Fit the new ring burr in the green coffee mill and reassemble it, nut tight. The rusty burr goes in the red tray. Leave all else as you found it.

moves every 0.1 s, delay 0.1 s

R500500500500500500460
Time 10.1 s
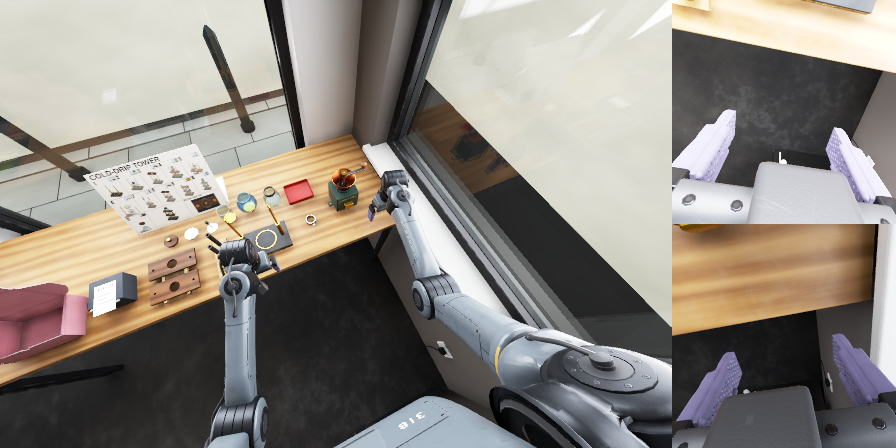C564 R545701361500600500592500540094e561642272 L438689295500600500592500540094e452648207

R502494496501507500460 L497499493502500501500
R505485490503519500460 L493497483504500502500
R509480482504531501500 L488497471507500503500
R512477478505541503460 L484497462512500505500
R513477477506547504468 L482496457513500506500
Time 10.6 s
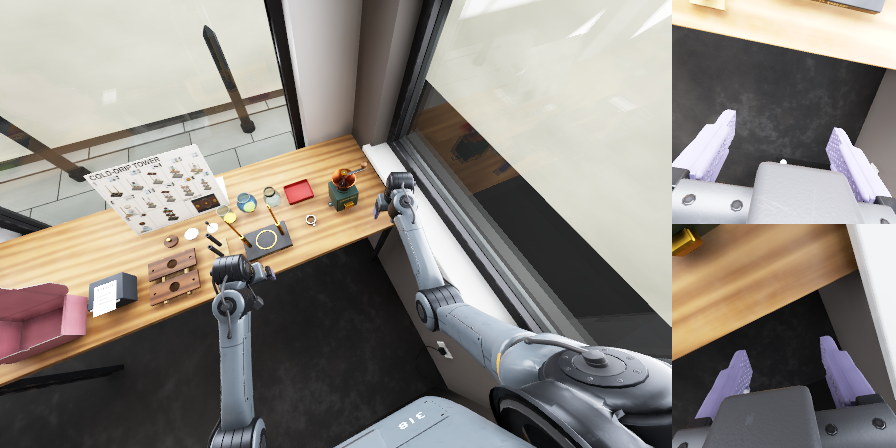C564 R548693356499600505600500505064e563645265 L434687286496600509592500540094e451650197

R513480476506549505500 L482496455511500505500
R512481478507549506500 L482496456508500503500
R513481478506549507500 L483497455
R514480476506548509500 L486498460
R515479475506547510500 L489498469
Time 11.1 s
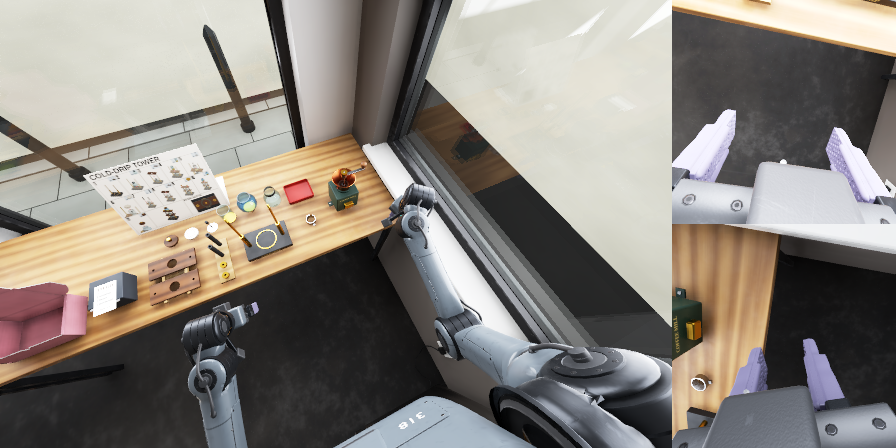C564 R556682343499598519562516423039e575649251 L424685261490597524592499540094e460650167

R513481477505541510500 L493499481
R511484481504531508500 L497500493
R507489488502519505500
R502495495
R500499499500501501500
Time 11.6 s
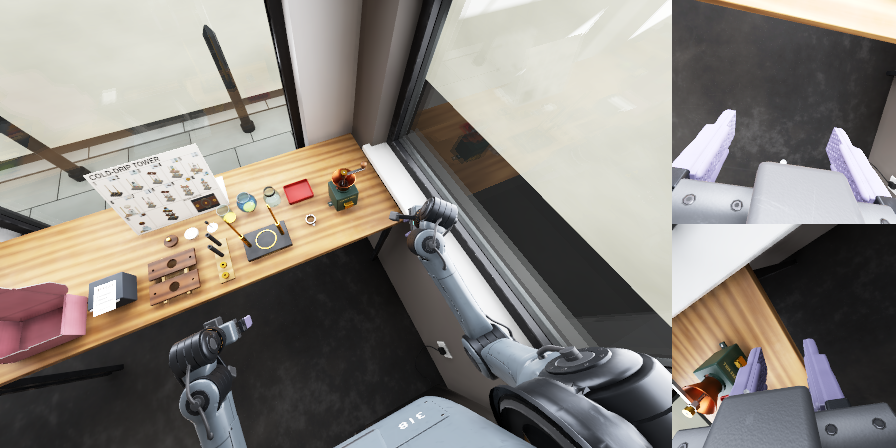C564 R561673332498596528507528404039e590648243 L422685254490597524592500540094e468648162

hold
R500501500
B500500503
B501499512
B501497524
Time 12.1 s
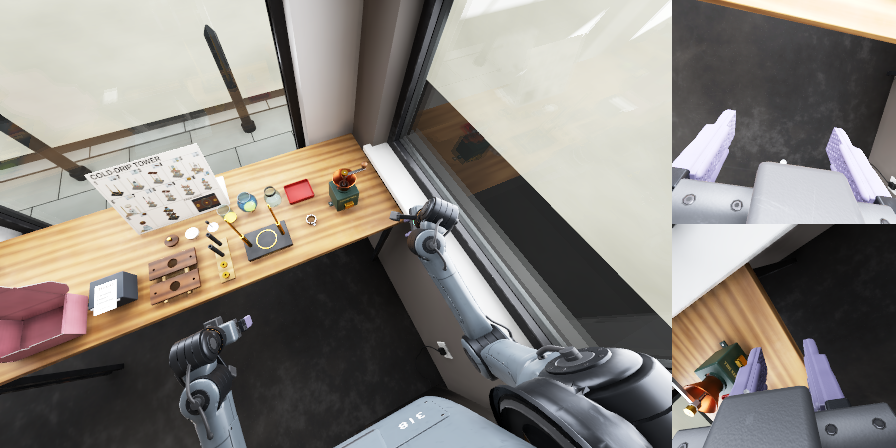C564 R561673333498596528507528404039e589648242 L422685254490597523591500541094e468648162

B502496536
B502496546
B503495555
B504494563
B504493569
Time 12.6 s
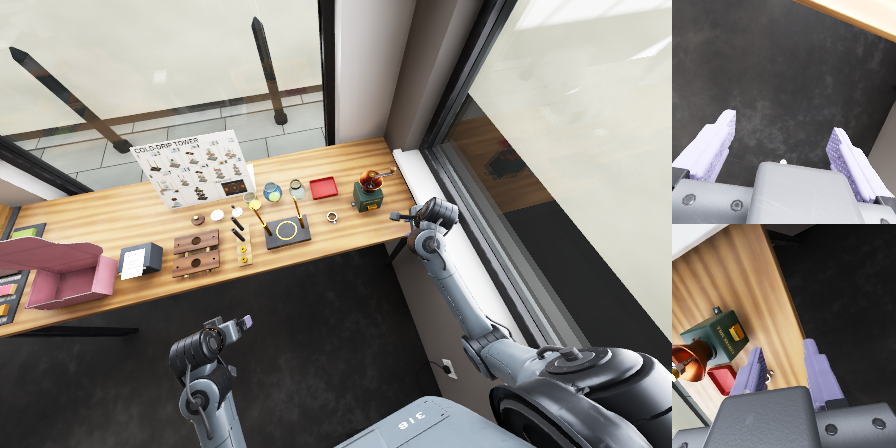C564 R558677334497596527508528404039e589652242 L420688254490597523591500542094e467651163

B504493572
B504493575
B504493576
B504493574
B504494570
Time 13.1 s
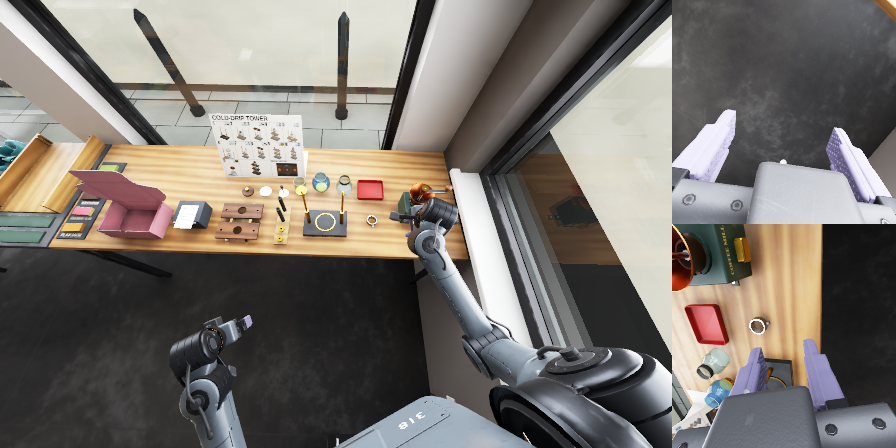C565 R563675332497596527509528404039e595650241 L425687250489597523590500543094e473650160

B504494565
B503494558
B503495550
B502496540
B501498529
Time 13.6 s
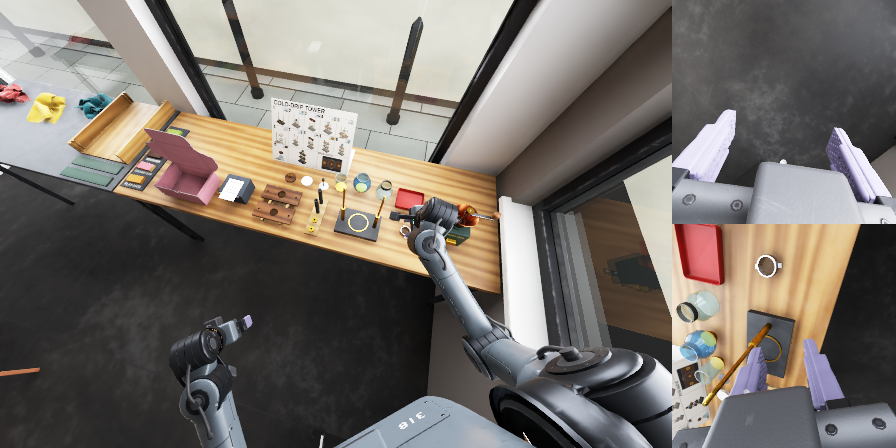C564 R560675333498596527507528404039e589650242 L420687254490597524591499541094e467650163

B501499518
hold
hold
hold
hold
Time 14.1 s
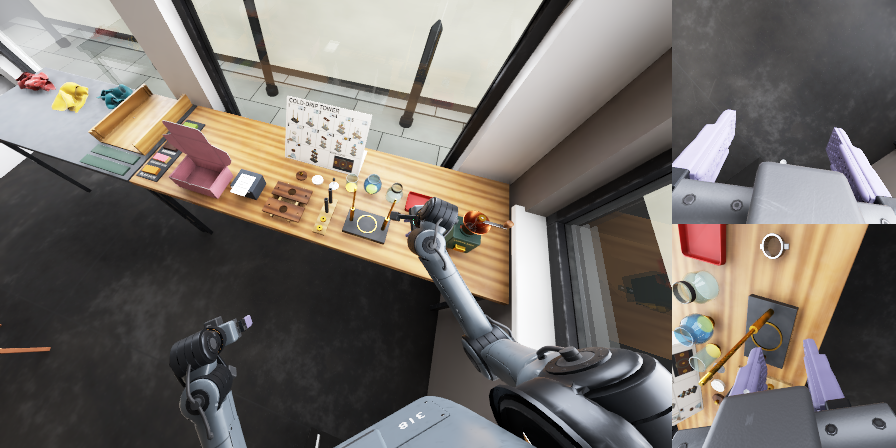C565 R562681327499596528504528404039e587656236 L420693253491597524593500537094e463656160

hold
R502500501500501500500
R514500505502509503500
R528499509505518506500
R541499513506530508500
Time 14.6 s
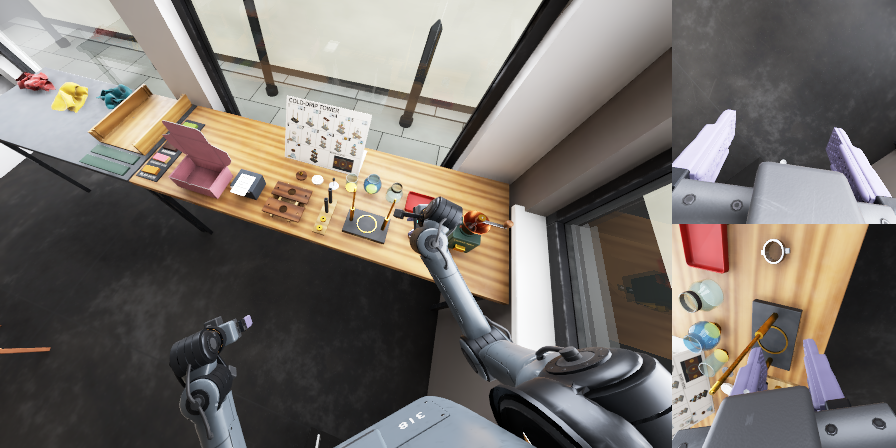C565 R566681329498595530493530405039e586657236 L420693253491597524593500538094e463656160

R551499516506540511500
R556498518504546513500
R555499517502549515500
R555499516500551515500e508494525
R553499513497551514500e518491525
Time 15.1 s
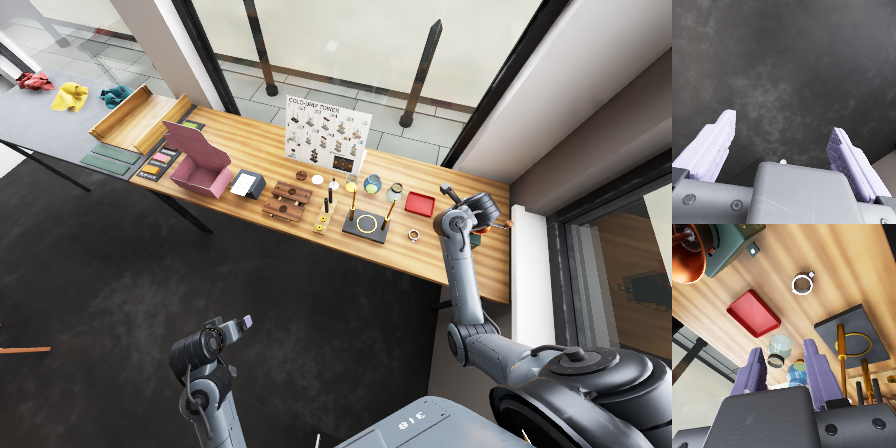C565 R595681337504593537420525445039e579657241 L420693253491597524593500538094e463656160

R552500512494550514500e526487527
R550500512492548513500e529483532
R550500512490547512500e529479535
R550501511488545511500
R547502510487540509500
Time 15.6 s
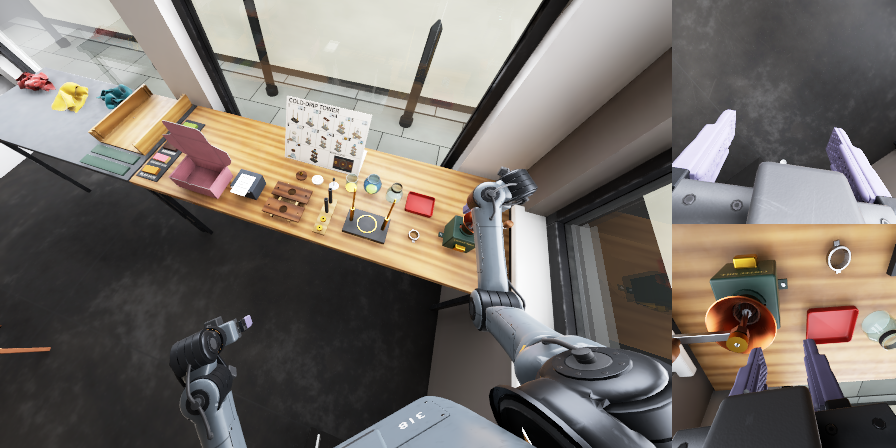C565 R623682343505598517405500532039e592649257 L420693253491597524593500538094e464656160

R542503509488532506500
R526509505492520504500
R510514501497509501500
R501511499499502500500
hold
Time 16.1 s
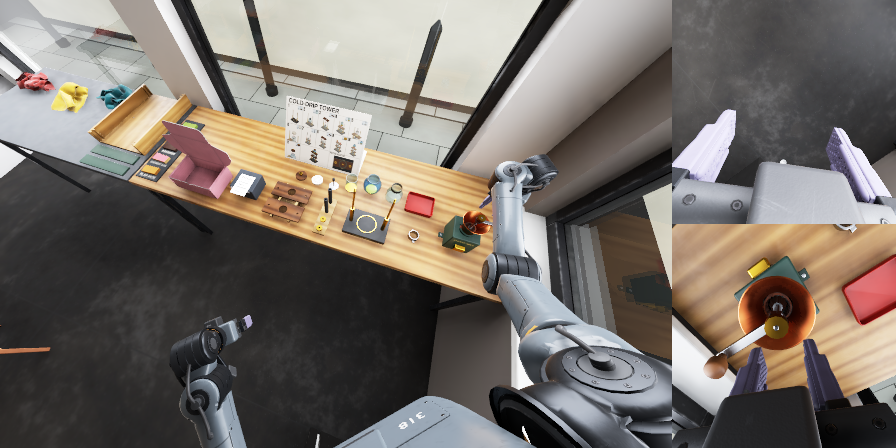C565 R638686345499600500427499569039e598637275 L420693253491597524593500538094e463656160

R501500501
hold
R499502498
R496507493
R495514489
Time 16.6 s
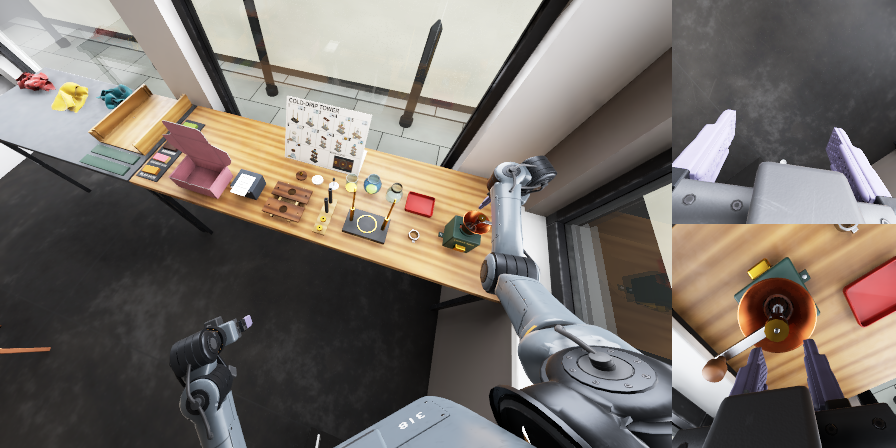C565 R638686345500600500427499568039e598637275 L420693253491597524593500538094e463656160

R495518491
R497518496
R500515500
R500512500
R500506500
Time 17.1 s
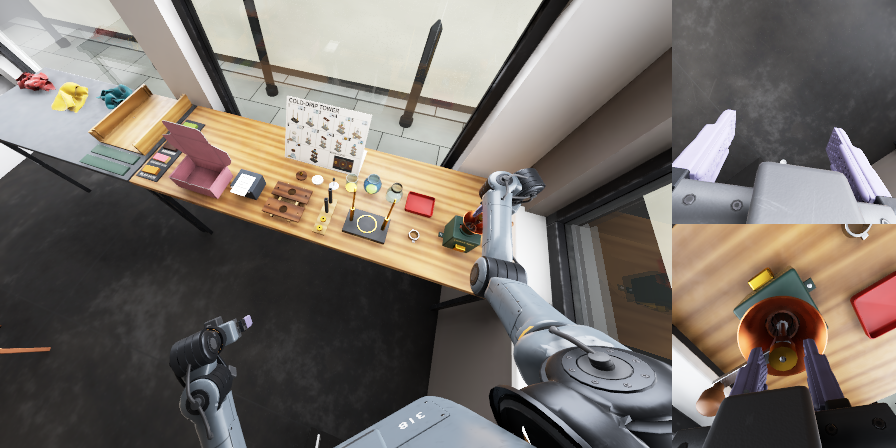C565 R637695342499600500427499568039e593640274 L420693253491597524593500538094e463656160

hold
hold
R500500500500500500461
R500500499
hold
R500500500500496500500
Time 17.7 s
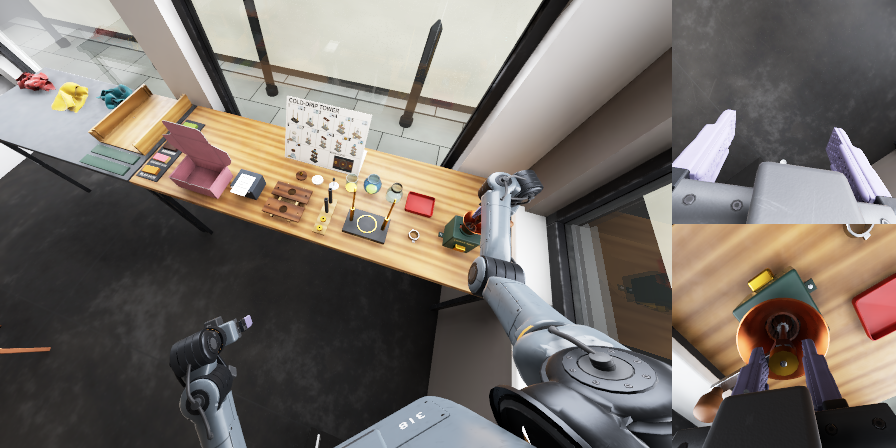C565 R637696342499600500427499568029e592640274 L420693253491597524593500538094e463656160

R499500500500477500500
R499500500500457500500
R499500500500448500500
R499500500500447500500
R499500500500447500500
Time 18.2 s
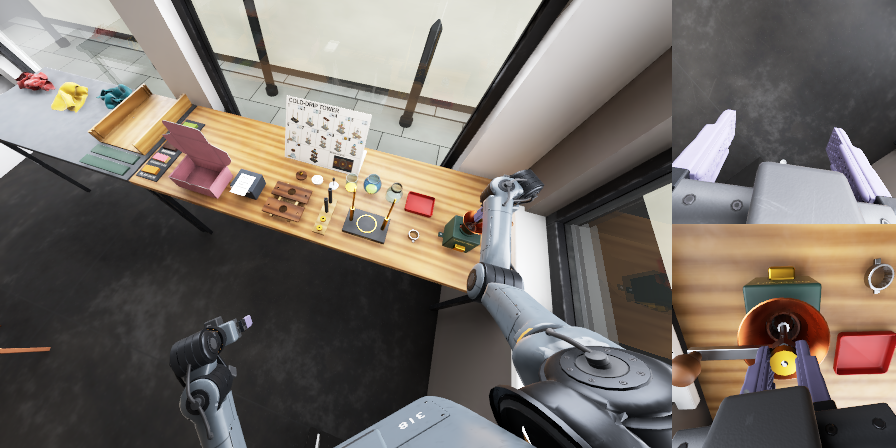C565 R637696342499600500400499510025e592643271 L420693253491597524593500538094e463656160

R499500500501447500500
R500500500501447500500
R500500500500447500500
R500500500500447500500
R500500501501447500500
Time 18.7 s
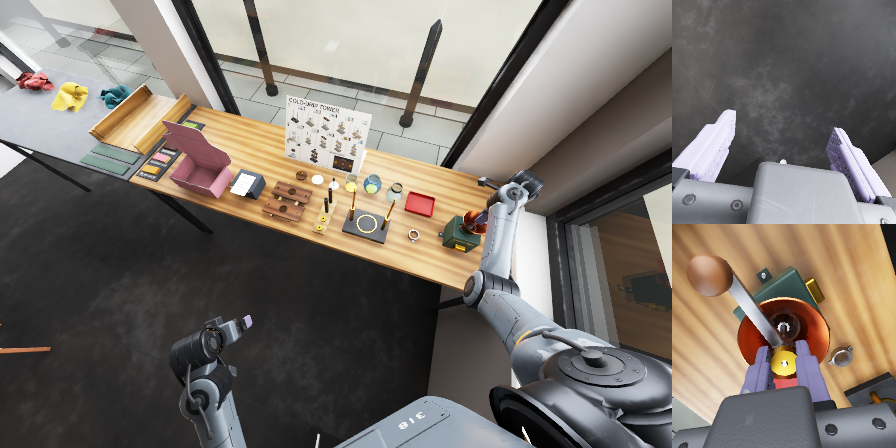C565 R637696342500600500440500420025e590646266 L420693253491597524593500538094e463656160

R500500501501447500500
R500500501501447500500
R500500501501447500500
R500500501501447500500
R500500501501447500500
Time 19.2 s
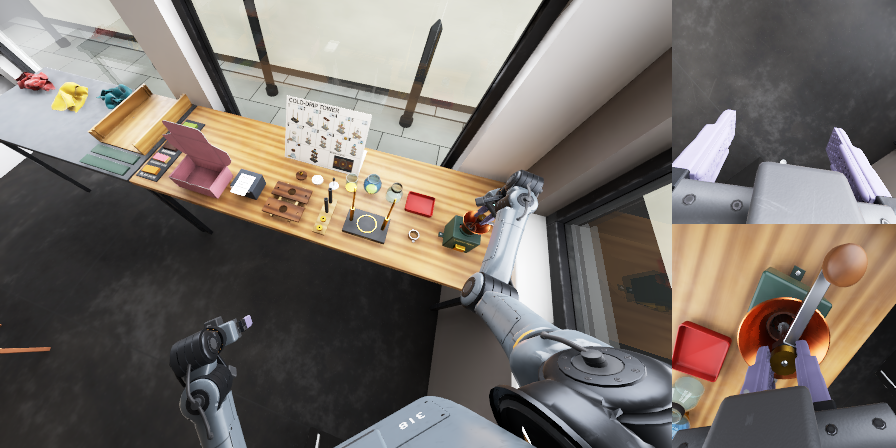C565 R637696342500600500538500407025e589647265 L420693253491597524593500538094e463656160

R500500501501447500500
R500500501501447500500
R500500501501447500500
R500500501500447501500
R499500501500448501500e506493509
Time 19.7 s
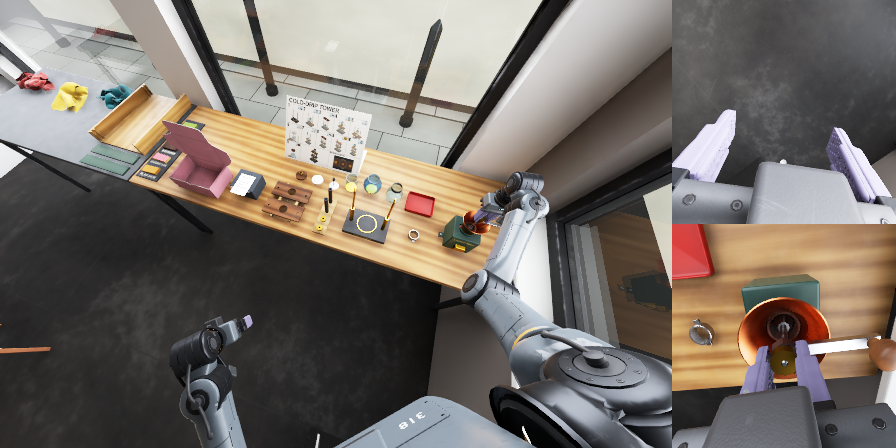C565 R637696342500600500599500484025e589646266 L420693253491597524593500538094e463656160

R499500501500447500500
R499500501500447500500
R499500501500447500500
R499500501500447500500
R499500501500447501500
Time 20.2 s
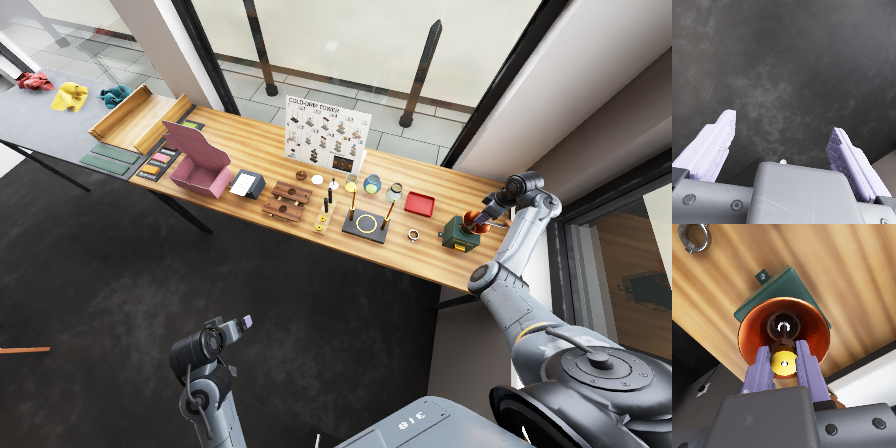C565 R637696342500600500565500576025e593642270 L420693253491597524593500538094e463656160

R499500501500447501500e508493506
R499499501500447500500e504497503
R499499501500447500500e501499501
R499499501500447500500e499500500
R499499500500447500500e499500501
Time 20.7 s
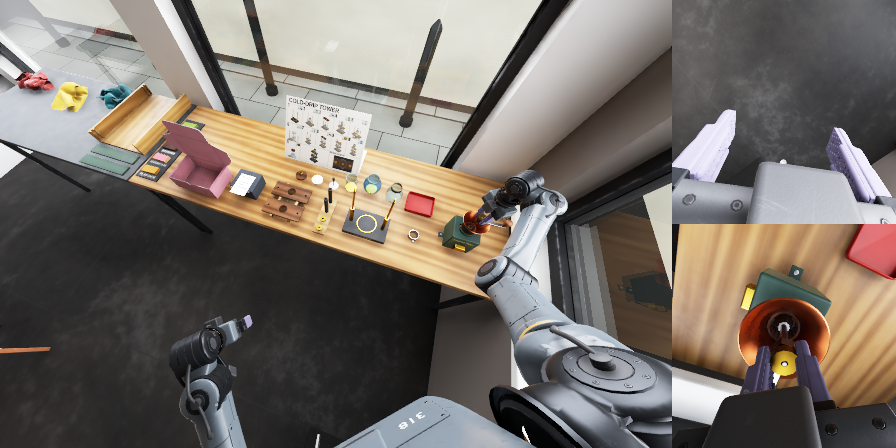C565 R637696342500600500469500595025e597639272 L420693253491597524593500538094e463656160

R499499500500447500500e499500501
R499499500500451500500e498501500
R499499500500470500500
R499499500500490500500
hold
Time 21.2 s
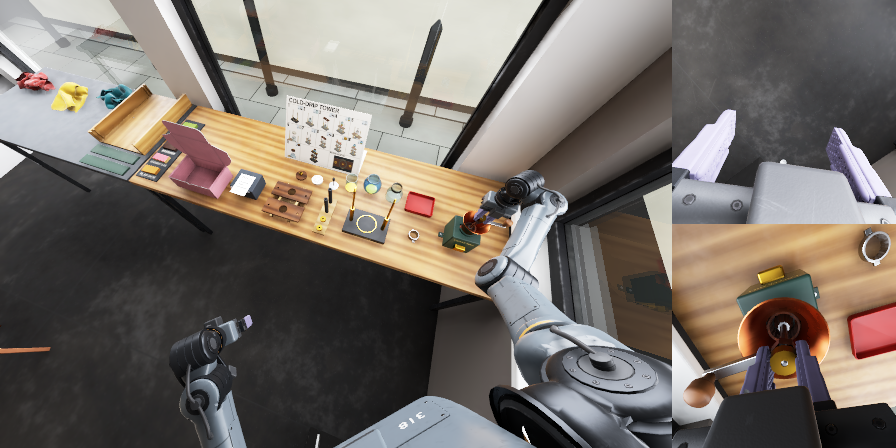C565 R637696342500600500411500545025e597639272 L420693253491597524593500538094e463656160

hold
R499499500500501500515
hold
hold
hold
hold
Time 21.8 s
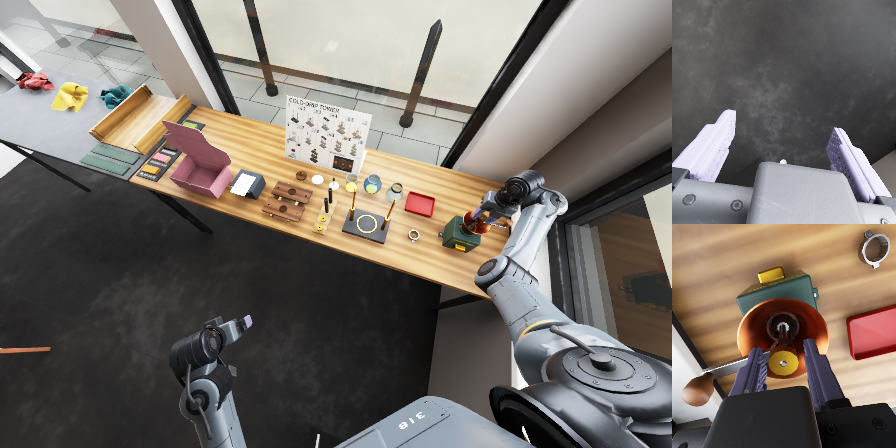C565 R636696342500600500411500545040e597639273 L420693253491597524593500538094e463656160

R501500500
R501501500500513500500
R500501500500535500500
R499500500500549500500
R499500500500554500500
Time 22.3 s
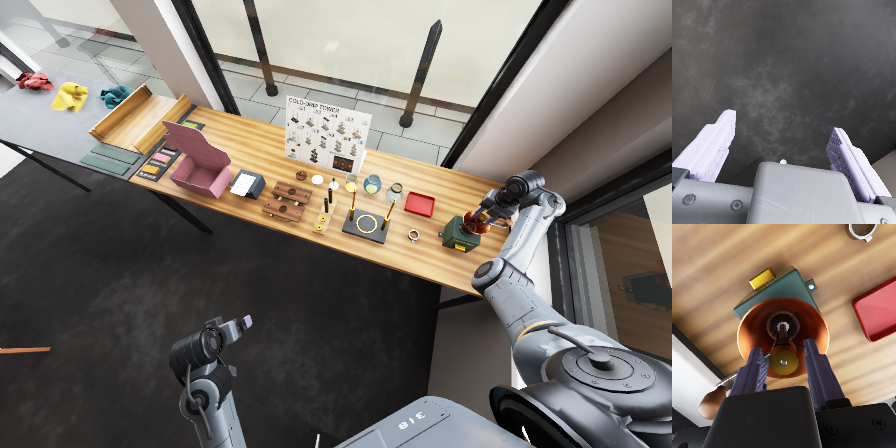C565 R636696342500600500432500573040e595641272 L420693253491597524593500538094e463656160

R500500500500555500500
R501500500500554500500
R500500500500554500500
R500500500500553500500
R500500500500553500500
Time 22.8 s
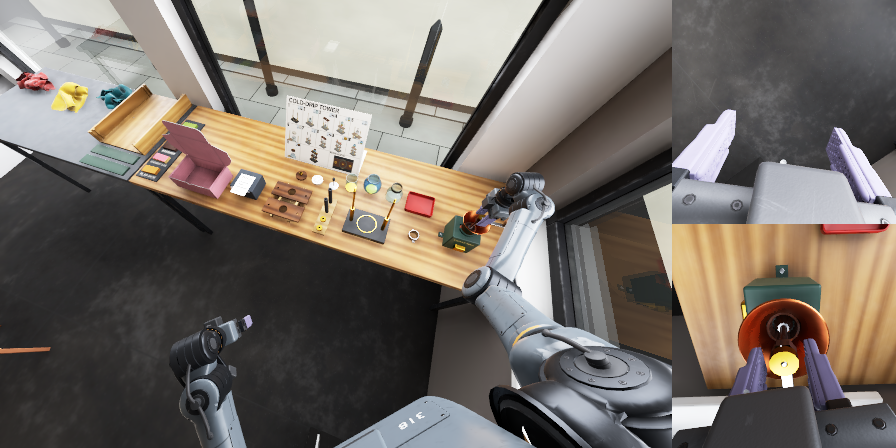C565 R636696342500600500530500596040e590645268 L420693253491597524593500538094e463656160

R500500500499554500500
R500500500499554500500
R500500500500554500500
R500500500500554500500
R500500500500554500500
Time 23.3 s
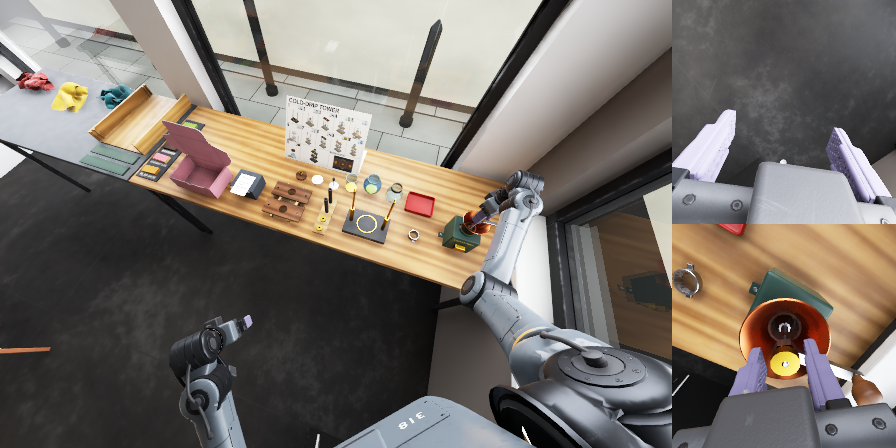C565 R636696342499600500597501522040e589647265 L420693253491597524593500538094e463656160

R501500500500554500500
R500500500500554500500
R500500500499554500500
R500500500499554500500
R500500500500554500500
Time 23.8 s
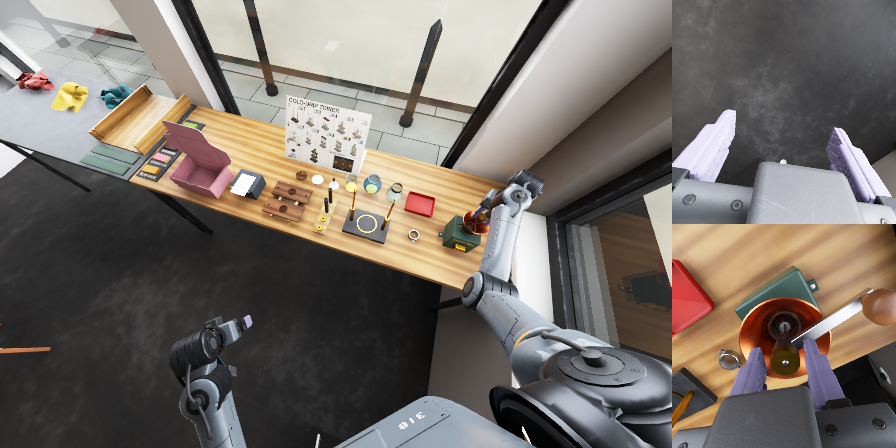C565 R637696342499600500568500427040e590647265 L420693253491597524593500538094e463656160

R500500500500554500500
R500500500500554500500
R500499500500554500500
R500500500499553500500e504491513
R500500500499554500500
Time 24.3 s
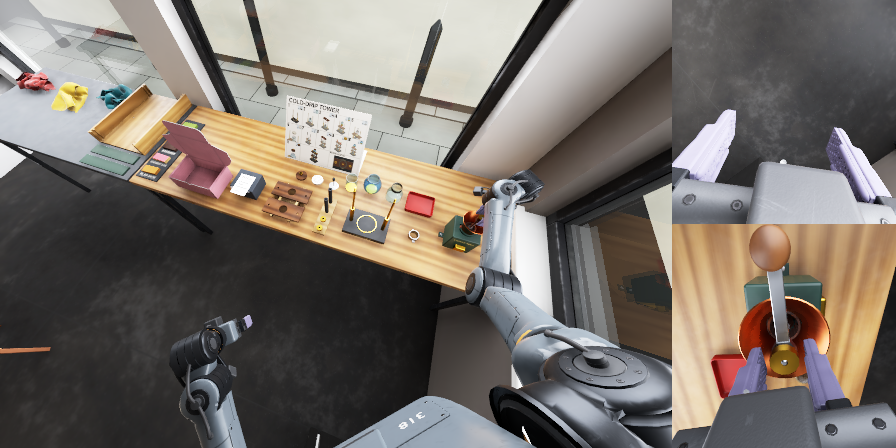C565 R636696342500600501470500404040e591644268 L420693253491597524593500538094e463656160

R500499501500554500500
R500500500500554500500
R500500500500554500500e501494508
R500500500500554500500e500498502
R500500499499554500500e500500500
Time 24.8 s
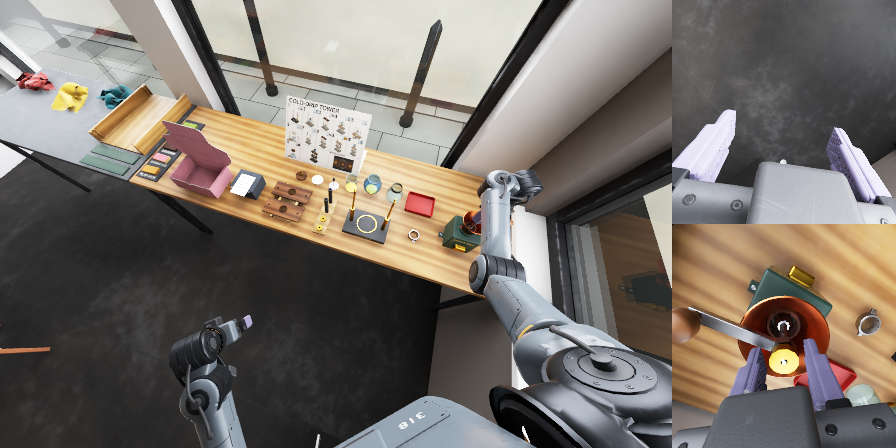C564 R637688348500600501403500476040e594632280 L422686255490597524592500539094e468649163

R500500500500554500500e500500500
R500500500500541500500e500500501
R500500500500519501500
R500500500500505500500
hold
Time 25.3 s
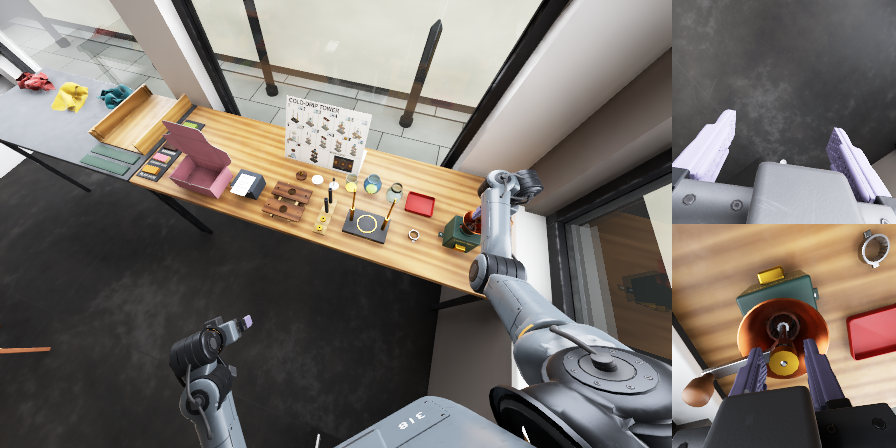C565 R637696342499600500411499545040e592639275 L420693253491597524593500538094e463656160

hold
R500500500500499500460
hold
hold
hold
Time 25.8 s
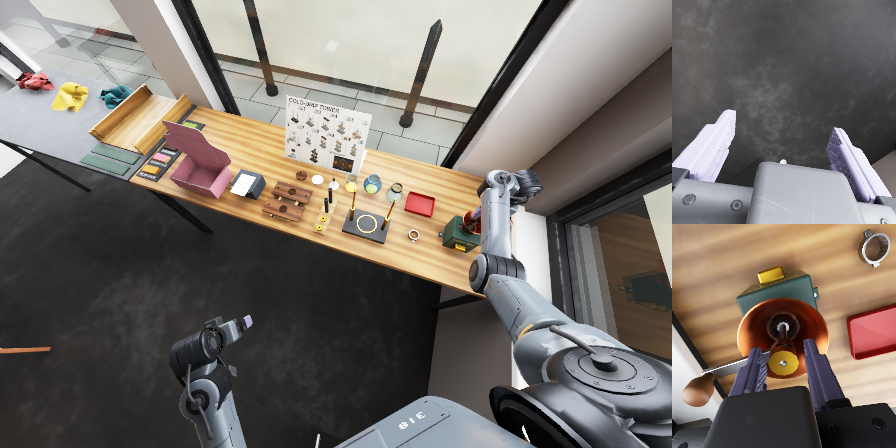C565 R636696342500600500411500545039e592639275 L420693253491597524593500538094e463656160

hold
hold
R499500501500488500500
R499500501500466500500
R499500500500451500500
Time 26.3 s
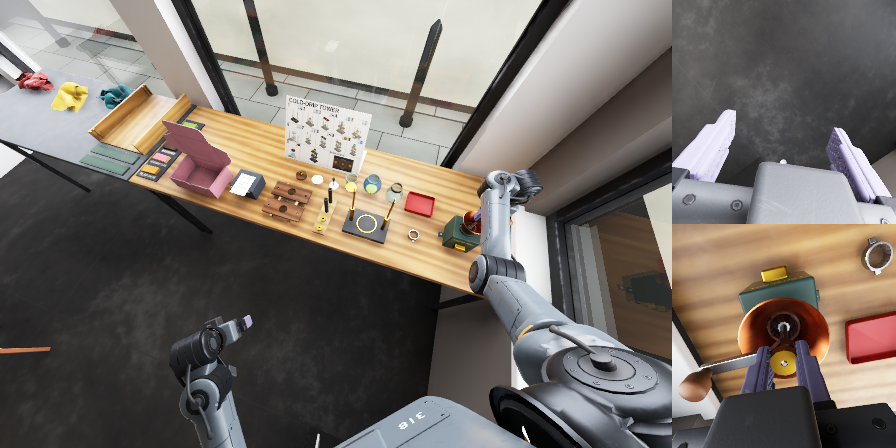C565 R637696342500600500405500531025e592640275 L420693253491597524593500538094e463656160

R500500500500447500500
R499500500500447500500
R499500500500447500500
R499500501500447500500
R499500501500447500500
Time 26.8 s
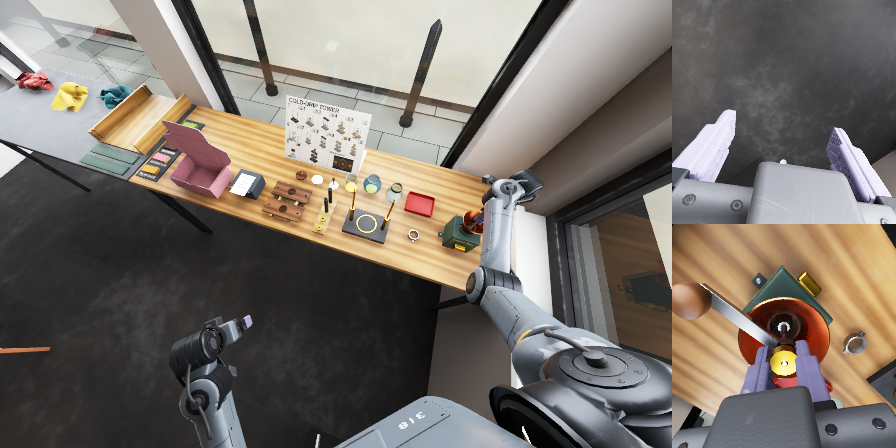C565 R637696342500600500423500436025e591644269 L420693253491597524593500538094e463656160

R499500501500447500500
R499500500500447500500
R500500500500448500500
R499500500500447500500
R499500501500447500500
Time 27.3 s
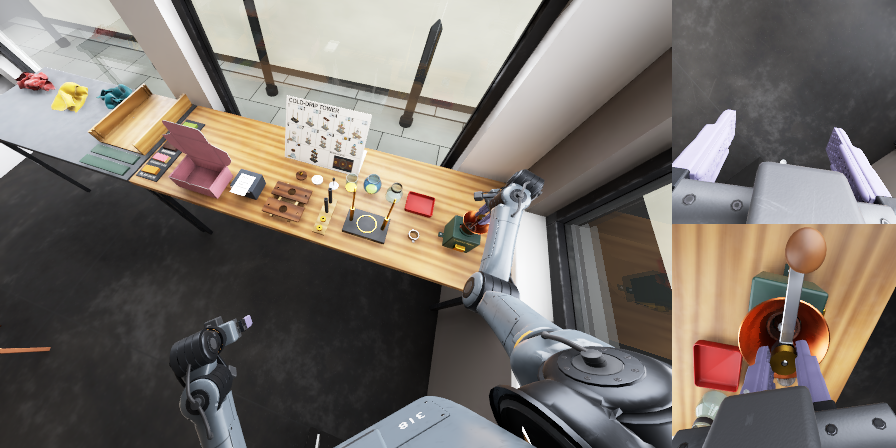C565 R637696342500600500515500401025e590646265 L420693253491597524593500538094e463656160

R499500501500447500500
R499500501500447500500
R499500500500447500500
R499500500500448500500
R499500500500448500500
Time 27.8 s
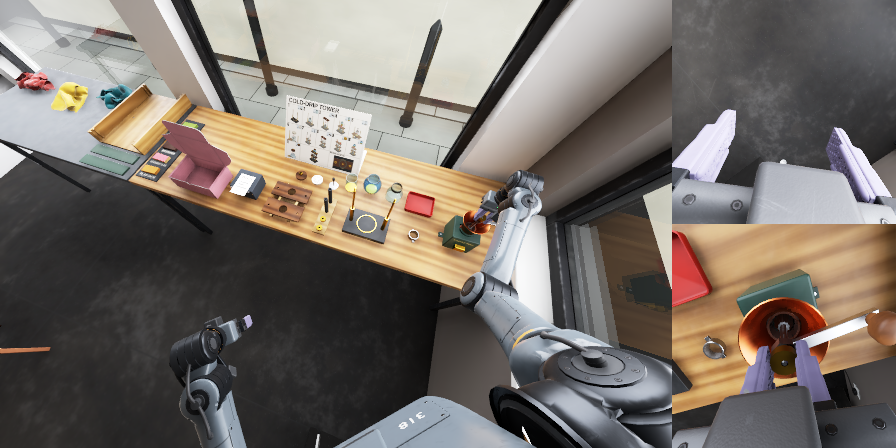C565 R637696342500600500592500462025e589647265 L420693253491597524593500538094e463656160

R499500500500447501500
R499500500500447501500
R499500500500447500500
R499500500500447500500
R499500500500447501500
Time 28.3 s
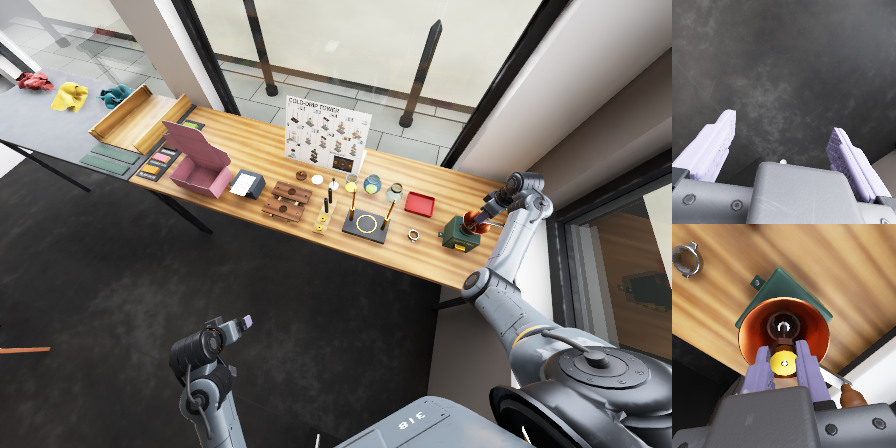C565 R637696342500600500581500559025e590645267 L420693253491597524593500538094e463656160

R499500500500447500500
R499500500500447500500e511490510
R499500500500447500500
R499500500500447500500
R499500500500447500500e505495504
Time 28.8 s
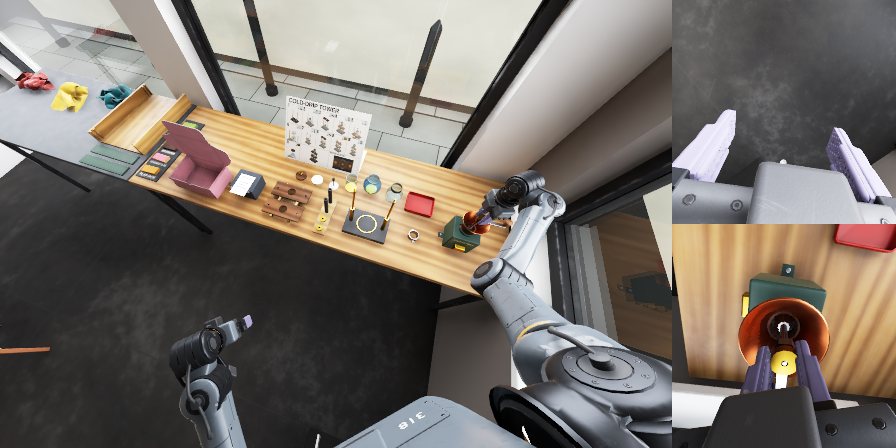C565 R637696342500600500491500600025e595641272 L420693253491597524593500538094e463656160

R499500500500447500500e500500500
R499500500500448500500e500500500
R499500500500447500500e499501500
R499500500500447500500e499500500
R499500500500459500500
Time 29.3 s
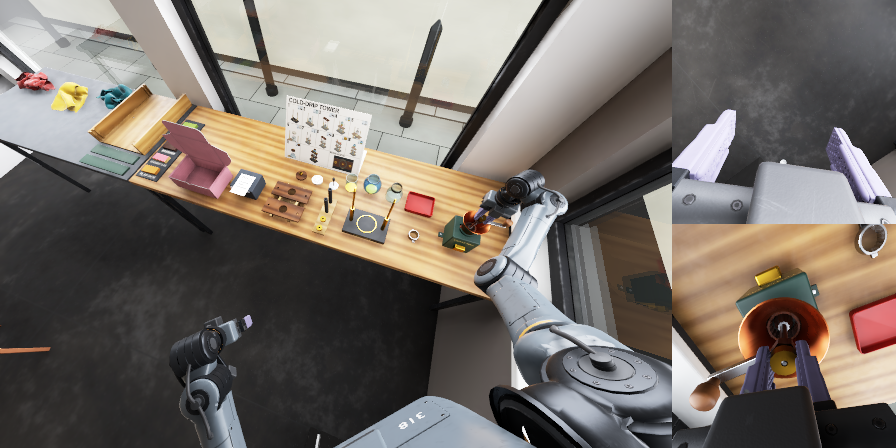C565 R637695342500600500410500544025e596639273 L420693253491597524593500538094e463656160

R499500500500481500500
hold
hold
R499500500500501500514
hold
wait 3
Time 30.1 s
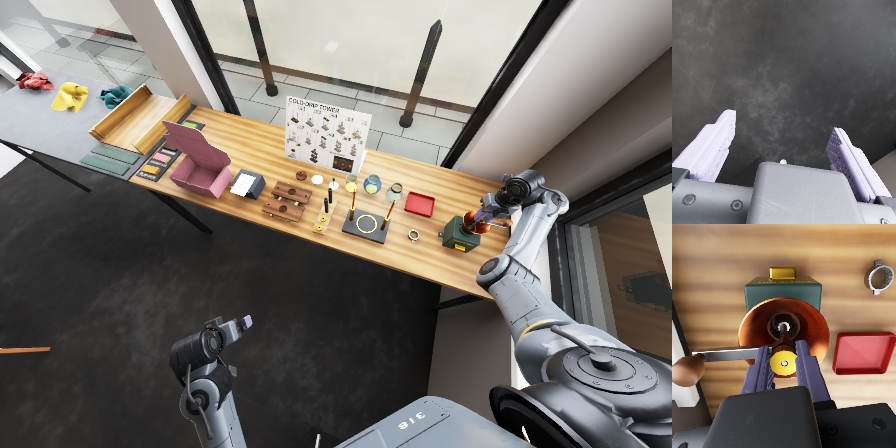C565 R637696342500600500402500518025e597639273 L420693253491597524593500538094e463656160

R500500500
R501500500500504500500
R501500500500523500500
R500500500500544500500
R499500500500553500500
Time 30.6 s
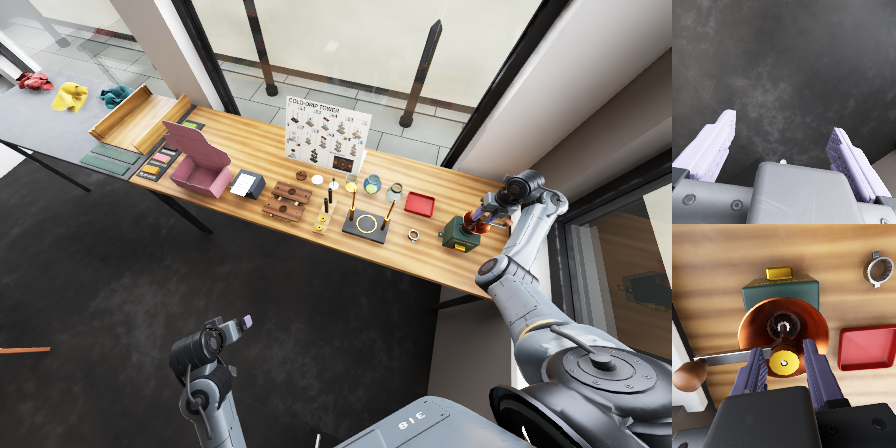C565 R637696342500600500406500534039e596639273 L420693253491597524593500538094e463656160

R500500500500554500500
R501500500500554500500
R500500500500554500500
R500500500500554500500
R500500500500554500500
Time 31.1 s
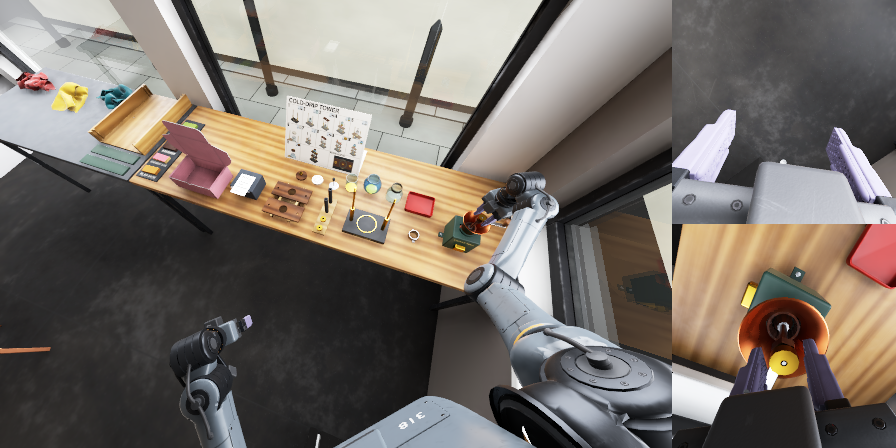C565 R637696342499600500481500598039e591644269 L420693253491597524593500538094e463656160

R500500500500554500500
R500500500499554500500
R500500500499554500500
R500500500500553499500
R500500500500553499500
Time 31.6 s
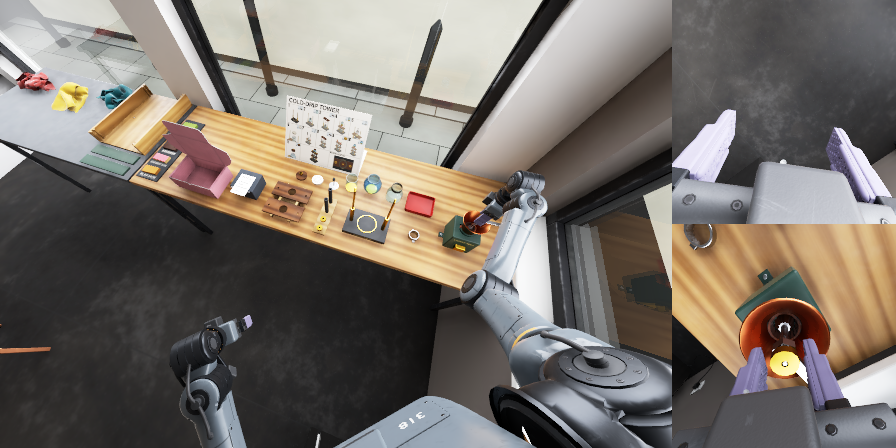C565 R637696342499600500576501565039e589647266 L420693253491597524593500538094e463656160

R500500500500554500500
R500500500500554500500
R500500500500554500500
R500500500500554500500
R500500500500554501500
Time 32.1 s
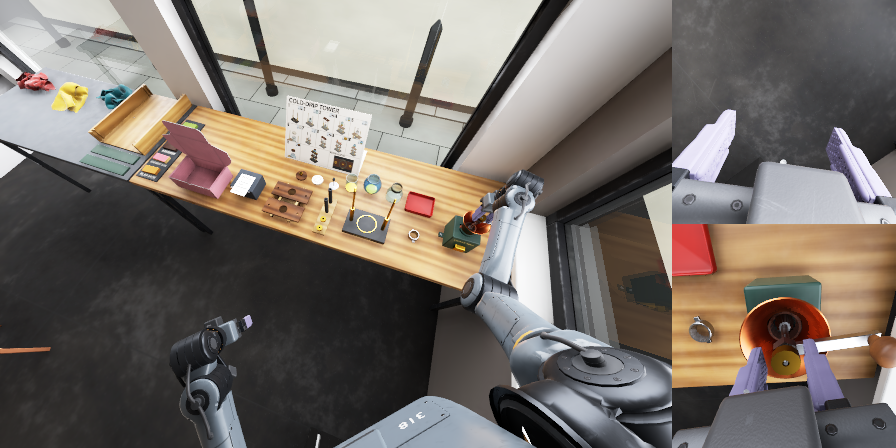C565 R636696342500600500595500467039e589647265 L420693253491597524593500538094e463656160

R500500500500554501500
R500500500499554500500
R500500500499554500500
R501499500500554500500
R500500500500554500500e504492512
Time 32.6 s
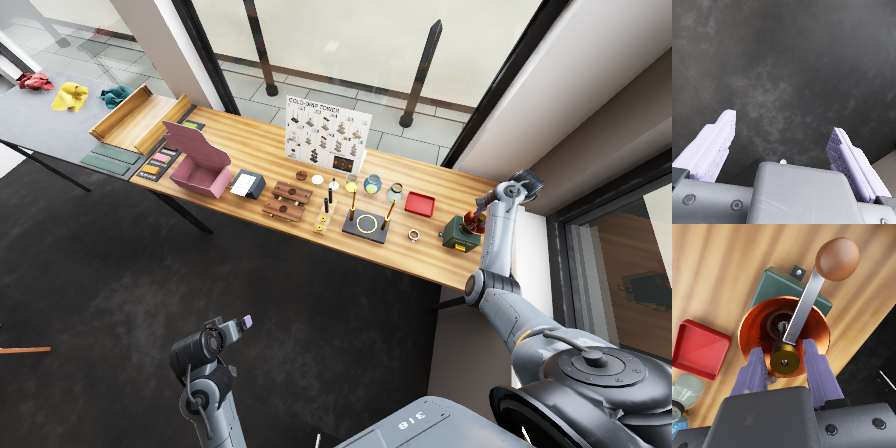C565 R637696342500600500519500402039e591645267 L420693253491597524593500538094e463656160

R500500501500554500500
R500500501500554500500
R500500500499554500500
R500500499499553500500e502494507
R500499500500553500500e501498502
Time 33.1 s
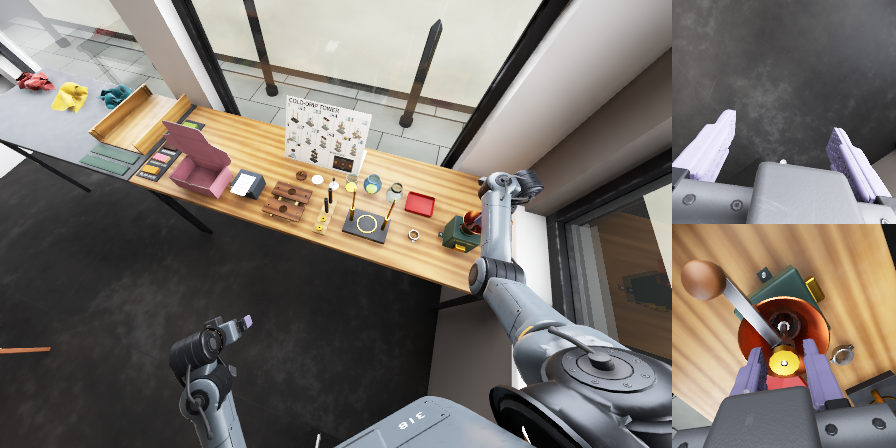C564 R637688348500600500425500434039e594632280 L422685255490597524592500539094e468649163

R500500499500554500500e500500500
R500500500500551500500e500500499
R500500500500531500500
R500500500500510500500
hold
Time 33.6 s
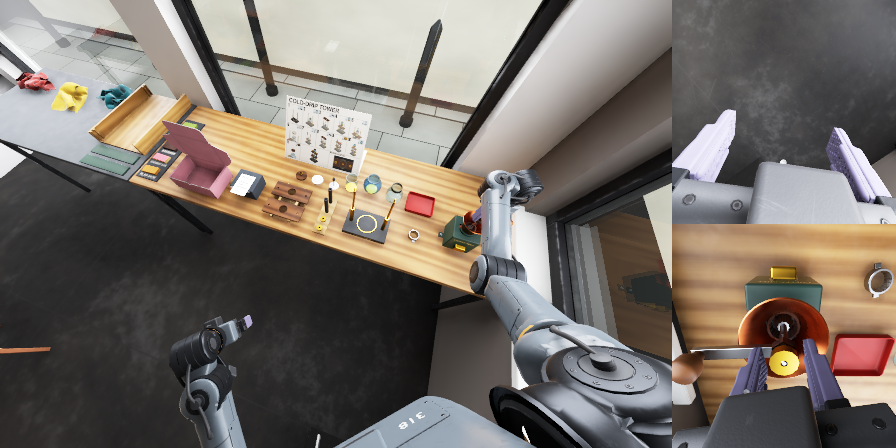C565 R637696342500600500402500518039e593639275 L420693253491597524593500538094e463656160

hold
R500500500500500500461
hold
hold
hold
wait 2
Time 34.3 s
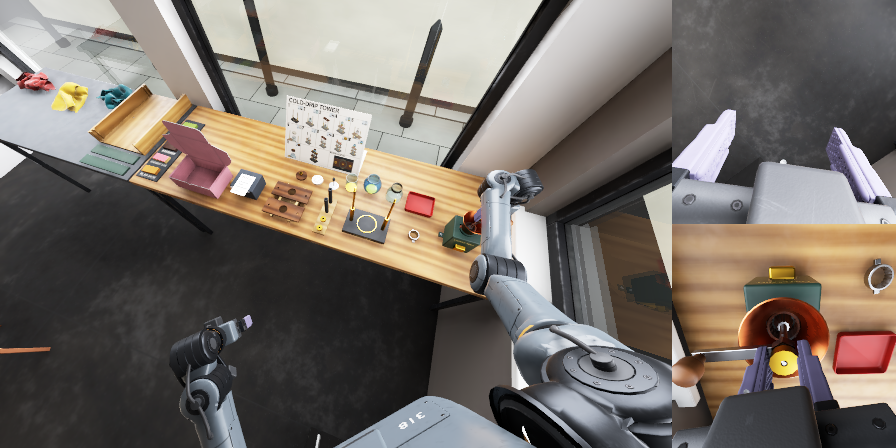C565 R637695342500600500402500519025e593639275 L420693253491597524593500538094e463656160

R499500500500488500500
R499500500500466500500
R499500500500451500500
R499500500500447500500
R499500500500446500500
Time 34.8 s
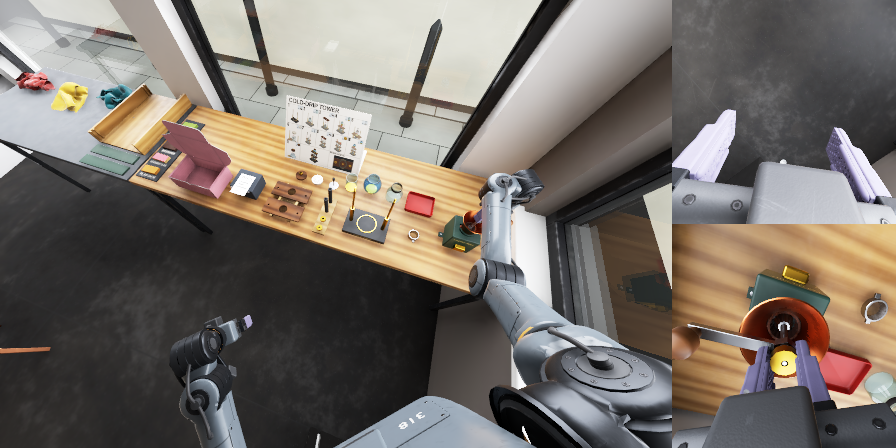C565 R637695342500600500403500475025e592642272 L420693253491597524593500538094e463656160

R499500500500446500500
R499500500500447500500
R499500500500447500500
R499500500500446500500
R499500500500446500500
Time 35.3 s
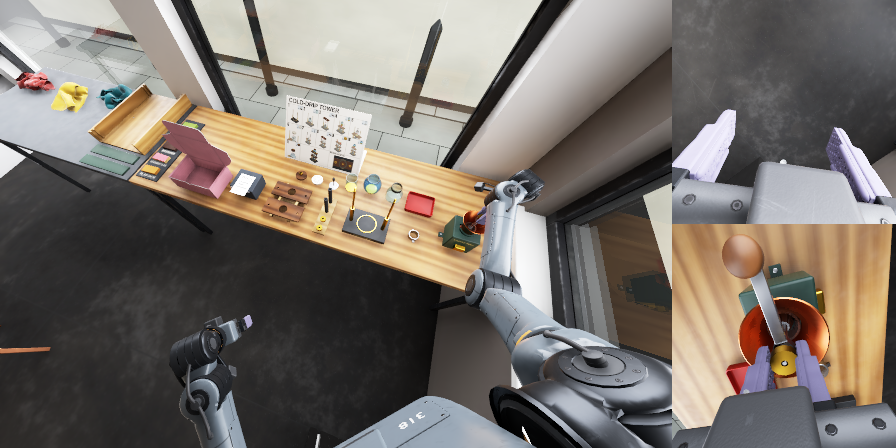C565 R637695342500600500471500404025e591645267 L420693253491597524593500538094e463656160

R499500500500447500500
R499500500500447500500
R499500500500447500500
R499500500500447500500
R499500500500447500500
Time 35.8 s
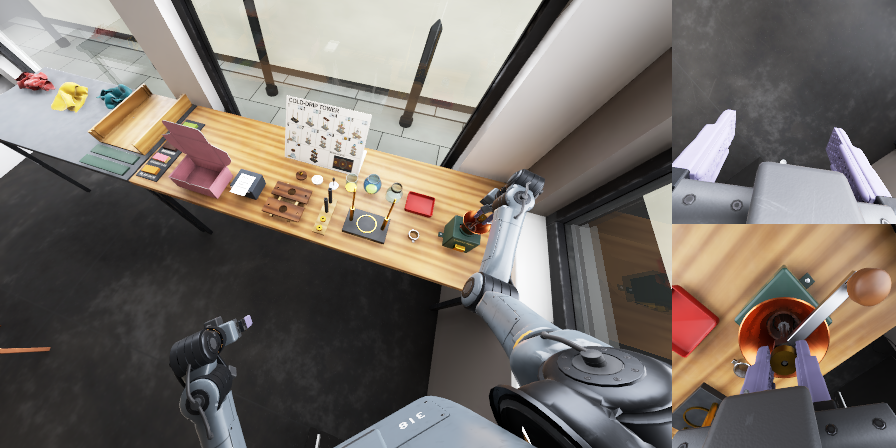C565 R637695342500600500567500426025e589647265 L420693253491597524593500538094e463656160

R499500500500447500500
R499500500500447500500
R499500500500447500500
R499500500500447501500
R499500500500447501500
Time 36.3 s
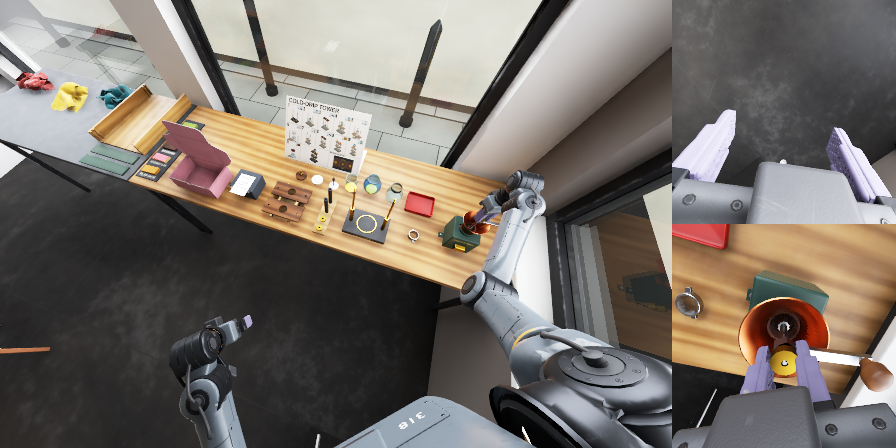C565 R637695342500600500598500519025e589647266 L420693253491597524593500538094e463656160

R499500500500447500500
R499500500500448500500
R499500500500448501500
R499500500500447500500e509490510
R500500500500447500500
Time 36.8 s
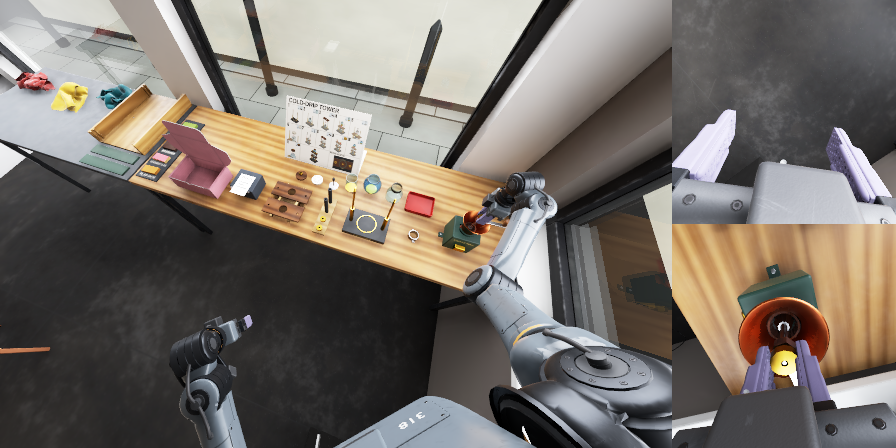C565 R637695342500600500535500594025e591644269 L420693253491597524593500538094e463656160

R500500500500447500500
R500500500500447500500e508493506
R499500500500447500500e504497503
R499500500500447500500e501499501
R499500500500447500500e500500500
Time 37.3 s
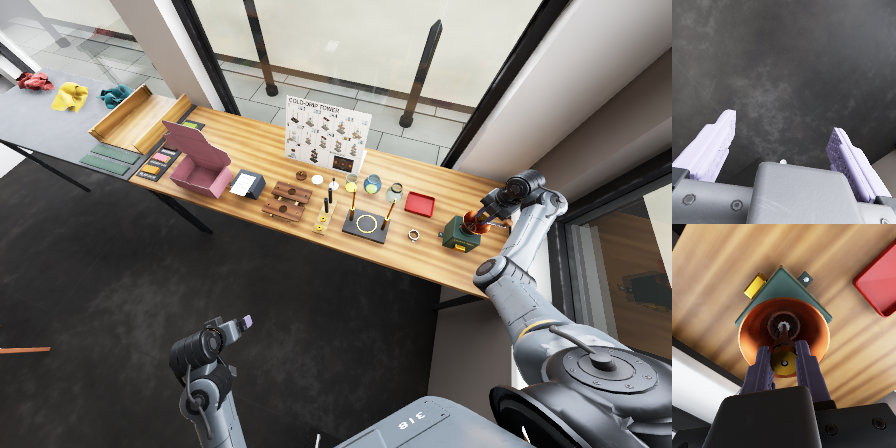C564 R637688348500600500436500577025e598632278 L422686255490597524592500539094e467649163

R500500500500447500500e501499500
R500500500500447500500e503497502
R499500500500459500500
R499500500500481500500e501499501
hold
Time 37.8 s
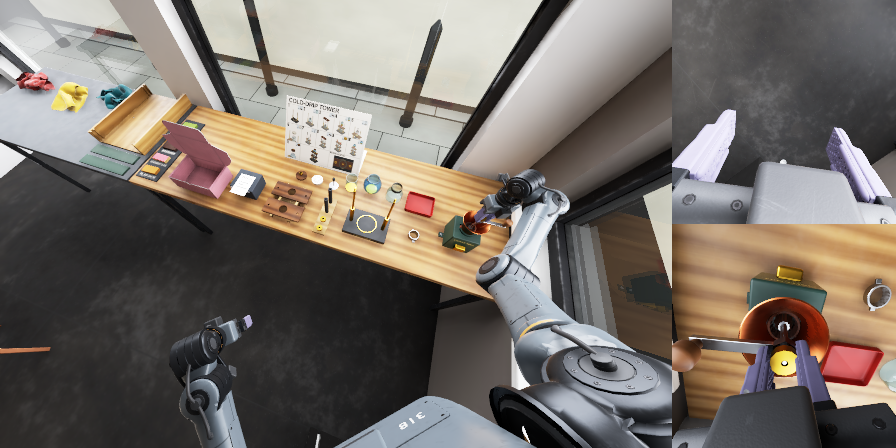C564 R637688348500600500400500493025e599631279 L422686255490597524592500539094e467649163

hold
hold
R500500500500501500514
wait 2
R499500500500500500500
hold
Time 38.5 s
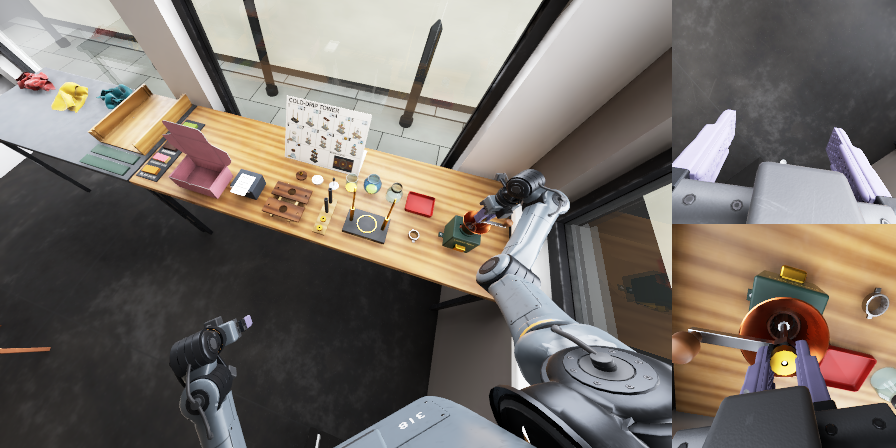C565 R637695342500600500400500491030e597638273 L420693253491597524593500538094e463656160

hold
R501500500500513500500
R501500500500535500500
R500500500500549500500
R499500500500554500500
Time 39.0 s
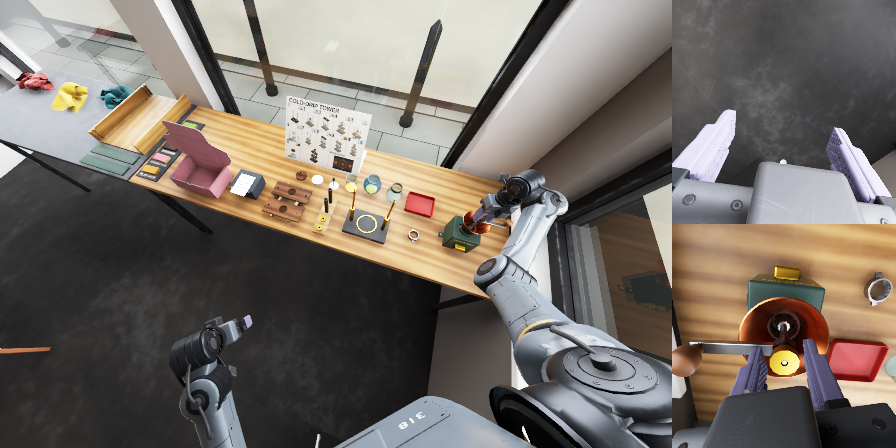C565 R637695342500600500401500516039e596640272 L420693253491597524593500538094e463656160

R500500500500554500500
R500501500500554500500
R500500500500554500500
R500500500500554500500
R500500500500554500500
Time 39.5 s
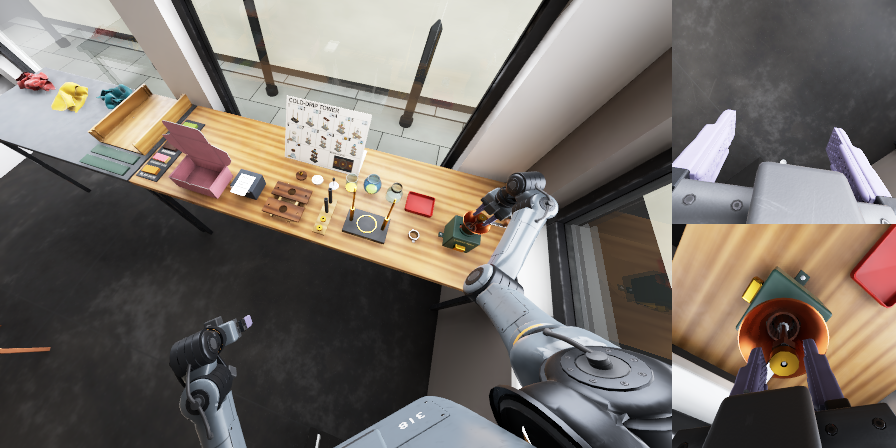C565 R636695342499600500464499593039e590644269 L420693253491597524593500538094e463656160

R500500500500554500500
R500500500499553500500
R500500500499554500500
R500500500500554499500
R500500500500554500500
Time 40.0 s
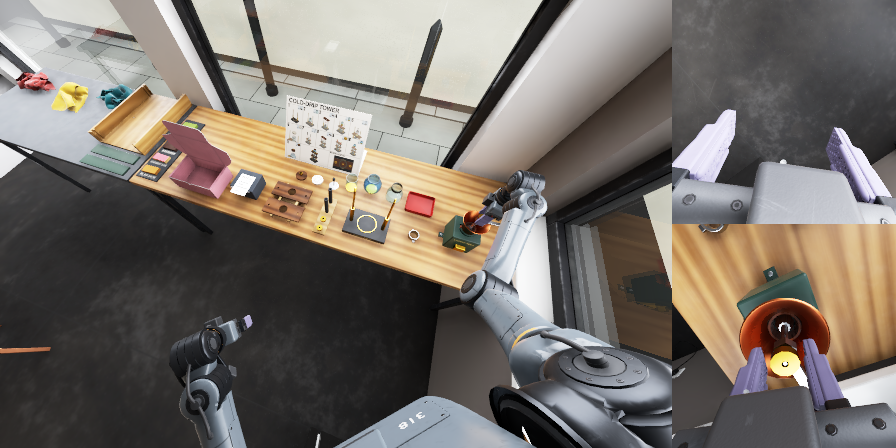C565 R637695342499600500563500577039e589647266 L420693253491597524593500538094e463656160

R500500500500554500500
R501500500499554500500
R501500500499554500500
R500500500500554500500
R499500500500554500500
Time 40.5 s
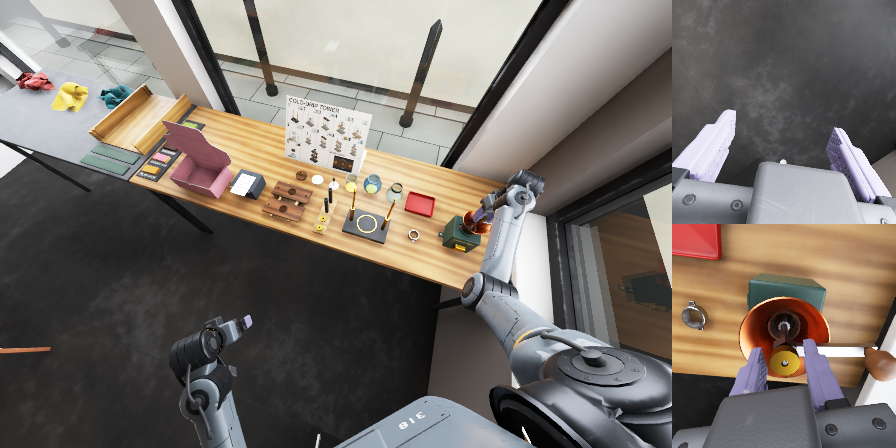C565 R637695342500600500599500484039e590647265 L420693253491597524593500538094e463656160

R500500500500554500500
R500499501500554500500
R500500500500553500500
R500500500500553500500e505492511
R500500500499554500500
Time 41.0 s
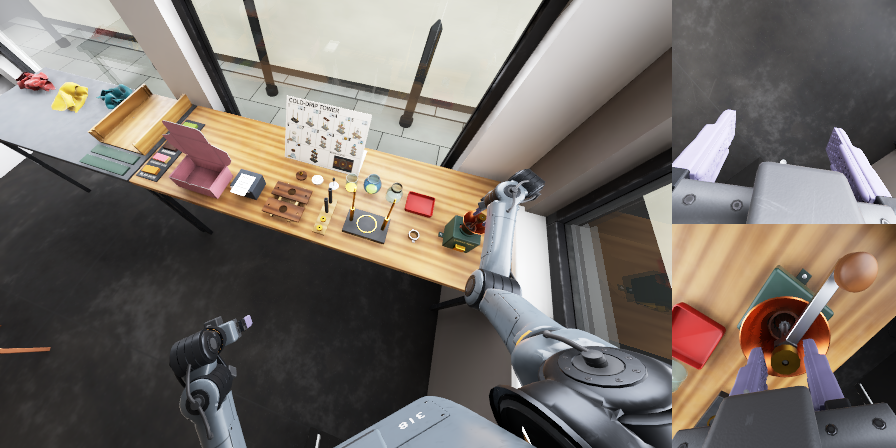C565 R637695342500600501536501407039e591645267 L420693253491597524593500538094e463656160

R500499501500554500500
R500500500500554500500
R500500499500554500500
R500500500500554500500e501495506
R500500500499554501500e500499501
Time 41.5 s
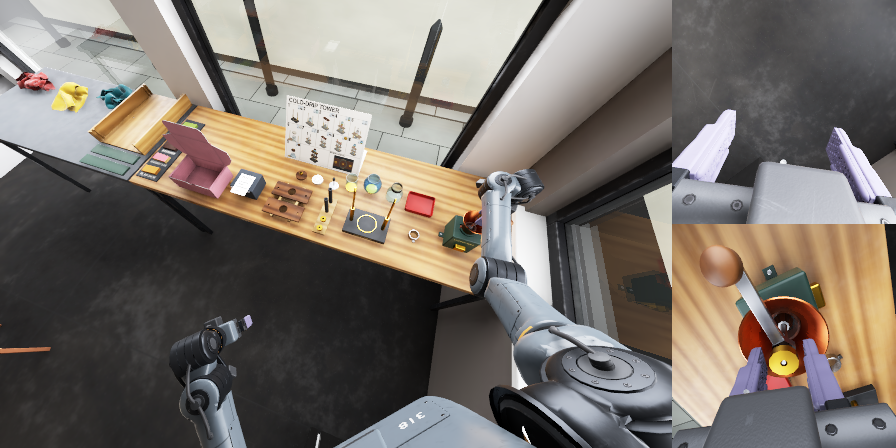C564 R637688348500600501438501421039e595632280 L422685255490597524592500539094e467649163

R500501499499554501500e500499500
R501500500500542500500
R500500501500519500500e500501500
R500499501500504500500
R500500499
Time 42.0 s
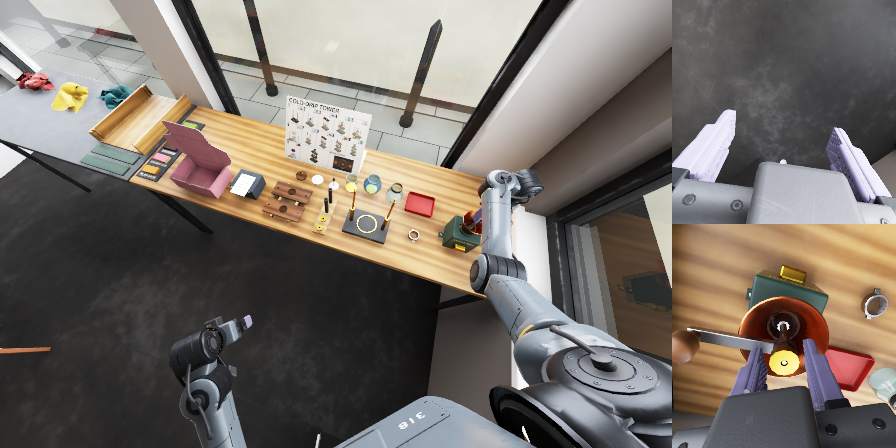C565 R637695342499600500400499491039e593639275 L420693253491597524593500538094e463656160

hold
R500500500500500500461
hold
hold
hold
hold
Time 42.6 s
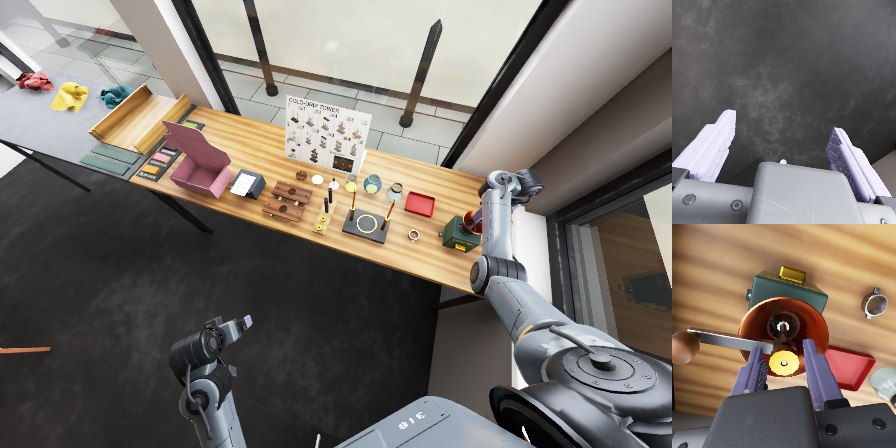C564 R637688348499600500401499489032e595632280 L422685255490597524592500539094e467649163

hold
R499500500500488500500
R499500500500466500500
R500500500500451500500
R500500500500447500500
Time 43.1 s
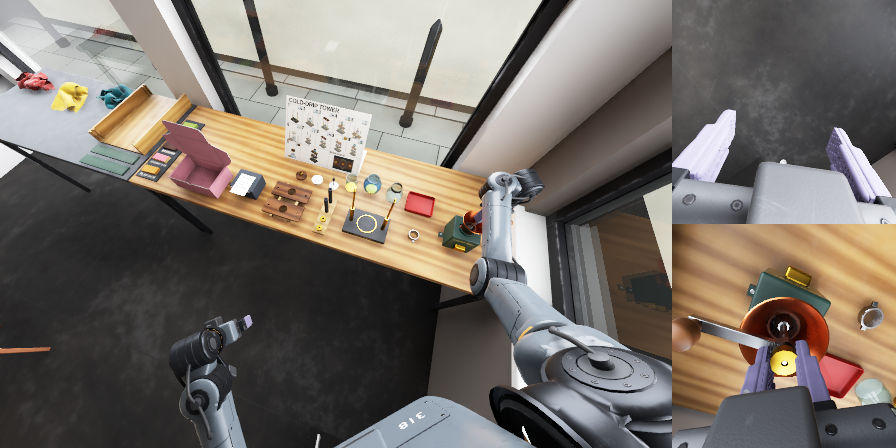C564 R637688348500600500406500466025e595633278 L422685255490597524592500539094e467649163

R499500500501447500500
R499500500501447500500
R499500500500447500500
R499500500500447500500
R499500500501447500500
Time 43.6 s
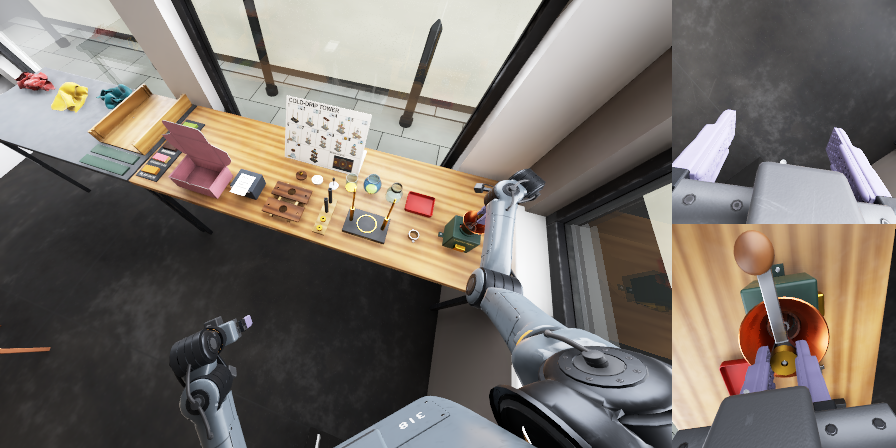C564 R637688348500600500481500402025e593638273 L422685255490597524592500539094e467649163

R499500500501447500500
R500500500500447500500
R499500500500447500500
R499500500501447500500
R499500500500447500500
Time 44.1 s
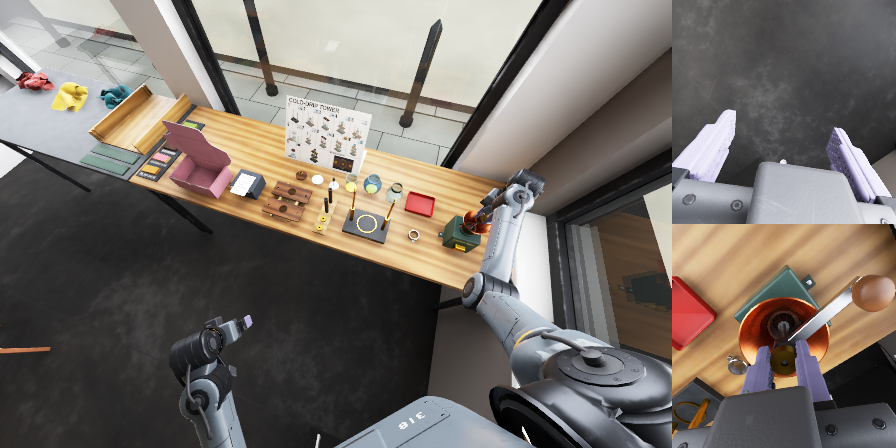C564 R637688348500600500574500433025e592639270 L422685255490597524592500539094e467649163

R499500500500447500500
R499500500500448500500
R499500500500447500500
R499500500500447500500
R499500500500447500500
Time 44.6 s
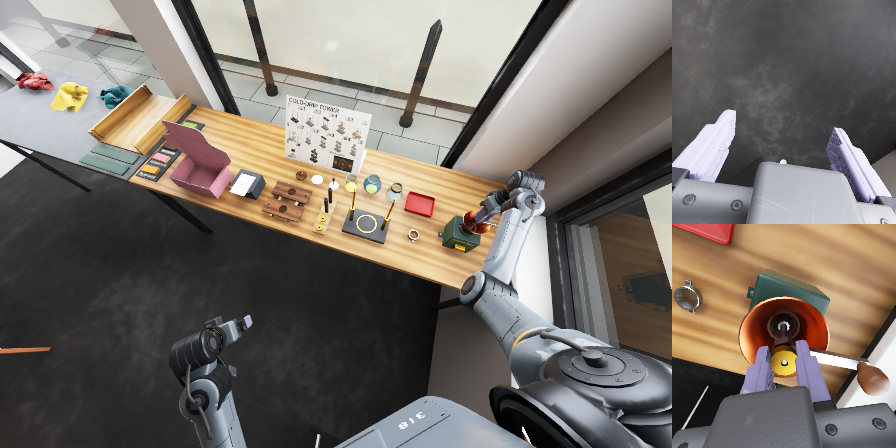C564 R637688348500600500596500528025e591639271 L422685255490597524592500539094e467649163

R499500500500447500500
R499500500500447500500
R499500500500447500500
R499500500500447500500
R499500500500447500500
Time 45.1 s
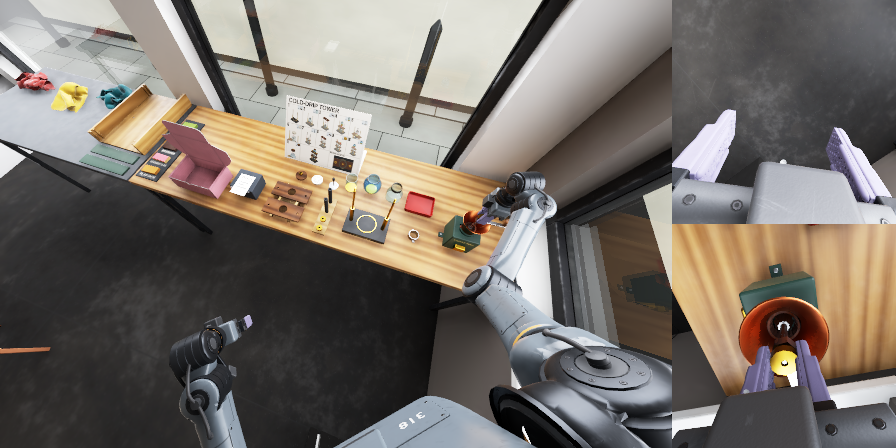C564 R637688348500600500525500597025e593637274 L422685255490597524592500539094e467649163

R499500500500447500500
R499500500500448500500
R499500500500448500500e509492506
R499500500500447500500e505495503
R500500500500447500500e502498502
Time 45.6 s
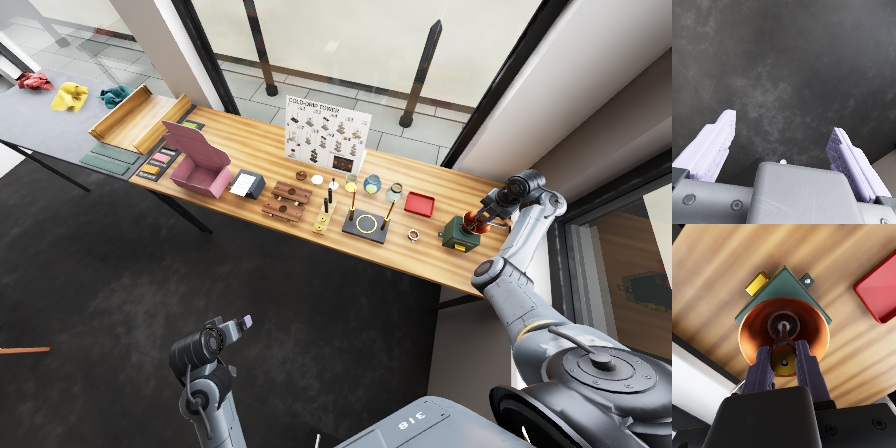C564 R637688348500600500431500572025e597633278 L422685255490597524592500539094e467649163

R500500500500447500500e502498502
R500500500500447500500e504496503
R500500500500447500500
R500500500500459501500e508493504
R500499500500481501500
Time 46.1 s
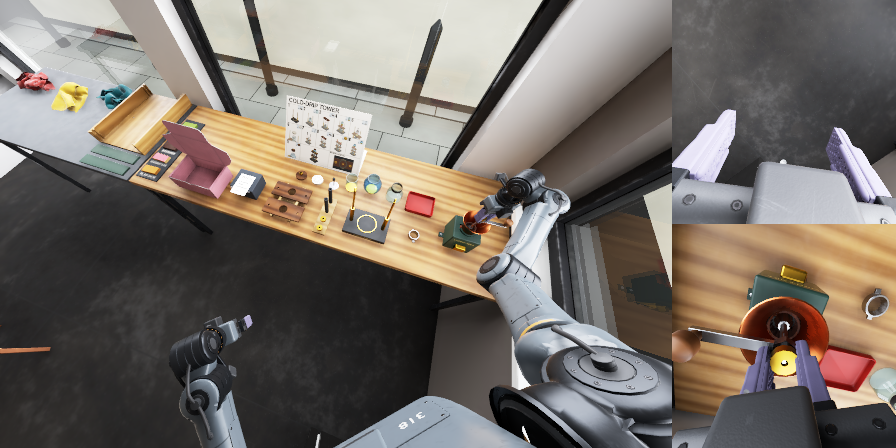C564 R637687348500600500402500478025e600630279 L422685255490597524592500539094e468649163

R499498499
R500497500e494502501
R500498500
hold
hold
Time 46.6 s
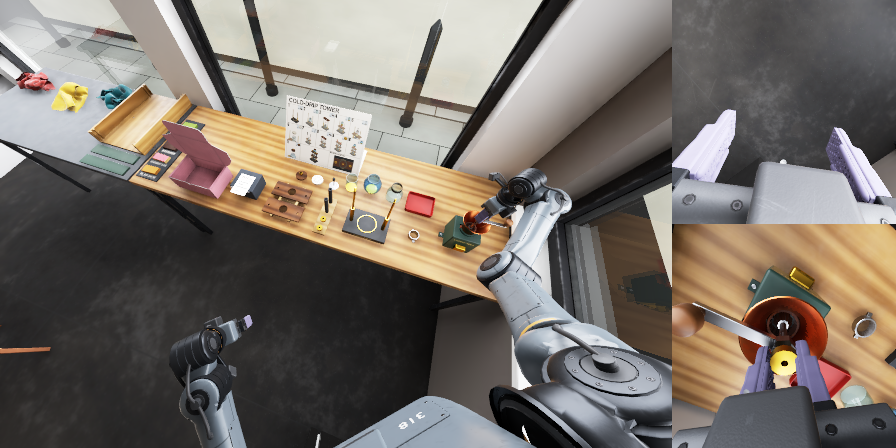C564 R637687348499600500407499462025e599630280 L422685255490597524592500539094e467649163

hold
R500490500500510500500
R499481500501520499500e476507504
R493480499505526498500e467516495
R487484495510531496500e464522485
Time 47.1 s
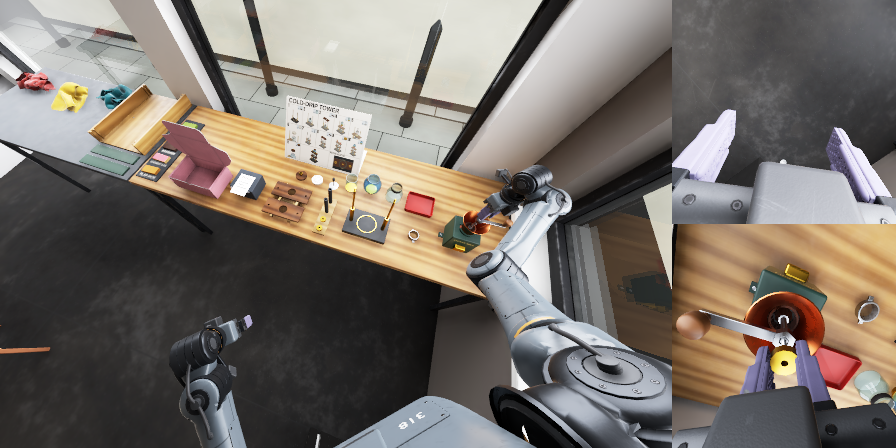C564 R637681348500600502402501482025e594631281 L422685255490597524592500539094e467649163

R481494491513538497500
R476505489514544500500
R472512488510549504500
R472515487504551509500
R473517487498549511500
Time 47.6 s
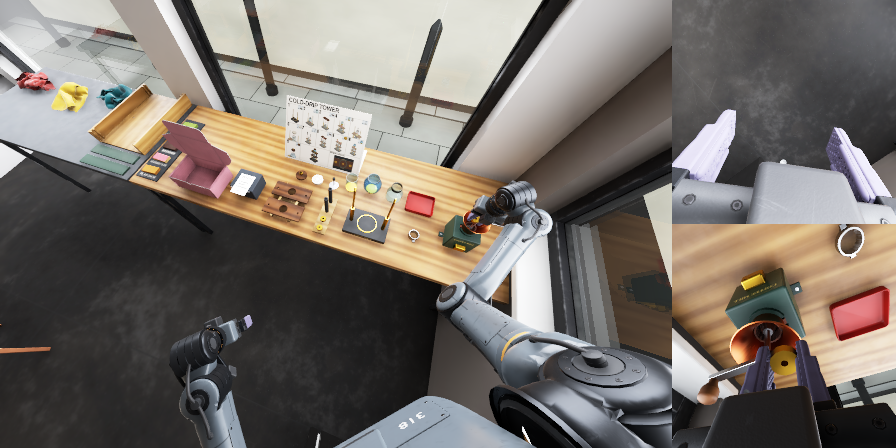C564 R624682342510598518420497560025e578645265 L422685255490597523592500539094e467649163

R473517486492544511500
R476515486490535509500
R481511489491525506500
R490506494494513503500
R498502498
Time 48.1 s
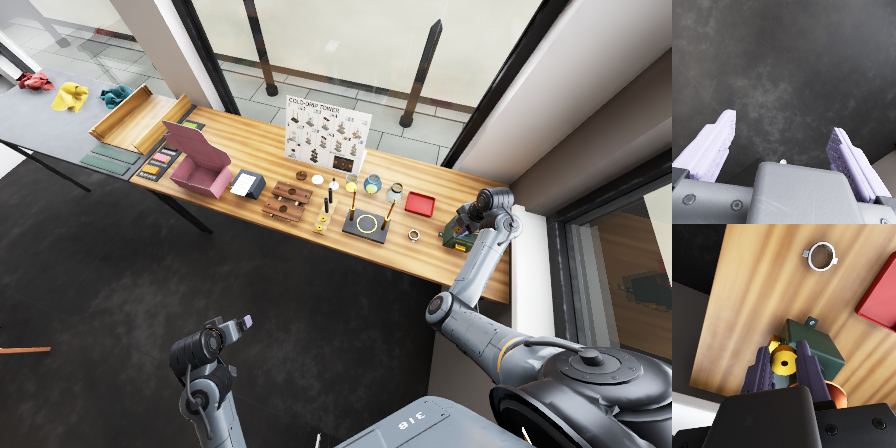C564 R612689335500600501476500597025e571647260 L422685255490597524592500539094e467649163

hold
hold
R500499500
R500495500e500495499 L500495500e500495500
R500489500e500489499 L500489500e500489500
R500487501e501486499 L500487500e500486500
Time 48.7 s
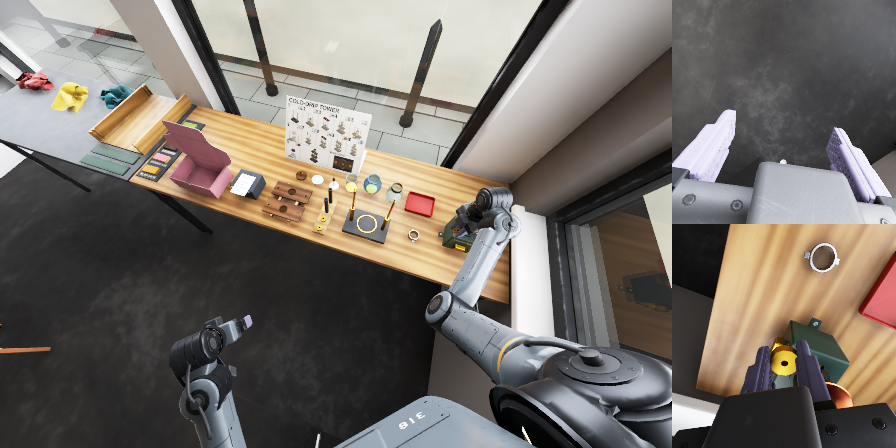C565 R611696330500600500478500598025e568654255 L420692253491597524593500538094e463655160

R500491501e501490500 L500491500e500490500
hold
hold
hold
R500499500
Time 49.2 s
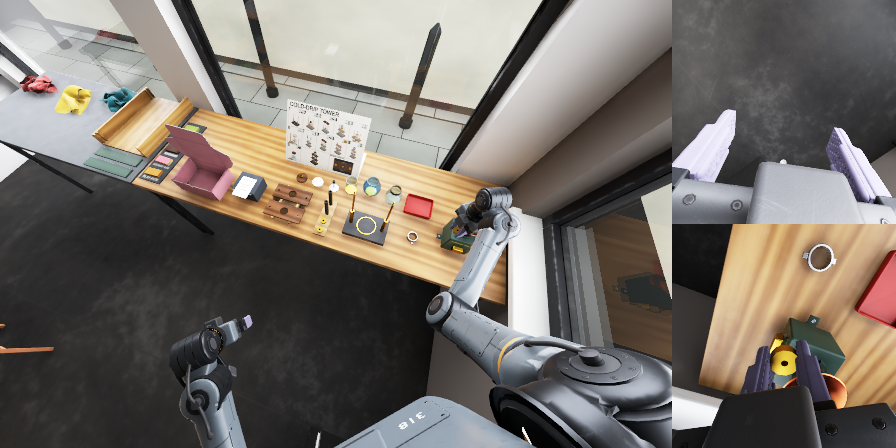C564 R611692333500600500476500597025e571650257 L422688253490597524592500539094e467651160

hold
R497504498500504500500
R490514495500513500500
R482526491500524500500 L500500500
R474535488500536500500
R470539486501545500500
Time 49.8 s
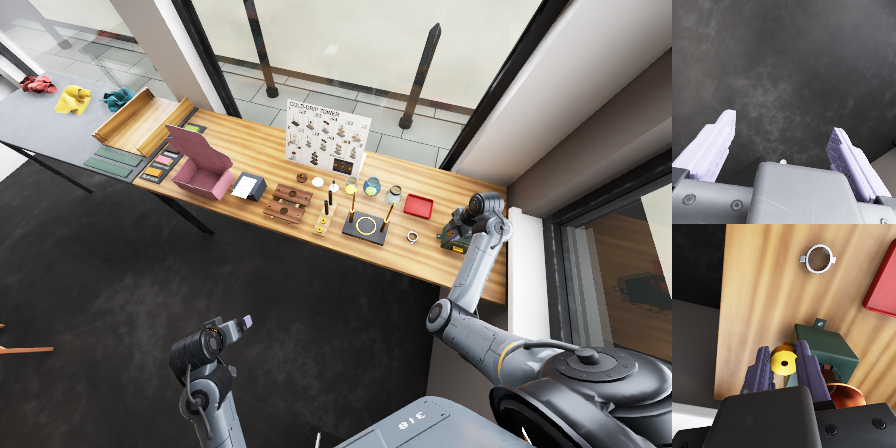C564 R607698331500600499496501600025e571651252 L422688253490597524592500539094e467651160

R470540485501550500500
R471541485500551500500
R473543487500550500500
R477544489500546500500
R483545492500539500500
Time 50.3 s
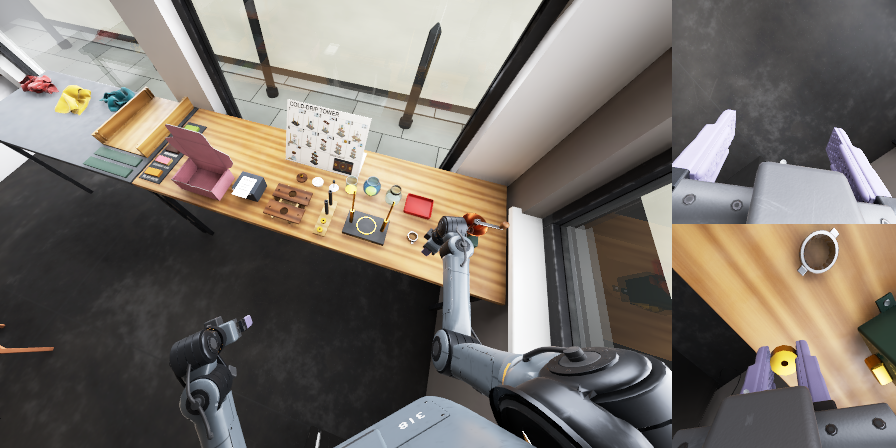C564 R591721323500600500578500563025e571654236 L422688253490597524592500539094e467651160

R489542495500527499500
R495536498501513499500
R500528500501503500500
R501518500
R500509501
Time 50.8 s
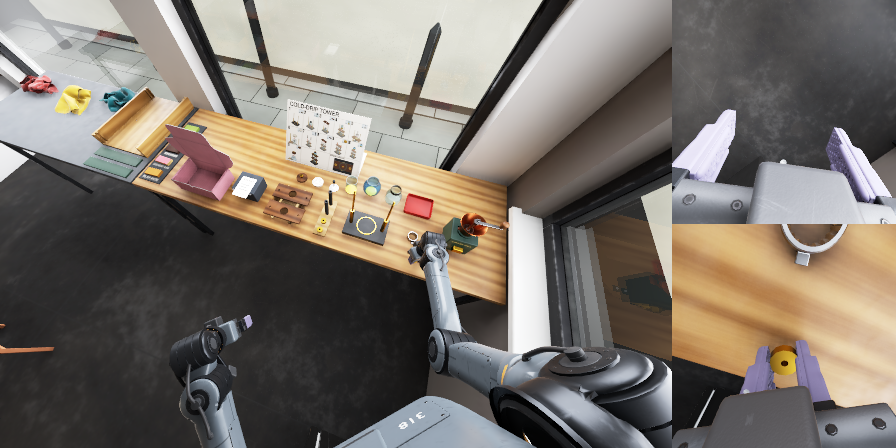C564 R586743320501600500597500525025e569654238 L422688253490597524592500539094e467651160

hold
R500500500
hold
hold
R500500500500500500515
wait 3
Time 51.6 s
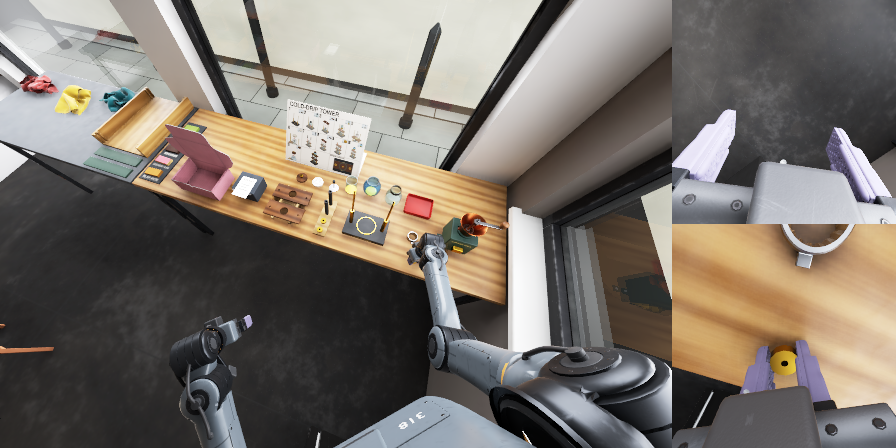C564 R586745321500600500597500525025e569654239 L422688253490597524592500539094e467651160

hold
hold
R500495500
R500485500
R504477501500504500500
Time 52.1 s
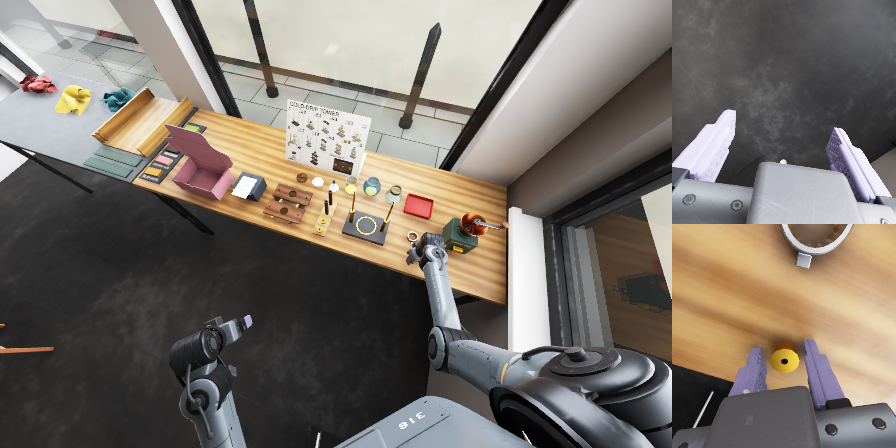C564 R586743321500600500597500525040e569654239 L422688253490597524592500539094e467651160

R512472504500511500500
R522467508500520500500
R529462511500529500500
R533459513500535500500
R534458514500538500500
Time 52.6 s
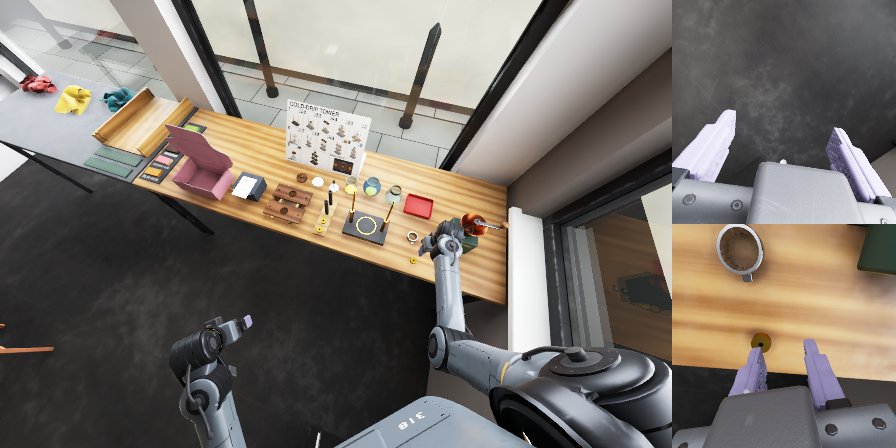C564 R596725324500600500599500489040e569654239 L422688253490597524592500539094e467651160

R535459513500540500500
R535460513500542500500
R536461513499543500500
R536461514499543500500
R537462515500543500500
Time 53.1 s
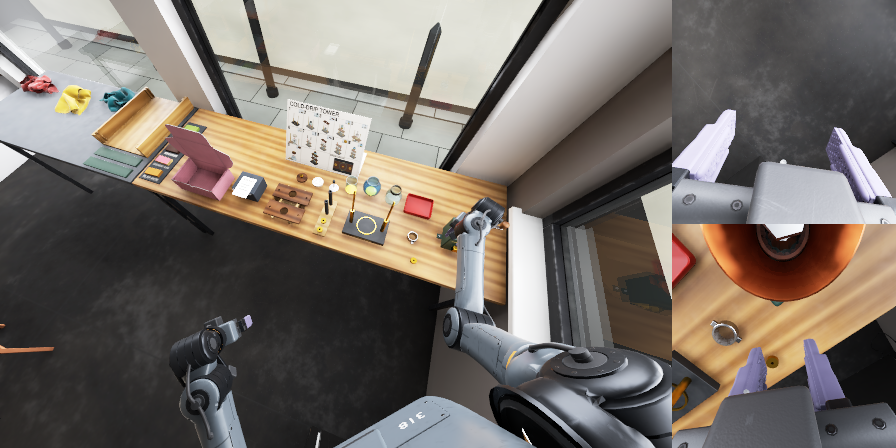C564 R616702332500600500561500421040e579651249 L422688253490597524592500539094e467651160

R539464515500542500500
R540467515500539500500
R542471515500536500500
R538483514500530500500
R529500511500522500500
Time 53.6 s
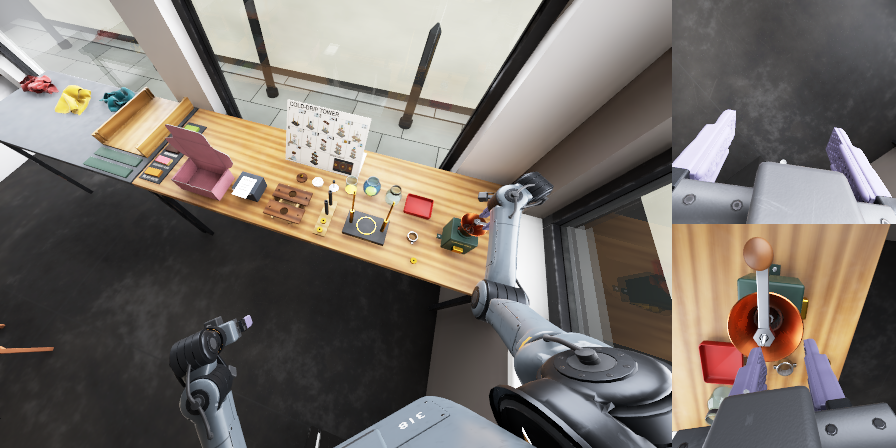C564 R638684340500600500490500401040e596642264 L422688253490597524592500539094e467651160

R518517507500515500500
R508530503500510499500
R501533500500505499500
R498526499
R499515500
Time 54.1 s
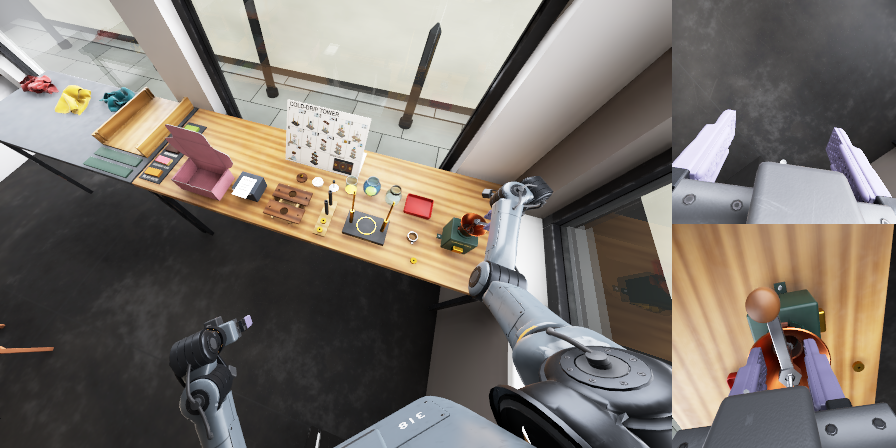C564 R645696342499600500467500405040e595637274 L422687253490597524592500539094e467651160

hold
R500501500
hold
hold
R501500501500496501460
R502501502501493502500
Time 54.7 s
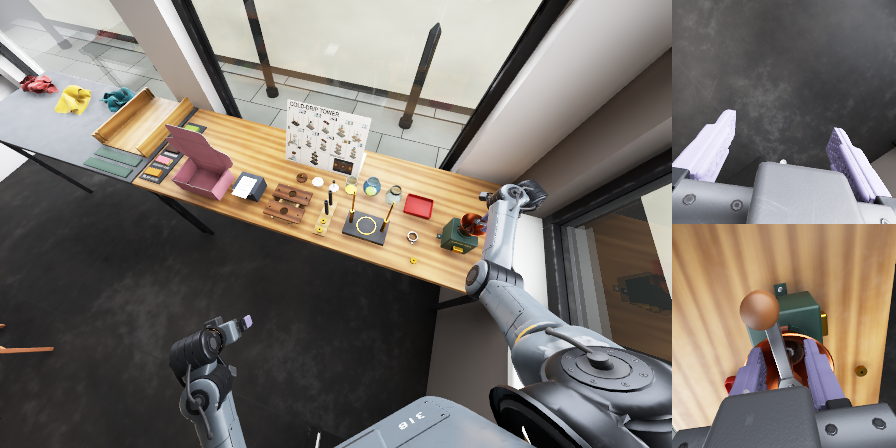C564 R645698343500600500469500405040e593637274 L422688253490597524592500539094e467651160

R502500502501495502500
R500499500500498501500
R500493500
R500487500
R500479500
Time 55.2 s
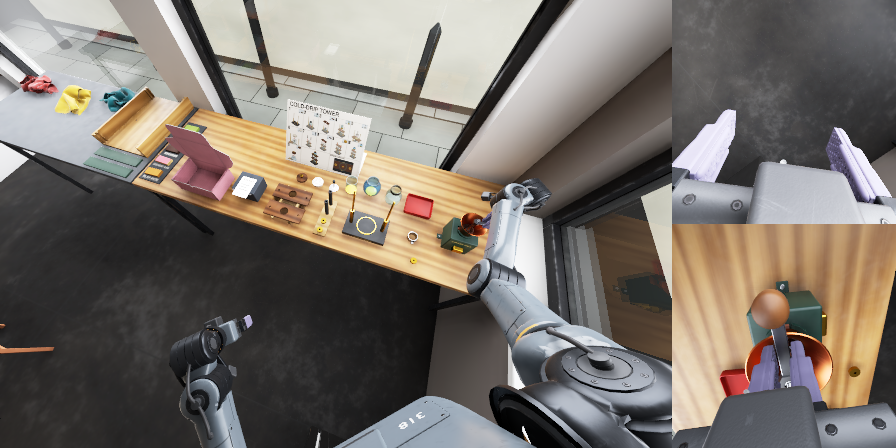C564 R646696343498600501475500403011e594636275 L422687253490597524592500539094e467651160

R499474498
R495478494
R489487489
R479502480
R471515472500500500500
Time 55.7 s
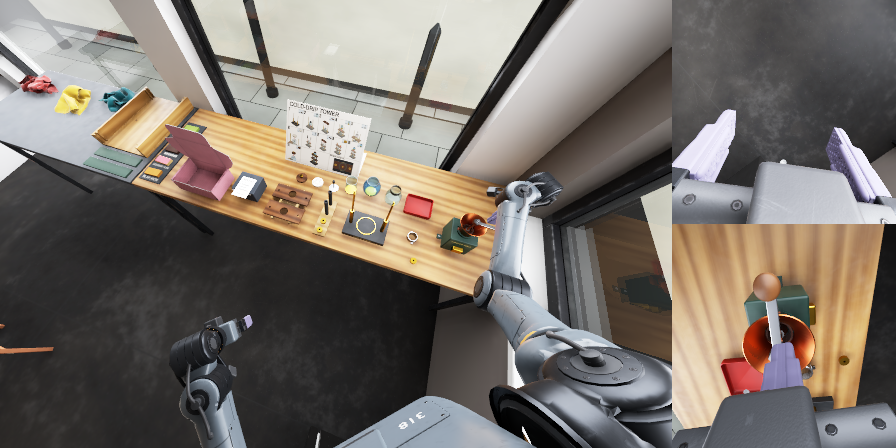C564 R642686340498600501475500403000e597639269 L422688253490597524592500539094e467651160

R468526469
R469531470499500500500
R472534473499500499500
R474537475
R475539476
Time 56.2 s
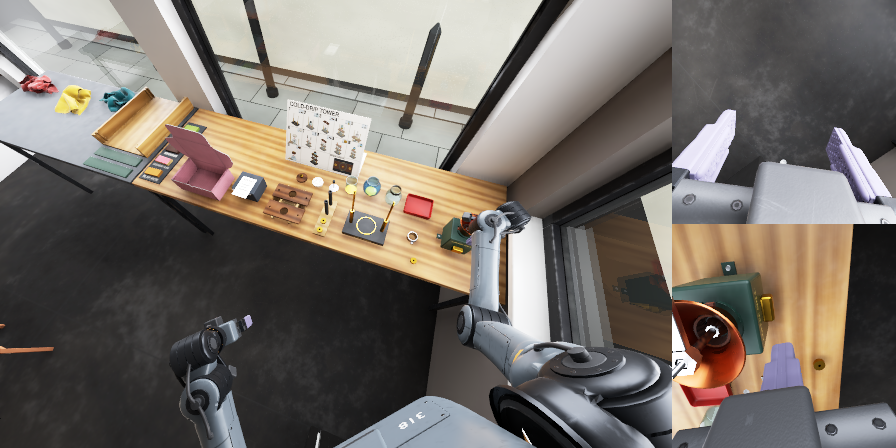C564 R625702324499600500475500403000e587649251 L422688253490597524592500539094e467651160

R477541478
R481544482
R484546485500500499500
R489546490
R493546494
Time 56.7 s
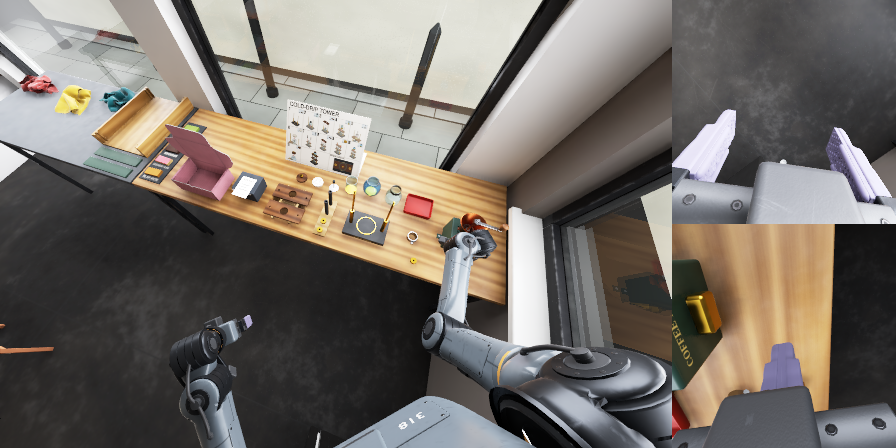C564 R615727313499600500475500403000e567653246 L422688253490597524592500539094e467651160

R497539498
R499531500
R500521500
R500512500
R501505500
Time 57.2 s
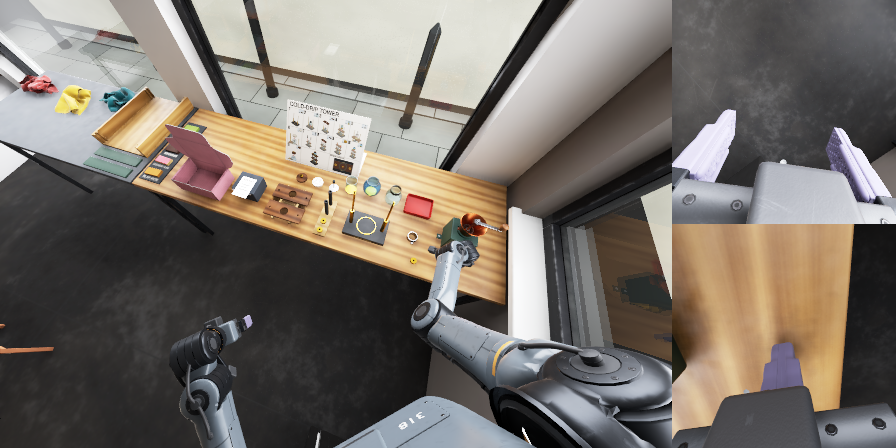C564 R613744312500600500475500403000e561650253 L422688253490597524592500539094e467651160

hold
hold
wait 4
R501500500
hold
hold
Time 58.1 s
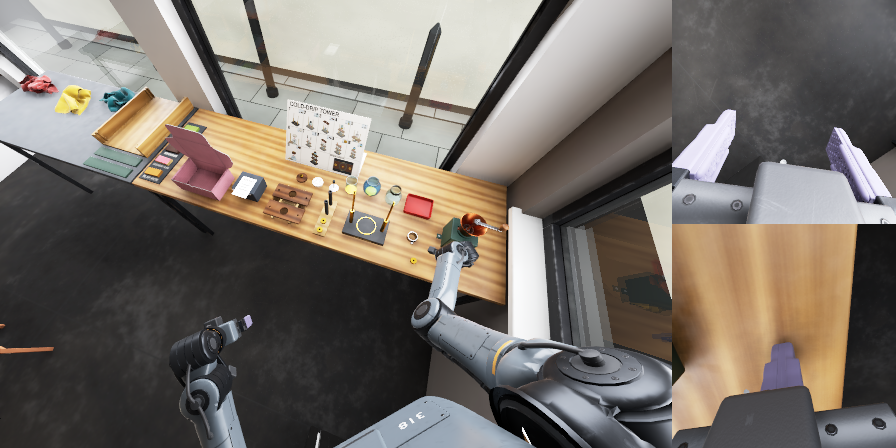C564 R613745312500600500475500403000e561650254 L422688253490597524592500539094e467651160

hold
R500487500500500500532
R501473500
R503461502
R505453504500501500500
R508449508500502500500
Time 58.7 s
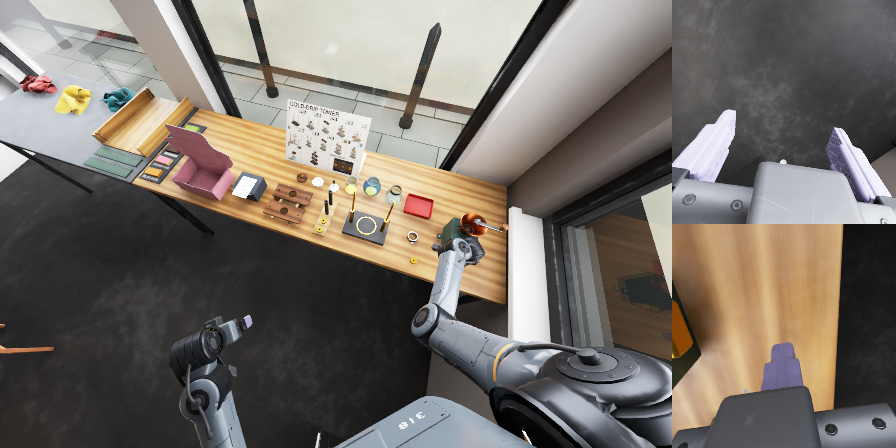C564 R614734312500600500475500403000e562652249 L422688253490597524592500539094e467651160

R510449511500502501500
R514451514500502501500
R517454516499502500500
R521456520499502500500
R524459523500502501500
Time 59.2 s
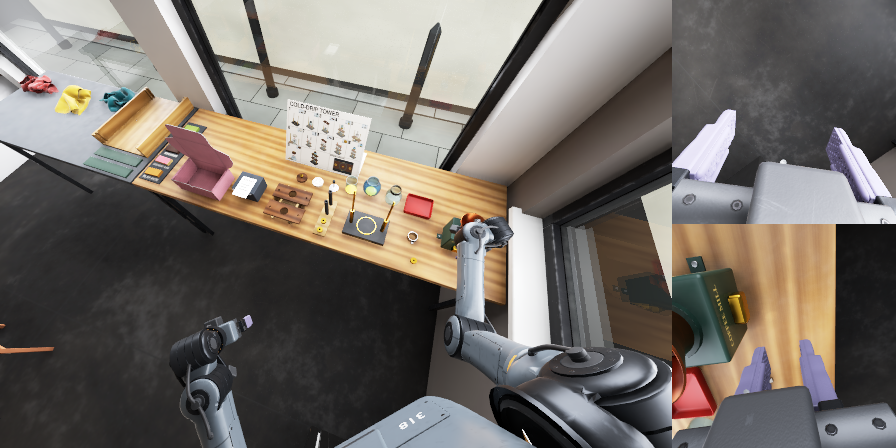C564 R621707319500600501471501404032e582652245 L422688253490597524592500539094e467651160

R527463526500502501500
R529467528500502500500
R532473531500502500500
R533482532500502500500
R527495527
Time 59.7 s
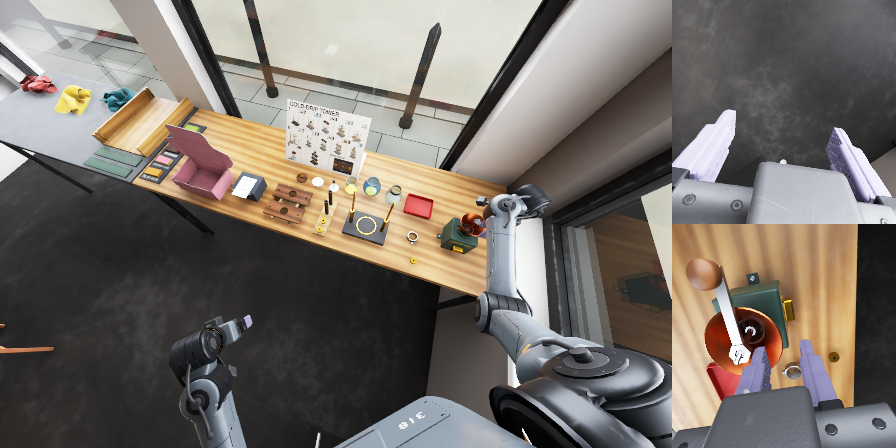C564 R636688333500600500468500405032e598643260 L422688253490597524592500539094e467651160

R519509518
R509522509
R503529503
R500526500
R499518499
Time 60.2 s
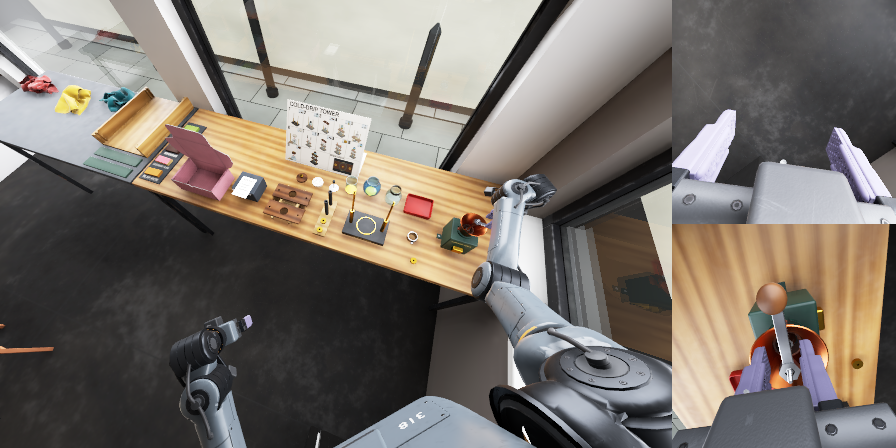C564 R646694342500600500467500406032e595636274 L422688253490597524592500539094e467651160

R500508500
R499503500500501500500
hold
R500500500
R500500500501500501468
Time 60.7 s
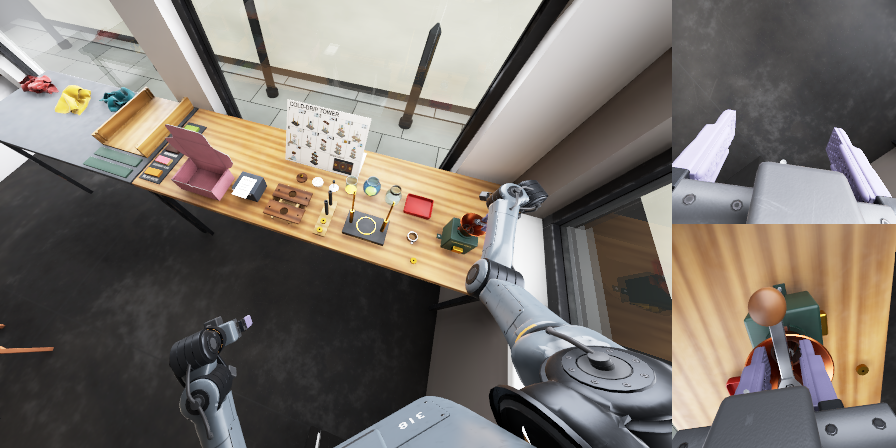C564 R645698342500600500466500406032e593637275 L422688253490597524592500539094e467651160

R500500500502499504500
R500501501502498506500
R501501501501498505500
hold
R500499500500500497500
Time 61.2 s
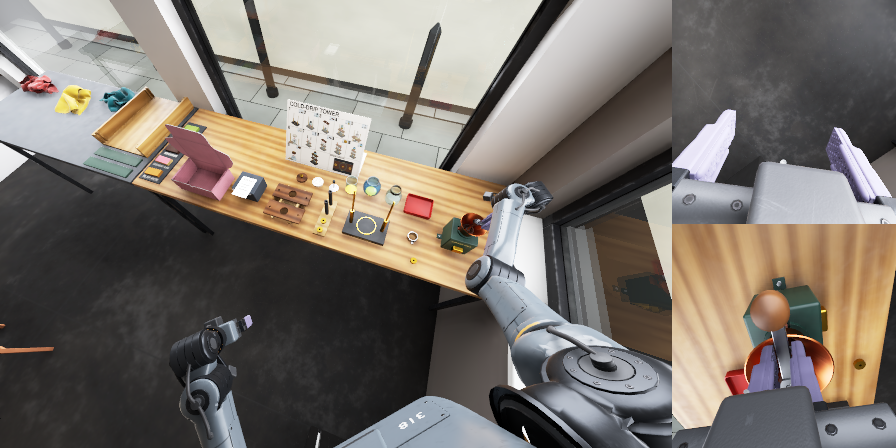C564 R645699343493600502468500405013e593635277 L422688253490597524592500539094e467651160

R500497500499500495500
R500495499498500496500
R500492500499500497500
R500488500
R500485500
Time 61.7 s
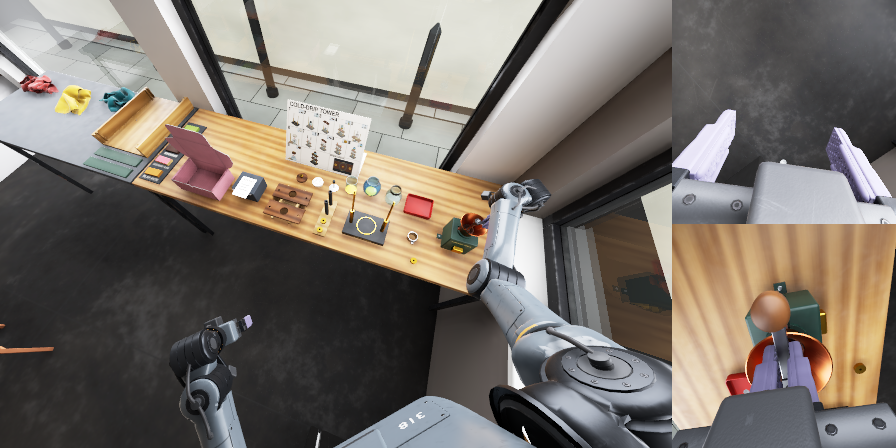C564 R645697342499600501468500405012e594637274 L422688253490597524592500539094e467651160

R501482500
R500482500
R500488500
hold
hold
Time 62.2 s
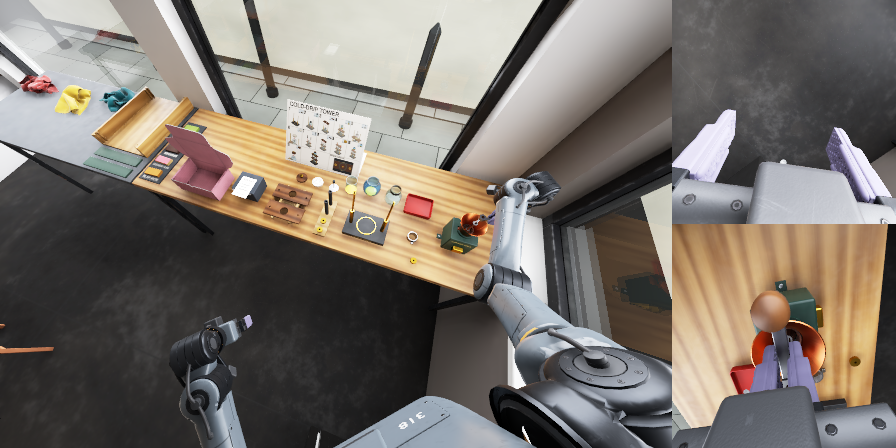C564 R645688342500600501468501405012e597637272 L422688253490597524592500539094e467651160

hold
R490496492503500497500
R479493483506500495500
R467494473508500495500
R460493469509500495500
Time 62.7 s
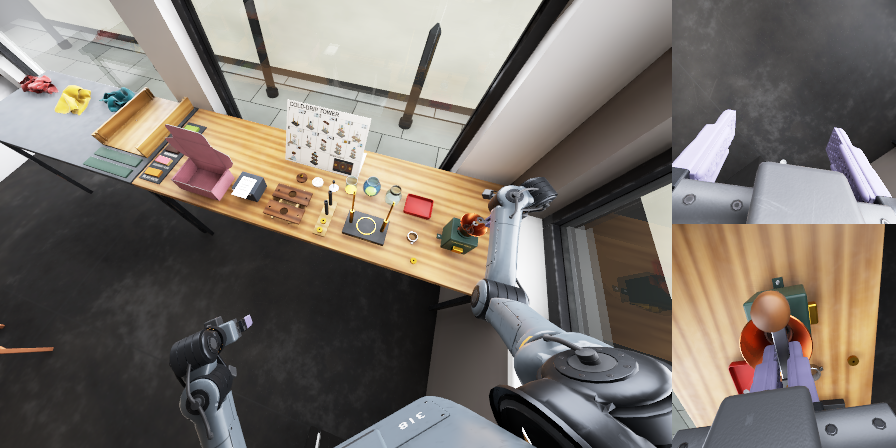C564 R639686337505600507468508406012e596642264 L422688253490597524592500539094e467651160

R457501468508500496500
R459513468507500498500
R463527472504500499500
R469539476502500500500
R477547482499500501500
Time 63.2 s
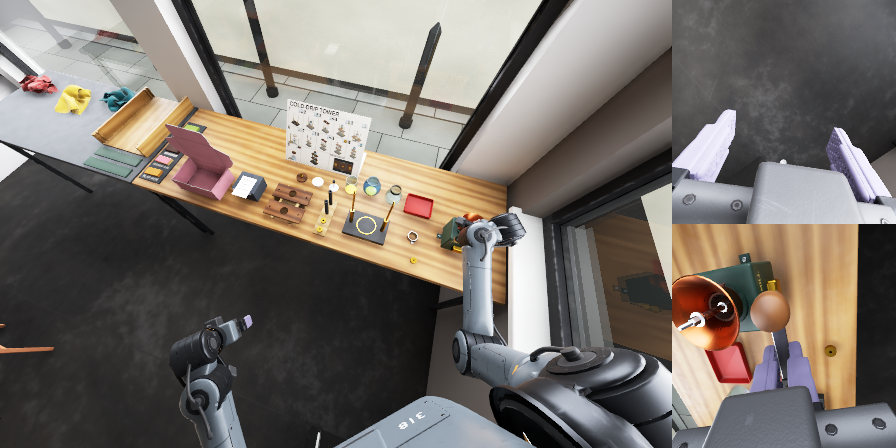C564 R617693321510598520469522408012e583652237 L422688253490597523592500539094e467651160

R482552486496500502500
R488555490493500503500
R491557492491500504500
R494555494490500504500
R497552496490500505500
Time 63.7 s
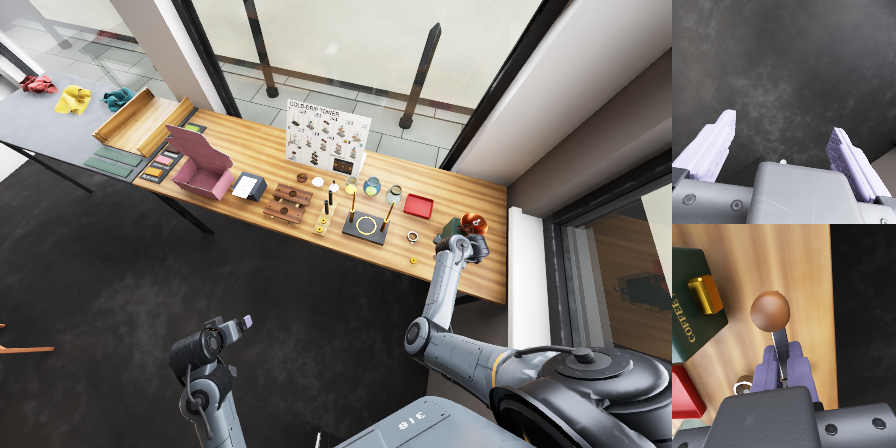C564 R609724314504600508468509406012e556652243 L422687253490597524592500539094e467651160

R500545498493499503500
R500536500
R499525500500500500500
R499514500
R501505501
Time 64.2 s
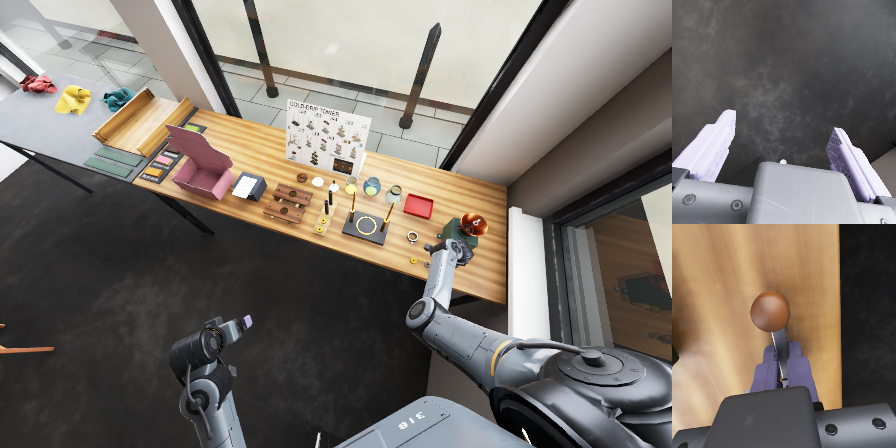C564 R608744313500600500468500405012e558650254 L422687253490597524592500539094e467651160

hold
hold
hold
R500501499500500500520
hold
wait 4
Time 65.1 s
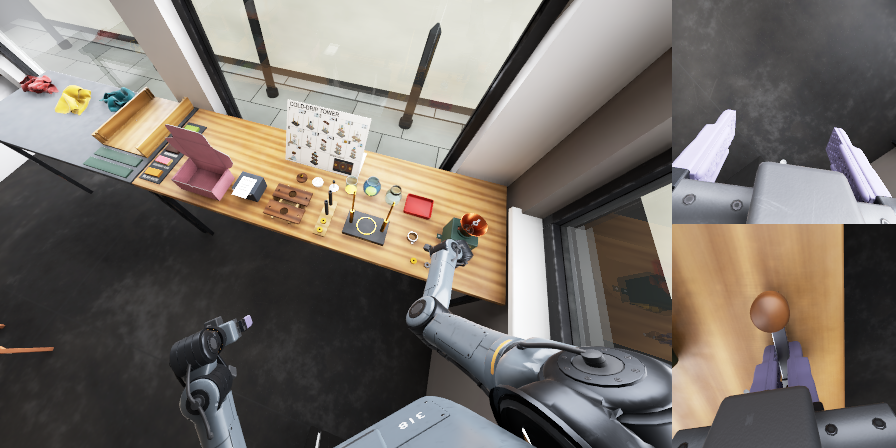C564 R609745313500600500468500405012e558650254 L422688253490597524592500539094e467651160

hold
hold
R500493501
R500481500
R501468501501501499500
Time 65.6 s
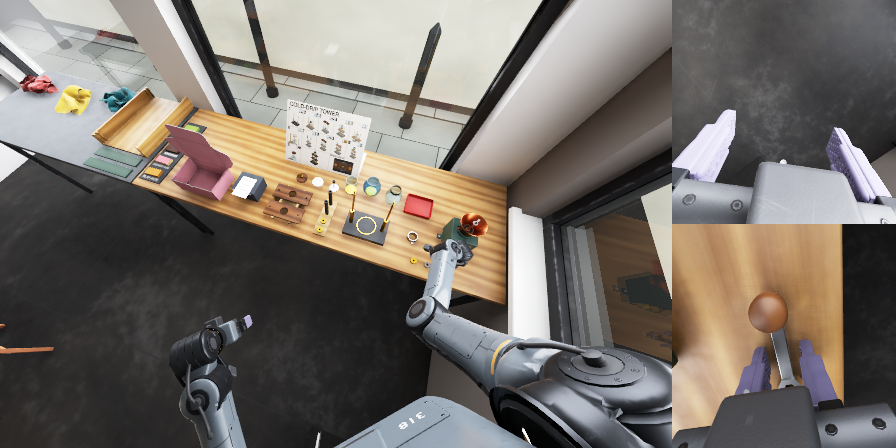C564 R609744313500600500468500405032e558650254 L422687253490597524592500539094e467651160

R503456503503503497500
R505449506504505496500
R508448509505507495500
R510448512506508495500
R511447513507508495500e544504483
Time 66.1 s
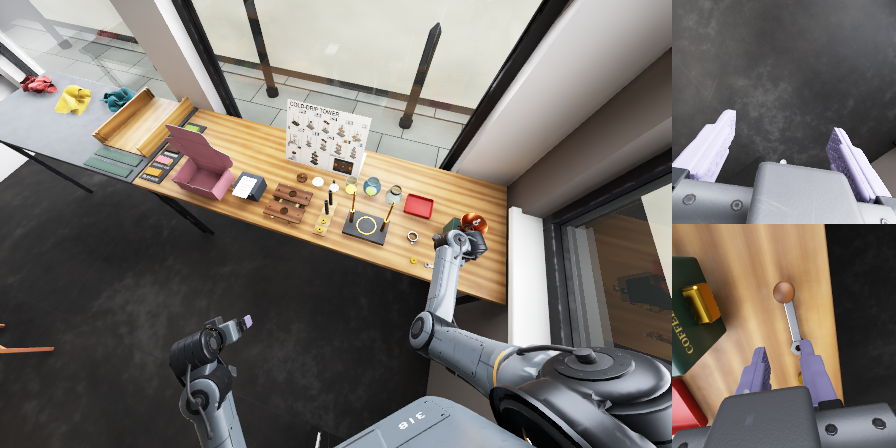C564 R611720315506600506461508408032e560652245 L422688253490597524592500539094e467651160

R511447514507508495500e560501478
R511449512507507495500e566495479
R509455510506505496500e556491486
R506464508504504498500e541490493
R503477506502503499500e523493497
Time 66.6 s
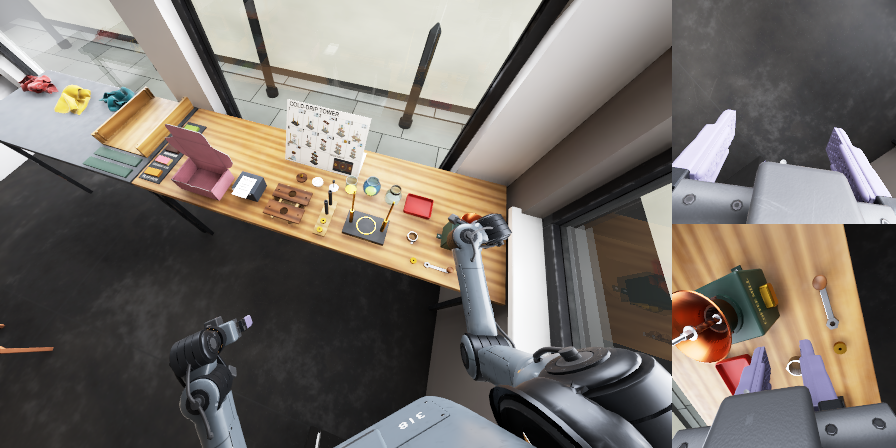C564 R616692322518597518451524416032e590651236 L422688253490597524592500539094e467651160

R501491502
R500499500
hold
hold
hold
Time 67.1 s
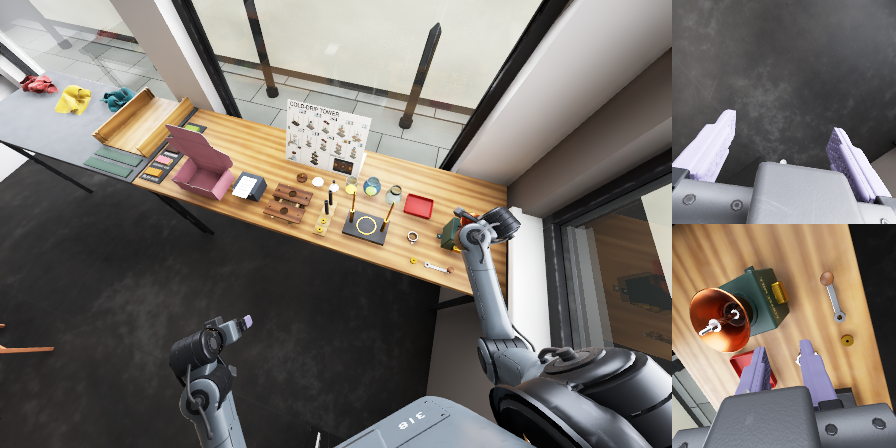C564 R617686324519596519449526418032e596649235 L422688253490597524592500539094e467651160

hold
R500504500e500504500 L500504500e500504500
R500511500e501511500 L500511500e500511500
R500518500e500518500 L500518500e500518500
R500523500e496522500 L500523500e501520500
R500525500e494522500 L500525500e501520499
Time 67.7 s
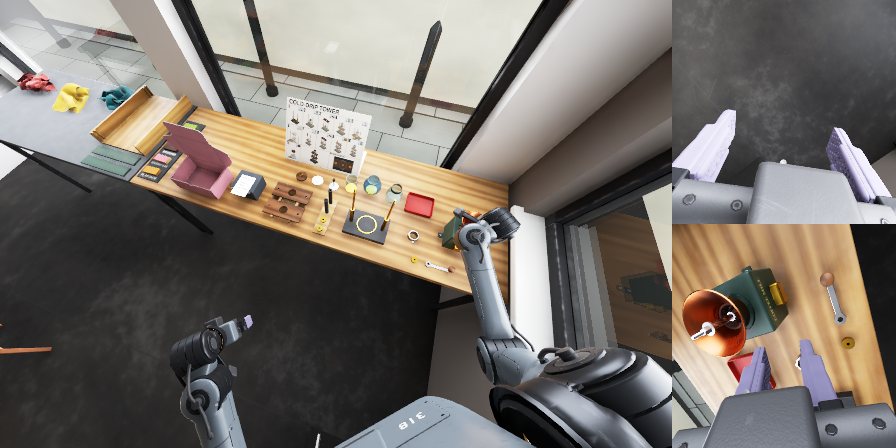C565 R616693320519596519448526419032e593656232 L420695253491597524593500538094e463657160

R500523500e496521500 L500523500e500520499
R501520500e500520500 L500520500e500520500
R501519500e501520500 L500519500e500520500
R500519500e501520500 L500519500e500520500
R500519500e501520500 L500519500e500520500
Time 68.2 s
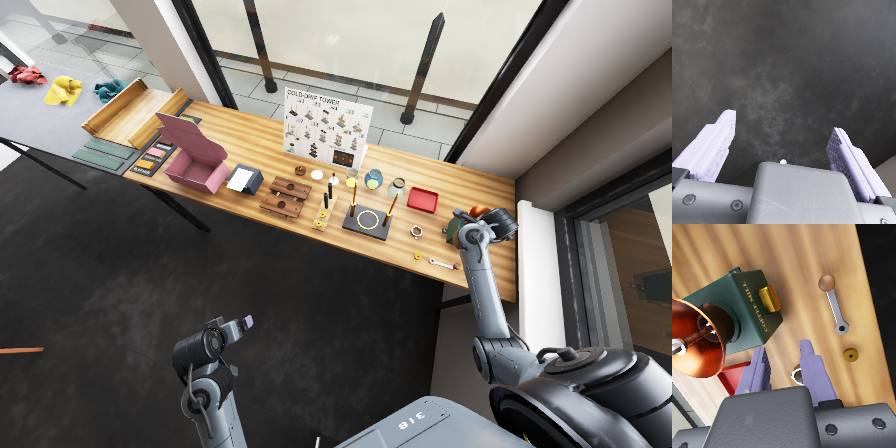C564 R616681326519596519449526418032e592644237 L421683255490597524592500539094e466644162

R500519500e502520500 L500519500e500520500
R500516500e507518499 L500516500e500520501
R500509500e508512499 L500509500e500515501
Re504504500
R500500500
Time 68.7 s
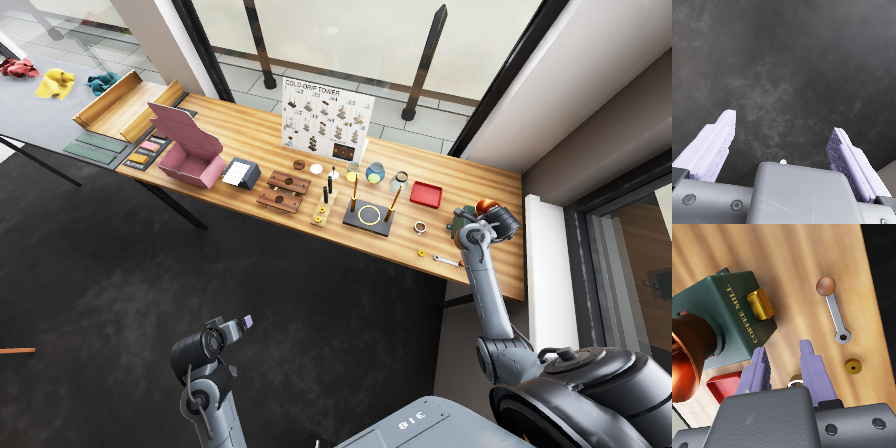C563 R617679329519596519449526418032e596642240 L422681258490597524592500539094e467644165

hold
hold
hold
R504488505504503498500
R509475511509508495500
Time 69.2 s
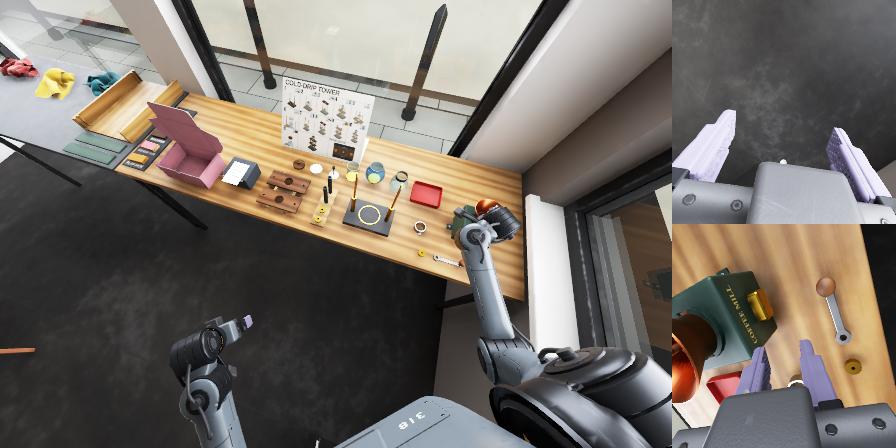C563 R617678329519596519449526418032e596642240 L422680258490597524592500539094e467643166

R515466519513512493500e519493501
R518464523516513492500e516493505
R516477520513510494500e502498508
R513495515507506497500
R512513513503502499500
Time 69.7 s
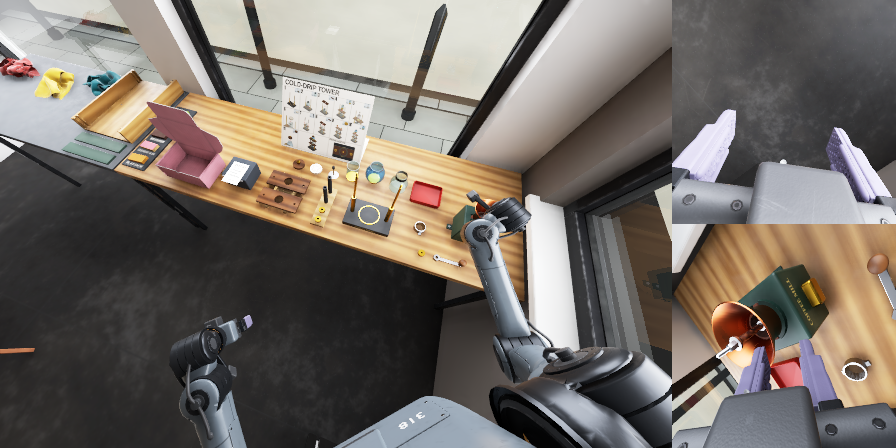C563 R625663338535587535440549437032e603639242 L422680258490597524592500539094e467643166

R511523512
R507523509
R505516506
R504508502
hold
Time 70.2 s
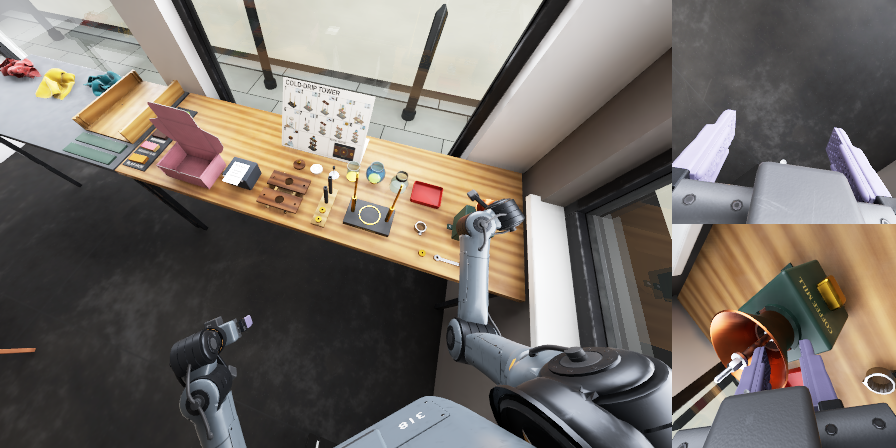C563 R630672344536586536439551440032e580645249 L422680258490597524592500539094e467643165

hold
hold
hold
R501500501500501500468
R501500502500501499500
hold
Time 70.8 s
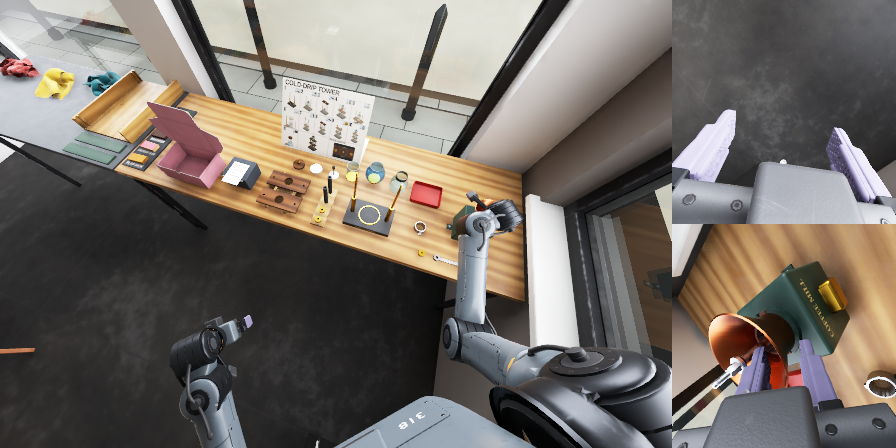C563 R631672344536586536439551440032e579645249 L422680258490597524592500539094e467643165

R501499500
R501494499
R501487500
R501480501
R500473501
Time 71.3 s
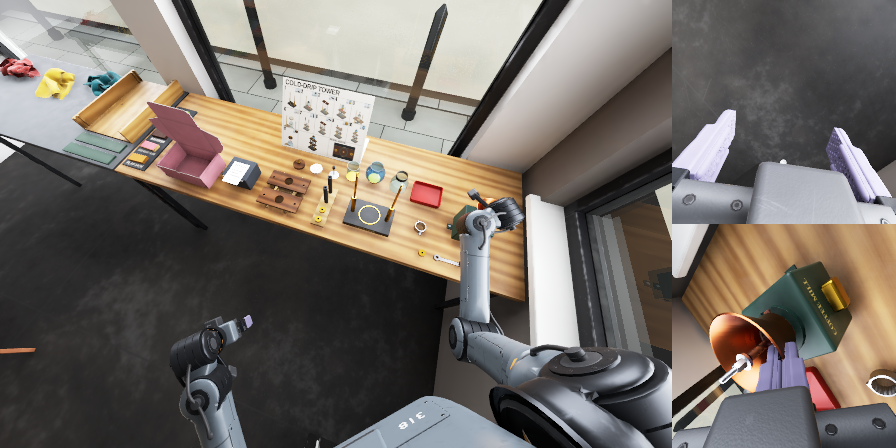C563 R631670344537586536439552440004e583644250 L422680258490597524592500539094e467643166

R500465500e561480497
R501459500e563474497
R501458500e552472502
R500462499500501501500
R502472494500502501500
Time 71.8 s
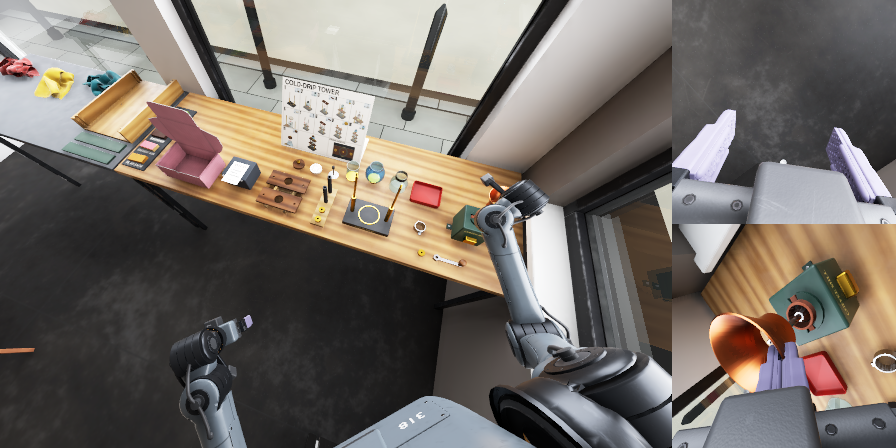C563 R631650344538585536439552440004e613632249 L422680258490597524592500539094e467643166

R508486486500504500500
R515506475500509500500e508498478
R520523466500513501500e497508467
R521535464500514500500e491510466
R520540466500515499500
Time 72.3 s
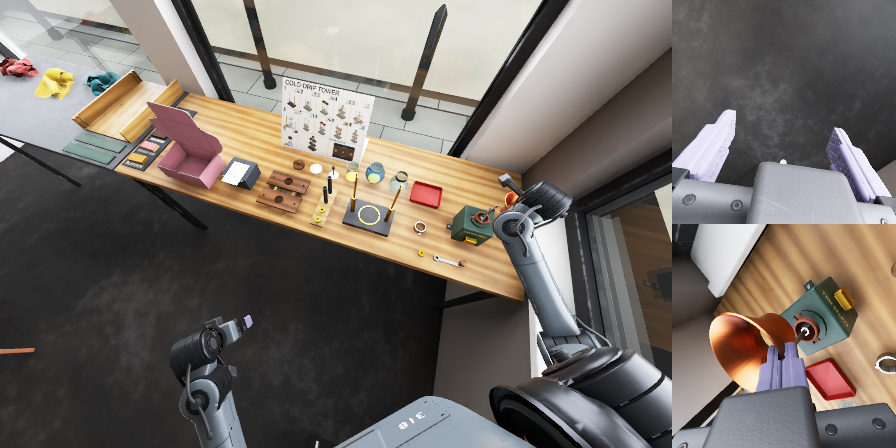C563 R637648334540586531431551449004e621628241 L422680258490597524592500539094e467643165

R519543470500513499500
R517545473501510500500
R512545478501506500500
R509545483500502499500e416529497
R507547488e425518501
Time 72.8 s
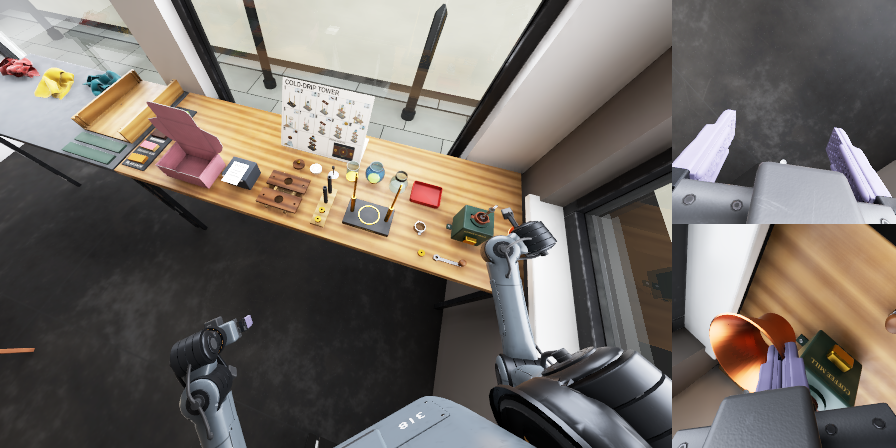C563 R647672317546586522421551465004e597642230 L422680258490597524592500539094e467643165

R506550491e438509507
R502546496
R499539500
R499527502
R500516502
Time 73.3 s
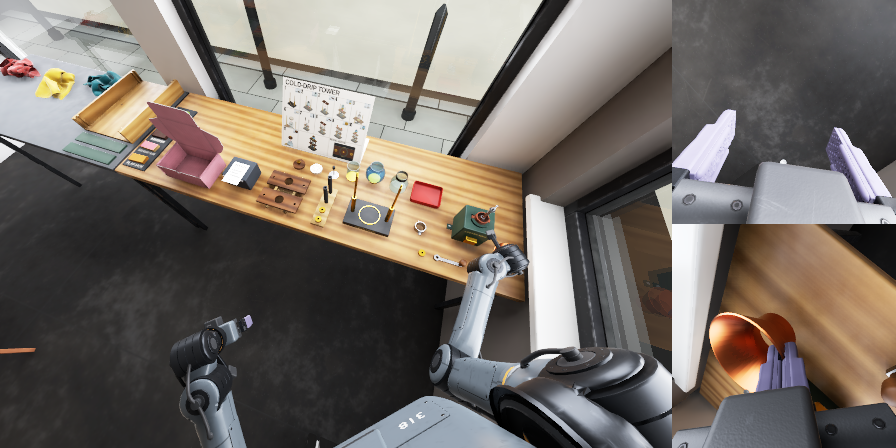C563 R649697313547586521422551465004e568647234 L422680258490597524592500539094e467643165

R500507501
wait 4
R500500501
hold
hold
R500501501500500500540
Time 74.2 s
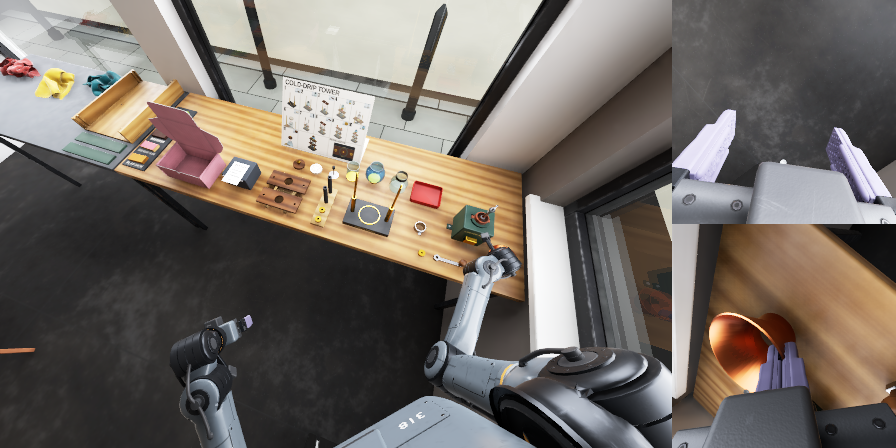C563 R649702313547586522422552465004e566647235 L422680258490597524592500539094e467643166

R500501501500500500540
R500501500500500500540
R500501500500500500540
R500500500500500500540
R500499500500500500538
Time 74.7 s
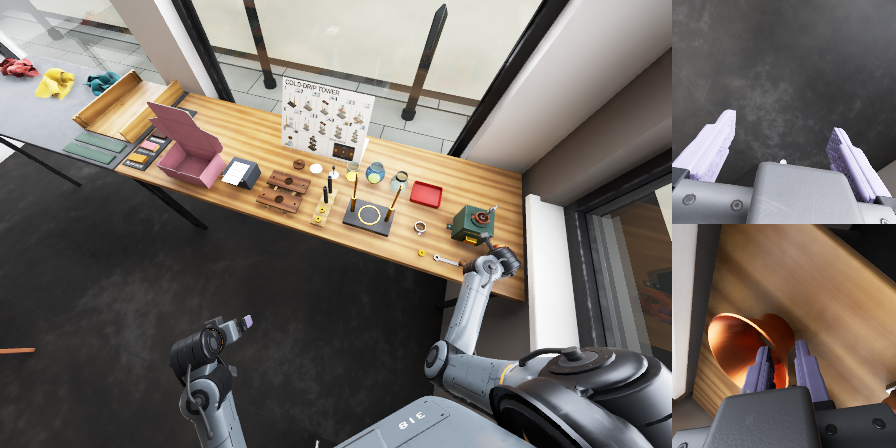C563 R649702313547586521422551465031e566647235 L422680258490597524592500539094e467643165

hold
hold
hold
hold
hold
R495492498
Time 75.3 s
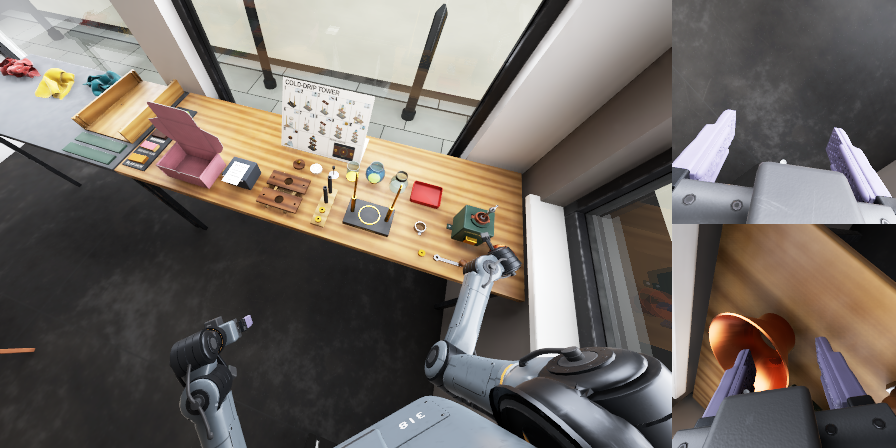C563 R649702313547586521422552465062e566647235 L422680258490597524592500539094e467643165

R489480495500499500500
R484469499496490497500
R481462506490477493500e538497473
R480460518484466489500e563492476
R481463528480458486500e577485489 L501500500
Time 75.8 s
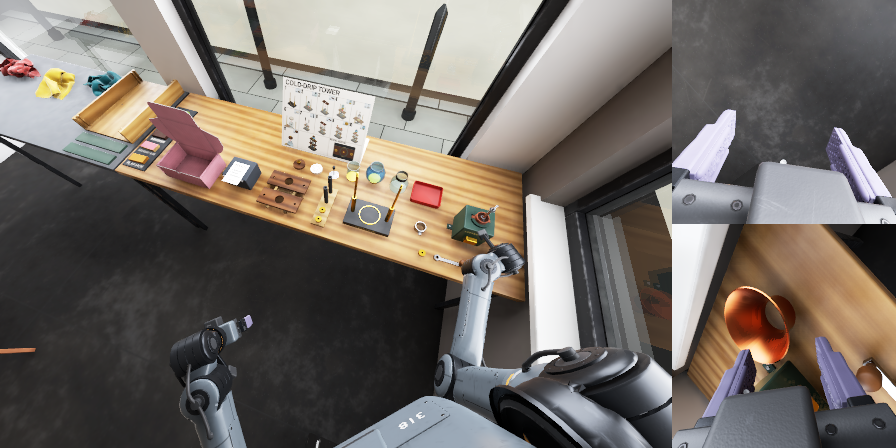C563 R642689314547585524432552449062e573646226 L422680258490597524592500539094e467643166

R482467535478454484500e577480503
R484472537477453483500e563479514
R487475541477454482500e543482523
R489478545477455482500
R495488543481462484500
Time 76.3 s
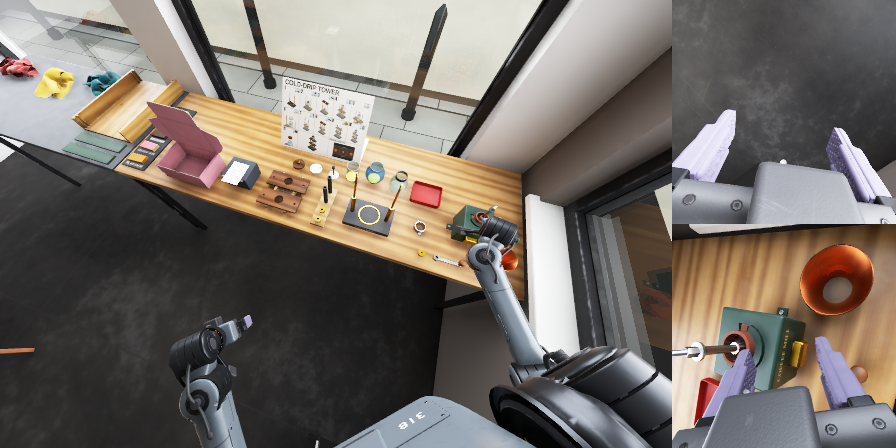C563 R633672332550581531513529405062e610636229 L422680258490597524592500539094e467643166

R503500536486471488500
R510514526492483493500
R516525518497494497500
R516525512
R512518508
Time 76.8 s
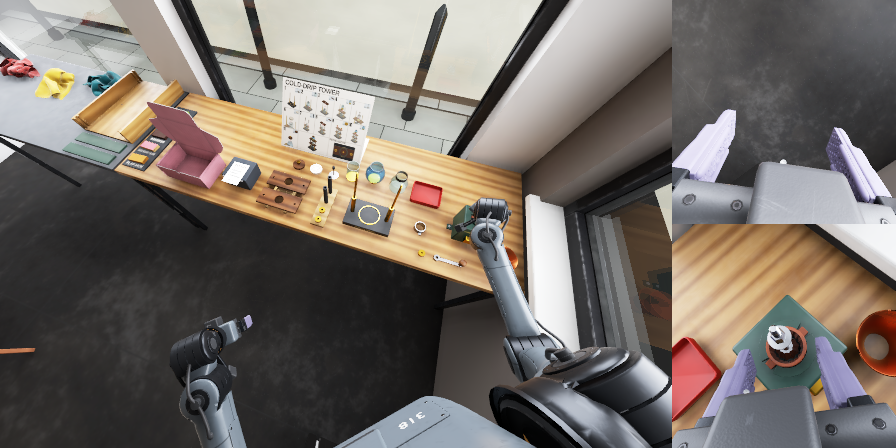C563 R636675350551579535557500418062e608637242 L422680258490597524592500539094e467643165

R506510504
R503504501
hold
hold
R500500500500500500460
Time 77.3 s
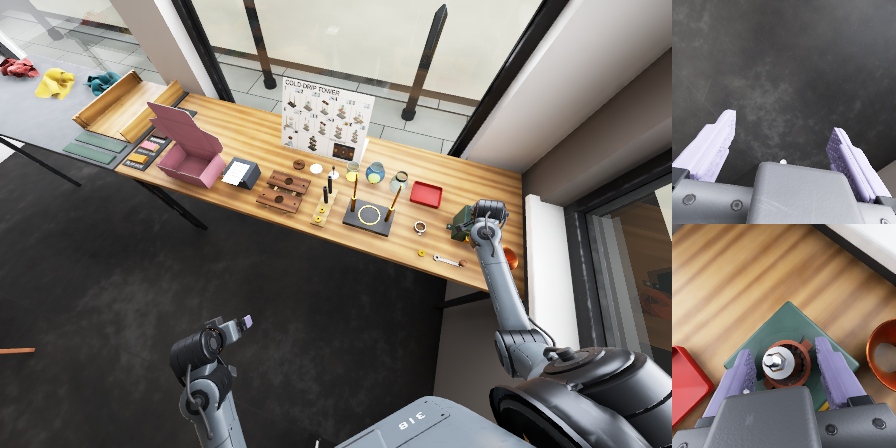C563 R639680352551579535557500418062e605638243 L422680258490597524592500539094e467643166

R500500500500500500460
R500500500500500500460
R500500500500500500460
R500500500500500500490
R500500500500500500490
R500500500500500500490
R500495500
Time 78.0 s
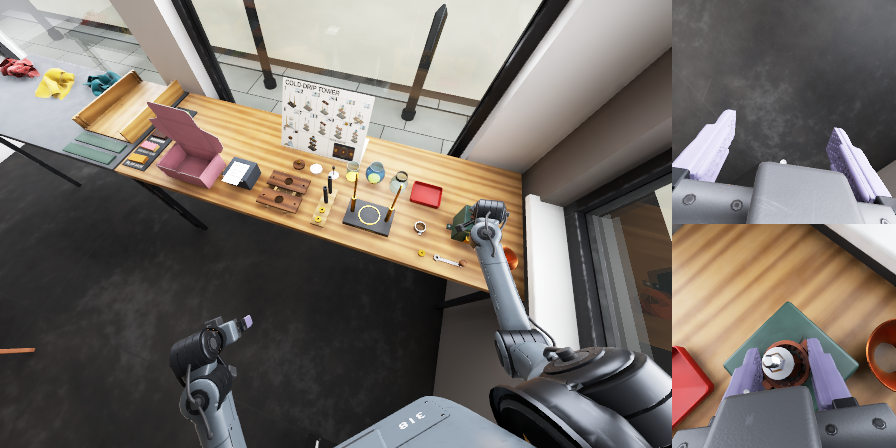C563 R639680352551579535557500418047e605638243 L422680258490597524592500539094e467643166

R500489500
R500479501
R500471500
R501463500
R501457500
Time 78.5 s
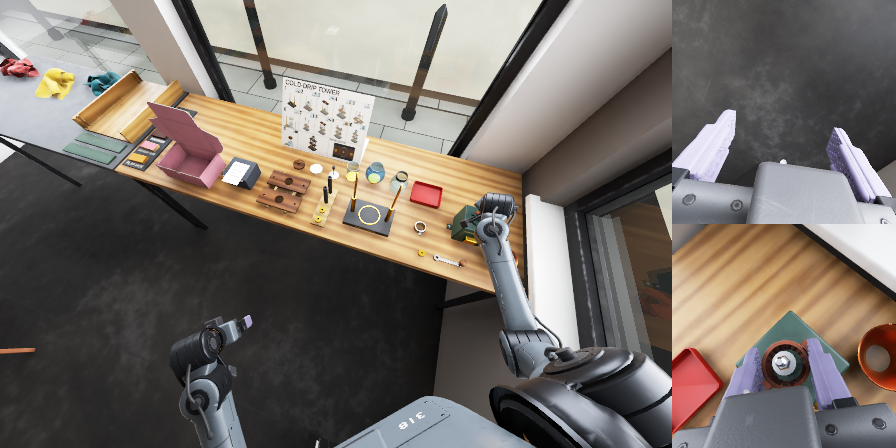C563 R639669352550579535557500418047e607637244 L422680258490597524592500539094e467643166

R500456500
R500460501
R496471506500497501500
R490484513499494501500
R481502523498489502500
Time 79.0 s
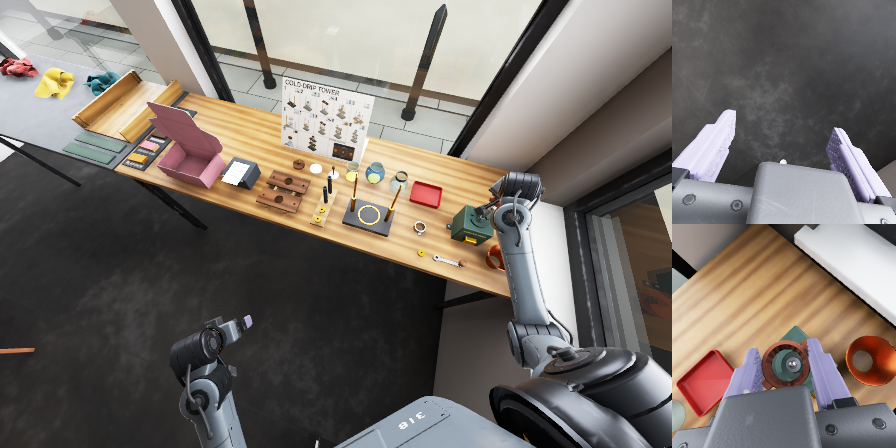C563 R638649354548579537560501420047e611634248 L422680258490597524592500539094e467643166

R474518534497484502500
R468528539497479502500
R468532539497476503500
R469535538498475503500
R469536538500474501500
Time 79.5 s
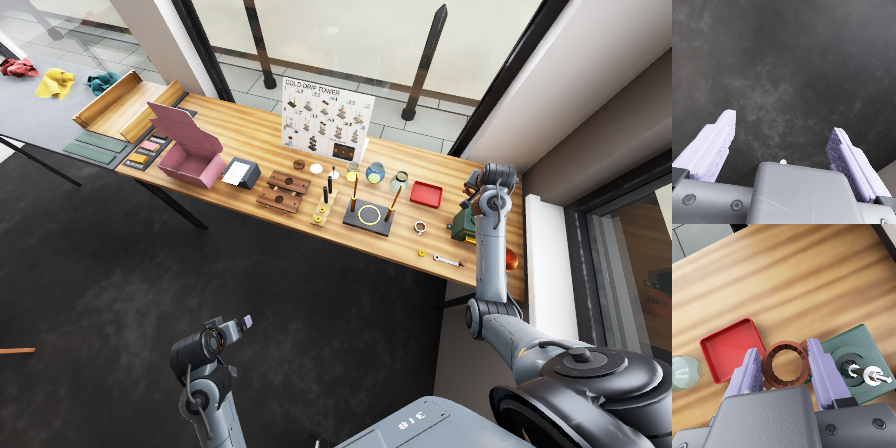C563 R623662373529584546584500446047e592639260 L422680258490597524592500539094e467643165

R470538536502473500500e475498519
R471539534503473501500e485495519
R472541532504475500500e493492520
R474542531505478499500
R480539523505482499500
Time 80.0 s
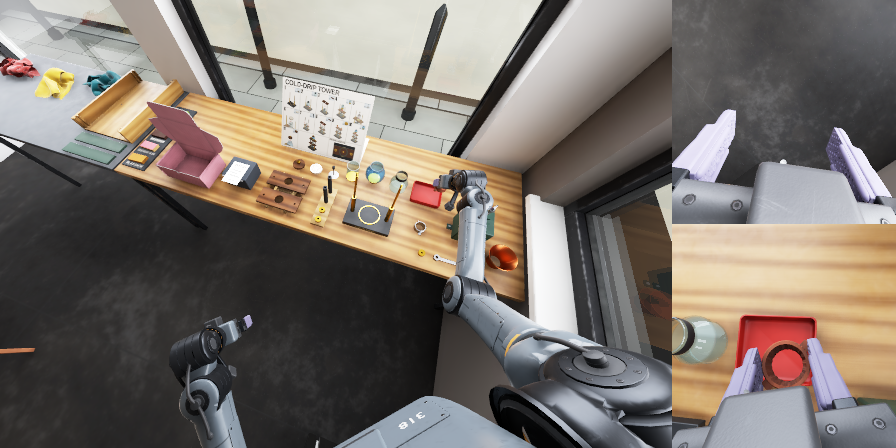C563 R607684392504582558600501493047e580637273 L422680258490597524592500539094e467643166

R488532514504487500500
R495520506502493500500
R499507502501498500500
hold
hold
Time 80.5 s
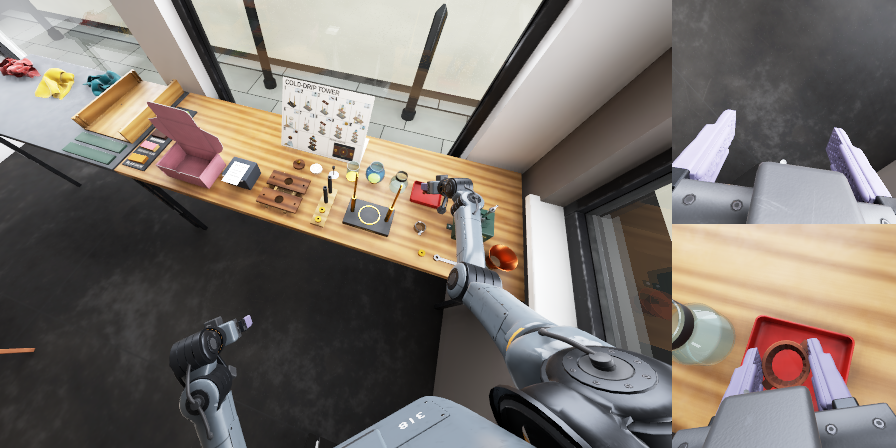C563 R601695398494579562600500509047e583632280 L422680258490597524592500539094e467643166

hold
R501500500
R501503500
R500510500
R500517500
R500519501
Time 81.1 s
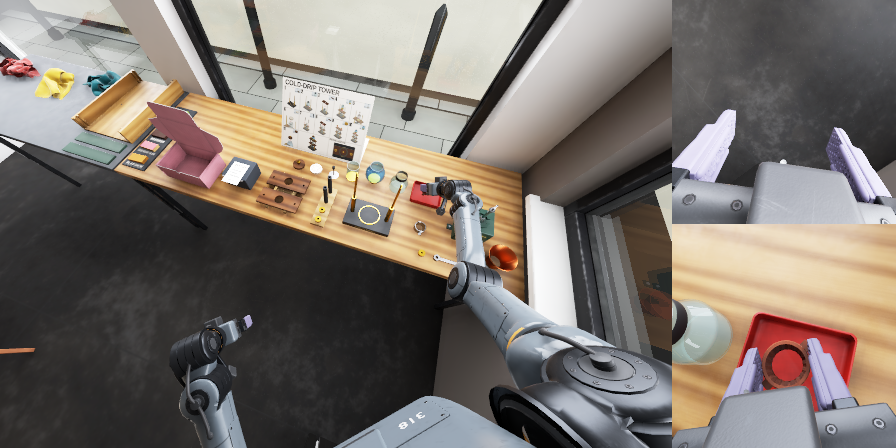C563 R601699398494579562600501509047e583632280 L422680258490597524592500539094e467643166

R501516500
R501512500
R500508500
hold
hold
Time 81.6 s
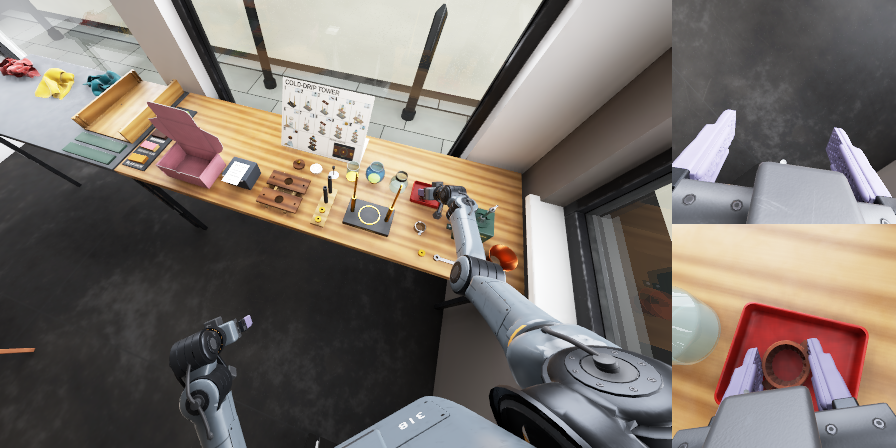C563 R602706398494579561600501509047e584630283 L422680258490597524592500539094e467643166

R500500500500500500515
R500500500
hold
hold
hold
hold
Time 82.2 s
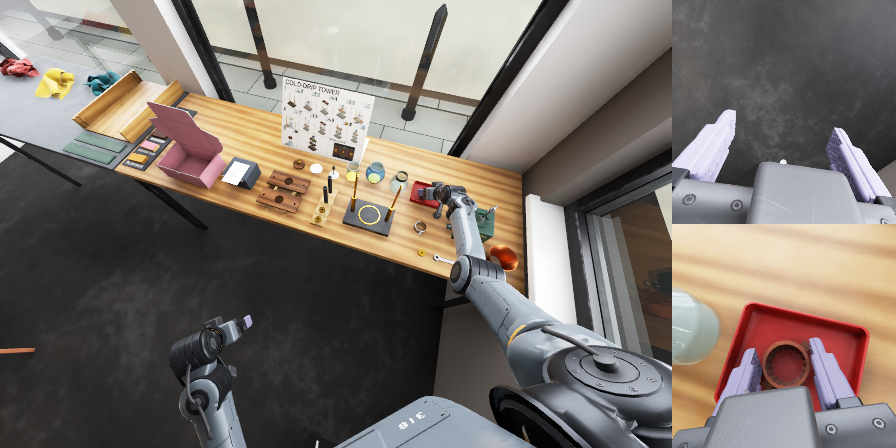C563 R602706398494579562600500509058e584630283 L422680258490597524592500539094e467643166

hold
R500496496
R501489491
R501486488
R501486488
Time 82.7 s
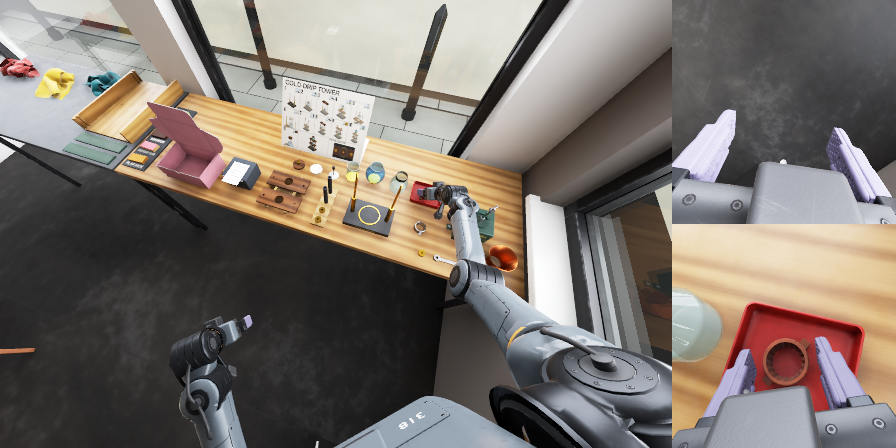C563 R602703396494579562600500509062e584632280 L422680258490597524592500539094e467643166

R501490492
hold
hold
hold
R500497500 L500497500
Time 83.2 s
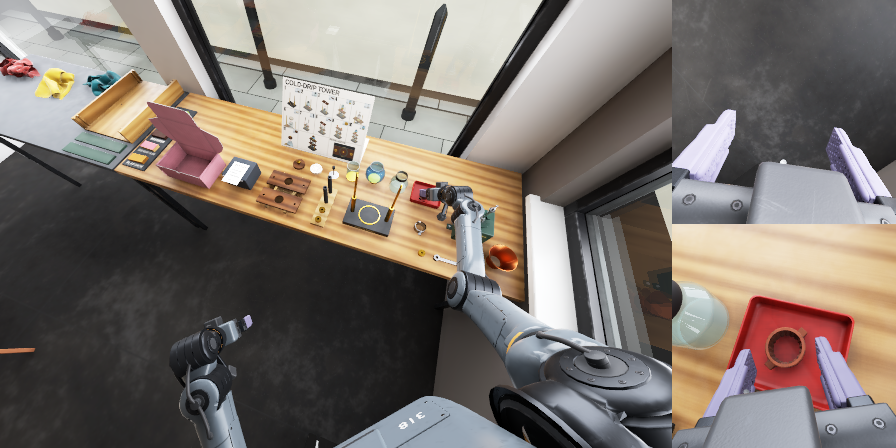C563 R602699393494579562600501509062e583635275 L422680258490597524592500539094e467643166

R500491500e499492500 L500491500e499491500
R500485500e499483500 L500484500e500482499
R500478501e500479500 L500478500e500479500
R500475500e499481499 L500476500e500480501
R500476499e499481499 L500477500e499480501
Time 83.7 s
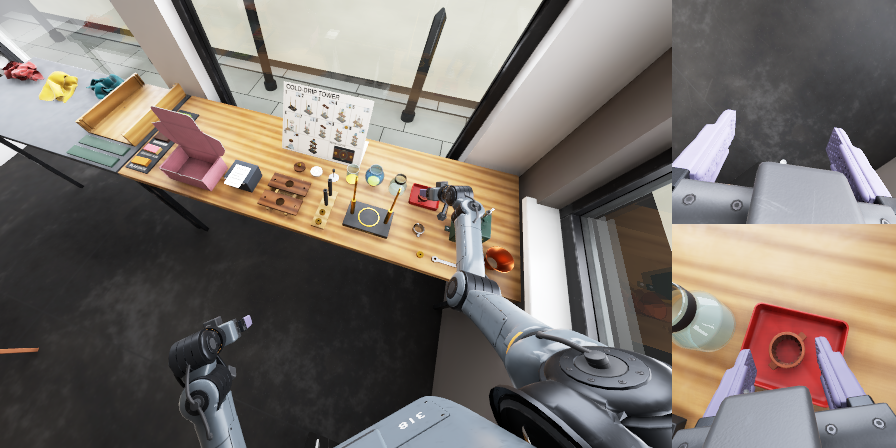C564 R605707391494579562600501510062e587644273 L426688255490597524592500540094e473652162

R500480500e500480499 L500480500e500480500
R500483500e501480500 L500481500e500480500
R500481500e500480500 L500481500e500480500
R500480500e500480500 L500480500e500480500
R500481500e500480500 L500481500e500480500
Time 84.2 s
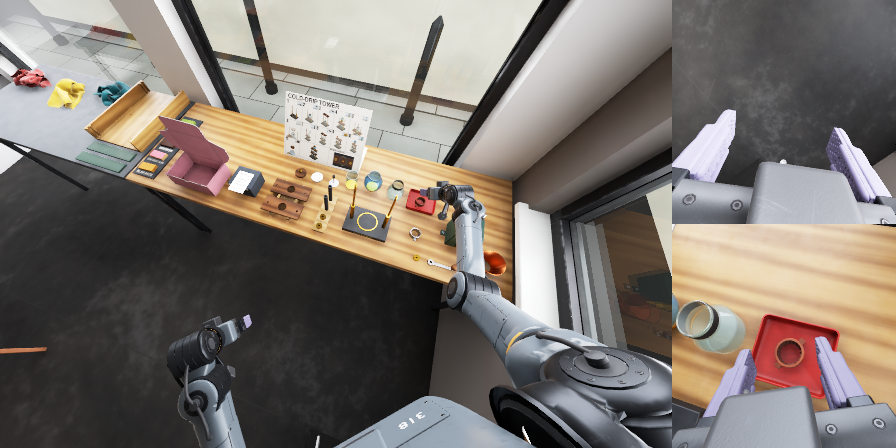C564 R599702390494579562600500509062e579640272 L419683255490597524592500540094e464648163

R500483500e500480500 L500483500e500480499
R500488500e500481501 L500488500e500481499
R500495500
hold
hold
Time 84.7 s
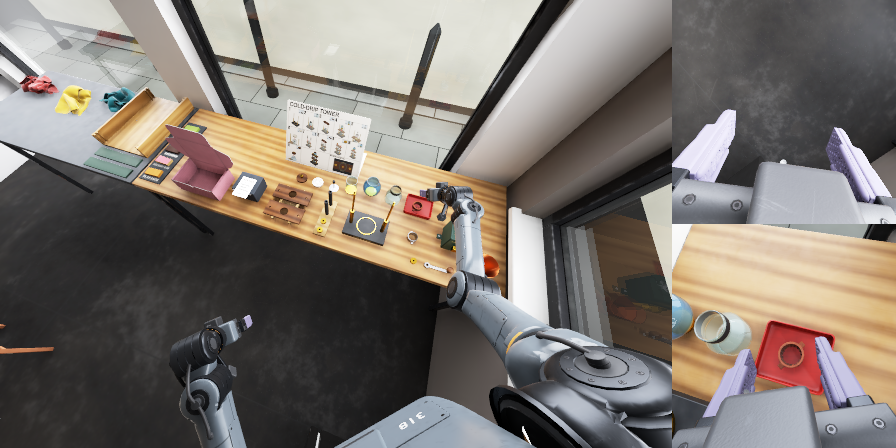C565 R603708382494579562600501508062e583644264 L422689249490597524592500539094e467652155

hold
hold
R497506489500497500500
R495512476499494500500
R492519463499490499500
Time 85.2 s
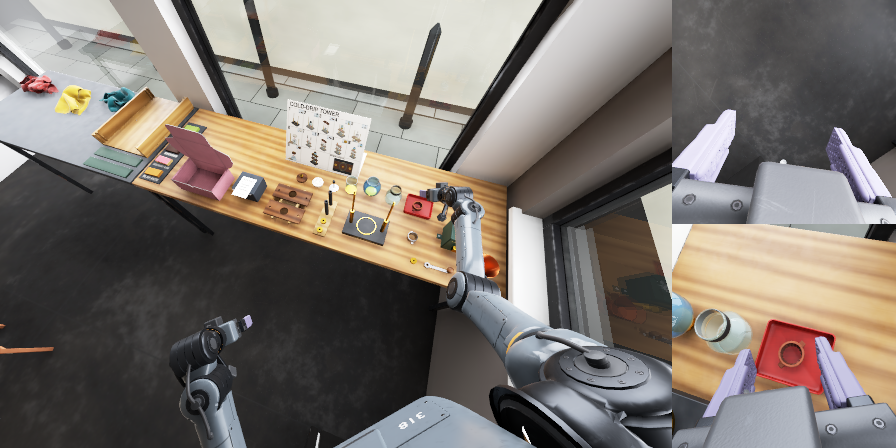C564 R602707386493579562599500511062e582644268 L422688253490597524592500539094e467651160

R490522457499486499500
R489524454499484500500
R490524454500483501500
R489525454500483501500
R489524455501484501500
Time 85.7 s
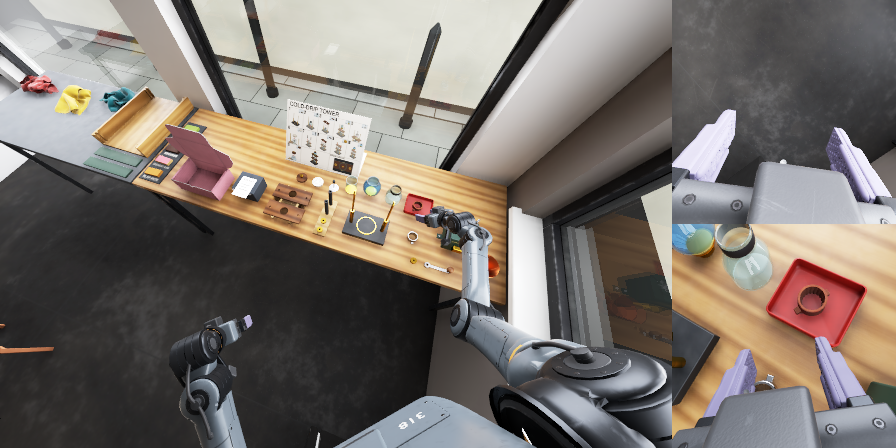C564 R596720363478580557593500536062e585649252 L422688253490597524592500539094e467651160

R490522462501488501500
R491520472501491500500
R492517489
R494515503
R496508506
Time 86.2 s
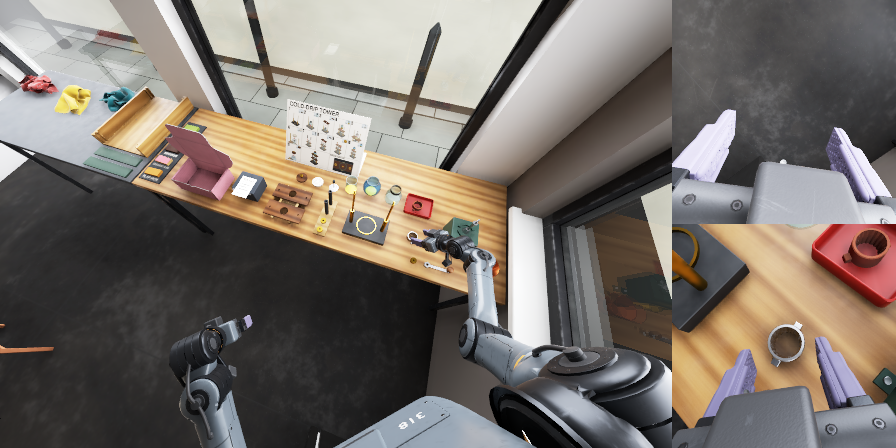C564 R591732345467579552584500554062e587651243 L422688253490597524592500539094e467651160

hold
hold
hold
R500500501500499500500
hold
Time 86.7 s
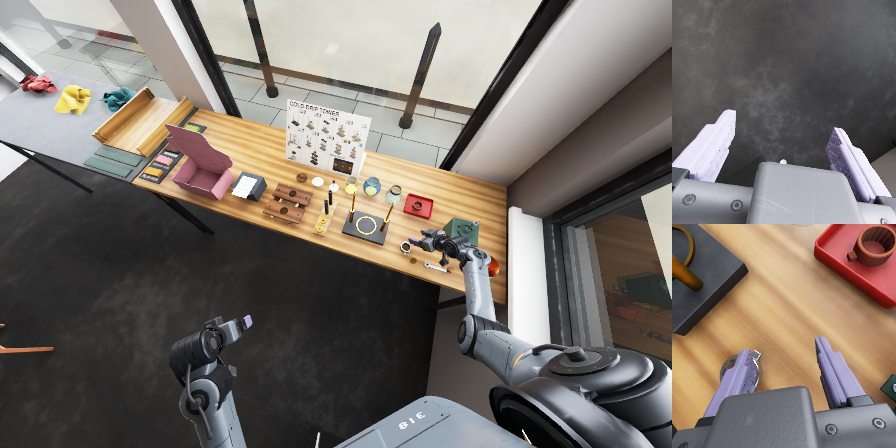C564 R590734346467579552584500554062e587651245 L422687253490597524592500539094e467651160

hold
R494497489499495500500
R488495478499489500500
R484494467499481500500e506500486
R480493461500476500500
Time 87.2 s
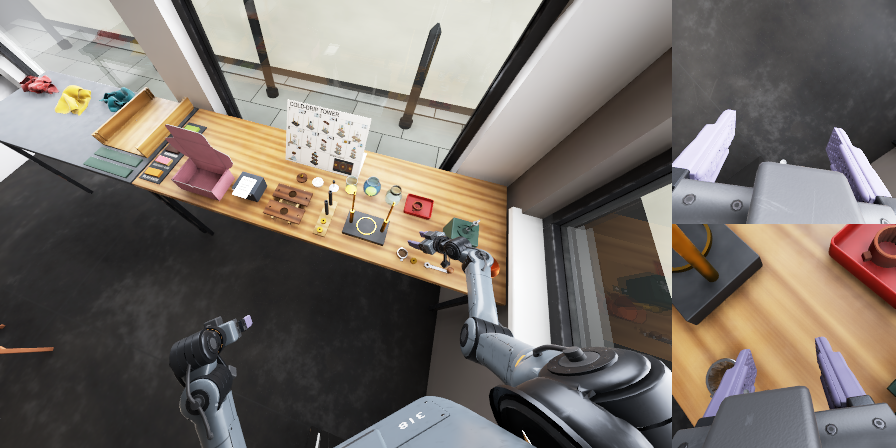C564 R587733342463579548579500561062e588651242 L422687253490597524592500539094e467651160

R481495466501478501500
R483499474501484501500
R487505489500492501500
R489511500500497501500
R494507504500499500500
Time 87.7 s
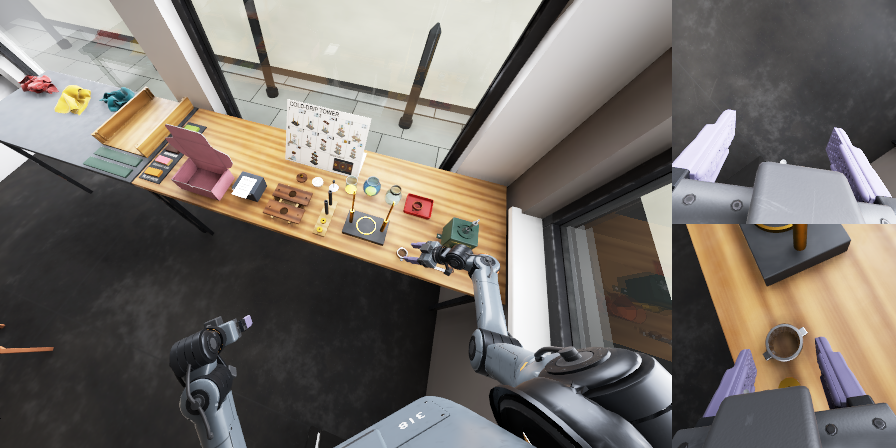C564 R578732326448579534555500583062e592651237 L422688253490597524592500539094e467651160

R499502502
hold
hold
R494509504
R489517507
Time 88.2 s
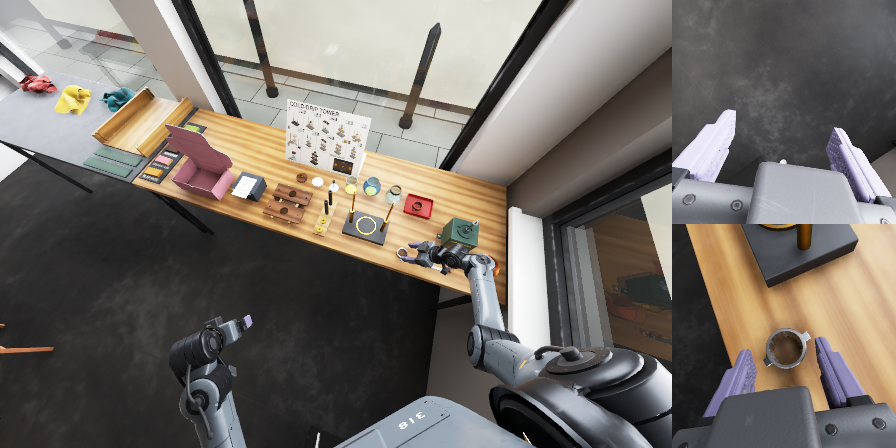C564 R576734328448579534554500584062e591650239 L422688253490597524592500539094e467651160

R489516508
R492511506
R497506502
R499502500
hold
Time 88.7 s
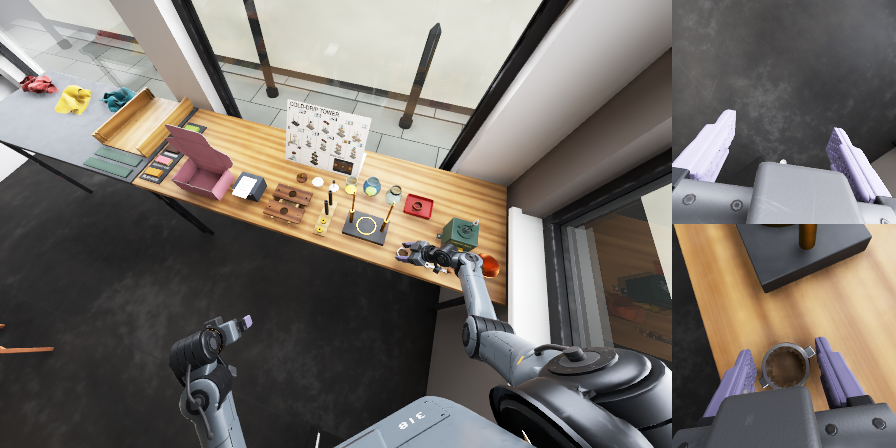C564 R572741331448579534554500584062e590650245 L422688253490597524592500539094e467651160

hold
R500500500500501500460
R500500500500501500460
R500500500500500500460
hold
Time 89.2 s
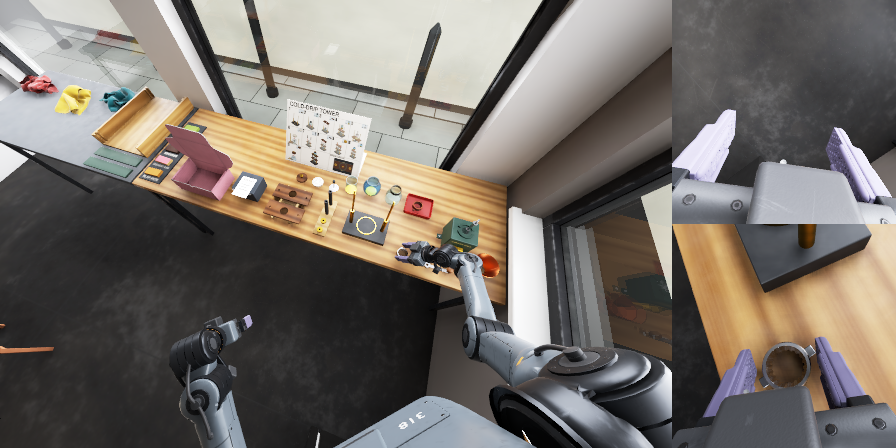C564 R572741331448579534555500583062e589650244 L422688253490597524592500539094e467651160

hold
R500500500500500500460
R500500500500500500490
R500500500500500500490
R503494498500500500490
R509485494500501500500
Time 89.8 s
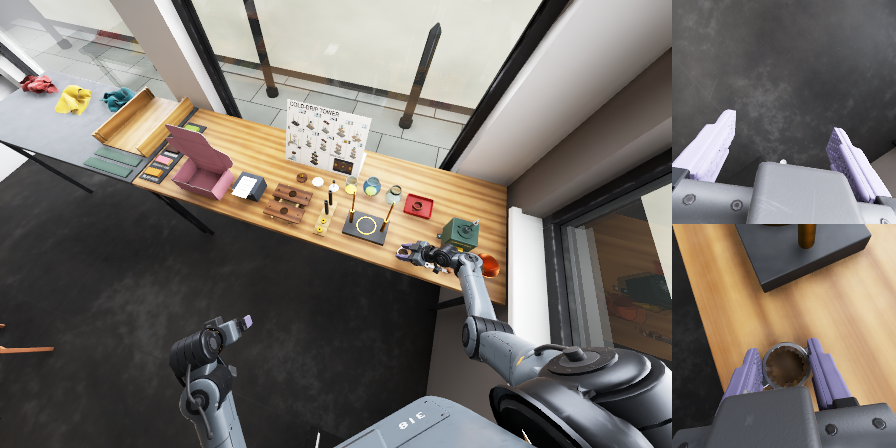C564 R572741331448579534555500584047e589650244 L422688253490597524592500539094e467651160

R519475493500508498500e496504472
R529465494501518496500e487507458
R534461497501526495500e481506456
R536461502501529495500
R536462507501531496500
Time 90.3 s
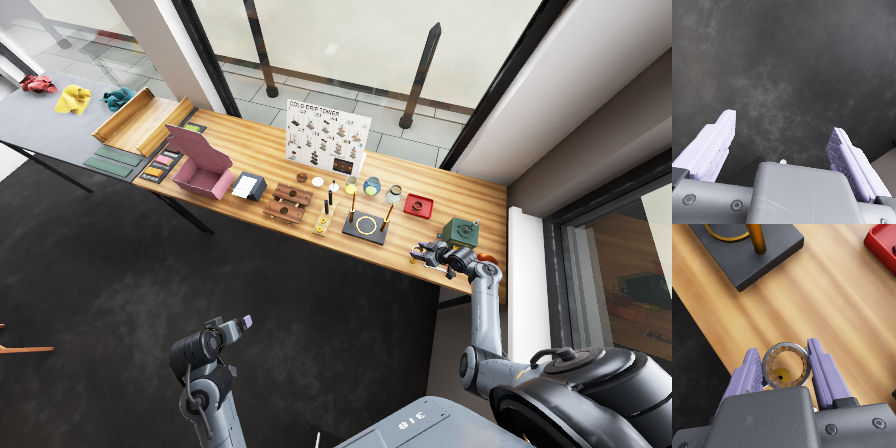C564 R586724328466581547577495563047e585652227 L422687253490597524592500539094e467651160

R536464510501532497500
R536466511502533498500
R536466512503533499500
R537466513503534500500
R539465515503534501500
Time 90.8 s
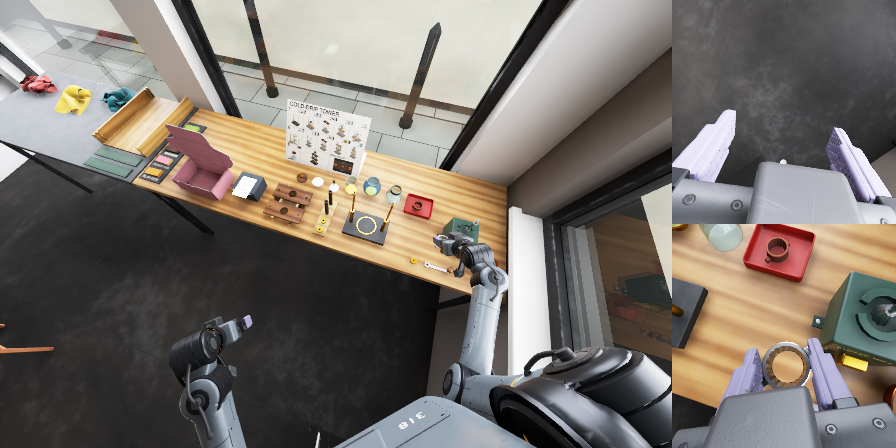C564 R606704333503580559599491507047e574653218 L422688253490597524592500539094e467651160

R540464517503534502500
R542465519503534502500
R542468520504532502500
R542471520503528503500
R536482517502523503500
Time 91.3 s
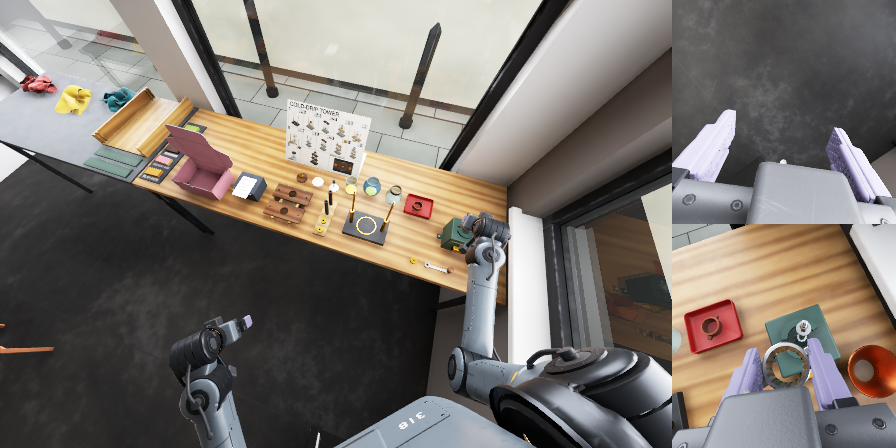C564 R629686342536578551584497446047e578654227 L422688253490597524592500539094e467651160

R525495514501516502500
R513514507501508500500
R505532502503503497500
R500543500505501496500
R498546499505500495500
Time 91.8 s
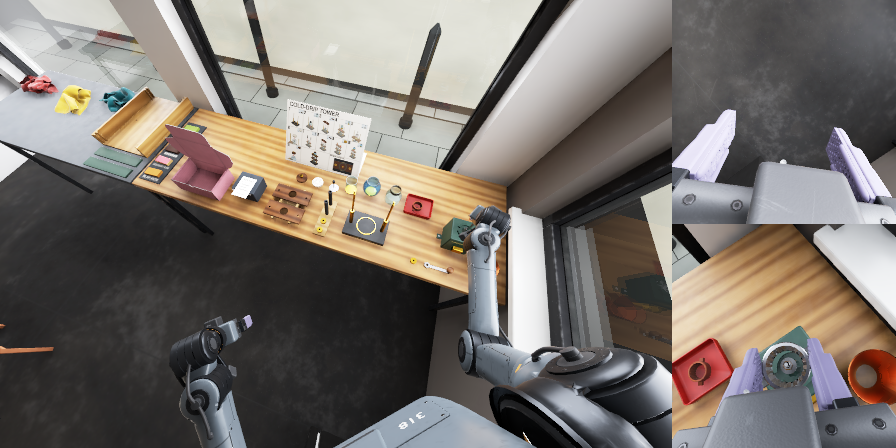C564 R639692347546576546571500430047e586652237 L422688253490597524592500539094e467651160

R498541500504499496500
R499532500
R500520500
hold
R499501500
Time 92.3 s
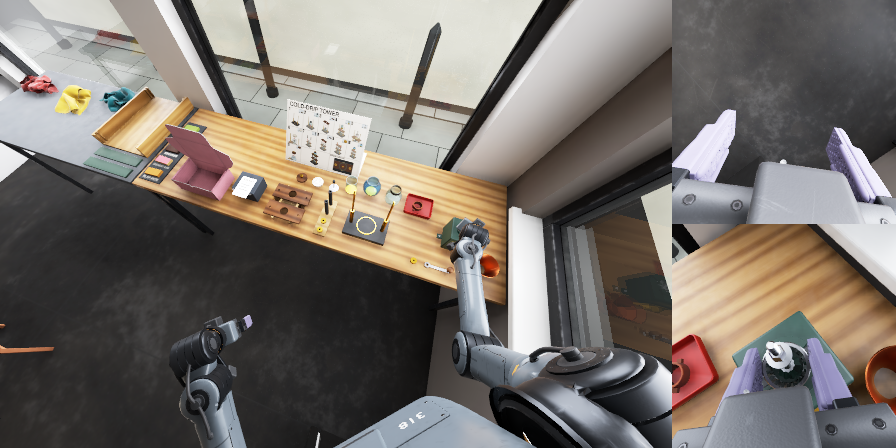C564 R638709347549572550571500430047e582653236 L422688253490597524592500539094e467651160

hold
hold
R502501502
R503502503500500499500
R502502502
R500502500
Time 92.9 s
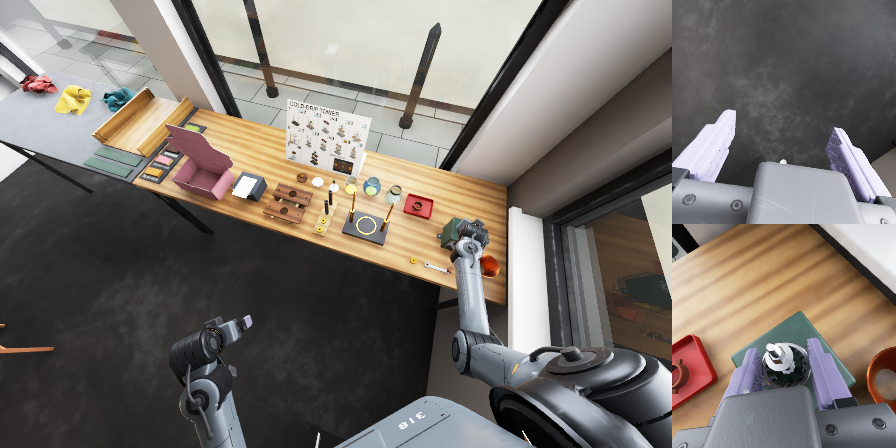C564 R639710347549572550572500430047e583653237 L422688253490597524592500539094e467651160

R500502500
R500502500
R499501499
R498501497
R498502498498499501500
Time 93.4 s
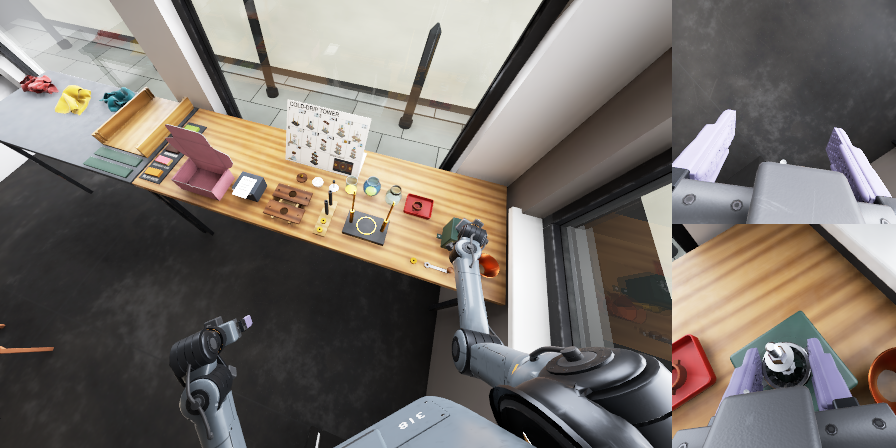C564 R639711347549571550572500430047e583653237 L422688253490597524592500539094e467651160

R500504500497499503500
R500506501495500505500
R501505502495500505500
R501503501497500504500
hold
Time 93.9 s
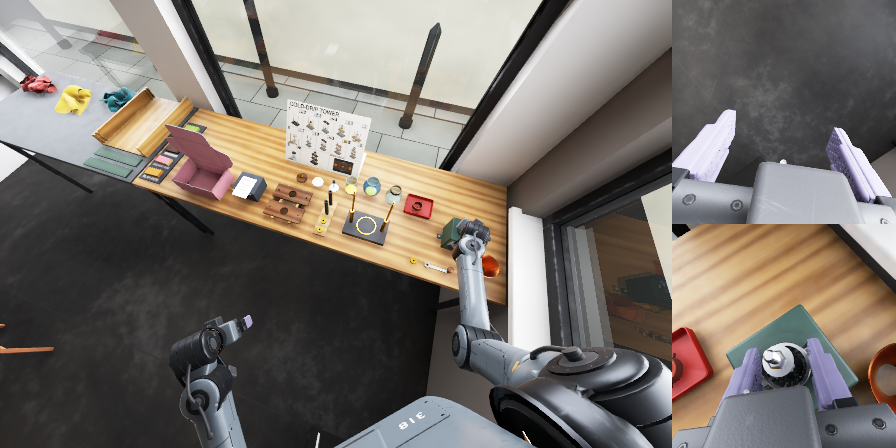C564 R639713347544577546572500431047e583652240 L422688253490597524592500539094e467651160

hold
R499500500
R499501500499500500515
hold
hold
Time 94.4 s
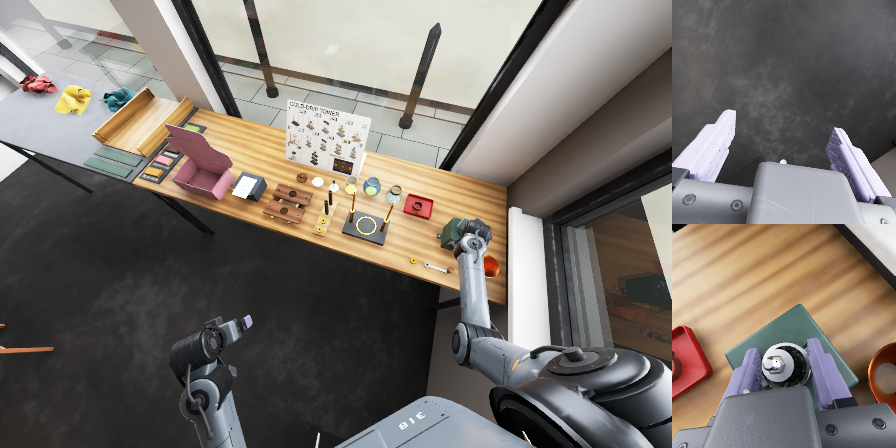C564 R639713347543578544572499431047e583652241 L422688253490597524592500539094e467651160

hold
hold
hold
R498499500
R494490495
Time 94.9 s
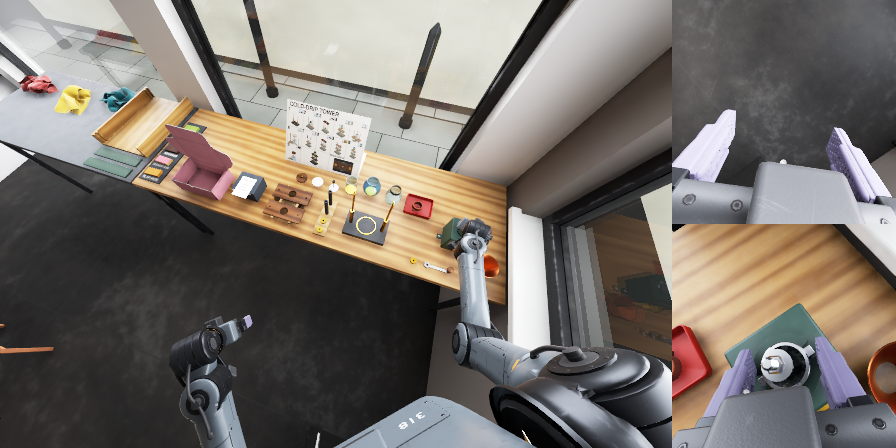C564 R639713347543579544572500431062e583652241 L422688253490597524592500539094e467651160

R491481489
R489480486
R490484485
R495496476
R500508466498499499500
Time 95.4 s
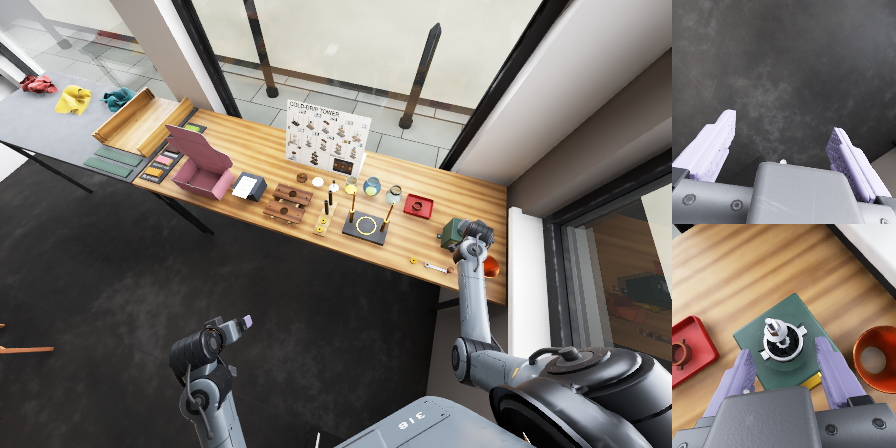C564 R634705340543579544572500431062e582653233 L422688253490597524592500539094e467651160

R504517460488493495500
R507521462478487490500
R509521468471482489500
R509521472466480490500
R510523475464479491500
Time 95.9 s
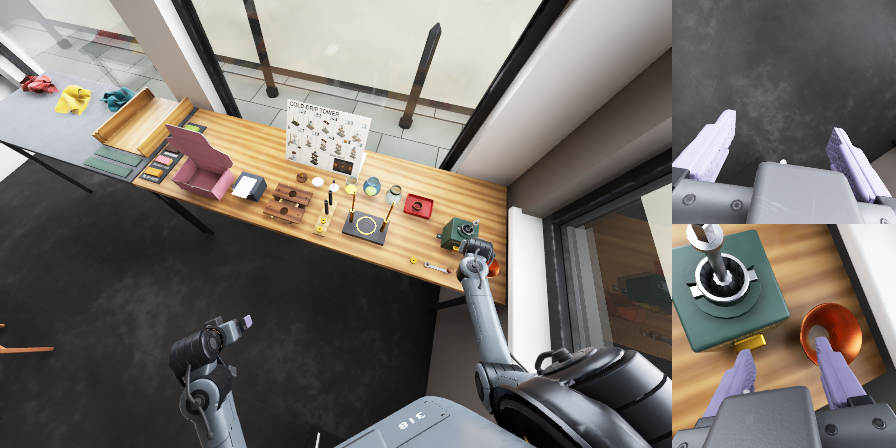C564 R637715320547585524583467454062e591651221 L422688253490597524592500539094e467651160

R513525479466480493500
R514524486476487497500
R512520494488493499500
R506512498495497500500
hold
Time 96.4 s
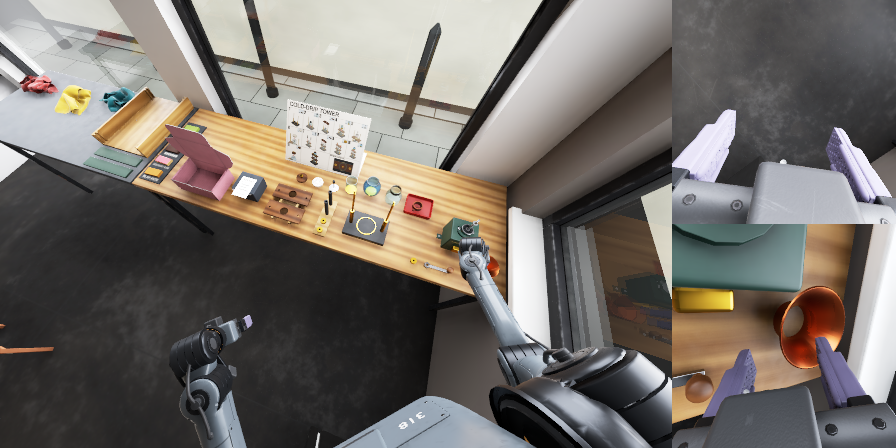C564 R643727312552585499585448497062e605646230 L422688253490597524592500539094e467651160

R500500501
hold
R501502501
R506510501
R510517501
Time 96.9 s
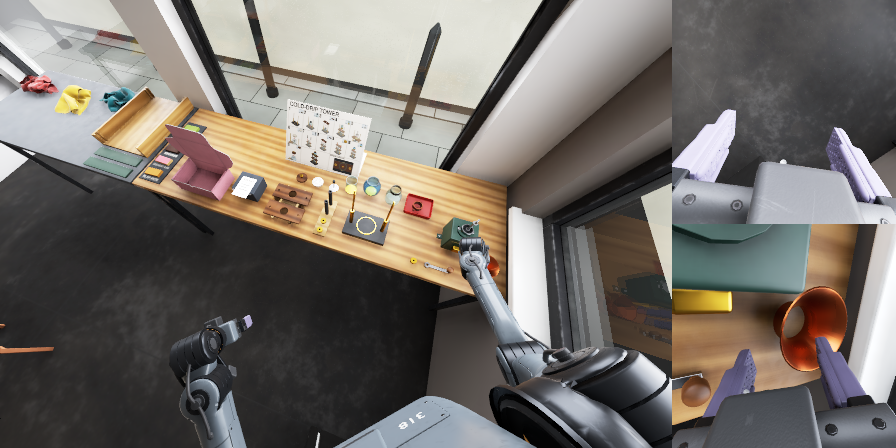C564 R644729313552586498586448497062e604646231 L422688253490597524592500539094e467651160

R510517500
R508512501
R504506500
R501502500
hold
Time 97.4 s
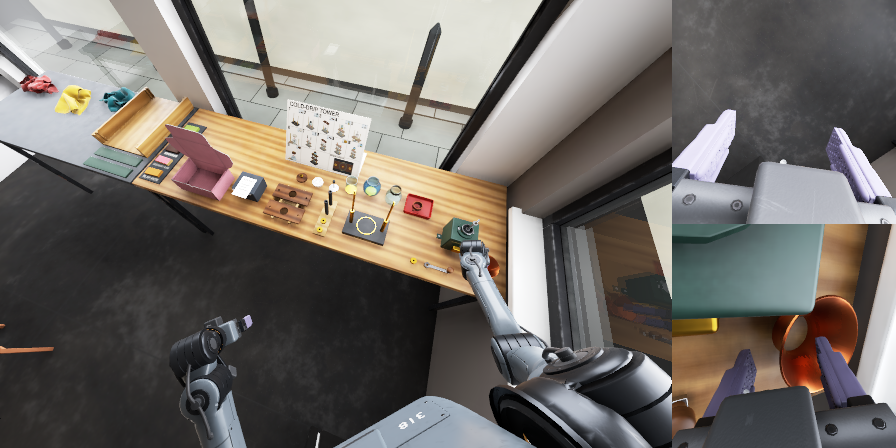C564 R648735313552586498586448497062e603647236 L422688253490597524592500539094e467651160

R500500500
R500499500500500500460
R500500500500500500460
R500500500500500500460
hold
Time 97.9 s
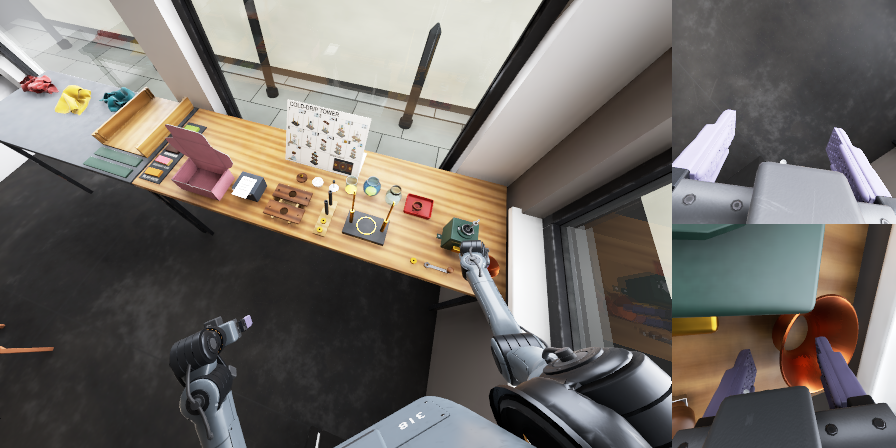C564 R648735313552586498586448497055e603647236 L422688253490597524592500539094e467651160

R500500500500500500460
R500500500500500500466
R500500500
hold
hold
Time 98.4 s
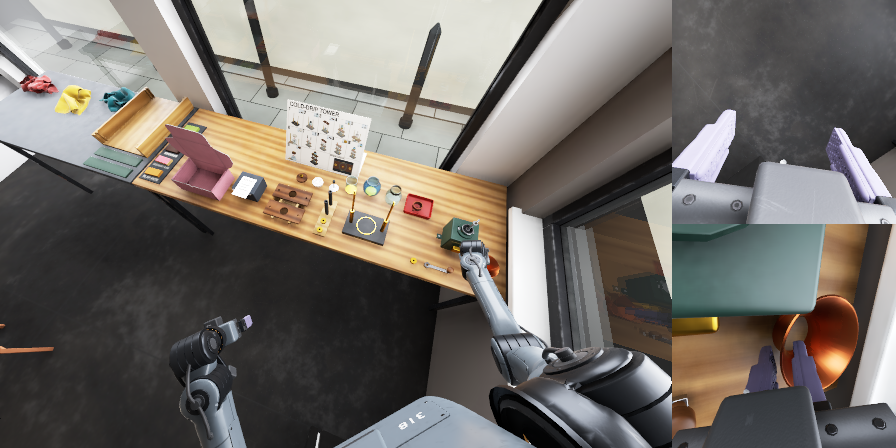C564 R648735313552586498586448497012e603647236 L422688253490597524592500539094e467651160

hold
R500498500
R500486500
R500471501500498500500
R500457502500493501500
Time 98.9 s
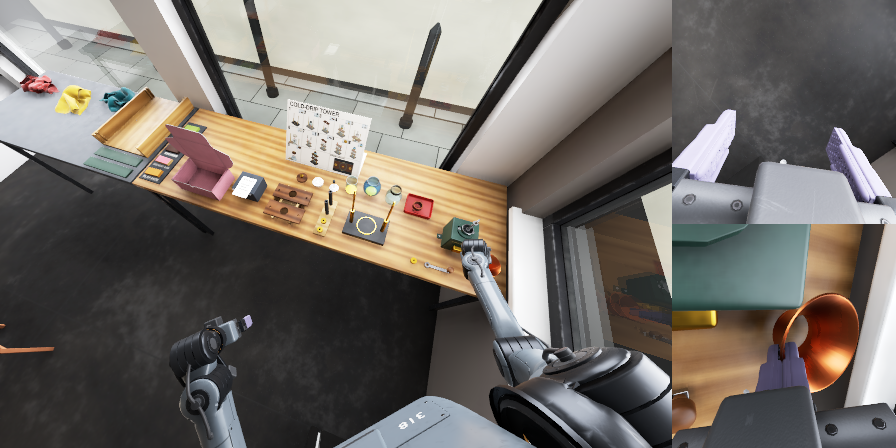C564 R648731313551586499586449497004e603646234 L422687253490597524592500539094e467651160

R498448504499488502500
R496444508499484502500
R493444513500481502500
R491445516500479501500
R488447520500479500500
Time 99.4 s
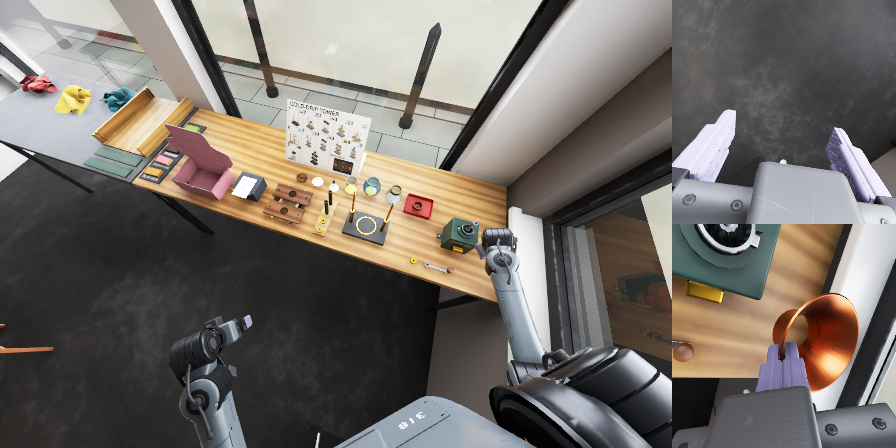C564 R645702317546588512585452522004e606645222 L422688253490597524592500539094e467651160

R485450525501480499500
R482453530501480499500
R479462534501482499500
R477472535502484498500
R480491528502488498500
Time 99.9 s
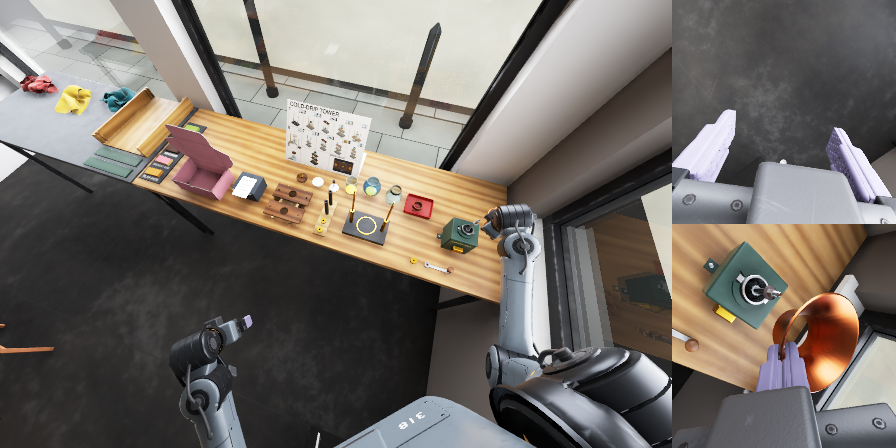C564 R635677333540587530570450551004e598649228 L422688253490597524592500539094e467651160

R486512517501492498500
R492530507503496497500
R496540500506499497500
R498542496506500497500
R499539496505500497500
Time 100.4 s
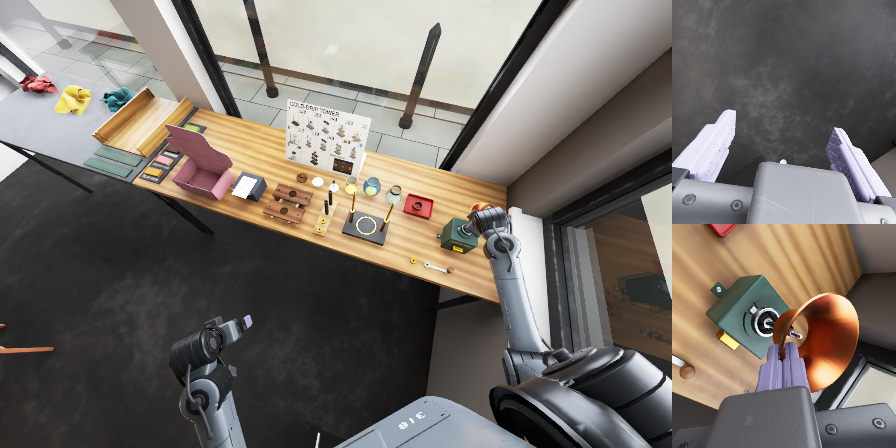C564 R630689339541583539562444555004e606645228 L422688253490597524592500539094e467651160

R500531497
R500523498502500500500
R500513499501500500500
hold
hold
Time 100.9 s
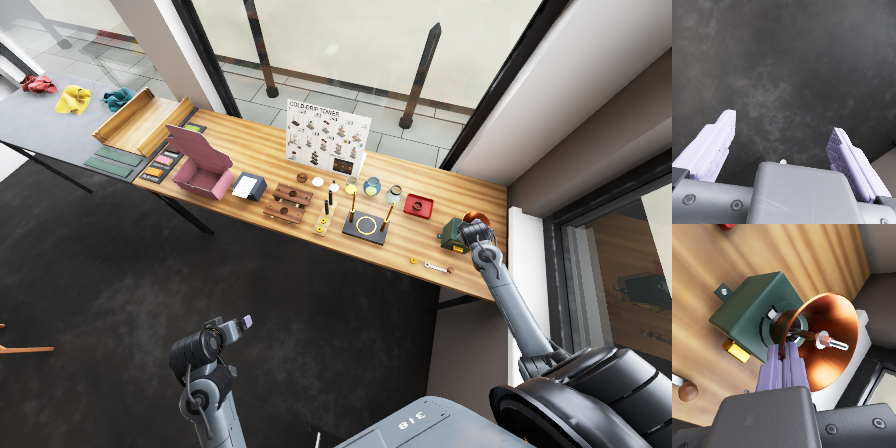C564 R630702338542580542561440552004e612642226 L422688253490597524592500539094e467651160

hold
R499502500
R499504500
R500504500
R501503500
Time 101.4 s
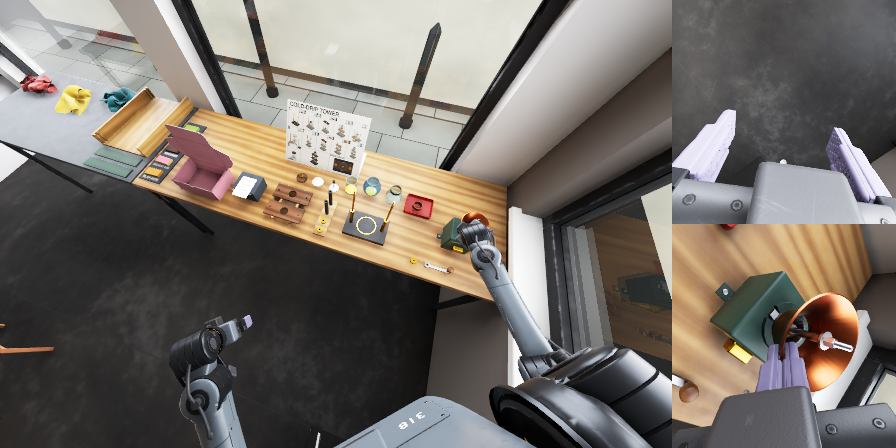C564 R629703338542580542561440552004e612642226 L422688253490597524592500539094e467651160

R501502502
R502501503
R502501503498500501500
R501502502496500502500
R501503502495500503500
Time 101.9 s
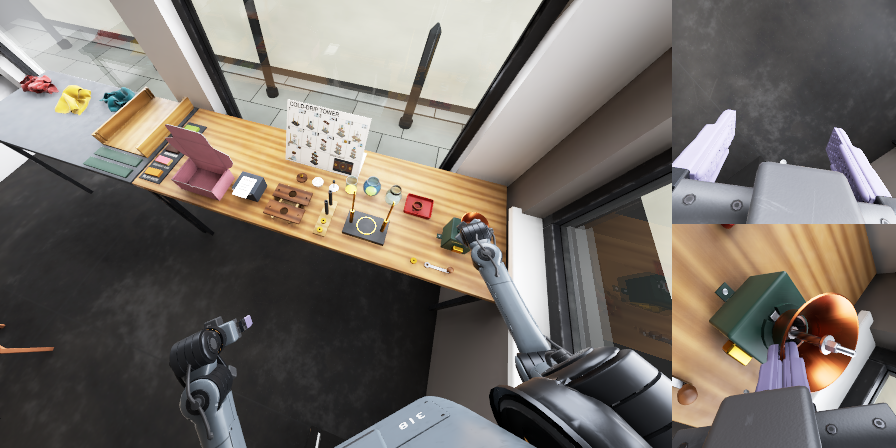C564 R630704339541582541561442554004e611642227 L422688253490597524592500539094e467651160

R501504501494500503500
R500503501496500502500
hold
hold
R500501499500500500527
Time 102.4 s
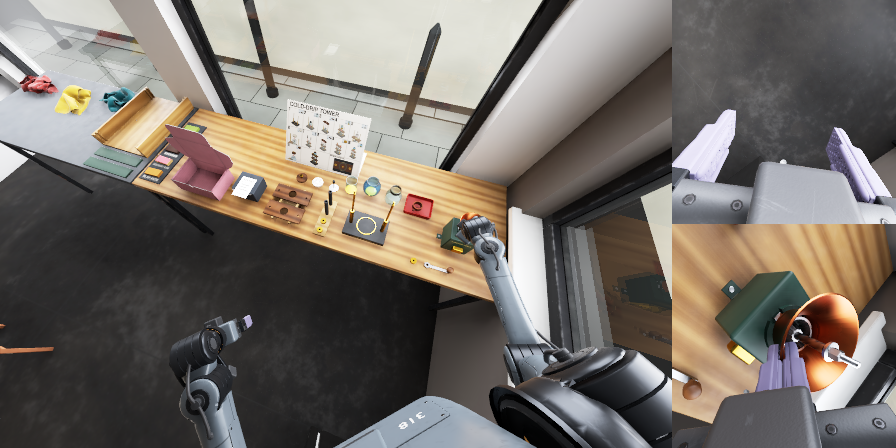C564 R630706340538585535563448557004e607645231 L422688253490597524592500539094e467651160

hold
hold
hold
hold
hold
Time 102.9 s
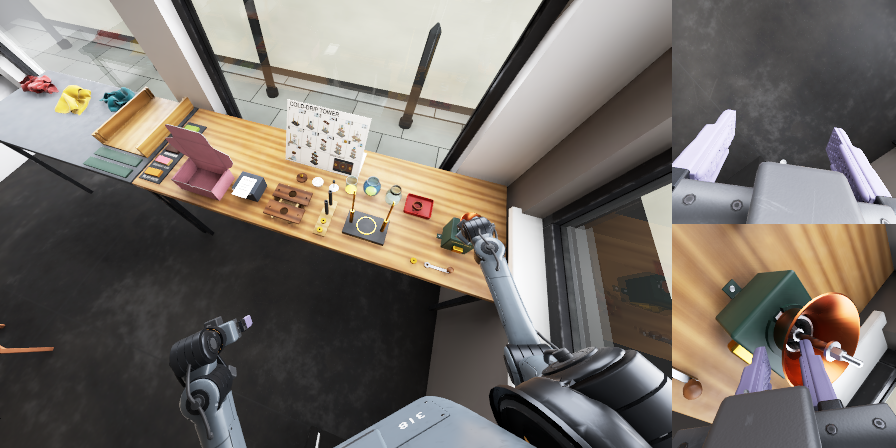C564 R630706339538585535563448557031e607645231 L422688253490597524592500539094e467651160

R500498499
R496490496
R492481492500502501500
R488479489502508505500
R486484487504515509500
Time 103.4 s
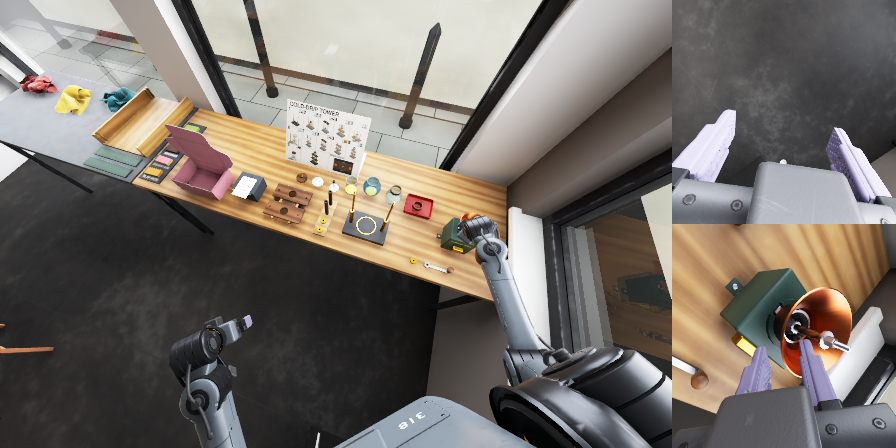C564 R628700337538586535566449555031e606645228 L422688253490597524592500539094e467651160

R485496484506526514500
R485507482508536518500
R485515483508541519500
R487518485507542519500
R490519486506543518500
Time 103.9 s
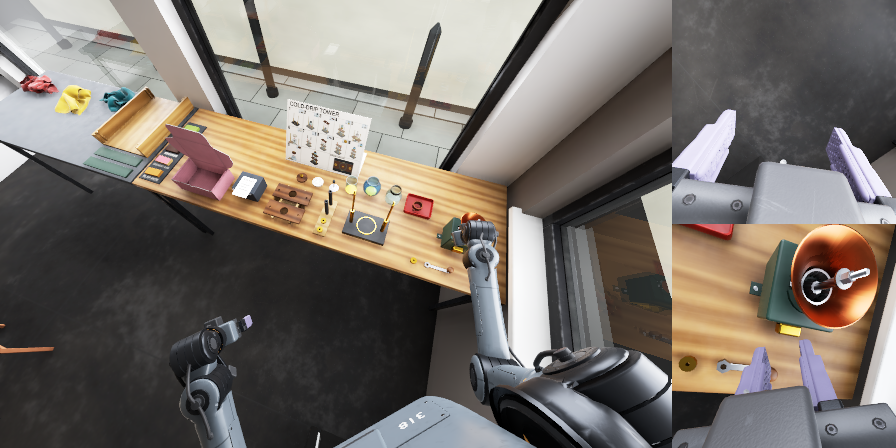C564 R620702328529592526596471498031e589651224 L422688253490597524592500539094e467651160

R490519487505544517500
R490519487503545516500
R491519488502545515500
R492519489501545513500
R491520489500545512500
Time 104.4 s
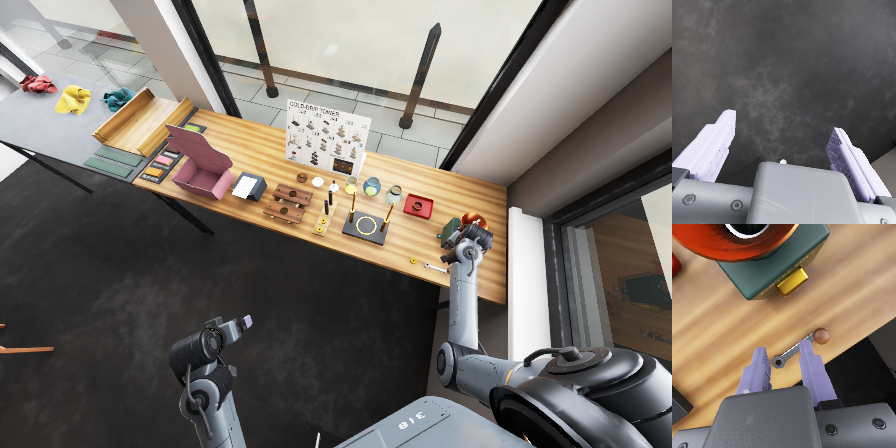C564 R614713321515598514563501422031e573654230 L422688253490597524592500539094e467651160

R492521488499546511500
R491522488497545510500
R492523489496542509500
R493523491496537507500
R495522494497523504500
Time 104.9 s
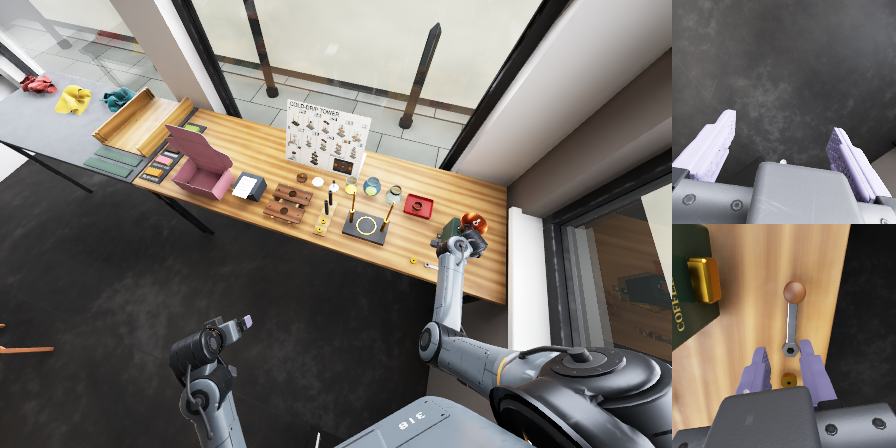C564 R610725314502600502482503402031e564653240 L422688253490597524592500539094e467651160

R498519497499509501500
R500511499500503500500
hold
hold
hold
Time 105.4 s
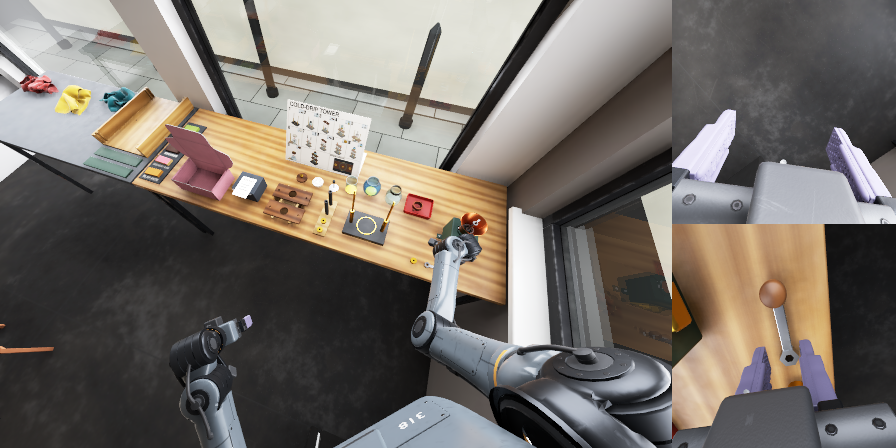C564 R608732313500600500467500406031e560652246 L422688253490597524592500539094e467651160

R501510499
R501519499499499500500
R499523500
R500523501
R500519500
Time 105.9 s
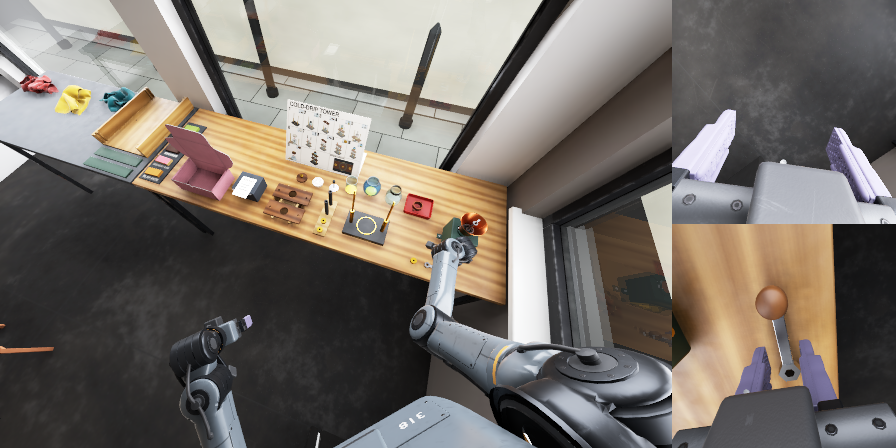C564 R609740313500600499468499405031e560651249 L422688253490597524592500539094e467651160

R500512500
R500506500
hold
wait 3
R500500499
hold
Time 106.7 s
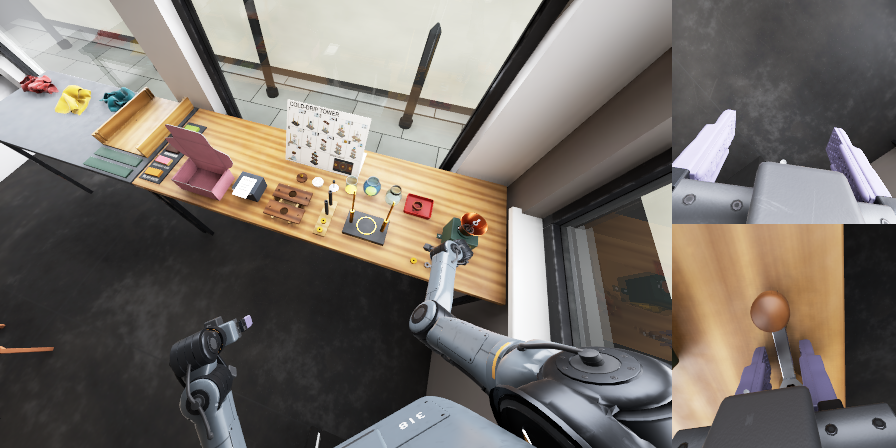C564 R609745313500600500468500405031e560651252 L422688253490597524592500539094e467651160

R499500499
hold
R500500500
hold
R501500500500500500468
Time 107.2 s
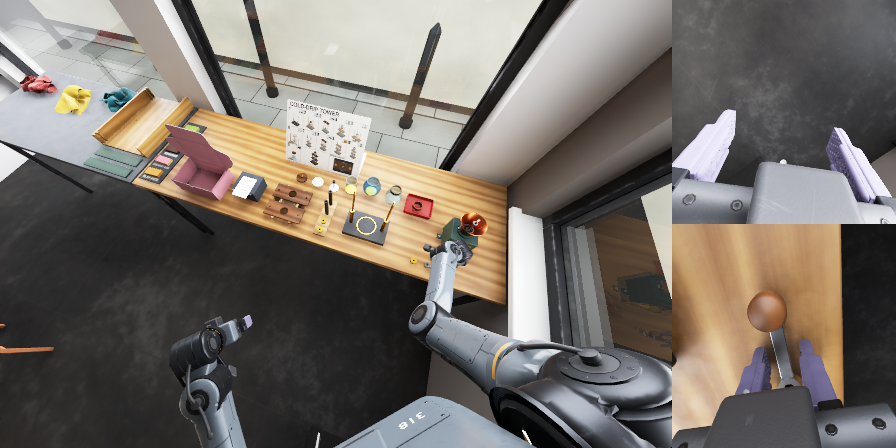C564 R608745313500600500468499405031e560651252 L422688253490597524592500539094e467651160

R500500500
hold
hold
hold
hold
hold
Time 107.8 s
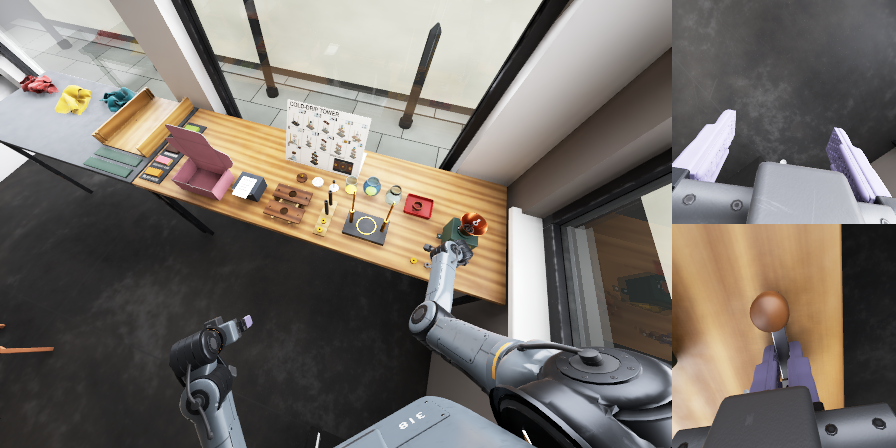C564 R609745313500600500468500405012e560651252 L422688253490597524592500539094e467651160

hold
R500493500
R500481500
R503467502
R507455505
R512449510
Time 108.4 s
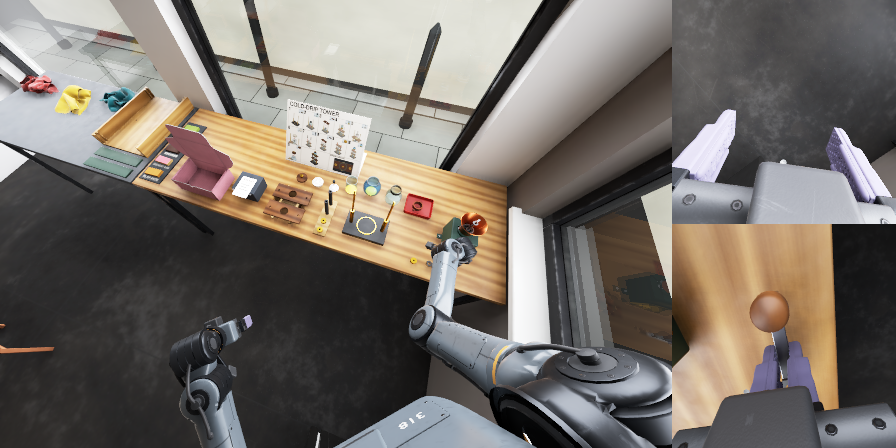C564 R609737313500600500468500405012e560652249 L422688253490597524592500539094e467651160

R517450514
R520453517
R523455519
R527456521500500500500
R529458523
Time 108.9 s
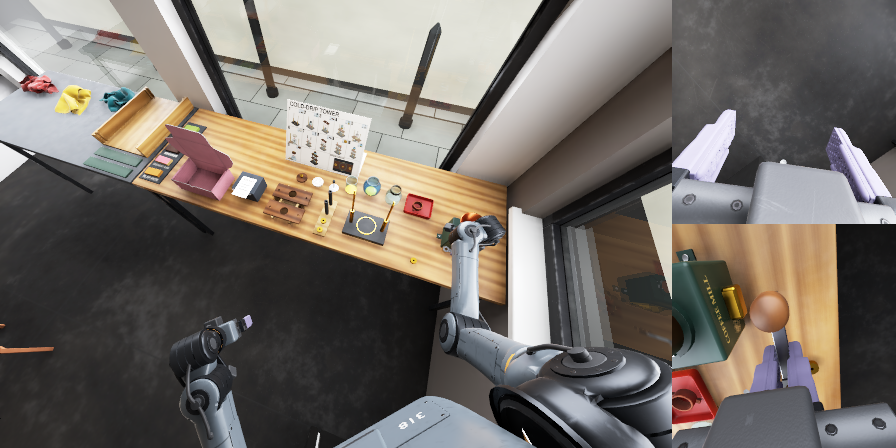C564 R618710321500600500468500405012e579652247 L422688253490597524592500539094e467651160

R531461525
R532464526
R533467527
R534472527
R530483524
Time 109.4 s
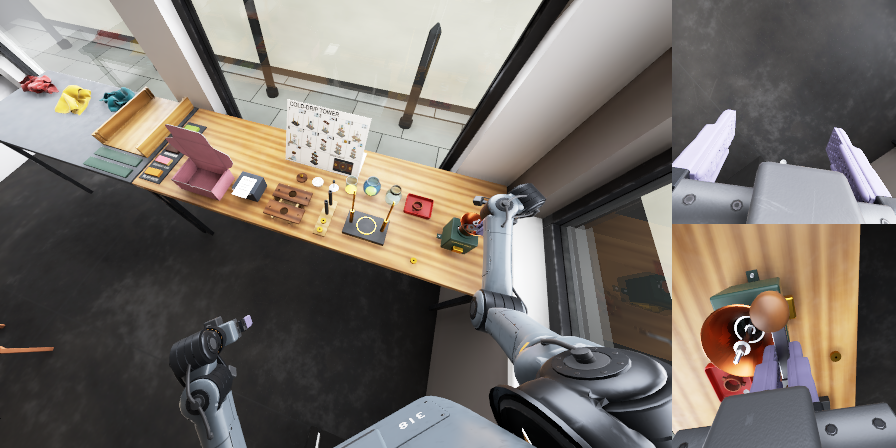C564 R635689334500600500468499405012e596643260 L422688253490597524592500539094e467651160

R521498517
R511509509
R504514503
R501512501
hold
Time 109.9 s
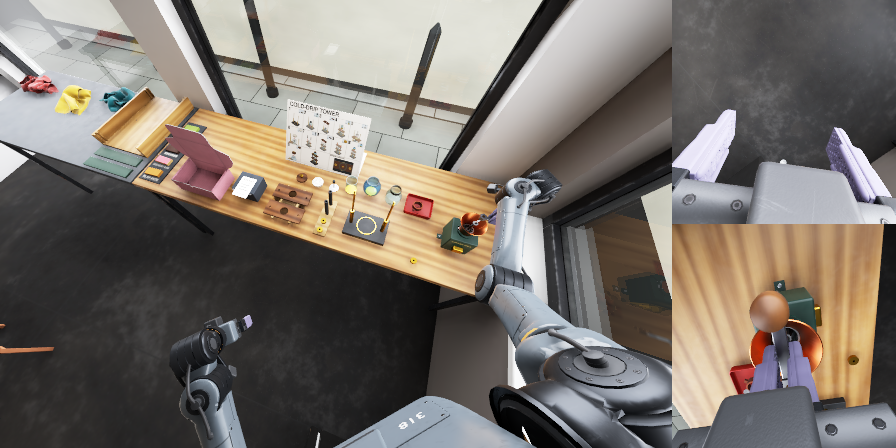C564 R645688342500600500468500405012e597637272 L422688253490597524592500539094e467651160

hold
hold
hold
R500502499499499497500
R501504499498499495500
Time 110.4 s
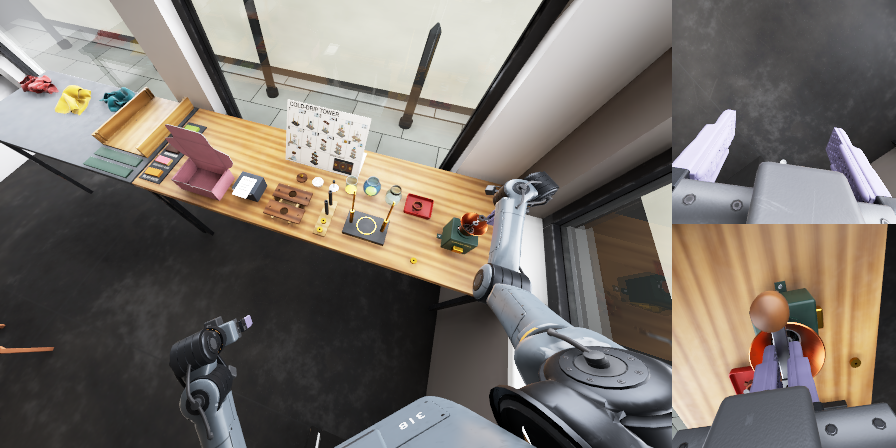C564 R645690343501600500468500405012e597637272 L422688253490597524592500539094e467651160

R501507499
R500509500500500498500
R499510500500500499500
R500508500
R501505500
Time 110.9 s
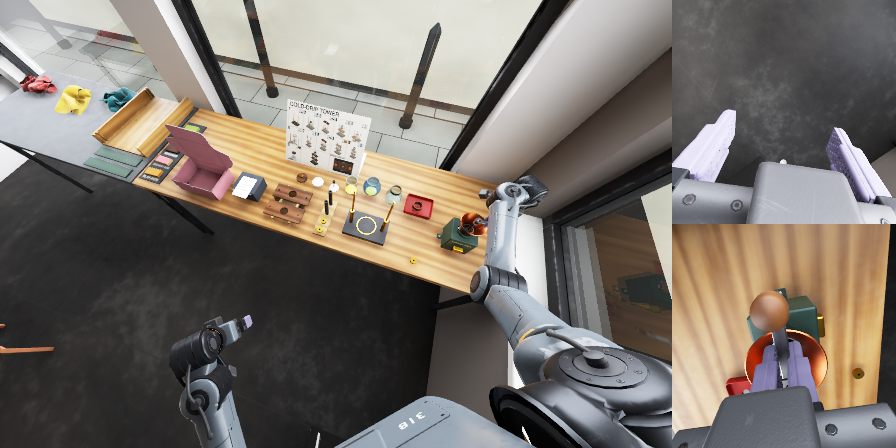C564 R645695342505600498469500405012e595638272 L422688253490597524592500539094e467651160

R501503500
R500503500
R500503499
R501503499
R501504499
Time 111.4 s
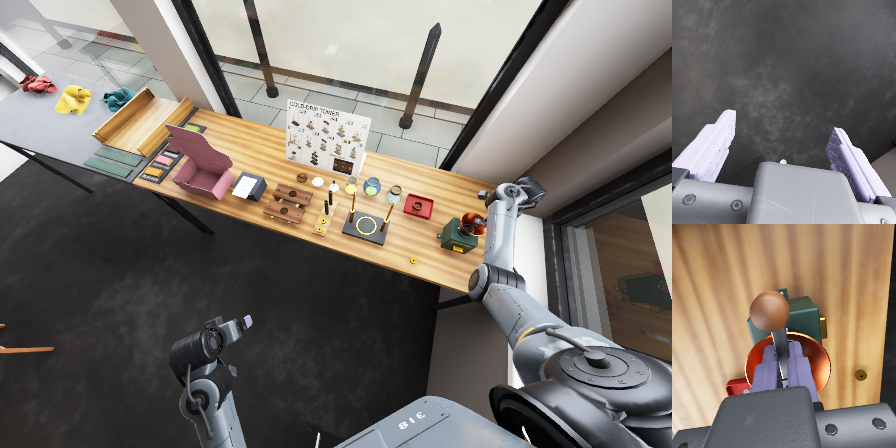C564 R645696342505600498468500405012e594638272 L422688253490597524592500539094e467651160

R500505499
R500505499
R500504499
hold
R500502499
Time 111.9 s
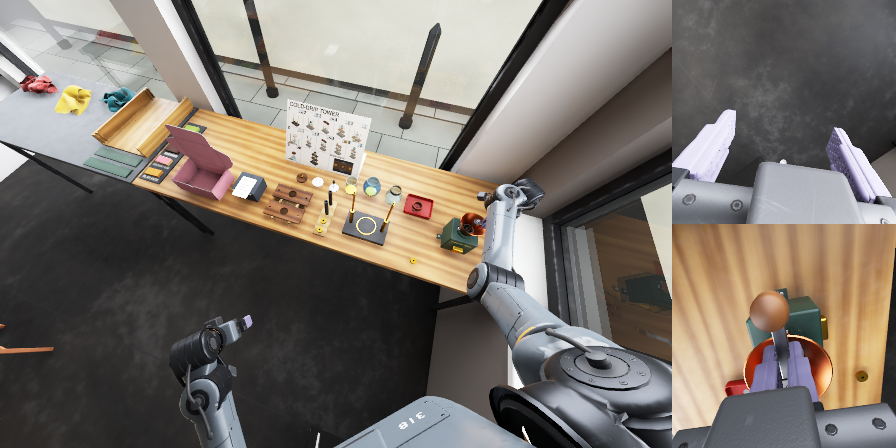C564 R645698342504600498468500405012e594637273 L422688253490597524592500539094e467651160

hold
R500502499499500499527
hold
hold
hold
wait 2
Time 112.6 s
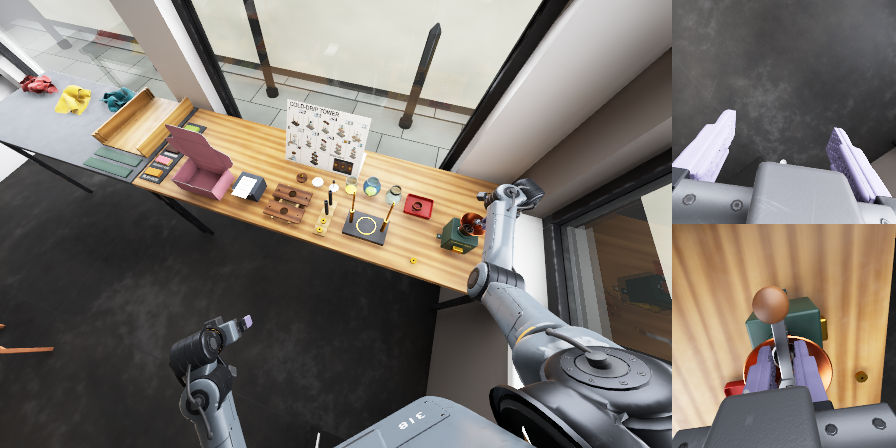C564 R646698342505600498468499405029e594637273 L422688253490597524592500539094e467651160

R500498501
R500486500
R500473500
R496467498
R487469495
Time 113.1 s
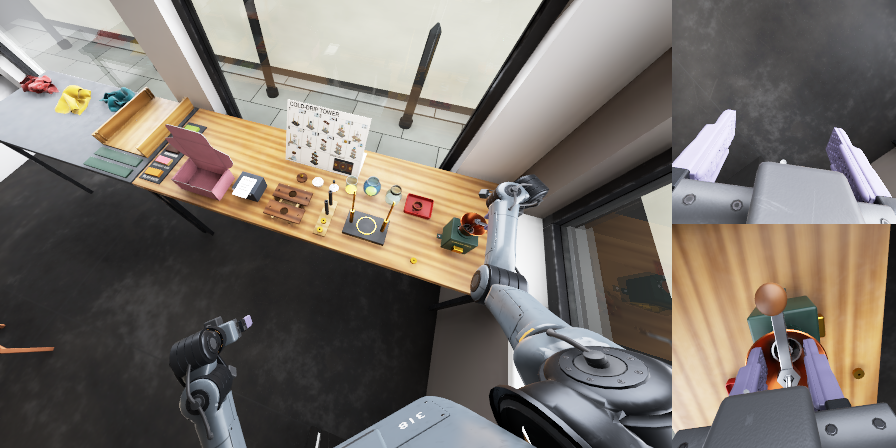C564 R645692342505600498469499405039e596637272 L422687253490597524592500539094e467651160

R472486489
R461504485
R455519483
R454527483500496501500
R456532484499478502500
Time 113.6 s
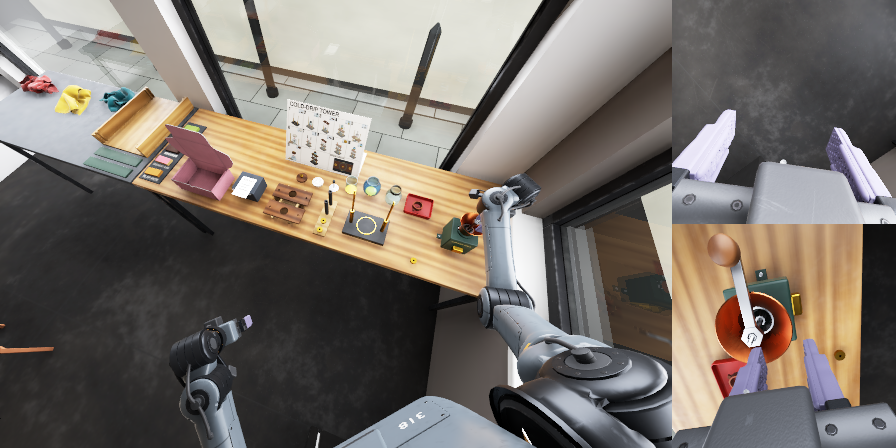C564 R629688336506600498468500405039e598643259 L422688253490597524592500539094e467651160

R459535484498459502500
R462534486498449502500
R466533487499446502500
R469531489499446502500
R470532489499445502500
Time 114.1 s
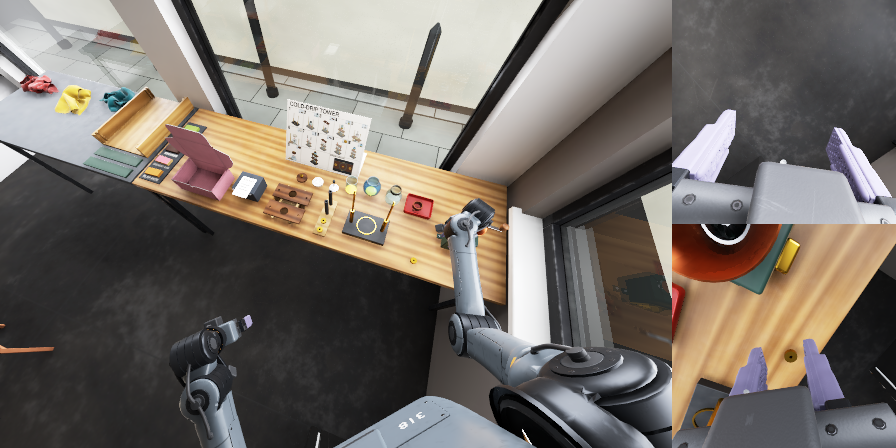C564 R607706328503600499542497409039e580652246 L422688253490597524592500539094e467651160

R471533489499445502500
R471535489499445502500
R472539490500447502500
R475542491500451502500
R483538493500467501500
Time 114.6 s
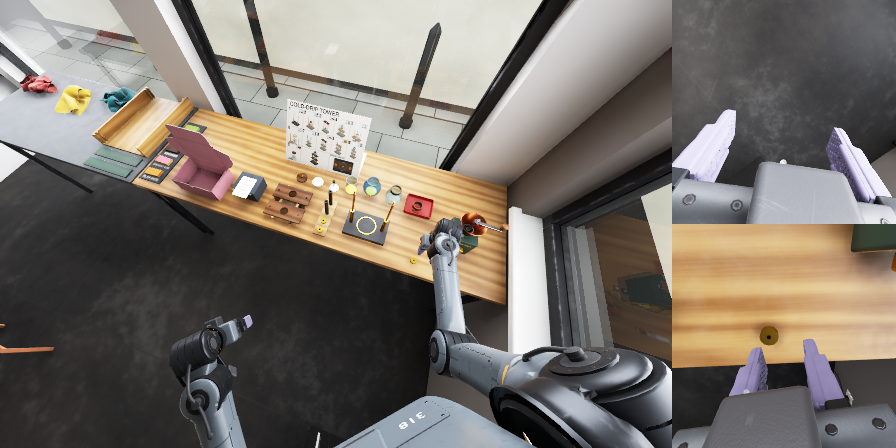C564 R591726322501600499600499492039e569654237 L422688253490597524592500539094e467651160

R493529497501484501500
R499515501501494501500
R500504501
hold
hold
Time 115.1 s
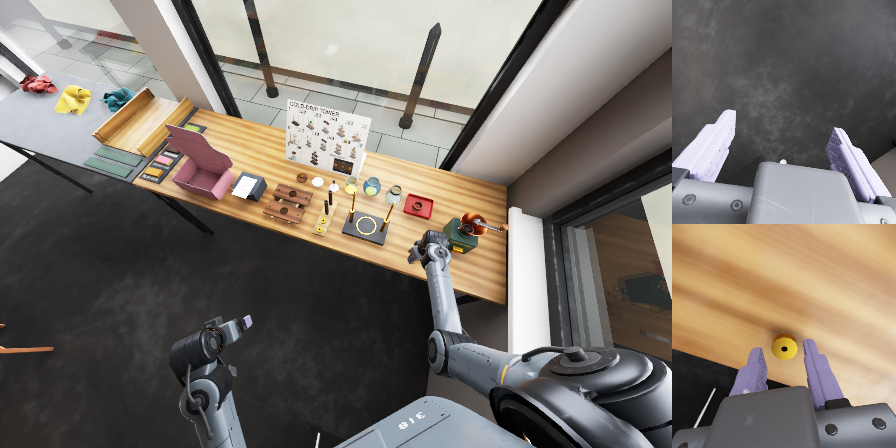C564 R586739321500600500597500525039e569654237 L422688253490597524592500539094e467651160

hold
hold
hold
R501500501
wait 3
R500507499
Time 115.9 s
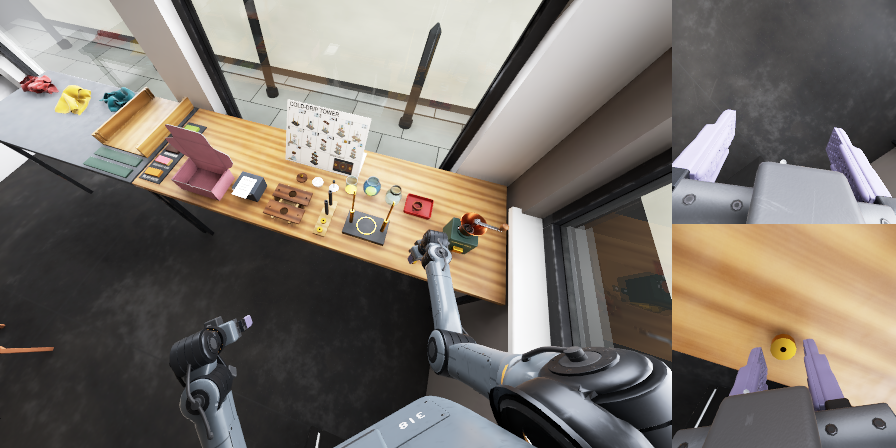C564 R586739321500600500597500525039e569654237 L422688253490597524592500539094e467651160

R499514499500500499500
R499514499
R499510500
R500505501
R500502500
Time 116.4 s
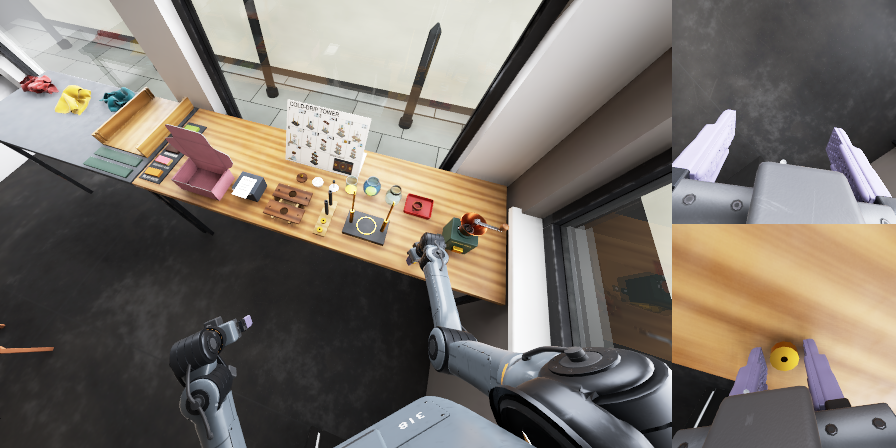C564 R586744320501600500597500525039e569654239 L422688253490597524592500539094e467651160

R500500500
hold
R500500500500499500461
hold
R500500500500500500500
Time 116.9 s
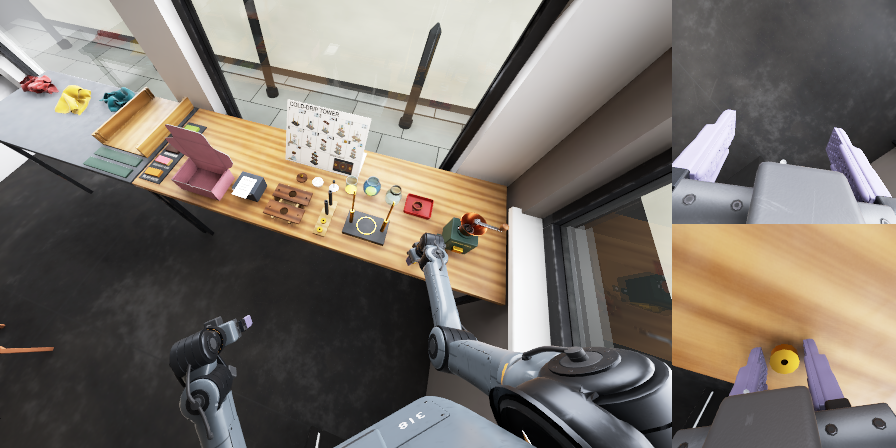C564 R586745320501600500597500525039e569654239 L422688253490597524592500539094e467651160

hold
hold
hold
R500498500
R500489500
R501479500500499500500
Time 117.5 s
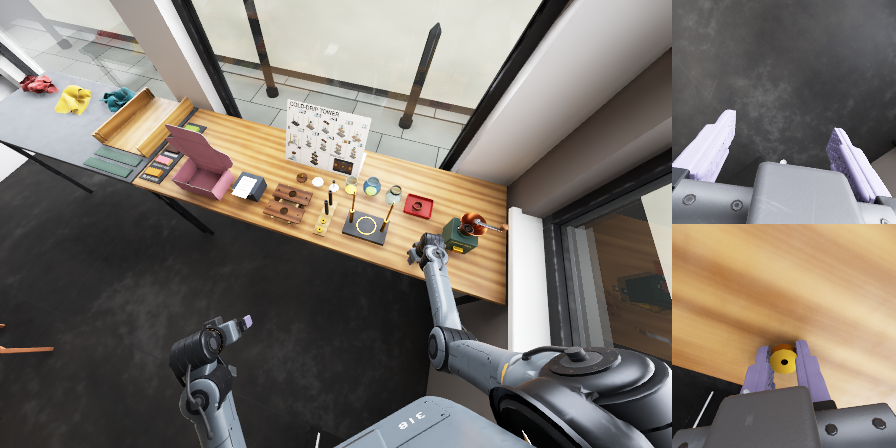C564 R586744320500600500597500525025e569654239 L422688253490597524592500539094e467651160

R506475503500492500500
R513474507500483500500
R523468512500472500500
R530462515500461501500
R533460516499454501500
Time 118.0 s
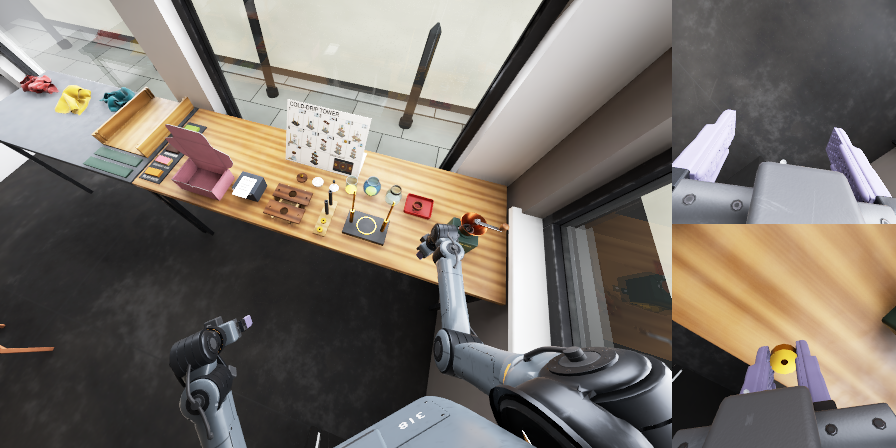C564 R593728324500600500583499556025e572654237 L422688253490597524592500539094e467651160

R532462516499451500500
R532463516500450500500
R532464516500449500500
R531465516500449500500
R532465516500449500500
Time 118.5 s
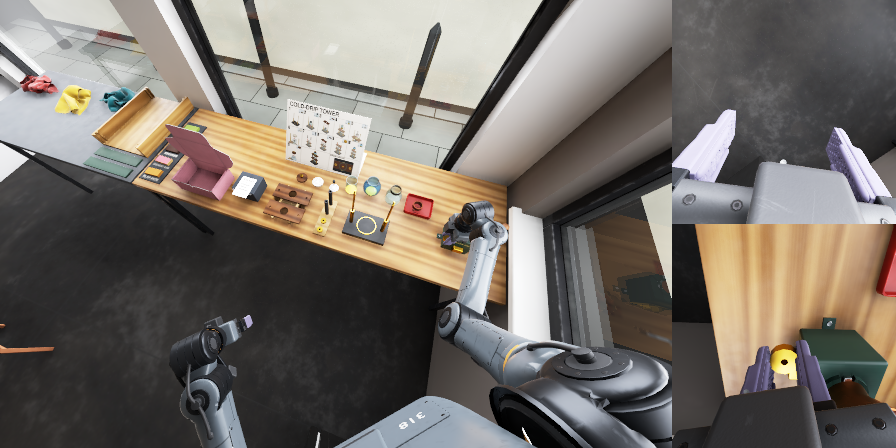C564 R611707333500600500502500600025e577651251 L422688253490597524592500539094e467651160

R534465517500449500500
R535466518500451500500
R535468518500456500500
R534473517500462500500e525478527
R526486513500472499500e526483515
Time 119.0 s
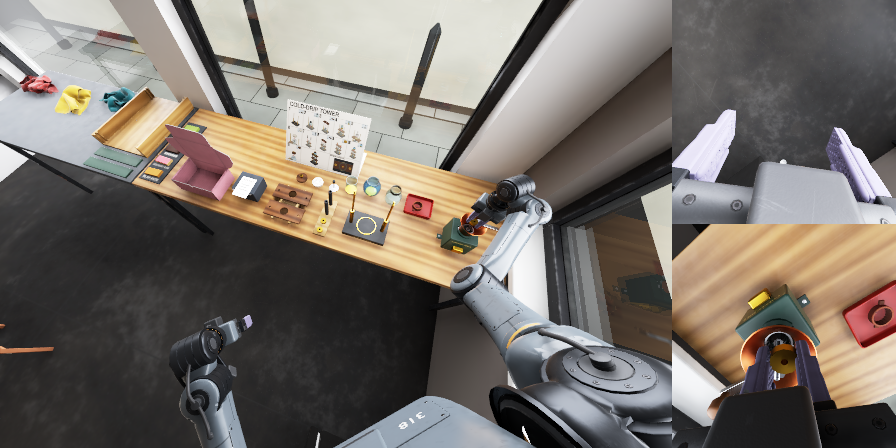C564 R630689343500600500422500563025e586640272 L422688253490597524592500539094e467651160

R517500508500483499500e523489505
R508508504500492500500e516495498
R502510500e509499495
R499507499
R500502500
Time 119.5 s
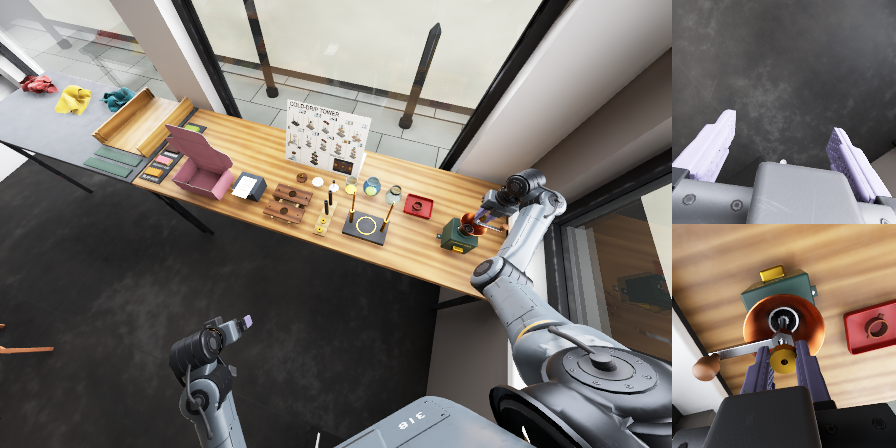C564 R637690345500600500410500543025e596635275 L422688253490597524592500539094e467651160

hold
hold
R499502500
R498504500
R499504499
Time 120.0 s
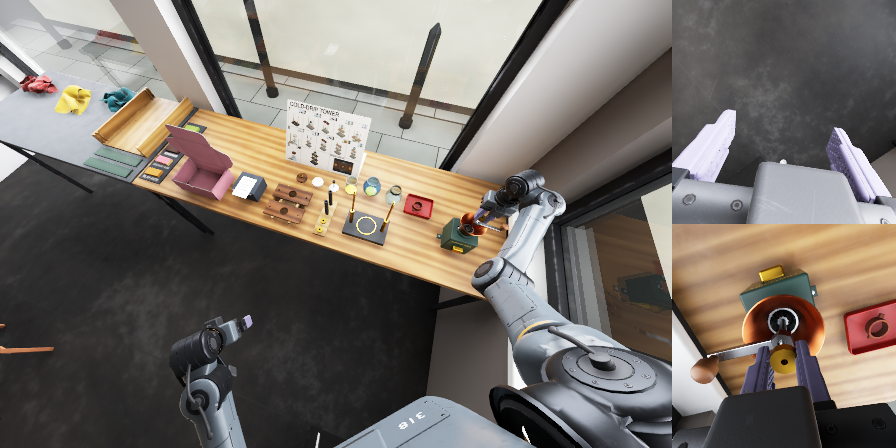C564 R637690346500600500410500544025e597635275 L422688253490597524592500539094e467651160

hold
R501501500
R501501500
hold
R500501500
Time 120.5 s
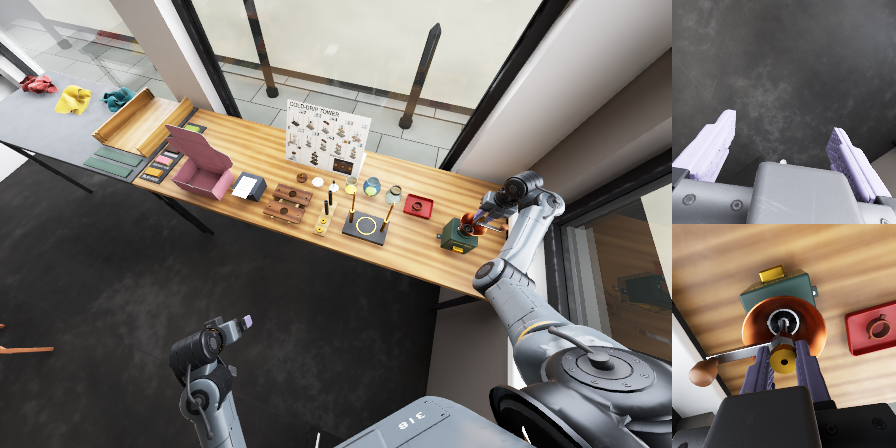C564 R637691345500600500410500544025e597635274 L422688253490597524592500539094e467651160

R500502500
hold
hold
R500500501
hold
hold
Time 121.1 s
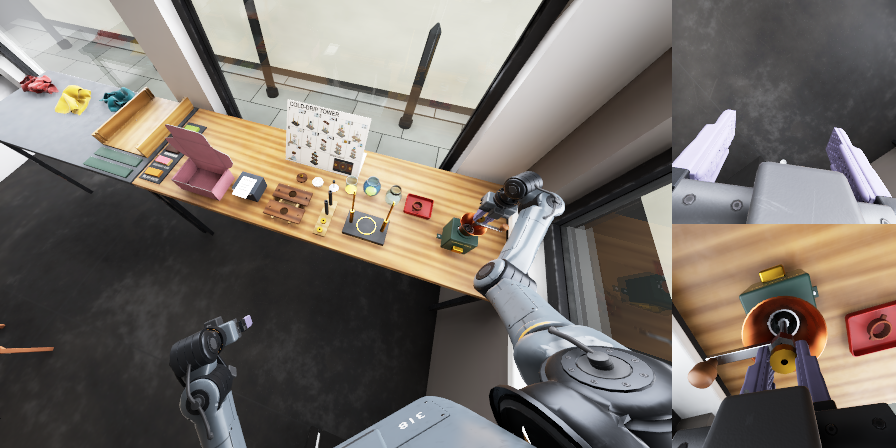C564 R637692346500600500410500544025e598635274 L422688253490597524592500539094e467651160

R500502500501499500500
R500505500
R500506500
R500505500500504500500
R500502500500524500500
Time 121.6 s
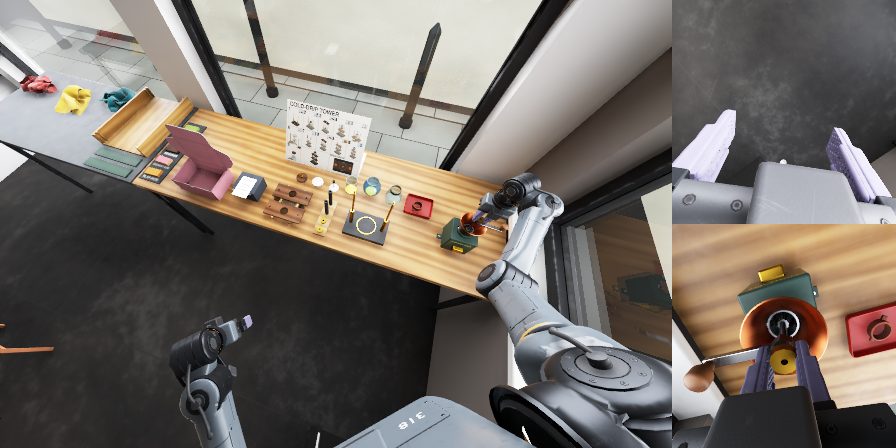C564 R637694346500600501410500543025e599635273 L422688253490597524592500539094e467651160

R499501500500544500500
R499500500500553500500
R499500500500555500500
R499500500500555500500
R499500500500555500500
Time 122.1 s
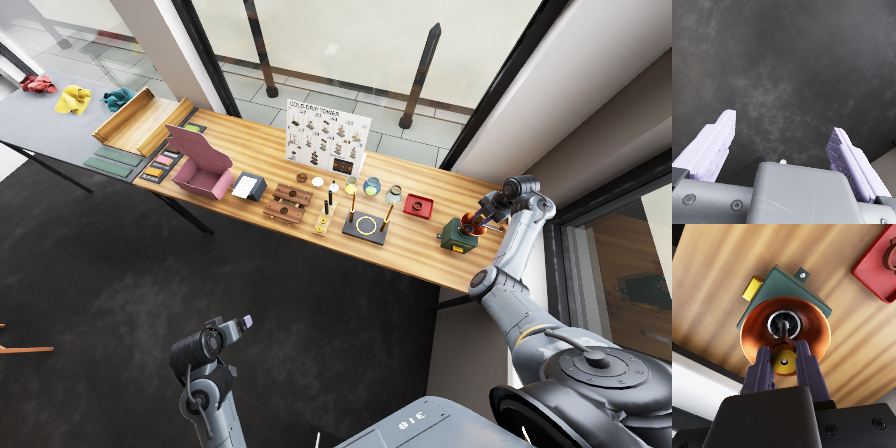C564 R637694345501600500465500594025e595639270 L422688253490597524592500539094e467651160

R499500501500555500500
R499500501501555500500
R499500501501555500500
R499500501500555500500
R499500501500555500500
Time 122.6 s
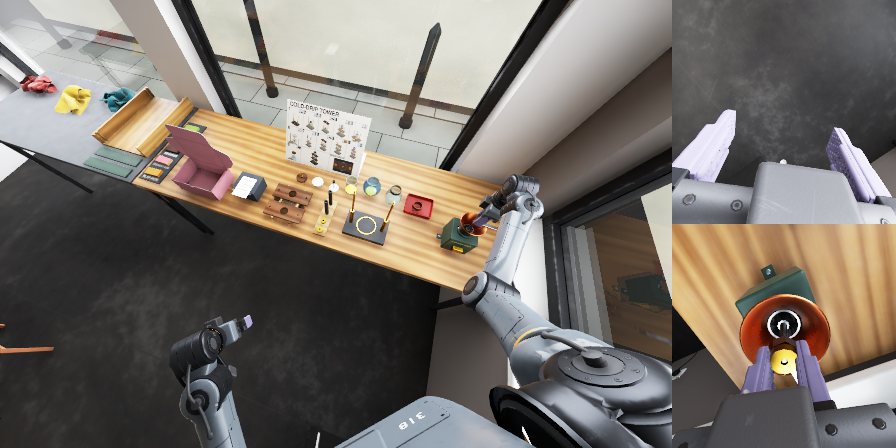C564 R637694345501600500563500577025e592641268 L422688253490597524592500539094e467651160

R499500501501555500500
R499500501501555500500
R500500501500555500500
R500500501500555500500
R500500501500555499500
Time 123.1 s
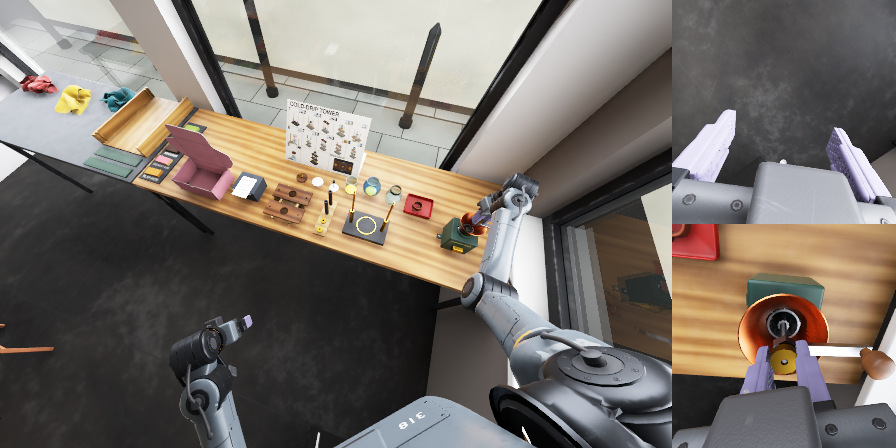C564 R637694345500600499599500484025e591641268 L422688253490597524592500539094e467651160

R500500501500555500500
R500500501500555500500
R500500501500555499500
R500500501500555499500
R500500501500555500500e501491515
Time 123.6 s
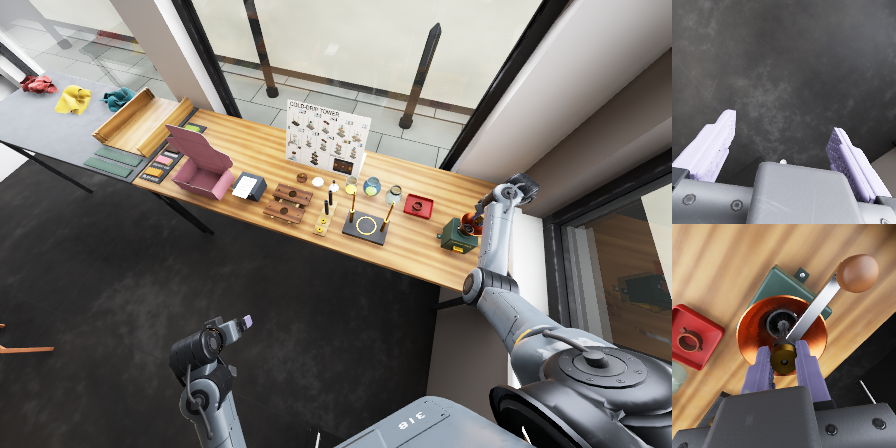C564 R637694345500600499535500406025e592640271 L422688253490597524592500539094e467651160

R500500501500555500500
R500500501500555500500
R500500501500555500500
R500500500500555500500e497491513
R500500500500555500500e498496505
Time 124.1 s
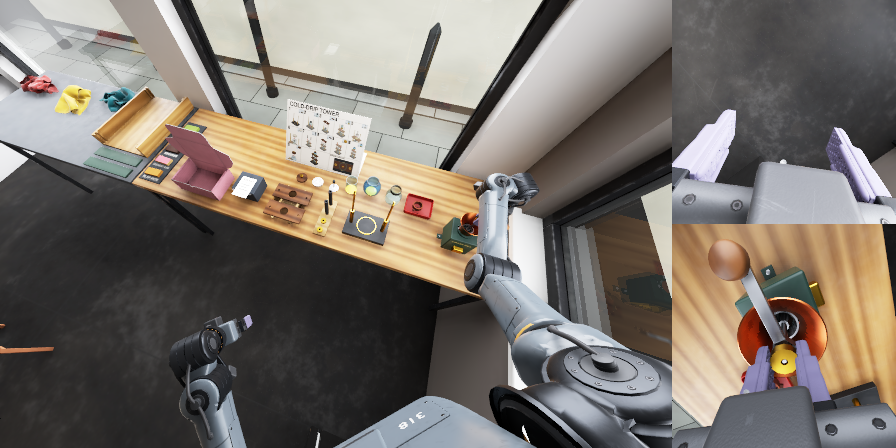C564 R637694345499600500437499422025e592634279 L422687253490597524592500539094e467651160

R500500500500555500500e499500500
R500500500500555500500e499500500
R500500500500555500500e500500501
R499500500500554500500e500500500
R499500500500554500500e500501499
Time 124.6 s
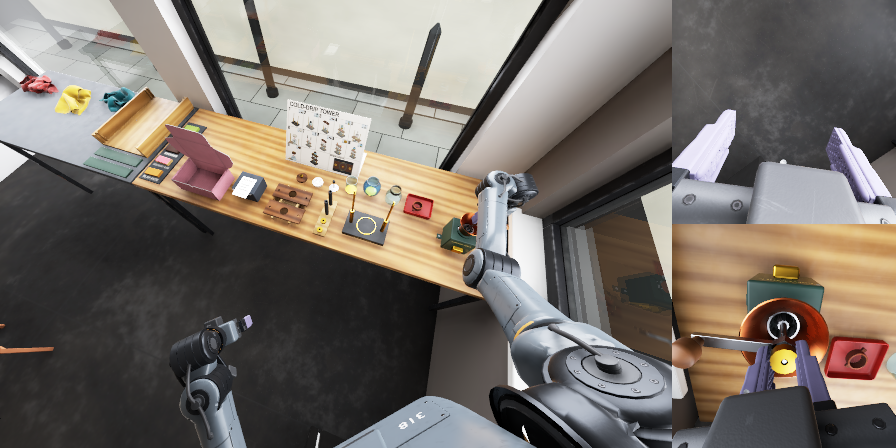C564 R637695346500600501401500517025e591633281 L422688253490597524592500539094e467651160

R499500500500551500500e500501498
R499500500500531500500
R499500500500510500500
hold
R499500500500500500500
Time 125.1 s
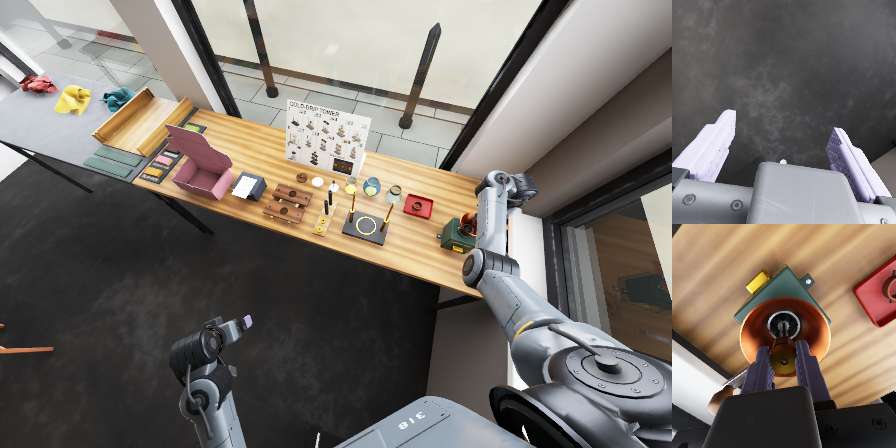C564 R637694345500600501435500576025e591633281 L422688253490597524592500539094e467651160

R499500500500500500515
hold
hold
hold
hold
hold
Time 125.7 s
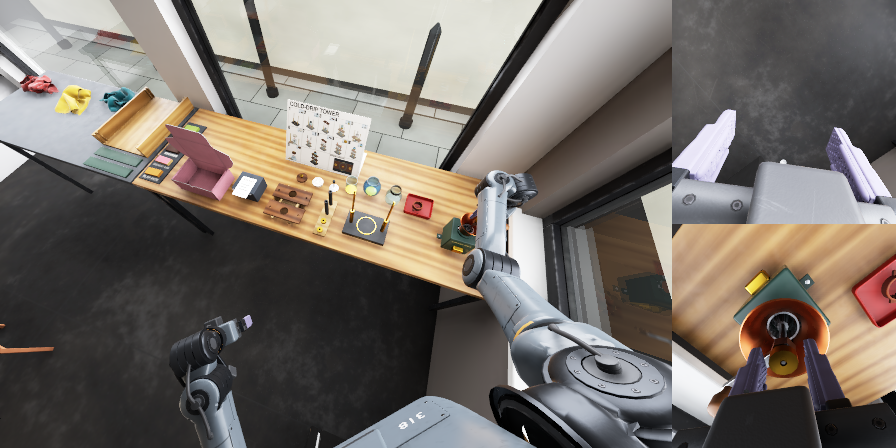C564 R637694345500600501435500576040e591633281 L422688253490597524592500539094e467651160

R500500500500496500500
R500500501500477500500
R500500500500456500500
R501500499500447500500
R500500500500446499500
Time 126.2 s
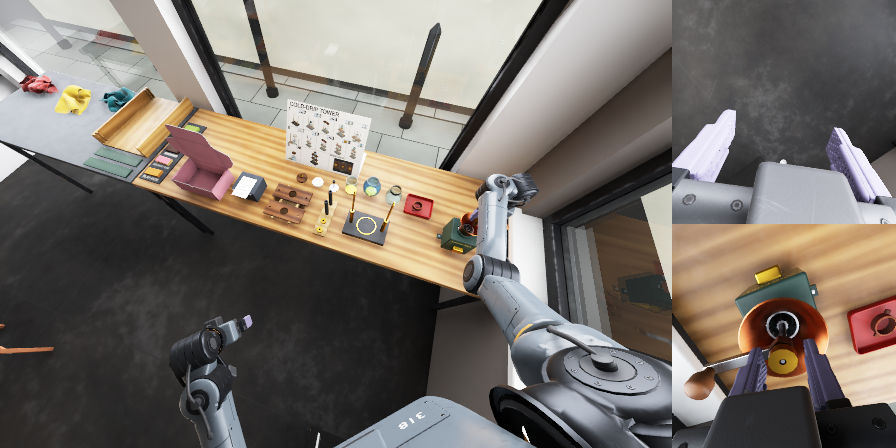C564 R637694346500600500408500540040e591635278 L422688253490597524592500539094e467651160

R500500500500446499500
R500500500500446500500
R500500500500446500500
R500500500500447500500
R500500500500447500500
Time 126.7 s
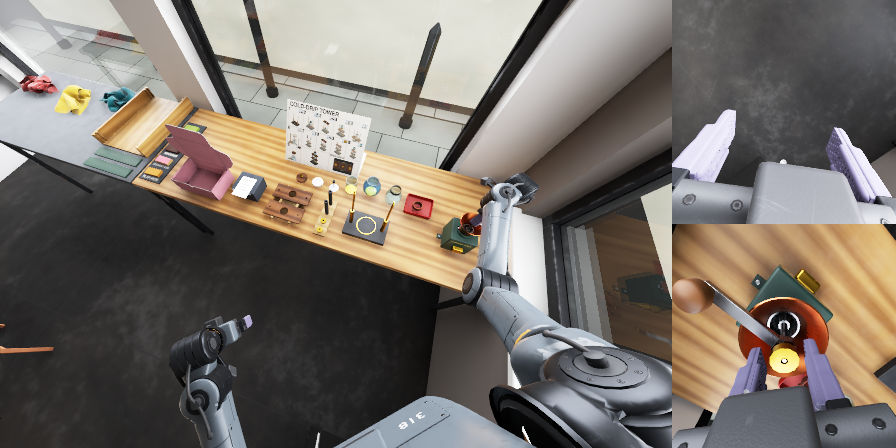C564 R637694346501600500420500440040e591640271 L422688253490597524592500539094e467651160

R500500500501446500500
R500500500500446500500
R500500500500446500500
R501500500500446500500
R500500500500446500500
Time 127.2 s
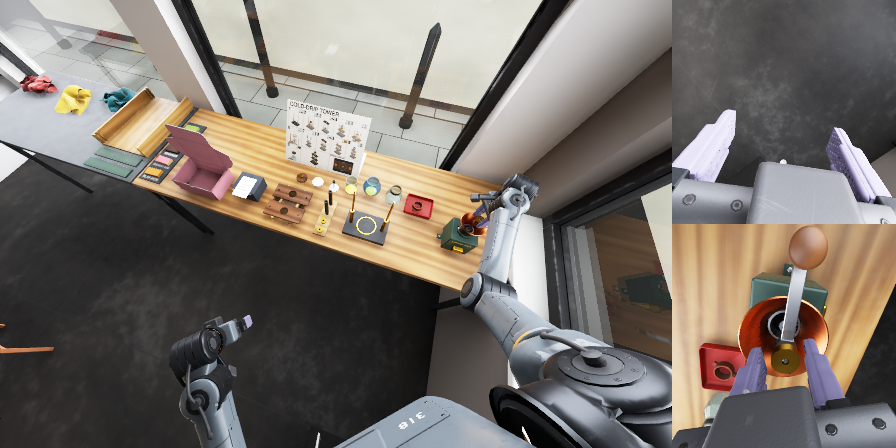C564 R637694346500600501512501401040e591642268 L422688253490597524592500539094e467651160

R500500500500446500500
R500500500500446500500
R500500500500446500500
R500500500500446500500
R500500500500446500500e508494506
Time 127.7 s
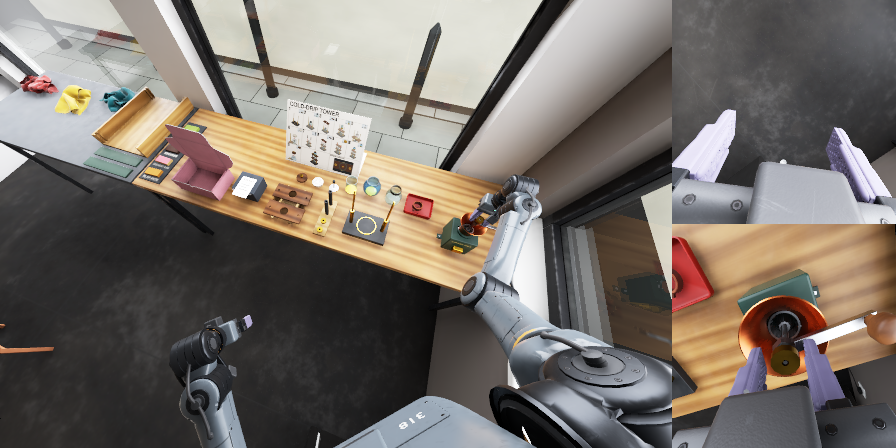C564 R637695345500600501592500461040e591642268 L422688253490597524592500539094e467651160

R500500500500446500500
R500499501500446500500
R500500501500447500500
R500500500500447500500
R500500499500446499500
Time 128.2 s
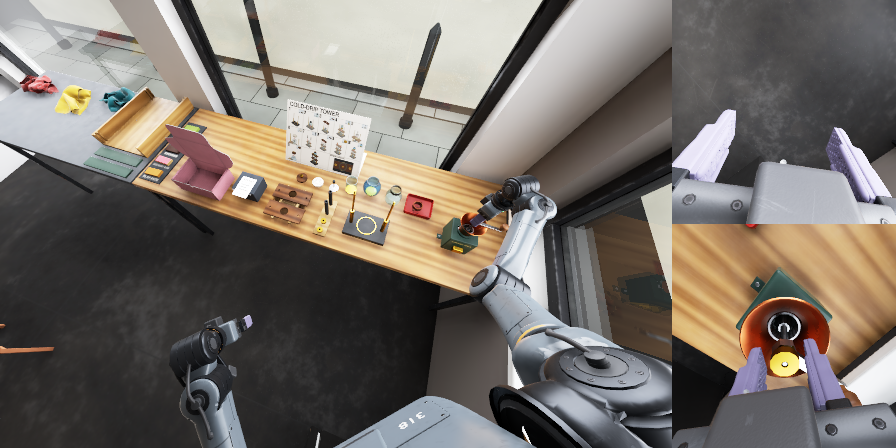C564 R637695346500600501580500560040e596638271 L422688253490597524592500539094e467651160

R500500500500446499500
R500500500499446500500
R501499500499446500500e507494504
R500499500500446500500e499501500
R498501499500446501500e498502500
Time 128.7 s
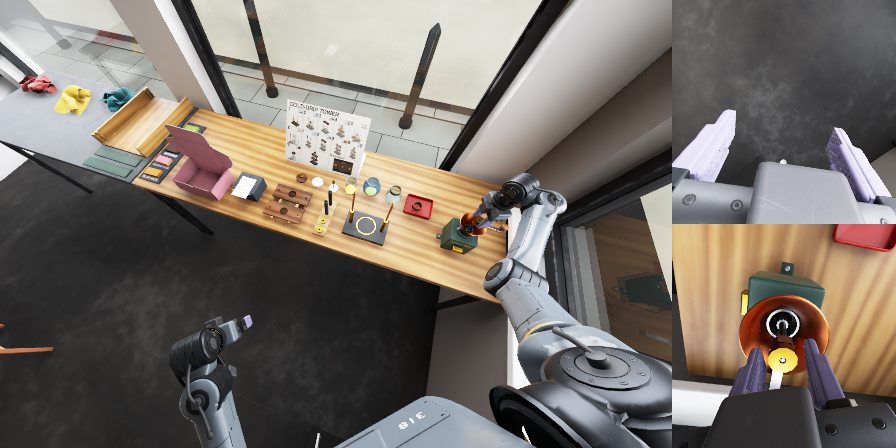C564 R637694346501600500488500599040e602633274 L422688253490597524592500539094e467651160

R500501500500450500500e498501500
R500500501500469500500
R500500500
R500500500500499500500
hold
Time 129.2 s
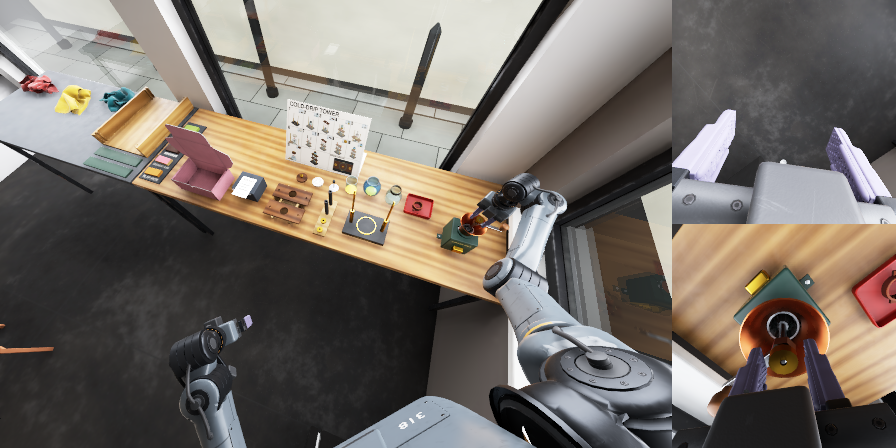C564 R637694346500600500435500576040e602633274 L422687253490597524592500539094e467651160

hold
hold
R500500500500500500460
hold
hold
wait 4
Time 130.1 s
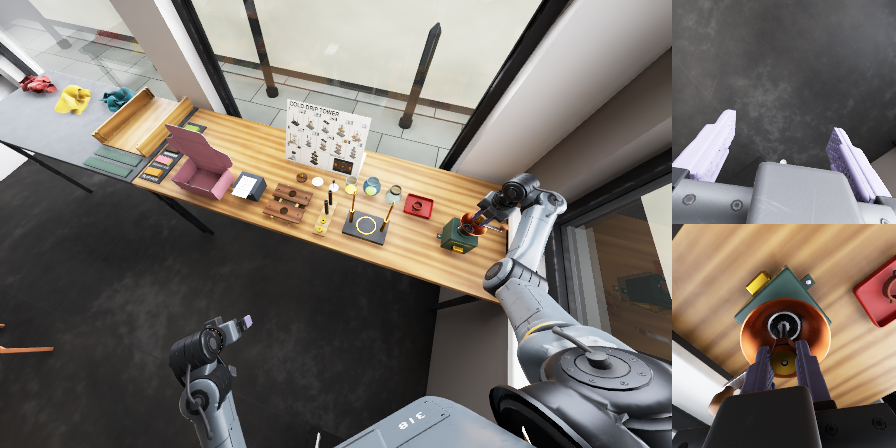C564 R637694345500600500435500576025e602633274 L422687253490597524592500539094e467651160

hold
R500500501500512500500
R500500501500535500500
R500500501501550500500
R500500501501554500500
R500500501500555500500
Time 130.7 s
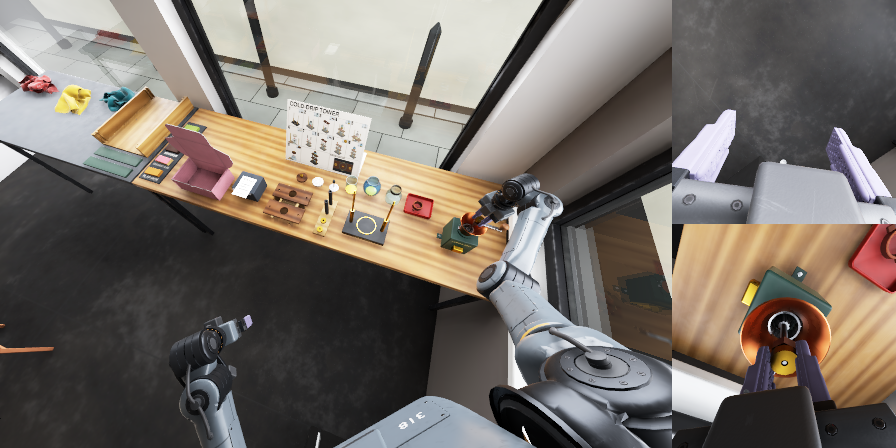C564 R637694345500600500474500597025e599636272 L422687253490597524592500539094e467651160

R500500501500555500500
R500500501501555500500
R500500501501555501500
R500500501501556501500
R500500501501556500500
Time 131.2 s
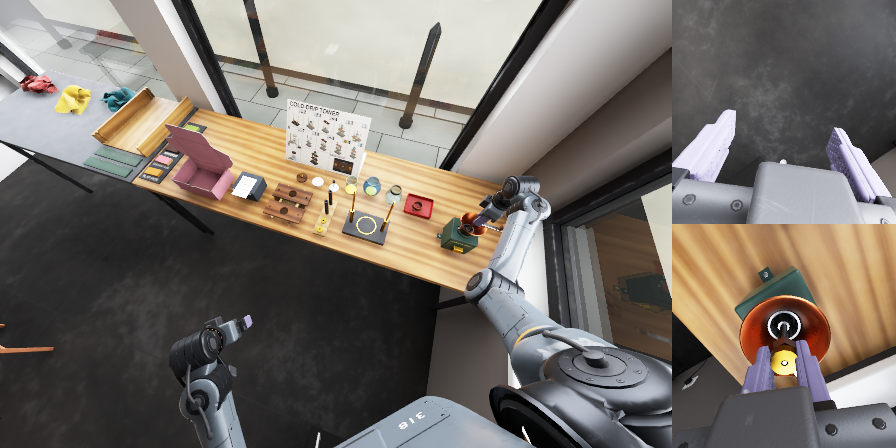C564 R637694345500600500571500571025e593640269 L422687253490597524592500539094e467651160

R500500501501555500500
R500500501501555500500
R500500501501555500500
R500500501501555500500
R500500501501555500500
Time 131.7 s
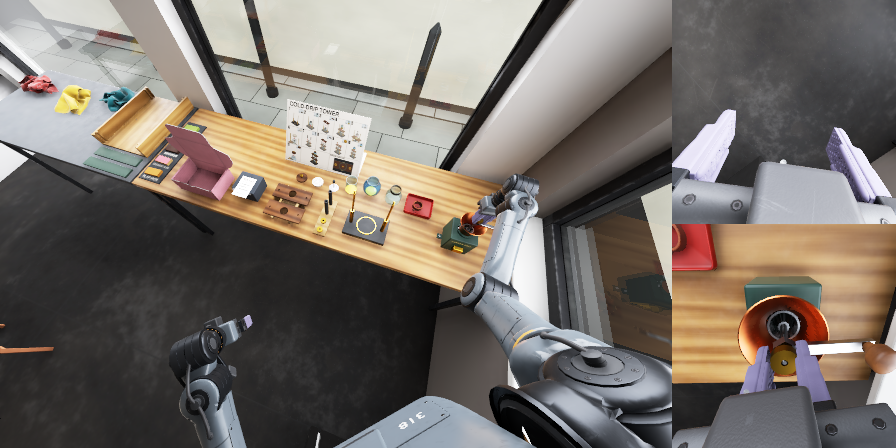C564 R637694345500600500597500474025e591642267 L422687253490597524592500539094e467651160

R500500501501555500500
R500500501501555500500
R500500501501555500500
R500500501501555500500
R500500501501556500500
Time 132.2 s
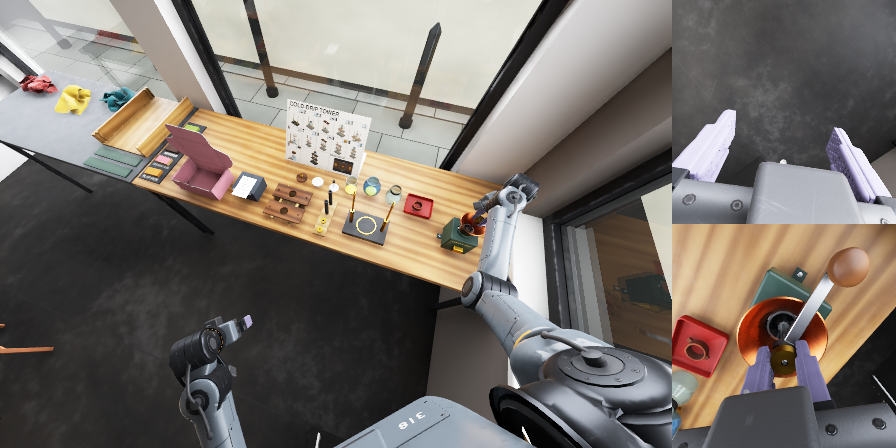C564 R637695345500600500526500403025e591641269 L422687253490597524592500539094e467651160

R500500501501555500500
R500500501501555500500
R500500501501555500500
R500500501501555500500
R500500501501555500500
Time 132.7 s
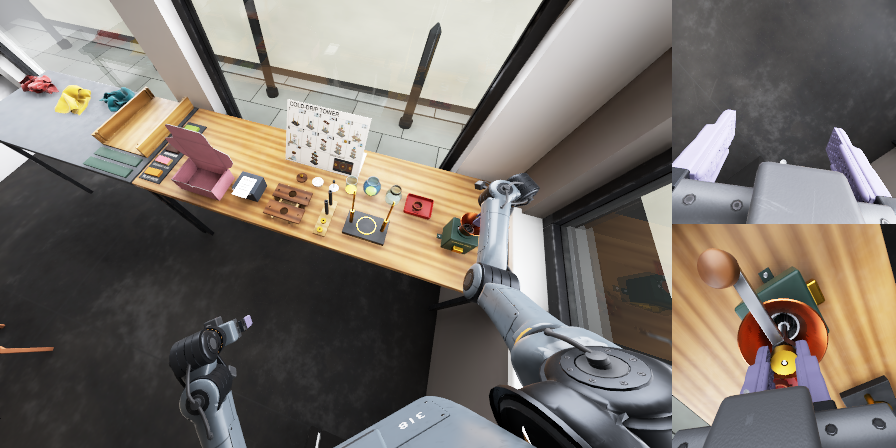C564 R637695345500600500429500429025e592638274 L422687253490597524592500539094e467651160

R500500501501556500500
R500500501501556500500e496490514
R500500501501555500500e497496506
R500500500501555500500e499500500
R500500500501555500500e499501499
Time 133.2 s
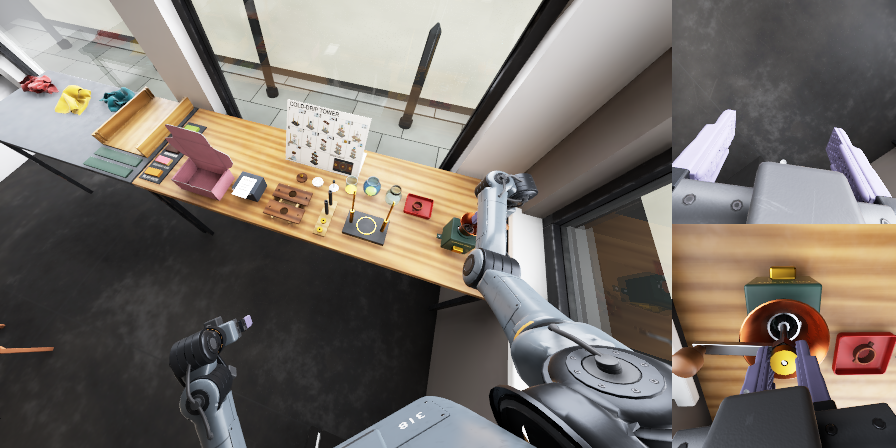C564 R637695345500600500404500526025e591633281 L422687253490597524592500539094e467651160

R500500500500554500500e499499501
R500500501500554500500
R500500501500542500500e496492511
R500500500500520500500
hold
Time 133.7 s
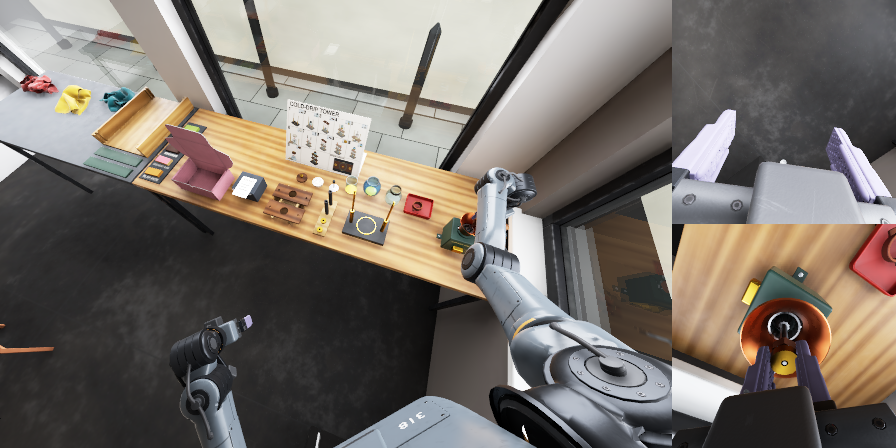C564 R637695345500600500467500595025e590631283 L422688253490597524592500539094e467651160

hold
R500500500500500500515
hold
hold
hold
hold
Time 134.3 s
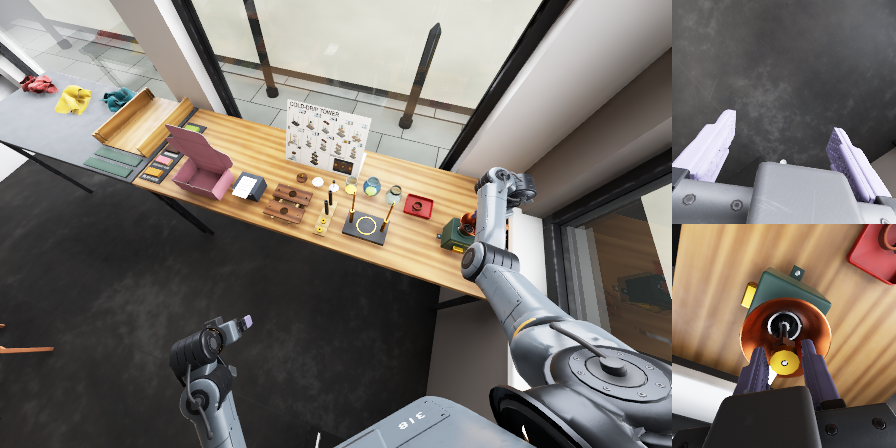C564 R637695345500600500472500596040e590631284 L422688253490597524592500539094e467651160

hold
R500500500500496500500
R500500501500477500500
R500500500500456500500
R500500499500447500500
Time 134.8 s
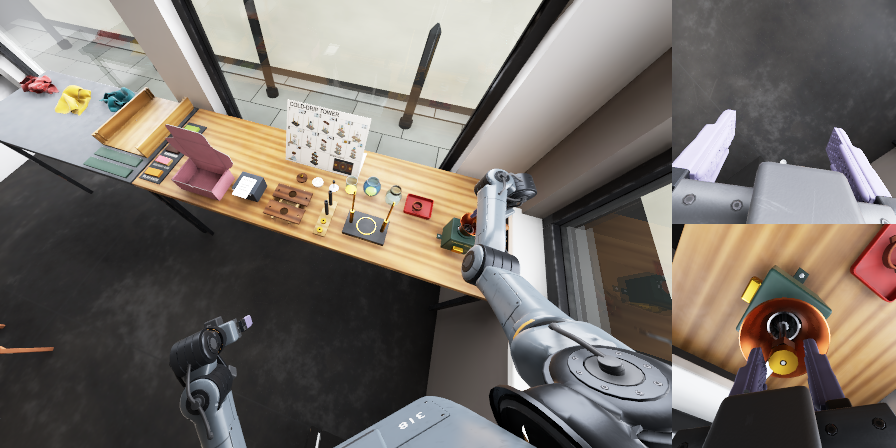C564 R637695346500600500449500586040e590632282 L422688253490597524592500539094e467651160

R500500500500446500500
R500500501501446500500
R500500500501447500500
R500500499500446500500
R500500500500446500500
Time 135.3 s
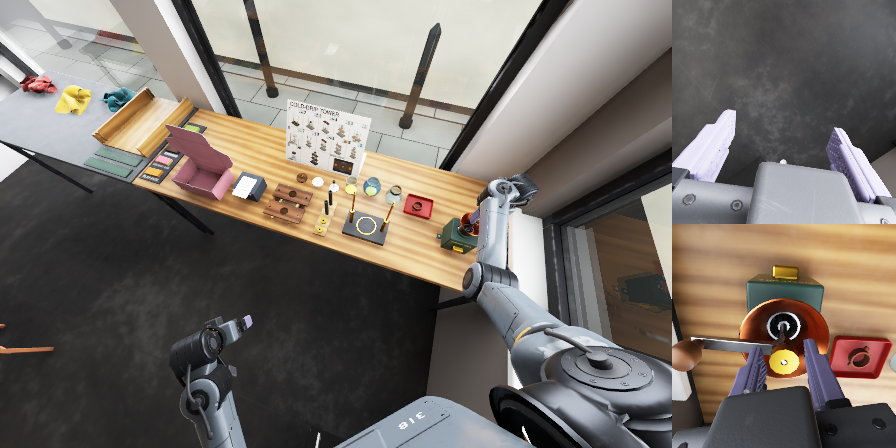C564 R637695345500600500400500499040e591638274 L422688253490597524592500539094e467651160

R500500500500446500500
R500500500500447500500
R500500500500447500500
R500500500501446500500
R500500500501446500500
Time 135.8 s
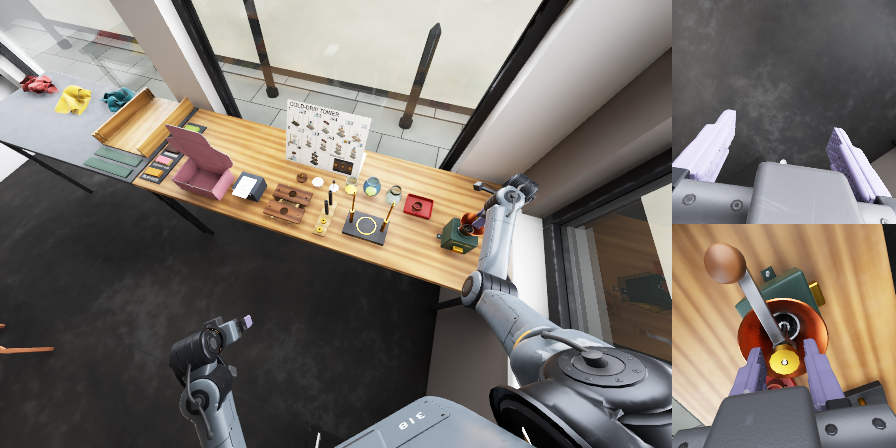C564 R637695345500600500451500413040e591641269 L422688253490597524592500539094e467651160

R500500500500446500500
R501500501500446500500
R500500501500446500500
R500500500500446500500
R500500500500446500500
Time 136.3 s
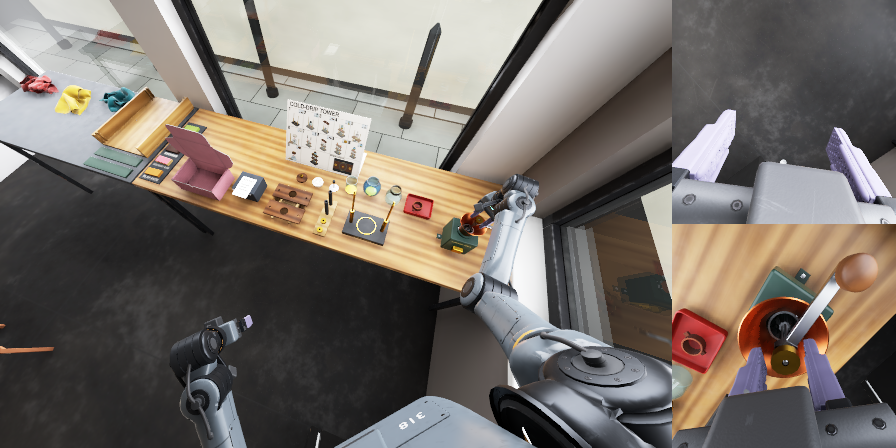C564 R637695346500600501551500414040e591642267 L422688253490597524592500539094e467651160

R500500500500447499500
R500500500500446499500
R500500499500446500500e508494506
R500500500500446500500
R501499501500446500500
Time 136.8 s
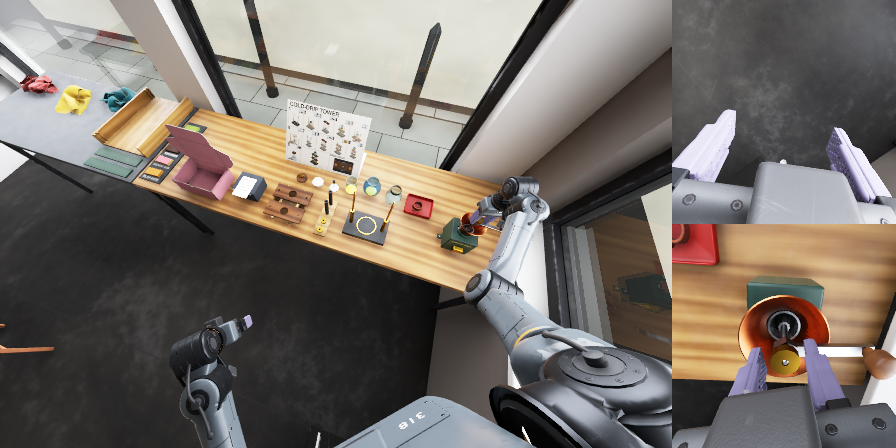C564 R637695345501600501600499501040e593640269 L422688253490597524592500539094e467651160

R500500500499446500500
R500500500499446500500
R500500500500446500500
R500499500500447500500
R500500500500447500500e511492505
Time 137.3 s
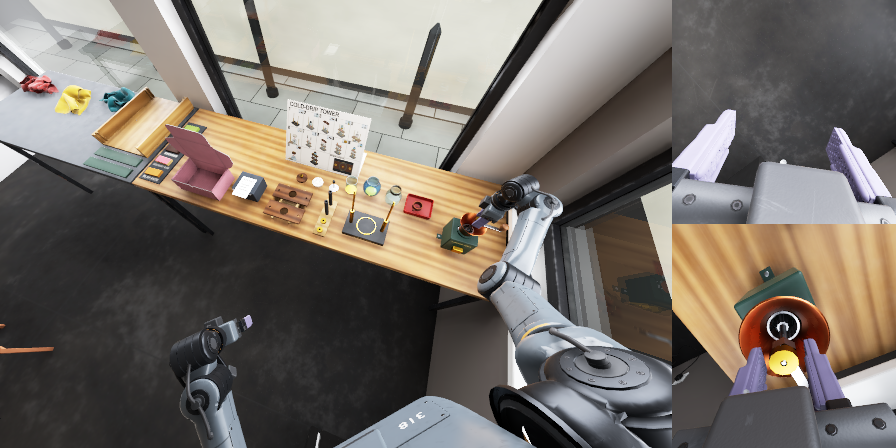C564 R637695345500600501549499587040e600635272 L422688253490597524592500539094e467651160

R500500500500446500500e504497502
R499500500500450500500e499500500
R499500500500469500500
hold
hold
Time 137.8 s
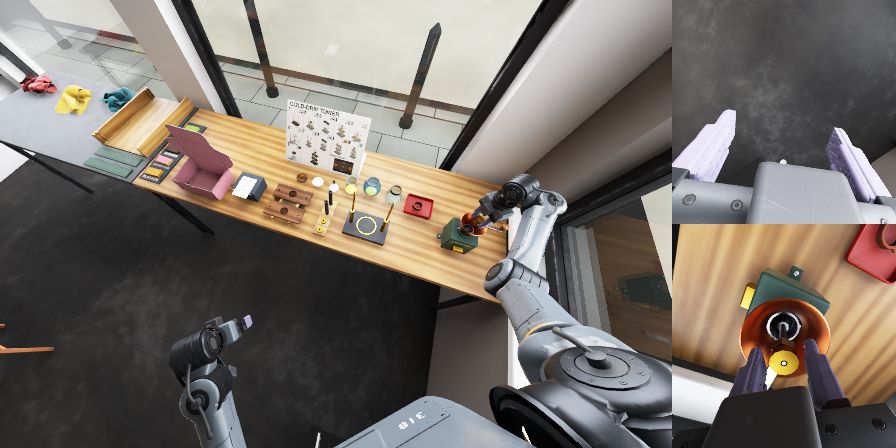C564 R637695345500600501472499596040e603633273 L422688253490597524592500539094e467651160

R500500500500500500500
R500500500500500500460
R500500500
hold
hold
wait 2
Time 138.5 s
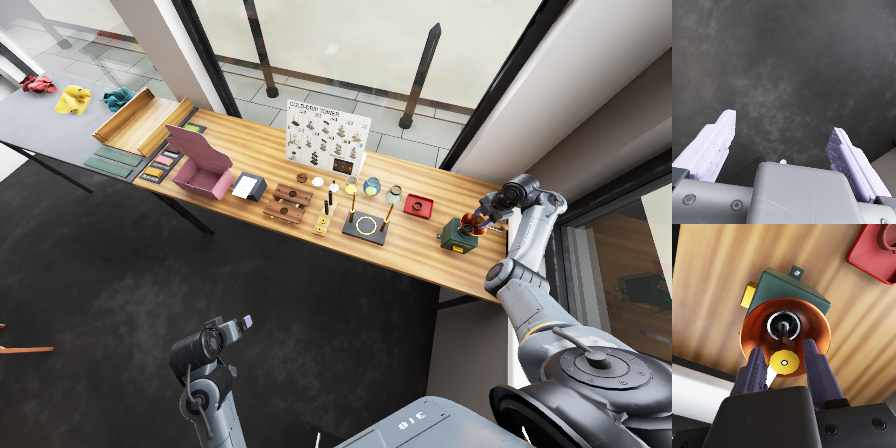C564 R637695345500600501472499596031e603633273 L422688253490597524592500539094e467651160

hold
hold
R500500500500504500500
R500500500500523500500
R500500500500544500500
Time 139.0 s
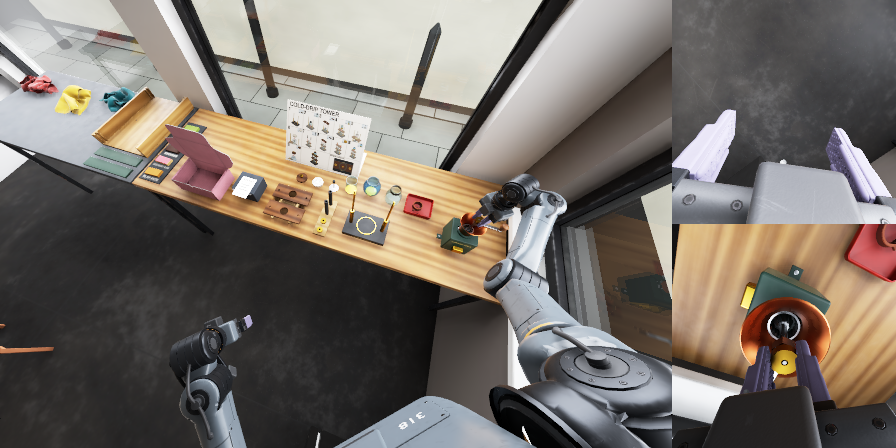C564 R637695345500600501479499598025e603633273 L422688253490597524592500539094e467651160

R500500500500553500500
R500500500500554501500
R500500500500555501500
R500500500500555501500
R500500500500555501500
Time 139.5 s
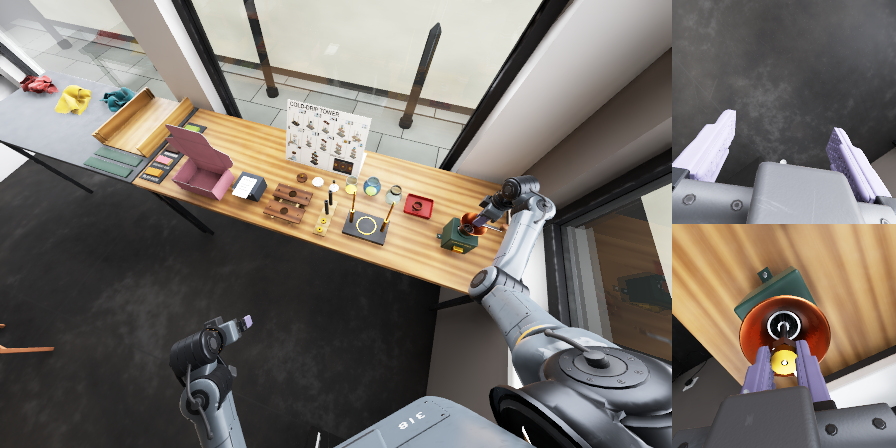C564 R637695345501600500571499570025e595639270 L422688253490597524592500539094e467651160

R500500501501555501500
R500500501501554501500
R500500501501554501500
R500500501501554500500
R500500501501554500500
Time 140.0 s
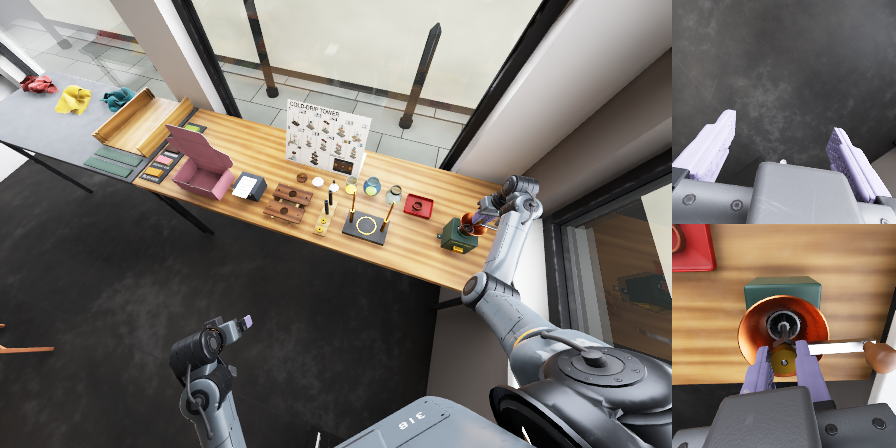C564 R637695345500600500596500473025e592641268 L422688253490597524592500539094e467651160

R500500501501554501500
R500500501501554501500
R500500501501554500500
R500500501501554500500
R500500501501554500500
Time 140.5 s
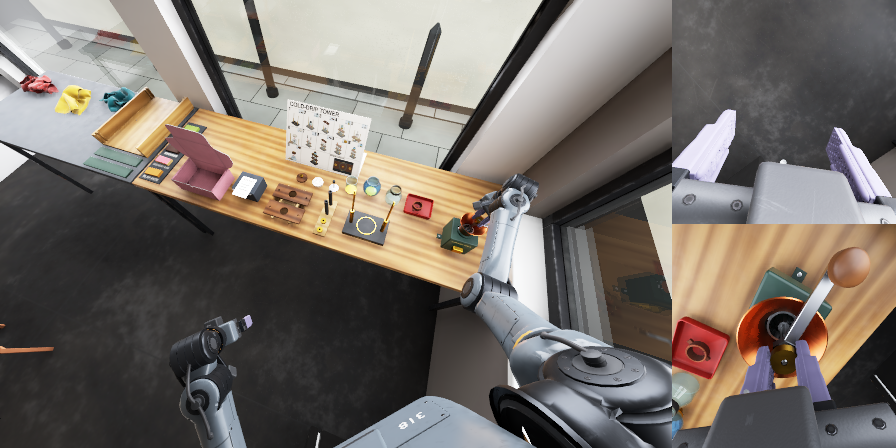C564 R637695345500600500524500403025e591642268 L422688253490597524592500539094e467651160

R500500501501554500500
R500501501501554500500
R500501501501554500500
R500501500501554500500
R500501500501554500500
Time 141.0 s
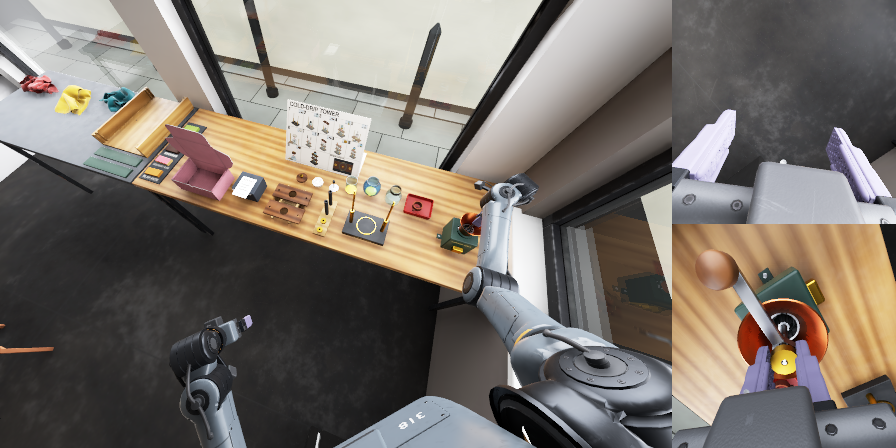C564 R637695345500600500428500430025e591639271 L422688253490597524592500539094e467651160

R500501501501554500500
R500501501501554500500
R500501501501554500500
R500501500501554500500e496491513
R500501500501554500500e497497506
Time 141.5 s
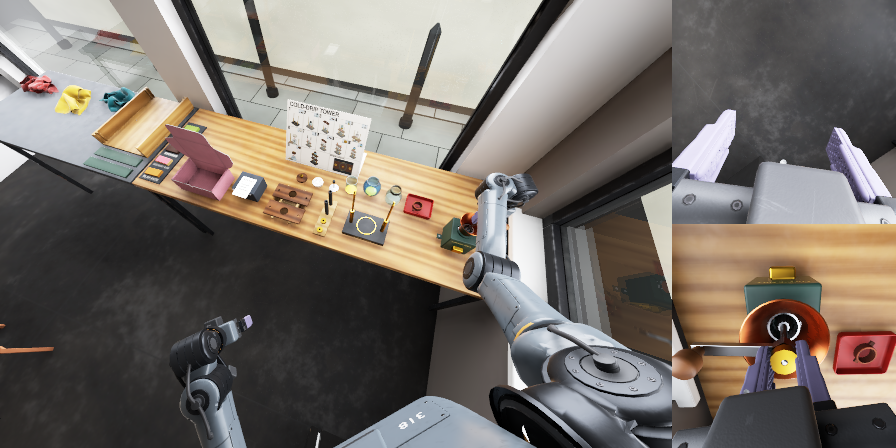C564 R637695345500600500404500528025e591634279 L422688253490597524592500539094e467651160

R500501500501553500500e498499503
R500501500500554500500e498497505
R500501500500550500500
R500501500500531500500
hold
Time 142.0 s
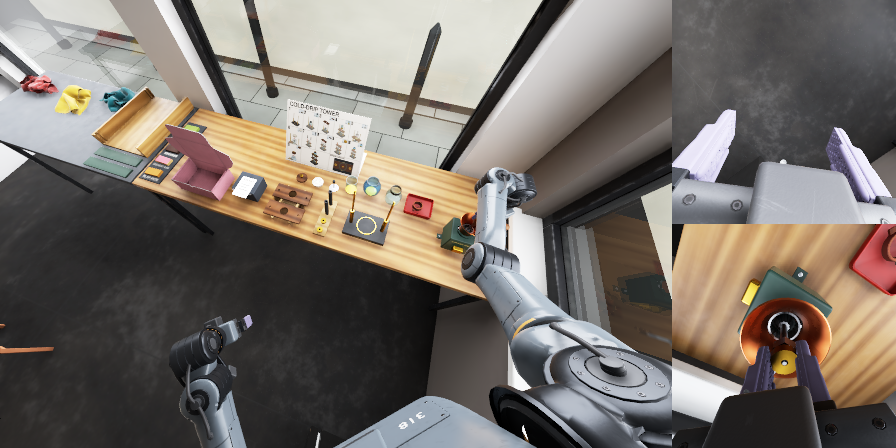C564 R637695345500600500468500595025e590631283 L422687253490597524592500539094e467651160

hold
R500501500500499500515
hold
hold
hold
hold
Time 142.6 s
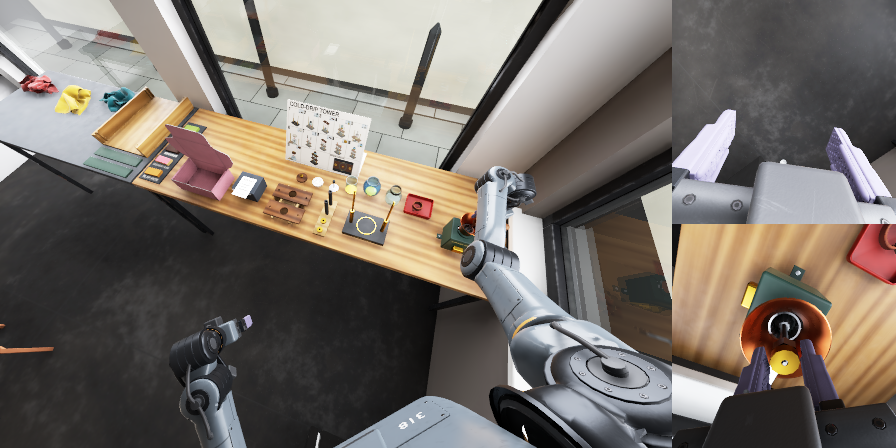C564 R637695345500600500472500596039e589630285 L422687253490597524592500539094e467651160

R500499501
R500499501501496500500
R500500500501477500500
R500501499500456500500e505513482
R500500499499447500500
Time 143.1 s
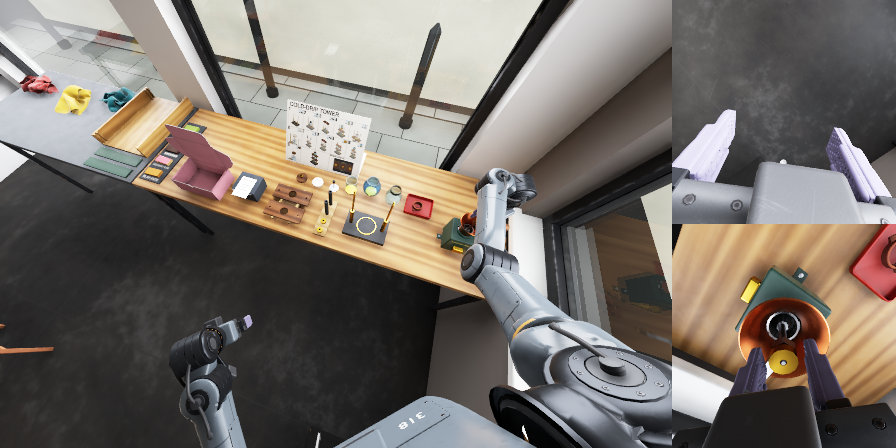C564 R637695346500600501449499586040e589632283 L422687253490597524592500539094e467651160

R500500500500446500500
R500500501501446500500
R500500500500446500500
R500500499500446499500
R500500500501446500500
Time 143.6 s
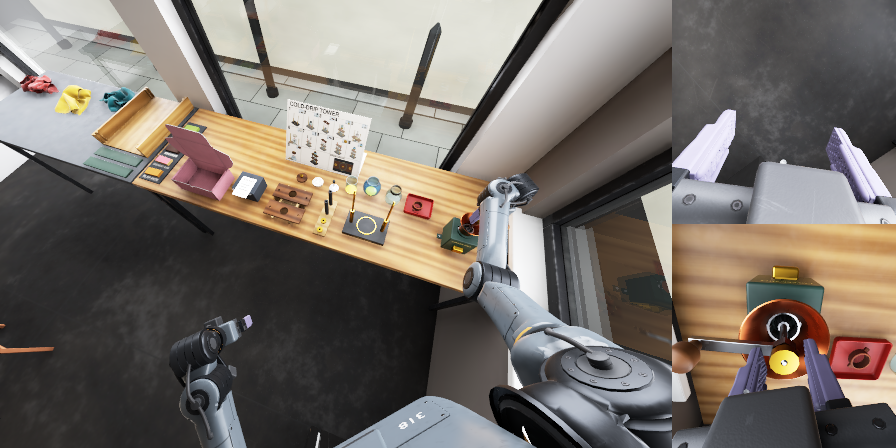C564 R637695346500600500400500498040e591638274 L422688253490597524592500539094e467651160

R500501500500447500500
R500500500500447500500
R500499500500446500500
R500500500500446500500
R500501500500446500500
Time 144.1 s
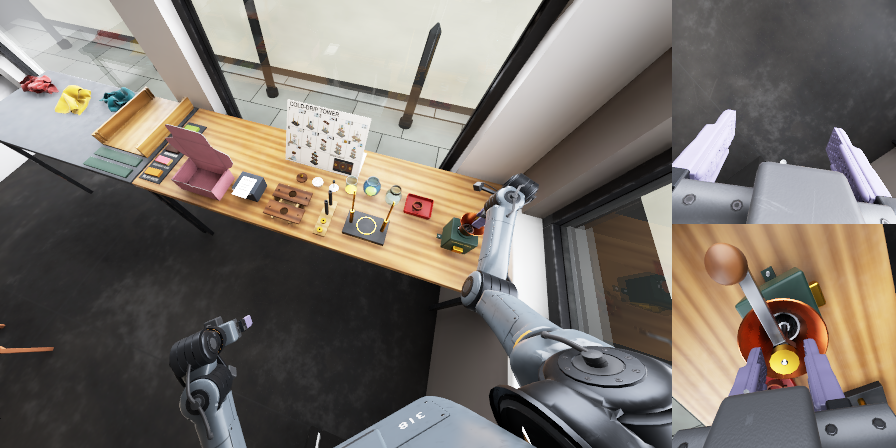C564 R637695345500600500451500413040e591641269 L422688253490597524592500539094e467651160

R500500500500446500500
R500500500500446500500
R500500500500446500500
R500500501500446500500
R500500501500446500500
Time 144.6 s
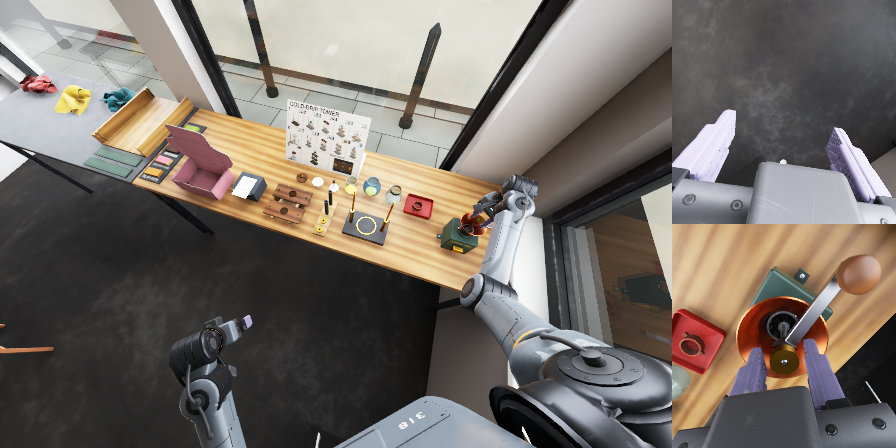C564 R637695345501600500551500414040e591642267 L422688253490597524592500539094e467651160

R501499500500447500500
R501500500500447500500
R500500500500446500500e508494506
R499500500500446500500
R500500500500446500500
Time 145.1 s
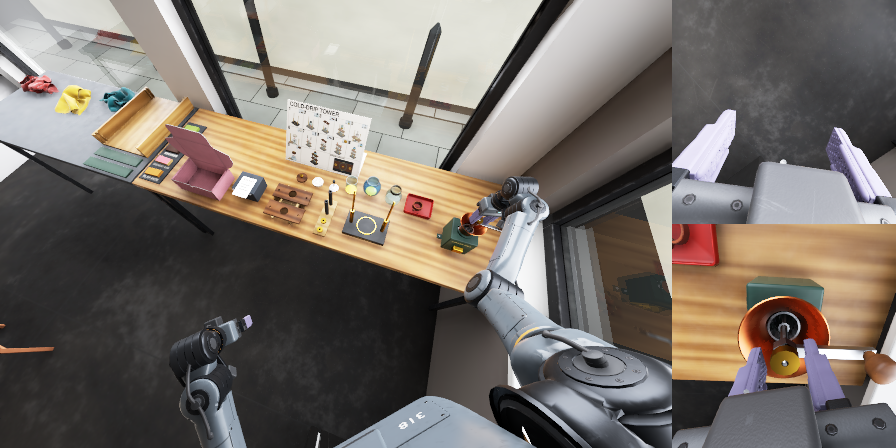C564 R637695345501600501600499501040e593640269 L422688253490597524592500539094e467651160

R500500500499446500500
R500500500499446500500
R500500500500446500500
R500500500500446500500
R500500500500446500500e512491505
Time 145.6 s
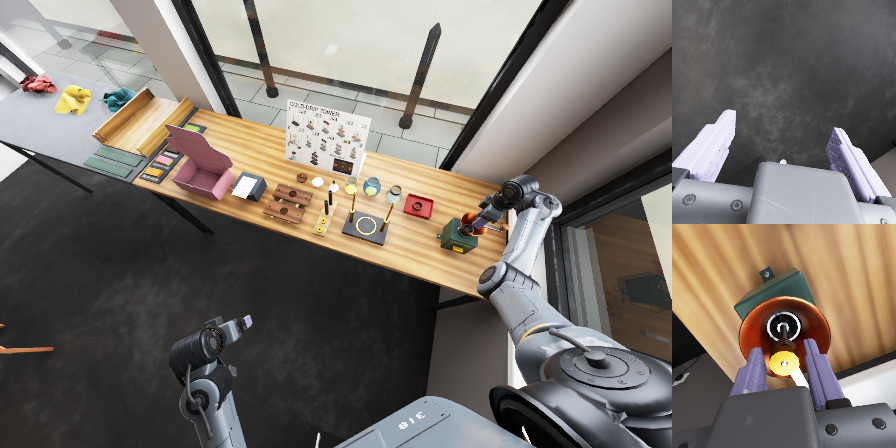C564 R637695345500600501549499587040e600636272 L422688253490597524592500539094e467651160

R500499500500446500500e504496502
R499500500500450500500e499500500
R499500500500470500500
R500500500500490500500
hold
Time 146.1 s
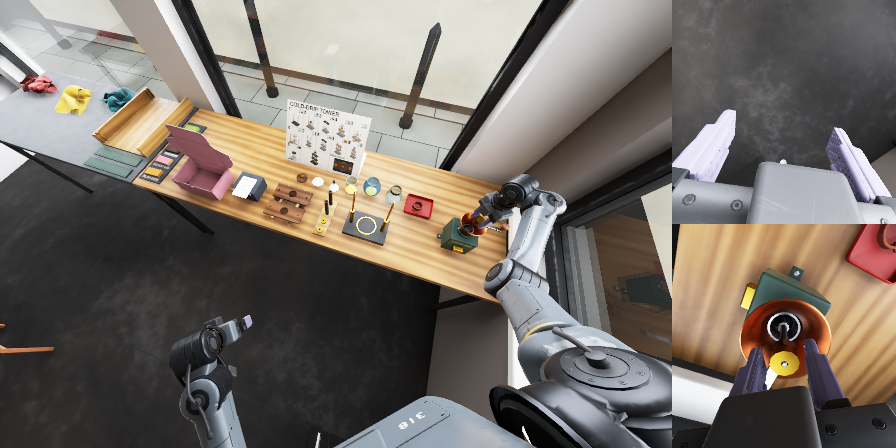C564 R637695345500600501472499596040e603633273 L422688253490597524592500539094e467651160

hold
R500500500500500500460
hold
R500500500
hold
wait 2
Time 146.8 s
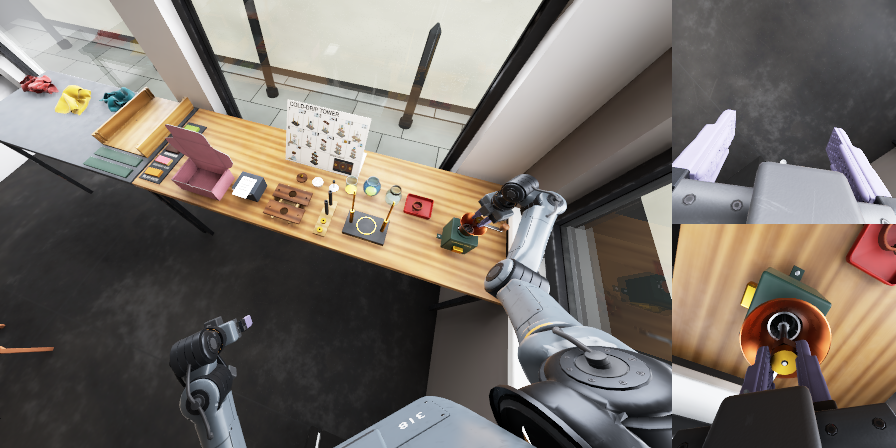C564 R637695345500600501471499596025e603633273 L422688253490597524592500539094e467651160

R500500500500504500500
R500500500500524500500
R500500500500544500500
R500500500500553501500
R500500500500555501500
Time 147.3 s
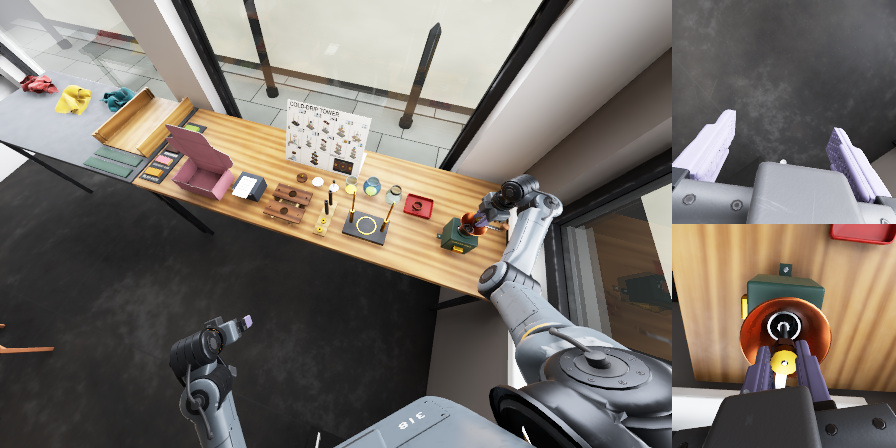C564 R637695345500600500516499599025e600635272 L422688253490597524592500539094e467651160

R500500500500555500500
R500500500500554500500
R500500500501554501500
R500500500501555501500
R500500500500555500500
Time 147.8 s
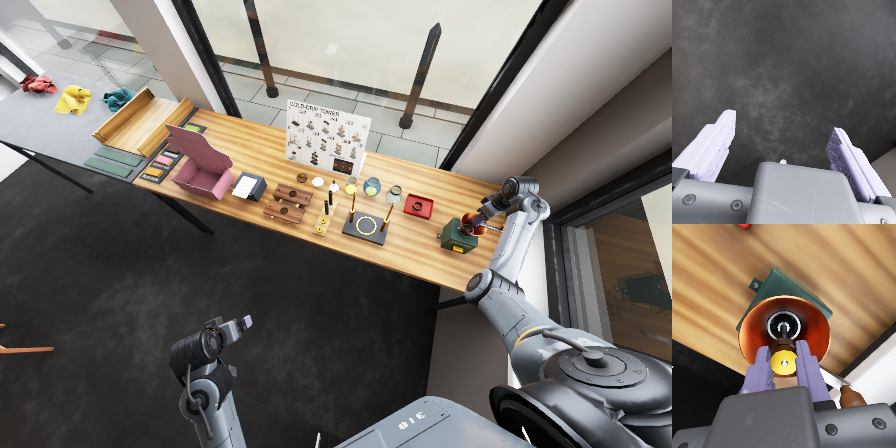C564 R637695345500600500594500535025e593640269 L422688253490597524592500539094e467651160

R500500500500555500500
R500500500500554500500
R500500500501554500500
R500500500501554500500
R500500500501554501500
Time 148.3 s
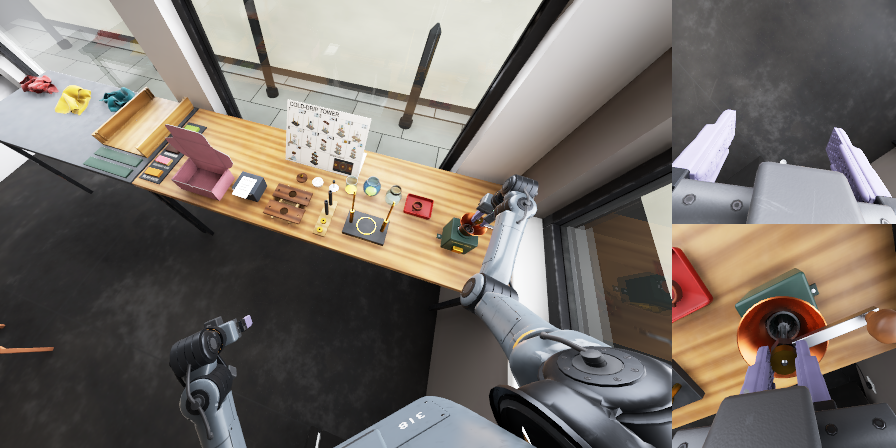C564 R637695345501600500577500436025e591642267 L422688253490597524592500539094e467651160

R500500500501554501500
R500500500500554501500
R500500500501554501500
R500500500501554500500
R500500500501554500500
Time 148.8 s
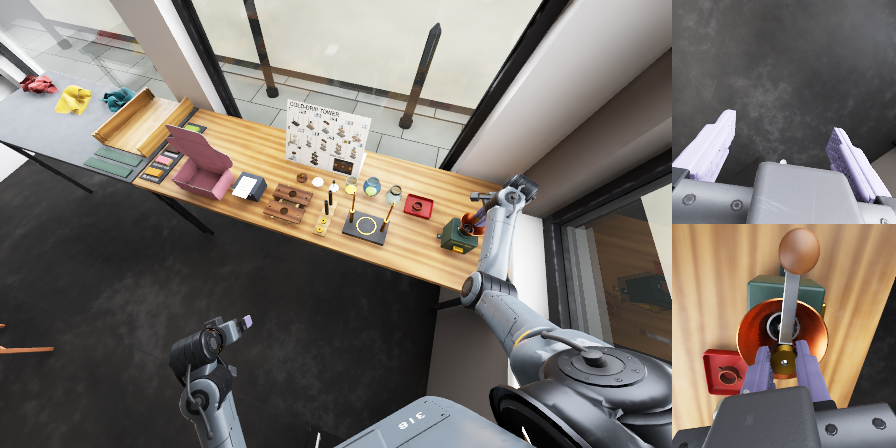C564 R637695345500600500483500401025e591641268 L422688253490597524592500539094e467651160

R500500500501554500500
R500500500501554500500
R500500501501554500500
R500500501501554500500
R500500500501554500500
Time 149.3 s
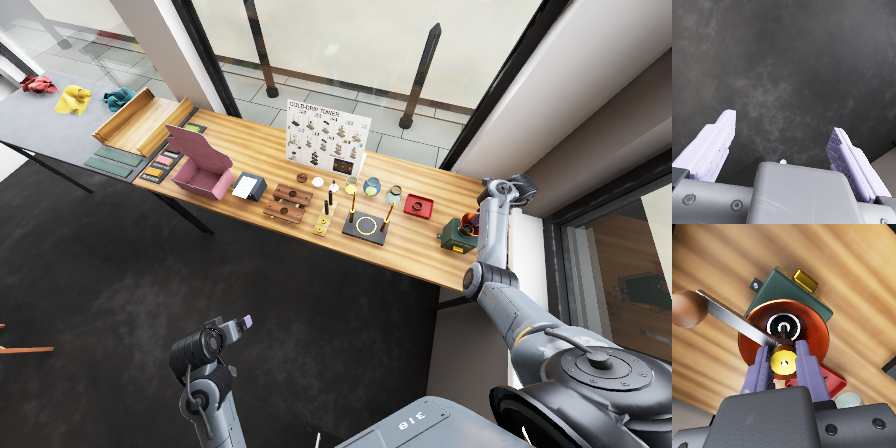C564 R637695345500600500406500465025e591638274 L422688253490597524592500539094e467651160

R500500500501554500500
R500500500501554500500e496491514
R500500500501554500500e497496507
R500500500501554500500e498498503
R500500500500555501500e498496505
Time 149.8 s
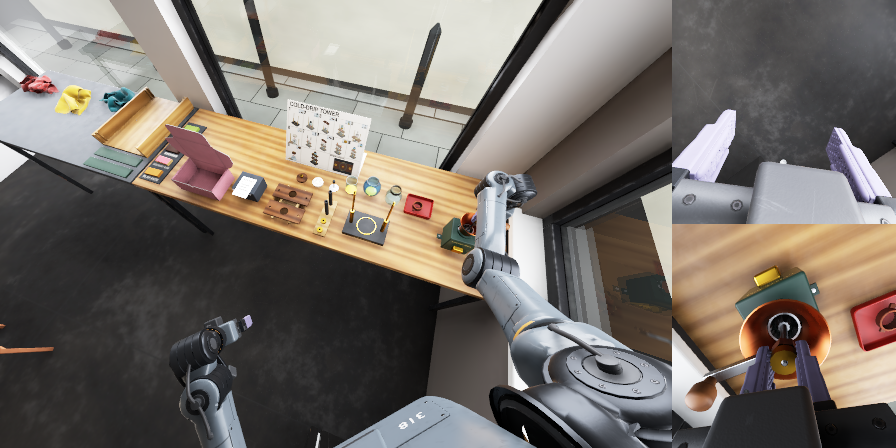C564 R637695345500600500422500563025e590633281 L422687253490597524592500539094e467651160

R500500500500553501500
R500500500500534500500
hold
R500500500500503500500
hold
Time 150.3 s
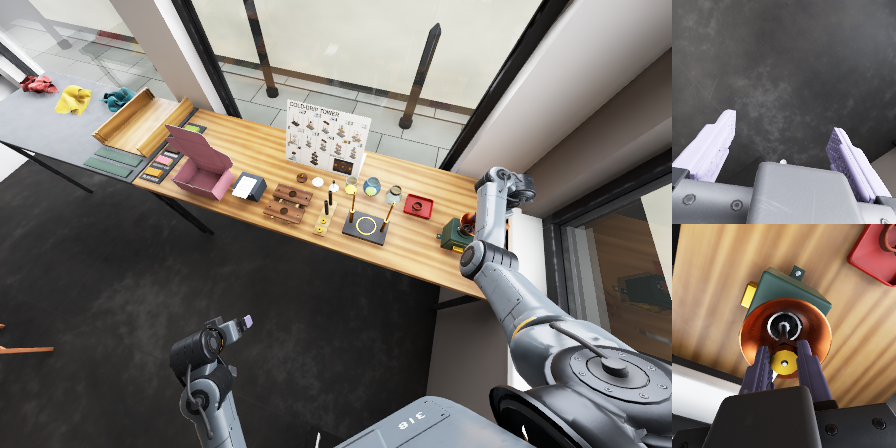C565 R638697340500600500471500596027e589632279 L422689248490597524592500539094e467652155

R500500500500501500533
hold
hold
hold
hold
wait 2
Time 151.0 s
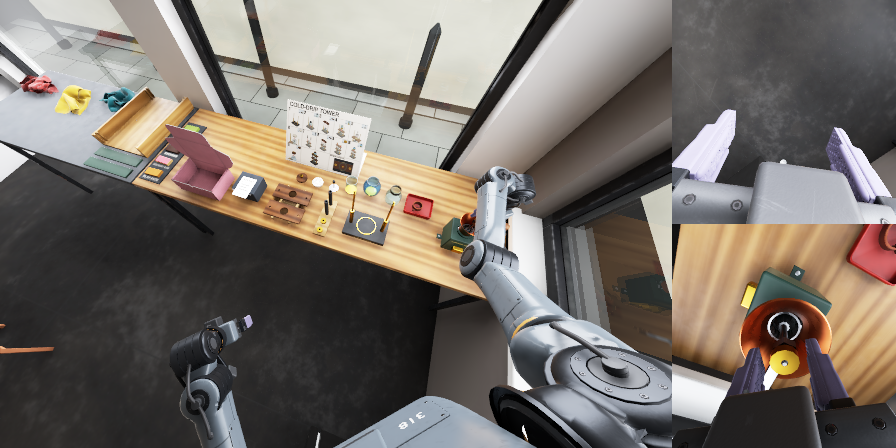C564 R637695345500600500472500596051e589630285 L422688253490597524592500539094e467651160

hold
R500498500
R500489500e510503494
R500481499501499500500e519506485
R497480490502491498500e525516467
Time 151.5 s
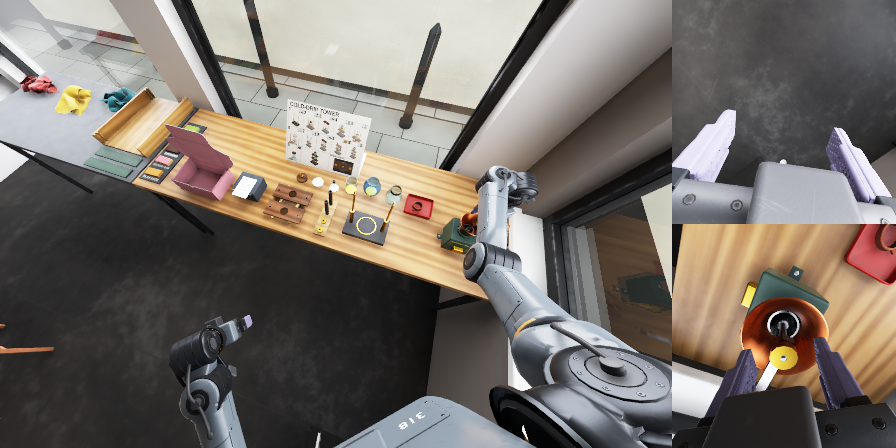C564 R637692345500600501471499596060e591631284 L422688253490597524592500539094e467651160

R490484481503482497500e525524450
R483489473504473496500e518527441
R480489470506467494500e506526440
R480488467506463492500e493525438
R479487463506458490500e487522435
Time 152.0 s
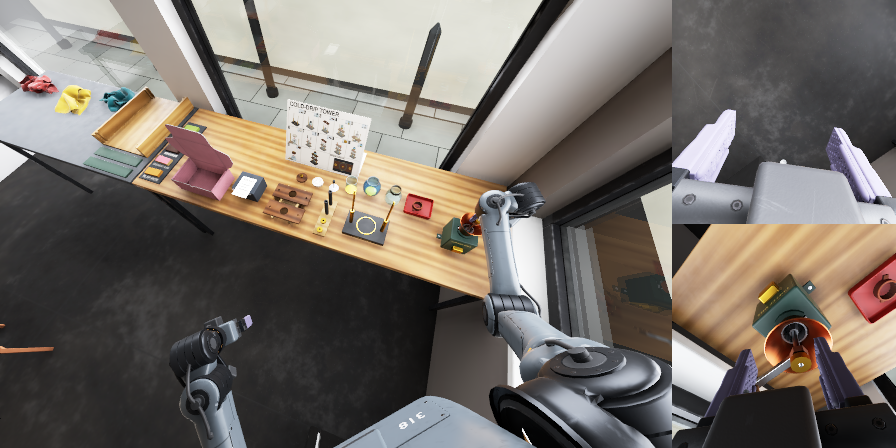C564 R629684333507599511432497573060e601643257 L422688253490597524592500539094e467651160

R479487462505459488500e487516439
R483488468504469490500e491508451
R489491478502480493500e494503467
R495495490e497501484
R499499498500498499500e499500496
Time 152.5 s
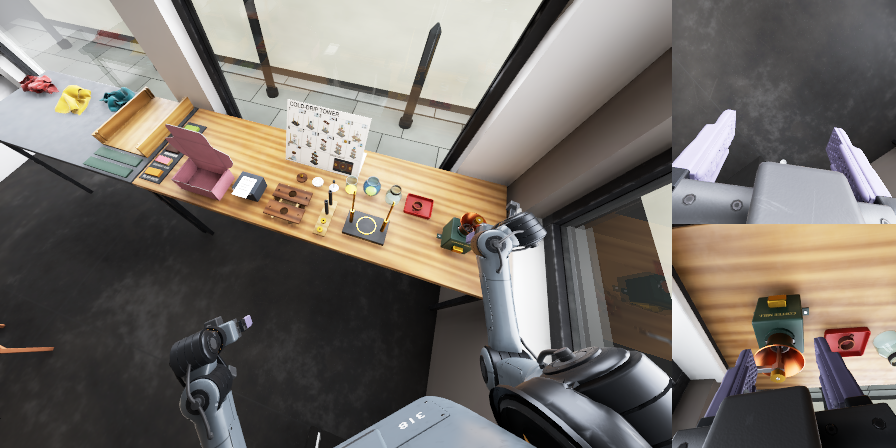C564 R620678317514596524403508525060e596650229 L422688253490597524592500539094e467651160

Re500500501
hold
hold
hold
hold
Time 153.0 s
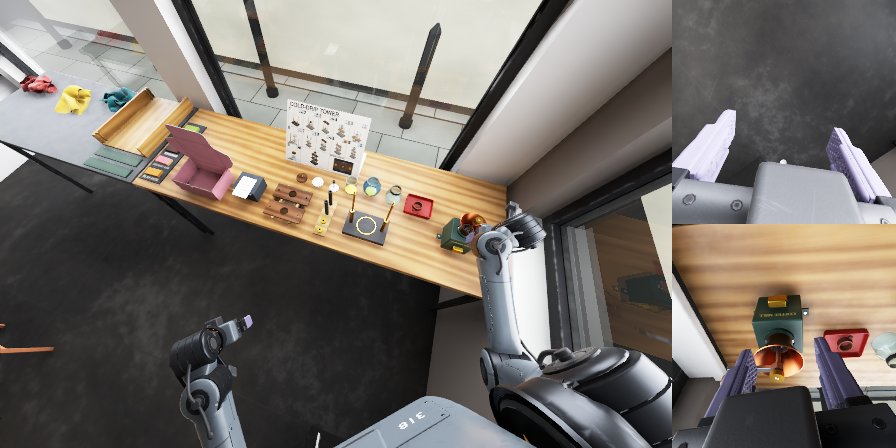C564 R620678317514596524403508524060e595650228 L422688253490597524592500539094e467651160

hold
hold
hold
hold
hold
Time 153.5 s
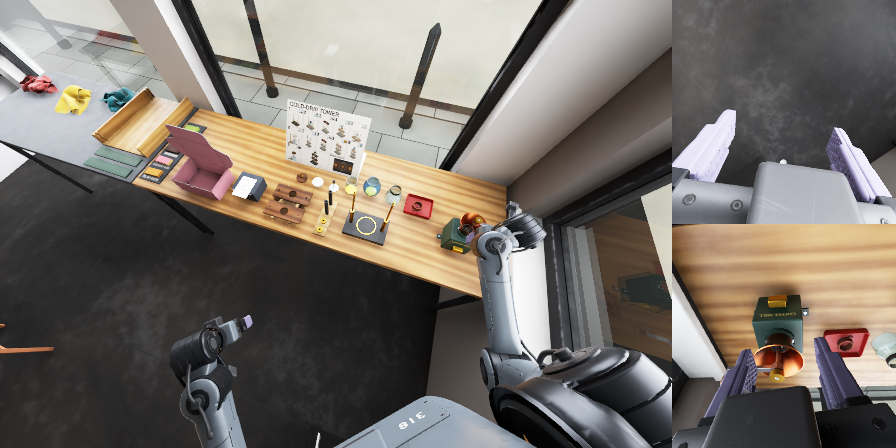C564 R620678317514596524403508524060e595650228 L422688253490597524592500539094e467651160

done
